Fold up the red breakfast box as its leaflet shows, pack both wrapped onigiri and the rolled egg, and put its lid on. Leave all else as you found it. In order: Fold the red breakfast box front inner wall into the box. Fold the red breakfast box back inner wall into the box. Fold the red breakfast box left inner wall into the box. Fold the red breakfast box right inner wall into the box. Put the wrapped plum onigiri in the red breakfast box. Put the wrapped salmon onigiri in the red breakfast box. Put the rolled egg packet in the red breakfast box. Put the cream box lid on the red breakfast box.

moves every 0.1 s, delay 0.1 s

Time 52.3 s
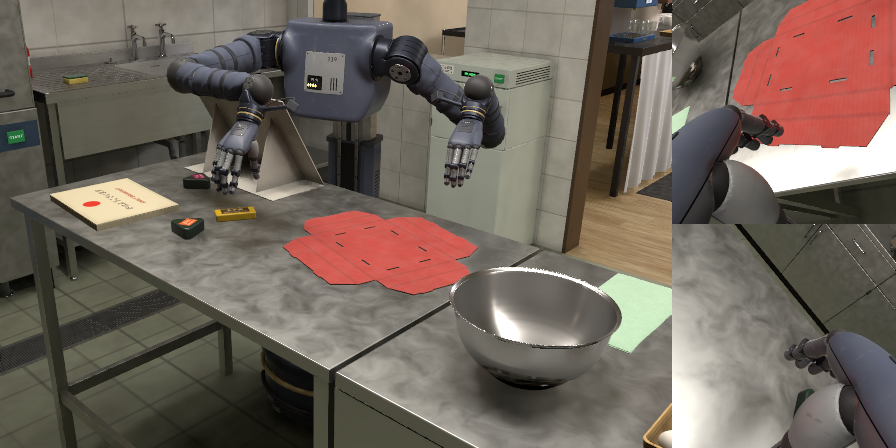C521 R445622644500600500458500409096t515488623i521606624m504606625r487607622l472604602e399575725 L574625670500600500542500591096t515512623i521394624m504394625r487393622l472396602e611619753

hold
R500497500 L500497500
R500491500e500491500 L500491500e500491500
R500483500e500483500 L500484500e499483501
R500477501e500478500 L500478501e500478500
R500474501e500477500 L499473501e502478497
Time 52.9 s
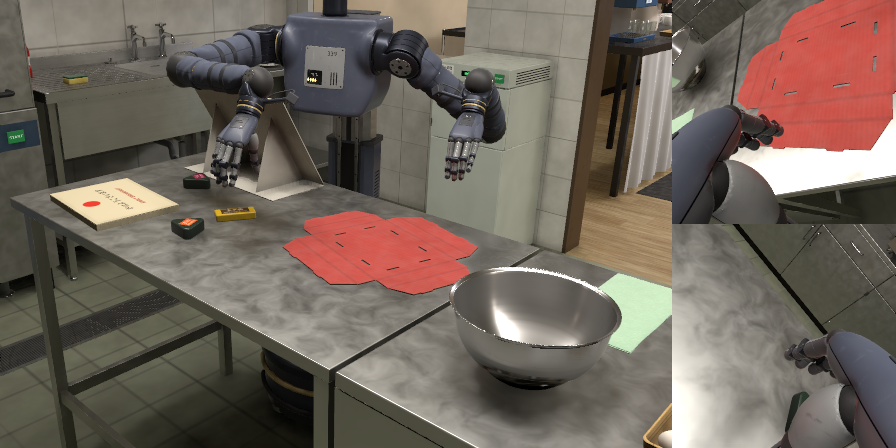C521 R445617644500600500458500409096t515488623i521606624m504606625r487607622l472604602e399571725 L574620670500600500542500591096t515512623i521394624m504394625r487393622l472396602e611615752

R500475500e500478500 L499475500e502478497
R500480500e500480500 L500480499e500480500
R500482500e500480500 L501481500e499480501
R500481500e500480500 L500480500e500480501
R500481500e500481500 L500482501e500480501
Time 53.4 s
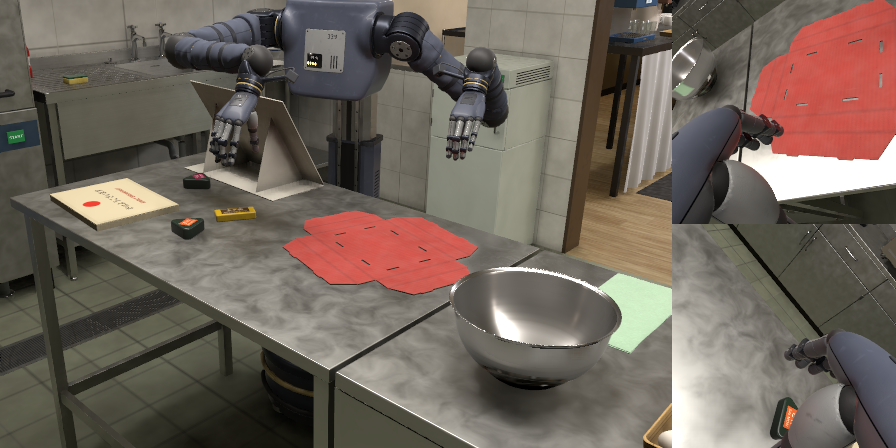C521 R446604644500600500458500409096t515488623i521606624m504606625r487607622l472604602e399559725 L574607670500600500542500591096t515512623i521394624m504394625r487393622l472396602e612603752

R500487500e500484500 L500487501e498483504
R500495500 L500494500
hold
hold
hold
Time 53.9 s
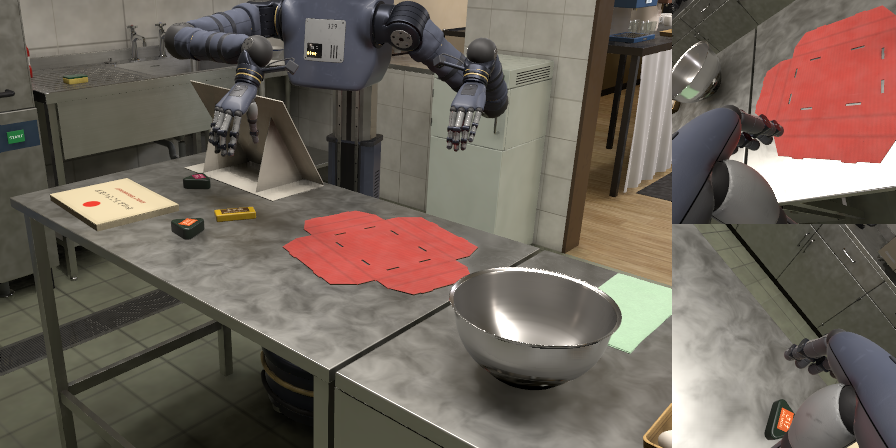C521 R446600644500600500458500409096t515488623i521606624m504606625r487607622l472604602e399553725 L574603670500600500542500591096t515512623i521394624m504394625r487393622l472396602e611596753

hold
hold
B500500496
B500500489
R499500500 B500500481
B500500474
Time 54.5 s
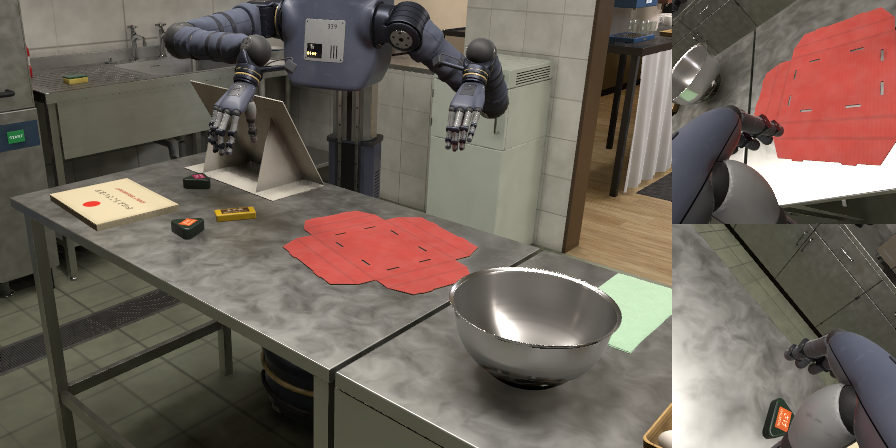C521 R444600645500600500456500410096t515488623i521606624m504606625r487607622l472604602e398552727 L573603669500600500543500590096t515512623i521394624m504394625r487393622l472396602e611596751

R498500501 L498500500 B500500467
B500500460
B500500454
B500500448
B500500443
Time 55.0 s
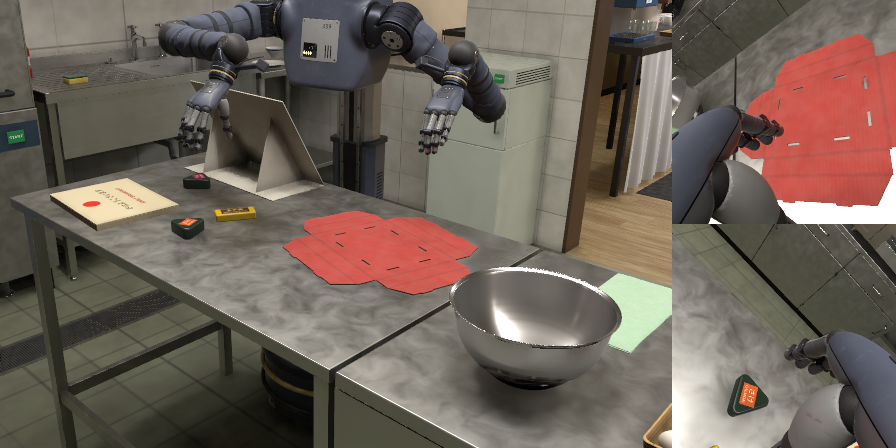C521 R425600654500600500445500417096t515488623i521606624m504606625r487607622l472604602e391552742 L556603660500600500555500583096t515512623i521394624m504394625r487393622l472396602e605596737

R499500501 L499499500 B500500438
B500500434
R499499501 B500500429
B500500426
B500500423
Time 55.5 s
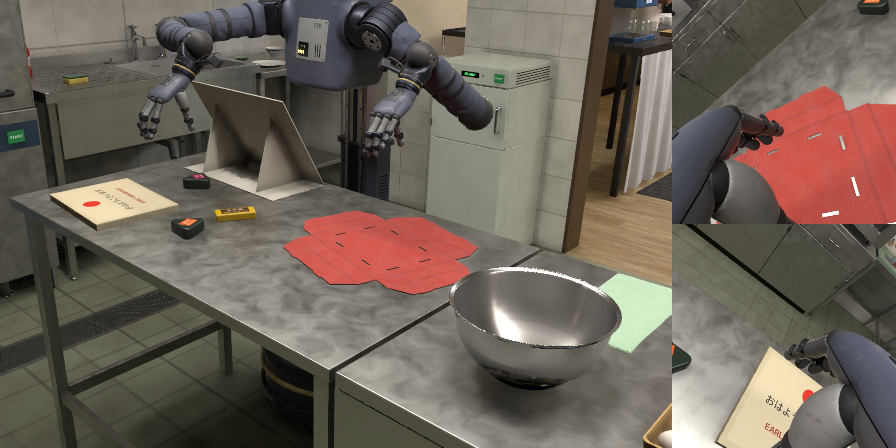C521 R395600678500600500426500433096t515488623i521606624m504606625r487607622l472604602e384553771 L523603652500600500574500567096t515512623i521394624m504394625r487393622l472396602e590596713

B500500421
B500500419
B500500418
R500500501 B500500418
L500500501 B500500419
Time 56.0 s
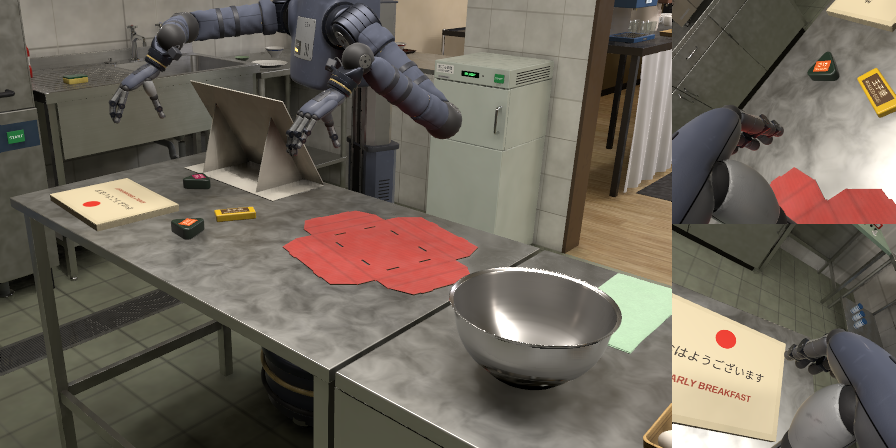C521 R368600716500600500409500458096t515488623i521606624m504606625r487607622l472604602e385552808 L482603652500600500591500542096t515512623i521394624m504394625r487393622l472396602e565596690

B500500419
B500500421
B500500424
B500500427
B500500430
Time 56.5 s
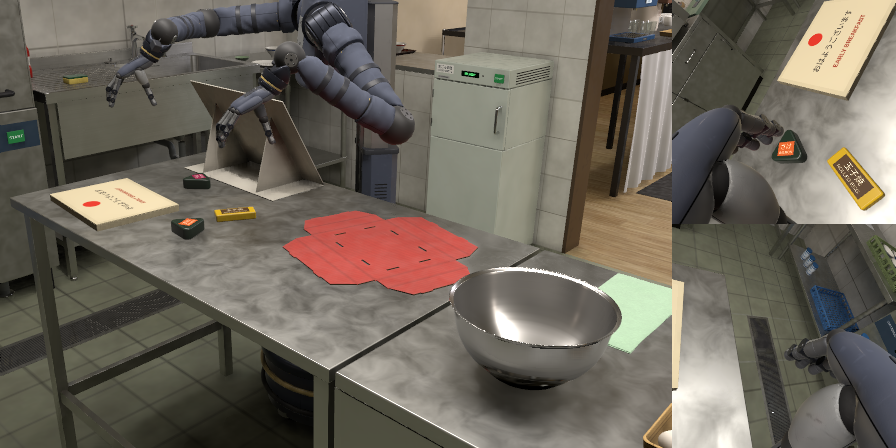C521 R353600761500600500401500488096t515488623i521606624m504606625r487607622l472604602e398553843 L443603665500600500599500512096t515512623i521394624m504394625r487393622l472396602e533596676

B500500434
B500500439
R500500499 B500500444
B500500450
B500500457
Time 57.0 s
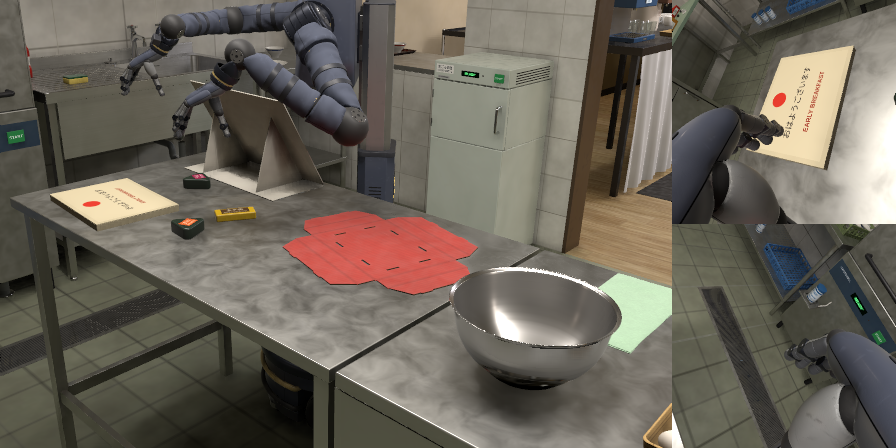C521 R352600799500600500401500513096t515488623i521606624m504606625r487607622l472604602e416553868 L415603684500600500599500487096t515512623i521394624m504394625r487393622l472396602e505596673

L501500499 B500500463
B500500469
R500499499 B500500476
B500500484
R500500498 L501500499 B500500491
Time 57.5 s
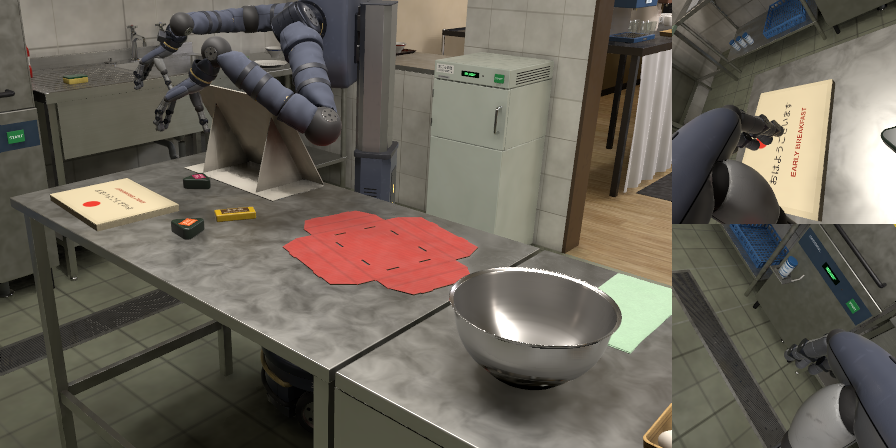C521 R355600819500600500404500526096t515488623i521606624m504606625r487607622l472604602e427553879 L402603697500600500596500474096t515512623i521394624m504394625r487393622l472396602e490596674

B499500497
B495500499
B489500498
B482500497
B475500496
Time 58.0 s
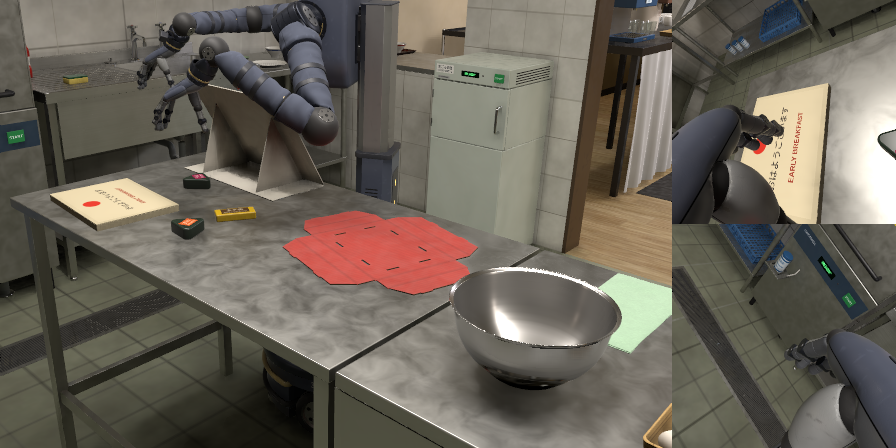C521 R358600821500600500404500528096t515488623i521606624m504606625r487607622l472604602e431553879 L402603698500600500596500472096t515512623i521394624m504394625r487393622l472396602e491596673

B468500494
B462500493
B457500492
B452500491
B446501489
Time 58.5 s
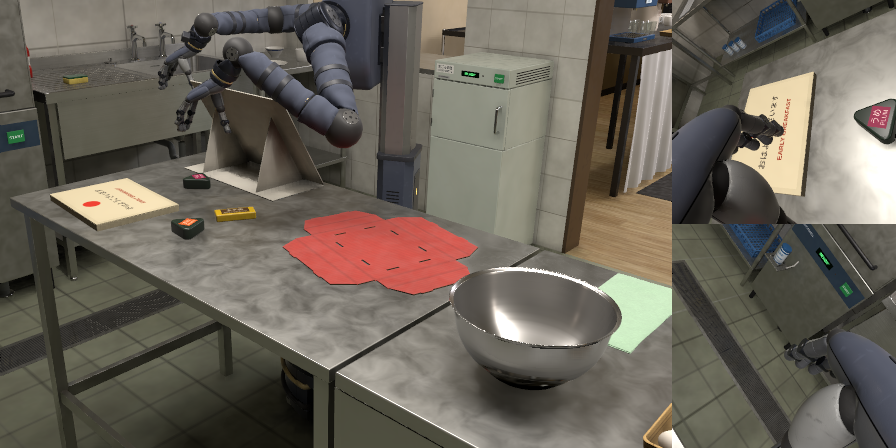C521 R377600819500600500405500530096t515488623i521606624m504606625r487607622l472604602e451553875 L419603695500600500595500470096t515512623i521394624m504394625r487393622l472396602e506596668

B442501489
R502498500 B439501490
B436500490
B433501489
B431501487
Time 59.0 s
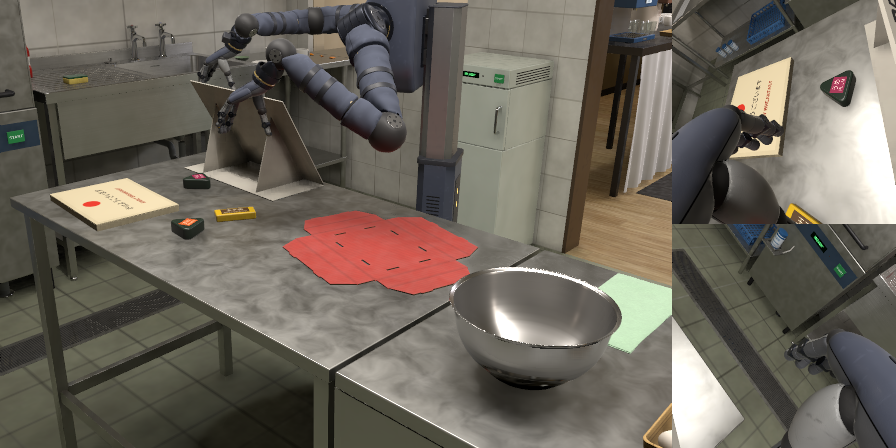C521 R409600814500600500406500534096t515488623i521606624m504606625r487607622l472604602e486553868 L446603689500600500594500466096t515512623i521394624m504394625r487393622l472396602e532596659

B429501487
B429501488
B429501488
B430501488
B431501488
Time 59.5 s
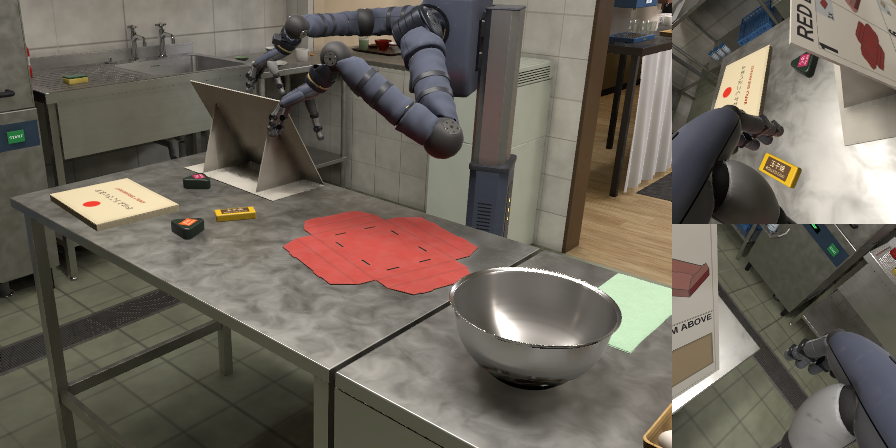C521 R449599807500600500408500539096t515488623i521606624m504606625r487607622l472604602e528553857 L479602680500600500592500461096t515512623i521394624m504394625r487393622l472396602e563596646

B434501489
B436501489
L499500500 B439501490
B443500491
B448500492
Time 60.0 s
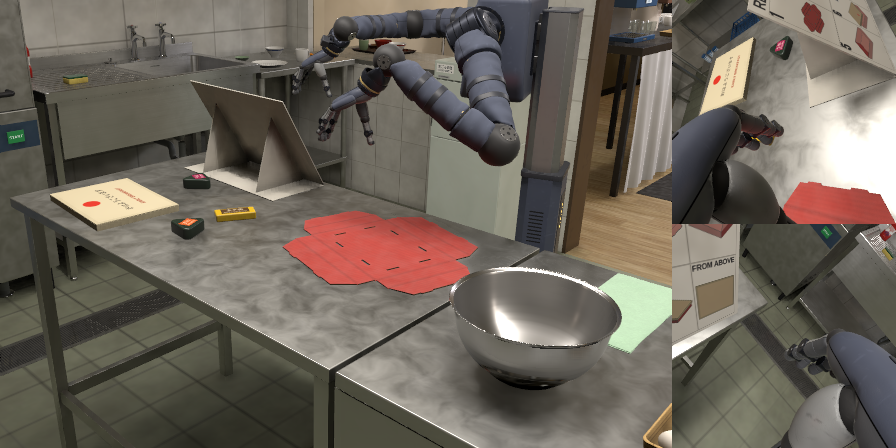C521 R485599799500600500410500543096t515488623i521606624m504606625r487607622l472604602e566553845 L509602670500600500590500457096t515512623i521394624m504394625r487393622l472396602e592596632

B452500490
B458500491
B464500493
B470500494
B476500495
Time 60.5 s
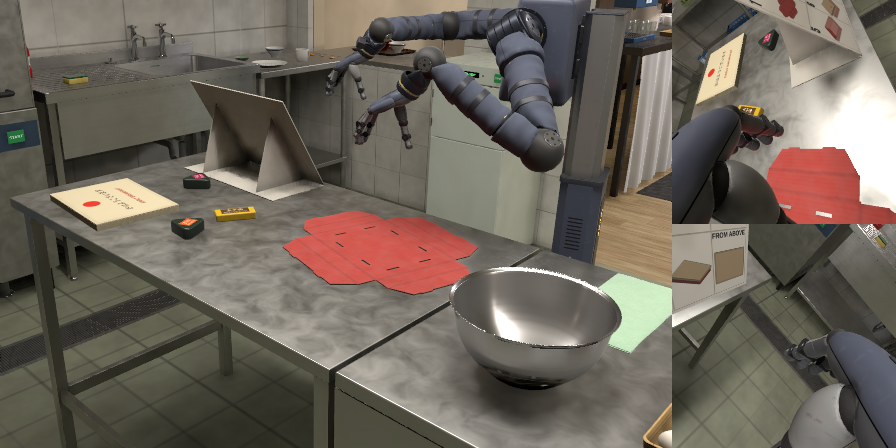C521 R510599792500600500411500546096t515488623i521606624m504606625r487607622l472604602e592553835 L530602662500600500589500454096t515512623i521394624m504394625r487393622l472396602e611596622

B482500497
B489500498
R499501501
B499500504
B500500513
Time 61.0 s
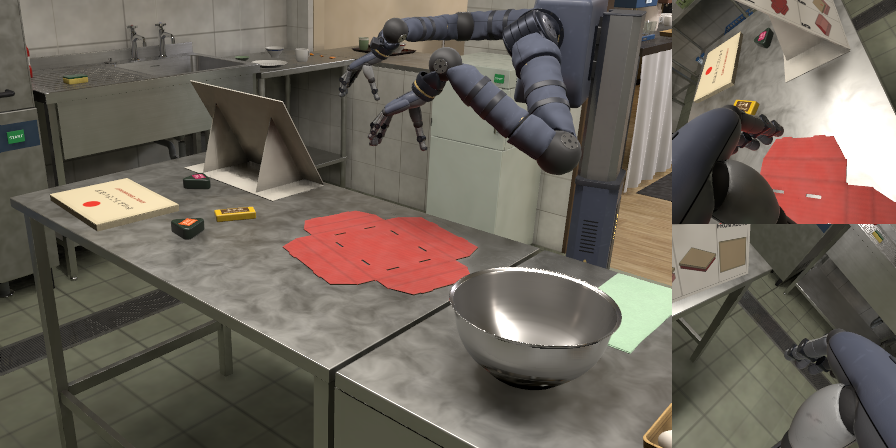C521 R518599789500600500412500547096t515488623i521606624m504606625r487607622l472604602e601553832 L537602660500600500588500453096t515512623i521394624m504394625r487393622l472396602e618596618

B500500523
R501499498 B500500532
L502500498 B500500540
R500500498 B500500548
L500500500 B500500555
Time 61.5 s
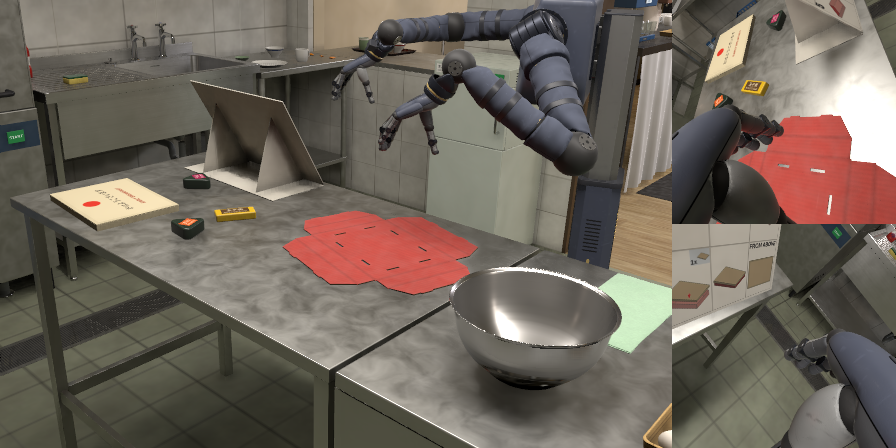C521 R512600776500600500408500538096t515488623i521606624m504606625r487607622l472604602e591553826 L544603649500600500593500462096t515512623i521394624m504394625r487393622l472396602e628596615

B501500561
R500499499 B501500567
L501500499 B500500572
B499500575
B500500577
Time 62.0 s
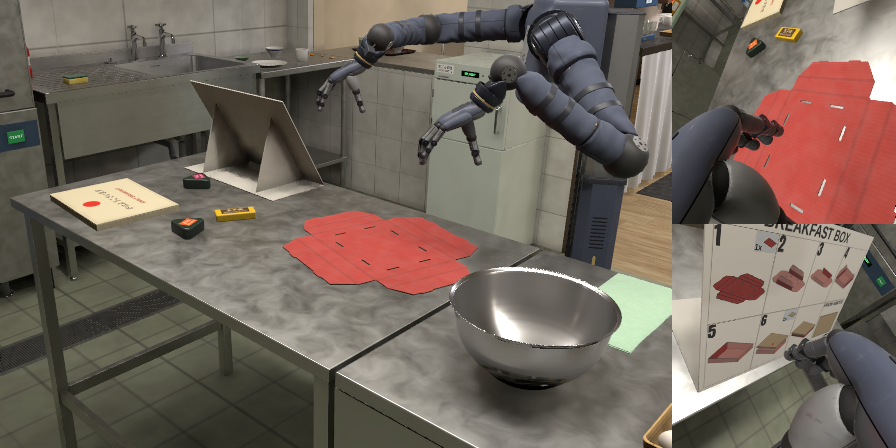C521 R503600739500600500401500515096t515488623i521606624m504606625r487607622l472604602e568553807 L565603624500600500599500486096t515512623i521394624m504394625r487393622l472396602e655596612

B500500579
B500500580
B500500579
B500500577
B500500575
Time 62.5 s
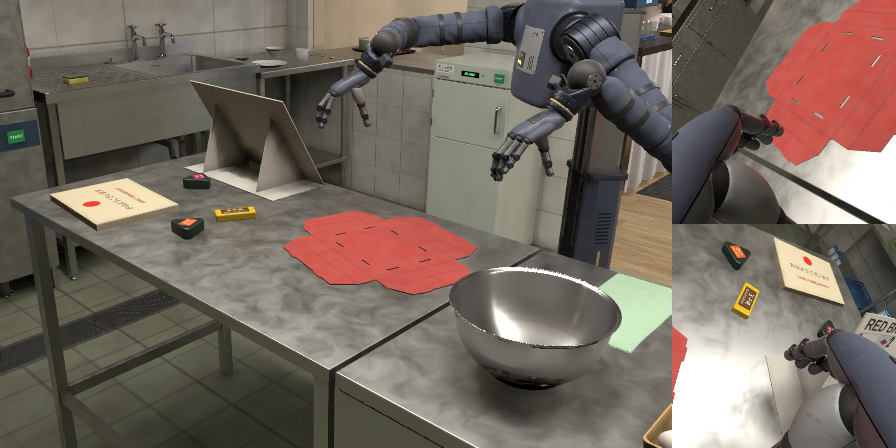C521 R506600693500600500401500484096t515488623i521606624m504606625r487607622l472604602e547553777 L600603601500600500599500516096t515512623i521394624m504394625r487393622l472396602e689596617

B500500571
B500500566
B500500561
B500500554
B500500547
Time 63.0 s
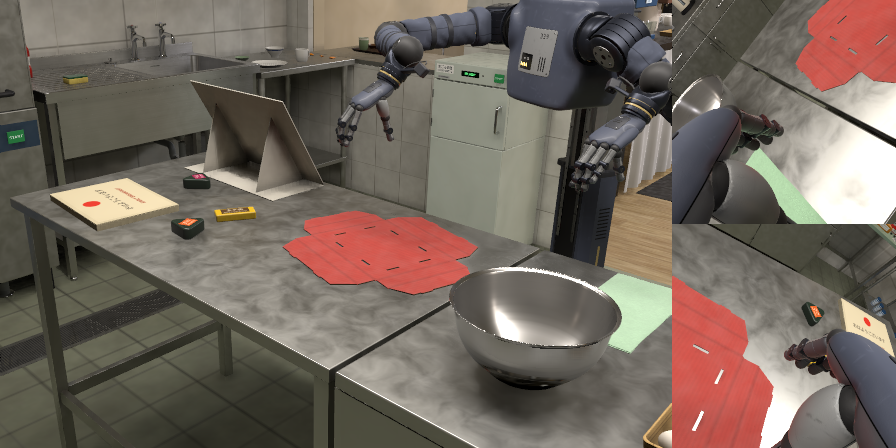C521 R520600654500600500409500458096t515488623i521606624m504606625r487607622l472604602e537553746 L634603591500600500591500542096t515512623i521394624m504394625r487393622l472396602e716596630

L499499500 B500500539
R499500501 B500500531
L499500501 B500500522
R499500502 L499500501 B500500512
R499500502 L498500501
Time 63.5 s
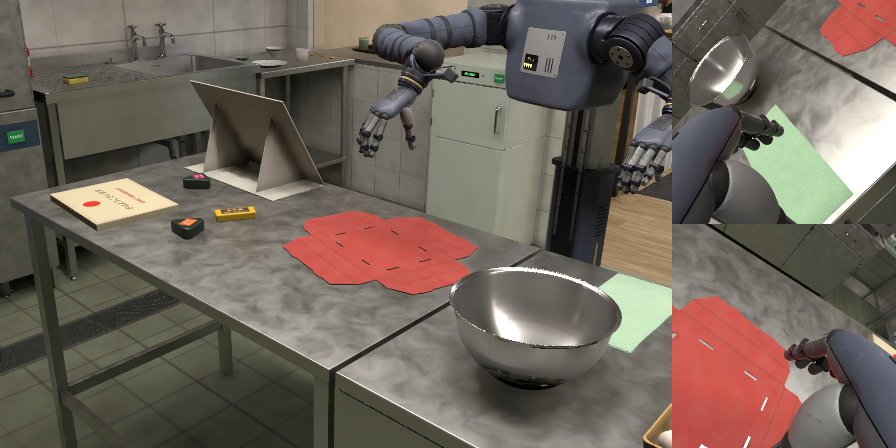C521 R531600636500600500416500446096t515488623i521606624m504606625r487607622l472604602e535553729 L653603589500600500584500554096t515512623i521394624m504394625r487393622l472396602e729596639

hold
hold
hold
hold
R496505510500493500500t500505501i500495501m500494500r500494500l500496502 L484505502499501501500t500495501i500505501m500506500r500506500l500504502
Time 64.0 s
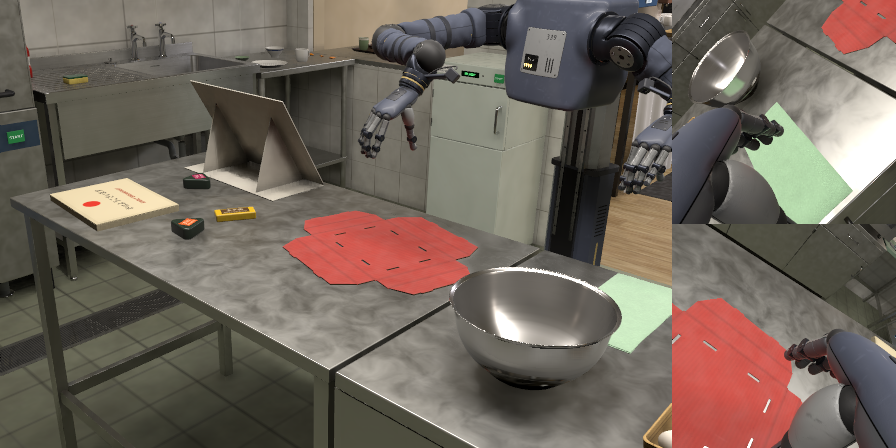C521 R531600635500600500416500446096t515488623i521606624m504606625r487607622l472604602e535553729 L653603589500600500584500555096t515512623i521394624m504394625r487393622l472396602e729596640

R491510521500487500500t500512501i500488501m500488500r500488500l500491505 L467511505499502501500t500489501i500512501m500512500r500512500l500509505
R488513528500484500500t500508501i500491501m500488500r500488500l500492504 L454513508498502502500t500489501i500513501m500512500r500512500l500508504
R487514531500482500500t500506500m500495500r500495500l500494503 L448515509498502503500t500487500i500512500m500512500r500512500l500506503
R486515532500480500500r500497500 L447517508498503503500t500488500i500511500m500512500r500512500l501508503
R487516533500479499500t500508501i500496500m500499500e494504545 L448518508498503503500t500488500i500511500m500512500r500512500l501508503
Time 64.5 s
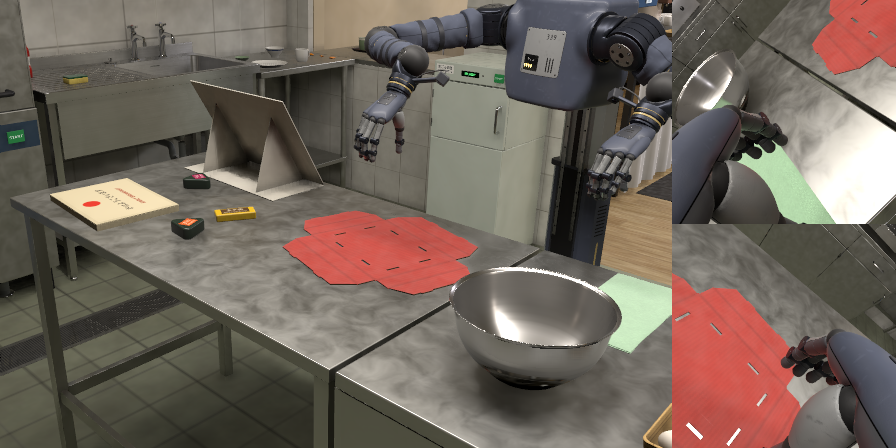C521 R526605647499600500431500427082t515498624i521595626m504595625r488595622l472596607e530556745 L635609592497600498586503552077t515500624i521408626m504407625r488406622l472404607e723597631

R487516534500478499500t500502500i500497500m500498500e496501545 L448517510498503503500t500487500i500511500m500512500r500512500l501510502e467511478
R486516535500478500500t500506500e499501542 L448517512498503503500t500488500i500511500m500512500r500512500l500513500e462517484
R485517535500478500500t500512500i500496501m500496500 L448517515498503503500t500490500i500512500m500512500r500512500e460520491
R485517535500478499500t500498500i500501500m500499500 L449518517498503503500t500491500i500505500m500510500r500507500l499509499
R486516535500478499500i500501500 L450518519498503504500t500493500i500506500m500505500r500505500l500505500
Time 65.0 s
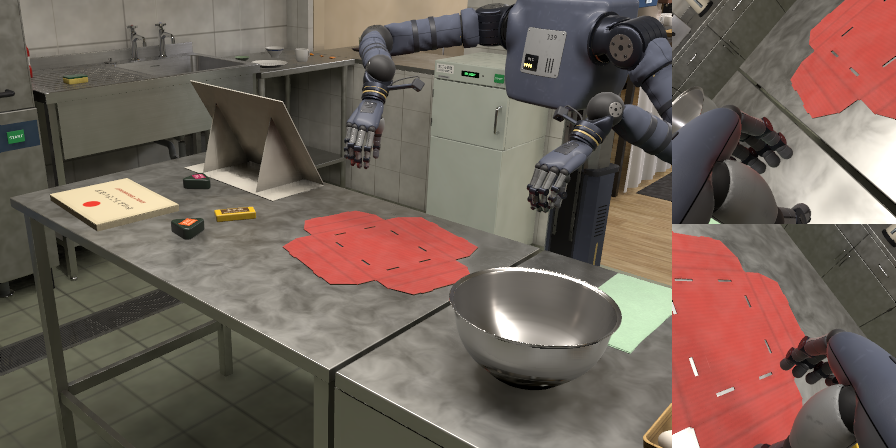C521 R519614665500600500467500406072t515506625i521592626m504593625r488593622l472595607e529557768 L606618599493600495588508546041t515481624i521426626m504426625r488425622l473421609e704603620

R486516534500478500500 L451518521498503504500t500497500m500503500r500503500l500506500
R485516534500479500500 L452518523498503503500t500501500i500501500m500501500r500503500l500505500
R486515533500479500500 L453519525498503503500t500496499i500503499m500503499l500503500
R488514530500480500500 L453519526498503503500t500498500i500501500m500501500
R490513526500483500500 L453519527498503504500t500495499i500504499
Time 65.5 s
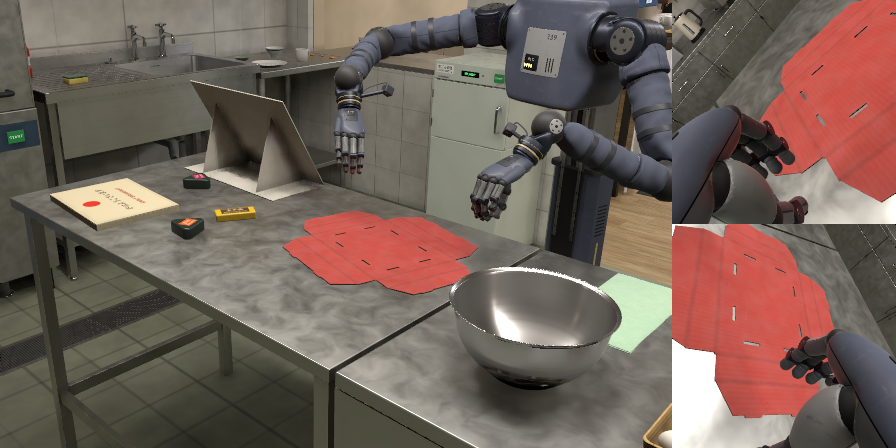C521 R511623684500600500507500400077t515501625i521593626m504592625r488593622l472595607e532561782 L579629611488599492590515541030t515476624i521431625m504432625r488431622l472429609e682614625

R492510521500486500500 L454518527498503504500t501493498i500505499m500502499
R494507516500489500500 L454518527498503503500t500501500i500499500m500499500
R496504509 L453519526498503503500i500498501m500499500
L455518525498503503500
L465514521499502503500e474499509
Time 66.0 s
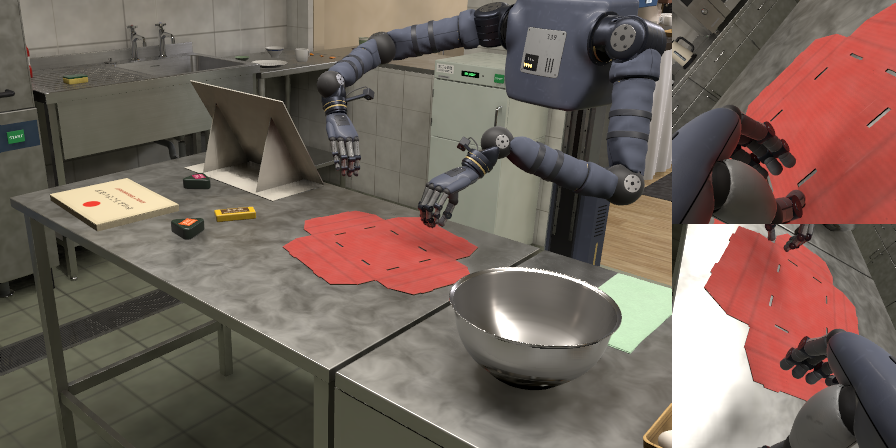C521 R507628695500600499530499405077t515501625i521593626m504592625r488593622l472595607e533564785 L553639626482598489591521535024t515472624i521433625m504433625r488432622l472429609e661620636

L477510514499501502500e483496498
L489505506e492497497
hold
hold
hold
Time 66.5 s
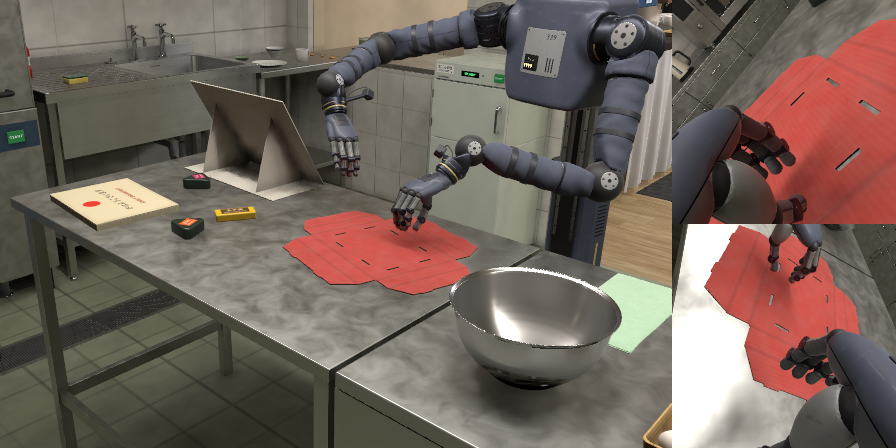C521 R507628695500600500530500405077t515501625i521593626m504592625r488593622l472595607e533564785 L541644632479597488592524532027t515474624i521432626m504432625r488432622l472429609e652619638

hold
hold
hold
L500501499
hold
hold
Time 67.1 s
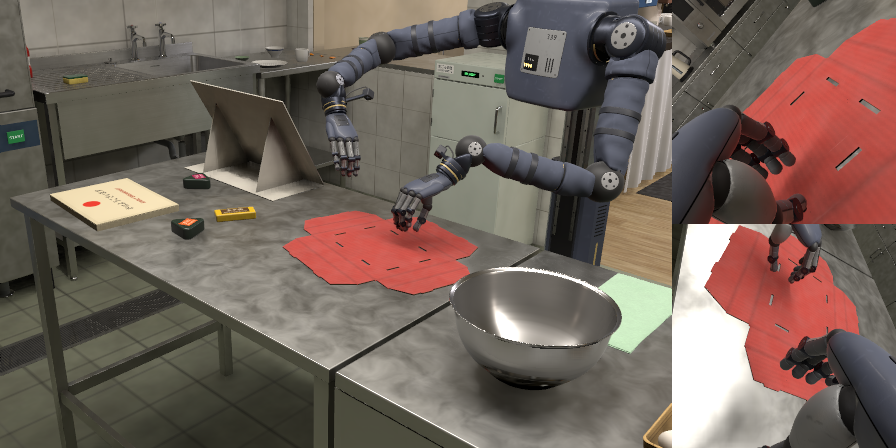C521 R507628695500600500530500405077t515501625i521593626m504592625r488593622l472595607e533564785 L541644632479597488592524532027t515474624i521432626m504432625r488432622l472429609e653619638

hold
L500508500500501500500
L500516500
L500516501
L501511503
L506509512e506503503
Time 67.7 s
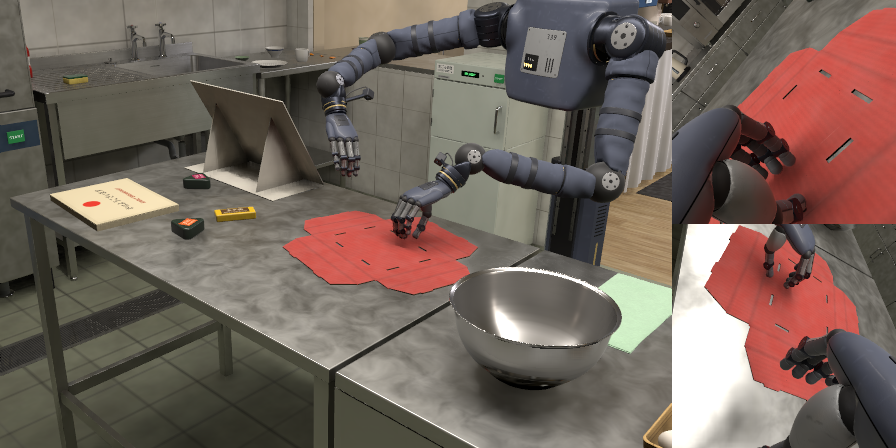C521 R507628695500600500530500405077t515501625i521593626m504592625r488593622l472595607e533564785 L541648632479597488592524532027t515474624i521432626m504432625r488432622l472429609e653619638

L510508524e509503501
L514506535t503506502e512505508
R501500498 L517505541t504509503e512506510
R506503492 L518505544t504512504e511505509
R510506483 L518505544t505514504e510506515
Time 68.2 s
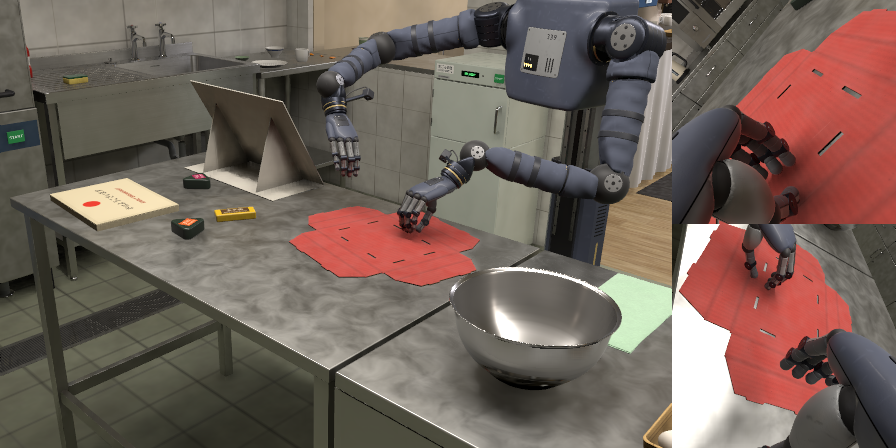C521 R508628695500600500530500405077t515501625i521593626m504592625r488593622l472595607e533564785 L547649646478597488592524531019t513466622i521432626m504432625r488432622l472429609e658621641

R513508475 L518506544t505515503e511508522
R515510471e496503479 L518507542t506516503e511508524
R516510470e496503477 L515507534t506517503
R517510471 L512505524t506519503
R517510471 L512498513500500501500t506520503
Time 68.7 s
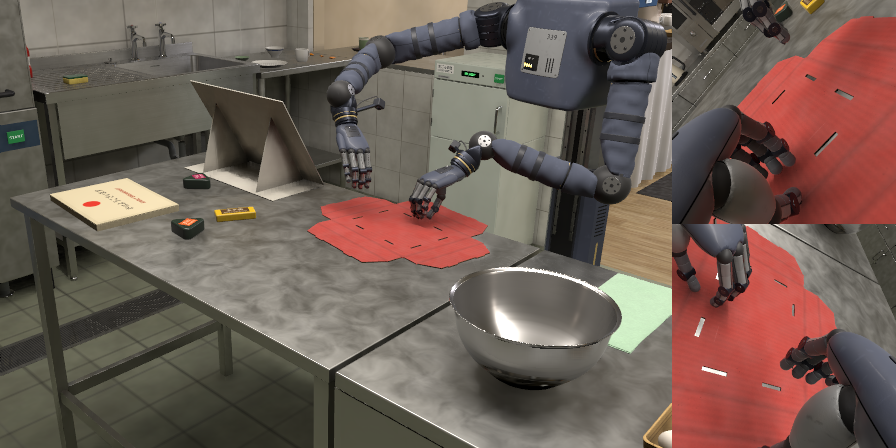C521 R515632681500600500530500405077t515501625i521593626m504592625r488593622l472595607e532566775 L556649667478597487592525531020t514468623i521432626m504432625r488432622l472429609e662625650

R516510470 L516492506498500503500t505519502
R516511471 L529490512496500507500
R516512473 L543491522494500511500t498500500
R513518481500500501500 L549498527492499513500t496490499
R508523489e504509485 L546506527492499514500t496488499
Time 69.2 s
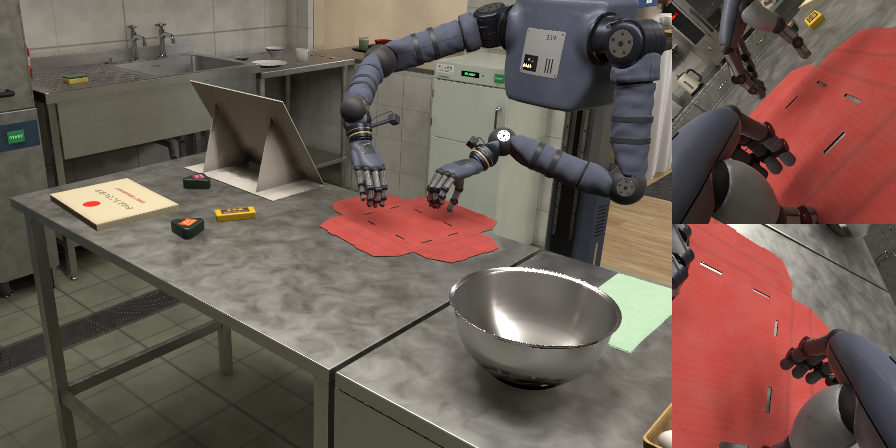C521 R524639665501600500530500405077t515501625i521593626m504592625r488593622l472595607e532571762 L569645674469593482589535530040t520487626i521432626m504432625r488432622l472429609e677626654

R502522496 L532515520493500513500
R499518499 L518521512495501509500t499495499
R499510500 L508516505497501505500t499498499
R500503500
Rm500501500 Lt499503500
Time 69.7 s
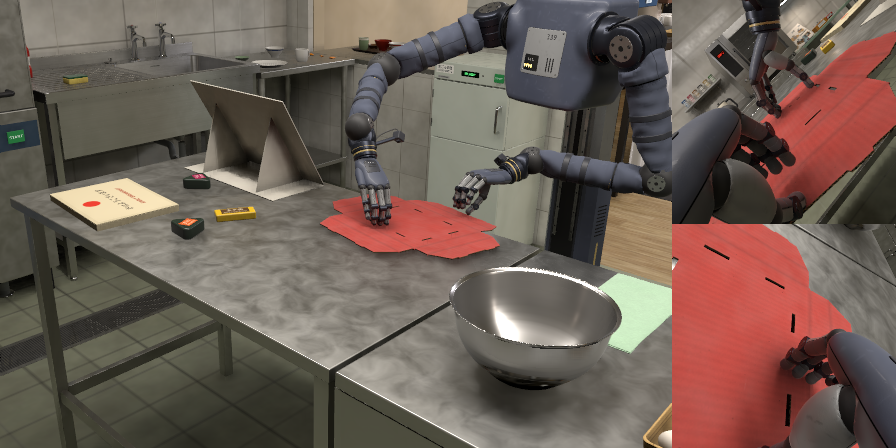C521 R526648662500600500530500405077t515501625i521593626m504592625r488593622l472595607e534575757 L583651683451583473580555525025t515472624i521433626m504432625r488432622l472429609e695623658

L500501500
L500500501500499499500t499505501
R500499500 L501494503501495499500
R502499500500499500500 L503490505501492499500t500505501
R511499498500495500500 L507494508500494499500t500504501
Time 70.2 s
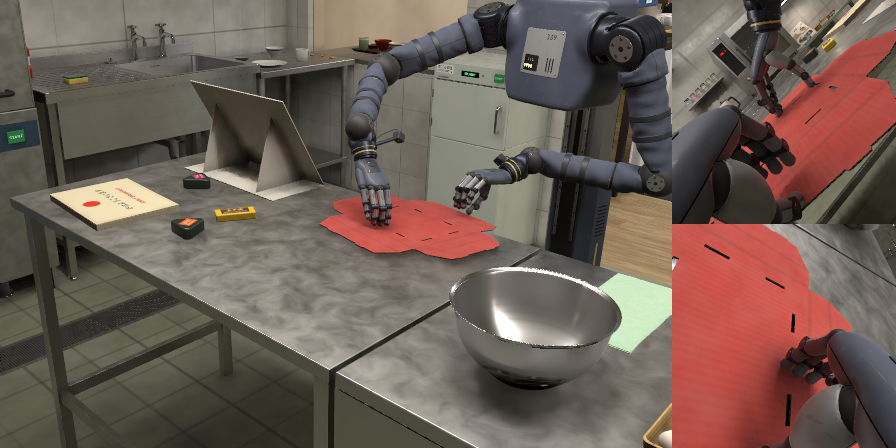C521 R526648662500600500530500405077t515501625i521593626m504593625r488593622l472595607e534575757 L584650683453583472579555527026t514473624i521433626m504432625r488432622l472429609e695623660

R520499497500492500500 L510501509
R516500497500494500500 L508507505500500501500t501499500
R506502499 L504510501499500502500
L500507500
L499502501500500500500
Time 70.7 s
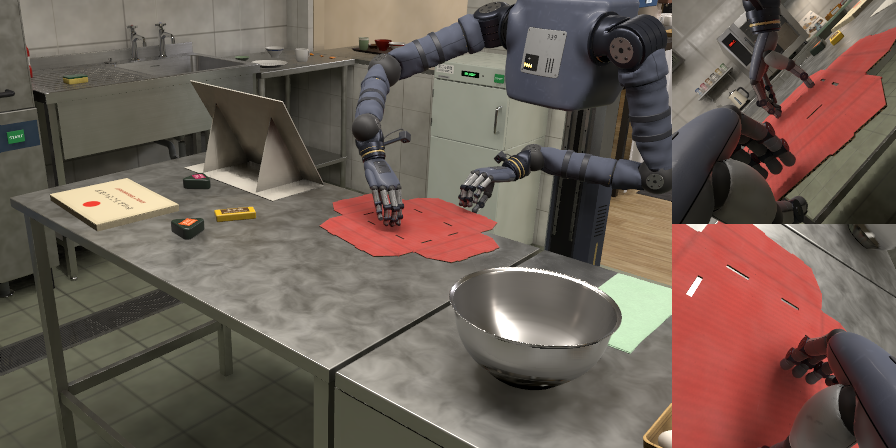C521 R532649661500600500538500408077t515501625i521593626m504593625r488593622l472595607e534576756 L588651686454583469577555531028t515476625i521433626m504432625r488432622l472429609e697623664

Lt500499500
hold
hold
hold
R499501500 L498502499500500501500
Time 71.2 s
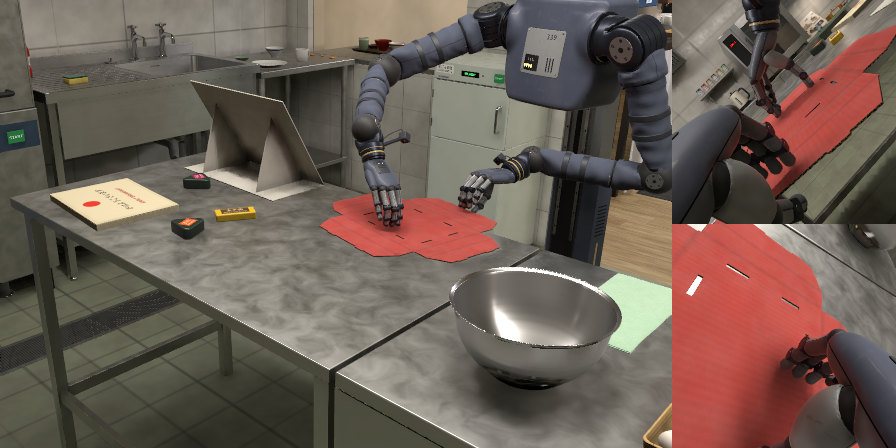C521 R532649661500600500538500407077t515501625i521593626m504593625r488593622l472595607e534576756 L587652686454583469577555531027t515474624i521433626m504432625r488432622l472429609e697623664

R499503500 L497503498499500502500
R500507501 L496502497498500502500
R501511503 L495501496
R502515506 L487498491503500496500
R503520510 L479494485507500490500
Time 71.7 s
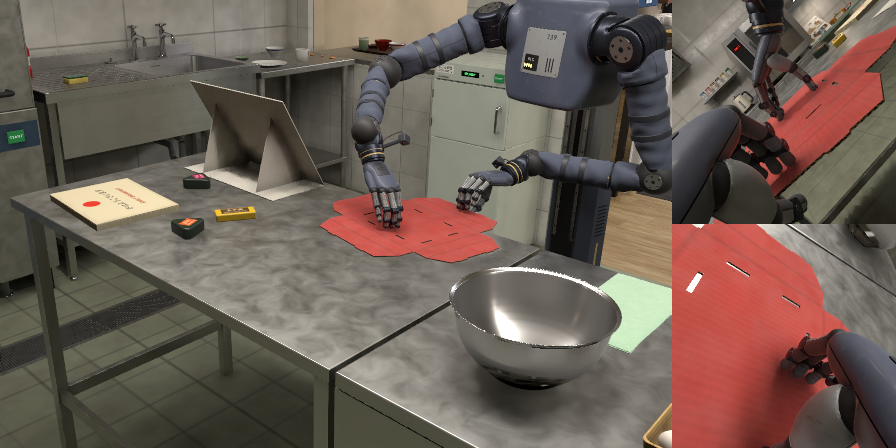C521 R531650661500600499538499407077t515500624i521593626m504592625r488593622l472595607e534577756 L586653685452581467576558530027t515474624i521433626m504432625r488432622l472429609e696623664

R502521510t501501500 L479490485512500482500e477506503
L484489489516500476500e469507505
Rt503500500 L488490493518500474500e462507507
Rt504500500i501498499m501499501 L489493494518500474500t499492499e454506499
Ri501497500 L491497496518501474500t500492499i500503500r500506500l500507500e448503484
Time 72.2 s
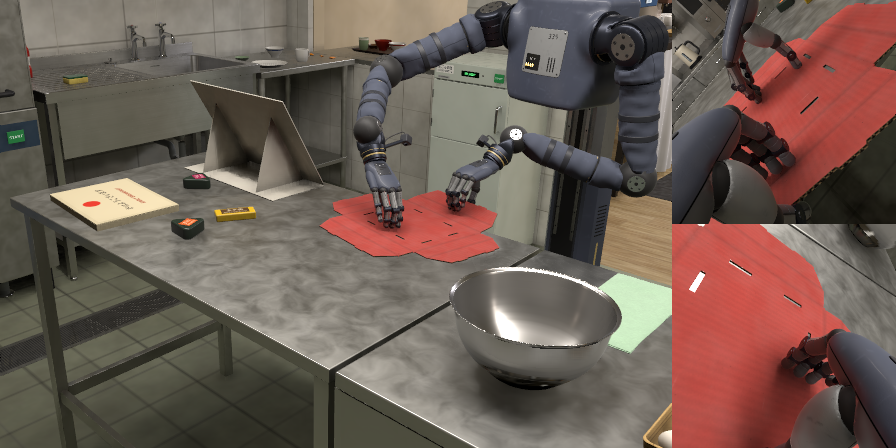C521 R532650662498600499537499407078t512502624i520594625m503594625r488593622l472595607e535577757 L579649680483598489589520540034t516482625i521432626m504432625r488432622l472429609e682626666

Rt505499501 L493499497519501473500t500487498i500505499m500502500e447499480
Rm502498502 L494501497519500471500t500482496i500508498m500503499e447494479
R501521508t506500501 L493502497518500471500t500482496e449489475
L492503495518501472500t501486497e453485472
Rt506499501 L491504494517501474500t501489498i501505499e459484472
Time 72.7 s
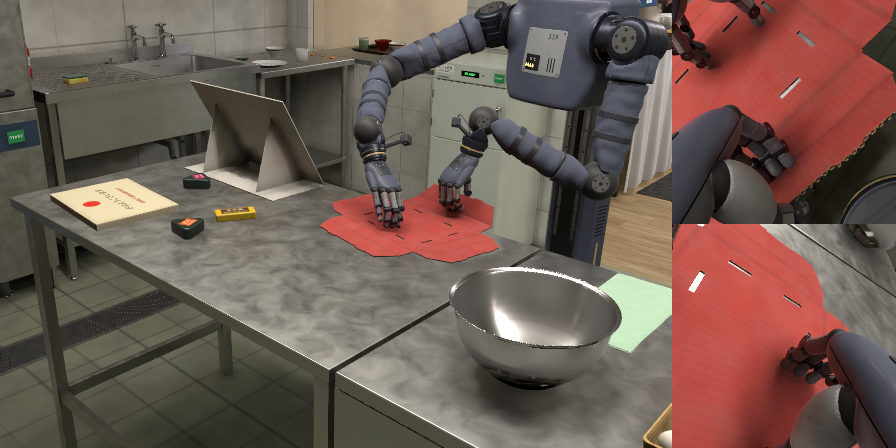C521 R532650662498600499537499407077t513501624i521592625m504594625r488593622l472595607e534577757 L578647680531593522585463537028t515477624i520434625m504434624r488438622l472436609e654624656

R502521508502500498500m501498502 L489502492510500484500e471486476
Rt507499501 L485500490501499496500t501490498m500499500e483488478
Rt507499500m501498502 L479498486493499508500t501491498i500502500m500498501e492490477
Rt505498500m501498501 L475496483489499516500t500497500i500494501m500497501r500494500l500493500e499493481
Rt503503500i500498500m500498500 L475496482488499517500t500496500
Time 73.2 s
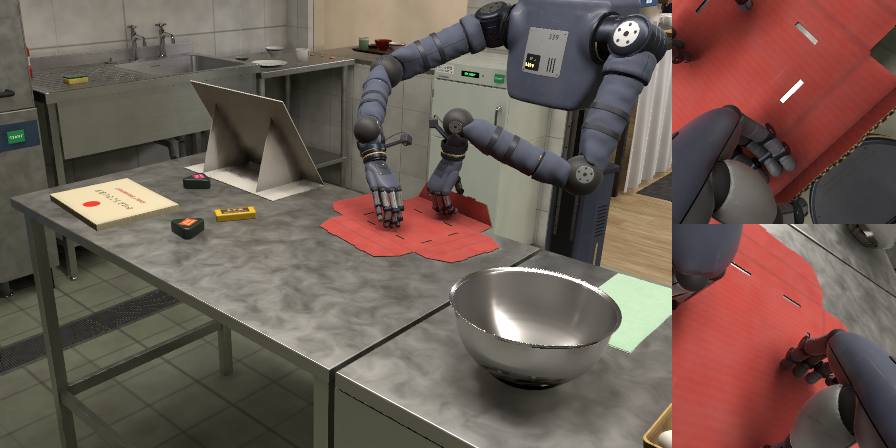C521 R532650662498600498537499407076t513502625i521592625m504594625r488593622l472595607e534577757 L573646677546583531578445531026t515477624i521439624m504434624r488438622l472436609e641617643

Rt502508501i499496501m500496500 L476496483488499516500t500494500i500495501
Rt502507500m500497500 L481498487488499516500t499487499
Rt503505500i500498500 L490498493488500517500t499482498
Rt504503500m501498500 L506492503485500521500t499479497
Rt504502501i501498500 L521483513483499524500t499479497
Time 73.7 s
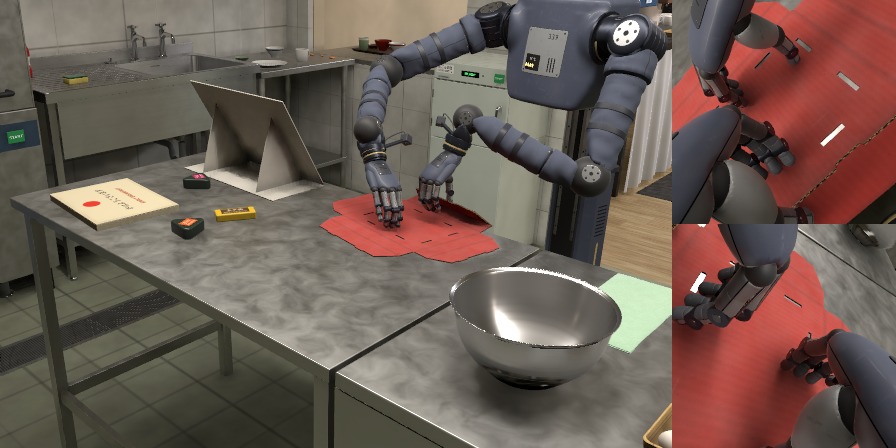C521 R532650662499600499537499407075t511503624i520592626m503594625r488593622l472595607e535577757 L564644671517598511590480539038t516485626i521432626m504432625r488432622l472429609e645617638

R501521506i500499500 L533476522484499523500t499482497
Rt503502501 L540478527486500521500t500488497e531508505
Rt503501501 L543499530487499519500t500501500e536507506
L542518530488499517500t500509502e539506508
Ri500500501m500499501 L527516520492500511500t500510502
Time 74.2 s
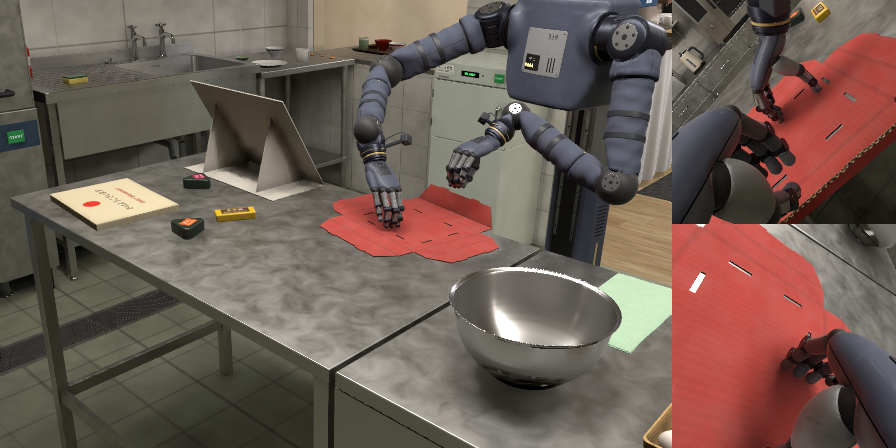C521 R532650662499600499537500407075t512502624i521592625m504593624r488593622l472595607e534577757 L581635682475595483588529538016t515463622i521432626m504432625r488432622l472429609e663621639

Rt503500500 Lt500507501
L498502500
hold
hold
Ri500501500
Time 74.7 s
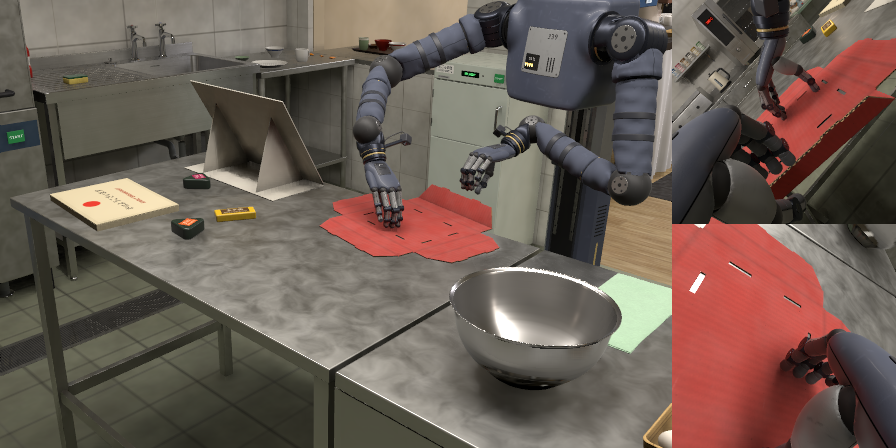C521 R532650662499600498537499407075t512502624i521591626m504593625r488593622l472595607e535577757 L588639687466591477584541536027t515474624i521432626m504432625r488432622l472429609e670622641

L497501499
L495501499
hold
hold
hold
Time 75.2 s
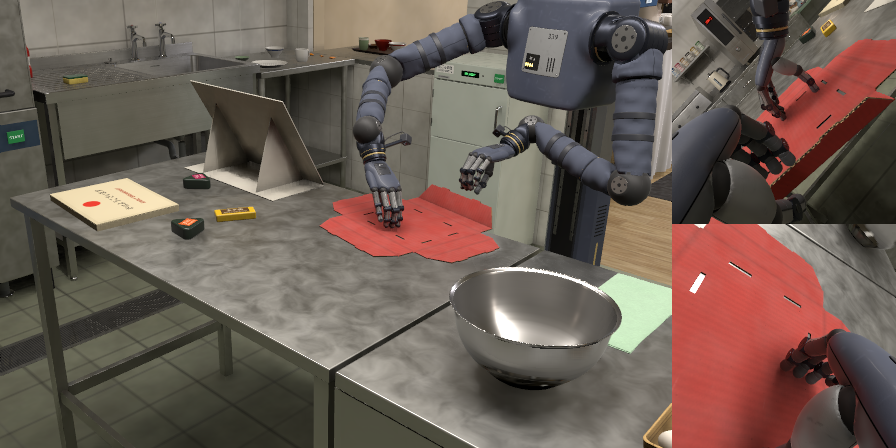C521 R532650662499600498537499407075t512502624i521592626m503593625r488593622l472595607e535577757 L588639687466591477584540536027t515474624i521432626m504432625r488432622l472429609e669622641

R502521507 L500525500495500508500t501499500i500501500r500503500l500503500
R503521507 L499544499489500516500t501493499i500504499m500501500e512500498
L489524492487501519500t500497500i500503500m500503500e500499495
L477498484487501519500t500494499i500503499m500501500e489497492
L472504480490500514500t501488497i500507499m500502500e486497493
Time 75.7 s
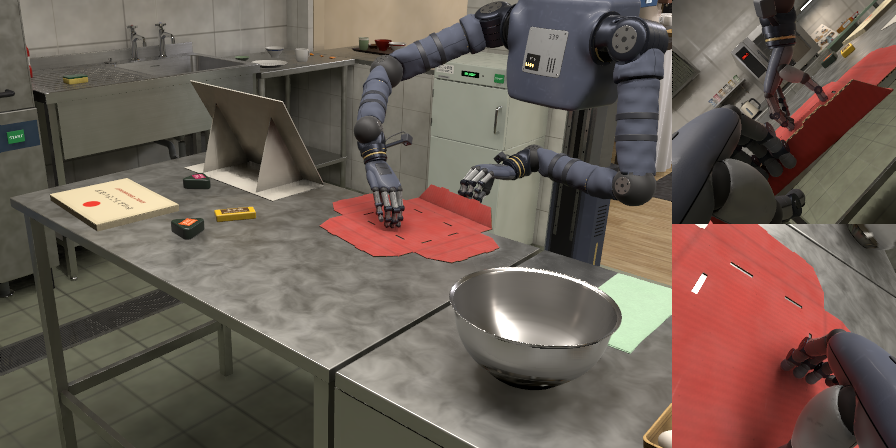C521 R532650662499600498537499407076t510502624i520592626m503593625r488593622l472595607e535577758 L585647685446576464571565527019t515470624i521435625m504436624r488435622l472432609e672622640

L476517483494500509500t502484495i500509498m500502500e487499497
L482521487495500506500t501489497i500506499m500502500
L485517489495500506500t499511503i500495501m500497502
L483512487i500489503m500494503
L480506484i500487504m500493504
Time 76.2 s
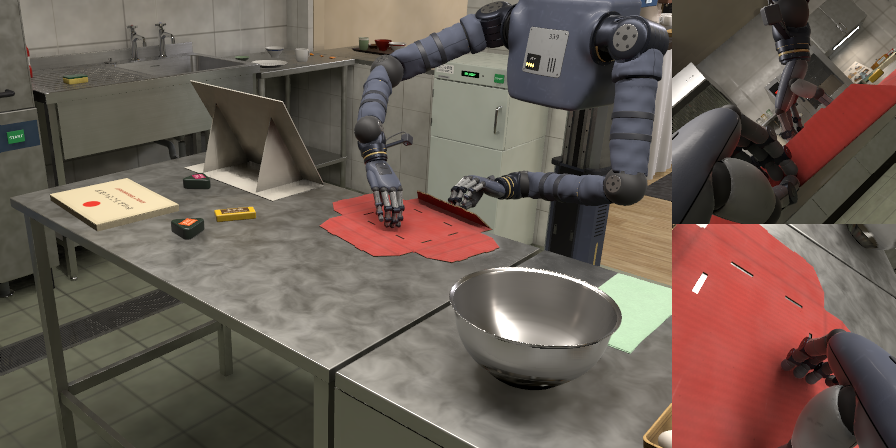C521 R532650662498600498537499407075t509502624i520593626m503593625r488593622l472595607e535577758 L577651680432559456558580518001t516458621i521444622m504440623r488435622l472432609e666622639

L480498484503499494500t499515504i500485504m500492504
L485492488505499491500t499508502i501482506m500496502
L490493491t499502500i501485503m500501499
L495498495501499498500t499497499i501496500m500502499
Lt499493499i500505499
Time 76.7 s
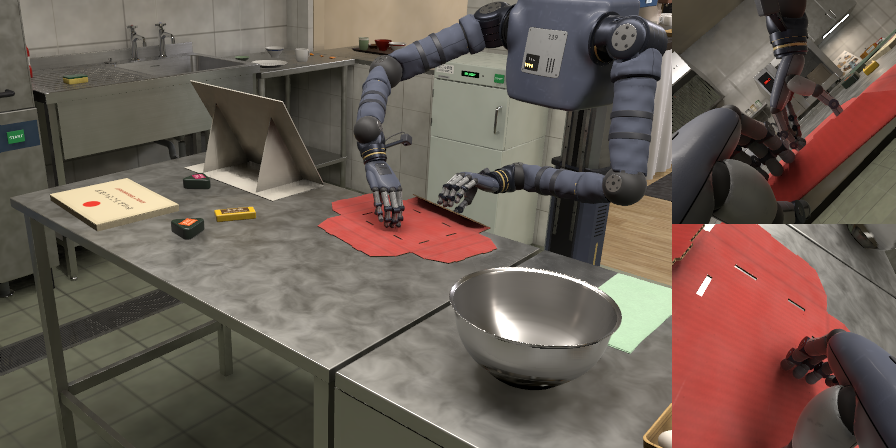C521 R532650662499600498537499407076t508502623i520593626m503592625r488593622l472595607e534577758 L572648677437566459564574522034t516480626i521428627m504434625r488435622l472432609e665621637

R502521505 Lt499491499i500507499
L498502496t500488498i499506499r500504500l500504500
R503521504 L505508501499500500500t500481496i499507498m500502499
R503521503 L510514505498501502500t501477494i499509497m500504499r500503500
R503521503 L505516502497501505500t500483496i500508498
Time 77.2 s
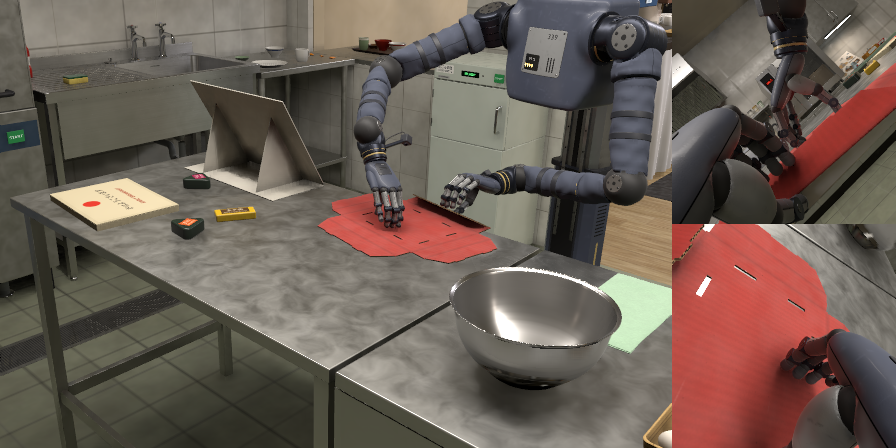C521 R532650662499600498537498407076t508501623i520592626m504591625r488593622l472595607e535577757 L574650678436565458563575521024t516472624i521433626m504434625r488438622l472436609e665621637

L496515496495500507500t500491498r500501500l500501500
L489512491t500502501i500502500m500501500e491500501
L485507488e491498497
L485501488e493497495
L489498491502499496500
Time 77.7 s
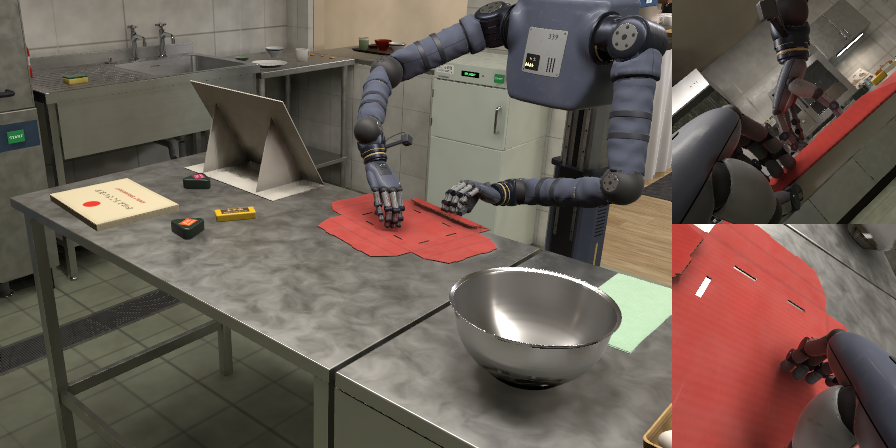C521 R532650662499600498537498407076t508500623i520591626m503591625r488593622l472595607e535578757 L573653677431557455556581516015t516466623i520436625m504437624r488439622l472437609e664621639

L492492493504499493500t499500500m500499501
L494487494506500490500t499501500i500499500
L495490495505500493500t499500500m500499501
Li501498500
L498499497m500499501
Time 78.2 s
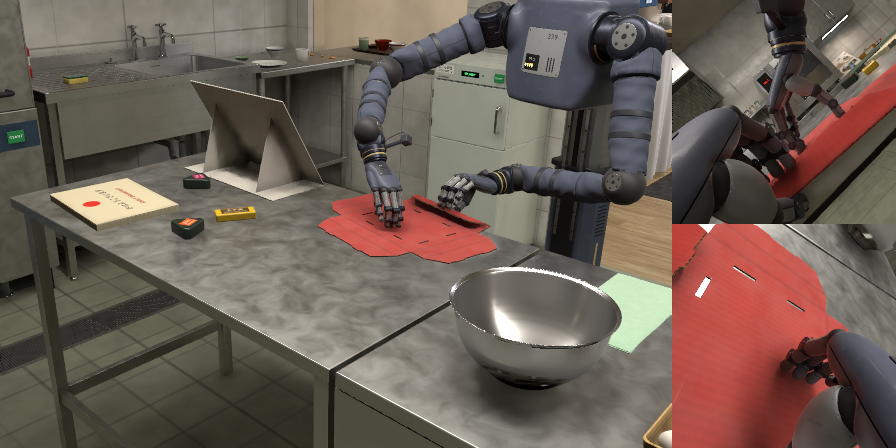C521 R532650662499600498537498407076t508500623i521591626m504591625r488593622l472595607e535578757 L571649676437566459564574521024t517475625i520435625m504436625r488439622l472437609e664620636

Lt498492498i500501500
Lt498491498
L496497496503499495500t498490498i500502500
L489491491512499482500
L484486487519500472500
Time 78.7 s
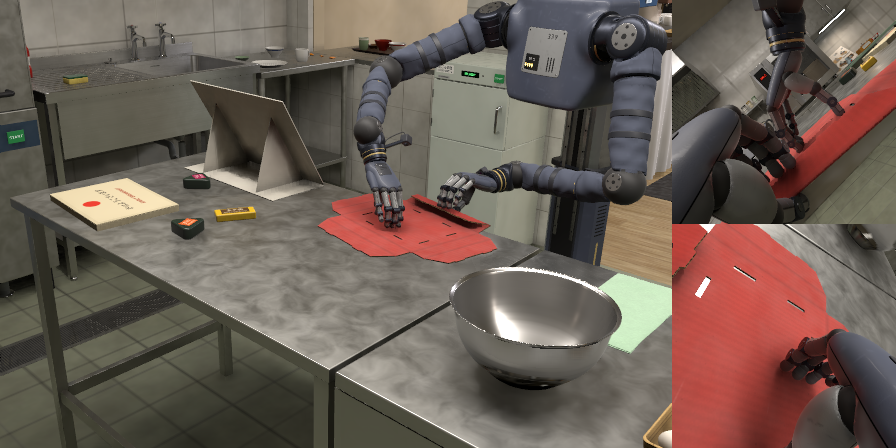C521 R532650662499600498537498407076t508500623i520591626m503591625r488593622l472595607e535578757 L570648675442572461568569525024t517475625i521436625m504436625r488439622l472437609e664620636

L483487486520501471500i500499500m500501499
L482492488519500472500
L483498488520500471500t498490498
L484501488520501470500t498488497e466491496
L486504490519501472500t499485496i500501500e466490497
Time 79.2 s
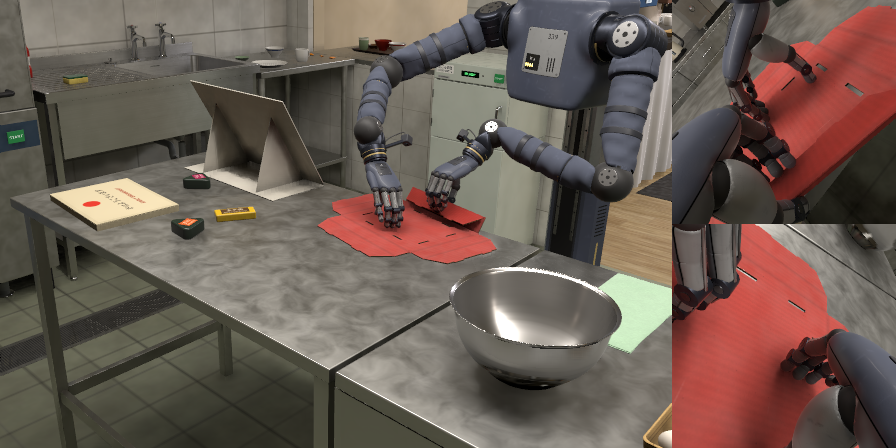C521 R532650662499600498537498407076t508500623i520591626m503591625r488593622l472595607e535578757 L565646671490599494591511540026t516477625i521435625m504436625r488439622l472437609e655618633

L489506492518500474500t499483496i500503500
L495506496518500474500t499481495i500504499m500502500e472490502
L498504499517501475500t500480495i500506499m500503500e472485494
L494503496511501483500t500482495i500507498m500504499e477483489
L491503494504501494500t500479494i500509498m500506499e487489492
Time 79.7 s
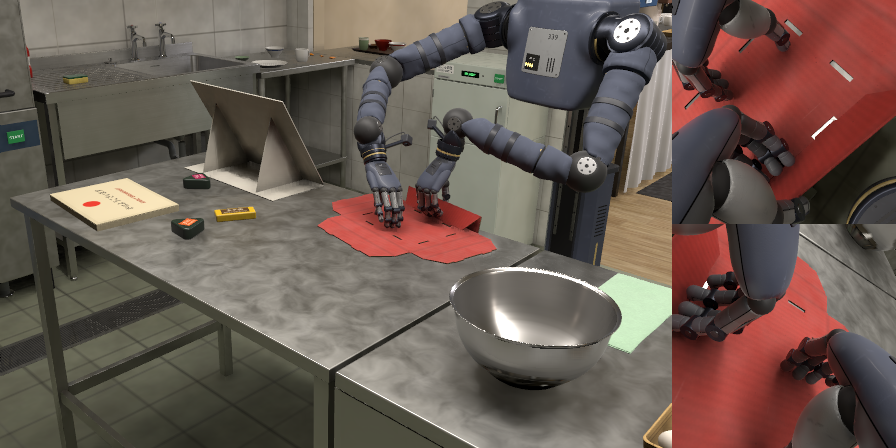C521 R532650662499600498537498407076t508500623i520591626m503591625r488593622l472595607e535578757 L564646670534591523584459535029t517478625i521433625m504434625r488439622l472437609e639611632

L495501496494501508500t500477494
L500497499488500516500i500506499
L500498500492500512500
Lt500486497i500501500m500499501
Lt500491498i500501500
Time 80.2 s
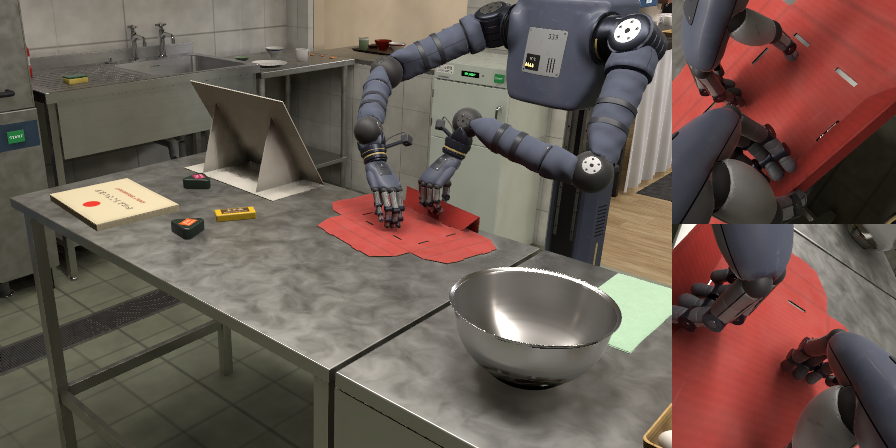C521 R532650662499600498537498407076t508500623i520591626m503591625r488593622l472595607e535578757 L564646670520597513589477538017t516471624i521440624m504439624r488439622l472437609e641611629

Lt500493499i500499501m500498501
R502517505 L497501498500499500500t500491498i500498501
R501502503501500500500t507500501i501502499m501503500r500501500l500501500e497495501 L501502499497496503500t500484495i500501499m500501499
R501487500500500500500t507498501i501503500m501504501r500503500l500502499 L505502500495494505500t501479494i500504498m500503499
R500477498t503496501i501504500m501504501l500503499 L505502500497496503500t501481494i500505498
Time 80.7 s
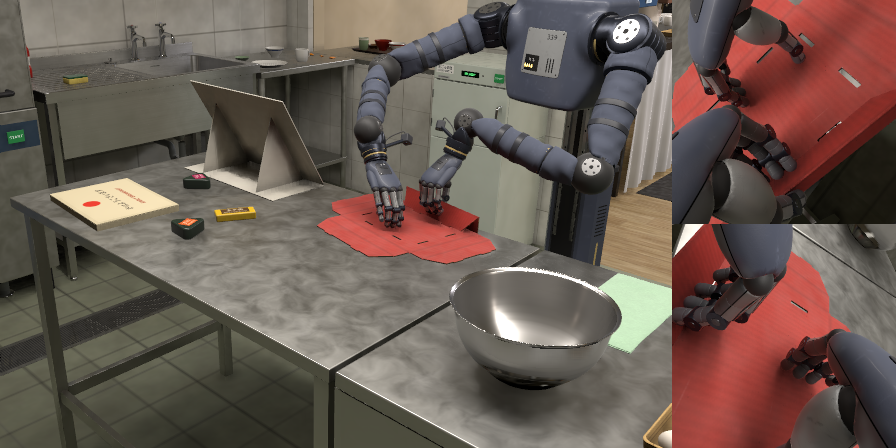C521 R533649662499600498537499407077t514501624i521593625m504593625r488594622l472594607e534576758 L564646670516598511588481543017t516469624i521438624m504437624r488439622l472437609e642611629

R500478503500503500500t501497500i500503500m500503500 L505503503499497500500i500509498m500506498r500502500l500502500
R499489516500511500500r500501500 L507503513500495499500m500508497
R497497529500520500500 L509503525500493499500t502486495i499510497
R497500541500527499500 L511503536500491499500t502483495i499507498m501506499
R498500547500530498500 L512503540500489499500
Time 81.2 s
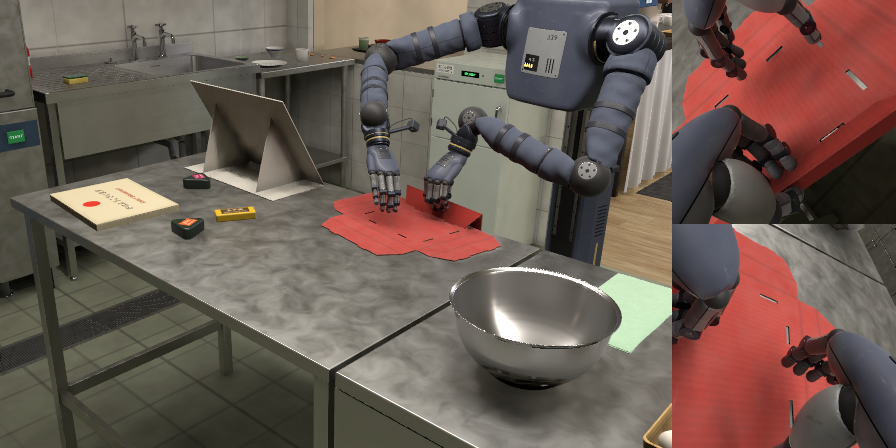C521 R532642671498600498516499401084t515497624i521596625m504597625r487596622l472597606e532570768 L567646677512599510583484553015t515467623i521438625m503437624r488441622l472439609e643614634

R499500548501532498500 L511503533500491498500
R498500544501531499500 L508504522501494498500
R497500532500524500500 L505503510
R497500521500516500500
R498501510500508500500 Lt499484494i500509497m500505498
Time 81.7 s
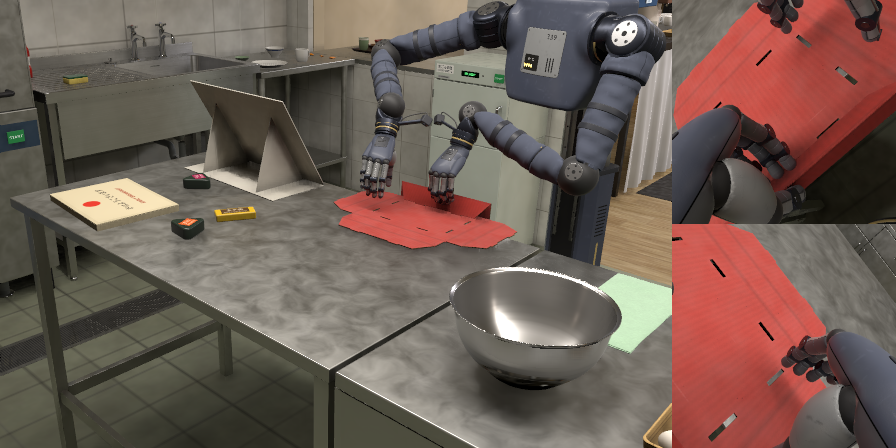C521 R531641693499600499464498407084t515497624i521596625m504597625r487596622l472597606e538570793 L570646689511599511576484563015t517467624i521437625m504437625r488441622l472439609e641618646

hold
hold
hold
R500500500
L502502501t498483493
L503502503501504499500e499498495
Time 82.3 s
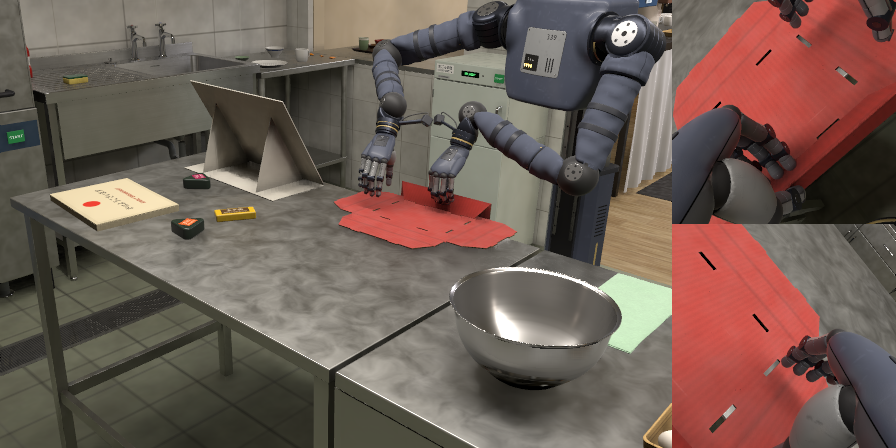C521 R531641695499600499460498408084t515497624i521596625m504597625r487596622l472597606e539570795 L570646689511599512576484563015t517467624i521437625m504437625r488441622l472439609e641618646

L504502504501507499500
hold
hold
Lt497484495i500508498
L501501502t499492498i500504499m500502499
L501500501t500501500i500499500m500499500
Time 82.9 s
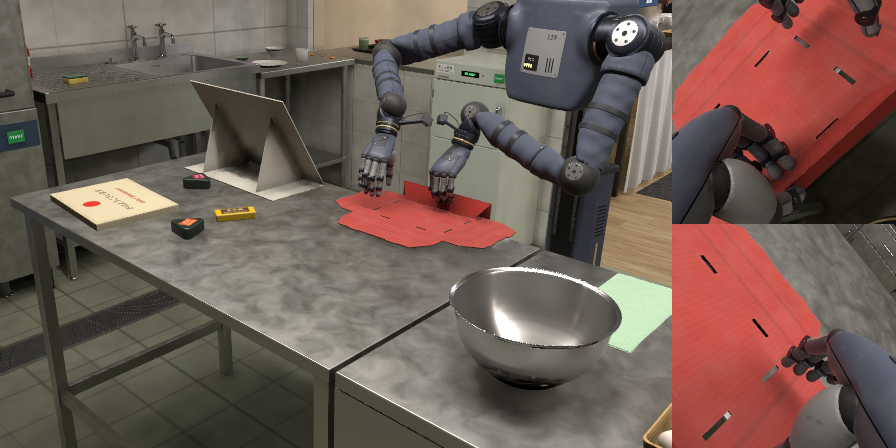C521 R531641695499600499461498408084t515497624i521596625m504597625r487596622l472597606e539570795 L571646690512599511579484559015t517467624i520437625m504438625r488441622l472439609e641617644

L501494501t500502500i500498500m500498500r500498500l500498500
L500486500t500503500i500497500m500497500r500496500l500496500
L498474497500502499500t500504500i500496500m500496500r500495500l500495500
L494467492501504500500t500510500i500491500m500491500r500491500l500489500
L483476478503509501500t499515500i500486500m500486500r500486500l500484500
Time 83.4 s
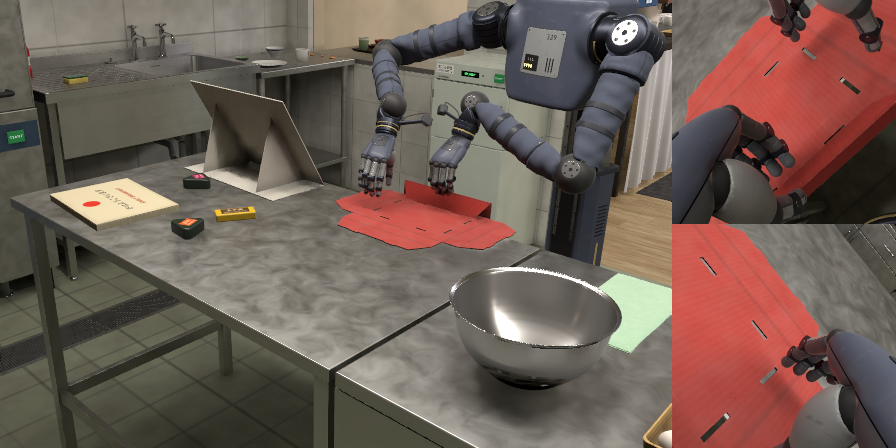C521 R531641695499600499461498408084t515497624i521596625m504597625r487596622l472597606e539570795 L571638689513598511581483557023t517471624i520433625m503434625r488437622l472435609e638616644

R502501499 L472490463504515501500i501489500l500485500
R508502496499500501500 L466497454504518501500r500489500l501492500
R514504493498500502500 L465499453504518502500t499503500l501497500e499481465
R520506492497499503500 L465499454505518502500r500496500
R523507491497498504500 L465498454505518502500
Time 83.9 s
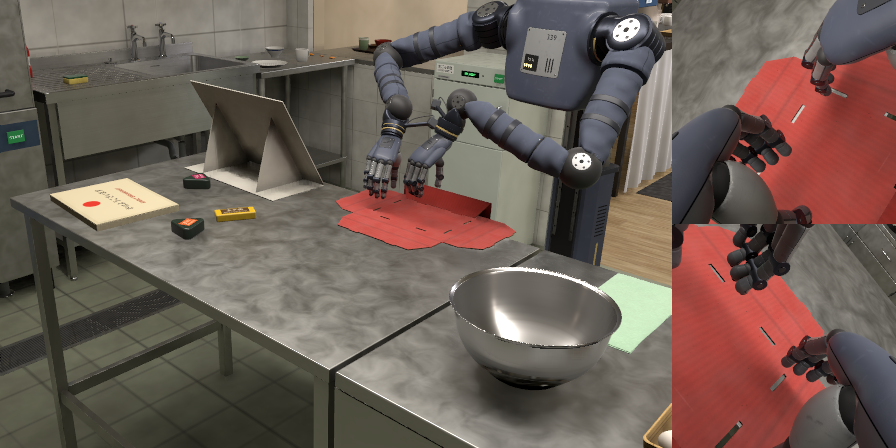C521 R535643693497600497461496408084t515497624i521596625m504597625r487596622l472597606e540573795 L554633668515598514594481529049t515485624i521421625m503421625r488421622l473419609e635608629

R524507490496498504500 L465499454505518503500
R524507490496499504500 L465500453505517503500
R521509491496499503500 L464503454507513500500
R517511492497499502500e505513494 L464506458508509497500
R509510496 L471510468508504495500
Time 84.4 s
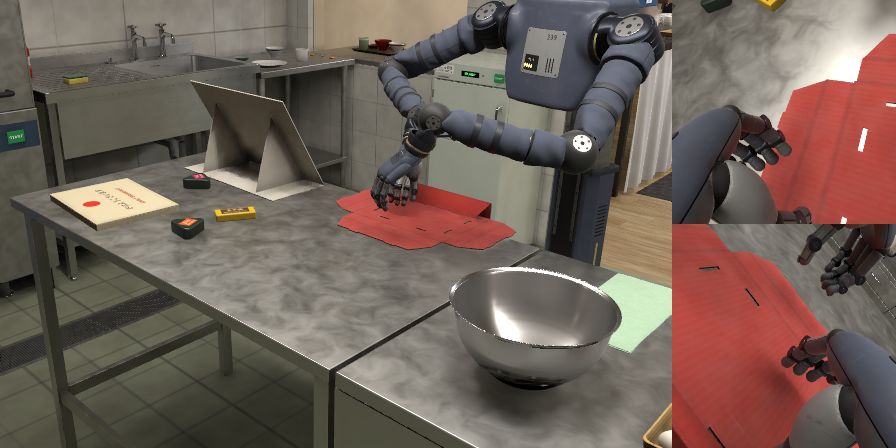C521 R547647687490599489464487408084t515497624i521596625m504597625r487596622l472597606e543582792 L534633643520596521598480498050t515485624i521421625m503421625r488420622l473418609e628597620

R503508500499500501500 L479514477507501494500
R501508501 L482515481506500494500
R500507500 L487517486506500495500
R500509501 L494522493505500496500
R500511501 L498521497504499497500
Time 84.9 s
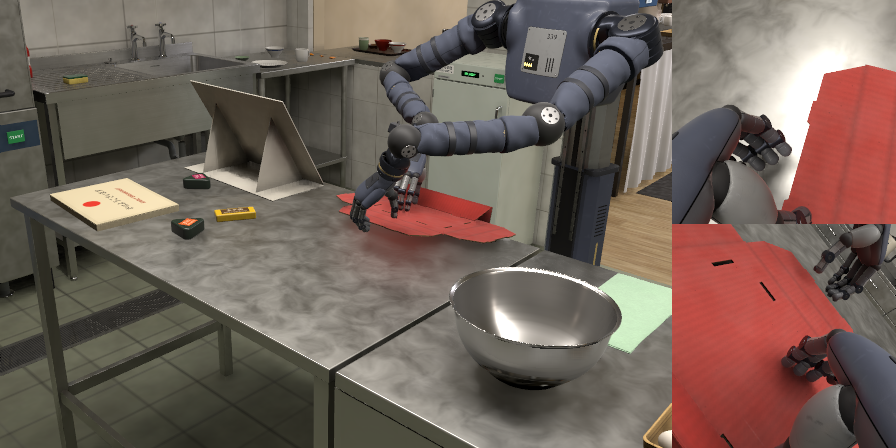C521 R549650686489599488464484408085t515496624i521596625m504596625r487596622l472597606e545585791 L524641633531589533595470492050t515485624i521421625m503421625r488420622l473418609e611583627

L499511499
Rt500502501m501501501
hold
Rt501502501m502501502 L499502499
R500512502501500499500 L502503503499501500500i500500501
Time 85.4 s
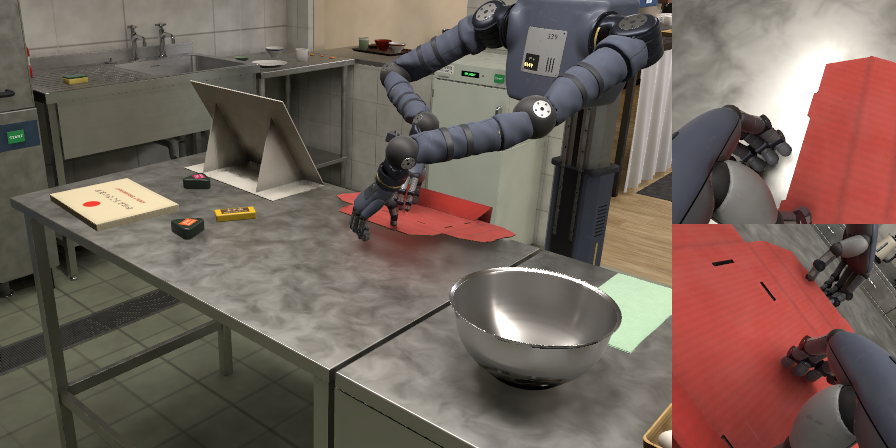C521 R549650686489599488464484408085t514496624i521596625m503596624r487596622l472597606e545585791 L524644633532588535595469492050t515485624i521421625m503421625r488420622l473418609e607580631

R500515502 L508504511t500501501
R501518502501501499500t501502500 L511503514497501502500
R501519502 L510502512494500505500
R500520502502500498500t502503500 L508502509494500506500t500499500
R499521502504499496500m502502502 L506505508494501506500i501500499r500502500l500501500
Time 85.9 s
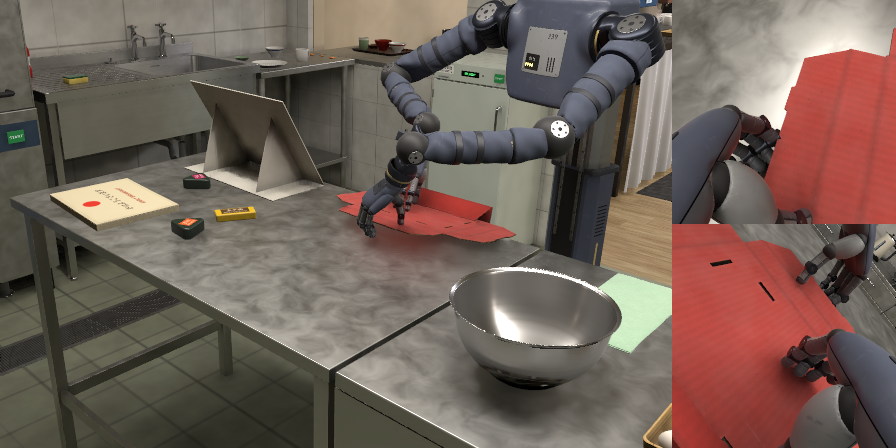C521 R549650686488599488463484408085t513495624i521596625m503595625r487596622l472597606e545586791 L529645638527592528596474494053t515487625i520417626m503421625r488420622l473418609e616590627

R498521502506500494500t504505501m502504502 L503507508493501507500t500493499i501504500m501501500r500504500l500504500
R498522502507500493500t504507502 L503509508492501508500t501488499i502508500m501502500
R498522502507500493500t505507502m502505502 L503509508489502510500t502485498i502511500m500504500
R498522502507500493500t505509502m502506502 L502508508485502513500t502488498m500503500e523515494
R499521503506500494500t505510502m502508502 L501506508482502517500t499494499i503510500m500501500e526516496
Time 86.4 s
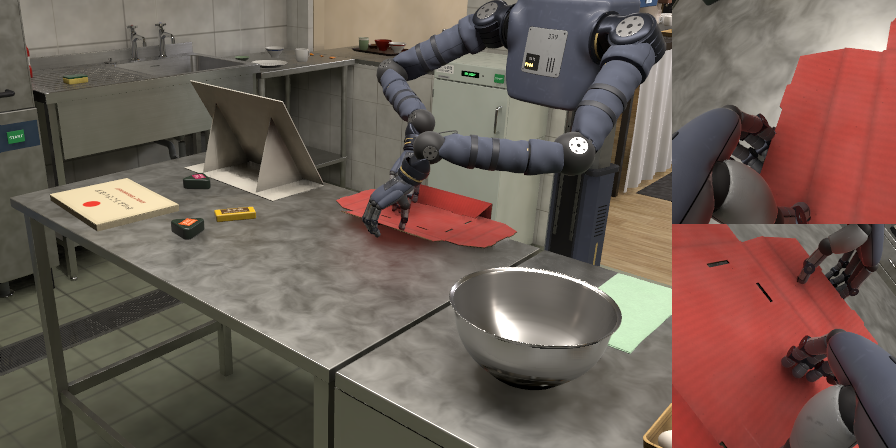C521 R548650685497600497463496407087t513492623i521596625m504592625r487596622l472597606e542583786 L531647638510599510599490498047t516481624i518414625m504423625r488424622l473422609e627598623

Rt505512502m501509503 L501503507479503520500t497498499i503508500m500498500
R501521505t504512502m501510503 L501503506478503521500t496500500i503506501
Rt504512502m500510503 L500505505478503521500t496500500i503505501m500498500
Rt504512502m500511503 L501507505479502520500t496500500
Rt505512502 L503508505480502519500t498498500
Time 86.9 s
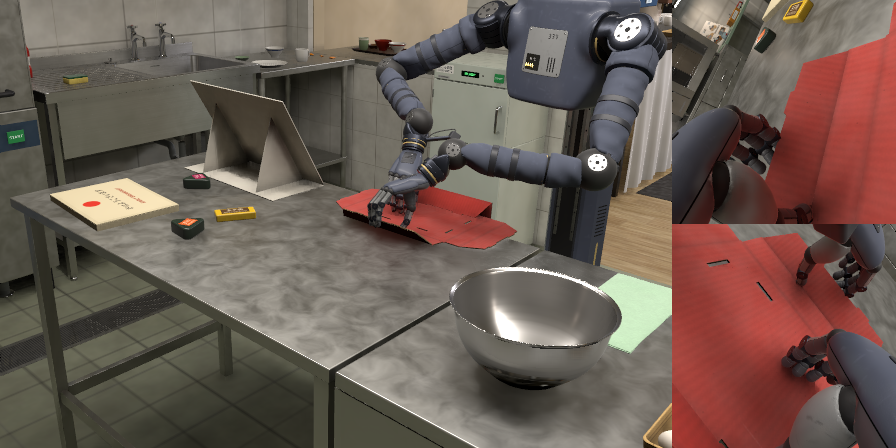C521 R548650685499600499463498407085t514495624i521596625m505594625r487596622l472597606e541582785 L531646640474592472597526495052t517484624i518412625m504422625r488424622l473422609e641608625

Rt505512502m500511503 L506507508484503514500t499493500i503510500m500501500
R500522502t505513502m500512502 L509504511493503505500t501491499i502511500r500496500l500497500
R500522502 L509498510503501497500t501505501i500502500m500499501l500496500
L510496511511500490500m500498500
Rm500512501 L512495513515500486500
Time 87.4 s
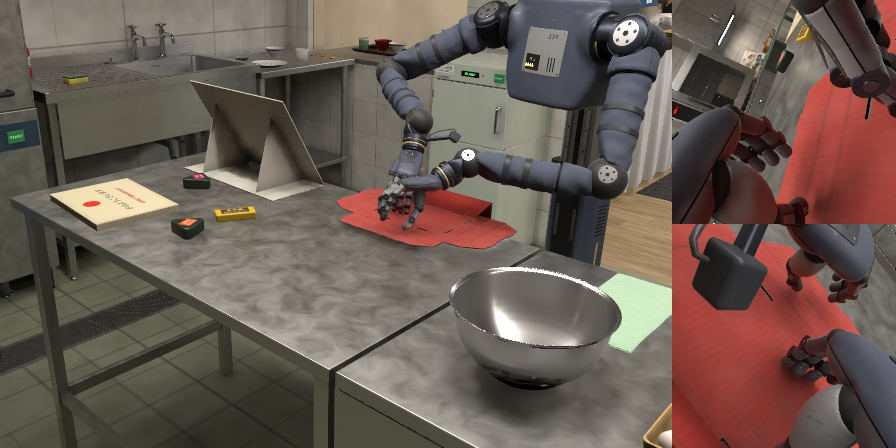C521 R548650686499600498463498407085t514496624i521596625m505595625r487596622l472597606e541582785 L536646645463585462593536489043t515480624i521422625m504422625r488421622l473419609e651616631

Rt505513501m500513501 L513495515515500486500t500503500
L511497513514500486500
Rt506514501m499514501 L505500507514500486500
L495498495516500485500
L482489480518500482500
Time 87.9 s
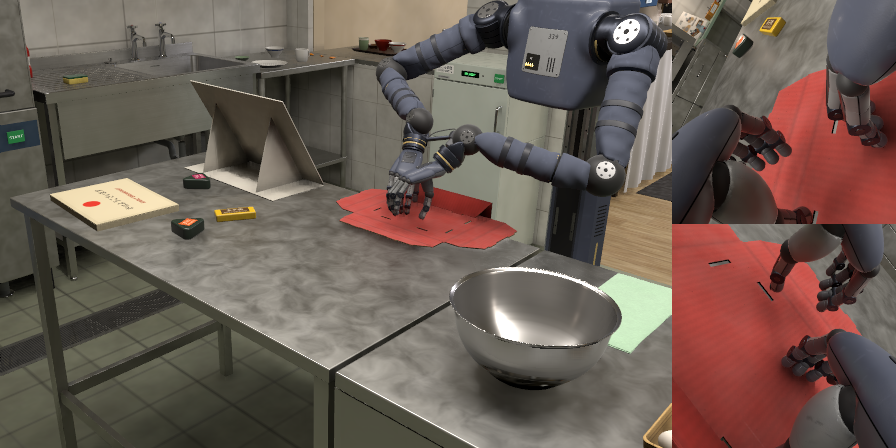C521 R548650686499600498463498407084t514496624i521596625m504595625r487596622l472597606e541582785 L544644653488598487599512496050t515485625i521421626m504420625r488420622l473418609e648613628

L470480469519500482500
Rt506514502 L463475463519500483500
Rm500514501 L463484464516500486500
Rt507514502 L467502468511500490500
L472518472508500493500
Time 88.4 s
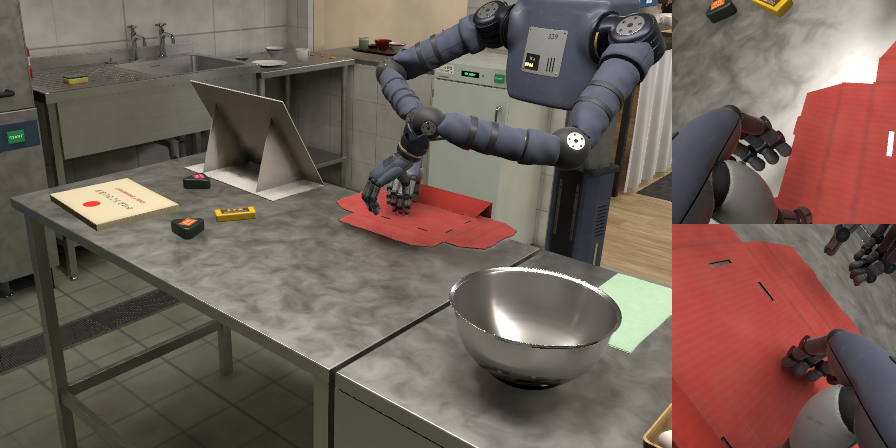C521 R548650686499600498463498407084t514497624i521596625m504595625r487596622l472597606e541582785 L529634639518597518598483495050t515486625i521421626m504420625r488420622l473418609e624596623

Rt507514502m499515501 L481517480
R499522501 L492510490501499499500
Rt507515502 L497506495
hold
Rm499515500
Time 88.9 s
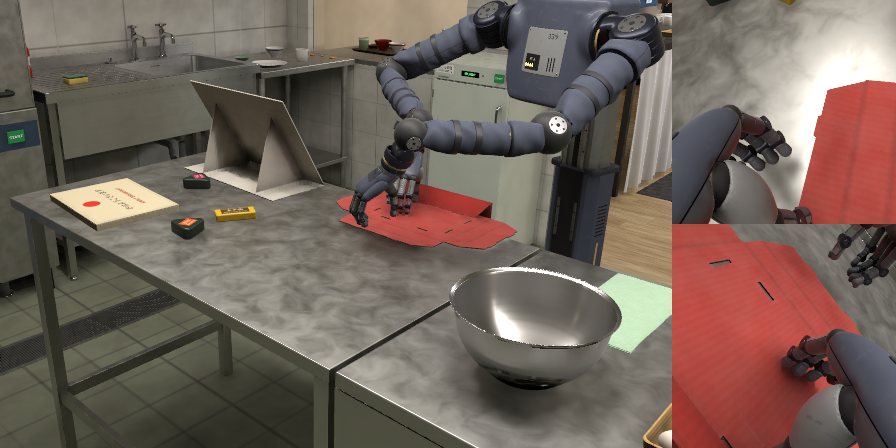C521 R548650686499600499463498407084t514497624i521596625m504596625r487596622l472597606e541582785 L524638633522595523598479494050t515486625i521421626m504420625r488420622l473418609e614588627

R500520502500500500500 L500502498501500498500
R501517504496500504500m499516500 L503499499503499497500
R502515504494500505500t507514501 L501504498507499494500
R502513503494500505500t503507501i500499500m500505500 L498513496510499491500
R501511501496500504500t501507501i500496501m501494500 L495516496510500491500
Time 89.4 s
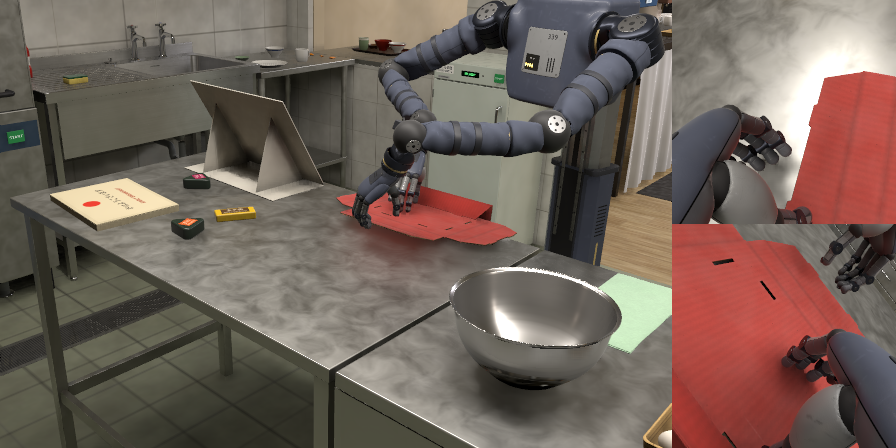C521 R549650687492599491465489407086t515500625i521596625m503606626r487596622l472597606e543584789 L525639633528591530596472493050t515486625i521421626m504420625r488420622l473418609e614587627

R499511499498501501500t501512501i500492501m501489500 L496515498508500493500
Rt501516501i500491501m501488500 L500511501505500496500
Rt501517501 L506507506
Rt501515501i500494501m500493501 L509505509499500500500
Rt501511501i500496501m500496501 L511505509496500502500
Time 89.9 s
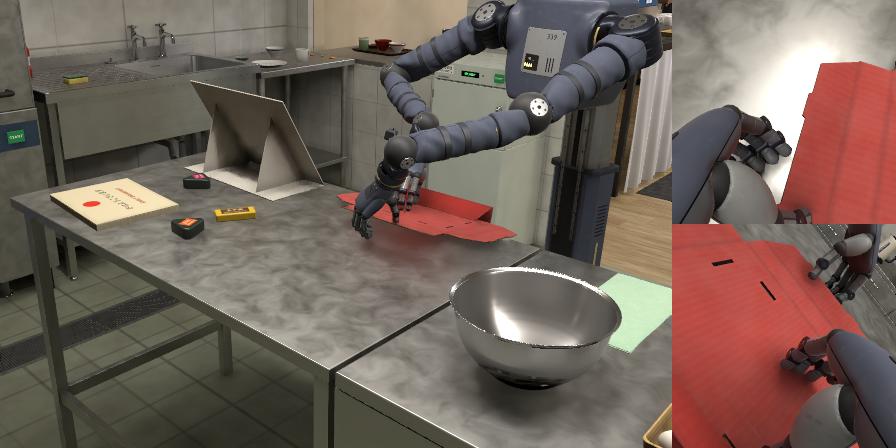C521 R549650687489599488465485408080t514500625i521593626m504598625r487596622l472597606e545586791 L527643635536585539593465490050t515486625i521421626m504420625r488420622l473418609e605579633

R499511501t501507501i500499501m500497501 L510503510492500507500
Rt502505501m500498501 L508502510492500507500e531526488
Rt502503500i500501499m500499500 L504501506496500504500
Rt502504500i501500499 Li501501500
Rt502506500m501498500 Li501502500
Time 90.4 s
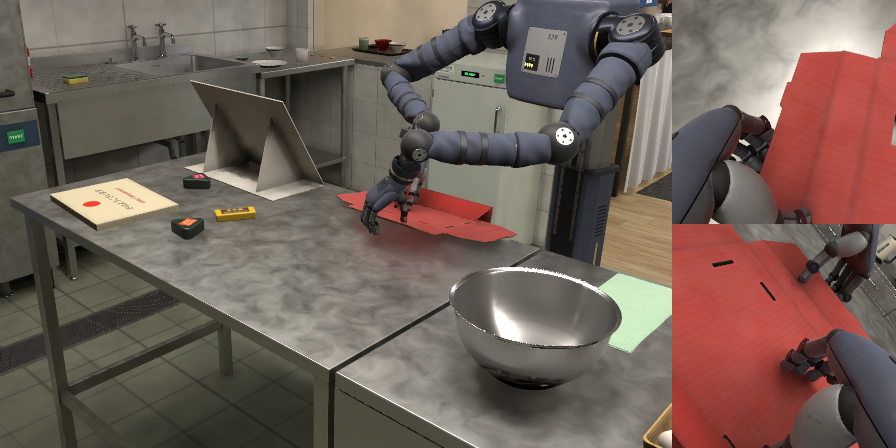C521 R549650687489599488465484408080t513500625i520592626m503598625r487596622l472597606e545586791 L531644639528591530596473494051t515486625i520419625m504420625r488420622l473418609e619594626

Rt502505501
R499512501502500499500t501502501i500501501 L500503501498500501500
R498515500504500497500t501501500i500502500e496499492 L501507502493500506500i501502500
R498518500506500495500t501500500 L502511503490501509500i501503500
R497521500507500494500 L503511505489501510500
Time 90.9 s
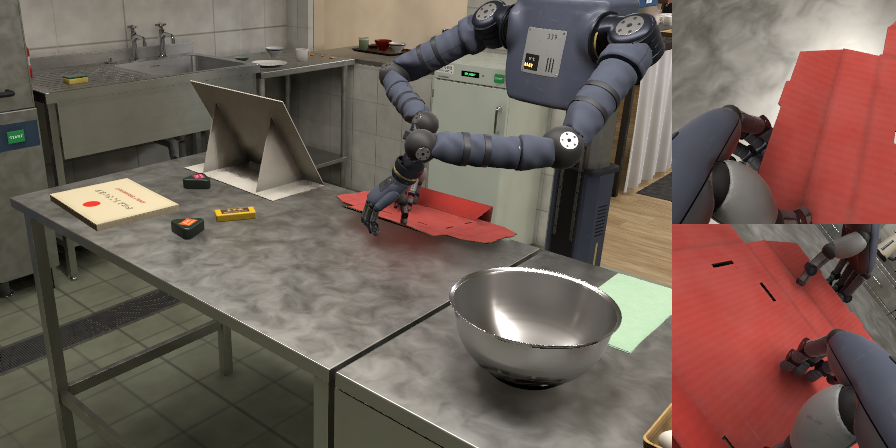C521 R549650686491599490465487407080t514499625i520591626m504597625r487596622l472597606e544585790 L531646639522595523598479496051t515485625i520418625m504420625r488420622l473418609e622596626

R497522501508500494500i501504500 L503510505488501511500
R497522502508500494500t502502501 L503508505485502513500i502506500
R498522503507501494500i501506500 L502507504481502516500
Rt501502500 L501504503478501519500i502507500
Rt501502500 L501503503477501520500i502507500
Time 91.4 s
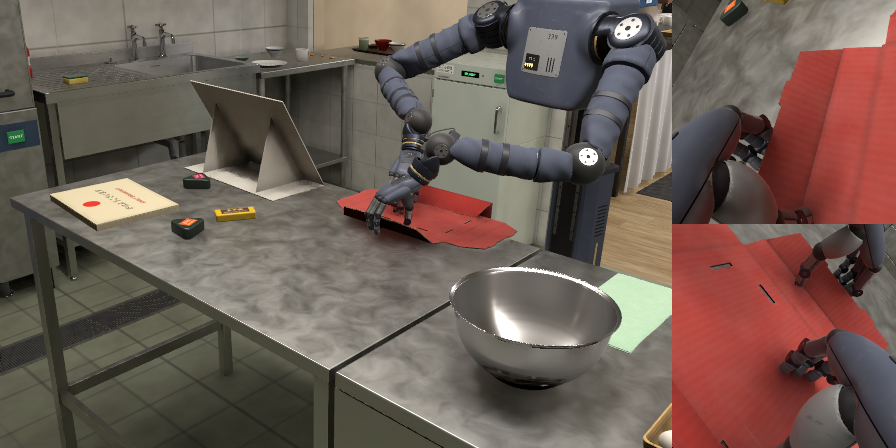C521 R549650685501600498464498407080t514497624i520589626m504596625r487596622l472597606e540581785 L532648639495600495600505499052t516487625i521419625m504420625r488420622l473418609e634605625

L501505503478502521500t498499500
R499522504504500499500 L501507503478502520500t497497500i501506500
L502509504479502519500
L505508507485502514500t498497500
L508506510494502505500
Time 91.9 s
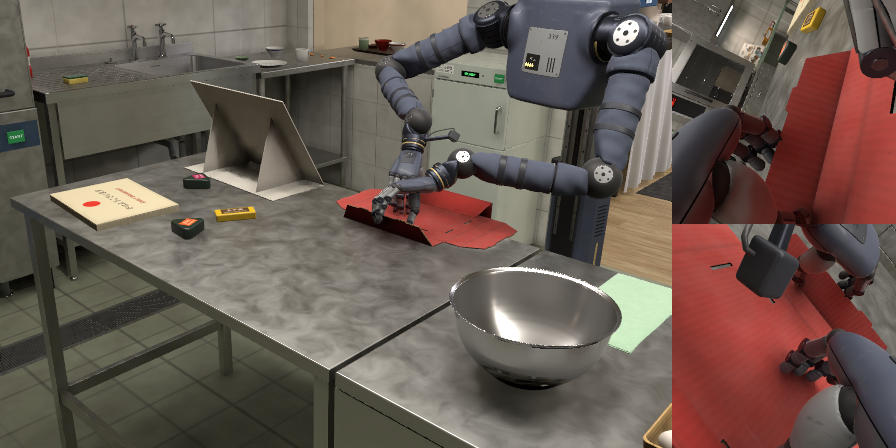C521 R549650685500600498464498407081t514497624i520589626m504596625r487596622l472597606e540581785 L532646640461582458592538490050t513485624i521420625m504420625r488420622l473418609e648616633

L507504510
L504505505500501498500t501501500
Li502507500
Lt501501500i502507499
hold
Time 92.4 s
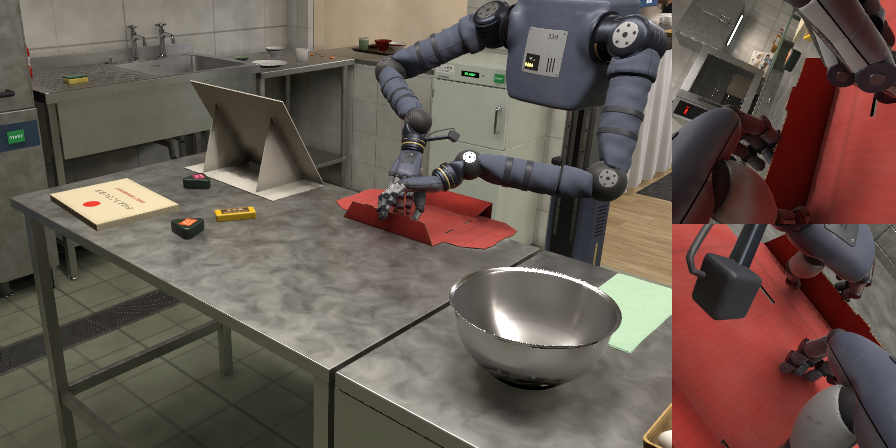C521 R549650685500600498464498407081t514497624i520589626m504596625r487596622l472597606e540581785 L535646643459581457591540489050t514485625i521420626m504420625r488420622l473418609e653618636

Li501507499
Li501506500
L500506501501501498500
L505505506505500494500
L509506511509500490500
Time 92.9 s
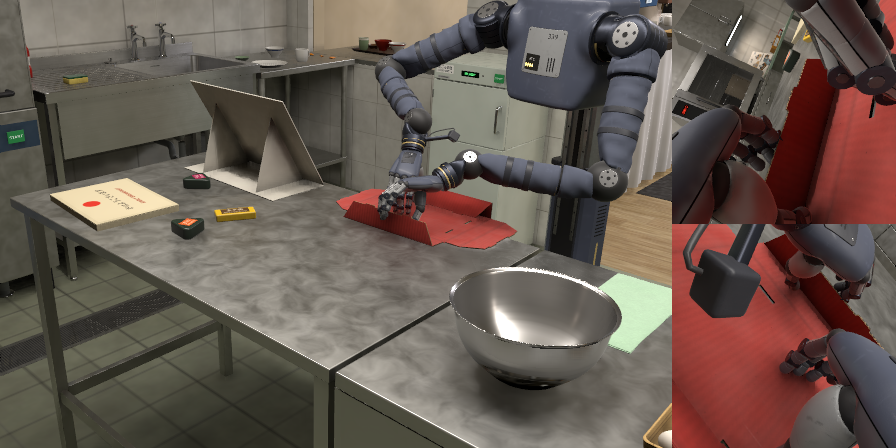C521 R549650685500600498464498407081t514497624i520589626m504596625r487596622l472597606e540581785 L536646644460582459591539490050t515485625i521421625m504420625r488420622l473418609e653618635

L509506512513501487500
L509507511515501485500i501506500
L508505511513501486500
L507503511511502488500i502509499e491494492
L505500510510502489500i502511499
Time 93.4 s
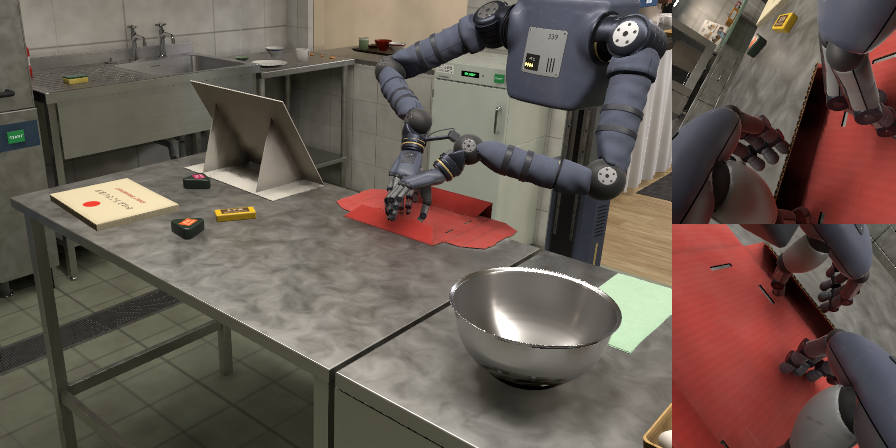C521 R549650685501600497464498407081t514496624i520589626m504596625r487596622l472597606e540581785 L542646651479596479598520497052t515485625i520417626m504420625r488420622l473418609e651616633

L500496501511501488500i502511499
L487486486515500485500
L474477472518500482500
L465474463519501482500
L463480461517501484500i499498500
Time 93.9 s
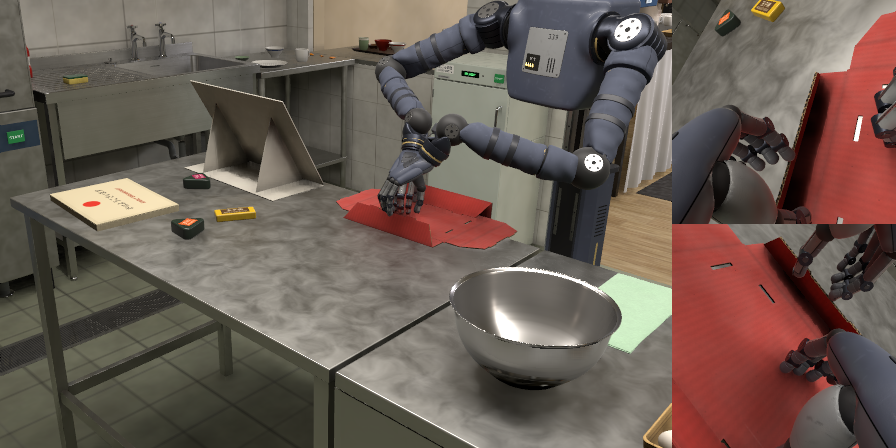C521 R549650685500600498464498407081t514497624i520589626m504596625r487596622l472597606e540581785 L538638646505600505600495498046t515485625i523428625m504420625r488420622l473418609e638608627

L466498464512500489500i499494501
R500522504 L471515469508500493500i499493501
L480516479505500496500
L490509490
L496505497
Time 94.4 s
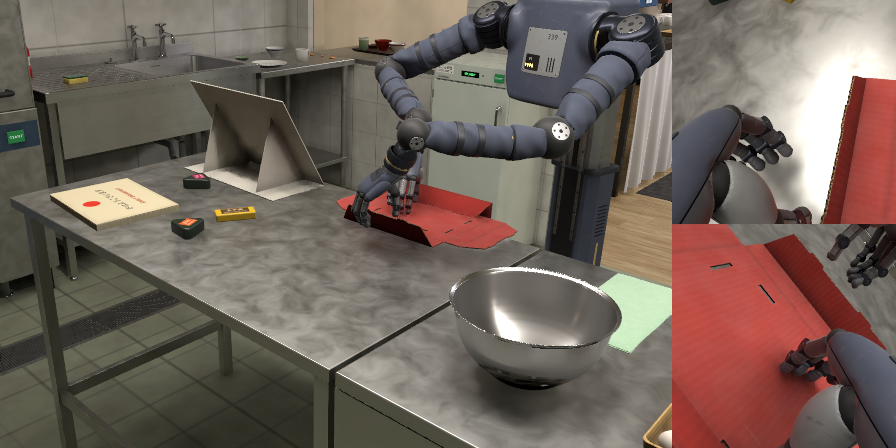C521 R549650685500600498464498407081t514497624i520589626m504596625r487596622l472597606e540581785 L525638633522595523598479495050t515485625i522421626m504420625r488420622l473418609e616591627

hold
R499522504
hold
hold
L497505497
hold
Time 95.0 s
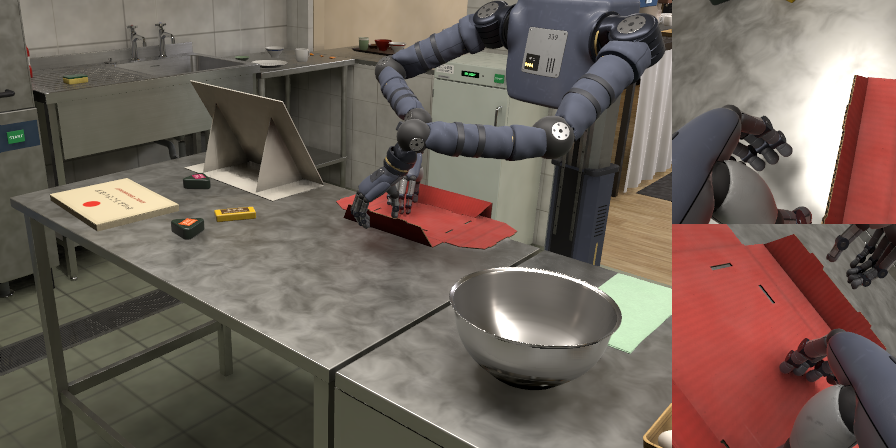C521 R549650685500600498464498407081t514497624i520589626m504596625r487596622l472597606e540581785 L525638632521595523598480495050t515485625i521421626m504420625r488420622l473418609e616591627

hold
R499522504502501501500 L498514499499500501500t500499500i500501500m500501501r500501500l500501500
R499522504499501503500 L500524502500500500500t500496499i499503499m500501500
R498522503498500504500 L506515508509500491500t501492499i499505499m500502500
R497522503497500505500 L511500514518500483500t501500500i499500500r500501500
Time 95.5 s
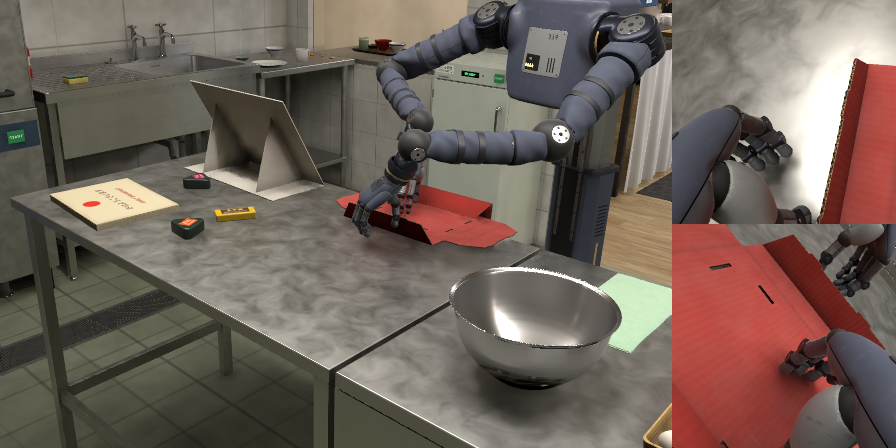C521 R549650685497600494464494407081t514496624i520588626m504596625r487596622l472597606e541582786 L526645633522594524597478495046t515483624i521423625m504421625r488421622l473419609e617593628

R497522502496501506500 L511500515516500485500t500502500i500498500
R496522502495501507500 L510507514510500490500t501506501
R495522501494501507500 L509510511506500494500t502506501
R494522501493501507500 L509511509504500496500t502506501
R494522501495500505500 L509511511t501507501
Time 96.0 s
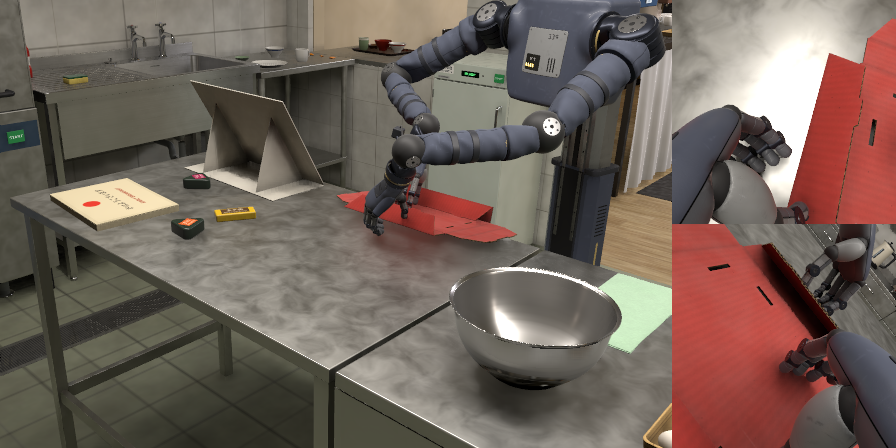C521 R549650685486598485466481408086t514492623i521589626m504596625r487596622l472597606e545586790 L533643641540581543591461488044t514481624i521422625m504422625r488422622l473419609e612589631

L510509512500500500500t503507501
R492522501501501499500 L508506510498499502500
R492522501504501496500t502509502i500503499 L506503508495499505500t506504501
R493522502506501495500 L506499508490500509500t502500500i501501500r500503500l500503500
R494522502507502494500 L507496511487500512500t500492499i501505500m500501500r500505500l500505500
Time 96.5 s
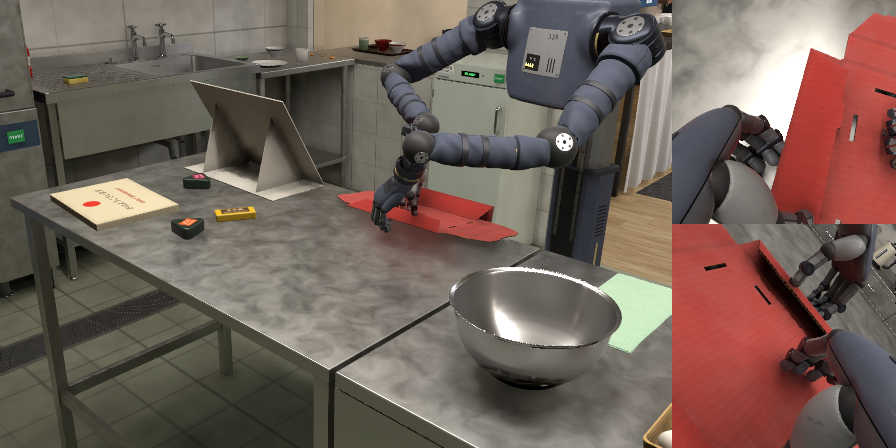C521 R549650685489599487466484407088t513491623i521592626m505596625r487596622l472597606e545586790 L538643646536585538593465491054t516488625i519417625m504422625r488422622l473419609e620597630

R495521503505502496500i500503500 L505497510491501509500t500484498i502512500m500503500
R496521504t502508502 L501499507498501504500t501476496i502518499m500506499
R496521504503501499500 Lt501476496i502519499
Lt500486497i502516499m500503499
Rt502507501 Lt499499500i502511499m500499500
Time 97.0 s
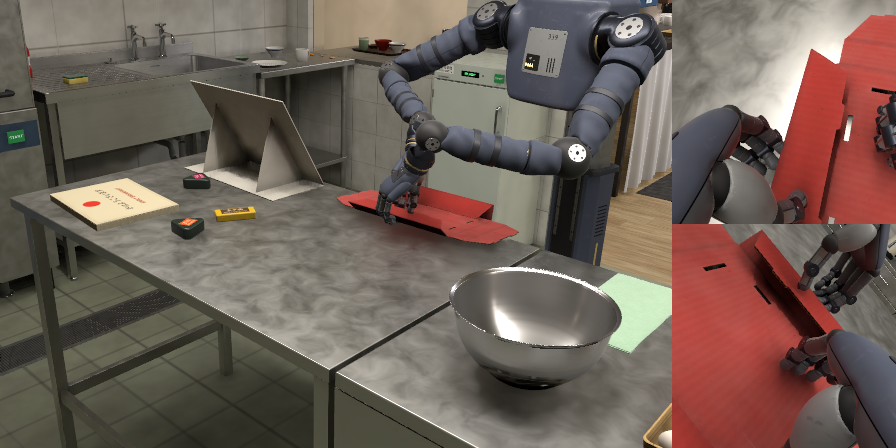C521 R549650684493599490465488407088t513491623i521592626m505597624r487596622l472597606e543585788 L539641647527592529596474495032t518470622i518417625m504428624r488426622l473424609e627603628

L500504503t498506501i501508499m500497500
R496521503504501498500e499502494 L503508505495500505500m500497501
R495521503507501495500 L508513509488498511500t498509502i501507500r500499500l500499500
R495521502508501494500 L512515511482499516500t498511502i502507500r500498500l500498500
R495521503507502495500 L512514512478501519500t498510502
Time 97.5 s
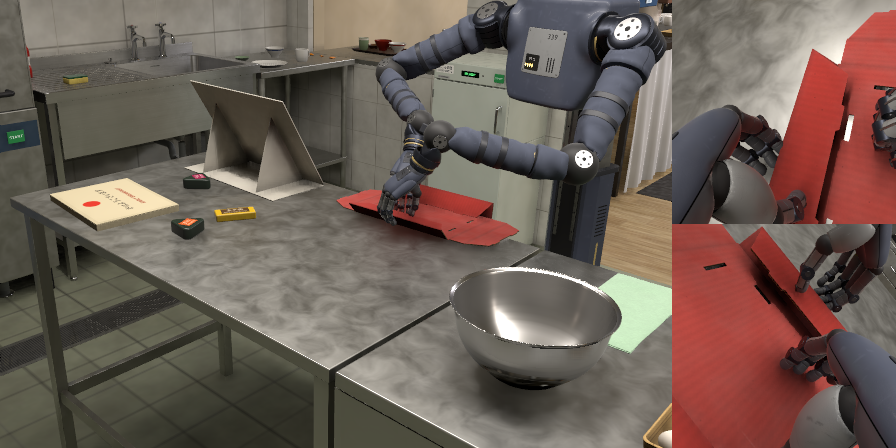C521 R548650684498600496465495406088t514492623i522593626m505597624r487596622l472597606e541582786 L540644649515597517599485501038t517473623i517415625m504425625r488426622l473424609e632606629

R496521504505502497500 L510512513477501519500t498508501i504508500
R497521504504501498500 L509513511477501519500t499497500i503503500m500501500
R497521504i499503500 L505513507477502519500t500489498i503507500m500503499
L501511502477502519500t500481496i502511500m500504499
L501508506483502514500t500480495i502514500m500504499
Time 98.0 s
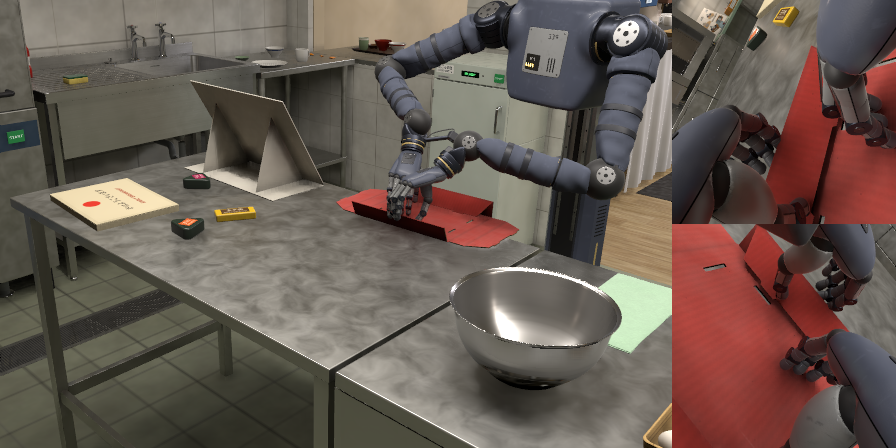C521 R548650684501600498465498406087t514493623i521593626m505597624r487596622l472597606e540581784 L543646651478594474597523500044t517477624i518411625m504426625r488424622l473422609e650616633

L505505511492503506500t500482496e514505506
L502503508505503497500i503516500e501497494
L496501501516503487500t500488497i503515500
L495502498515503487500t499496499i503512500m501502499
Lt498503501i503508500
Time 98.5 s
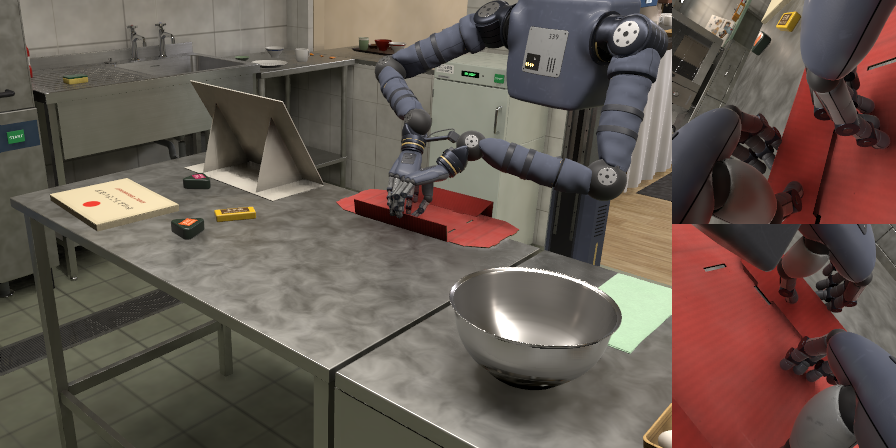C521 R548650684501600497465498406087t514493623i521592626m505597624r487596622l472597606e540581784 L544645652480595477598520501028t518464621i518414625m504428624r488424622l473422609e651617634

L498506500502502498500t498507502i502505501m500498501
Lt498509503i502503501
Lt498510503i502502501m500497501
Lt498509502
L499506501t498507501
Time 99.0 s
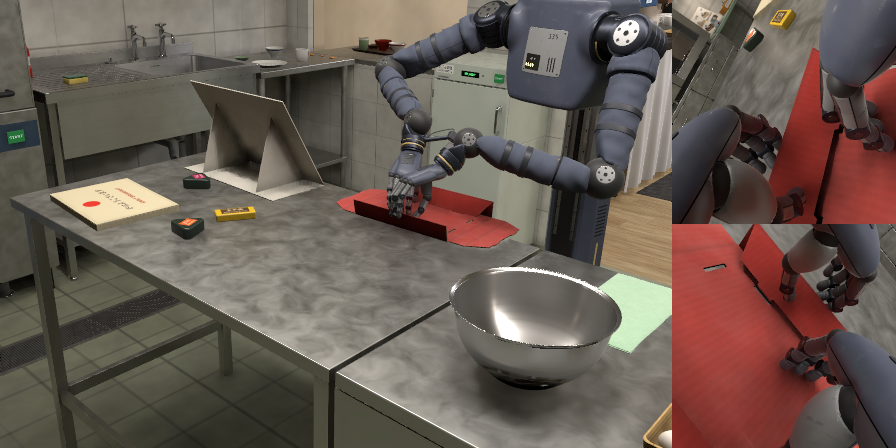C521 R548650684501600497465498406087t514493623i521593626m505597624r487596622l472597606e540581784 L544645652482596480598518501036t517470623i518413625m504426625r488424622l473422609e649616632

hold
Lt498501500i502504500
Lt499496500i502507500m500502500
L500507502497501502500t499493499i502508500
L502509504492501506500m500502499
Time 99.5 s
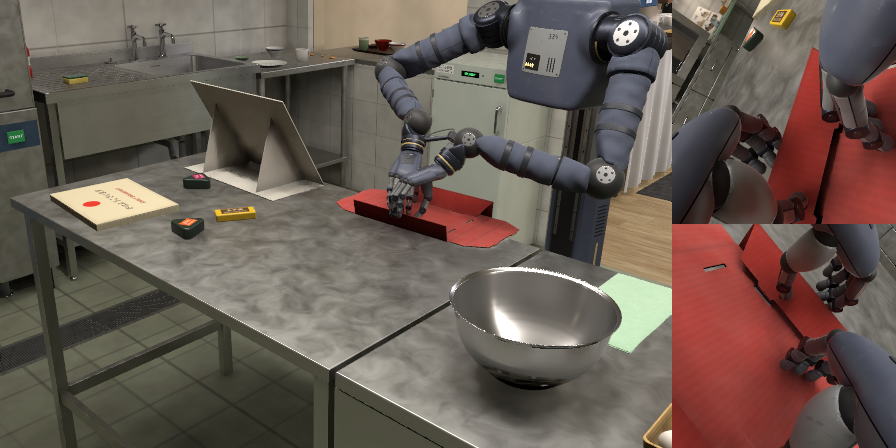C521 R548650684501600497465498406087t514493623i521592626m505597624r487596622l472597606e540581784 L544645652482596479598518501039t517473624i518413625m504426625r488424622l473422609e649616632

L504510507489502508500t499495499
L505510509489502509500t499499499i502507500
L503509507492502506500t499501500i503506500m500499500
L501508504
hold
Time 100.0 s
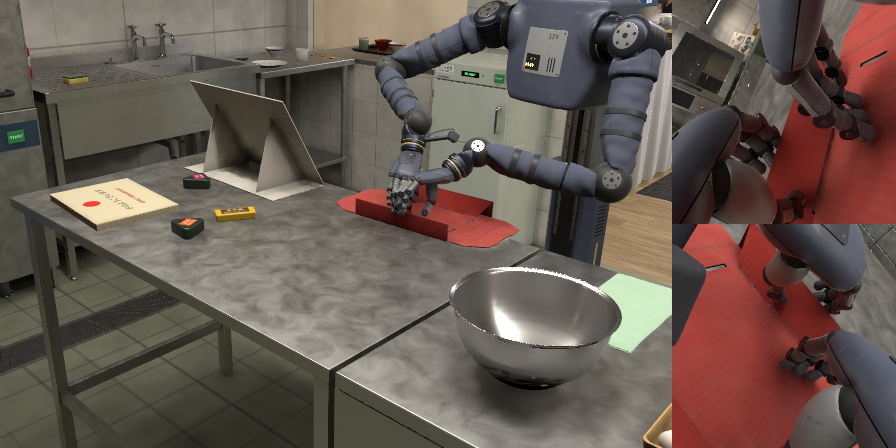C521 R548650684501600497465498406086t514493623i521592626m505597624r487596622l472597606e540581784 L546646653469588464595532497038t516471623i518410625m504425625r488424622l473422609e656619637

Lt499499500i503509501m500502500
hold
L499507503t500490497i503515500m500504499
L498507502t501479492i502521499m500507498
L497508501t502475491i502523499m501508498
Lt501476491i502523498m501509498r500501500l500501500
Lt500484494
Lt499492497i503520498m500506498
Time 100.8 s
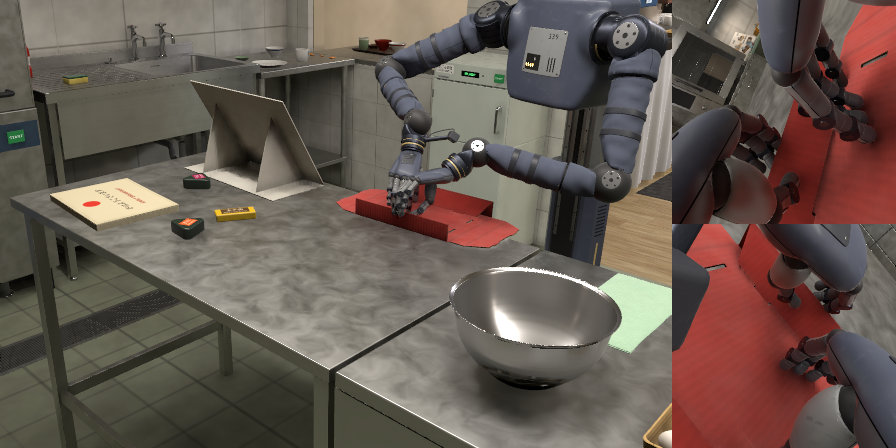C521 R548650684501600497465498406087t514493623i521593626m505597624r487596622l472597606e540581784 L545646654469588464595532497018t519454617i517414625m504428625r488425622l472423609e656619637

L499509501500502499500t498500501i503517500m500504499
Lt497504502i503514500m500503499
Lt497507503i502512500m501502499
L498508499502502497500t497509504i503512500m501501500
L496506496505502495500t496517506i503511500m500498500r500499500l500499500
L495502494508502492500t496525507i503510500m500496501r500498500l500498500
L494500492510501490500t495527506i503508500m500495500
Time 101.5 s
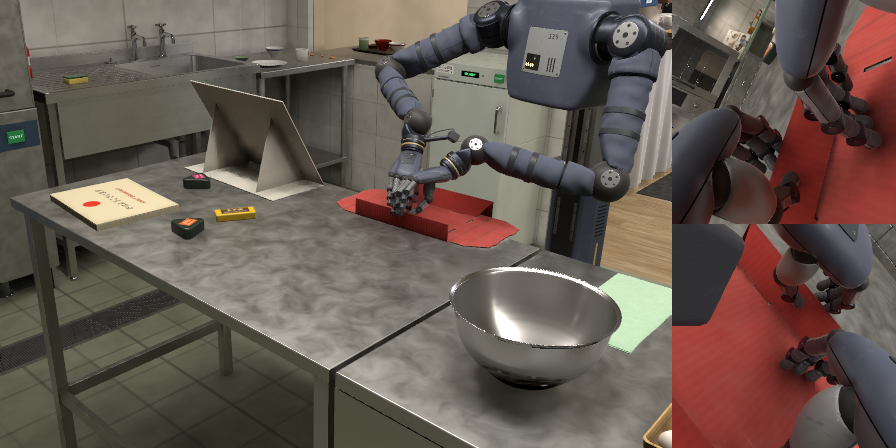C521 R548650684501600498465498406087t514493623i521593626m505597624r487596622l472597606e540581784 L544645653472591469596529498021t520458619i518417625m504428625r488425622l472423609e654619636

L498492491513502488500t495525504i502508500
L505481493517505486500t497516501i501506500m500498500
L522480496515510489500t499504500i501506499
L543488499510516497500t500497500
L555495499507519502500t501495500i500499500
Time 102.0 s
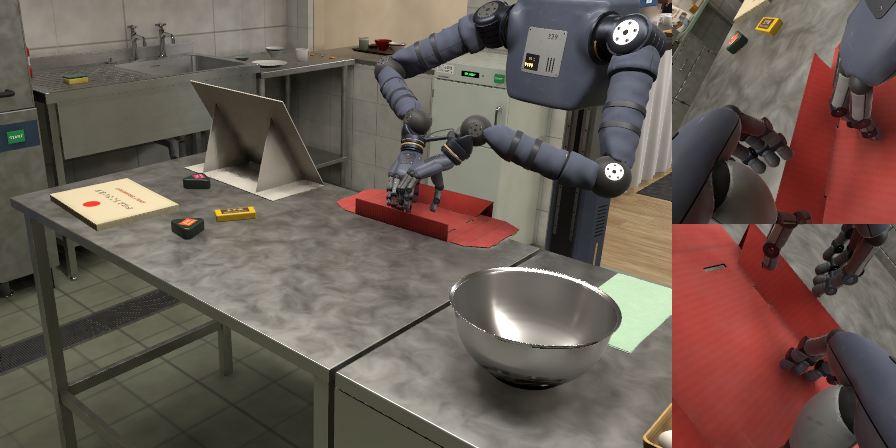C521 R548650684501600497465498406087t514493623i521593626m505597624r487596622l472597606e540581784 L552638652490599494599510491047t514487624i521426625m504424625r488423622l472421609e651613626

L558496498506520504500
R497521504 L557497499505520504500
L557497500505520503500
L548497499505517503500i500499500
L534498498504513502500
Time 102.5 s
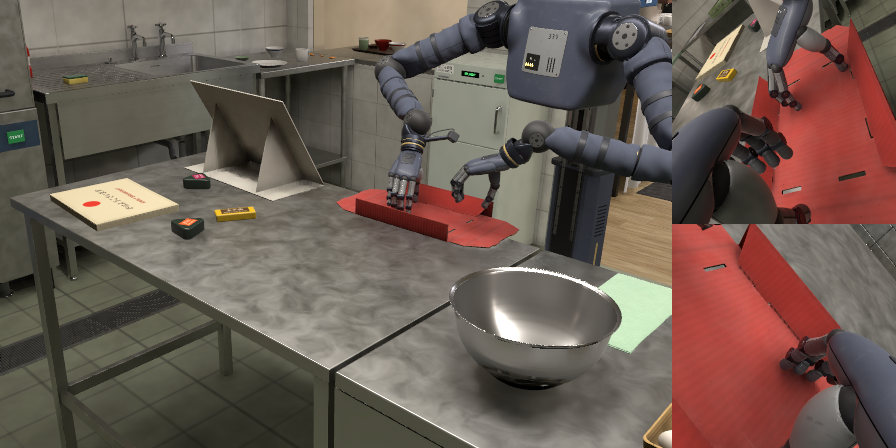C521 R548650684501600497465498406087t514493623i521593626m505597624r487596622l472597606e540581784 L585635652483598508588519457044t515483625i521424625m504423625r488423622l472421609e684601609

L519500498503508501500
L505502499
hold
hold
hold
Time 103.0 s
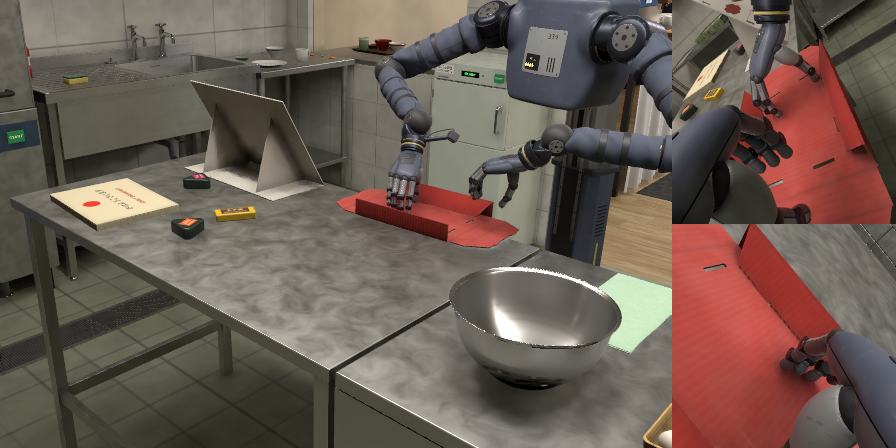C521 R548650684501600497465498406087t514493623i521593626m505597624r487596622l472597606e540581784 L592634652482597513583522450045t515483625i521424625m504423625r488423622l472421609e694592604

hold
hold
L497501499
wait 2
L499503497t500499500i500501500m500501500r500501500l500501500
R500521503505500499500 L507508490504501504500t500495500i500505500m500505500r500505500l500505500
R502520503505499498500 L516514483508501509500
R504520502505498498500 L519517480510500510500t500495500i500505500m500505500r500505500l500505500
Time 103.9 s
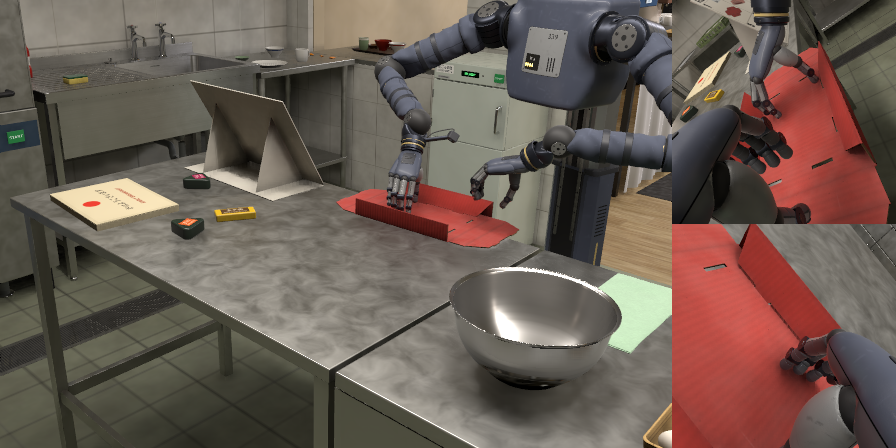C521 R548650684500600498466498406086t514493623i521593626m504597624r487596622l472597606e540581784 L594635651480597516582525449042t515482625i521425625m504425625r488425622l472423609e697589603

R504520502505499498500 L516520482509499509500t500495500i500505500m500505500r500505500l500505500e523487503
R503520502 L512522484508499509500t500499500i500501500m500501500e522508517
L510522487508500509500t500493499i500503500m500502500r500502500l500502500e522523529
L509522488508500509500t500499500i499500500m500501500e518529535
L505525492507500508500t500492498i500504499m500502499e510534537
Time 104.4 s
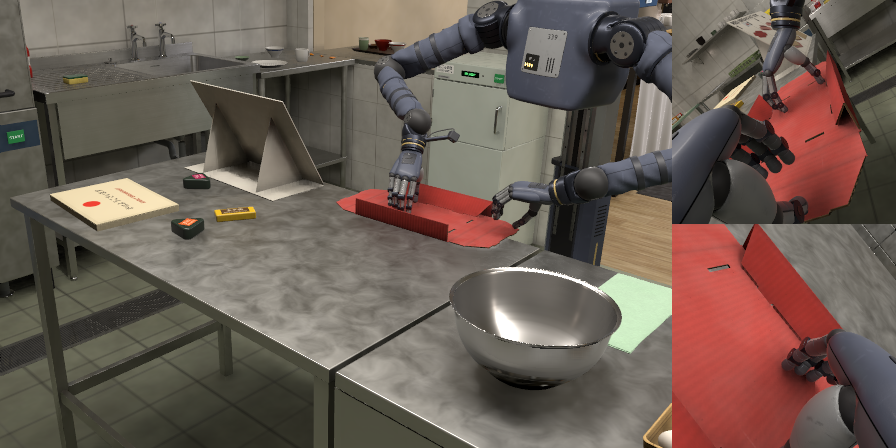C521 R549650684501600498467498406086t513494623i519593626m503597624r487596622l472597606e540581784 L603645643463588531576548456030t515476624i521431625m504430625r488432622l472430609e710587608

L498525498505500506500t500501500i500501500m500501500e500530529
L487512508499500499500
L479499514493500492500
L483495511491500488500
L490494506491500488500
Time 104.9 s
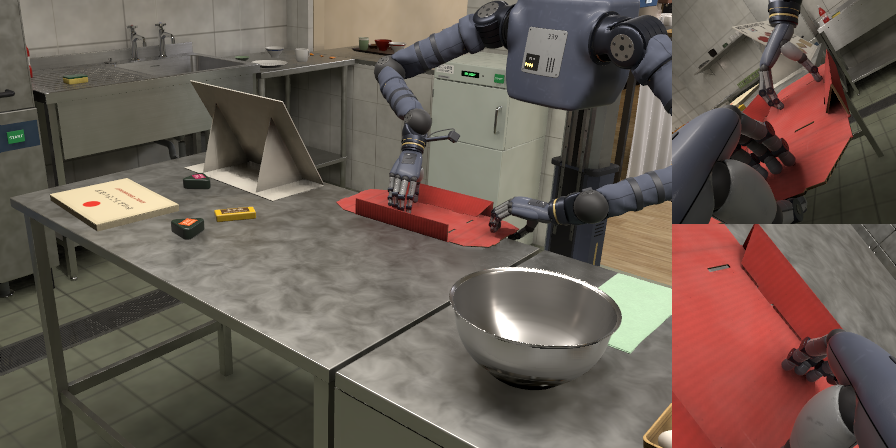C521 R549650684500600498467498406086t513494623i519593626m503597624r487596622l472597606e540581784 L600652646460586533575551457029t515476624i521433625m504432625r488432622l472430609e709596615

L492494505491501489500t501492499i500501500r500505500l500505500
L491494505491501488500t502485498i500505499m500502500
L491495505488500485500t503477496i500508498m500504499
L491497505485499482500t504472493i500510497m500505498
L490498504482499479500t504474494i500506498r500503499
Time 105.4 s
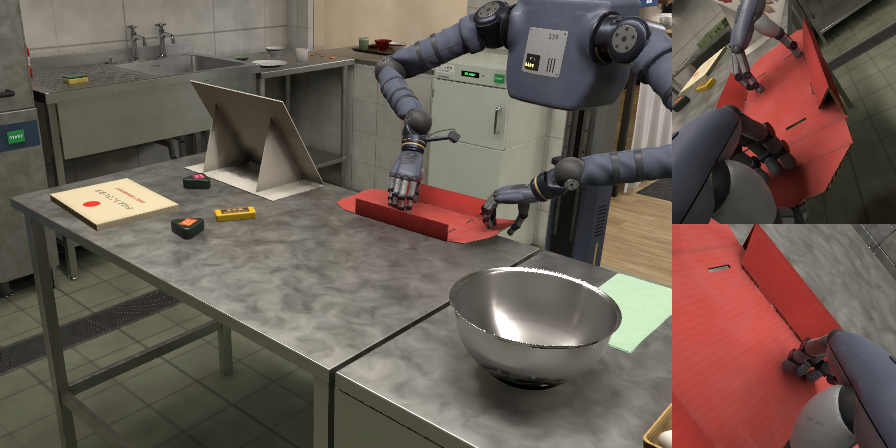C521 R549650684500600498467498406086t513493623i519593626m503597624r487596622l472597606e540581784 L599649647482597514583523449030t513480624i521437624m504433625r488436622l472434609e698588602

L492500502480499476500t502486496m500503499r500502499l500502500
L493500500479499475500t500501501i500500501m500501500
L494500500479499475500t499505502i500499501m500500501r500501500l500503500
L494501500479499475500t499507503i500498501m500500501r500501500e434512510
L493503501479499475500t499505502i500498501e433506513
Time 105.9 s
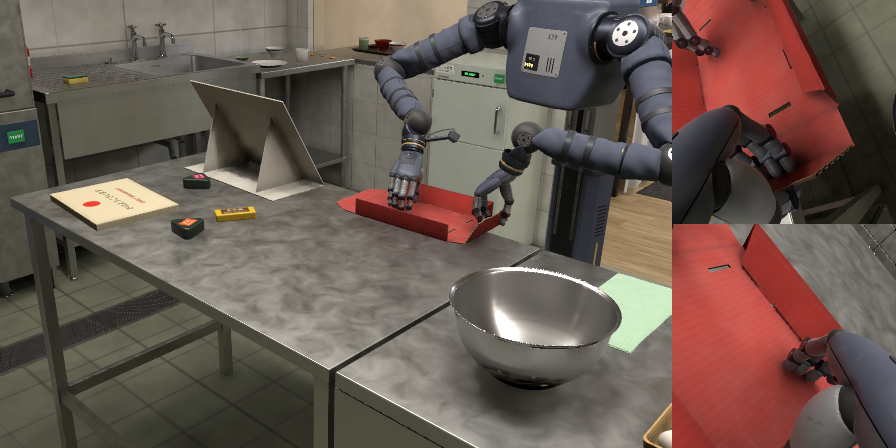C521 R549650684501600498467498406086t513494623i519593626m503597624r487596622l472597606e540581784 L597648649523595478582469451013t515465622i521440624m504435624r487435622l472436609e673600606

R502520502 L491502503484500481500t500503501i500498501m500501500
L488501505i500498500
L484499509503500503500m500499501
L480496514512500513500t500499500
R502520503 L478494516515500516500t500501500i500495501m500497500r500495500l500492500
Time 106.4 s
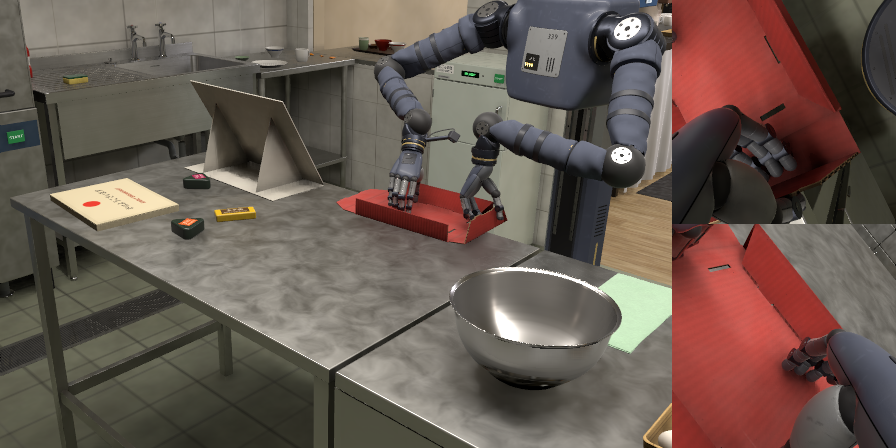C521 R549650684500600498467498406086t513494623i519593626m503597624r487596622l472597606e540581784 L593647652543581460572442461022t515473624i521437625m504435625r488436622l472438609e651602612

L477494516514500516500t501499500m500498500e513509506
L481497513511500512500t502494499e512509507
L490499506506500506500t502489499e506505503
L495501501t502487498e502502501
Lt502487498
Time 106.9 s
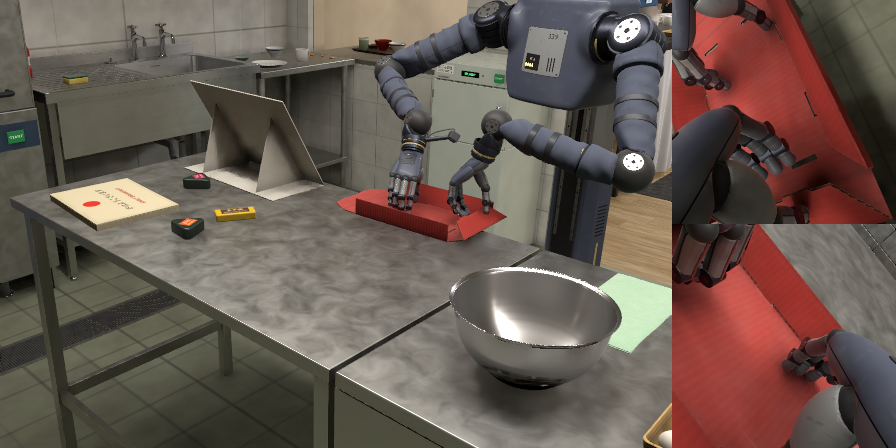C521 R549650684501600498467498406086t513494623i519593626m503597624r487596622l472597606e540581784 L585644659523595478582469452035t514482625i521432625m504432625r488432622l472430609e657606614

R498502498500500500500 L498501498t502487498
Lt502489498
Lt502490498
Lt501495499
hold
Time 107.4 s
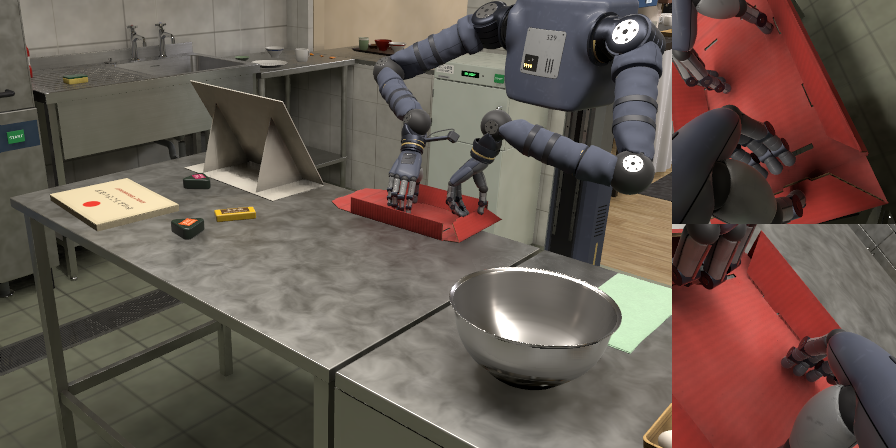C521 R548650683500600497467498406085t514496624i521595626m504595625r487596622l472597606e540581784 L584644659523595479582470452024t516471624i521432625m504432625r488431622l472430609e657606614

Lt500498500
R500504501501500499500 L501500499502500502500
R501510503503500498500 L509493493513500513500t500499500
R503517504505500498500 L517486487523500525500t501500500
R504520505505500498500 L527480478524500526500t501501500
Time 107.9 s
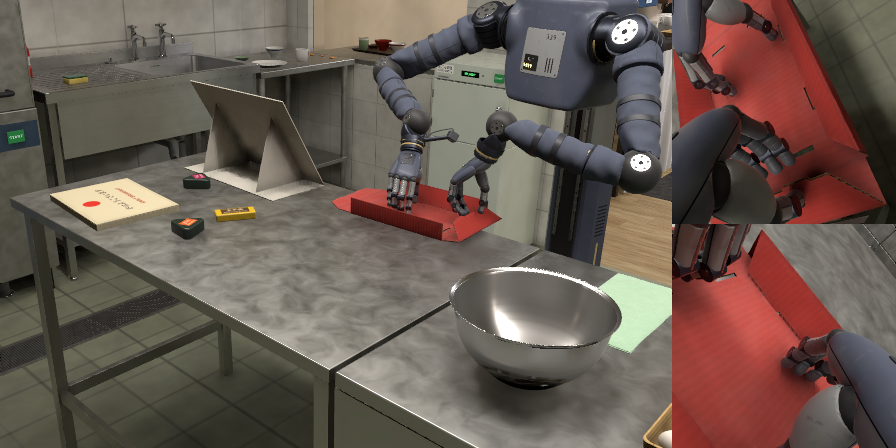C521 R548650683501600498467499406084t515496624i521595626m504596624r487596622l472597606e539581783 L585643658515598487584481449023t515470624i521432626m504432625r488431622l472430609e665605611

R504520506 L535475470519500522500
L532484469514500516500t500503500
L524501475510500511500
L520512479508500509500t499503501e530472498
L520516479508500508500e527487508
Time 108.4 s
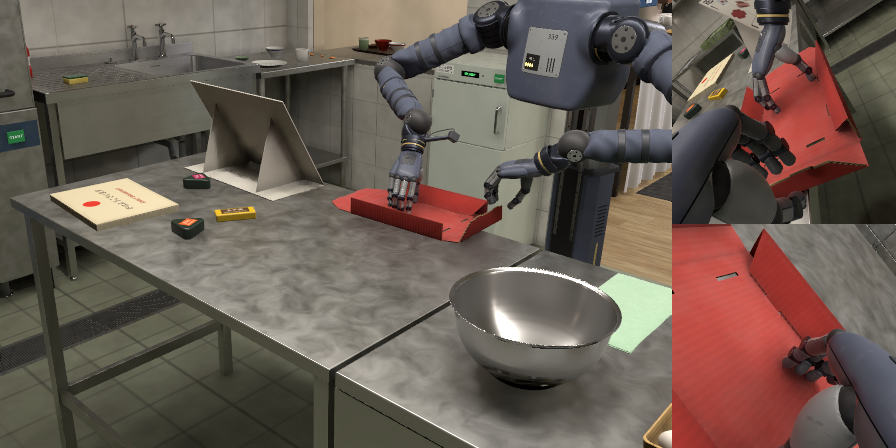C521 R549650683501600499467499406085t514497624i520596625m503597624r487596622l472597606e539581783 L600635646478596519582528450026t516473624i521432626m504432625r488431622l472430609e703581600

L514512483506499506500e521497511
L505506491e510500506
hold
hold
hold
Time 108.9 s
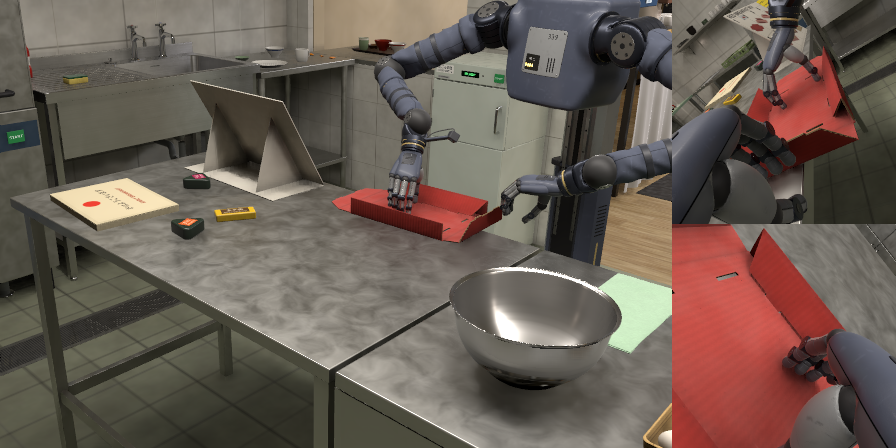C521 R549650683501600499467499406085t514497624i520596625m503597624r487596622l472597606e539581783 L607639640469592526579540454027t515474625i521432626m504432625r488431622l472430609e712578603

hold
L499500499
L499500500
L499500500
hold
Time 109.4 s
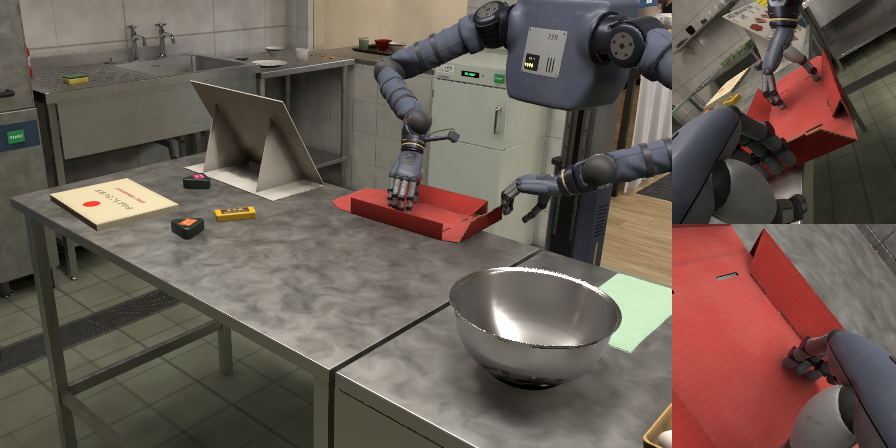C521 R549650683501600499467499406085t514497624i520596625m503597624r487596622l472597606e539581783 L607639640470592526579539454027t515474625i521432626m504432625r488431622l472430609e712577603

hold
hold
R502520505 L492517505507500507500t500496499i500502500m500501500r500503500l500502500
R501520504 L485530511512500514500t501491498i500504499m500502499
L481520515511500513500t500496500i500502500m500501500
R501520505 L478505516508500509500t500494499i500503499m500502499
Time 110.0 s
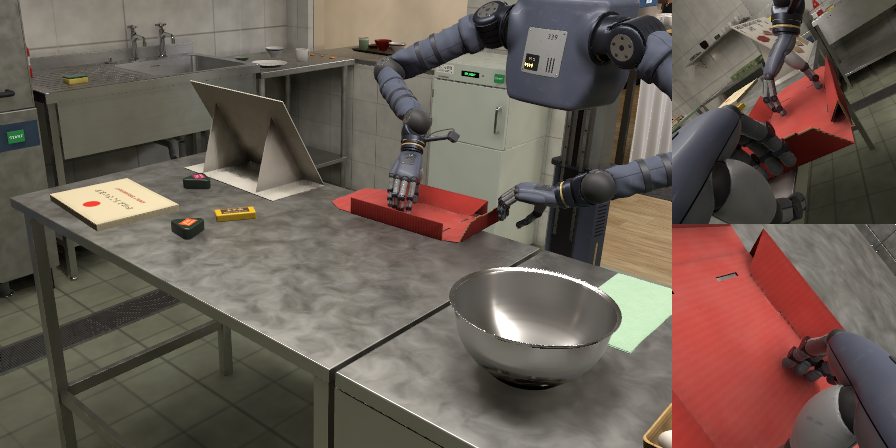C521 R549650683501600499467499406085t514497624i520596625m503597624r487596622l472597606e539581783 L604645643460585535575552458023t515471624i521434625m504433625r488433622l472431609e713590612

L477508515507500508500t500493498i500504499m500502499
L480517514508500509500t500503500i500499500m500500501
L485519510508500509500i500498501
L488517508506500507500i500494502
L487511509i500495502m500497502
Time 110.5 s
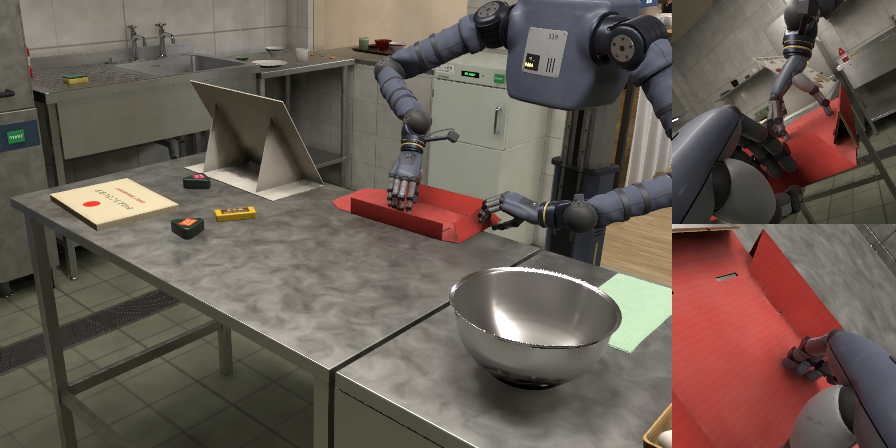C521 R549650683501600499467499406085t514496624i520596625m503596624r487596622l472597606e539581783 L594650652446570547563571467016t515468623i521438624m504437624r488434622l472432609e706609629

L486503510500500499500i500499500m500494503
L489495507497500495500m500495503
L493491504495500492500e501486475
L496492500496500494500t500499500
hold
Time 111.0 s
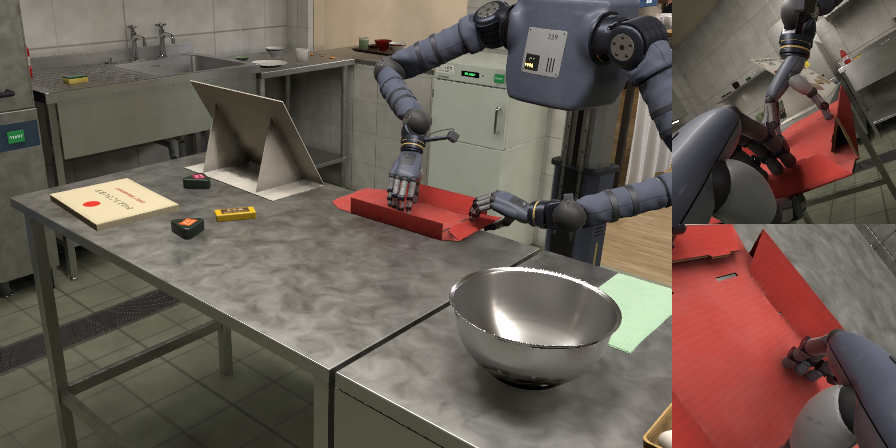C521 R549650683501600499467499406085t514496624i520596625m504596624r487596622l472597606e539581783 L590649656447572545565569466025t515474624i521434625m504432626r488434622l472432609e703609627

R501520505 Lt500497500m499501500
Lt500496500
Lt500495499m499502499
L497500499499500498500t501494499m500502499
L494496502495500493500m500503499
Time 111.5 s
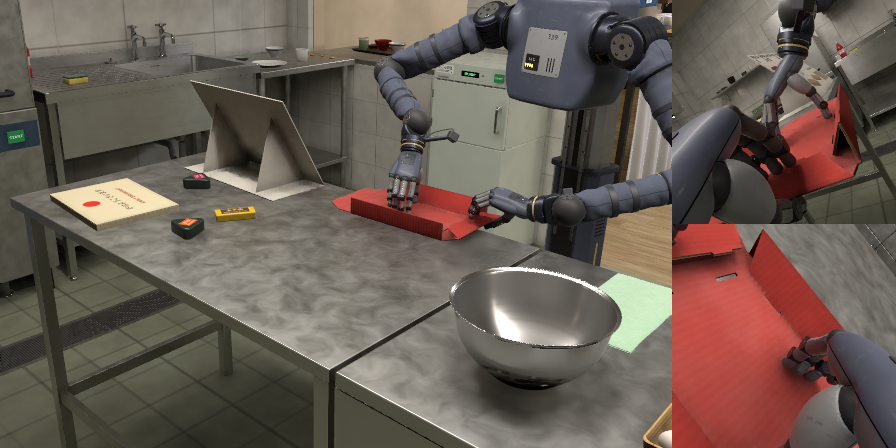C521 R548650683501600499467499406085t514496624i520595625m504596624r487596622l472597606e539581783 L590648656448573545565567465027t514475625i521434625m503432627r488434622l472432609e703608625

L491493504492500489500t501494499
L491492505491500489500t501493499m501503499
L491492505491500489500t502491499m501503499
L492494505492500489500
L492497504492500490500t502489498m500503499
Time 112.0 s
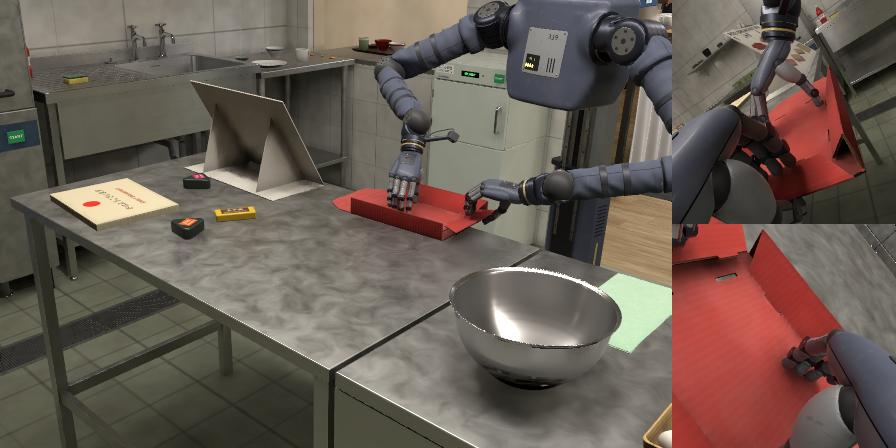C521 R548650683501600499467499406085t514496624i520595625m504596624r487596622l472597606e539581783 L588646658462586533575550457028t514476625i521434625m504434626r488434622l472432609e695597608

L492499503492500489500t502488497
L492499503491499489500t502487497
L490500505488500485500t503486497
L487502508482500478500
L486503508479499474500t503487497
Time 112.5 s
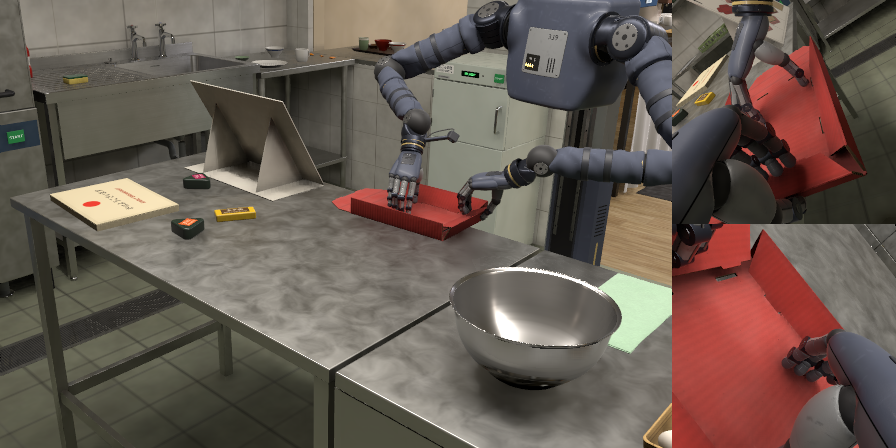C521 R548650683501600499467499406085t514496624i520595625m504596624r487596622l472597606e539581783 L585645660482597515583523449025t514475625i521434625m504434625r488434622l472432609e685600607

L488506506479499475500t503487497
L492507503480500476500t502487497
L499506498480500475500
L498505499484499479500
L493505503491499488500
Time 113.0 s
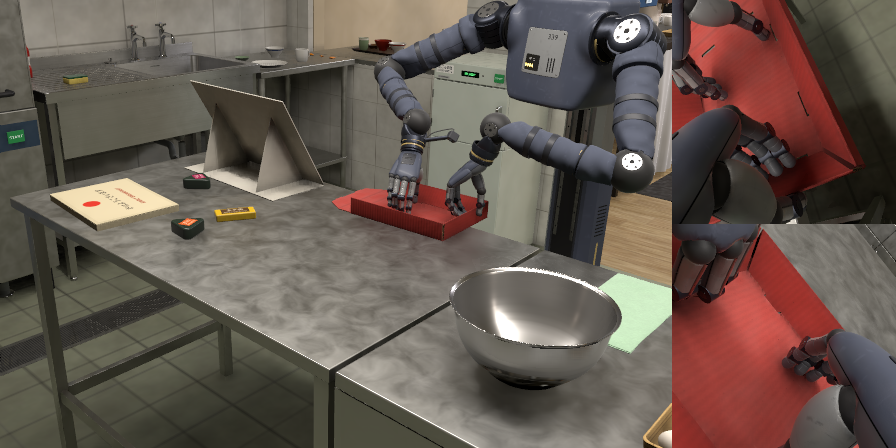C521 R549650683501600499467499406085t514496624i520596625m504596624r487596622l472597606e539581783 L583646661525594477581466452023t516472625i521434625m504433625r488434622l472432609e653605614

L493503503502500500500t501487496m500505500
L499499499513500512500m500503501
L501497497514500514500t502482495
L499499499508500507500t501483495m499500501
hold
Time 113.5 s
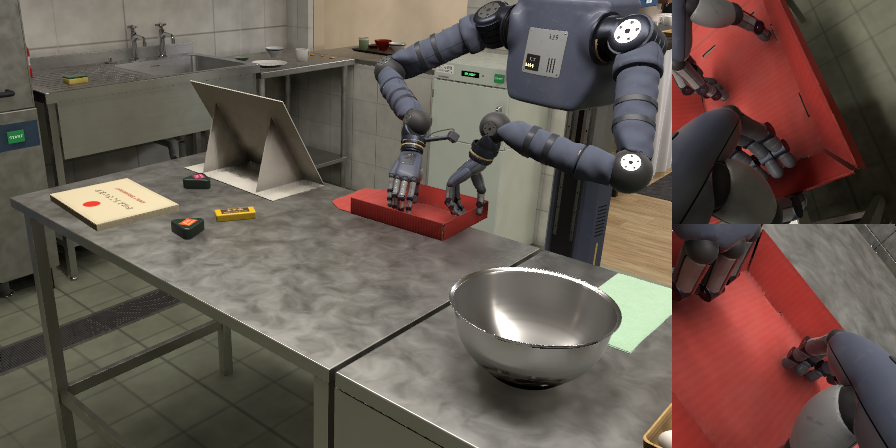C521 R549650683501600499467499406085t514496624i520595625m503596624r487596622l472597606e539581783 L583646661519596482583474451022t515472624i521434625m504437625r488434622l472432609e657606614

Lt501486496
Lm500499500
Rt501512502i501493501m501498502r500493500l501494503 L497495500504500503500t501495497i500492500m500491500r500491500l501492500
Rt502524501i501487501m501495502 L500484498510500510500t501506499i500484500m500481500r500485500l500484500
R501511504t503537498i501480500m501491501 L498475498511496512500t501514499i500481500m501484500r500480500l500483500
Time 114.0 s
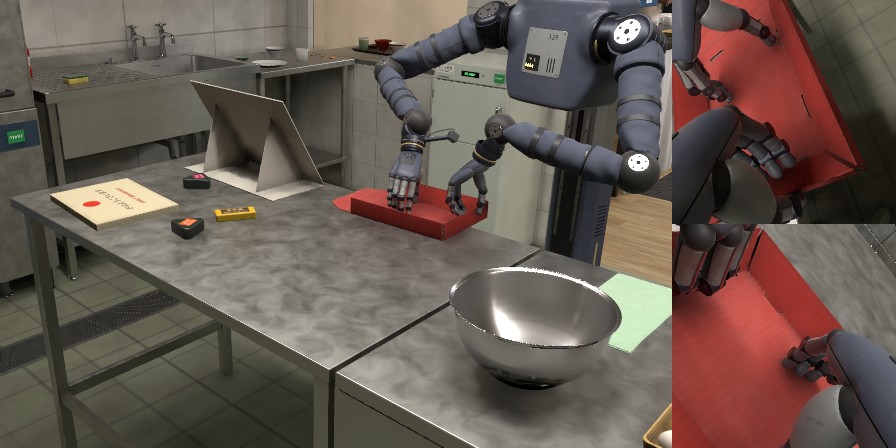C521 R548650683501600499467499406085t514496624i520595625m503596624r487595622l472596606e539581783 L583645661516598485584479450023t515472624i521433625m503435625r488433622l472430609e660605613

R501494503503500498500t503541497i500478500m500490501 L494474500506489507500t501517500m501485500r500487500l501489500
R497480506500496499500t502533495i500480499m500487500r500497500l500497501 L488483504502481503500t499515501r500492500l501496500
R491469511497488500500t502524492i500479496m500482499r500488500l500489501 L484495508500473502500t499510501l501498500
R490475518496482499500t501518493i500481495m500481498r500481500l500481501 L485502509500472501500r500499500l500498500
R492488516497484499500t498486505i500498501m500497501r500495500l500494500e495470516 L490503506500481501500
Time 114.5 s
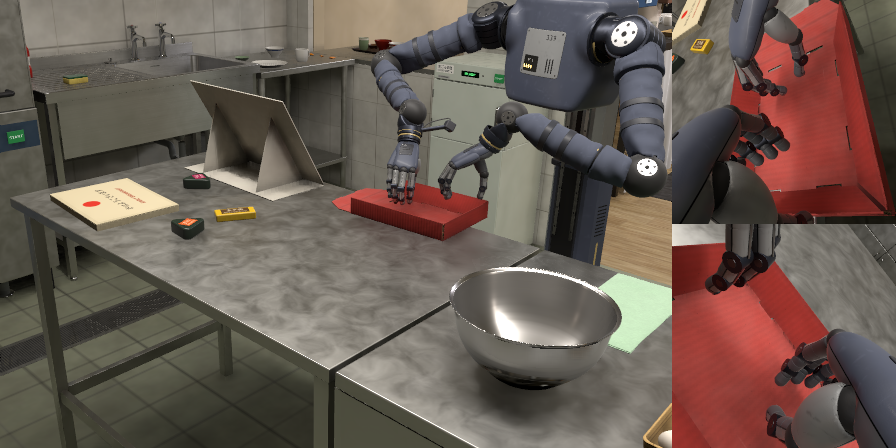C521 R547643686502600499475499403021t517539620i521570625m504582625r488586622l473588609e538575788 L578635663504600497597496474062t515491624i521414625m504414625r487413622l473413610e664608615

R495497507m500497501r500494500l500493499 L496503502500492501500
Rt498480507m500498502r500494500
R500501499500500499500m500495500r500494500l500497500
Rt500498500m500495500r500494500l500496500
hold
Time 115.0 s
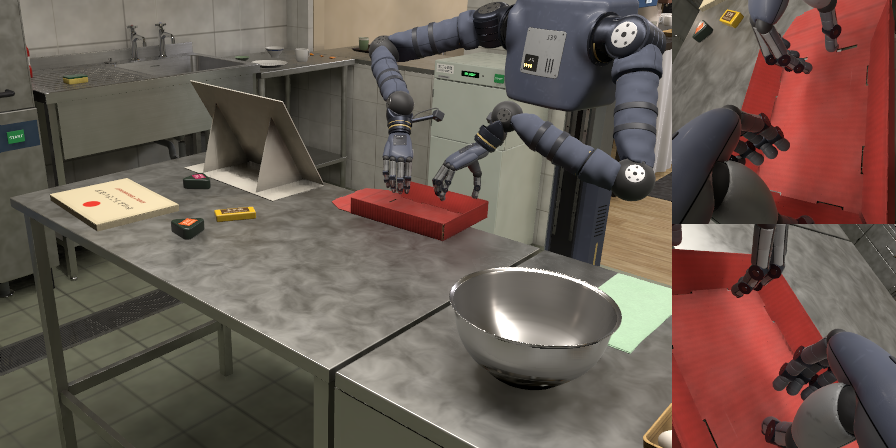C521 R545639690504600496489497401027t515527625i521567626m504570625r487571622l473574609e537567792 L575636664503600498600497492064t515493624i521414625m504413625r487413622l473411609e662612621

R499500503500498500500 L499500501500498500500
R496499509498491499500e498485505 L495501502500492501500
R492499515497486499500e498478509 L492502503500486501500
R489498518496485499500 L491503505500484501500
R489498518496484499500 L491503505500484501500
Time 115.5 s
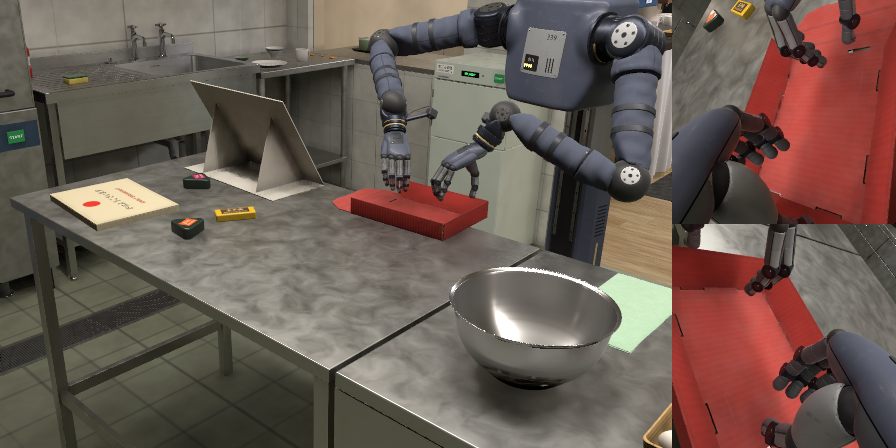C521 R543639694505600494501494400027t515526625i521567626m504568625r487568622l473571609e536562794 L573636665502600499600498503064t515493624i521414625m504413625r487413622l473411609e660614625

R489498517496484500500 L491503505500484501500
R490499516497484499500e508510512 L491503504500484501500
R489499519496481499500e510517512 L491507504500484501500
R484498527495474498500e509517509 L491518504500484502500
R478499533493471496500 L492526504499486501500
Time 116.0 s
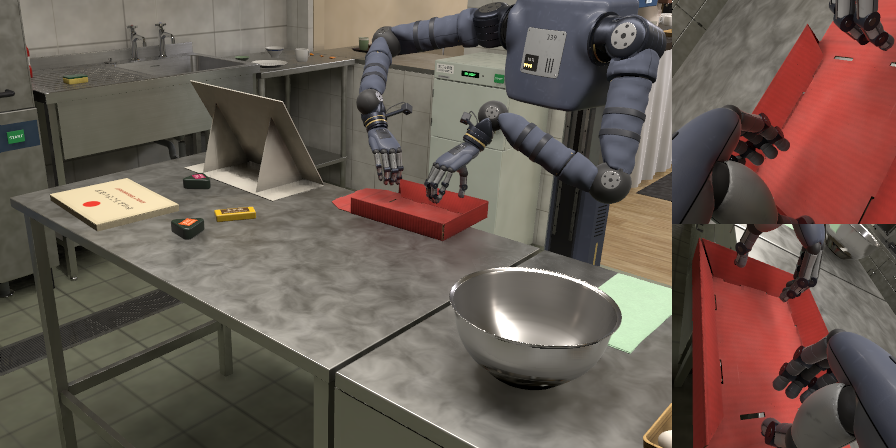C521 R537638704509599489532487406027t515526625i521567626m504568625r487568622l473571609e540562801 L568638668501600500594499534064t515493624i521414625m504413625r487413622l473411609e655619636

R471503536489477492500 L496527502
R468510533486486488500 L499524501
R471518527487494487500 L501517500500500501500
R474523521489498487500 L501511500
R481526515491499488500 L502514501501500499500
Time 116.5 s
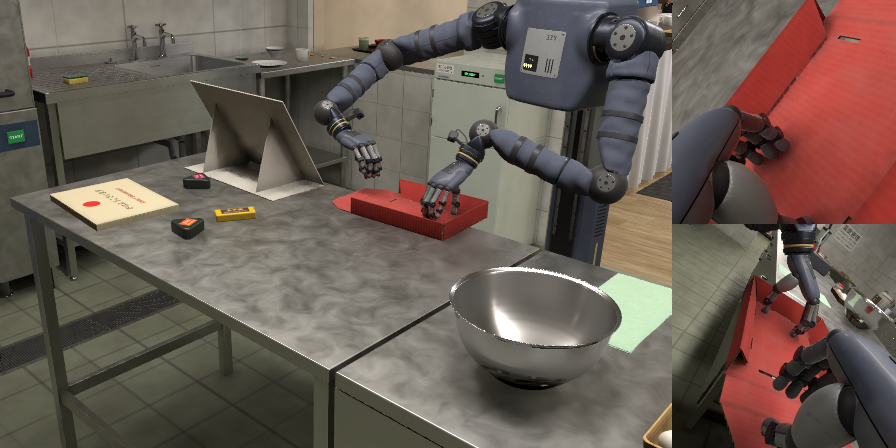C521 R523641721530592473557461428027t515526625i521567626m504568625r487568622l473571609e541572798 L566650669499600499589501546065t515493624i521414625m504414625r487413622l473411609e657622642

R490529508493500491500e503532467 L503519501503500496500
R496524502496500495500e504525475 L504522501503500495500i500499500
Lt501498501
hold
L504522501501501496500t502498501m500500502
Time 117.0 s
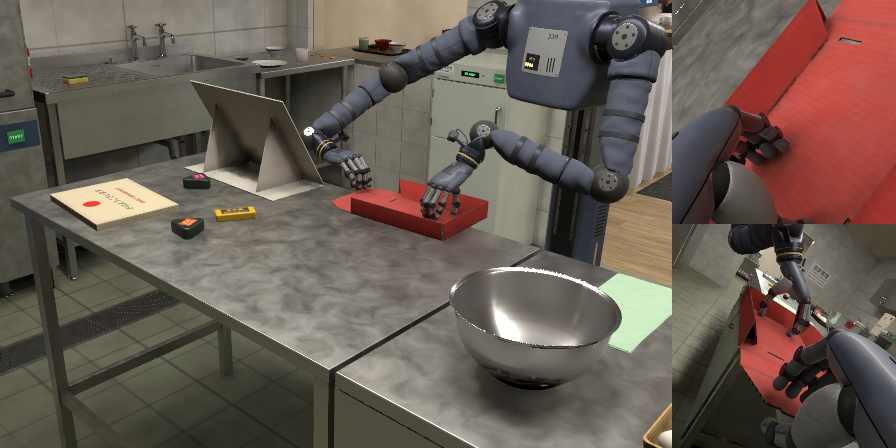C521 R519651725542583462550444434027t515526625i521567626m504568625r487568622l473571609e542585785 L566650669499600502589500546065t514494624i521414625m504414624r487413622l473411609e657621642

R497502499
Li501499501m501500502
Lt503498501m501500503
hold
Lt503497501
R496502498 L504522502
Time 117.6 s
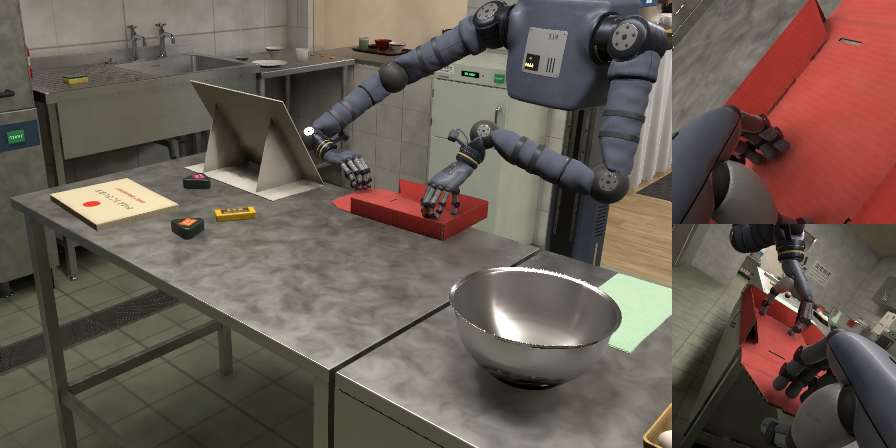C521 R519651725542583463551445434027t515526625i521567626m504568625r487568622l473571609e542585784 L566650669499600502589500546064t514493624i521414626m504414625r487413622l473411609e657621642

R496503498500500499500 Lm501499502
Li501498500
R497501499 Lt502496500i501501500m501501501
Lt501492500i500503500m500502501
Lt501491500i500504500m500503500
R499503497500500499500 L504522500
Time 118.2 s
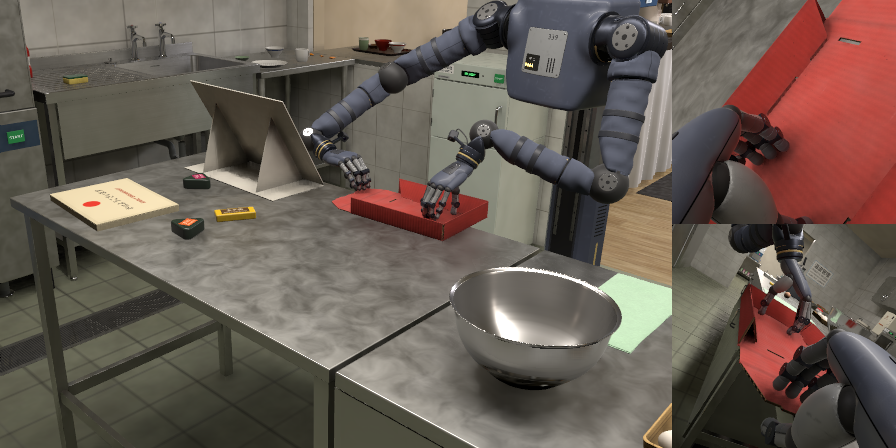C521 R518652725542583463550445434027t515526625i521567626m504568625r487568622l473571609e542585783 L566650669499600502589500546064t514493624i520414625m503414625r487413622l473411609e657621642

R500505495498500497500 L504521498t502493500m501502501
R506504490500500500500e504506504 L504521497t502494500i501503500
R514499484505500506500e506496526 Lt501495500i501502500m501501501
R516493484511500512500 Lt501496500
R513490487516500518500 Li500500501m500499501
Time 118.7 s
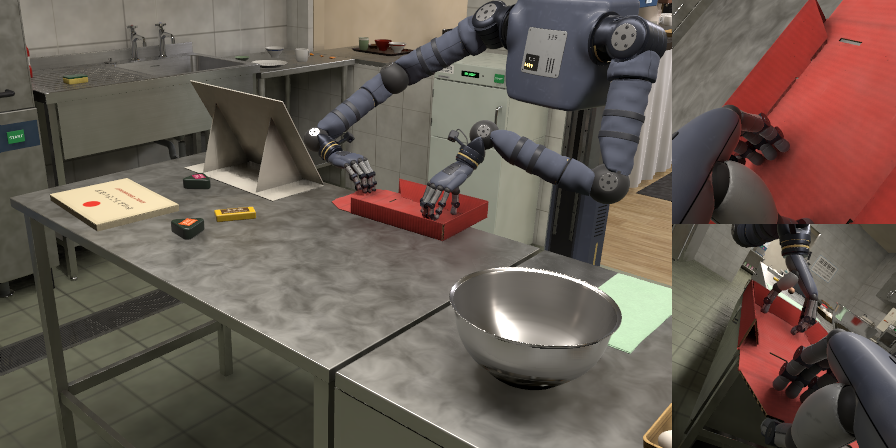C521 R523652720538586467553450431028t515525625i521567626m504568625r487568622l473571609e543586787 L565650669499600502589500545065t515495624i521415625m504415624r487413622l473411609e657621641

R510490490519500521500 Lt500496500
R508493491520500523500t501505499 Lt500497500
R506496492520500523500t502507499 Li500499500
R504499494520500523500t502509499
R503501495521499524500t502511499m500501501
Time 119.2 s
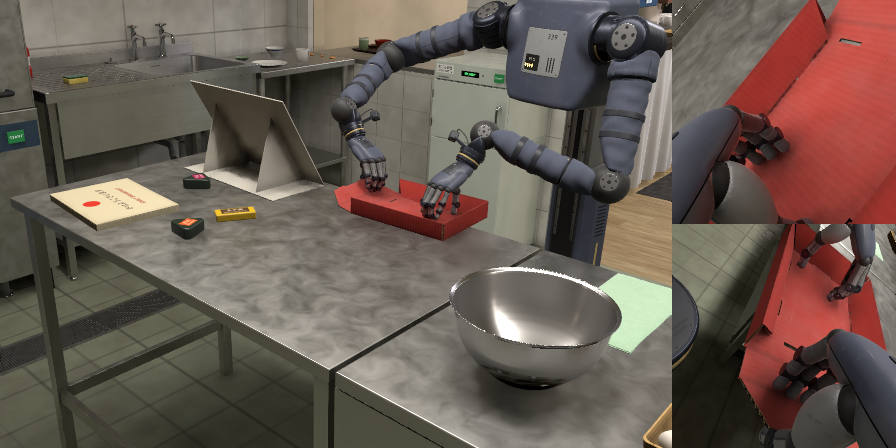C521 R526648718497600502563503422033t514520625i521568626m504567625r487568622l473571609e542572799 L566650669498600502589501546065t514494624i521415625m504415624r487413622l473411609e657621641

R503501495521499524500t503511499
R503503495521500524500t502510499i501499500e488495477
R503504494520501524500
R505503492516501519500
R507502490t502506498
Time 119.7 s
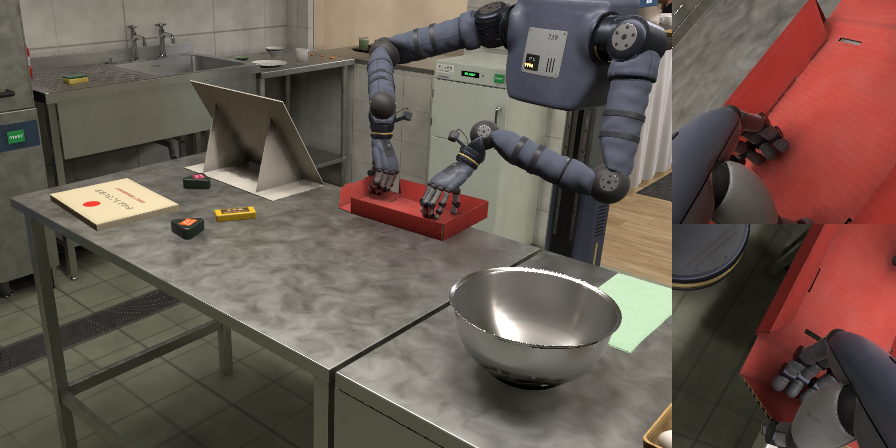C521 R527647717456582537550556434026t515526625i521566625m504569626r487568622l473571609e536569789 L566650669499600502589500545065t515494624i521414625m504414624r487413622l473411609e657621641

R512500487499500497500i500502500m500499499
R516497484491499488500
R518496483487500483500
R518496482488500484500
R515497484489500485500
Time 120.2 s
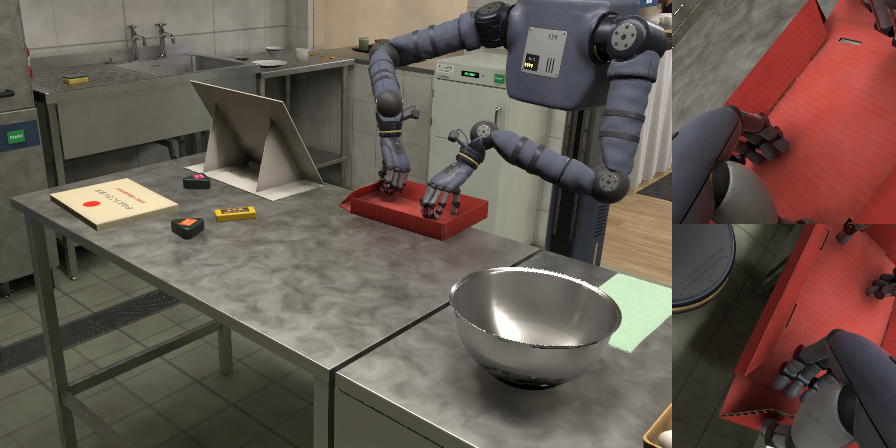C521 R536645709468591527556541428028t515525624i521568625m504568625r487568622l473571609e536570787 L565650669499600502589500545065t514495624i521415625m504415624r487413622l473411609e657621641

R509500489488500484500t501507499
R497498500486500482500
R481489514483500478500
R468479524482500477500t500498500
R460475529483500479500t499495501
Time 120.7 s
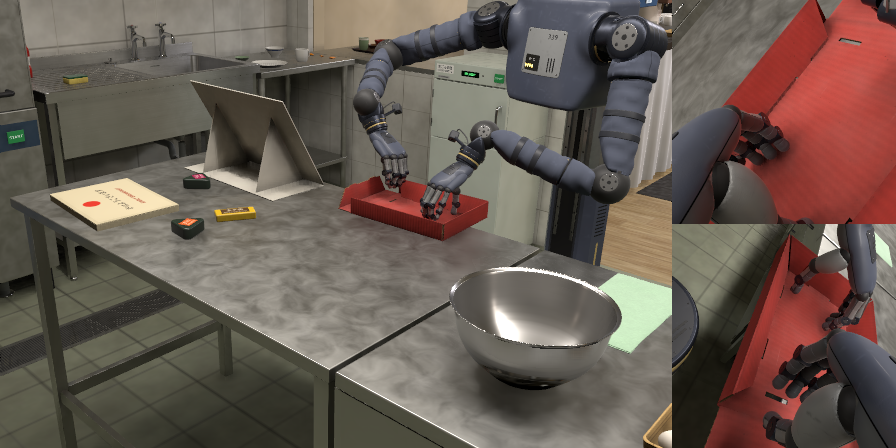C521 R536640709501600500563499423022t516531623i521568625m504568625r487568622l473571609e540571796 L566650669499600502589500545065t515495624i521415625m504415624r487413622l473411609e657621641

R457484531485500482500
R458504531487500484500
R462519528489500486500
R476517517493500491500e497512484
R490508506498500496500
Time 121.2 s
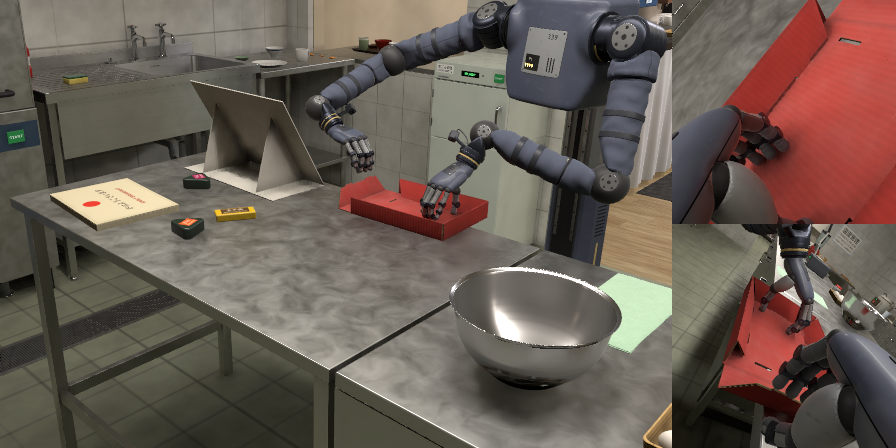C521 R518638725529592474557461428026t515526624i521568625m504568625r487568622l473571609e543575798 L565650669499600502589500545065t515495624i521415625m504415624r487413622l473411609e657621641

hold
R499502499
hold
hold
hold
hold
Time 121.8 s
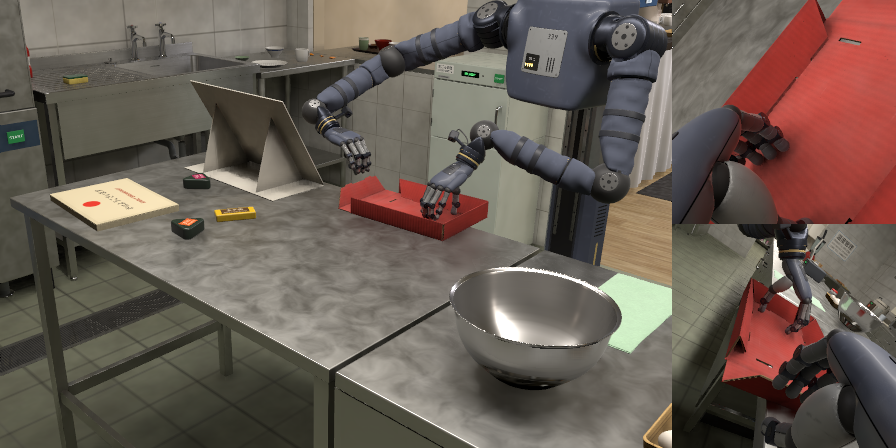C521 R517639726531591473557460428026t515526624i521568625m504568625r487568622l473571609e542575796 L566650669499600502589500545065t515494624i521415625m504415624r487413622l473411609e657621641

R498502499
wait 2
R500520497494500492500t500502500i500497500m500498500r500498500l500497500 L503521499
R503534495488500486500t500505499i499498499m500499500 L502521501
R511523488489500487500t500502500i500498500m500498500
R516506483493500490500t500506499i500498500
R517507483493500491500t501511497i500495499m500498500
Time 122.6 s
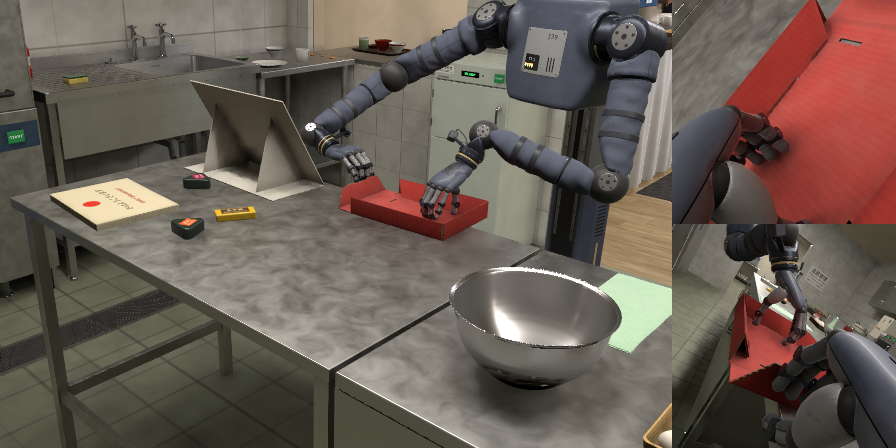C521 R521647722545580461549441435021t515529624i521566625m504565625r488566622l472568609e543585787 L565650669499600502589500546065t514496624i520416624m503416624r487413622l473411609e657621642

R514517486492500491500t501515496i499492498m500498500e510526479
R510520488493500491500t499495501i500501500m500501501e511527474
R509518489495500492500i500506502
R511512488t499488503i501509503m500504502
R512505487i500504501
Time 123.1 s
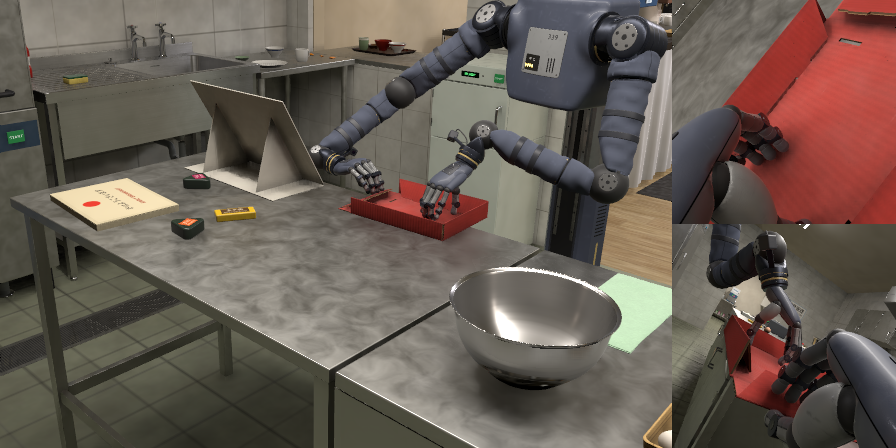C521 R529652716556567450538427444017t515531624i521564625m504562623r488566622l472568609e547596777 L565650669499600502589500546065t514495624i520415624m503415624r487413622l473411609e657622642

R508496491504499503500i501500500m500505504
R504491494506499506500i500498500
R501493496505500505500
R499497498t501505499
Rt502507499
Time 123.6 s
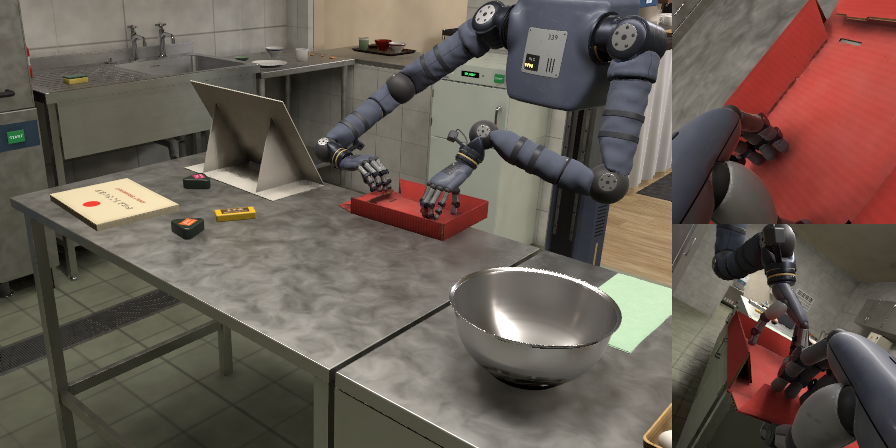C521 R532649713551573455543433440028t514523625i521565626m504567627r488566622l472568609e548593786 L565650669499600502589500546065t513495624i520415624m503415624r487413622l473411609e657622642

Rt502508499m499500500
Rt502509499
R502495494506500507500m499499500
R508488490513500515500t503510498m500498499
R511487488518500520500
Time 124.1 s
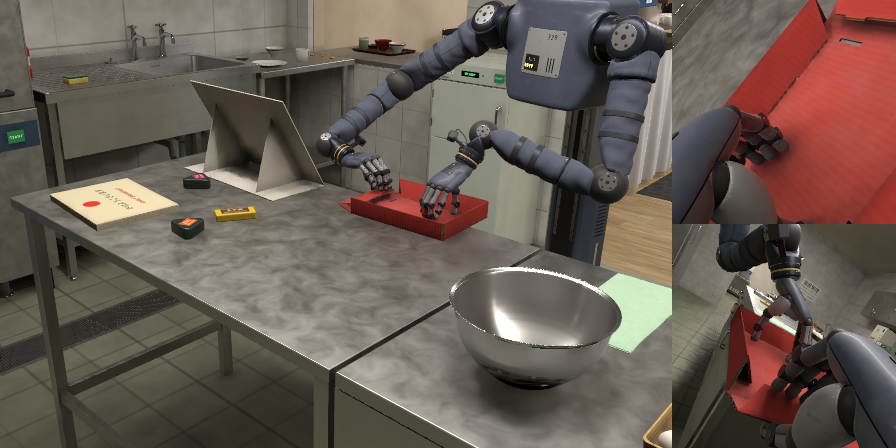C521 R533648712545580460548440436027t514524625i521565626m503568627r488566622l472568609e548592789 L565650669499600502589500546065t513496624i520416624m503416624r487413622l473411609e657622642

R512493487520500523500t503511498m501498499e491471519
R511498487521500525500t503511498m501497499e489472510
R511501488523500526500t503512498
R510504489522500525500t503513498m500497499
R508507491520500524500m500497499
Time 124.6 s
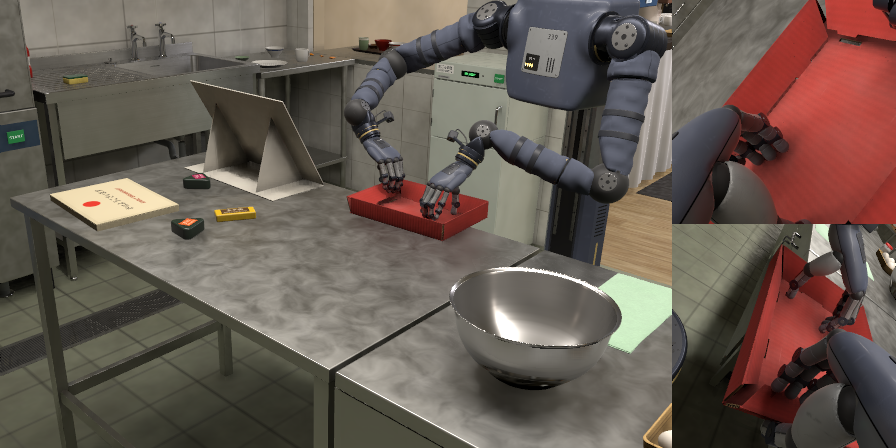C521 R538646708503600498563497423025t515526625i521565626m504567626r488566622l472568609e543577797 L565650669499600502589500546065t513495624i520415624m503415624r487413622l473411609e657621642

R503507495519500523500t503512497
R497506499520500523500t502512497m500496498
R498505498516501519500
R502504494509501510500t502512497
R500502496499501497500m500493500
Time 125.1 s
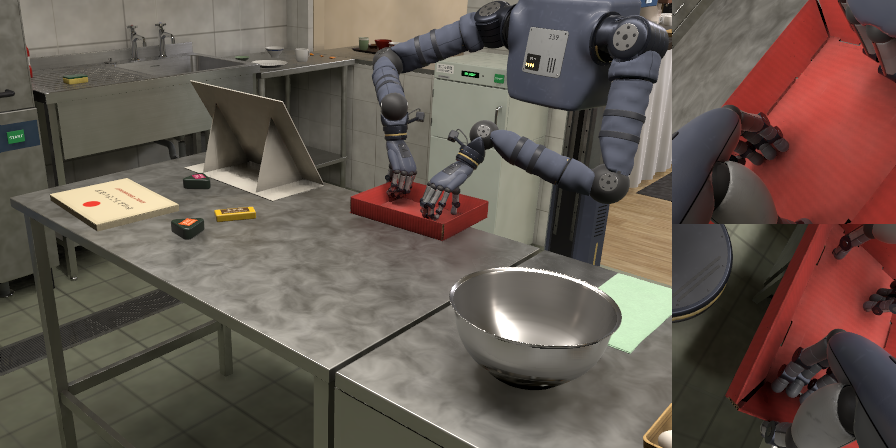C521 R539647707466590528556544429027t515525625i521565626m504568624r488566622l472568609e538576786 L565650669499600502589500546065t514495624i521415625m504415624r487413622l473411609e657621642

R496499500488501485500t503516496i500501499
R494497501487501485500t503518496m500494501
R496499499494501492500
Rt502514496
Ri500500501m499498499
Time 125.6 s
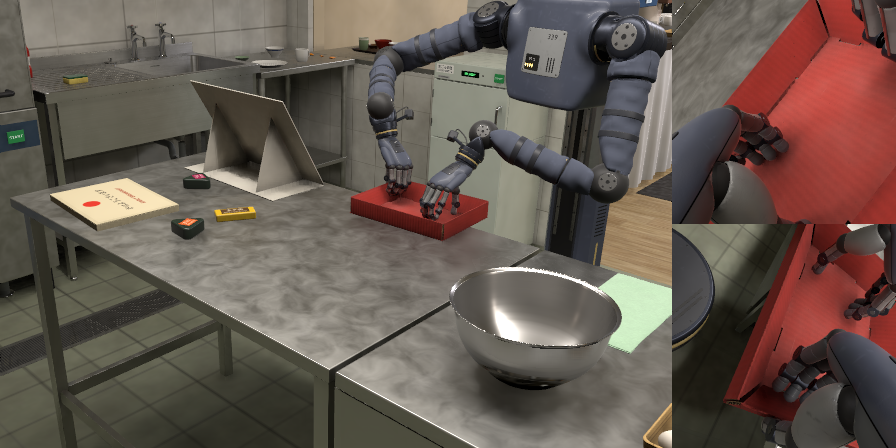C521 R539646707482597515561523424022t515528625i521566625m504564626r488566622l472568609e540575791 L565650669499600502589500546065t513495624i520415624m503415624r487413622l473411609e657621642

Ri500501501m499496499r500498500 L503520500
R497502501499496498500t500505499i500497500m500498499r500494500l500495500 L502507500500500497500t502499501i501496501m501496502r500498500l500498499
R495503505498488494500t500502500i500494500m500498500 L499486499500500499500t502507501i501489502m501489502r500491501l499492497e494498496
R495503506499488494500r500495500l500495500 L498464497500500501500t501516500i500484501m500486501r500487500l500490496e486495494
R496502504500495497500t499500500i500495500m500499500l500496500 L500449496t500517499i500485499m500483500r500484500l499485493e481493495
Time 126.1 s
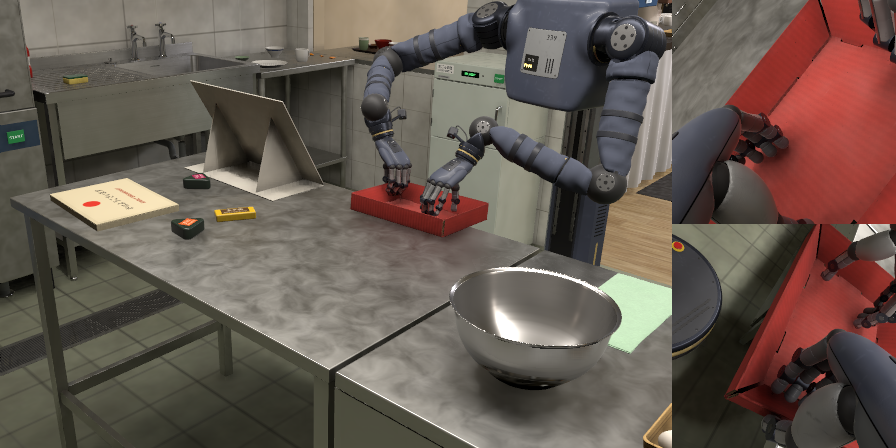C521 R538647708486598511570518431019t516528624i521562626m504563626r488561622l472564609e540575792 L565645669499600501589500546075t515498625i521407626m504408626r487408623l473408608e656621641

R498501502t500506499i500499499m500498499l500496500 L508455488500502499500i500490498r500488499
Rt500508498i500499499r500498499 L517470472500505499500
R496500498 L523481459500506499500
R491499495t500509498i500497499m501496499l500498500 L527487453500506499500
R482500491t500509498 L528489451500507500500
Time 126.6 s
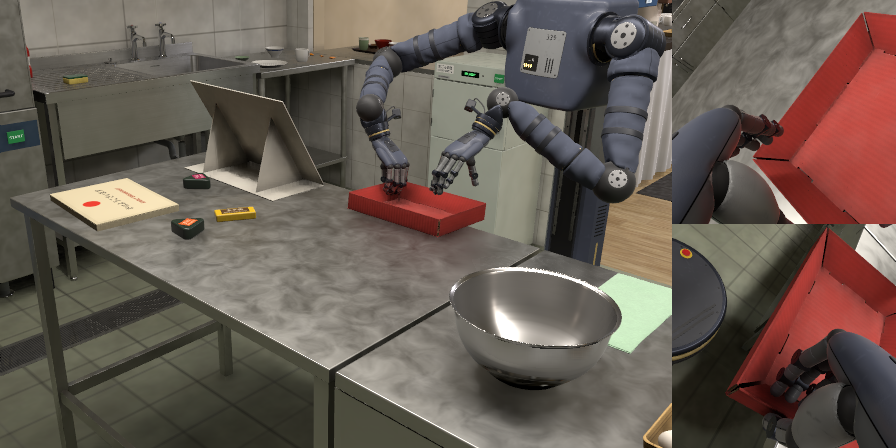C521 R537646708487599511572517433016t515530624i521560625m504563625r487560622l472559609e539575791 L573627655499600501592500540096t515512623i521394624m504394626r487393622l472398603e656617631

R474501489500501500500t501510497i499496499m500495498 L528489452500507500500e543478462
R469502486500502500500t501511497i499496499m500494498 L527489452499507499500
R465502484t501513497i499495499r500499500 L527489452499507499500
R463502482500502501500t501514496e492499471 L528490452500506500500
R462502482t501515495m500494498r500498499 L529490452500506500500
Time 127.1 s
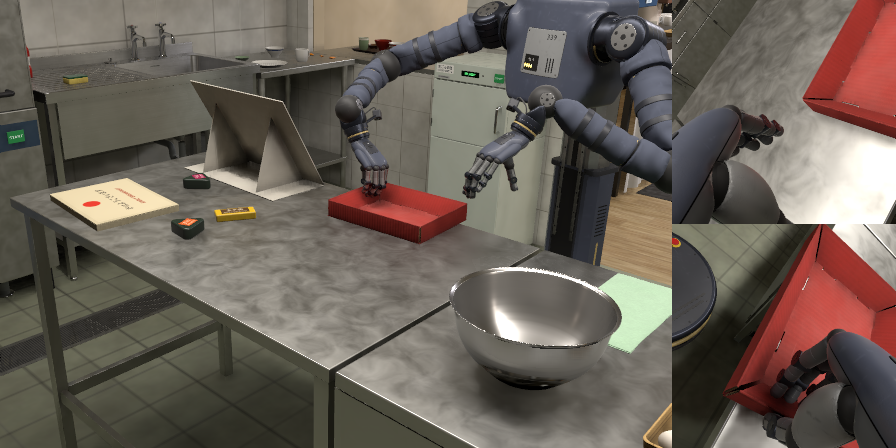C521 R521646701488599511571516431015t516531624i521558625m504563625r487559621l472558609e537577782 L588620628500600500596500527096t515512623i521394624m504394626r487393622l472398603e680605612

R463502483501502501500t501516495i500494498 L531490454500506499500
R465502484t501518495i500493498m500493498l500499500 L534490457500505499500
R471502487500501501500t501519494i500492497 L534490463500503500500
R480502491500501501500 L533491469500502500500e542454498
R487503494t501520493m500492498 L532491472e536467506
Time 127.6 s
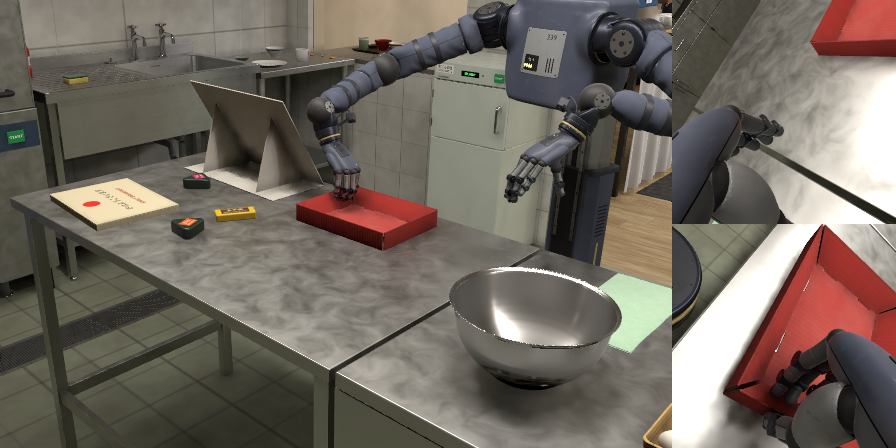C521 R504646693488599511569516430014t516531625i521558625m504562625r487558621l472557609e534576765 L606614604500600500598500518096t515512623i521394624m504394626r487393622l472398603e707580602

R492503497 L533491472500501500500e528497519
L535491471e522520528
L538491469500501499500e517521527
L541491467500502499500
R499503501 L537492471
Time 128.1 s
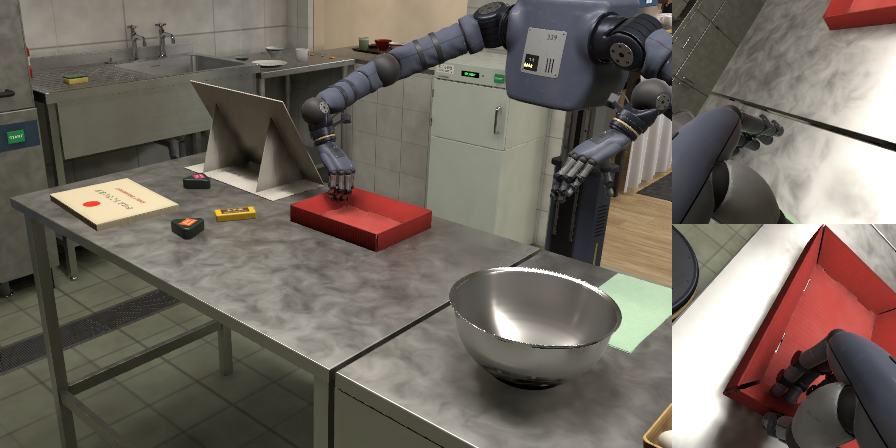C521 R501646691488599511569516430014t516531624i521558625m504562626r487558621l472557609e534576760 L626609587499600500599501516096t515512623i521394624m504394626r487393622l472398603e722579612

L528495478500501499500
L516498487
L505499495
Rt501519494i500494498m501493497 L500500499
hold
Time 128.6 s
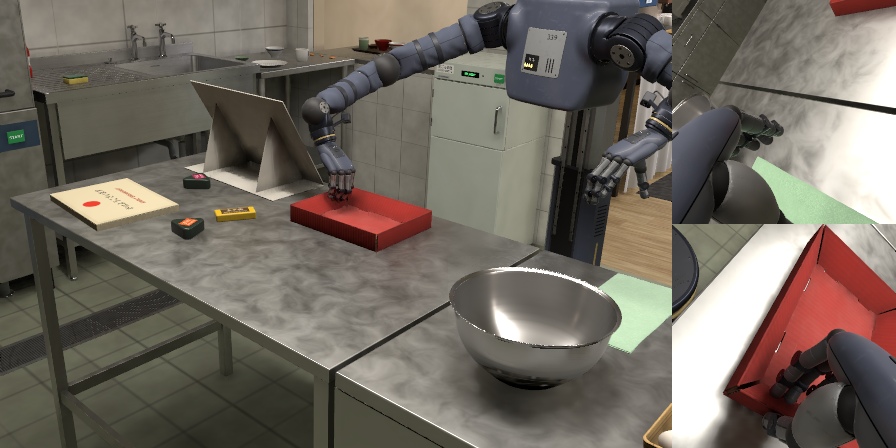C521 R501646691488599511569516430014t516531625i521558625m504562626r487558621l472557609e534576760 L637606579499600500599501514096t515512623i521394624m504394626r487393622l472398603e726582618

hold
Rt500518494
hold
L500500501
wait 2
L499500500
R499502501t500509498i500497499m500497499
R499499501t500499500i500501500m500501500
R500487501t500498500i500502500m500502500r500502500l500502500
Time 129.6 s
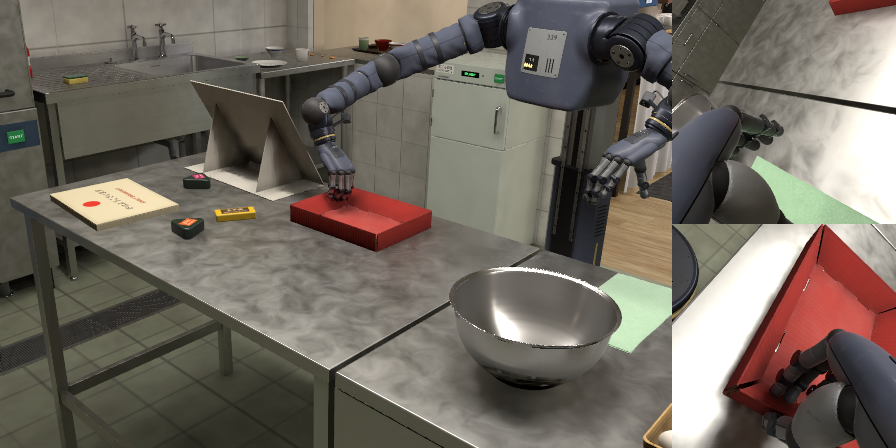C521 R501646691488599511569517430014t516531625i522558625m504562626r487558621l472557609e534576760 L637606579500600500599500514096t515512623i521394624m504394626r487393622l472398603e726582618

R502472501500501500500t500497500i500503500m500503500r500503500l500504500
R509466504499505500500t500496500i500504500m500505500r500505500l500505500
R519469509498509499500t500490500i500511501m500510500r500513501l500512500
R531477515497514498500t500483500i500519501m500514500r500520501l499519501e502491546
R540484518496519497500t499483500i500520501m500515500l501520501e508492554
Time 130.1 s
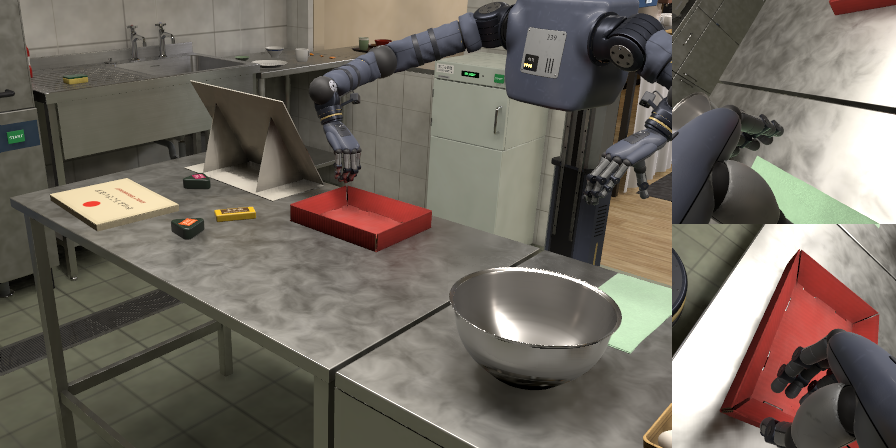C521 R507631694489599511561515423030t516524625i522567625m504570626r487567621l472566609e533572770 L636606579500600500599500514096t515512623i521394624m504394626r487393622l472398603e726582618

R544488520495520496500m500512500r500512500l500516500e512492554
R544488520494520496500r500507500l501509499e515492550
R545488520495521497500i499502499l500505499
R543488518495520497500
R535490514495515497500
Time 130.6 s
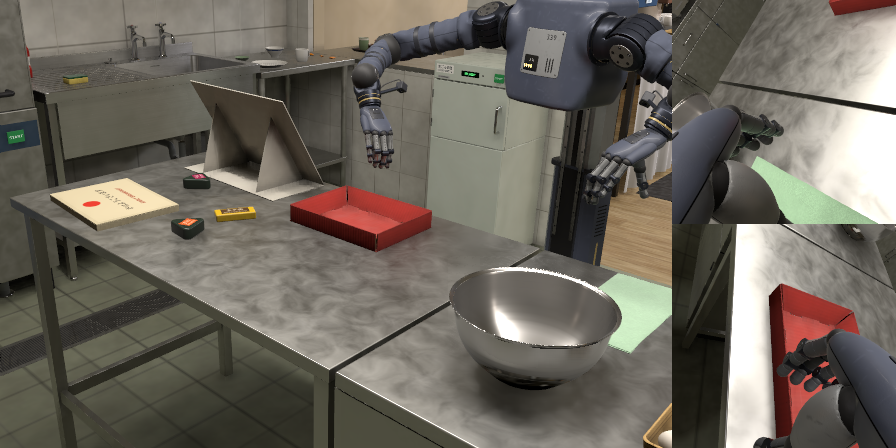C521 R531624704497600504527504404060t515509625i521584626m504584626r487584622l472586609e540566799 L636606579500600500599500514096t515512623i521394624m504394626r487393622l472398603e726582618

R524493510497510497500
R512497505499505498500
hold
hold
hold
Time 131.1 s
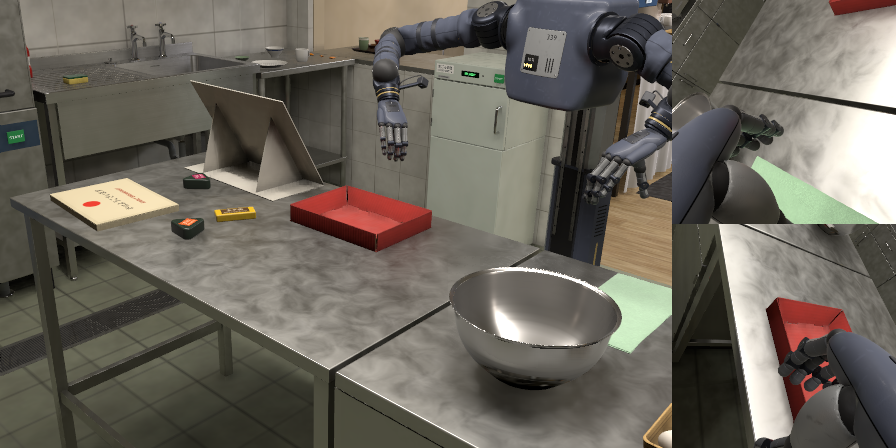C521 R540622708500600500515500401060t515509625i521584625m504584626r487584622l472587609e545563809 L636606579500600500599500514096t515512623i521394624m504394626r487393622l472398603e726582618

hold
hold
hold
R501499501
hold
R501499501
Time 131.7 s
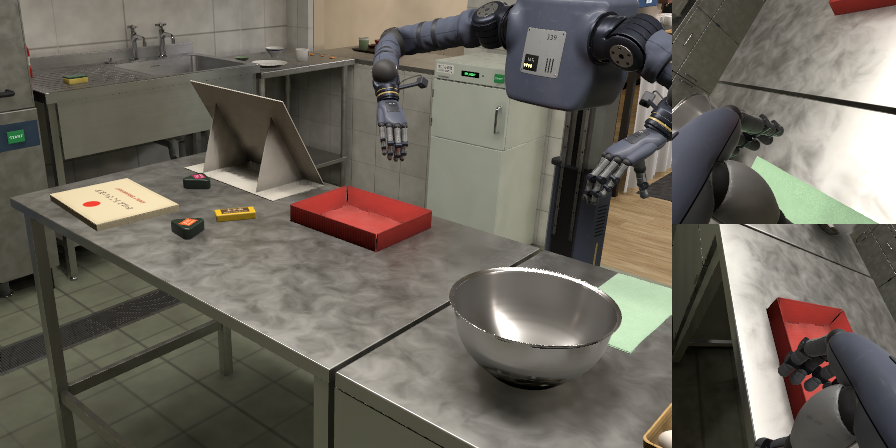C521 R540621708500600500515500401060t515509625i521584625m504584626r487584622l472587609e545563809 L636606579500600500599500514096t515512623i521394624m504394626r487393622l472398603e726582618

R501500501500501500500
R500500500
hold
B500500495
B500500486
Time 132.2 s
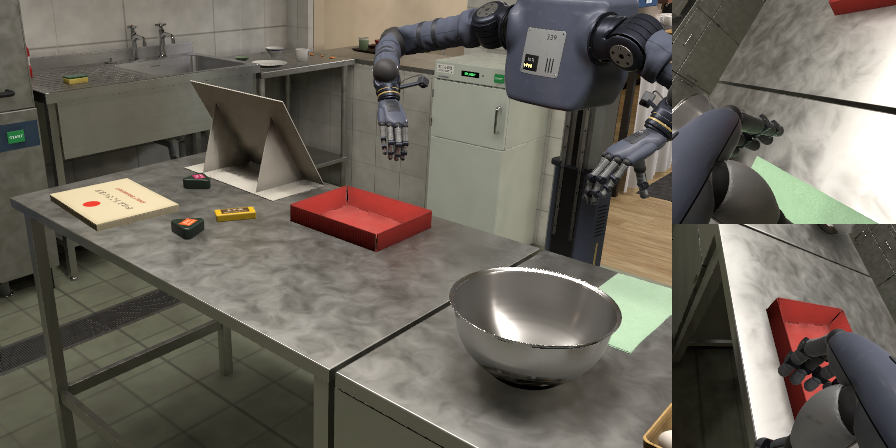C521 R541621708500600500514500401060t515509625i521584625m504584626r487584622l472587609e545563809 L636606579500600500599500514096t515512623i521394624m504394626r487393622l472398603e726582618

B500500476
B500500466
R499500502 L499499501 B500500457
B500500449
L499500501 B500500443
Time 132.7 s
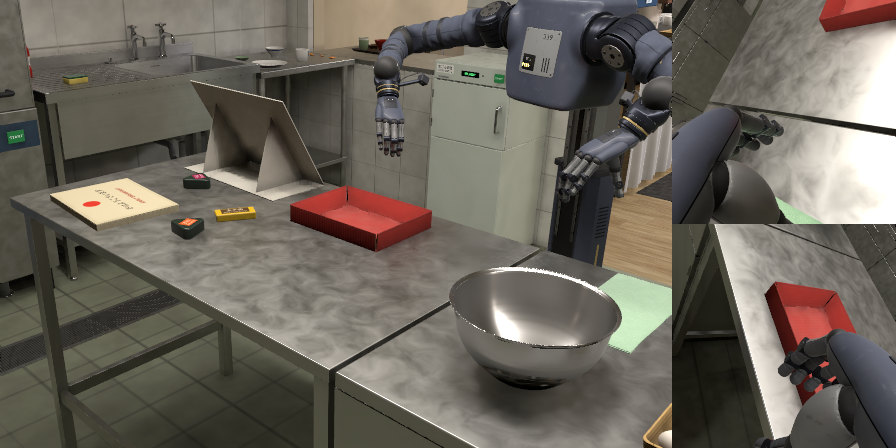C521 R540621720500600500504500400060t515509625i521584625m504584626r487584622l472587609e555563820 L622606582500600500600500504096t515512623i521394624m504394626r487393622l472398603e715582611

B500500436
L499500500 B500500431
R501500501 B500500427
B500500424
B500500421
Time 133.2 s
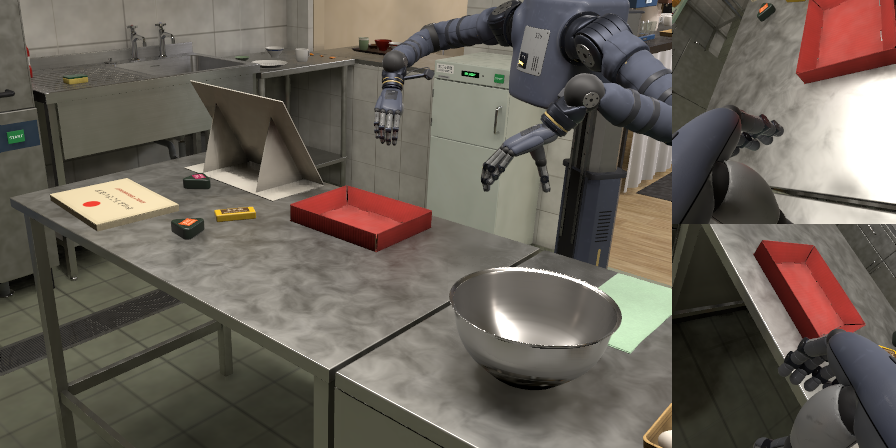C521 R542621749500600500479500402060t515509625i521584625m504584626r487584622l472587609e582562843 L587606595500600500598500479096t515512623i521394624m504394626r487393622l472398603e684582600

B500500421
R500500500 B500500422
B500500424
B501500427
B501500432
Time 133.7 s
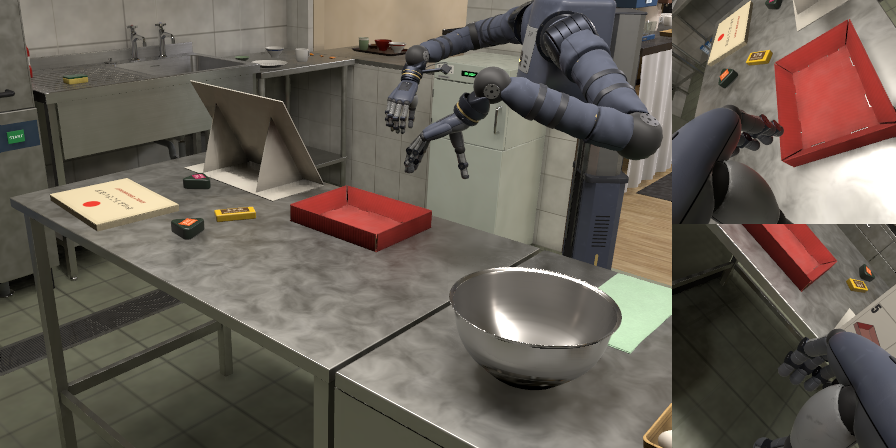C521 R555621782500600500450500413060t515509625i521584625m504584626r487584622l472587609e621562859 L552606622500600500587500451096t515512623i521394624m504394626r487393622l472398603e646582597

B500500437
B500500443
B500500451
L501500499 B500500460
R499500499 B500500469
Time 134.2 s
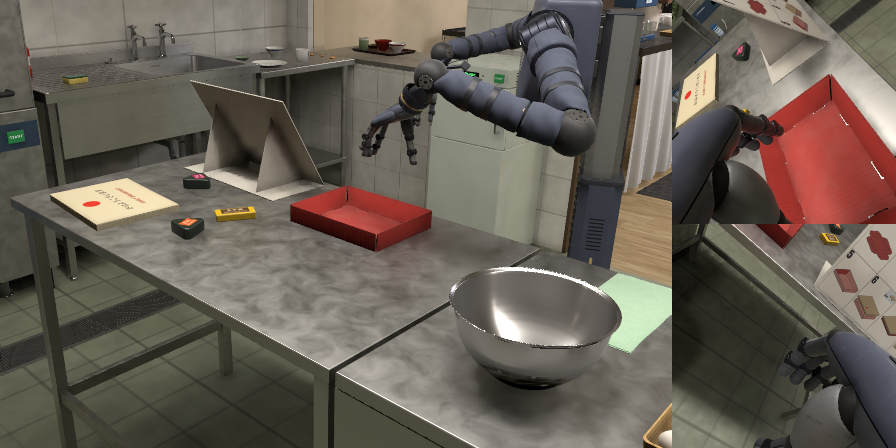C521 R572621804500600500432500427060t515509625i521584625m504584626r487584622l472587609e654562863 L531606649500600500573500432096t515512623i521394624m504394626r487393622l472398603e616582602

B500500478
L500500499 B500500487
R500500499 L501500498 B501500496
L501500499 B505500500
B511500501
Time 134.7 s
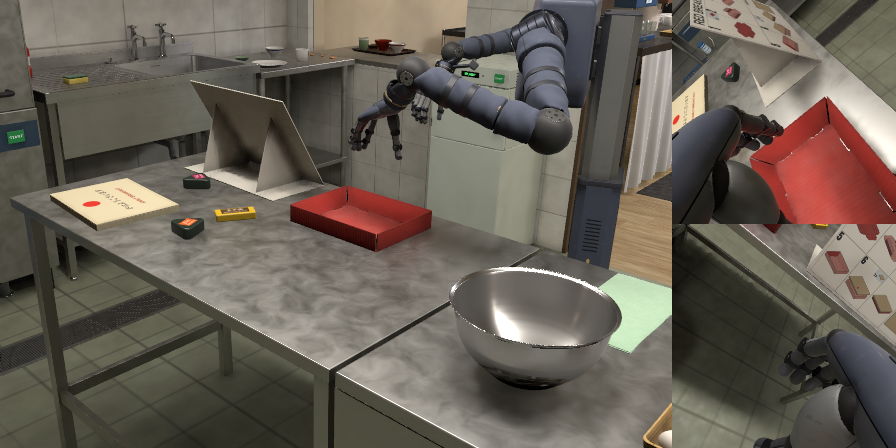C521 R577621810500600500426500432060t515509625i521584625m504584626r487584622l472587609e664563863 L525606658500600500568500427096t515512623i521394624m504394626r487393622l472398603e608582606

B518500500
B525500500
B531500500
B536500500
L499500500 B542500500
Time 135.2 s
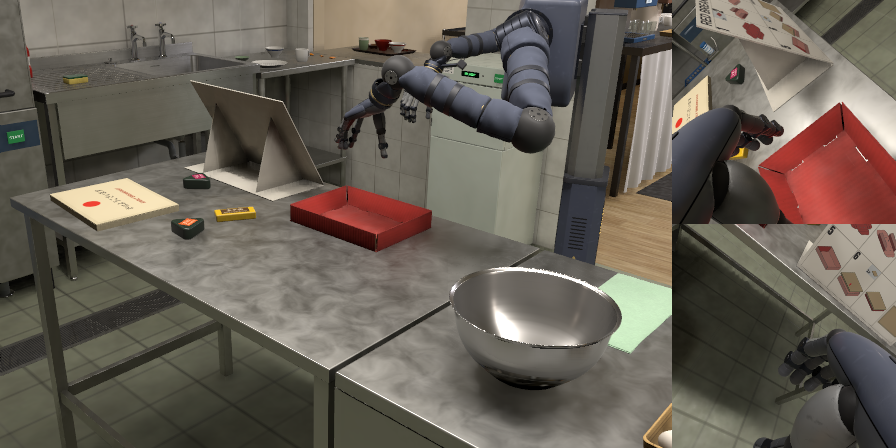C521 R567621813500600500427500432060t515509625i521584625m504584626r487584622l472587609e653563867 L515606662500600500568500427096t515512623i521394624m504394626r487393622l472398603e598582610

B547500500
B552500500
B556500500
B560500500
B564500500
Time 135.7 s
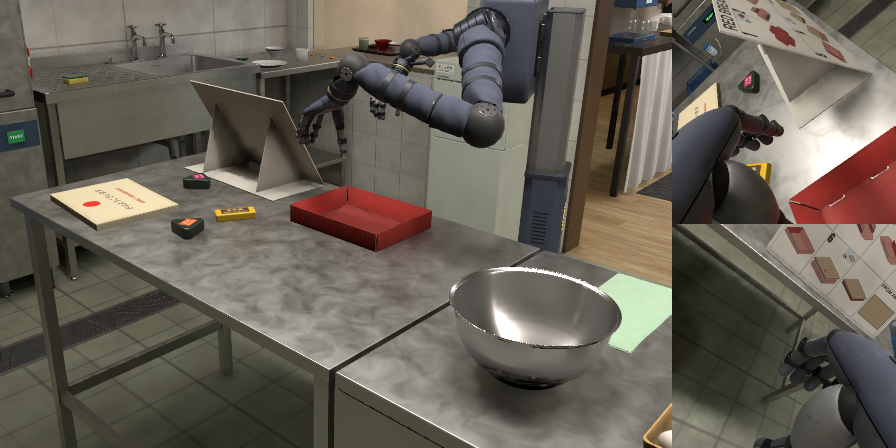C521 R542621824500600500427500432060t515509625i521584625m504584626r487584622l472587609e628563878 L490606672500600500568500427096t515512623i521394624m504394626r487393622l472398603e573582620

B566500500
B568500500
B570500500
B571500500
B571500501
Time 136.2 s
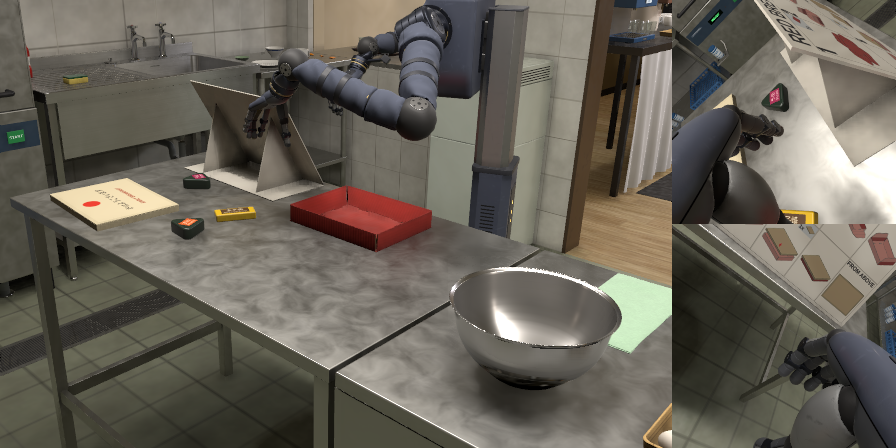C521 R507621838500600500427500432060t515509625i521584625m504584626r487584622l472587609e593563892 L456606686500600500568500427096t515512623i521394624m504394626r487393622l472398603e538582634

B571500501
B570500500
B568500500
B566500500
B563500501
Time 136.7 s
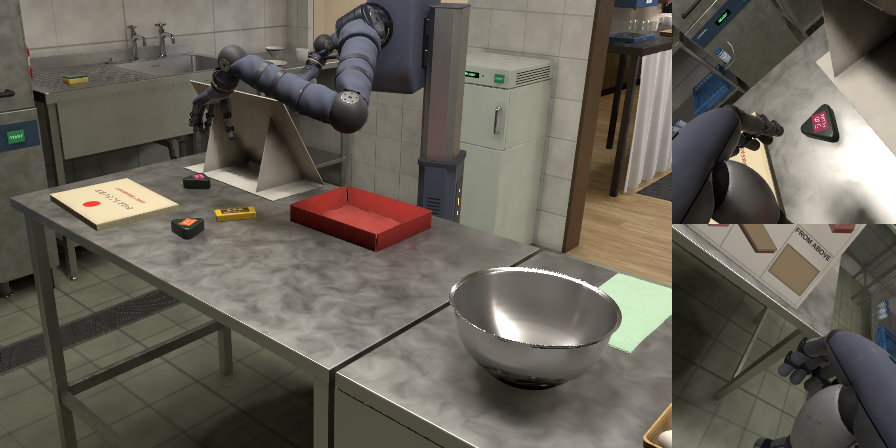C521 R471621853500600500427500432060t515509625i521584625m504584626r487584622l472587609e557563907 L419606701500600500568500427096t515512623i521394624m504394626r487393622l472398603e502582649

B560500501
B556500500
B552500500
R501499500 B547500500
B541500500
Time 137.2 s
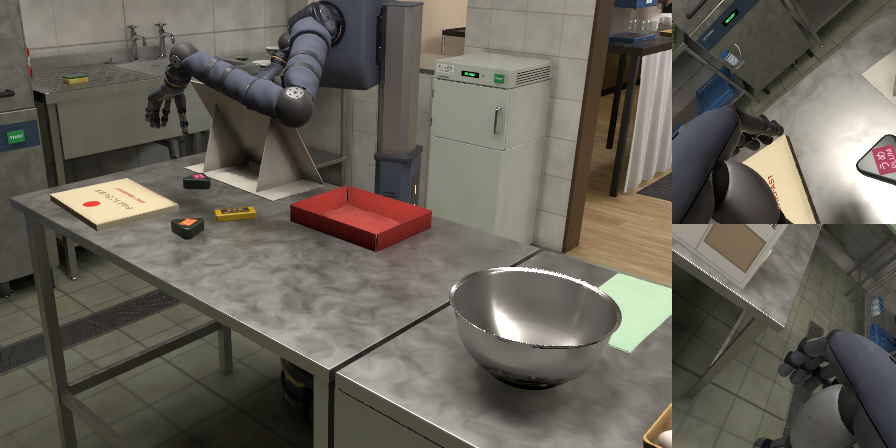C521 R440621865500600500427500432060t515509625i521584625m504584626r487584622l472587609e526563919 L389606713500600500568500427096t515512623i521394624m504394626r487393622l472398603e472582661

B536500500
B530500500
B524500500
B518500500
B511500501
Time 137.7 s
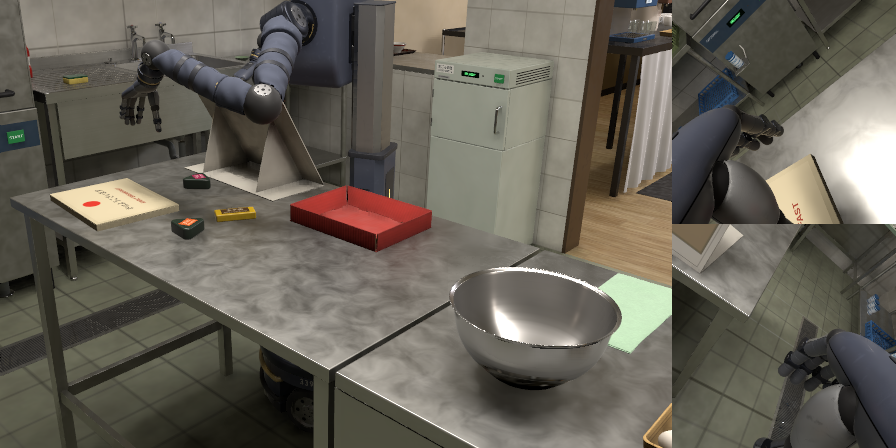C521 R423621872500600500427500432060t515509625i521584625m504584626r487584622l472587609e509563926 L372607720500600500568500427096t515512623i521394624m504394626r487393622l472398603e455582669

B505500501
hold
hold
hold
hold
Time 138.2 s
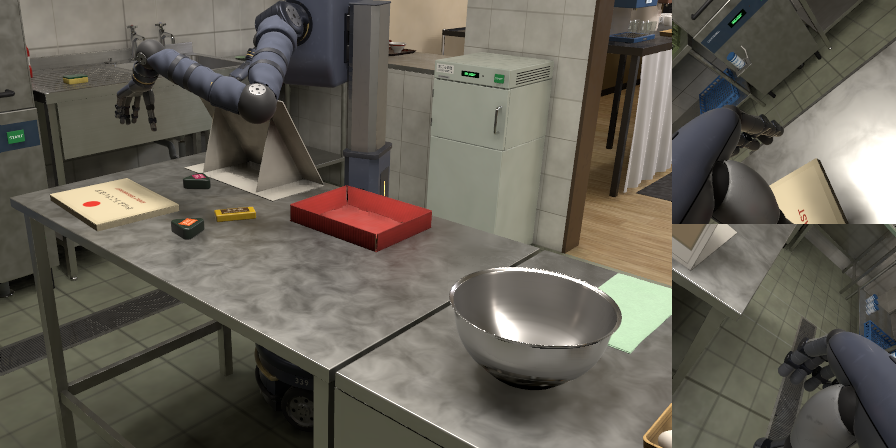C521 R420621873500600500427500432060t515509625i521584625m504584626r487584622l472587609e506563927 L369606721500600500568500427096t515512623i521394624m504394626r487393622l472398603e452582670

R484502509500509500500t500497500i500504501m500504500r500504500l500504500 L508508503500506500500
R467504518500518500500t500488500i500512501m500512500r500513500l500510497 L519516506500513500500
R456505524500524500500t500481499i500518500m500520500r500519500l500515494 L525521508500517500500
R450506528500528500500t500482498m500518500r500515500 L527523509500519500500
R447506529500529500500i500509498m500511499l500508496 L529525510500521499500
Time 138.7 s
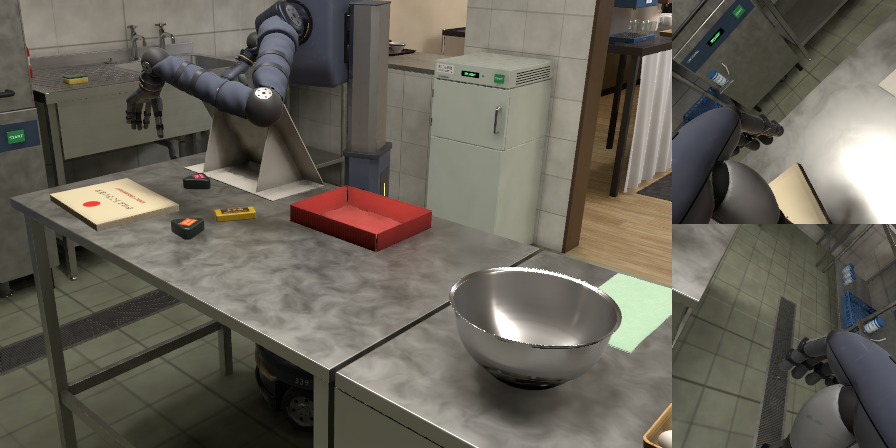C521 R408623880500600500413500451083t515498625i521596626m504596626r487596622l472596606e500566927 L376612723499600500555500417096t515512623i521394624m504394626r487393622l472398603e457585671

R446506529501529501500i500504499r500505500 L529526511500521499500
R446506530501530501500 L529526510500521500500
R447506530501530501500e459510485 L530526510500521500500
R447506529501529501500 L529525510500520500500
R448505528501528501500 L527522509500519499500
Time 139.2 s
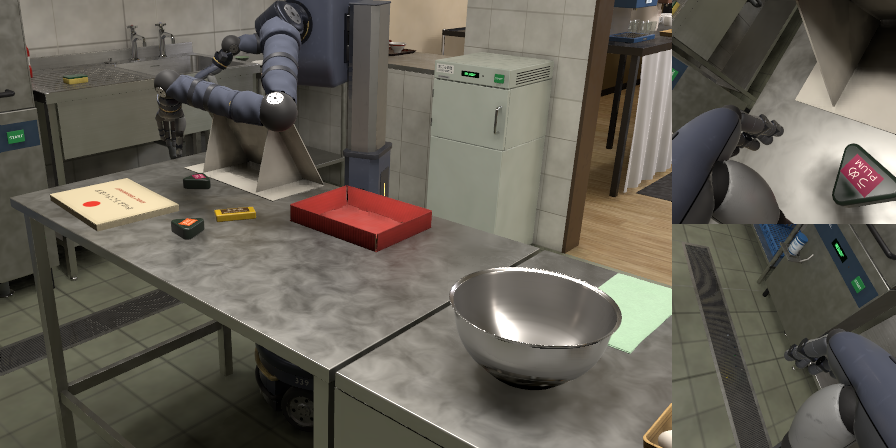C521 R379627897501600499400501505096t515488623i521605624m504607625r487607622l472604602e480573920 L393627729499600500518500402096t515512623i521394624m504394626r487393622l472398603e465587672

R459504522501523500500 L521517507500515499500
R473503515501516500500 L514513504500510500500
R486501508501508501500 L508507502500505500500
hold
hold
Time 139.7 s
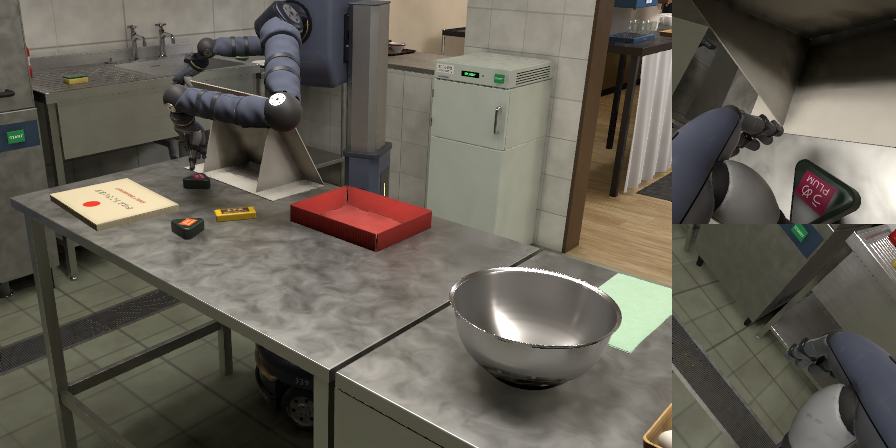C521 R360629908501600499408501540096t515488623i521606624m504607625r487607622l472604602e462576911 L403635732500600500494500400096t515512623i521394624m504394626r487393622l472398603e467587672

hold
hold
hold
hold
hold
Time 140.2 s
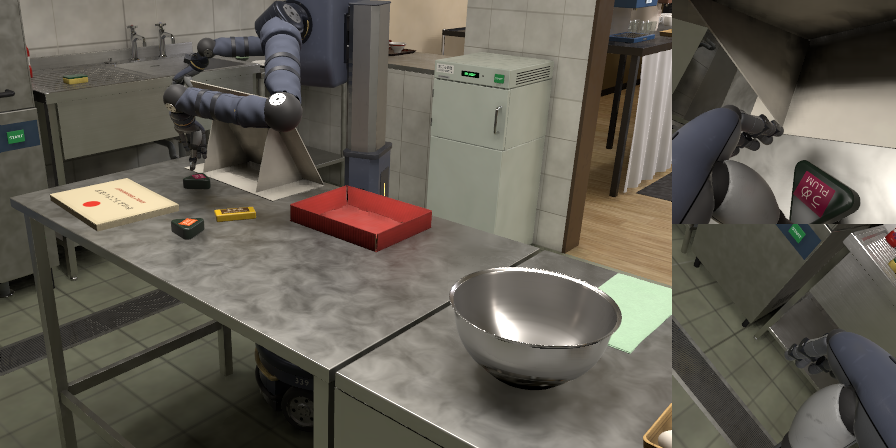C521 R360629908500600500408500540096t515488623i521606624m504607625r487607622l472604602e462576911 L403635732500600500494500400096t515512623i521394624m504394626r487393622l472398603e467587672

hold
L501508500t500487501i500508501m500508499r500508500l500507504
L502518500t500483501i500512501m500512499r500512500l500510505
L502525500t500485501i500513501m500512500r500512500l500511505
L501528500t500488500i500511500m500513500r500512500l500511503
L500523500i500512500m500513501r500512500l500505501
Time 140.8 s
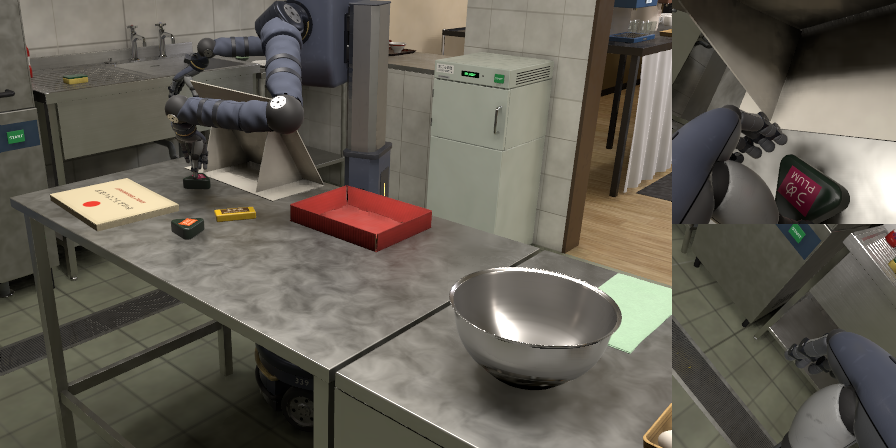C521 R360629908500600500408500540096t515488623i521606624m504607625r487607622l472604602e462576911 L403644732500600500494500400074t515496624i521407626m504406625r487405622l472408608e468589674

L500515500t500497500i500499500m500503500r500506500
L500508500t500493500i500499500r500503500
Lt500487500i500501501
Lt501485499i500506500m500502500
Lt501488499m500504500
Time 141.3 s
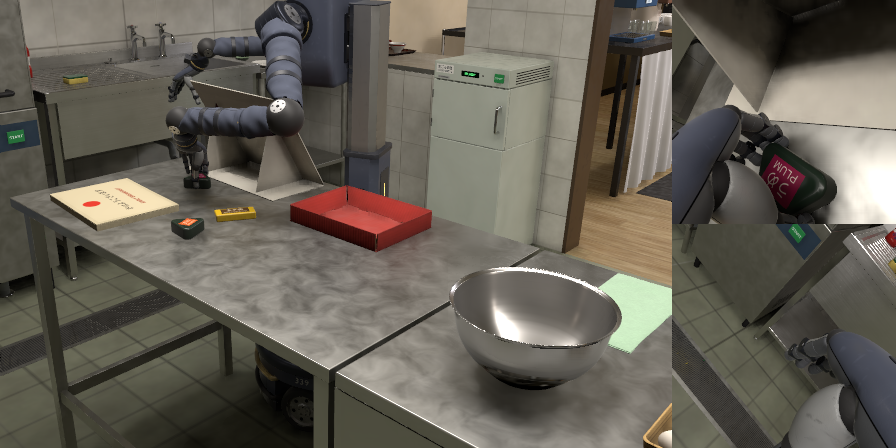C521 R360629908500600500408500540096t515488623i521606624m504607625r487607622l472604602e462576911 L403650732500600500494500400065t515490624i521410626m504409625r487414622l472412609e468591675

Li499508500m500506500r500501500l500501500
hold
Li499508500
Lt500488499
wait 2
L500485500
L499470497500499500500
L497468487500494500500
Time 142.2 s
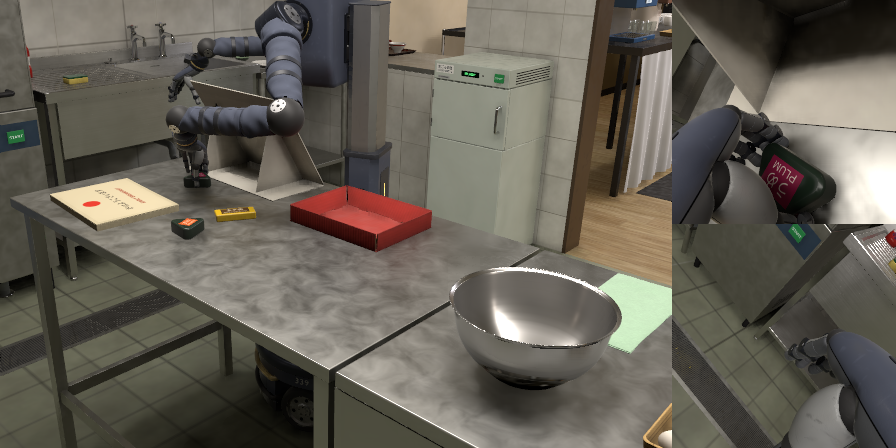C521 R360629908500600500408500540096t515488623i521606624m504607625r487607622l472604602e462576911 L403647732500600500494500400064t515489624i521411625m503410625r488415622l472413609e468590674

L494475474500488500500
L490484462500483500500
L487491454500479500500i499503500m502507499
L487494451500478500500
L488495452500478500500
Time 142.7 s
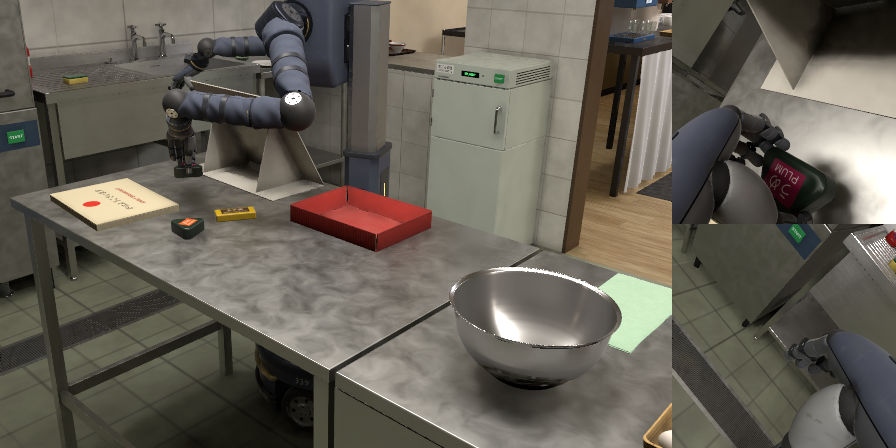C521 R360629908500600500408500540096t515488623i521606624m504607625r487607622l472604602e462576911 L399635716500600500519500402063t515489624i521414626m503409626r488415622l472413609e476587674

L490496462499483500500
L493497475499489500500
L496499488499494500500
hold
L500499500500500500500
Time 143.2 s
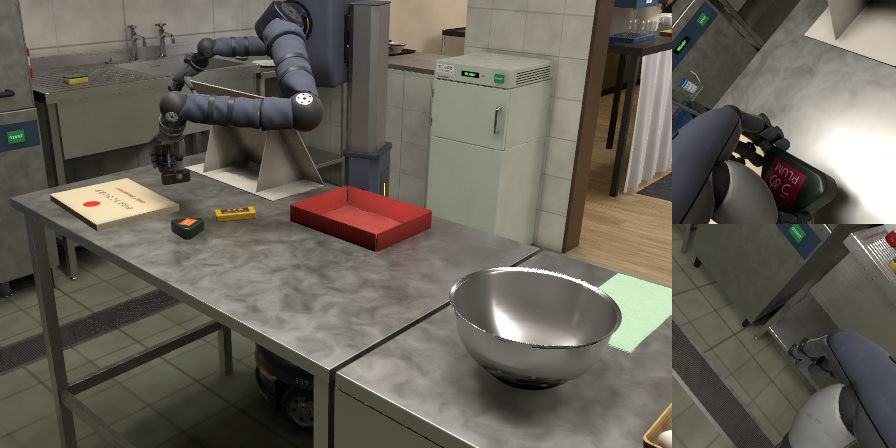C521 R360629908500600500408500540096t515488623i521606624m504607625r487607622l472604602e462576911 L394633698500600500546500411063t515489624i521414626m504408625r488415622l472413609e480588675

hold
L500500500
hold
B500500504
B500500513
B500500523
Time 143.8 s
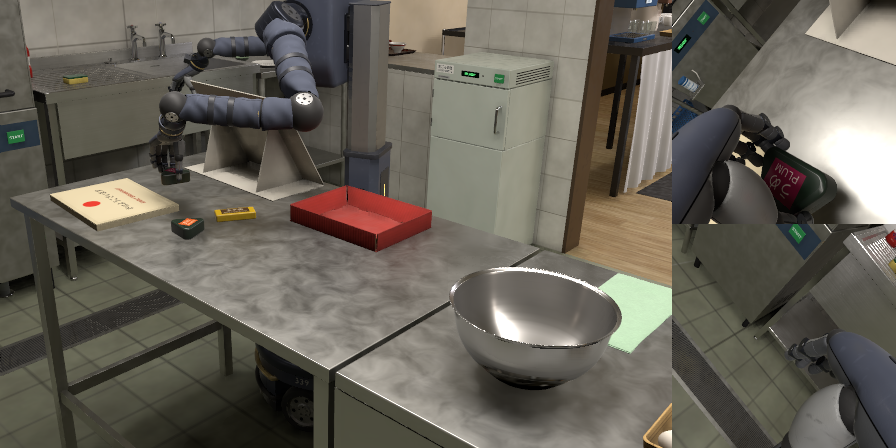C521 R360629907500600500408500540096t515488623i521606624m504607625r487607622l472604602e462576911 L394633698500600500546500411063t515489624i521414626m504408625r488415622l472413609e480588675

R500500498 L501500499 B500500531
B500500539
R499500499 B500500547
B500500554
R500499499 B500500561
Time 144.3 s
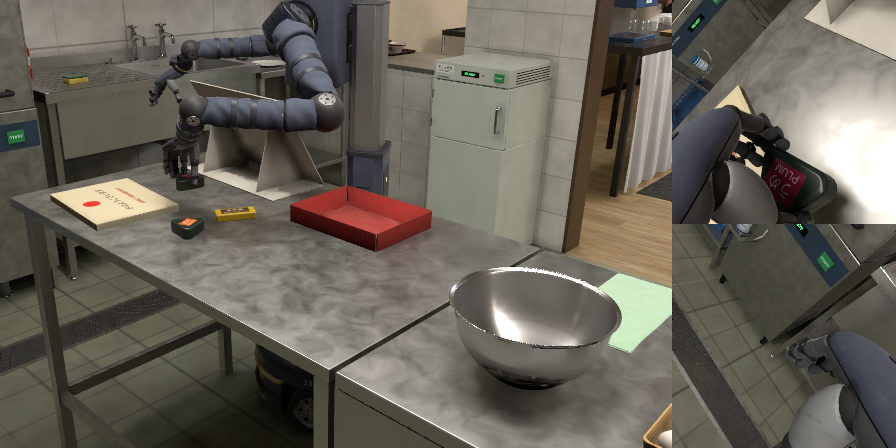C521 R345629888500600499404500527096t515488623i521606624m504607625r487607622l472604602e446576905 L407633685500600500557500418063t515489624i521414626m504408625r488415622l472413609e495588673

L501499499 B500500566
B500500571
R500500500 L501500500 B500500574
B500500577
R500500500 B500500579
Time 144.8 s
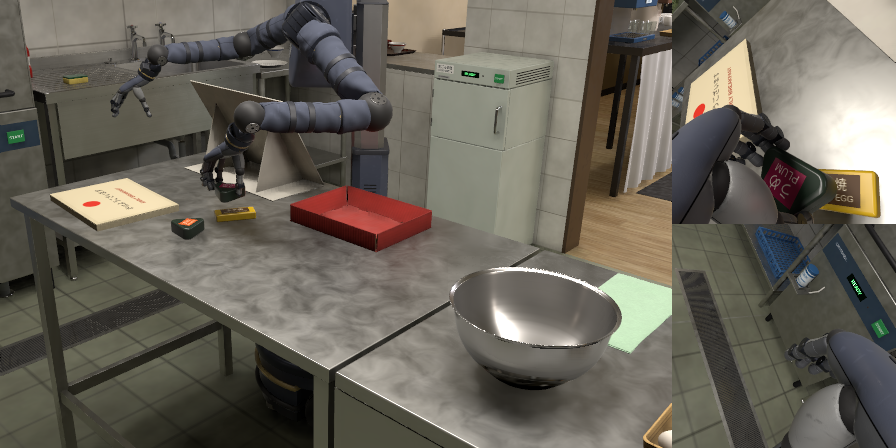C521 R325629844500600500400500502096t515488623i521606624m504607625r487607622l472604602e418576887 L437633664500600500576500435063t515489624i521414626m504408625r488415622l472413609e525588677

B500500580
B500500580
B500500579
B500500576
B500500572
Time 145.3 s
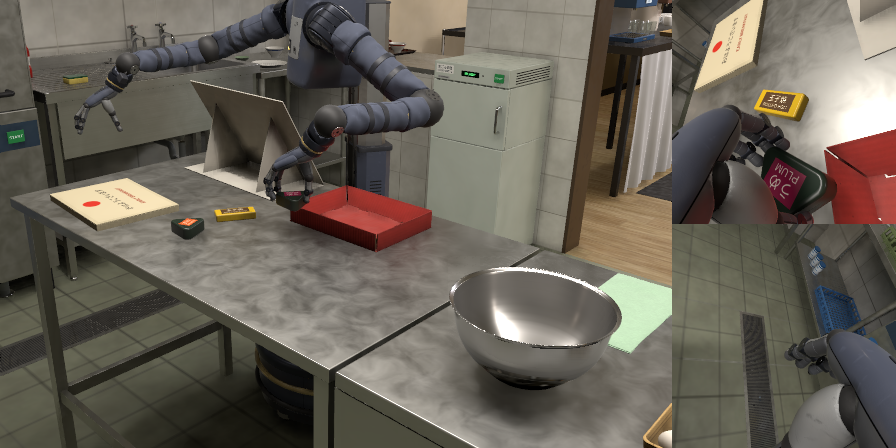C521 R316629789500600500404500471096t515488623i521606624m504607625r487607622l472604602e391576858 L478633651500600500592500462063t515489624i521414626m504408625r488415622l472413609e558588690

B500500568
B500500563
B500500557
B500500550
R500500501 B500500542
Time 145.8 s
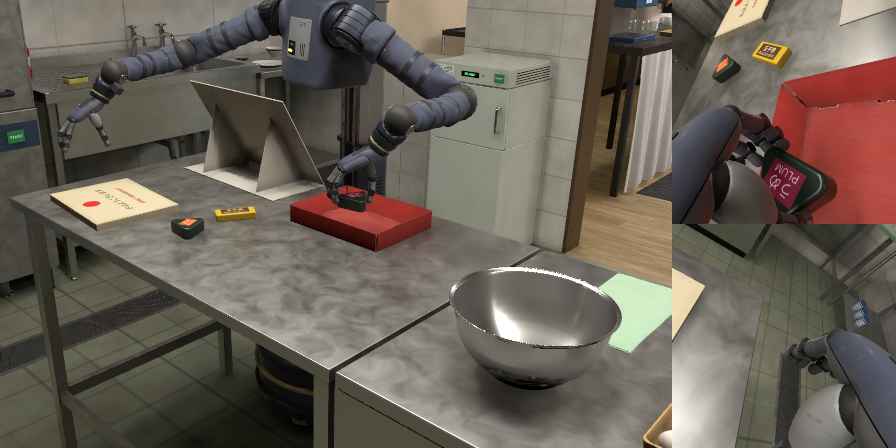C521 R322629742500600500415500448096t515488623i521606624m504607625r487607622l472604602e377576828 L513633651500600500599500486063t515489624i521414626m504408625r488415622l472413609e581588708

L499499500 B500500534
R499500502 B500500526
B500500517
R499500502 L499500500 B500500508
hold
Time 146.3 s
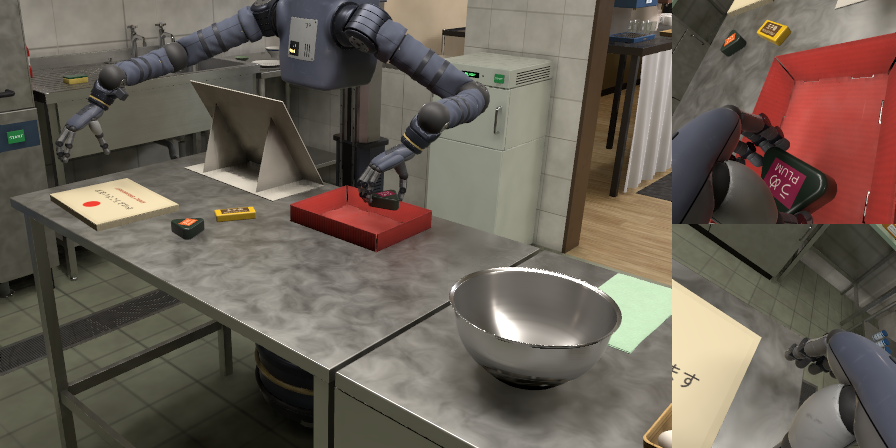C521 R328629722500600500422500438096t515488623i521606624m504607625r487607622l472604602e373576814 L529633653500600500600500498063t515489624i521414626m504408625r488415622l472413609e590588719

L499499501
hold
hold
L499512499
L497525499
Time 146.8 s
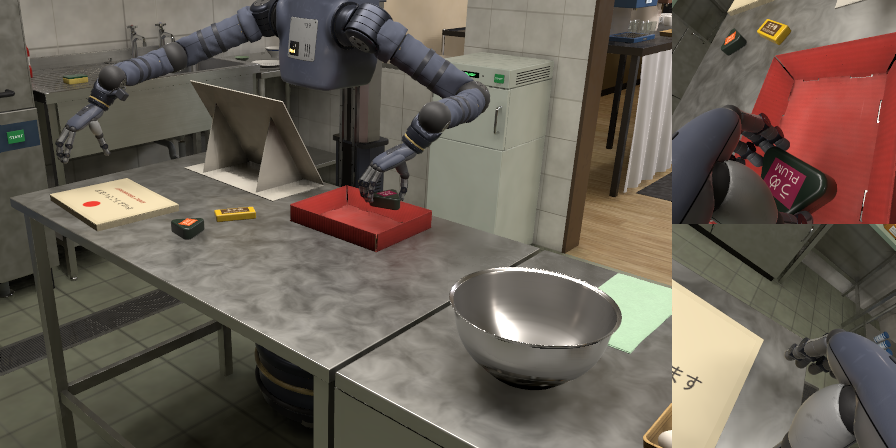C521 R328629721500600500422500438096t515488623i521606624m504607625r487607622l472604602e373576813 L530633653500600500600500499063t515489624i521414626m504408625r488415622l472413609e590588719

L497529499
L499527500
L500521500
L500513500
L500506500
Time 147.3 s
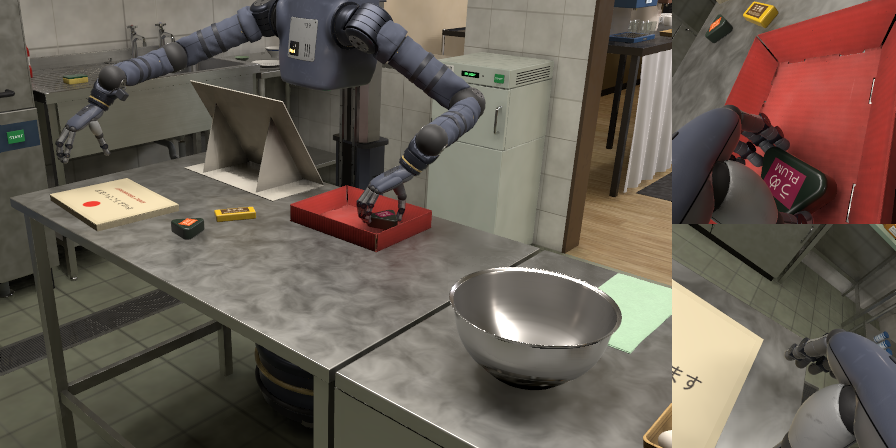C521 R328629721500600500422500438096t515488623i521606624m504607625r487607622l472604602e373576814 L529647653500600500600500499063t515489624i521414626m504408625r488415622l472413609e587592719

hold
hold
hold
Lt499491500i499502500m501506500
L501500500t500497500i500501500m500502500
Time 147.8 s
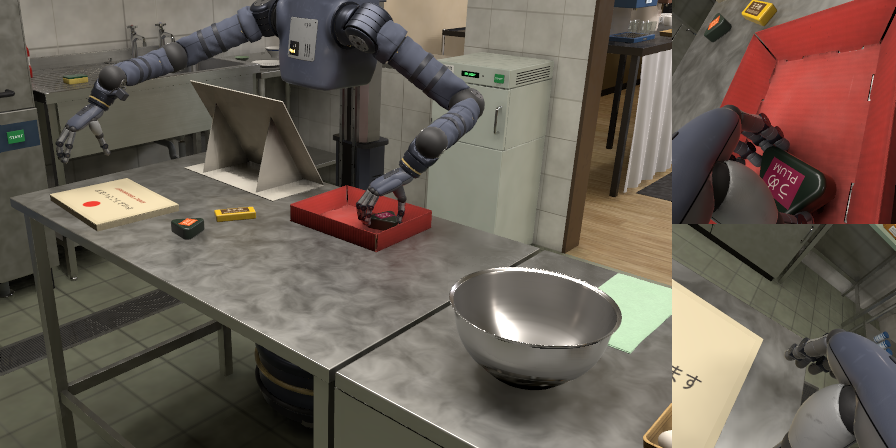C521 R328629722500600500422500438096t515488623i521606624m504607625r487607622l472604602e373576814 L528648653500600500600500499063t515489624i521414625m504409625r488415622l472413609e587592719

L501485500t500501500i500499500m500499500r500499500l500499500
L498469499t500502500i500498500m500498500r500497500l500497500
L487463499t500503500i500496500m500497500r500496500l500496500
L474468499500502500500t500504500i500495500m500496500r500495500l501499500
L459482496500504500500t500514500i500488500m500489500r500488500l500490496
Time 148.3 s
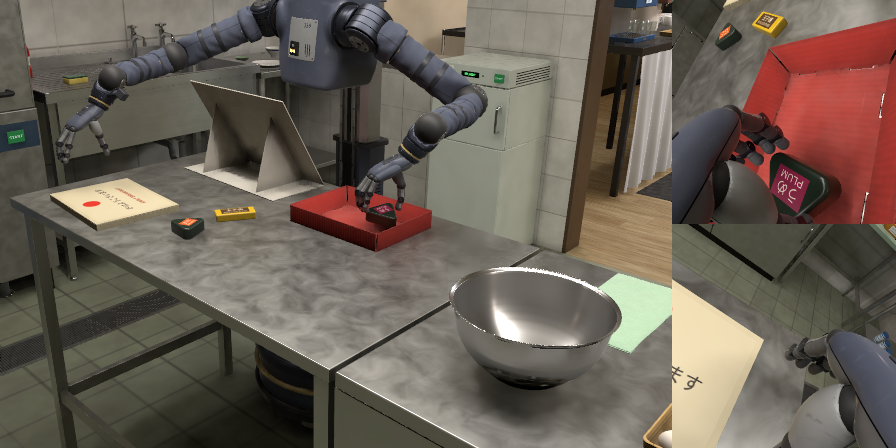C521 R329629721500600500422500438096t515488623i521606624m504607625r487607622l472604602e373576814 L526637653500600500600500499068t515492624i521412626m504407625r487413622l472410609e589590717

L446496494500505500500t500518499i500485499m500488500r500485500l501490496
L441501493500505500500t500516498
R500500499 L441501494500505500500r500492500l499493496
L441501494500505501500r500495500l499494497
L440501494500505501500
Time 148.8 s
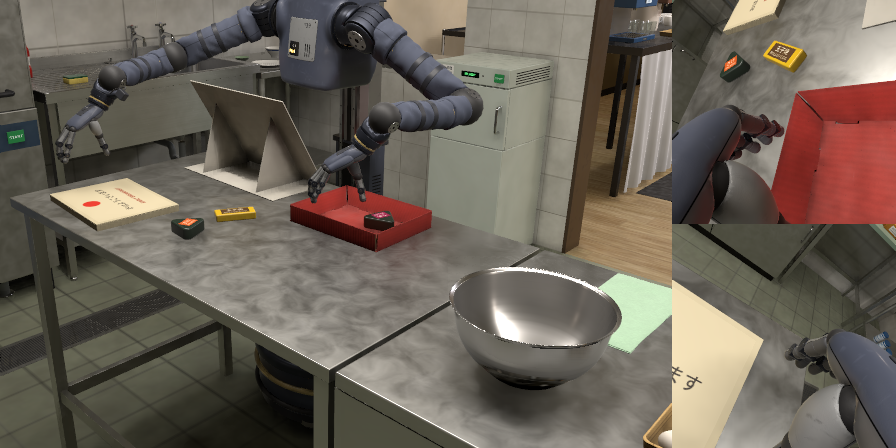C521 R328629721500600500422500438096t515488623i521606624m504607625r487607622l472604602e373576813 L498633650501600500599499490096t515511623i521395624m504394625r487396622l473401605e580589696

L440501494500504501500
L439501494500505501500
L439501493499505501500
R500500501 L439501494499505501500
L439501495500505501500
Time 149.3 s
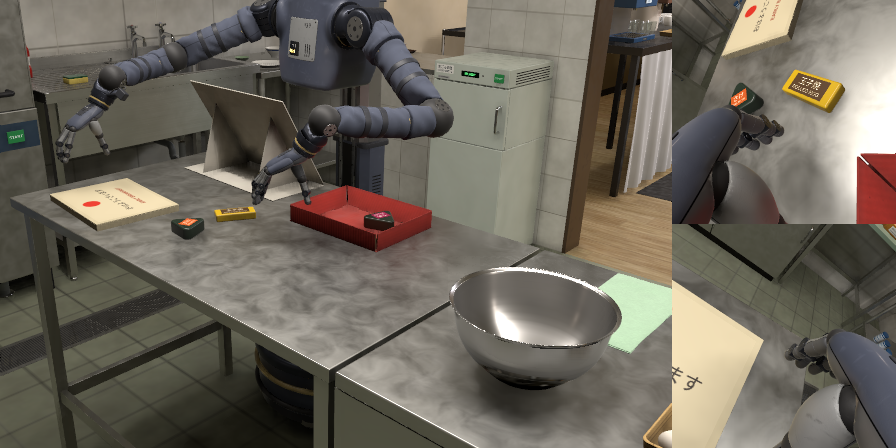C521 R328629721500600500422500438096t515488623i521606624m504607625r487607622l472604602e373576813 L465634647501600500598499480096t515512623i521395624m504393625r487393622l472396602e556592676

L439501495500505501500
L439501494499505501500
L439501494499505501500
L439501494499505501500
L442501495500505501500
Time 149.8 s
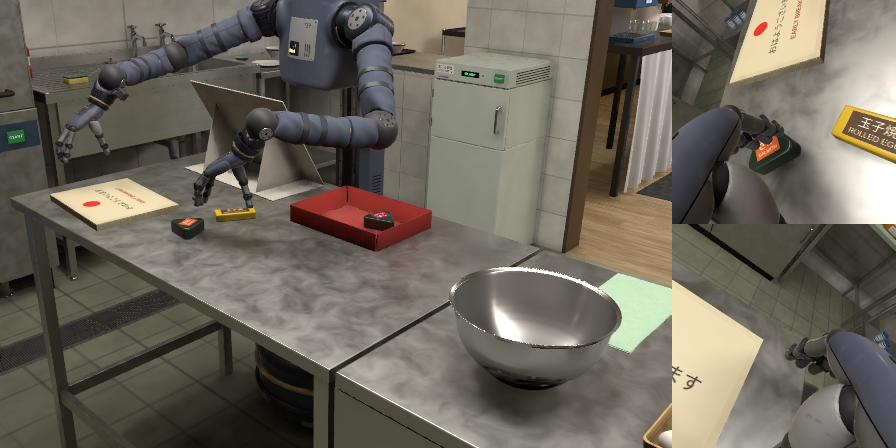C521 R328629721500600500422500438096t515488623i521606624m504607625r487607622l472604602e373576814 L431635644501600500596499471096t515512623i521395624m504393625r487393622l472396602e522597671

L454501497500504501500
L469501498499503501500
L485500499
hold
R501500499 L501500500
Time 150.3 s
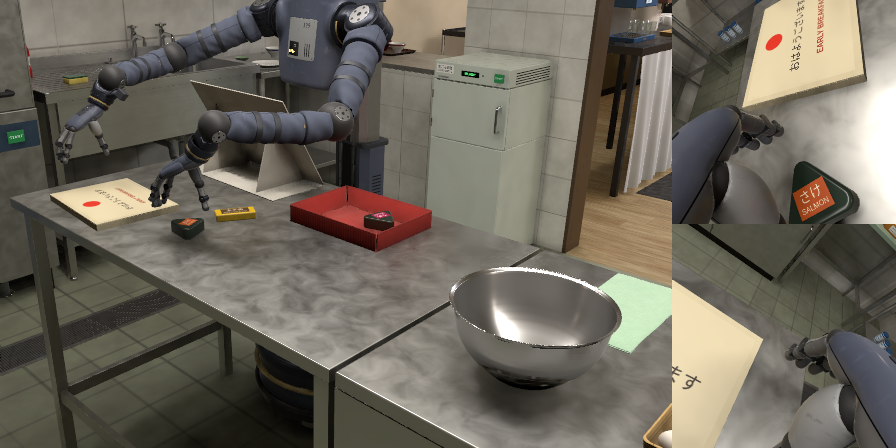C521 R328629721500600500422500438096t515488623i521606624m504607625r487607622l472604602e373576814 L409635643500600500593500465096t515512623i521395624m504393625r487393622l472396602e498593671

R500500500
hold
hold
hold
L500501500t500498501i500501500m500502500r500501500l500501500
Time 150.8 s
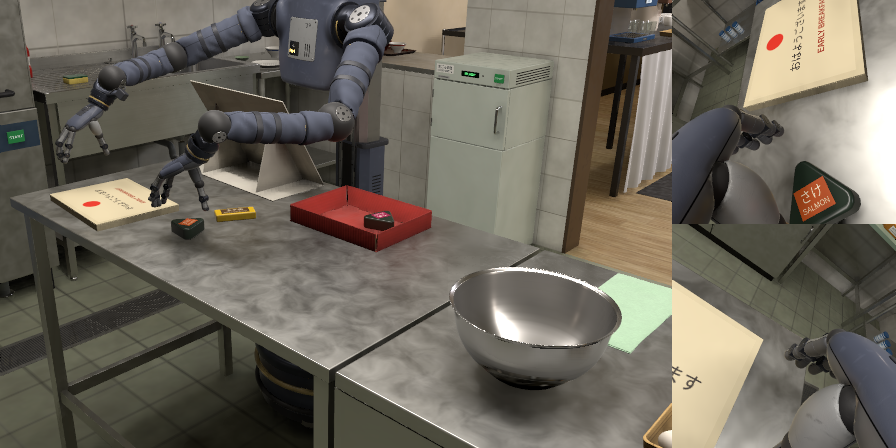C521 R328629721500600500422500438096t515488623i521606624m504607625r487607622l472604602e373576814 L410635643500600500594500465096t515512623i521395624m504393625r487393622l472396602e499593671

L501509501t500484502i500509501m500510500r500510500l500507504
L501518502t500482502i500513501m500513501r500512500l500508504
L501525501i500514501m500513501r500511500
L500527500t500489500i500512500m500512500r500511500l500508504
L500523500t500495500i500511500m500511500r500511500l500511502
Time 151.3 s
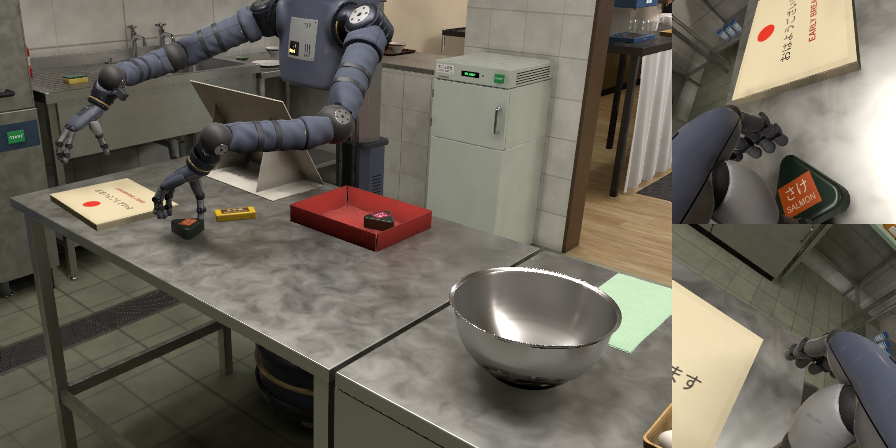C521 R328629721500600500422500438096t515488623i521606624m504607625r487607622l472604602e373576814 L410644643500600500594500465072t515495625i521409626m504407626r487405622l473406607e498595673

L500516501t500498500i500499500m500499500r500507500l500505502
L501509501t500493500i499499500m500497500
Lt501487499i499501500m500498499
Lt501486499i500505500m500503499
Lt501489499i500506500
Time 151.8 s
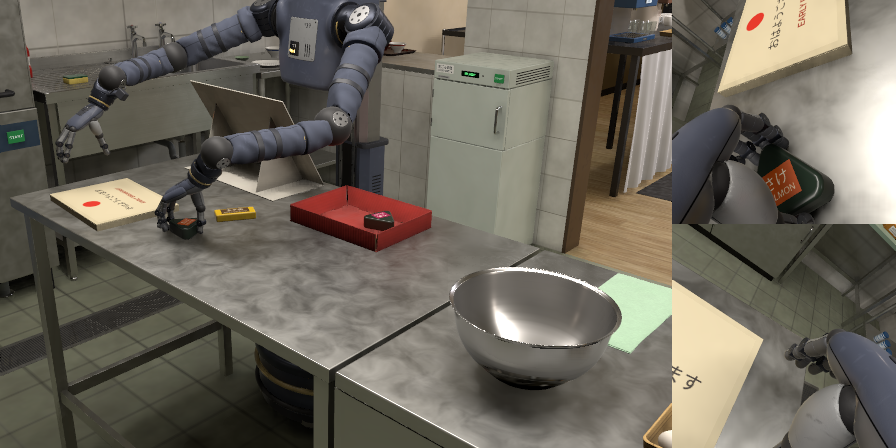C521 R328629721500600500422500438096t515488623i521606624m504607625r487607622l472604602e373576814 L410650643500600500594500465065t515489624i521411626m504408625r487414622l472412609e497596674

Lt500489499i500509500m501508500r500503500l500503500
Lm501509500
hold
Lt500488499m501507500
hold
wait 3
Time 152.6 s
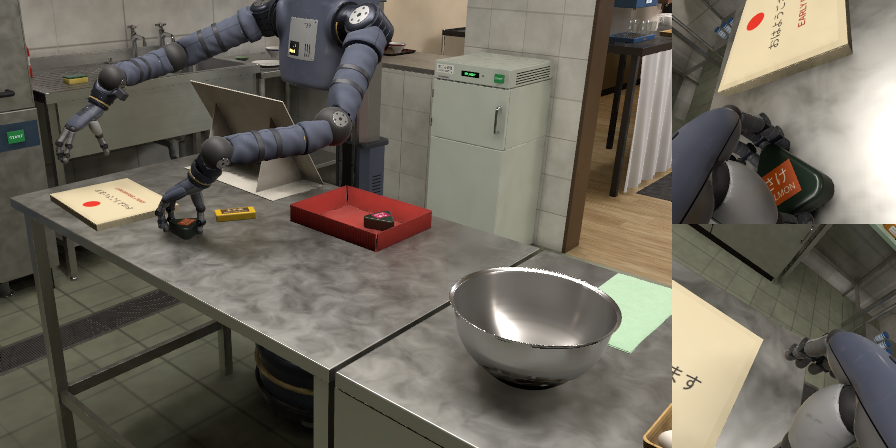C521 R328629721500600500422500438096t515488623i521606624m504607625r487607622l472604602e373576814 L410650643500600500594500465063t515489624i522413626m504409625r487416622l472415610e497596674

L501499500
hold
L500499500
hold
hold
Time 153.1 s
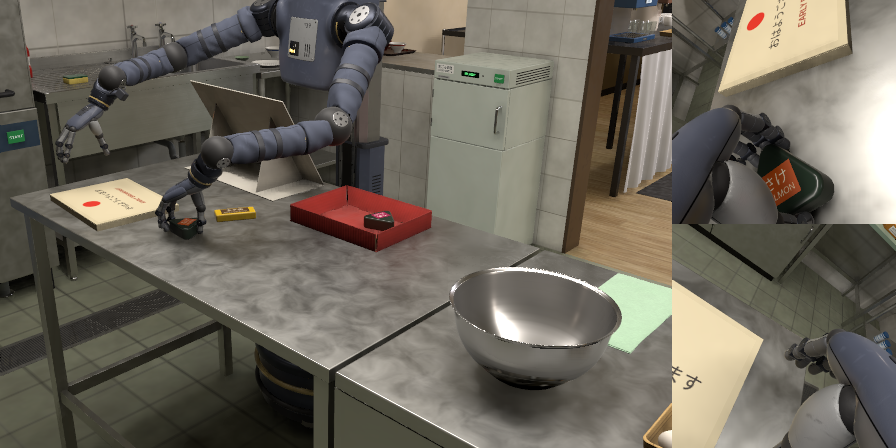C521 R328629721500600500422500438096t515488623i521606624m504607625r487607622l472604602e373576814 L410650643500600500594500465063t515489624i522413626m504409625r487416622l472415609e497596674

L500482501
L502466501
L512464504500498500500
L524470508500495500500
L538483513500492500500
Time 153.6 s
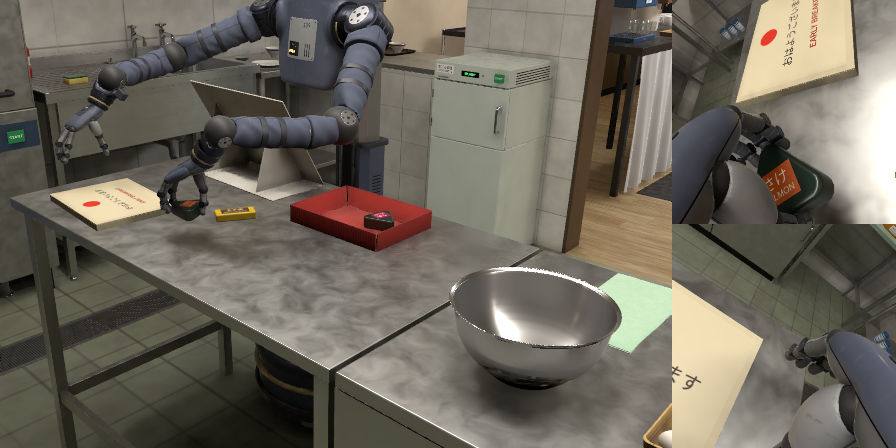C521 R328629721501600500422500438096t515488623i521606624m504607625r487607622l472604602e373576814 L413637644500600499594500467063t515489624i522413626m504409625r487416622l472415609e502595672

L548494517501489500500
L553500519501488500500
L554500520501488499500
L553501520501488499500
L553501519500488500500e561496518
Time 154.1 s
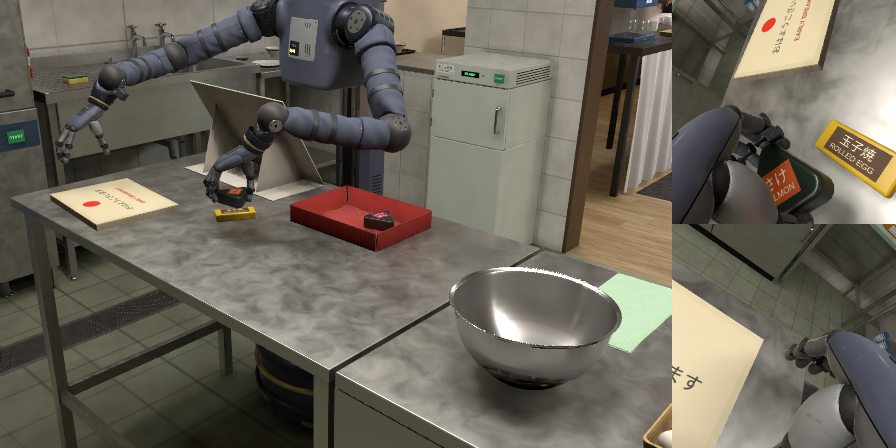C521 R328629721500600500422500438096t515488623i521606624m504607625r487607622l472604602e373576814 L441634654500600500599500488063t515489624i522413626m504409625r487416622l472415609e534600674

L553501519500488500500
L553500519501488499500
L552500519501488499500e555481526
L551501519501489499500e551483533
L552501519500489499500e548485542
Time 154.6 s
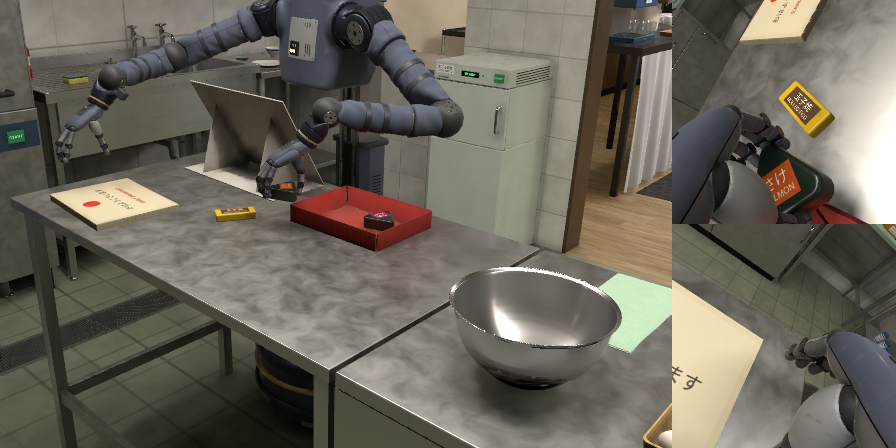C521 R328629721500600500422500438096t515488623i521606624m504607625r487607622l472604602e373576814 L470634664499600500599501511063t515489624i522413626m504409625r487416622l472415609e567594686

L553501519500488499500e543488552
L553501519500488500500e538490561
L553501518500488499500e531490565
R500500500 L544501514500490499500e518494559
L531501509500493499500e506502548
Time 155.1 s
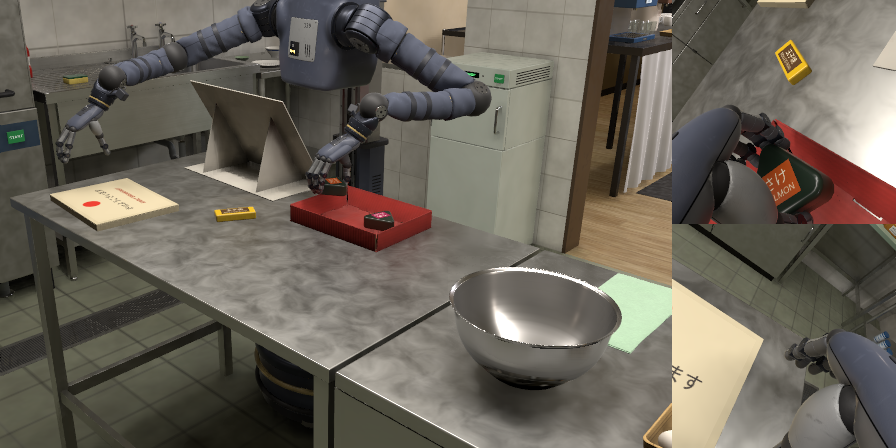C521 R328629721500600500422500438096t515488623i521606624m504607625r487607622l472604602e373576814 L499634674499600500595501532063t515489624i522413626m504409625r487416622l472415609e590587716

L516501504e500505527
L505501501
R500500500
hold
hold
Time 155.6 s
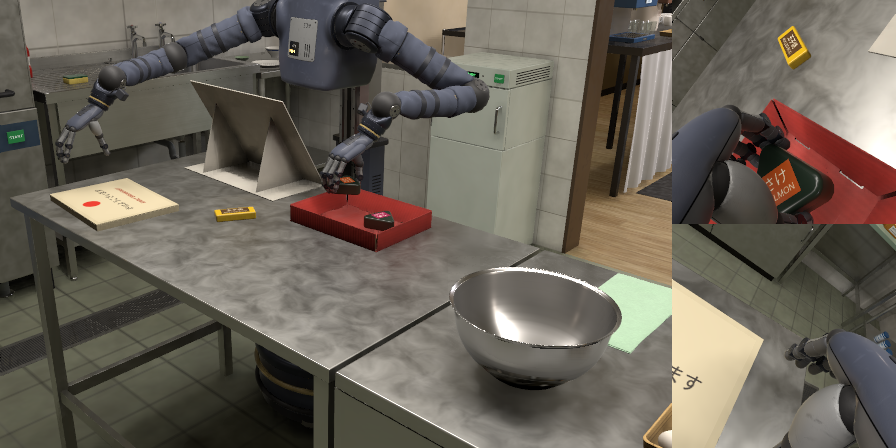C521 R328629721500600500422500438096t515488623i521606624m504607625r487607622l472604602e373576814 L505634676500600500593500536063t515489624i522413626m504409625r487416622l472415609e592587729

hold
L500500501
L499501501
hold
hold
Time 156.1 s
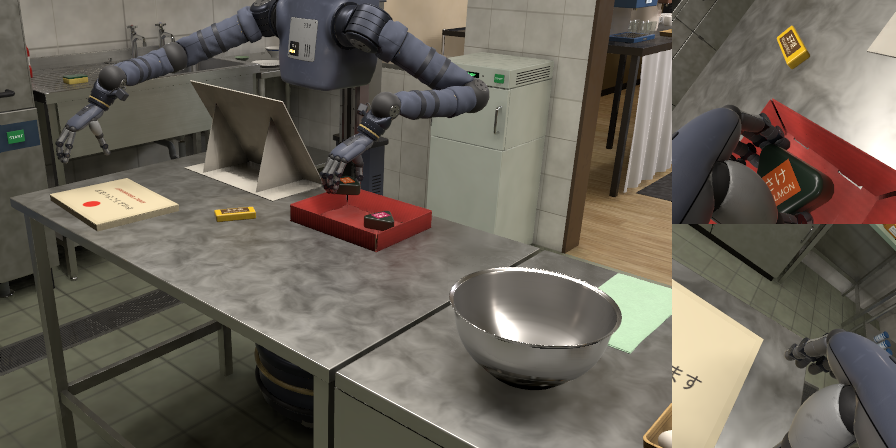C521 R328629721500600500422500438096t515488623i521606624m504607625r487607622l472604602e373576814 L504634676500600500593500536063t515489624i522413626m504409625r487416622l472415609e592587729

L501509500
L501520500
L500526500
L500526500
L500520500
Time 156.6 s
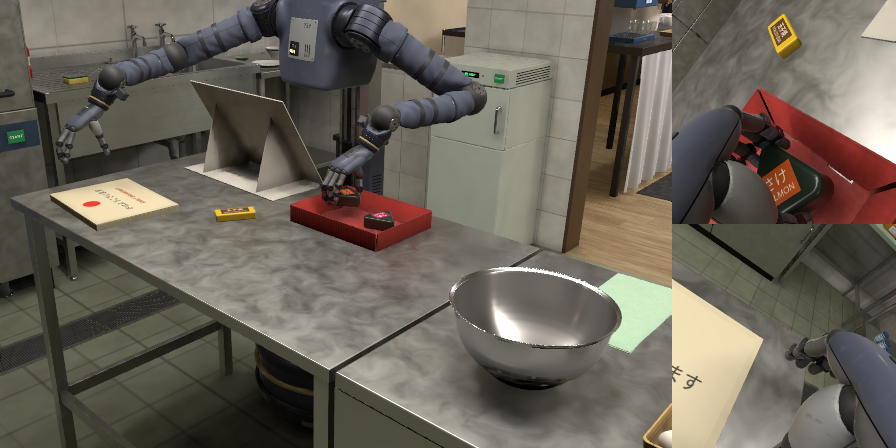C521 R328629721500600500422500438096t515488623i521606624m504607625r487607622l472604602e373576814 L505644676500600500593500537063t515489624i522413626m504409625r487416622l472415609e591589731

L500513500
L500506500
Li498506499
hold
hold
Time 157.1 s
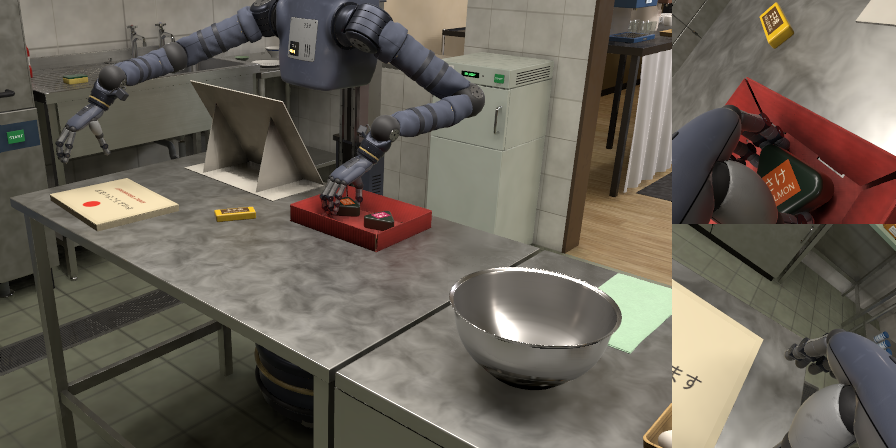C521 R328629721500600500422500438096t515488623i521606624m504607625r487607622l472604602e373576814 L505649676500600500593500537063t515489624i521413625m504409625r487416622l472415609e590591731

L500500501
Lt500491500i499505501m501505500
L500499500t500497500i500502500m500502500
L500496500t500501500i500499500m500499500r500499500l500499500
L500483500t500502500i500498500m500498500r500497500
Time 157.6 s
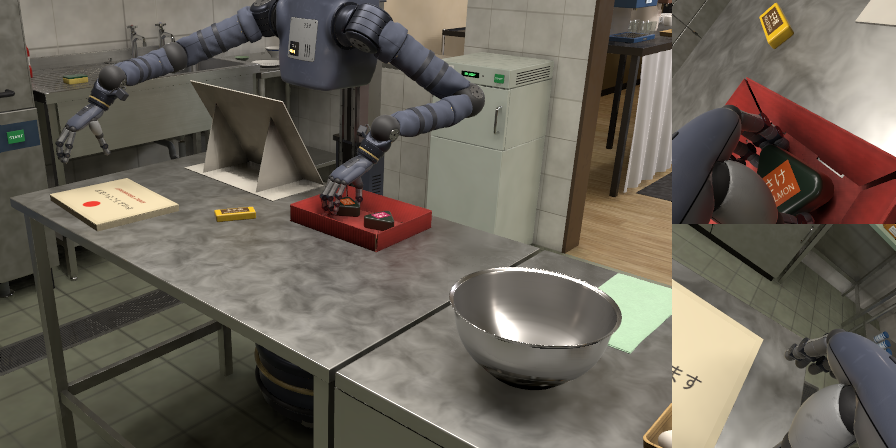C521 R328629722500600500422500438096t515488623i521606624m504607625r487607622l472604602e373576814 L505648676500600500593500537064t515490624i521413625m503409626r487416622l472415609e590591732

L499469500500501500500t500503500i500496500m500496500r500496500l501499500
L492465499500505500500t500504500i500495500m500496500r500495500l501498500
L483470498500511500500t500509500i500494500m500494500r500491500l500494499
L470483496501520500500i500496500m501497500l500494498
L460495494501528500500m501501500l499494498
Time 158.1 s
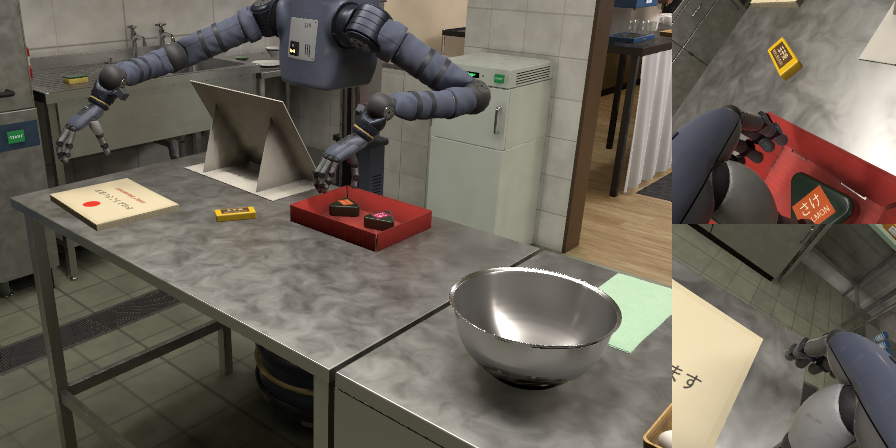C521 R328629722500600500422500438096t515488623i521606624m504607625r487607622l472604602e373576814 L499633676500600499597500524078t515497624i521406625m503403626r487408622l473410609e591587723

L456501493500531500500m501503500e474493426
L456502494500531500500m500503500l499495498
R500500500 L461502495500527500500e466487440
L467502496500523501500e466491454
L470502496500522501500
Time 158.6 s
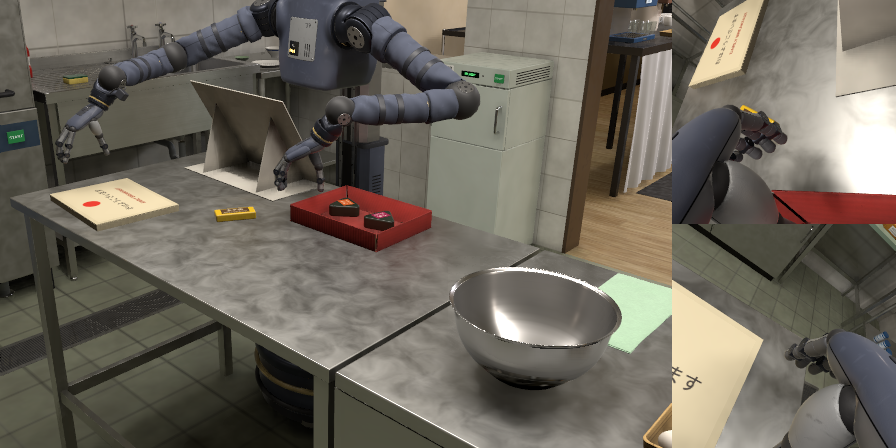C521 R328629721500600500422500438096t515488623i521606624m504607625r487607622l472604602e373576814 L476634673501600500595499470081t515501624i521405625m504405626r487405622l472406607e576582685

L467502495500524501500
L462502495501526501500
L458502495501528501500
L456502495500530500500
L455501495500531500500
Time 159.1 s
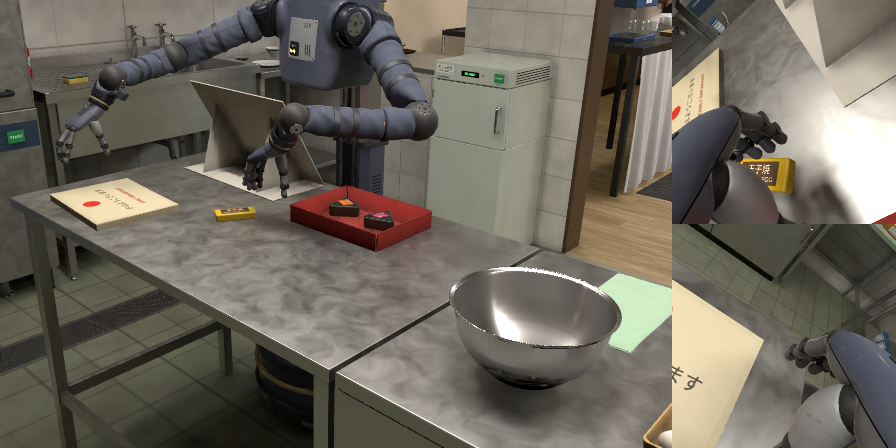C521 R329629721500600500422500438096t515488623i521606624m504607625r487607622l472604602e373576813 L456635670500600500569500428081t515501624i521405625m504406626r487405622l472406607e549592673

R500500501 L455501495500531501500
L462500496499526501500
L473500497499518500500
L486500498500510500500
hold
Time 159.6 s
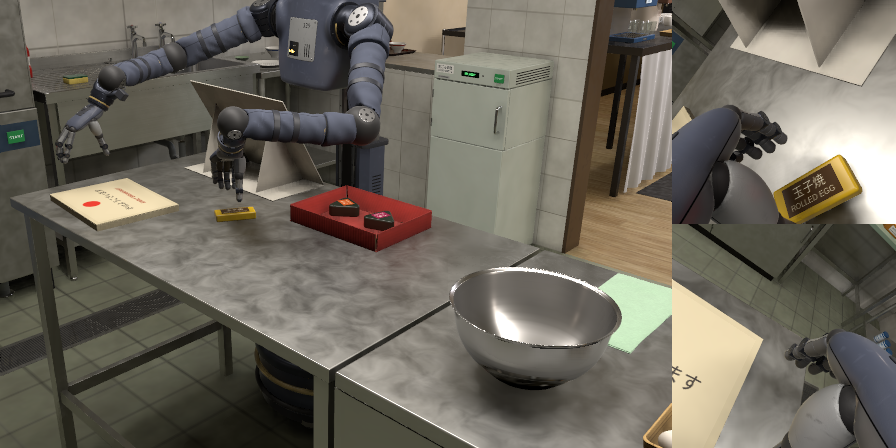C521 R328629722500600500422500438096t515488623i521606624m504607625r487607622l472604602e373576814 L436636668500600500529500404081t515501624i521405625m504406626r487405622l472406607e514594668

R501499499
hold
L499500500
R499500501
L500502501t500494500i500507500m500505500r500505500l500506502
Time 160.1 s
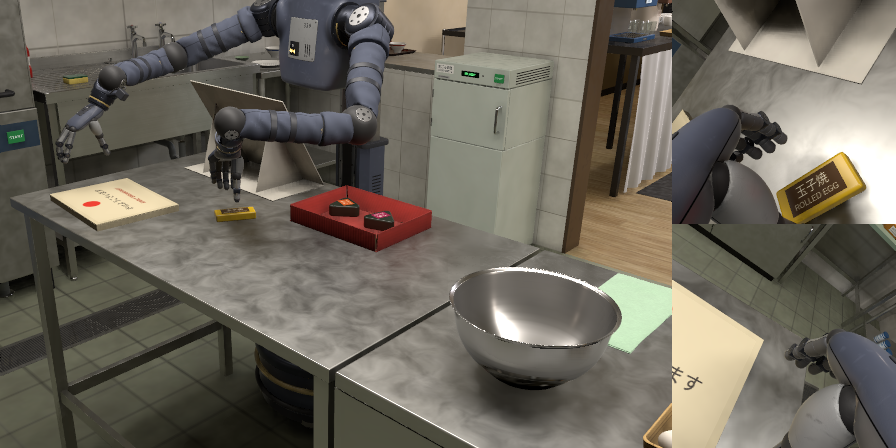C521 R328629721500600500422500438096t515488623i521606624m504607625r487607622l472604602e373576813 L436636668500600500528500404081t515501624i521405625m504406626r487405622l472406607e512594668

L501510501t500488500i500513500m500512500r500511500l500512502
L502519501t500488500i500513500m500512500l500513501
L501526501t500489500i500512500m500512500r500511500l500509500
L500528500t500489500i500512500m500512500r500512500l500509499
L500522500t500490500i500512500m500512500r500512500l500504500
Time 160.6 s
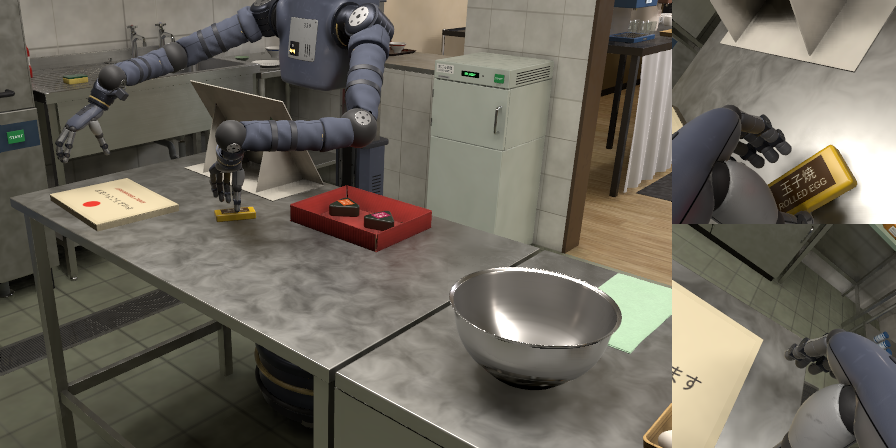C521 R328629721500600500422500438096t515488623i521606624m504607625r487607622l472604602e373576814 L436645669500600501528500404052t515488624i521421625m504420626r487418622l473421609e512596670

L500513500t500490500i500505500m500506500r500505499l500504500
L501506500t500501500i499500500m500501500r500507499l500505500
Lt501496499i500502499m500500499
Lt501491498i500505499m500502499r500501500
Lt501486498i500506499m500503499r501500500
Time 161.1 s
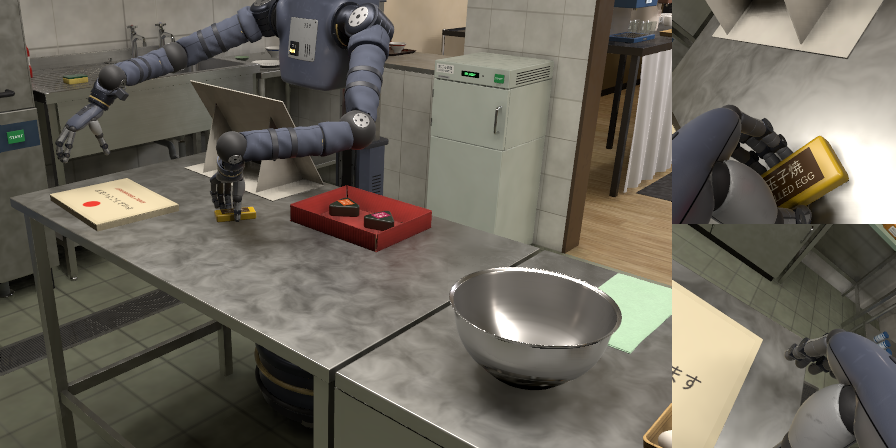C521 R328629721500600500422500438096t515488623i521606624m504607625r487607622l472604602e373576814 L436650668500600500528500404042t515484624i521427625m504427625r487429621l473429609e512598672

Lt501487498
Lt501487498i500507499m500505499r500501500l500502500
Li500508499
hold
Lt500487498
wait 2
L500484500
L501467500500499500500
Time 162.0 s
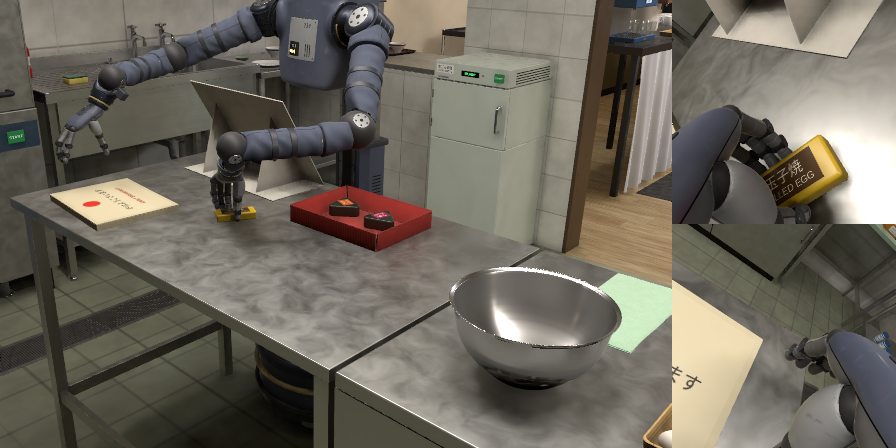C521 R328629721500600500422500438096t515488623i521606624m504607625r487607622l472604602e373576814 L437649668500600500528500404040t515482624i521428625m504428625r487427622l473431609e512598672

L507463498499494500500
L517468497499488500500
L528481495500480500500
L537494493501472500500
L542499492501469500500
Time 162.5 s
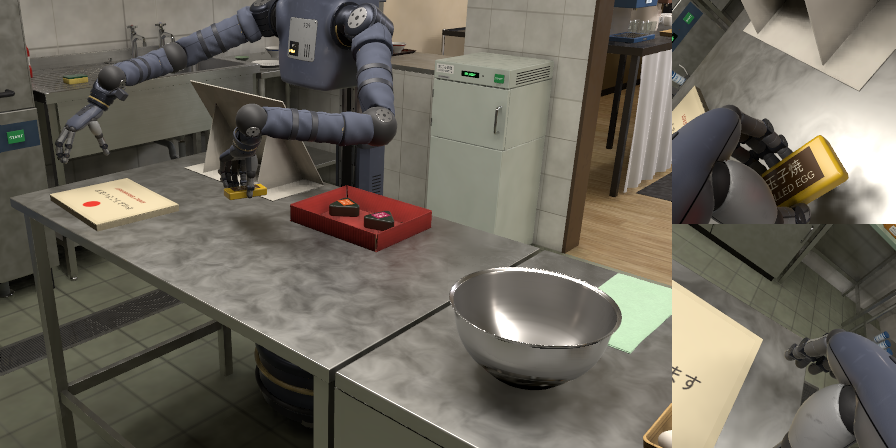C521 R328629721501600500422500438096t515488623i521606624m504607625r487607622l472604602e373576814 L446634666500600499550499414040t515482624i521428625m504428625r487427622l473431609e524595668

L543500492500469500500
L542500493500469500500
L540500493500469500500
L536500494500472500500e552465511
L532500495500476500500e543459508
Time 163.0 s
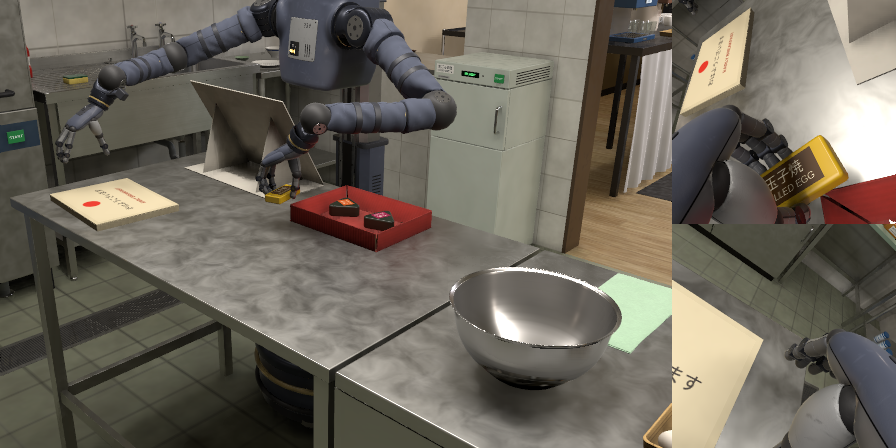C521 R328629721500600500422500438096t515488623i521606624m504607625r487607622l472604602e373576814 L469634662500600500590500457040t515482624i521428625m504428625r487427622l473431609e560586674

L529500495500478500500e535464510
L528501495500479500500e529485520
L528501496500479500500e526508533
L531501495500477500500e525517541
R501500500 L538501494500473499500e525517548
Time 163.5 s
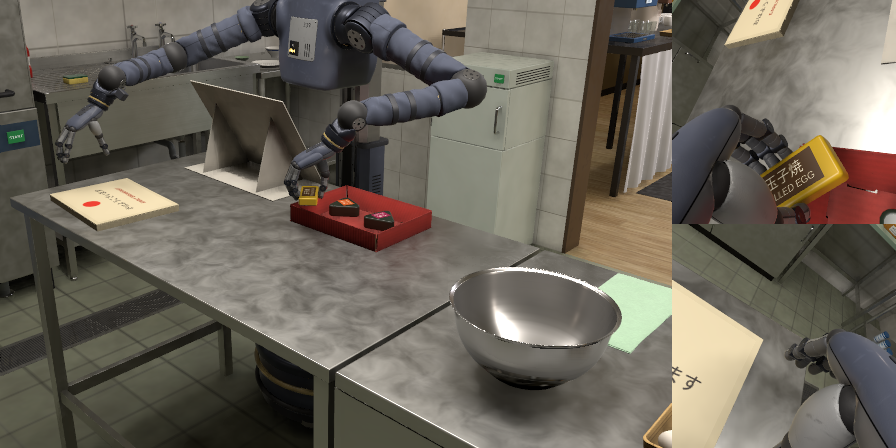C521 R328629721501600500422500438096t515488623i521606624m504607625r487607622l472604602e373576814 L484634659499600500600501499040t515482624i521428625m504428625r487427622l473431609e580575684

L543501493501470499500
L544501492500469499500
L539501493500471499500
L529501496500478499500
L519502497500486499500
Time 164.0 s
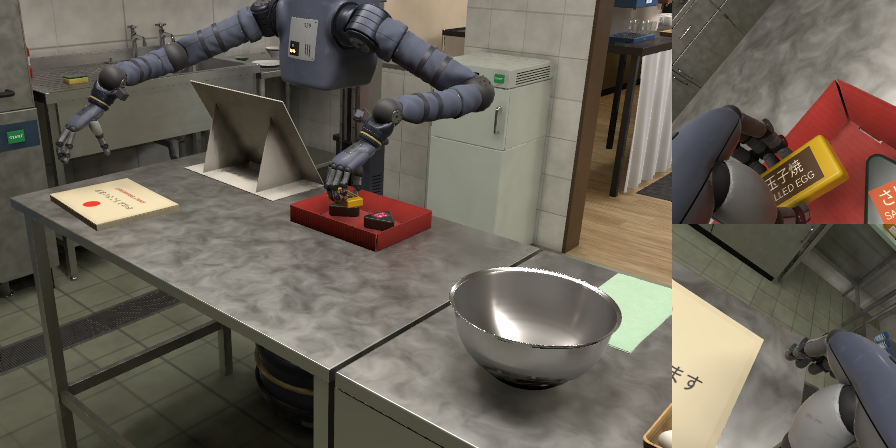C521 R329629721500600500422500438096t515488623i521606624m504607625r487607622l472604602e373576813 L506634654499600500586501551040t515482624i521428625m504428625r487427622l473431609e591583711

R499500500
L502501500501498499500
hold
hold
L499511499500499500500
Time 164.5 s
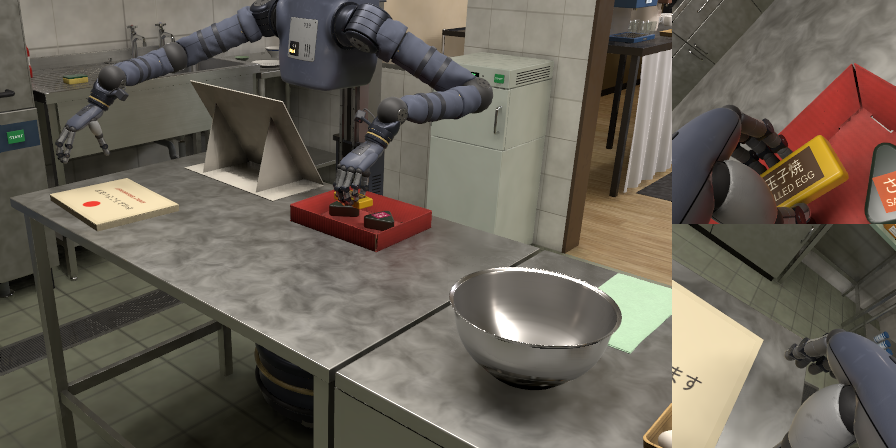C521 R328629721500600500422500438096t515488623i521606624m504607625r487607622l472604602e373576813 L509634654500600500581500559040t515482624i521428625m504428625r487427622l473431609e591585717

L498523497500497500500
L499527498
L500527500
L500521501
L501517502
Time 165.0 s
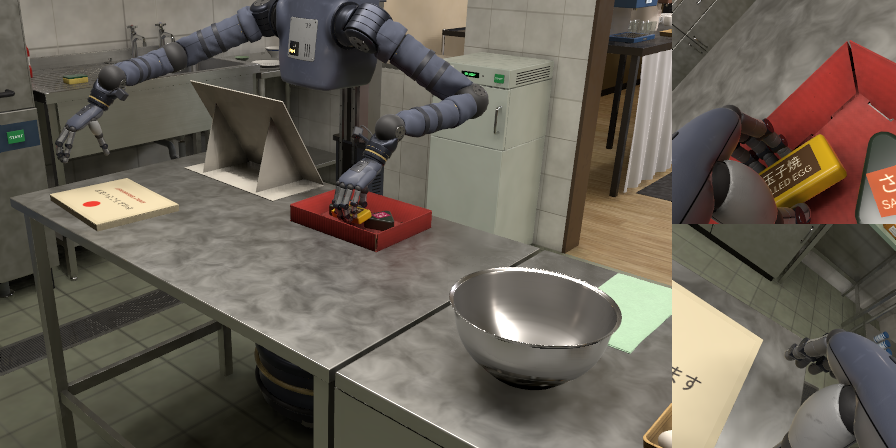C521 R328629721500600500422500438096t515488623i521606624m504607625r487607622l472604602e373576813 L509646653500600500579500561039t515482624i521428626m504428625r487427622l473430609e589589718

R501500500 L500508500t500490498i499508498m500505499r500502500l500503500
Lt500494499i499509498m500505499l500501500
L500499500
Lr500502500l500501500
Lt501499501i500500501m500501501
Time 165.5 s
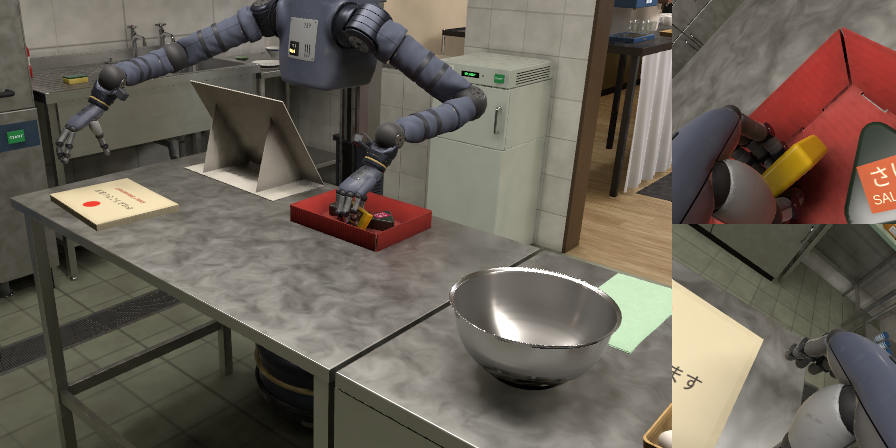C521 R328629721500600500422500438096t515488623i521606624m504607625r487607622l472604602e373576814 L509649653500600500579500561018t515469622i520438623m504435624r487430622l473432609e588590718

Lt500502501i501499501l500501500
Lt500503501
L500499499m500501501
Lt500502501i500495501m500496500r500499500l500495500
Lt500502501
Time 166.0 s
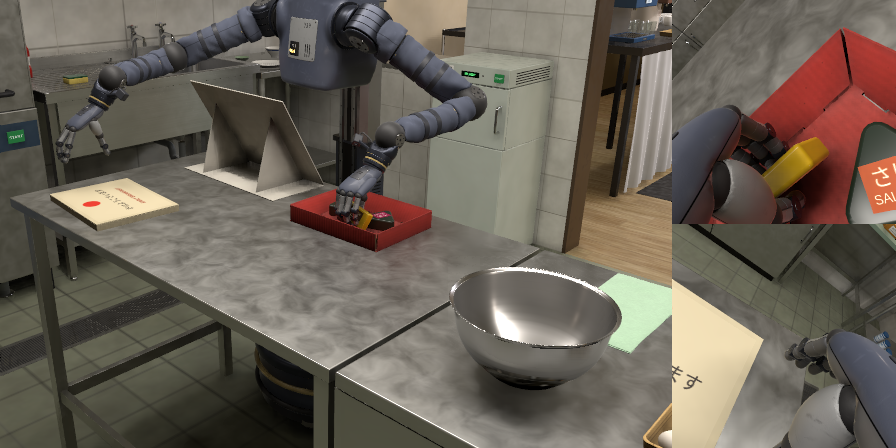C521 R328629721500600500422500438096t515488623i521606624m504607625r487607622l472604602e373576814 L509649653500600500579500561020t515472623i521437624m504436625r487431622l473433609e588590718

hold
Lt500501500i500503500m500504500l499500500
L500500499t500501500i500503500m500504500
L498500498t500503500i500499500m500499500r500498500l500498500
L497499498498500502500t500505500i500493500m500493500r500497500l500496500
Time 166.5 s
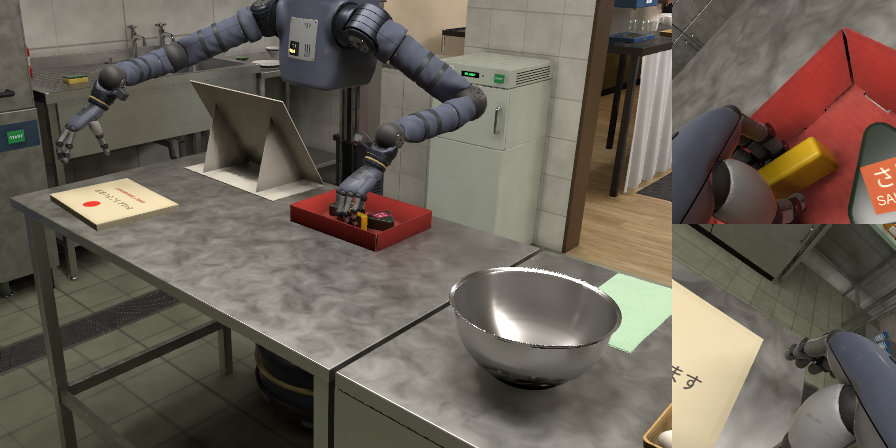C521 R328629721500600500422500438096t515488623i521606624m504607625r487607622l472604602e373576814 L509649652500600500579500561023t515474624i521435625m504435625r487430622l472429609e588590718

L499497499494500507500t500506500i500492500m500492500r500496500l500495500
L502495502490500513500
L503493505485501520500
L503494505484501521500e513483525
L506497501488499515500e507489517
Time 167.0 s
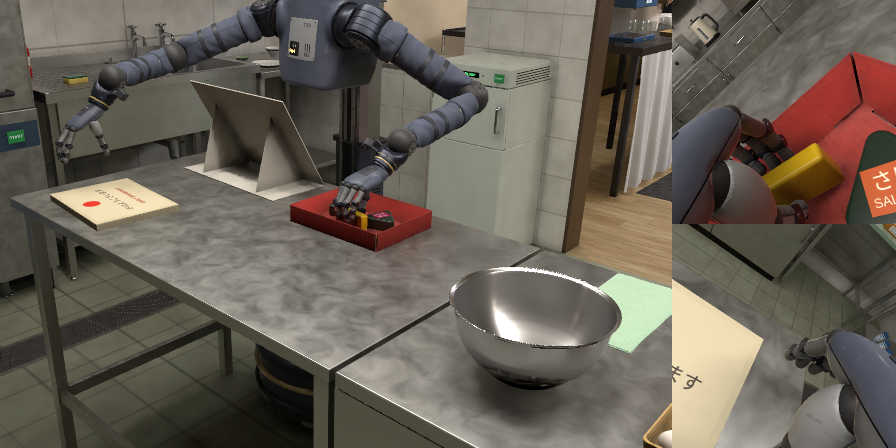C521 R328629722500600500422500438096t515488623i521606624m504607625r487607622l472604602e373576814 L508646653476596483577529557038t515480624i521427625m504427625r487426622l472424609e591589727

L507499499492498510500e488518533
L503499501493499509500e471538546
L500498504492501509500
L499498503495501506500
hold
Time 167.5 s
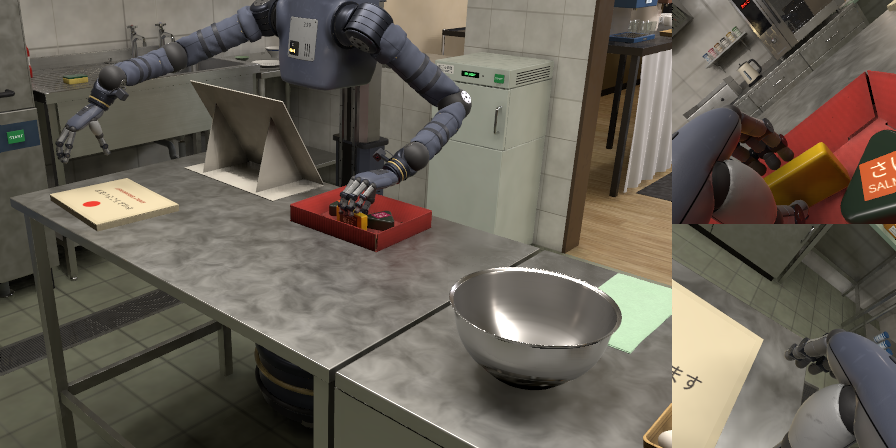C521 R328629722500600500422500438096t515488623i521606624m504607625r487607622l472604602e373576814 L509645653459585468567552552038t515480624i521427625m504427625r487426622l472424609e584597745

hold
hold
L500504499t500496500i500503500m500503500r500504500l500503500
L499507499m500501500
L496505497500499500500t500497500m500503500r500503500
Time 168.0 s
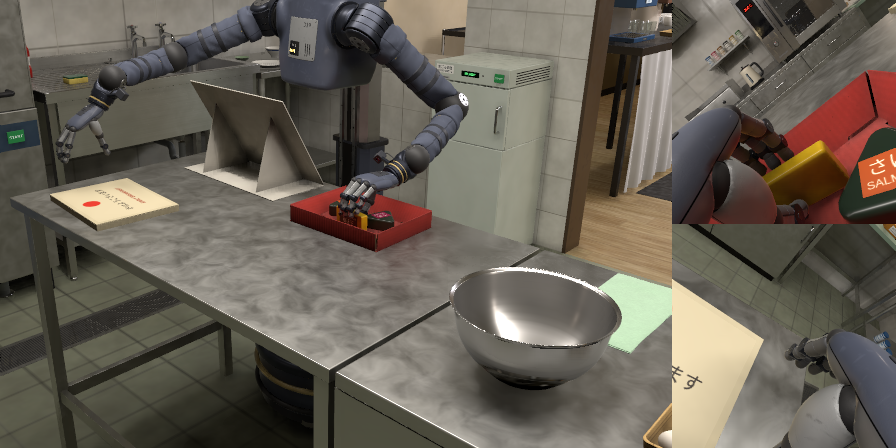C521 R328629721500600500422500438096t515488623i521606624m504607625r487607622l472604602e373576814 L509646652458585468567553552035t515478624i521428625m504428625r487428622l472426609e582599747

L493502494499498500500t500497500i500502500m500501500
L491501492500498500500t501493499i500504499m500502500r500502500l500502500
L490501492500498500500t501488498i500506499m500503500r501500500l500501500
L491500493500498500500t500502500i500499500m500501500r500499500e505497486
L494499494500498500500r500499500e506496488
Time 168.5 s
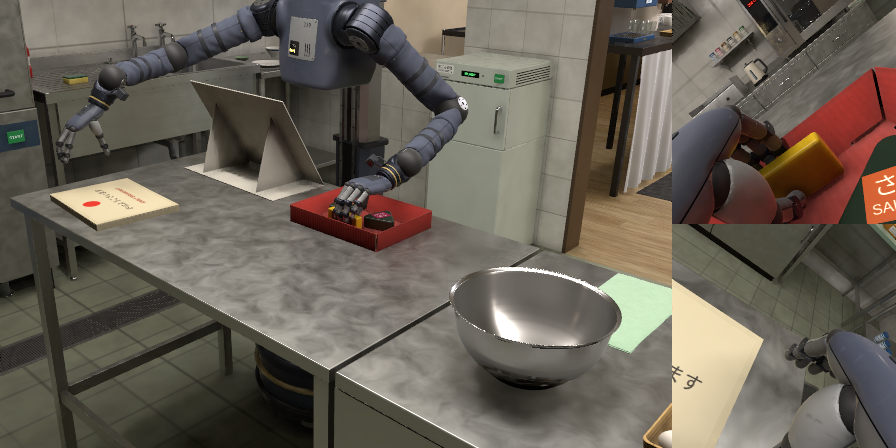C521 R328629721500600500422500438096t515488623i521606624m504607625r487607622l472604602e373576814 L505647649459585466565553554023t516470623i521433625m504431625r488430622l472428609e581601743

L497499497t499508501m500499500e503498494
L499499499500499500500m500499500e500500499
Lt499503501
hold
hold
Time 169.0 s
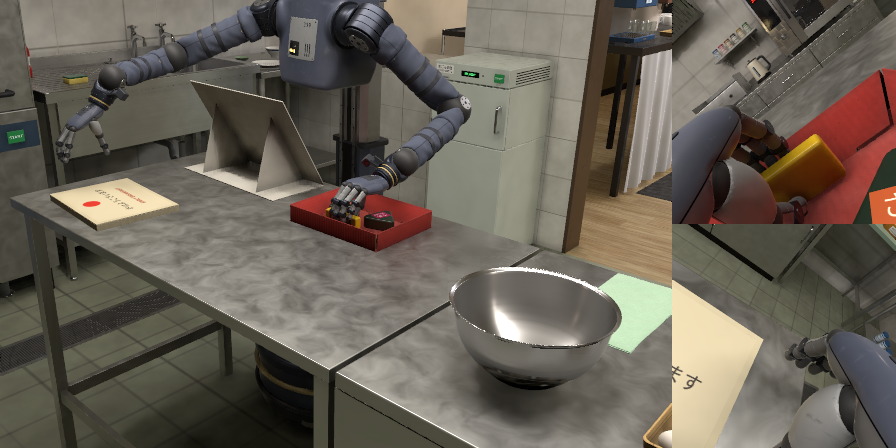C521 R328629722500600500422500438096t515488623i521606624m504607625r487607622l472604602e373576814 L503647648460585466564553555032t515477624i521430625m504430625r488429622l472428609e582600739

L500501500
L502500502
L506497505t500502500
L508496506
L509497507t500499500
L508499507
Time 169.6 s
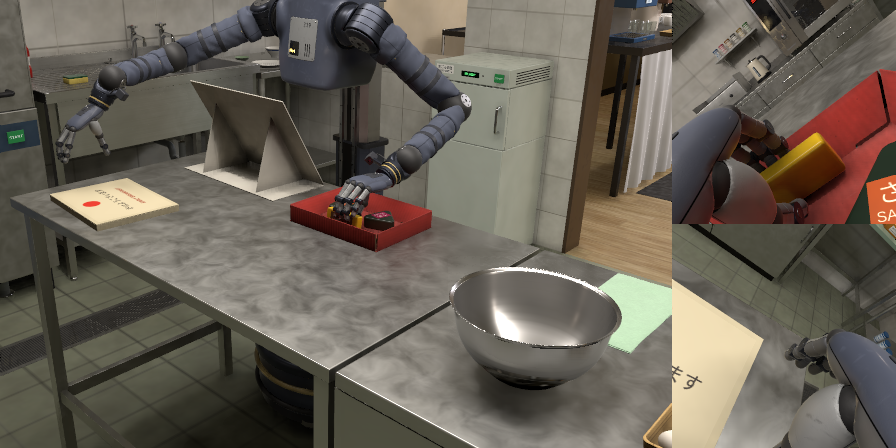C521 R328629721500600500422500438096t515488623i521606624m504607625r487607622l472604602e373576814 L506646650460585466564553555033t515478625i521430625m504430625r488429622l472428609e583599742

L507501506
L507502506
L508502506t500499500
L508501506
L508501506
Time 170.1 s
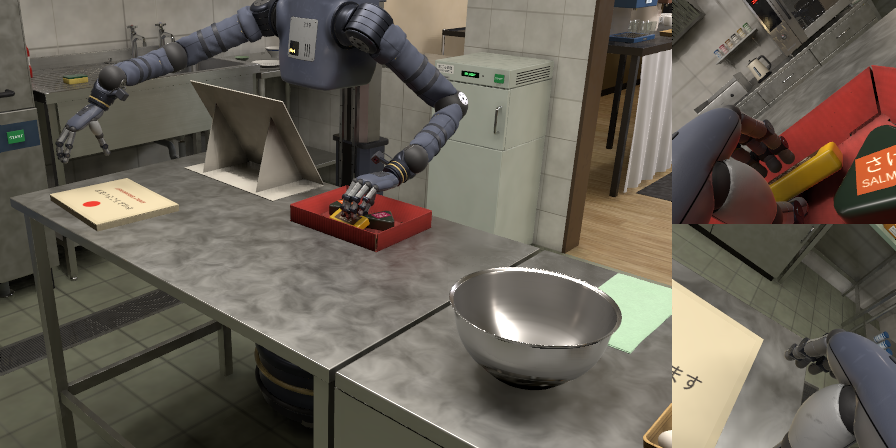C521 R328629721500600500422500438096t515488623i521606624m504607625r487607622l472604602e373576814 L510646653460585466564553555032t515477625i521430625m504430625r488429622l472428609e582599748

L505500504
L502500501
hold
hold
L500483500t500508500i500492500m500492500r500492500l500491500
L497466500500501499500t500516500i500484500m500484500r500487500l500483500e521479490
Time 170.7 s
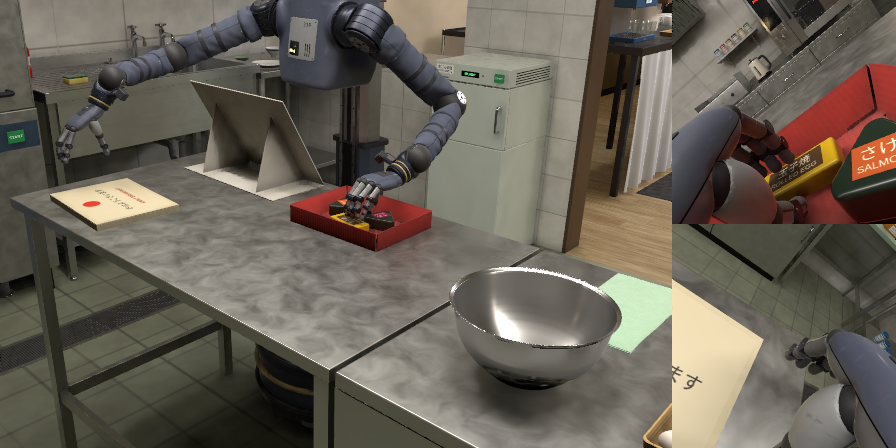C521 R328629721500600500422500438096t515488623i521606624m504607625r487607622l472604602e373576814 L512646654460585466564553555031t515476625i521430625m504430625r488429622l472428609e581599751

L483465496502507495500t500524500i500477500m500476500r500478500l500479498e518485474
L467472490505514490500t501524500i500474500m500478501r500478501l500479494e508499453
L453482485507518485500t501520499m500479500r500476500l500485493e500505427
L445490482508520482500t500513498m500486500r500485499l500490495e492501406
L445492482507520482500t500507498i500496499m500492499l500495497e482491400
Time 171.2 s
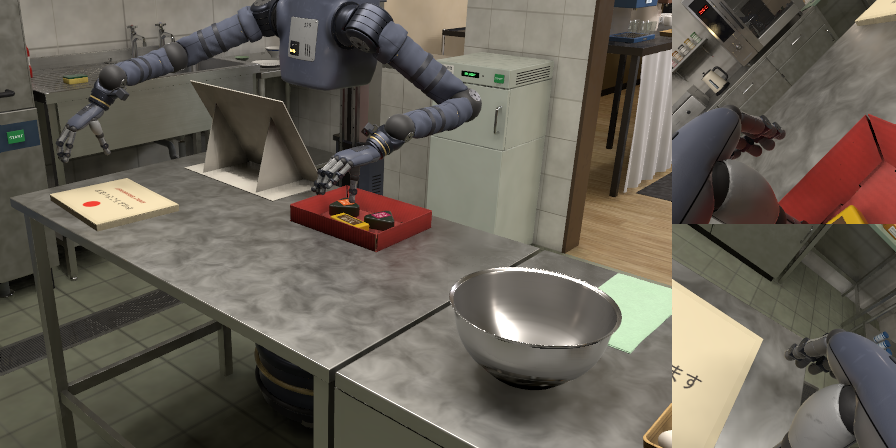C521 R329629722500600500422500438096t515488623i521606624m504607625r487607622l472604602e373576814 L496631651470593481584536541095t515508624i521397625m504399626r487398623l472400605e587594730

L449492485507520483500e473480404
R500500500 L456494489506517486500
L463496492504512489500
L466497495504510491500
L464498497504508493500e461499466
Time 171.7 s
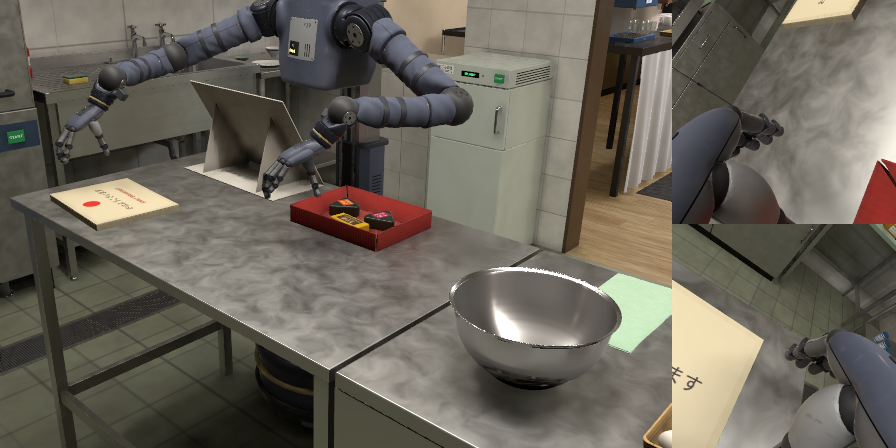C521 R328629721500600500422500438096t515488623i521606624m504607625r487607622l472604602e373576813 L472628644495600496599505515096t515512623i521395624m504394625r487393621l473398604e572585683

L454500501503499497500
R500500501 L444502505501490500500
L440502509500487501500
L440502511500487501500
L440504511500486501500
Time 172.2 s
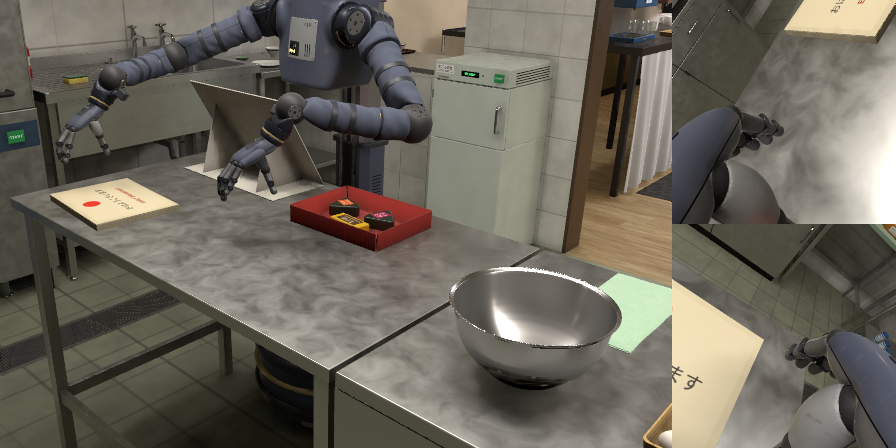C521 R328629721500600500422500438096t515488623i521606624m504607625r487607622l472604602e373576814 L445629646501600500597499525096t515512623i521394624m504394625r487393621l473398604e546594673

L440504511499486501500
L441504511499486501500
R499501500 L441504512500486501500
R498503500 L440505512500487501500
R498506500 L440505512499487501500
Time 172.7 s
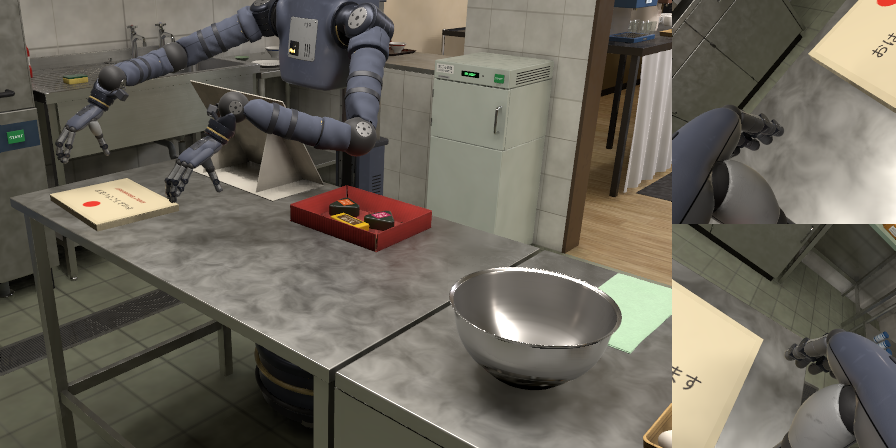C521 R328629721500600500422500438096t515488623i521606624m504607625r487607622l472604602e373576813 L412631652501600501587499550096t515512623i521394624m504394625r488393621l473398604e513603677

R497507500 L441505512499486501500
R497507499 L444504511500487501500
R497507499 L456504509500490501500
R498506500 L471503507500493501500
R500503499 L487502504
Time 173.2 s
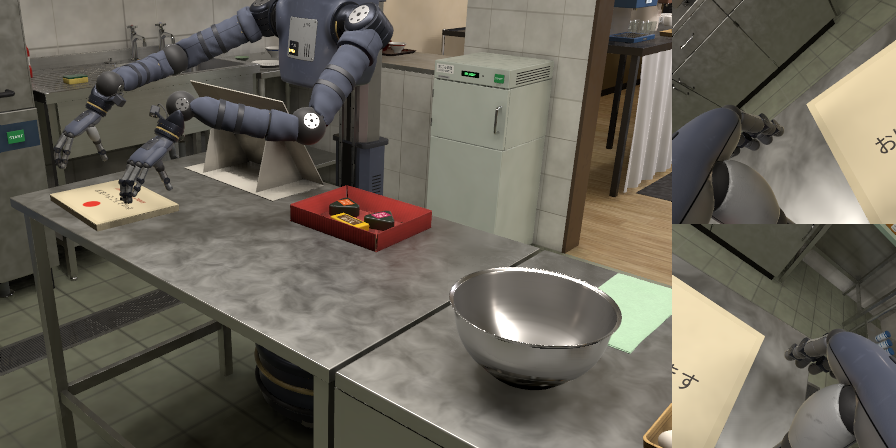C521 R326633721501600500422500438096t515488623i521606624m504607625r487607622l472604602e374578812 L384633657501600500573500568096t515512623i521394624m504394625r488393621l473398604e482599687

R501500499 L497501502
R501499499
R500499500
hold
R500500501
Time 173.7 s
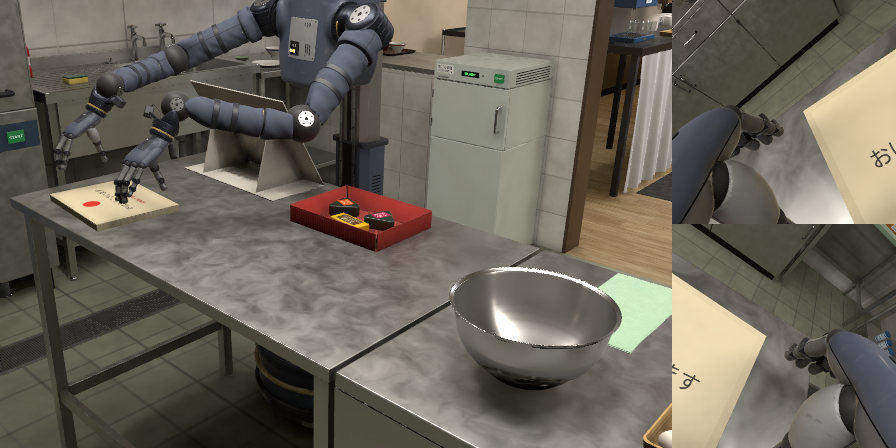C521 R326634721500600500422500438096t515488623i521606624m504607625r487607622l472604602e374578812 L382633658500600500572500569096t515512623i521394624m504394625r488393621l473398604e478598689

R500500500
R500499500
hold
hold
R500502500 L500502500
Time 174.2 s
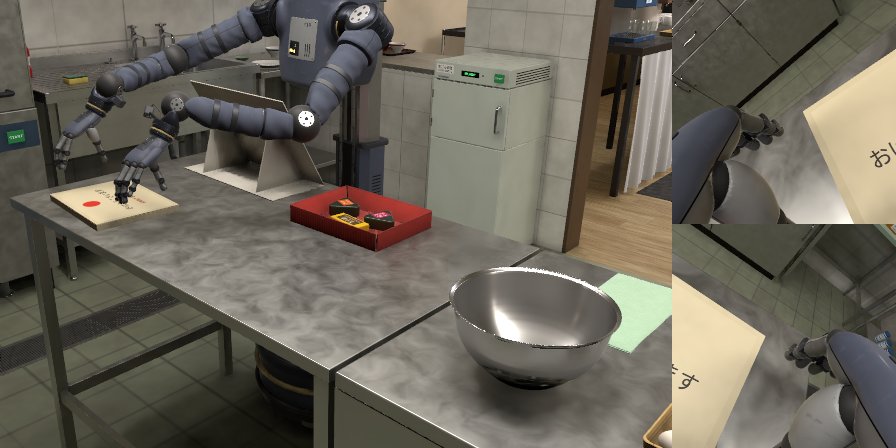C521 R326633721500600500422500438096t515488623i521606624m504607625r487607622l472604602e374578812 L382633658500600500572500569096t515512623i521394624m504394625r488393621l473398604e478598689

R500513499 L499514501
R501526498 L497526501
R502533498 L497532502
R502532497 L498532503
R503523498 L498523503
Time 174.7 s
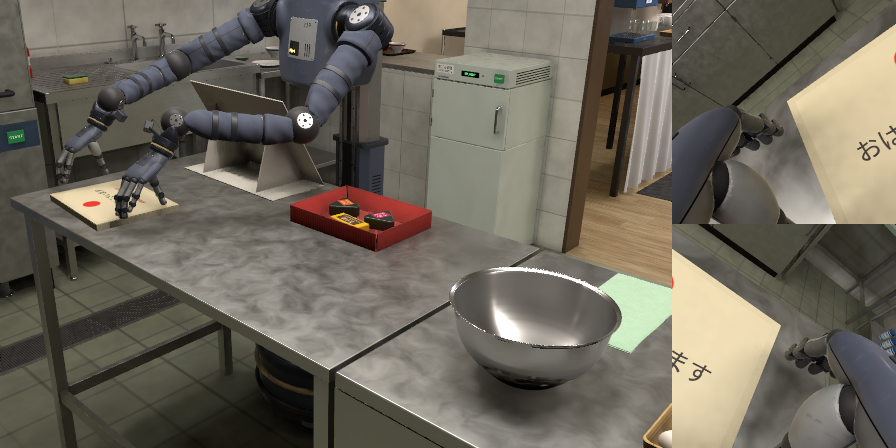C521 R327645720501600500422500438096t515488623i521606624m504607625r487607622l472604602e376582809 L381645659500600500572500569096t515512623i521394624m504394625r488393621l473398604e478600691

R504513497500500501500 L497512503
R504505496 L497505505
R505501495 L496501506
R505500495 L495500505
R505500495t501500500 L495500505
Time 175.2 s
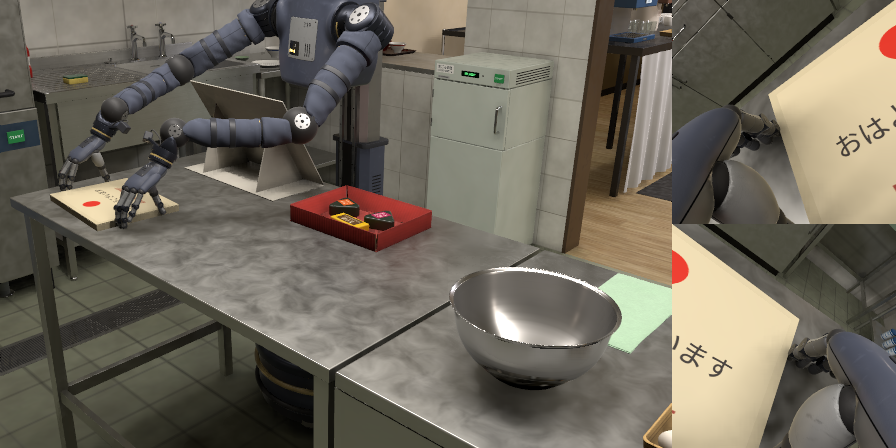C521 R328650718500600500422500438096t513488623i520606624m504607625r487607622l472604602e378585806 L379650661500600500572500569096t514512623i520394624m504394625r488393621l473398604e476601694

Rt503500500i502500500 L496499504500500500500
Lt504500500
R503500496t505499500 Li503499500
Rt506499500i504500500 Lt506500501i504499500
hold
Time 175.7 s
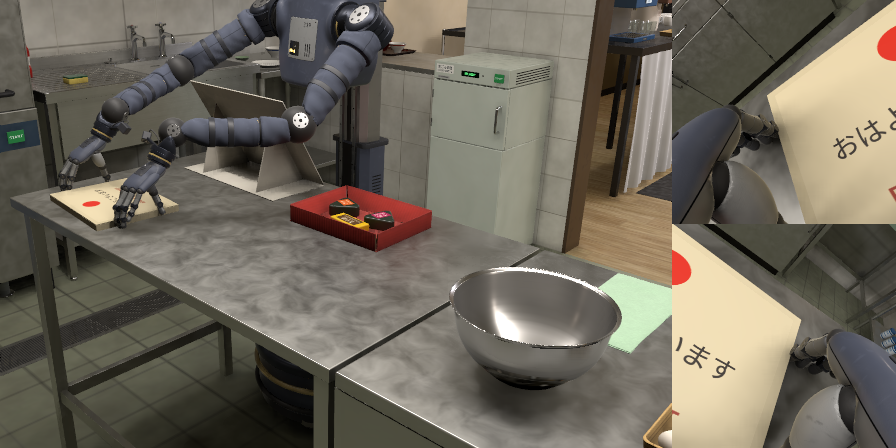C521 R329650718500600500421500438096t512488623i519606624m504607625r487607622l472604602e379585806 L378650661500600500572500570096t512512623i519394624m504394625r488393621l473398604e475600694

Rt507500500i505500500 Lt507500500i505500500
Ri505500500 Lt508500500
Rt507499500i505500500
Rt507499500i505500500 Lt505500501i505500500
Rt507499500i505499501
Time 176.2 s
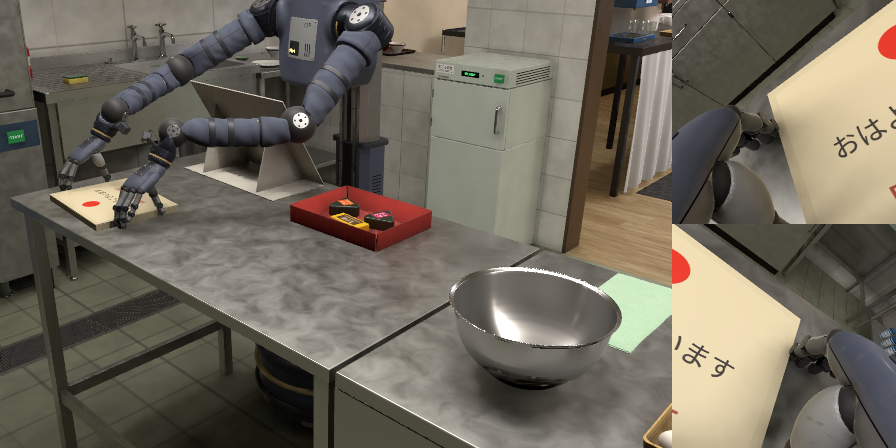C521 R328650718500600501421500438096t513488623i520605624m504607625r487607622l472604602e379585806 L379650661501600500572500570096t513512623i520394624m504394625r488393621l473398603e475600694

Rt508499500i505497501 Lt507500500
Rt508500500 Lt510500500
Ri504496501
Rt508501500i504496501 L497499505t510501500
R505499495t508503500i504495501 Lt510501500i504501500
Rt509503501i504494502 Li504503501l499498499
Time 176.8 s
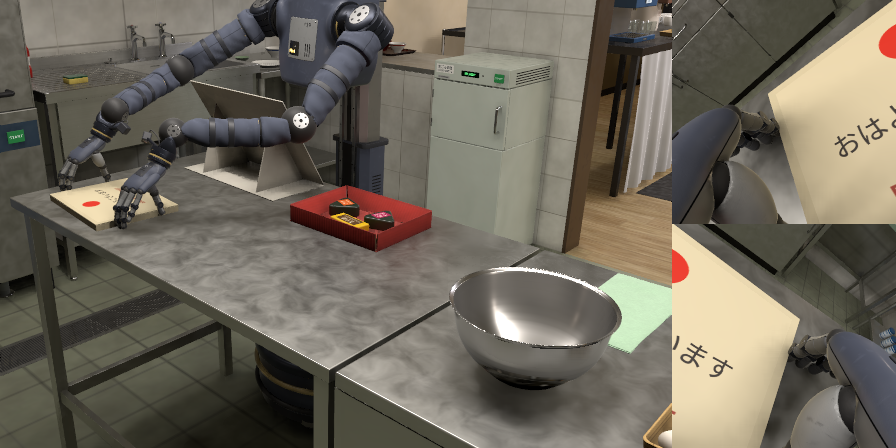C521 R328650718499600501421500438096t515488622i521603624m504607625r487607622l472604602e378585806 L379650661501600500572500570096t514512623i521394624m504394625r488393621l473398603e475600694

Rt508503500i503494502 Li504504501
Rt506503500i503492502 Li503505502
Rt505503500i503491502 Lt509499500i503505502
Rt507503501i503491502 Li503506502
Rt506503501i503492502 Lt508497500i503506502
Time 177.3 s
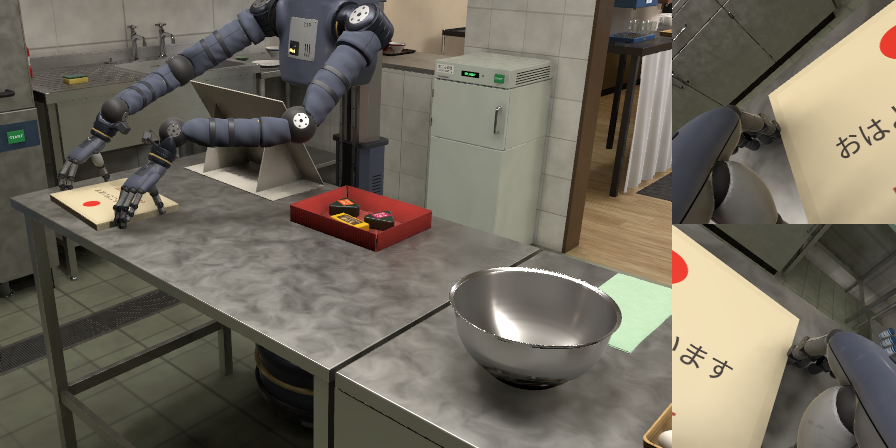C521 R328650718499600500421500438096t514488622i521600625m504607625r487607622l472604602e378585806 L379650661501600499572500569096t515513622i521398625m504394625r488393621l472396602e476600694

Rt500504501i503492502 Li503506501
Rt505503501 Lt506496501i503506501
Rt505503501 Lt503495501
Rt503502501 Lt504495501i502507502
Rt503503501 Lt502495501i502507502
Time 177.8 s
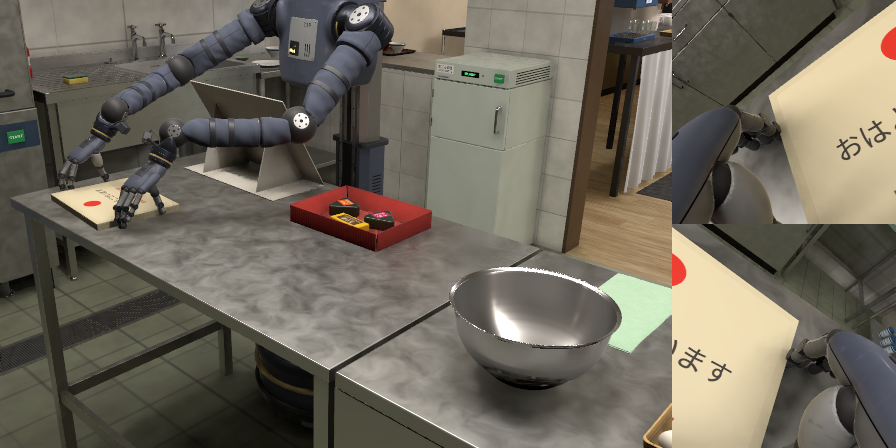C521 R328650718499600500421500439096t514489622i521596627m504607625r487607622l472604602e379585806 L379650661500600499572500570096t514512622i521401626m504394625r488393621l472396602e476600694

Rt505502501 Lt504497501i502508502
Rt505502501i503497501 Lt505497501i503505501
Rt501502500 Li503503501
Rt504502500 Lt503497501
Rt503502500 Lt505497501i504503501
Rt504501500i504498500 Lt501497500i504502500
Rt506501501i504499500 Lt505498501
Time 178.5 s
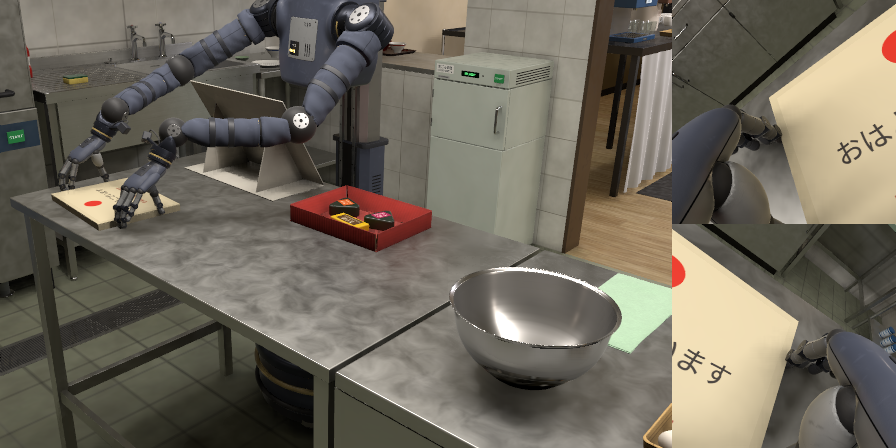C521 R328650718499600500421500439096t513490622i520595627m504607625r487607622l472604602e379585806 L379650661500600499571500570096t513510622i520403627m504394625r488393621l472396602e475600694

Lt504498501i504501500
Rt504502501i504500500 Li504503501
R505498495t501502500 L497498504
R505490495t504501500 L497490504t505499500
R505479495t506501500e494491503 L497479504t503499500
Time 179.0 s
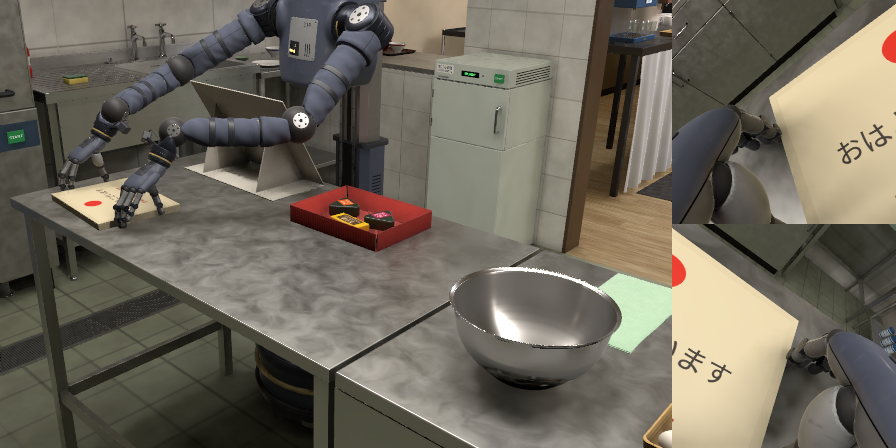C521 R329650718500600501421500439095t513491622i520596626m504607625r487607622l472604602e379585806 L379650661501600500571500570096t513510623i520403626m504394625r488393621l472396602e475600694

R508466493t506500500e491486504 L499466501500502501500t503498500i504502500
R512457491499500499500e491484503 L502456498t501498500i504501500
R513450490 L504449497501503500500t505498501
R514446488 L505447496501503500500t502498501i505503501
R517448487500500500500 L507449494e501485483
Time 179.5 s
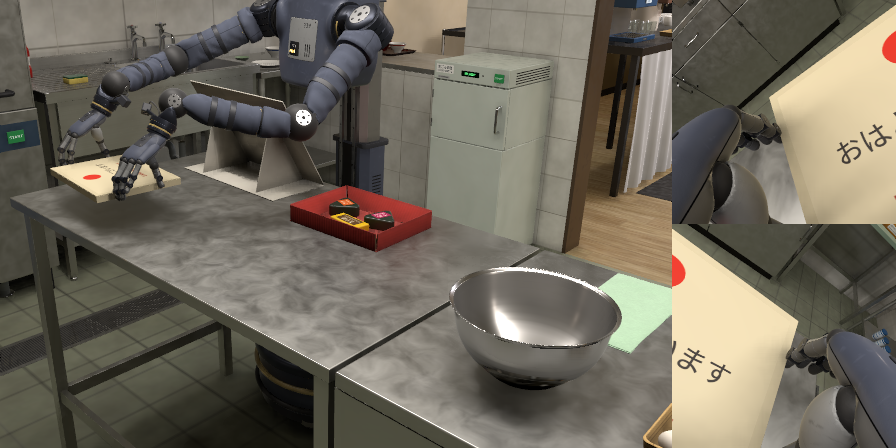C521 R331629716500600500420500440096t514491622i521596626m504607625r487607622l472604602e374578809 L381629658501600499572500569096t513509622i520403626m504394625r488393621l472396602e477598689

R521453485t505501501i504499501 L510453491501503500500t506499500
R526459481499501499500 L514459486501505500500
R533465477499503499500 L518466480500506501500i504503501
R540472473500504500500 L522473475500507501500t500498500
R546478470500504500500i504499500e506491468 L526478470501508500500t505499501i504502501
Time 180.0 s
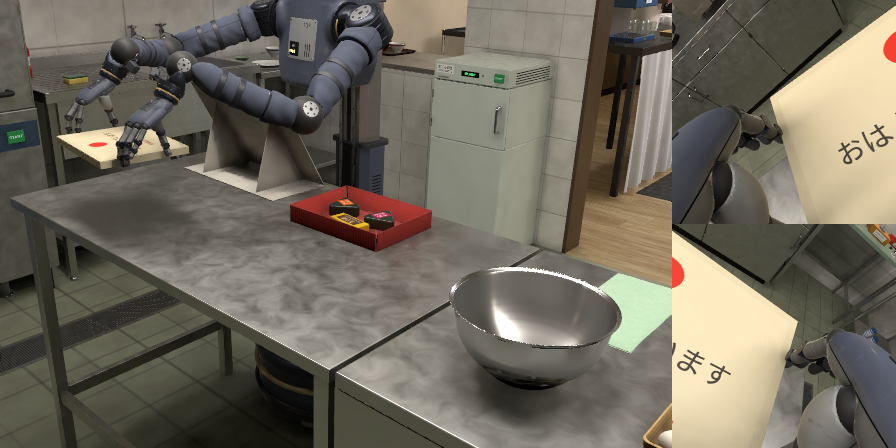C521 R343607708500600500417500444096t513491623i521596627m504607625r487607622l472604602e372571803 L390607648500600499576501566096t514510622i521403627m504394625r488393621l472396602e480591680

R550483467500504499500t504501500i504500499e510492464 L529483467501508500500t501498501i504501500
R551484466500505499500t505501500i504502499e514494460 L531485467501508500500i504500500
R551485466499505500500e517494458 L531486467501508500500t505499500
R551485466499504500500e520493458 L530486466500508501500t501499500
R551485466500504500500e524491457 L530485466500509501500t506500500
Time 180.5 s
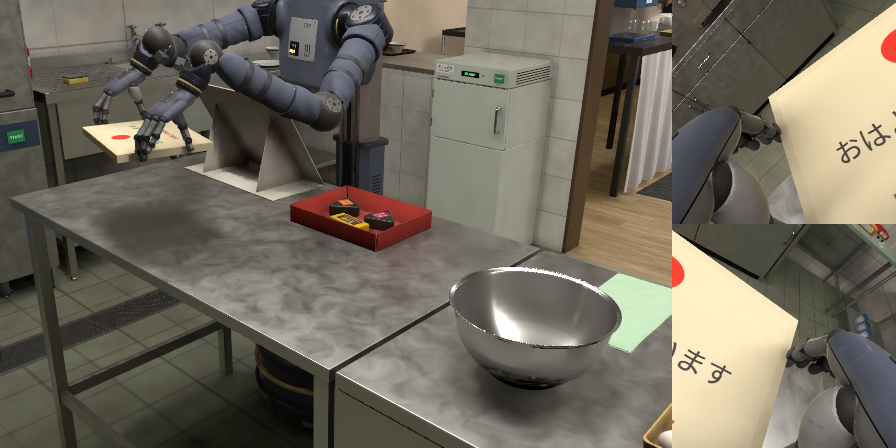C521 R368599692500600500411500454095t513491623i521597626m504607625r487607622l472604602e378567785 L407599627501600500582500557096t513508623i520401626m504394625r488393621l472396602e492586669

R552485466500505500500t504501500i504500500e528490457 L531485467501509500500t505500500i505502500
R552485465499505499500t506500500e531486457 L530486467501508500500
R549486467499504499500t502501500i504499501e530479461 L528487469500508500500t501500500i506502501
R540488474499503500500t506500500i504498501e524475470 L522489477500507500500i506503501
R528491482499502500500t507500500e518479479 L513492487500505501500t505500500i506504502
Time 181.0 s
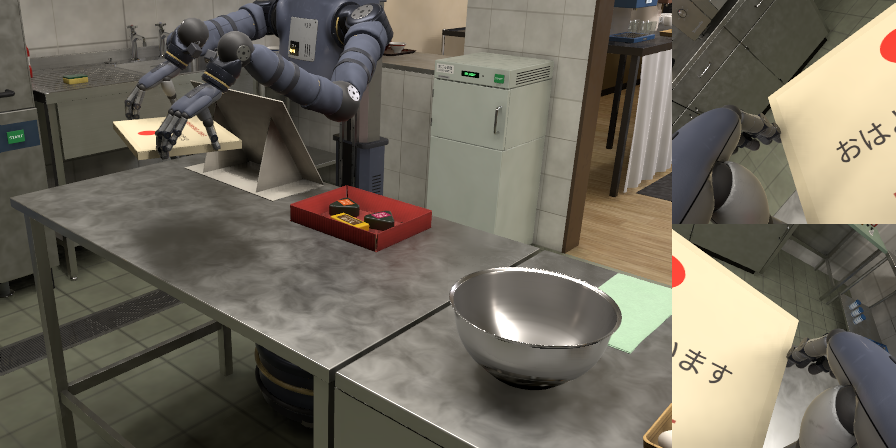C521 R392592675500600500407500464095t512492622i520597626m504607625r487607622l472604602e392560762 L424592606501600500588500547096t513508623i520402626m504394625r488393621l472396602e501578661

R514495490i504497501e510488489 L504496497t504500500i506502500
Ri505499500 Lt506500500
Li506501500
R503498497t507501501i505499500 Li507498499
Ri504498501 Li507495498
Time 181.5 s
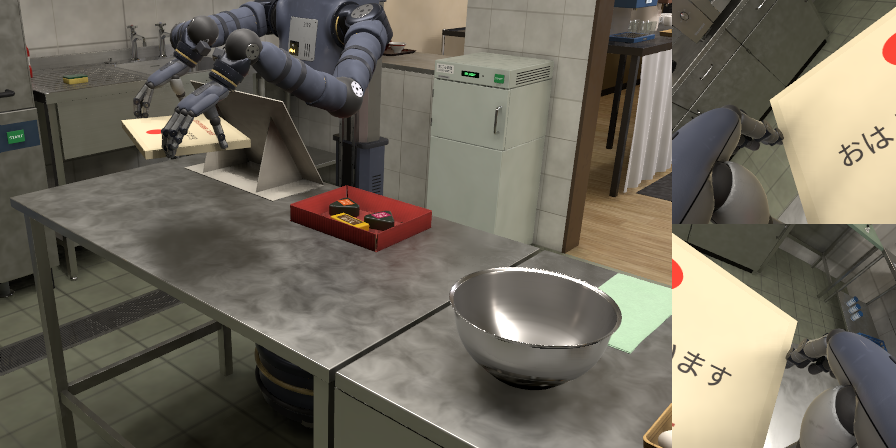C521 R396590673500600500406500466095t511491622i521596626m504607625r487607622l472604602e396555758 L427590603500600499589500545096t514510622i520404627m504394625r488393621l472396602e503576660

Li507494498
Lt504498501i507492498
Ri505500500 Li508492497
Ri505501499 Li508492497
R504499497i505502499 Lt506501500i508493497
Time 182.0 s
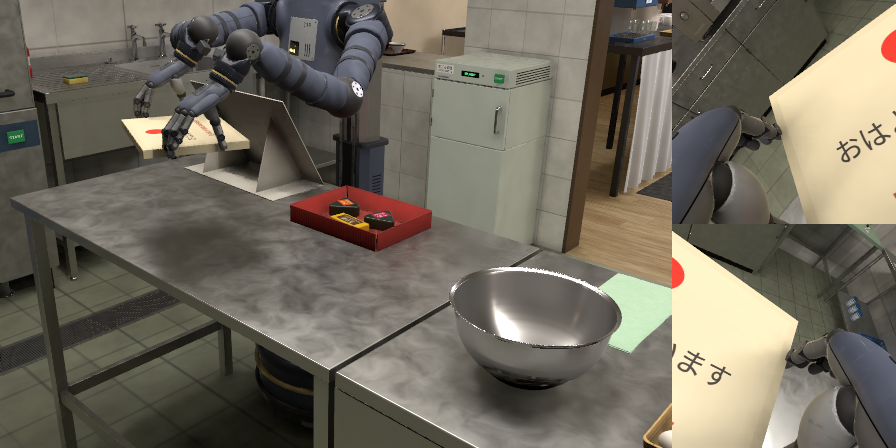C521 R397590673500600500406500466095t512491623i520596627m504607625r487607622l472604602e396555758 L427590603500600499589500545096t513507623i521398625m504394625r488393621l472396602e503576660

Ri505500500
Ri505498501 Lt504502499i508493497
Lt503502499i508493497
Ri505497501 Lt505503499i507492497
Lt503503499
Ri505498501
Rt506500500 Lt506504499
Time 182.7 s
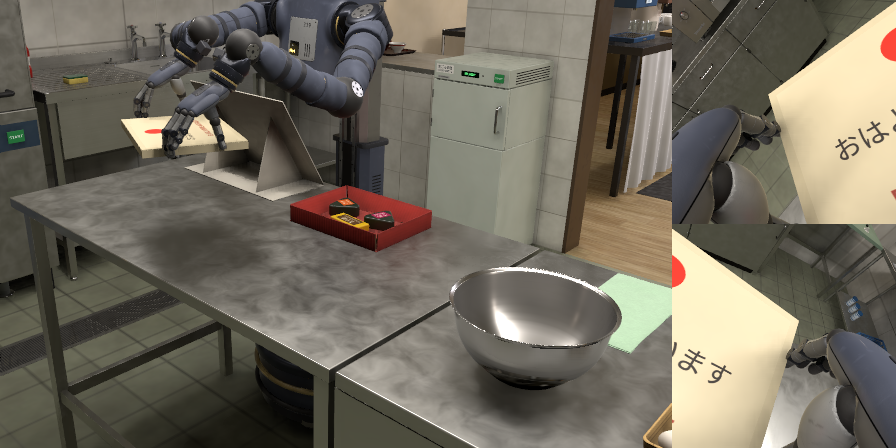C521 R397590673500600500406500467095t513492623i521596626m504607625r487607622l472604602e396555758 L427590603500600499589500545096t513506623i521394624m504394625r488393621l472396602e503576660

Rt505500500i505499500
Rt505500500i505501500
Rt503501500 Lt506504499i507497499
Rt505500500i505501500 Li507498499
Rt501500500i505501500
Rt506500500 Lt506505499
Ri506501499
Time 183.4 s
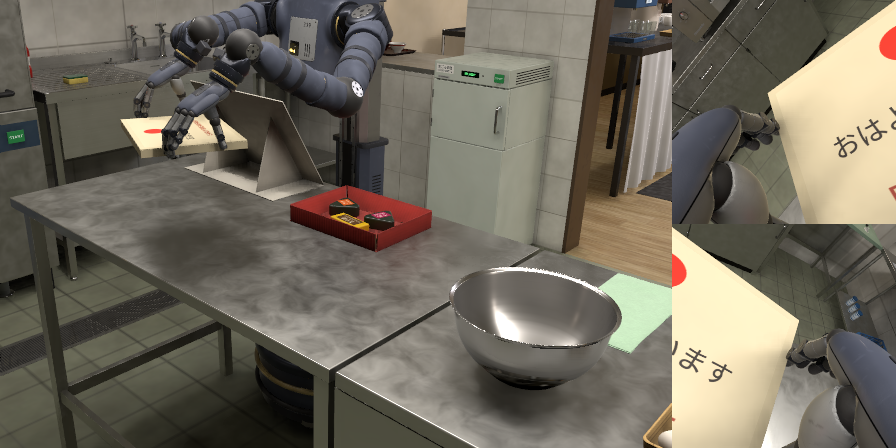C521 R397590673500600500406500467095t513492623i520598626m504607625r487607622l472604602e396555757 L427590603500600499589500545096t513507623i521393624m504394625r488393621l472396602e503576660

Li507498499
Rt506499500i506501499
Ri506501500 Lt506505498
Ri506500501 Li506500500 B499500501
Ri506499501 Lt505505498i506502501 B498500503
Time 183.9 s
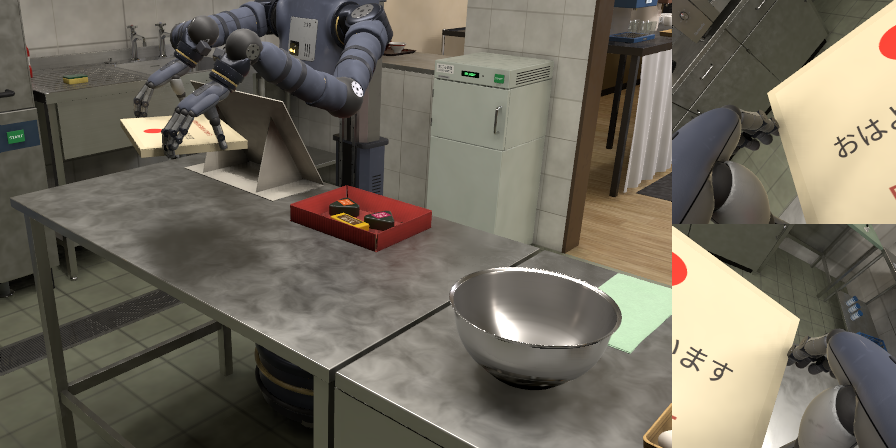C521 R397590673500600500406500467095t513493623i521599625m504607625r487607622l472604602e396555757 L427590603500600499589500545096t513508623i521394624m504394625r488393621l472396602e503576660

Ri506497501 Li506503501 B496500505
Li506504502 B494500506
Ri505497501 B493500508
Ri506499500 Li505503501 B492500509
Lt505502500 B491500510
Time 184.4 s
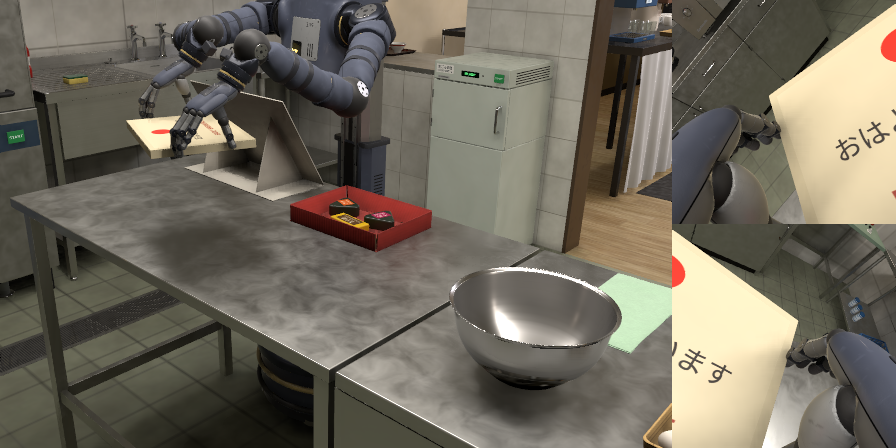C521 R401590673500600500406500465095t512492623i521597626m504607625r487607622l472604602e398555757 L432590603500600499588500547096t513511622i521398625m504394625r488393621l472396602e507576661

Ri505499500 Lt504501500i506501500 B491500510
Ri505500500 Lt505500500i506500500 B491500510
Lt501499500i506501500 B490500510
Lt506500500 B490500511
Li506503501 B490500510
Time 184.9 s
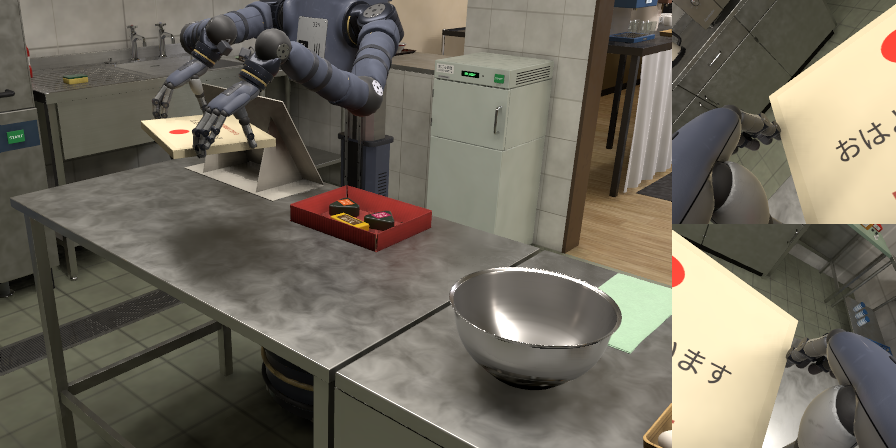C521 R409591672500600500408500462095t513491623i521597626m504607625r487607622l472604602e404555757 L443590604500600499587500550096t513511622i521399625m504394625r488393621l472396602e516576665

Rt504501500i505499500 Lt506501500 B491500509
Rt506500500i505499501 Li506503501 B492500508
Rt506500500i505498501 Lt504500500i505504501 B493500508
Lt505500500i505505501 B494500506
Rt502501500 Li505505501 B496500504
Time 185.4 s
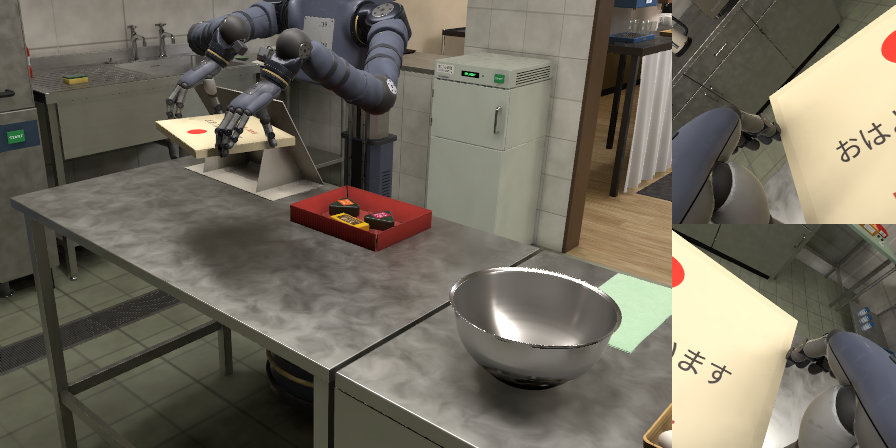C521 R417590672500600500409500458095t512491622i521597627m504607625r487607622l472604602e408555757 L454590606500600499585501553096t513512622i521400626m504394625r488393621l472396602e524576669

Rt506501500 Li505506502 B497500503
Lt506499501i505506502
Lt504498501
Lt505498501i506503500 B498500501
Rt507501501i505501500 Lt504498501i506502500 B496500502
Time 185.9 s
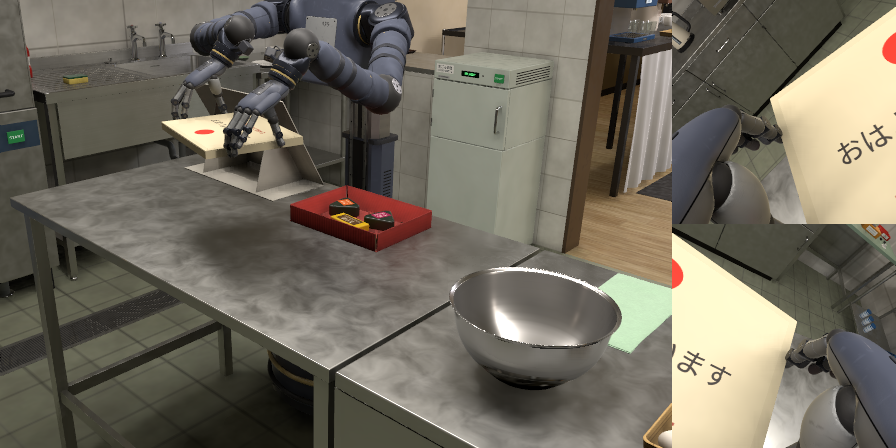C521 R419590672500600500410500457095t512491622i521596627m504607625r487607622l472604602e410555757 L457590606500600499584501554096t513513622i521403627m504394625r488393621l472396602e526576670

Lt505498501i506501500 B495500504
Lt503497500 B494500507
Lt505498500 B493500508
Ri505501500 Lt501497500 B492500509
Lt506498501 B491500510
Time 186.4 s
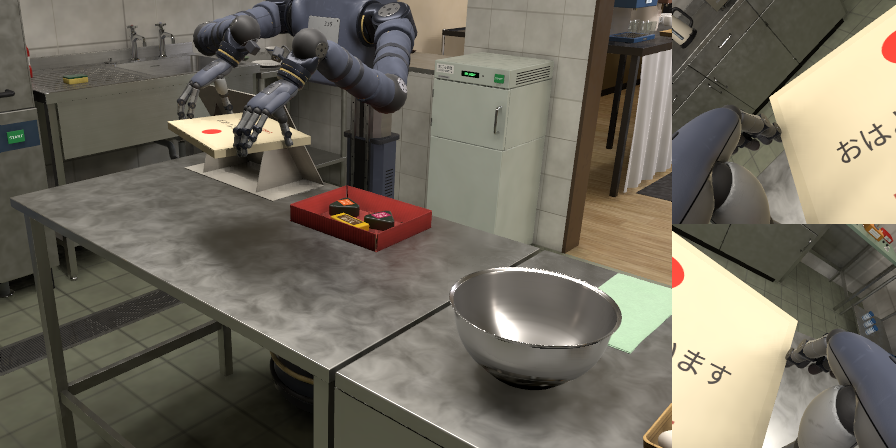C521 R423590673500600500410500456095t512491623i521597627m504607625r487607622l472604602e413555757 L462590607500600499583500556096t513511622i521401626m504394625r488393621l472396602e530576673

Rt505501500i504502499 Lt501497501i506504501 B491500510
Rt504501500 B490500510
Rt506500500 Lt506498501 B490500511
Ri505502500 Li506505501 B490500511
Ri505501500 B490500510
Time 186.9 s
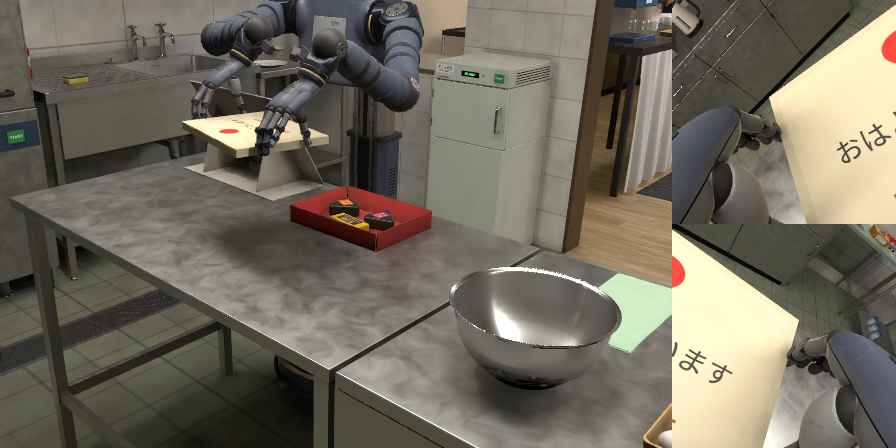C521 R432590674500600500412500452095t512492623i520598626m504607625r487607622l472604602e418555757 L473590609500600499581500559096t513509622i521402626m504394625r488393621l472396602e539576677

Ri505500500 Lt505499500 B491500509
Ri505499500 B492500508
Li505504501 B493500507
Ri505499501 Lt500498500 B494500506
Ri505499501 Lt505498501i505505501 B496500504
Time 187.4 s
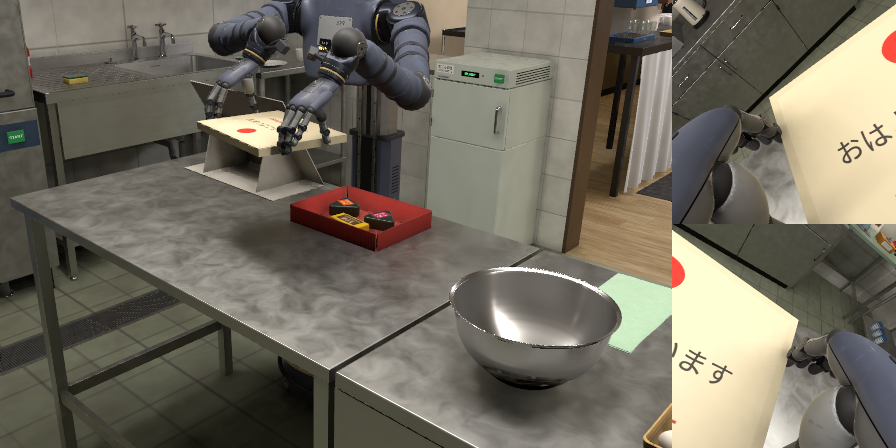C521 R440590674500600500414500449095t512492623i520597626m504607625r487607622l472604602e422555758 L483590612500600499579500562096t514510622i521403626m504394625r488393621l472396602e546576682

Ri505498501 Lt501498501 B497500503
hold
Lt505499501
Ri505498500 Li506505501 B498500501
Ri505500500 Lt506499500 B497500503
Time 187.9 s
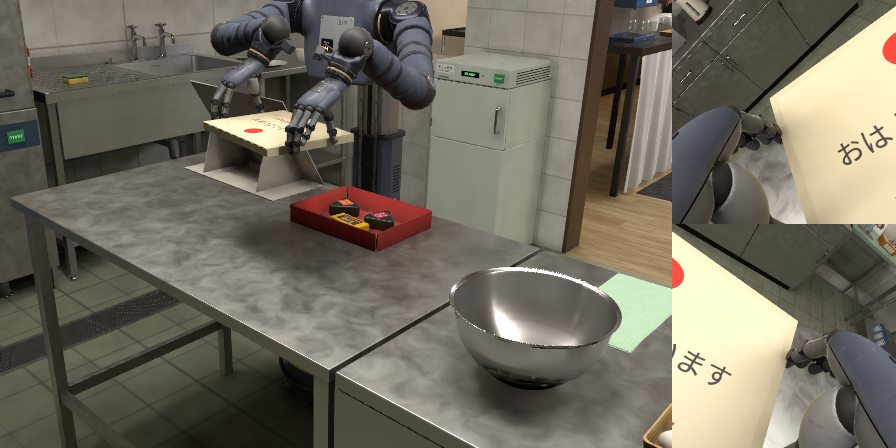C521 R442590675500600500415500448095t512491622i521596627m504607625r487607622l472604602e424555758 L486590612500600499578500563096t513510622i521404626m504394625r488393621l472396602e548576683

Lt504498500 B495500505
Lt505498500 B494500506
Lt503498501 B493500507
Lt504498501 B492500509
Lt505498501 B491500510
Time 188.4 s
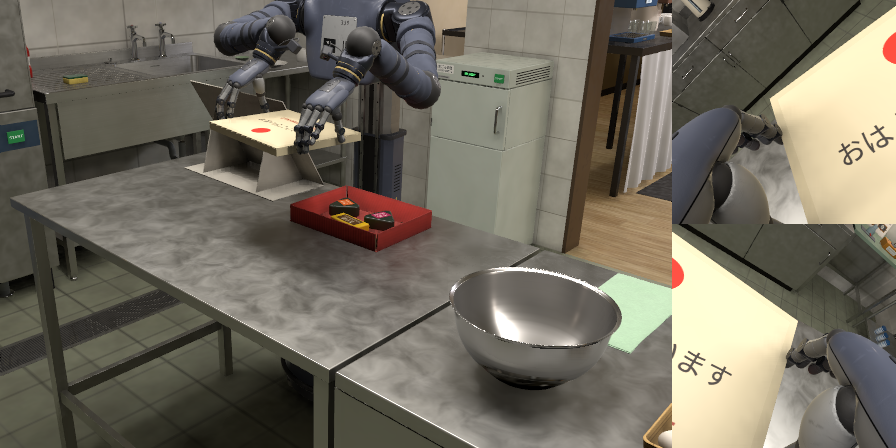C521 R446590676500600500415500447095t512491622i521596626m504607625r487607622l472604602e427555758 L491590614500600499577500564096t514510622i521405626m504394625r488393621l472396602e552576686

Lt504499500 B490500510
Lt500498500 B490500510
Lt503498500i505504501 B490500511
Lt505499501 B490500511
Lt505499501 B490500510
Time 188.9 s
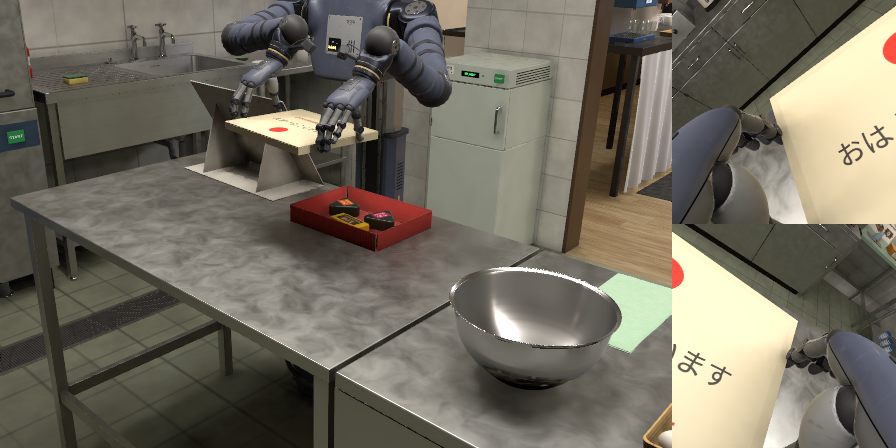C521 R454590677500600500418500443095t512491622i521596626m504607625r487607622l472604602e432555759 L502590617500600499574500567095t513509622i521405626m504394625r488393621l472396602e560576692

Lt505499501 B491500509
Lt504498500 B492500508
Lt505499500 B493500507
Lt504499500 B494500506
Lt500498500 B496500504
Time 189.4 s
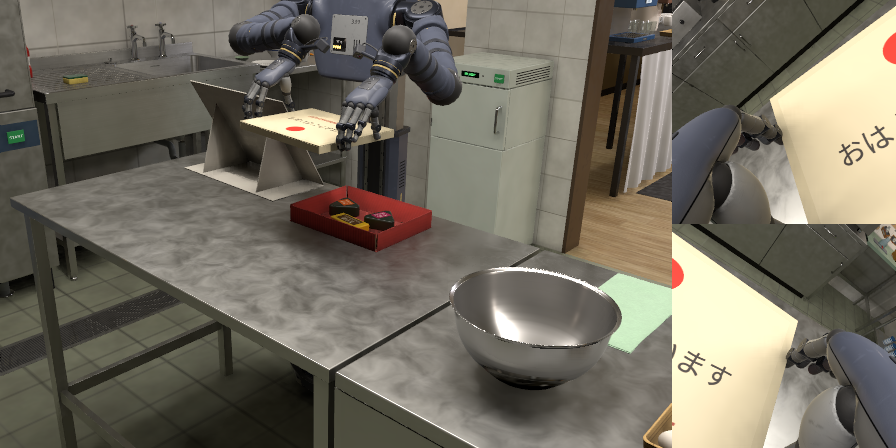C521 R462590679500600500420500441095t512491622i521596626m504607625r487607622l472604602e436555760 L511590621500600499572500569095t514510622i521405627m504394625r488393621l472396602e567576697

Lt503498501i505503501 B497500503
Lt505499501
Lt505499501i506503501
Lt505499500 B499500501
Ri506500500 Li506502500 B497500503
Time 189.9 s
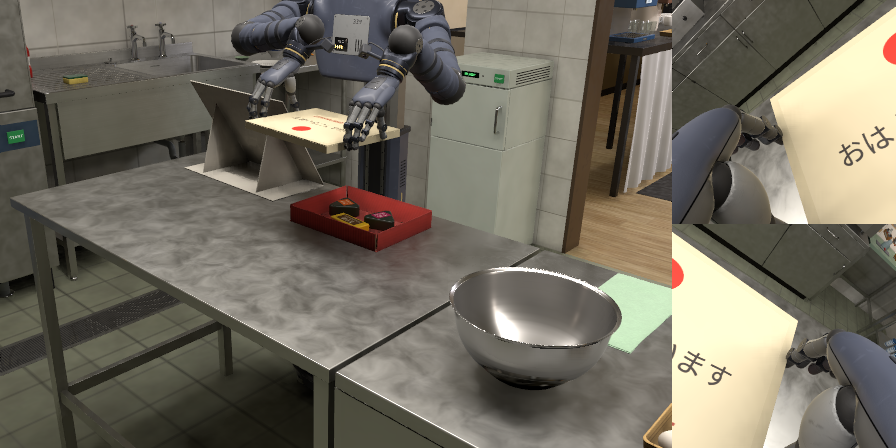C521 R464590679500600500420500440095t512491622i521596626m504607625r487607622l472604602e438555760 L514590622500600499571500570095t514509623i521405627m504394625r488393621l472396602e569576699

Lt500498500i506502500 B495500505
Lt503499500i506501500 B494500506
Lt505499500 B493500508
B491500509
Ri505500500 B490500510
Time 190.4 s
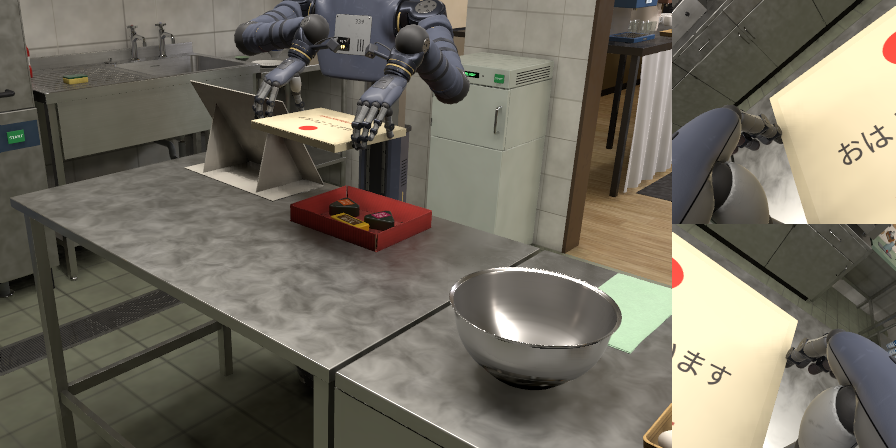C521 R468590681500600500421500438095t512491622i521596626m504607625r487607622l472604602e440555761 L520590624500600499570500572095t514509622i521404626m504394625r488393621l472396602e573576702

B490500510
B490500510
B490500510
Ri505499500 B491500511
Lt505500501 B491500510
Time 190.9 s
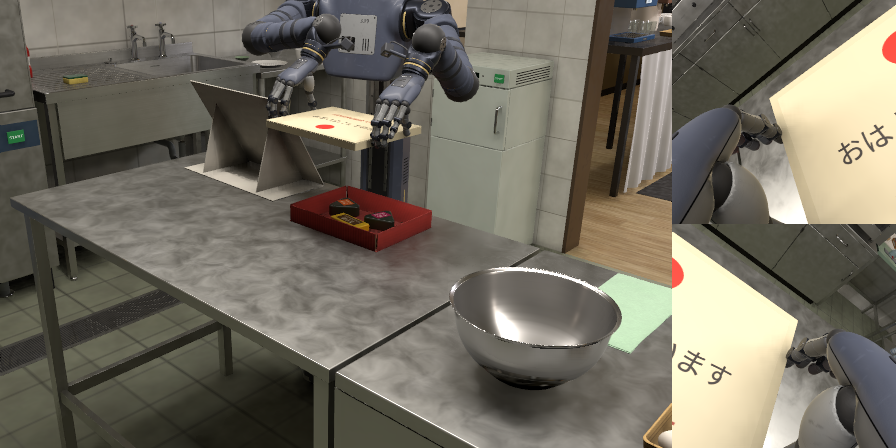C521 R476590683500600500424500435095t512491623i521596626m504607625r487607622l472604602e446555762 L530590629500600499567500574095t514509622i521403626m504394625r488393621l472396602e580576709

Ri505499501 Lt504500501 B491500509
Ri504499501 B492500508
Ri504498501 Lt502499500 B494500507
Lt505500500i505503501 B495500505
Lt504500500 B496500503
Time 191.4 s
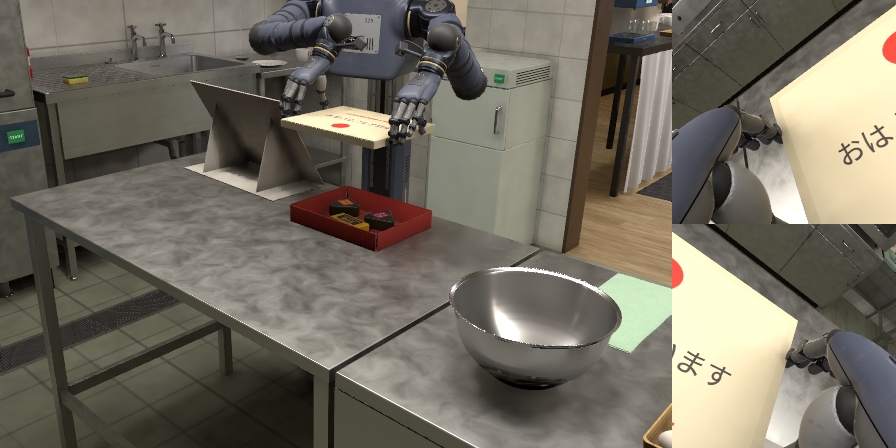C521 R484590685500600500426500433095t512491622i521596627m504607625r487607622l472604602e450555763 L539590633500600499565500576095t514509623i521404626m504394625r488393621l472396602e587576714

Ri505499500 Lt505500500 B497500502
Lt503499500
Ri505500500 Lt504499500i506502500 B499500501
Lt505499500i506501500 B498500502
Lt504499500i506503501
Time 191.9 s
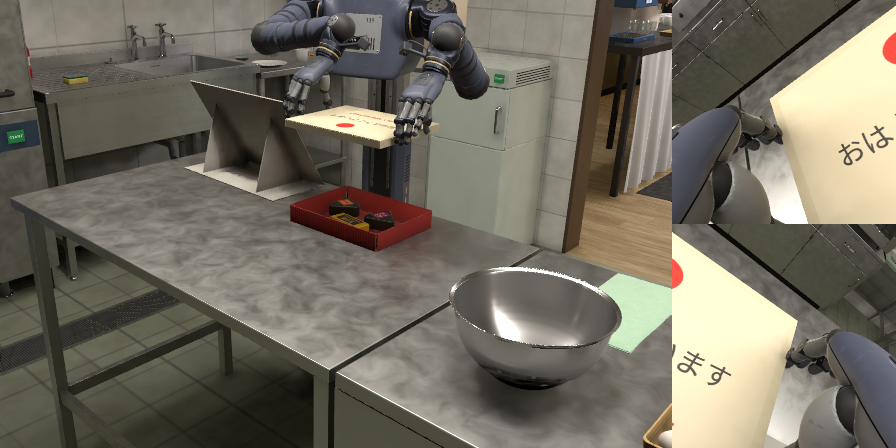C521 R486590686500600500427500432095t512491622i521596626m504607625r487607622l472604602e451555764 L541590634500600499564500577095t514509623i521404627m504394625r488393621l472396602e588576716

Ri504500500 Lt505499500
Lt503500500i505504501
Lt505500500i506502500
Lt503499500i506500500
Lt505499501
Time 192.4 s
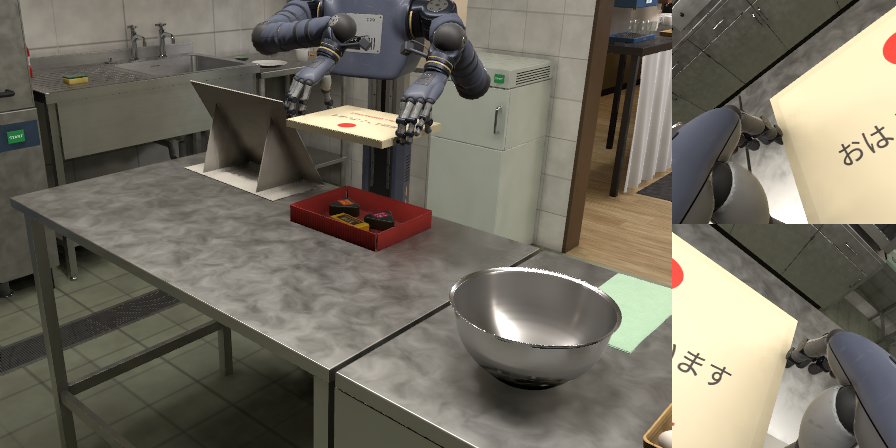C521 R486590686500600500427500432095t512491622i521596626m504607625r487607622l472604602e452555764 L542590634500600499564500577095t514509622i521404627m504394625r488393621l472396602e589576717

Lt503499500
Ri505499500 Lt505500500
Li506502501
hold
Ri505499501 Li506501500
R505500498i504498501 L495501504
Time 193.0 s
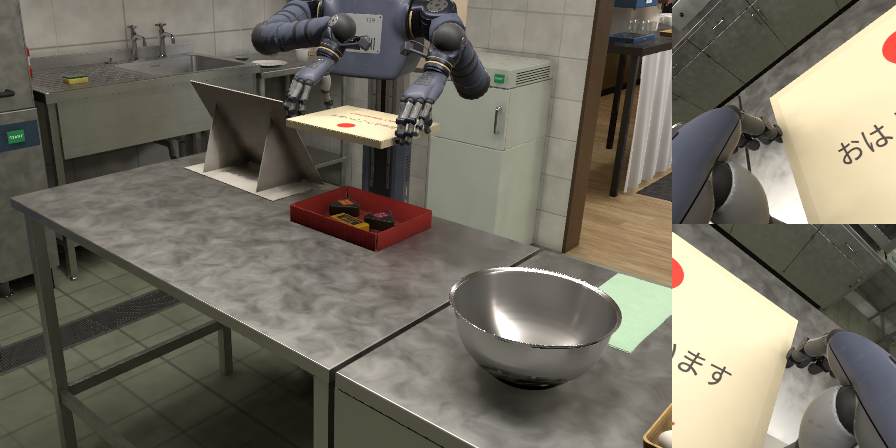C521 R486590686500600500427500432095t512491622i521596626m504607625r487607622l472604602e452555764 L542590634500600499564500577095t514508622i521402627m504394625r488393621l472396602e589576717

R506511499500498500500e500500501 L496512504501504500500i506500499
R506525500500497500500e497498501 L497526504i506501500
R506536498499497499500e498503501 L497538503501504501500i506502501
R505543497t503501500e502513501 L497545503
R505546498t506501500i505499500e505520502 L496548503i505503501
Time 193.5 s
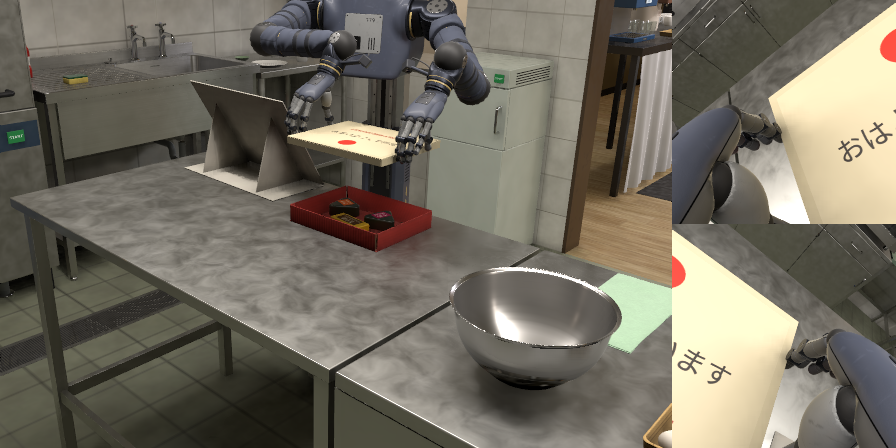C521 R487603686500600500428500431095t513491622i520595627m504607625r487607622l472604602e451555764 L543603634500600500566500575095t516508623i521402626m504394625r488393621l472396602e590580719

R505546498t505501500e507524503 L495548503t501500500i506502500
R505546498t506501500e510526503 L495548504500502500500i506501500
R505545498t506501501e511526504 L496547504t502500500i506502501
R505536498t505501501 L496538504
R505525498499498500500t501502501i505499501 L495527504500502501500t499500500i505503501
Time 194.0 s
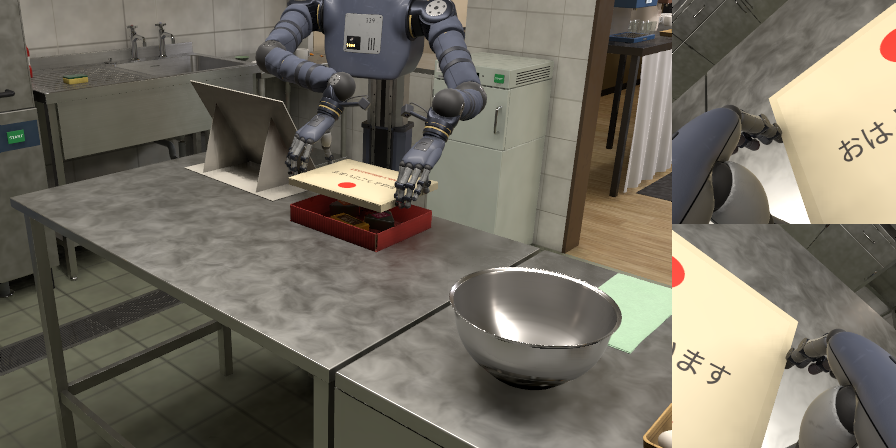C521 R487629686500600500428500431095t513490622i521595626m504607625r487607622l472604602e454569766 L543628634500600500565499576095t516508622i521403626m504394625r488393621l472396602e589589724

R505512498t505502501 L495514504t503500500i506501500
R505503499t505501500 L495505504t502500500i506499499
R505499499t506501500 Lt504500500
Rt505501500 Lt503500500
R505498498500498499500t501502500i504500500 Lt501500500
Rt504501501i504501500 Li506500501
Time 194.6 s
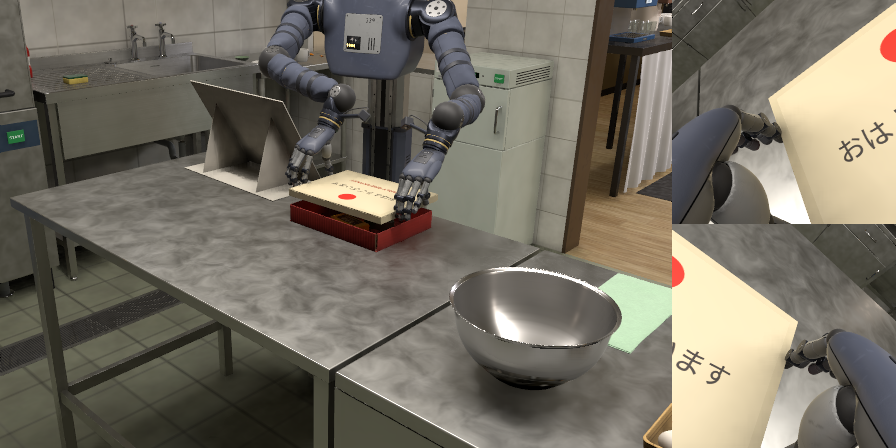C521 R487634686499600500428499430095t514490622i521595627m504607625r487607622l472604602e456572767 L543634634500600500565500576095t516508623i521403626m504394625r488393621l472396602e588591725

R505498498t505501501 Lt498500500i505501501
Rt502501500 Lt503501500i505502501
Rt505501500i505501499 Lt502501500
Rt504501500i505502499 Lt504501500
Rt506500500 Lt502501500i505502501
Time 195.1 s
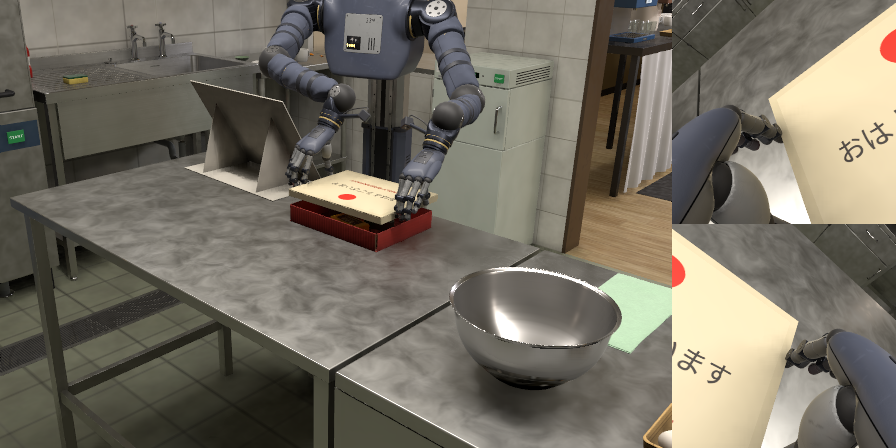C521 R487634686499600500428500430095t513491622i521597627m504607625r487607622l472604602e456572767 L543634634500600500565500576095t516508623i521403626m504394625r488393621l472396602e588591725

Ri504500500 Lt501500500
Rt504500500i504499501 Lt498500500i506501500
Rt505500500 Lt503500500i506500500
Rt501501500i504499501 Lt503500500i506499499
Rt505500500i505500500 Lt502500500i506499500
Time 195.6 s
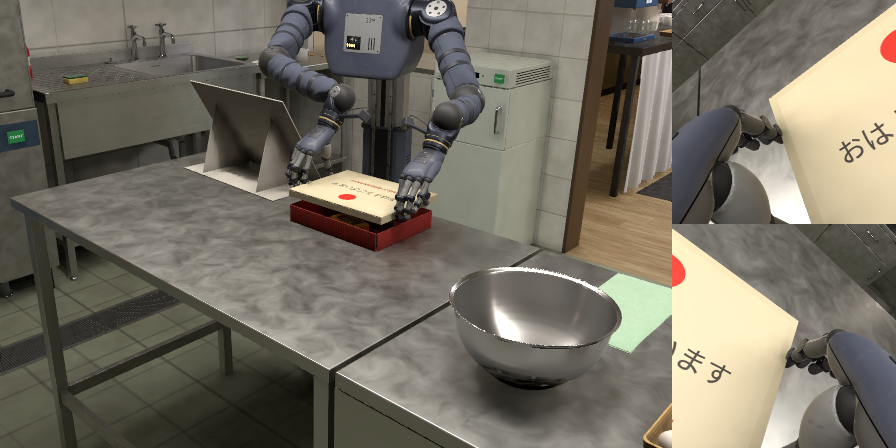C521 R487634686499600500428500430095t513491622i521597627m504607625r487607622l472604602e456572767 L543634634500600500565500576095t515508623i521403626m504394625r488393621l472396602e588591725

Ri505502499 Lt501500500
Rt504500500 Lt502500500i506501501
Rt505500500i505501500 Lt502500500i506500500
Rt504500501i504500501 Lt501500500
Rt501501500i504499501 Lt498500500i506499499
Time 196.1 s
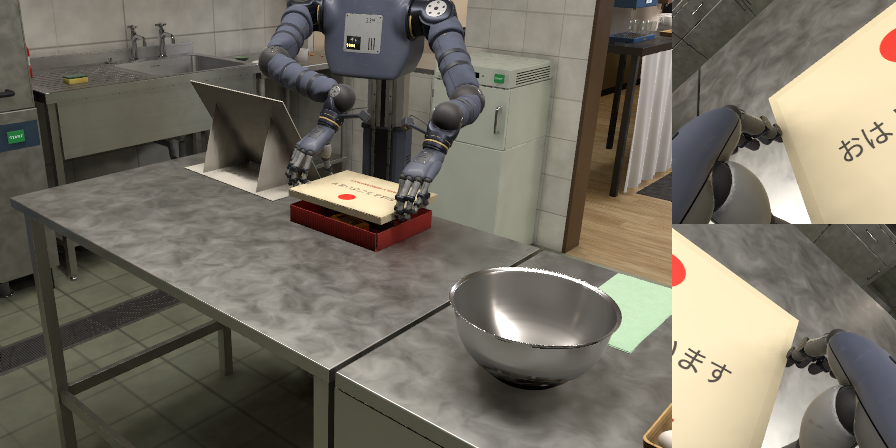C521 R487634686499600500428500430095t513492622i521597626m504607625r487607622l472604602e456572767 L543634634500600500565500576095t516508623i521402626m504394625r488393621l472396602e588591725

Rt505500500i505500500 Lt503500500
Rt504500500i505502499
Rt505500500i505503499 Lt503501500
Ri505502499 Li506501501
Ri505500500 Lt501501500i506503501
Rt504499500i505499501 Lt503501500
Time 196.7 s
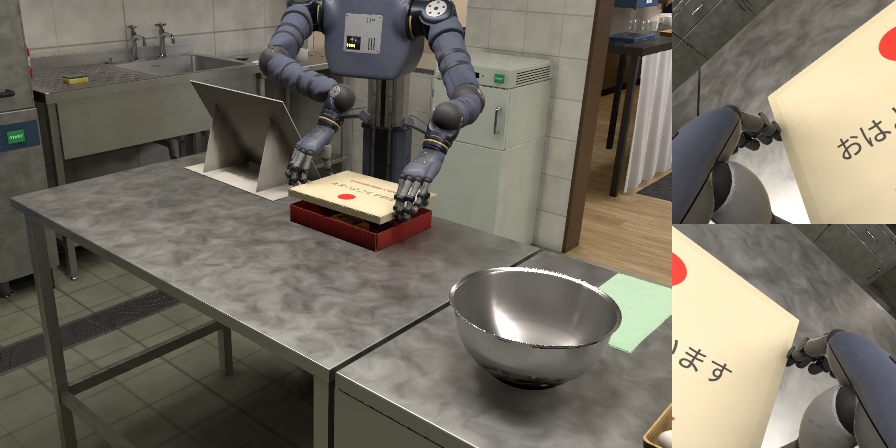C521 R487634686499600500428500430095t514492623i521598626m504607625r487607622l472604602e456572767 L543634634500600500565500576096t516508623i521400626m504394625r488393621l472396602e588591725

Ri505499501 Li505504501
Rt501500500i505499501 Lt501500500
Rt505500500i505501499 Lt503500500i505503501
Rt506500500i505502499 Li505503501
Ri505503499 Lt502499500
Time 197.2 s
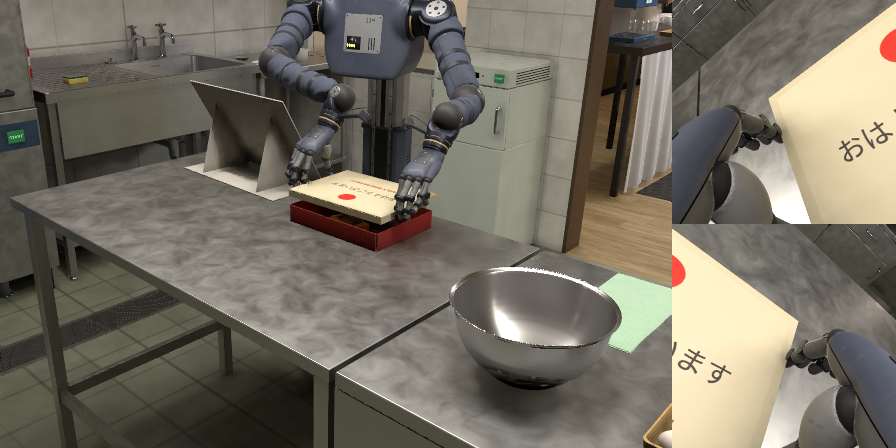C521 R487634686499600500428500430095t513492623i521597626m504607625r487607622l472604602e456572767 L543634634500600500565500576096t516509623i521403626m504394625r488393621l472396602e588591725

Rt505500500i505500500 Lt503499500
Rt504500500i505499501
Rt501500500 Lt502500500
Rt506500500i505499501 Lt500499500
Rt504500500i505501500 Lt503499500
Rt506500500i505502499 Lt502499500
Lt501499500i506501500
Ri505503499 Lt498499500
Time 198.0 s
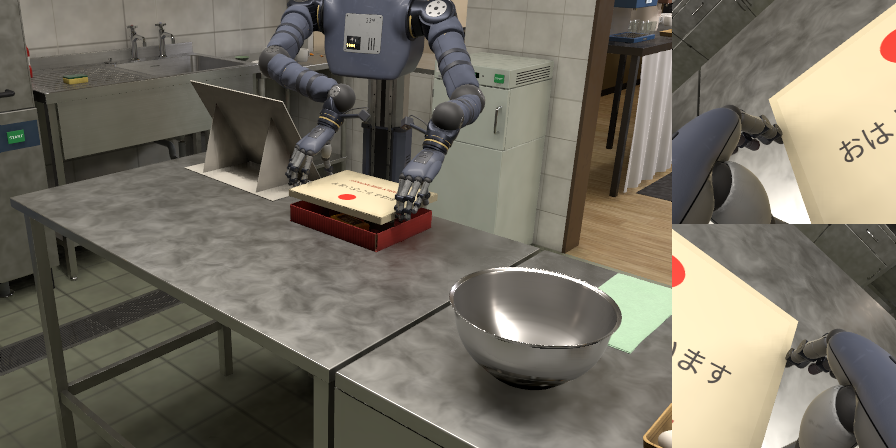C521 R487634686499600500428500430095t513492622i521597626m504607625r487607622l472604602e456572767 L543634634500600500565500576096t516509623i521404626m504394625r488393621l472396602e588591725

Rt504500500 Lt503499500
Rt501500500i505502500 Lt503500500
R504501500496500499500t505499500i505501500 L492497504497503500500t502501500
R502506504491501499500t506499500i505500500 L488492505492505500500t501502500
R502510505490501499500t506499500 L488494506491505499500t503502500i505503501
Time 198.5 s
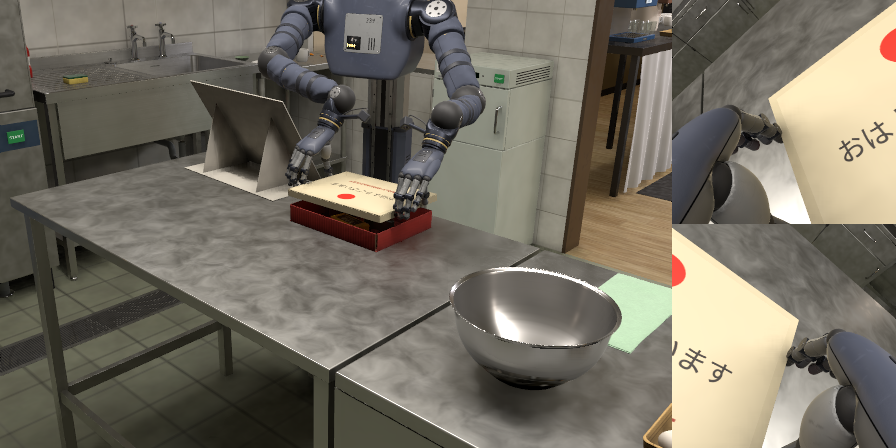C521 R487635686500600497427497431095t513492623i521598626m504607625r487607622l472604602e455573767 L543633634500600496566503575095t516509623i521403626m504394625r488393621l472396602e589592725

R503511503493500499500i505500500 L491501507494504500500t502503499
R505508498496499499500 L494506504t500503499
R505504492i504500500 L496506498t502502499
R505502487t504500500i504500500 L495504493
R505500484t503500500i504499500 L495503491501502499500t502500500
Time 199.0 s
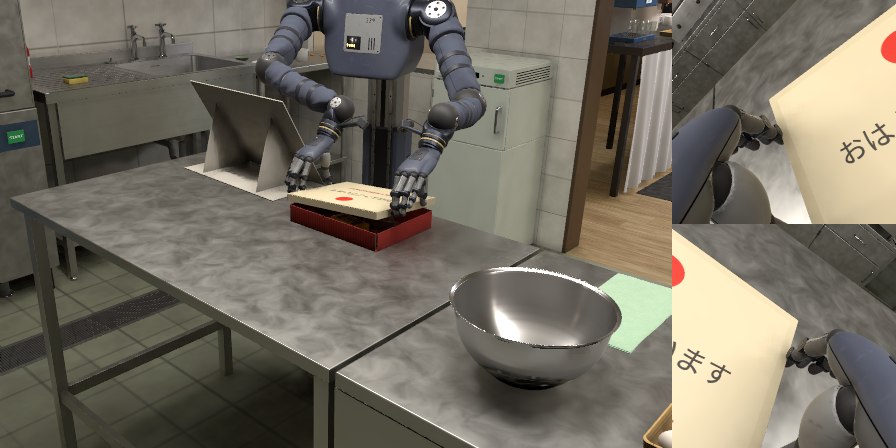C521 R486640686500599488426492433095t513492623i521597626m504607625r487607622l472604602e453577770 L541633633500599488567509573096t516511622i521405627m504394625r488393621l472396602e590594727

R505500487501498498500t506500500 L495505492502502498500t500499500i505501500
R505501491503498497500t505500500 L495509496504502498500t498499500i505500500
R505502493505498498500t506500500i504499501 L495512498506502499500t502499500
R505501494505498500500t505501500 L496514499506502500500
R505501494504498501500i504499501 L496516501506502502500t496500501
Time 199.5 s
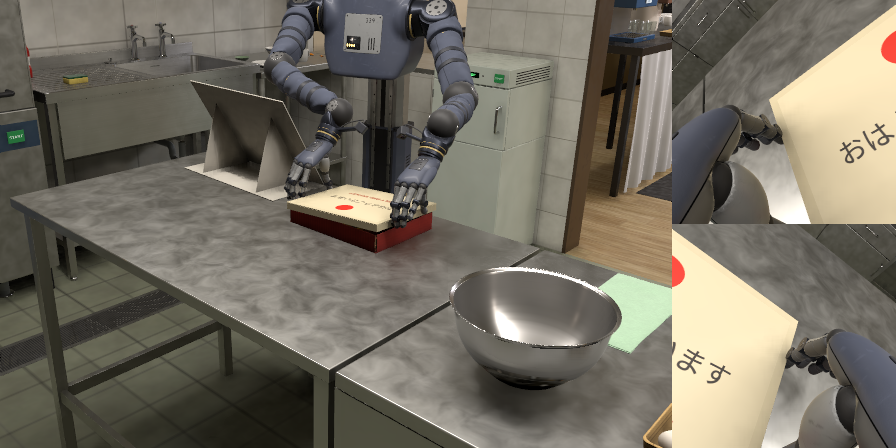C521 R486642682502600495426498432095t514491622i521595626m504607625r487607622l472604602e459577768 L541637628502600494567503574096t516511622i521404626m504394625r488393621l472396602e583589723

R506501496504498502500 L496516502505502503500t499501501
R506500497t504501501 L495511502503502502500t500502500
R506499498501499500500 L495505503t502502500
Lt503501500
Rt505501500i504500500 Lt499500500
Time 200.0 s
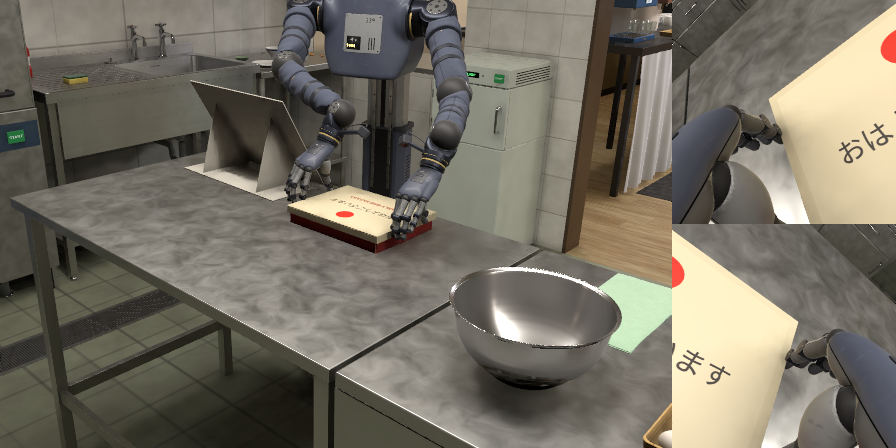C521 R486643681500600500426500433095t513490623i521595627m504607625r487607622l472604602e465576767 L541643628500600500567500574096t514512623i520404626m504394625r488393621l472396602e578585720

Rt503501500i504501500 Lt501500500
Rt505501500 Lt503501500
Rt501501500i504502499 Lt502501500
R505501498t506501500 L495502503
R505503498t504501500 L495505503
R504505498t506501501i505503500 L495506503
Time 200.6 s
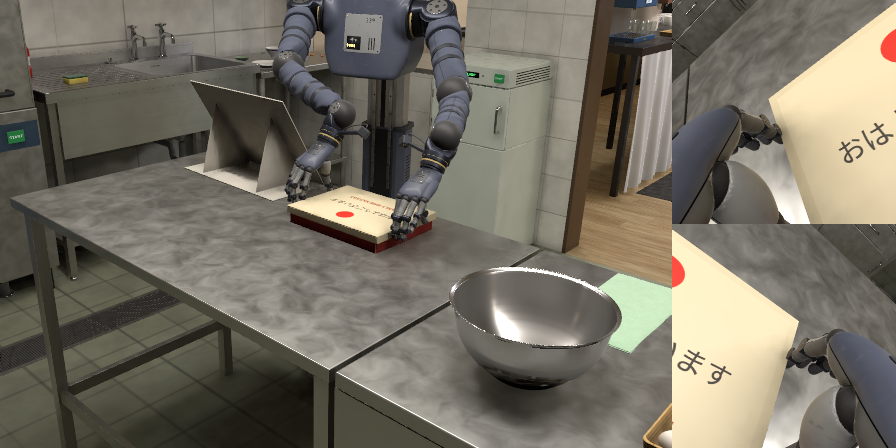C521 R486644681500600500426500433095t513491622i520596626m504607625r487607622l472604602e466576767 L541643628500600500567500574096t515512623i521404626m504394625r488393621l472396602e578585720

R504506498 L495507503
R504505497i504501500 L495508503i506502501
Rt503501500 Lt502500500
Rt506501500i505499500
Rt505501500
Rt503501501i505499501 Lt502500499i506502500
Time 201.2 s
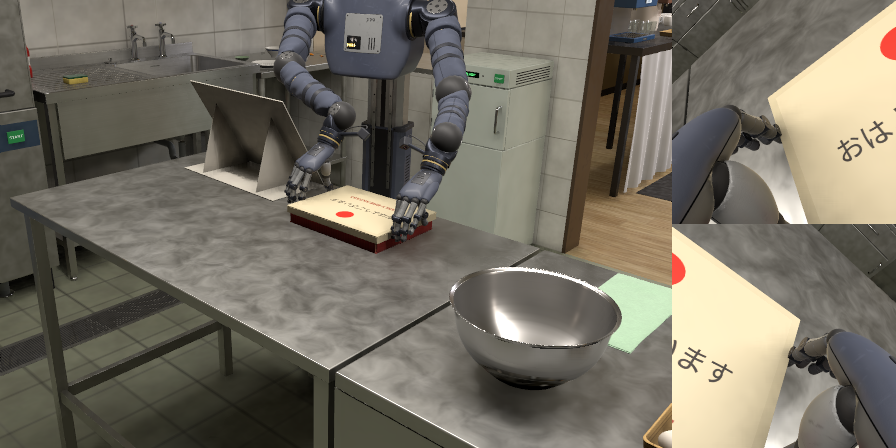C521 R486644681499600499426499432096t513491622i520598626m504607625r487607622l472604602e466577767 L541644628499600499567501574096t515513623i521403627m504394625r488393621l472396602e578585720

Rt506501501i505498501 Lt502499499i506501500
Rt505501500
Rt506501500i505497501 Lt503497501
Rt505501500 Lt503496501
hold
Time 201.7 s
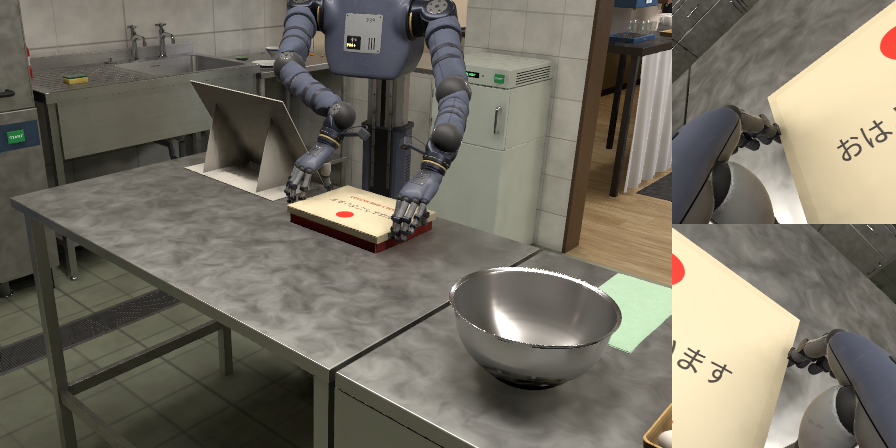C521 R486644681499600499426499433096t513490622i521597626m504607625r487607622l472604602e466577767 L542644628499600499567502574096t515511622i521403626m504394625r488393621l472396602e578585720

Rt506501501 Lt504497501
Rt505501500
Rt504502500i505498500 L494505503t503498501
Rt505501500i505499500 Li506502501
Rt504501500i505499500
Rt501502501i505497501
Rt505501500
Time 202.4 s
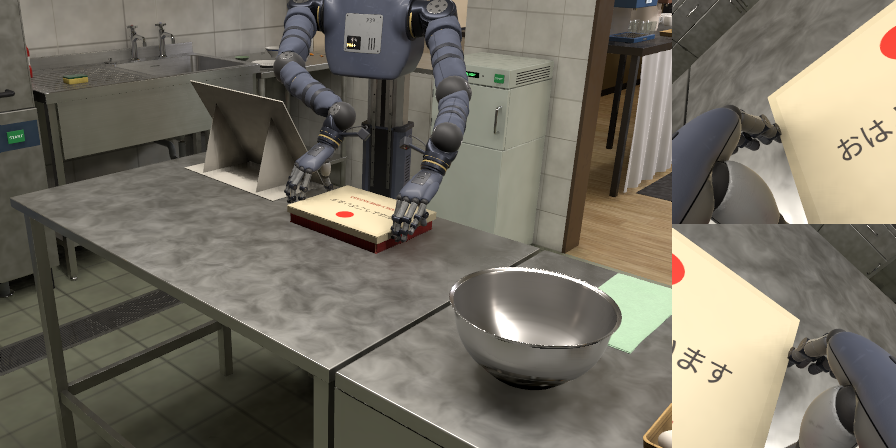C521 R486644681499600499426499433096t513490622i521597626m504607625r487607622l472604602e466577767 L542644628499600499567501574096t516509623i521402626m504394625r488393621l472396602e578585720

Rt505501501i505496501
Rt506501501 Li505502500
Rt505501501 Li505501500
Rt503502500i505497501
Rt505502500 Li505503501
Rt501502500
Rt505501501i505498501 Li505503501
Rt501502501 Li505502500
Ri505499500 Li505501500
Rt506501500i505500500 Li505500500
R501503503 L499505499
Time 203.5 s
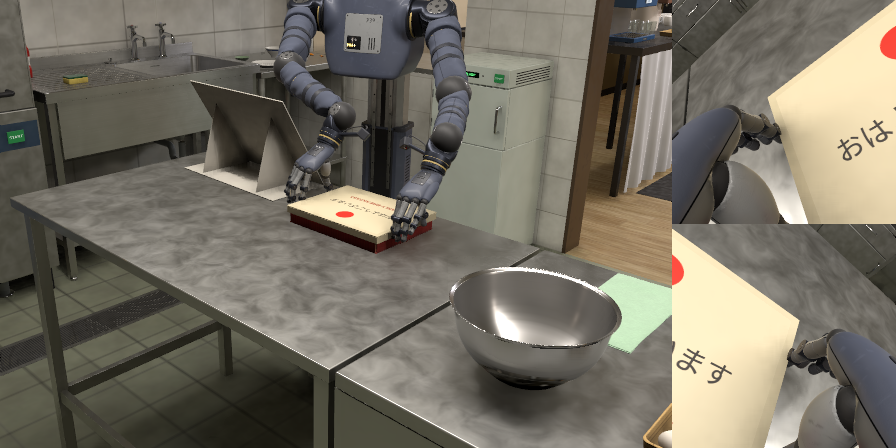C521 R486644681499600499426499433096t512491623i521597626m504607625r487607622l472604602e466577767 L542644628499600499567501574095t516508623i521403626m504394625r488393621l472396602e578585720

R495502508i505501500e481499503 L504504493
R492488507501498499500 L507488491t500502500
R493467505t500498501i500501500 L509466490t498504500i501500500
R497452505t497497501i497506499 L513451490t497504500i497493499
R499447504t497497500i496507498e483475496 L513447490i496492498
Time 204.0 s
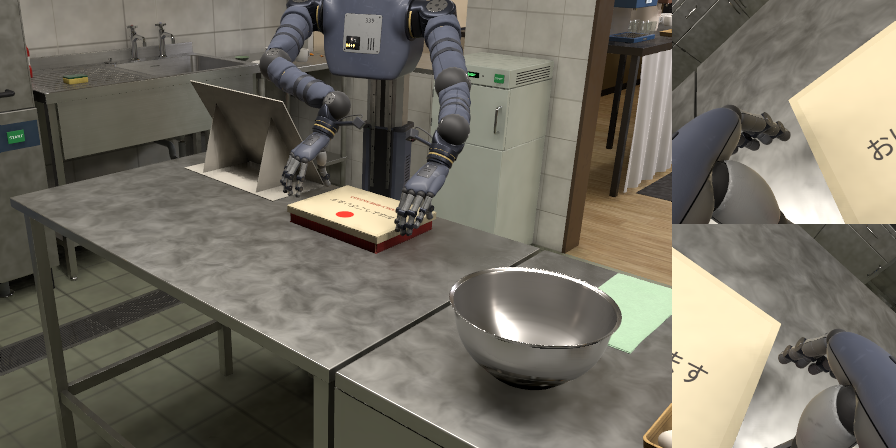C521 R484635684500600499427500431096t518490623i525599626m504607625r487607622l472604602e457574767 L545636623500600500568500573096t517511623i526403626m504394625r488393621l472396602e577578716

R499456502t501498499e489476495 L511456491t499501500i496493498
R499470500t499499500i498503499 L507470493
R499485499t499499500 L503485496
R500494499 L501495499i500499500
hold
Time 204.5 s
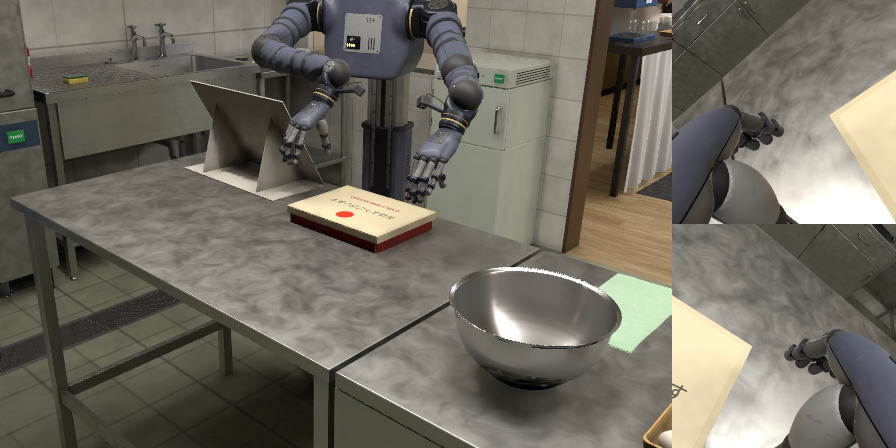C521 R483618685500600500427500431096t515487623i521606624m504607625r487607622l472604602e451564766 L549618619500600500569500573096t515512623i521395624m504394625r488393621l472396602e579569713

hold
hold
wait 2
R500501500 L499500500
R500501501
hold
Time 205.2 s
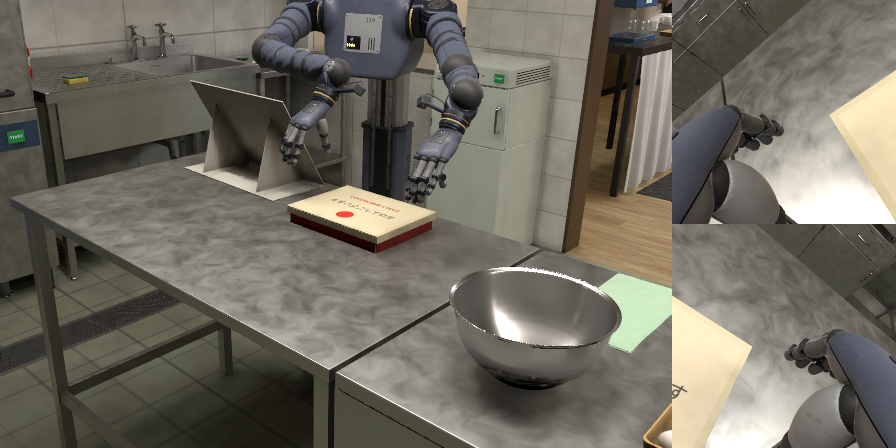C521 R483618684500600500427500431096t515488623i521606624m504607625r487607622l472604602e451564766 L549618620500600500569500573096t515512623i521394624m504394625r488393621l472396602e579569713

hold
hold
hold
hold
hold
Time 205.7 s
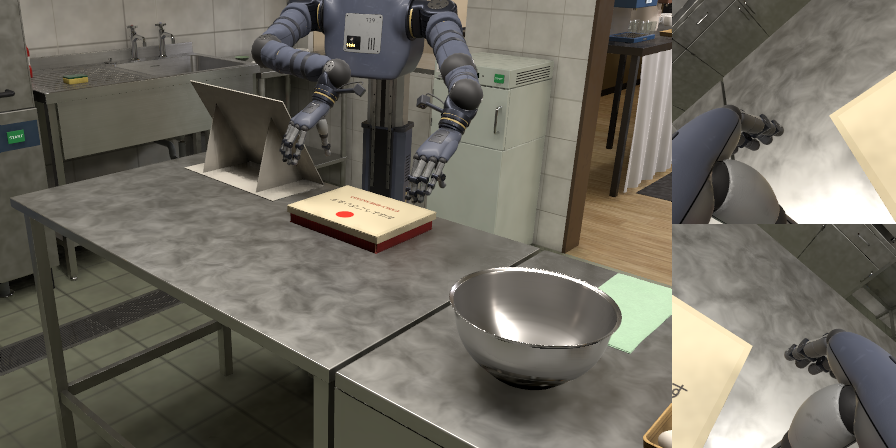C521 R483618685500600500427500431096t515488623i521606624m504607625r487607622l472604602e451564766 L549618619500600500569500573096t515512623i521394624m504394625r488393621l472396602e579569713

hold
hold
R500500500
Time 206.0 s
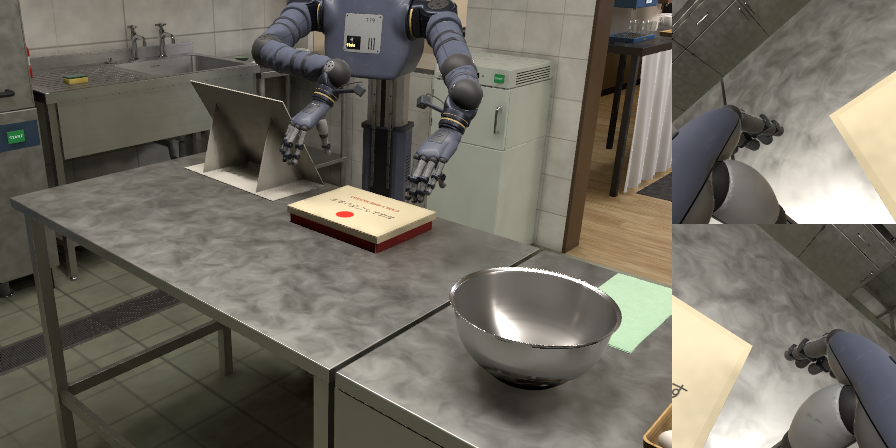C521 R483618685500600500427500431096t515488623i521606624m504607625r487607622l472604602e451564766 L549618619500600500569500573096t515512623i521394624m504394625r488393621l472396602e579569713

done
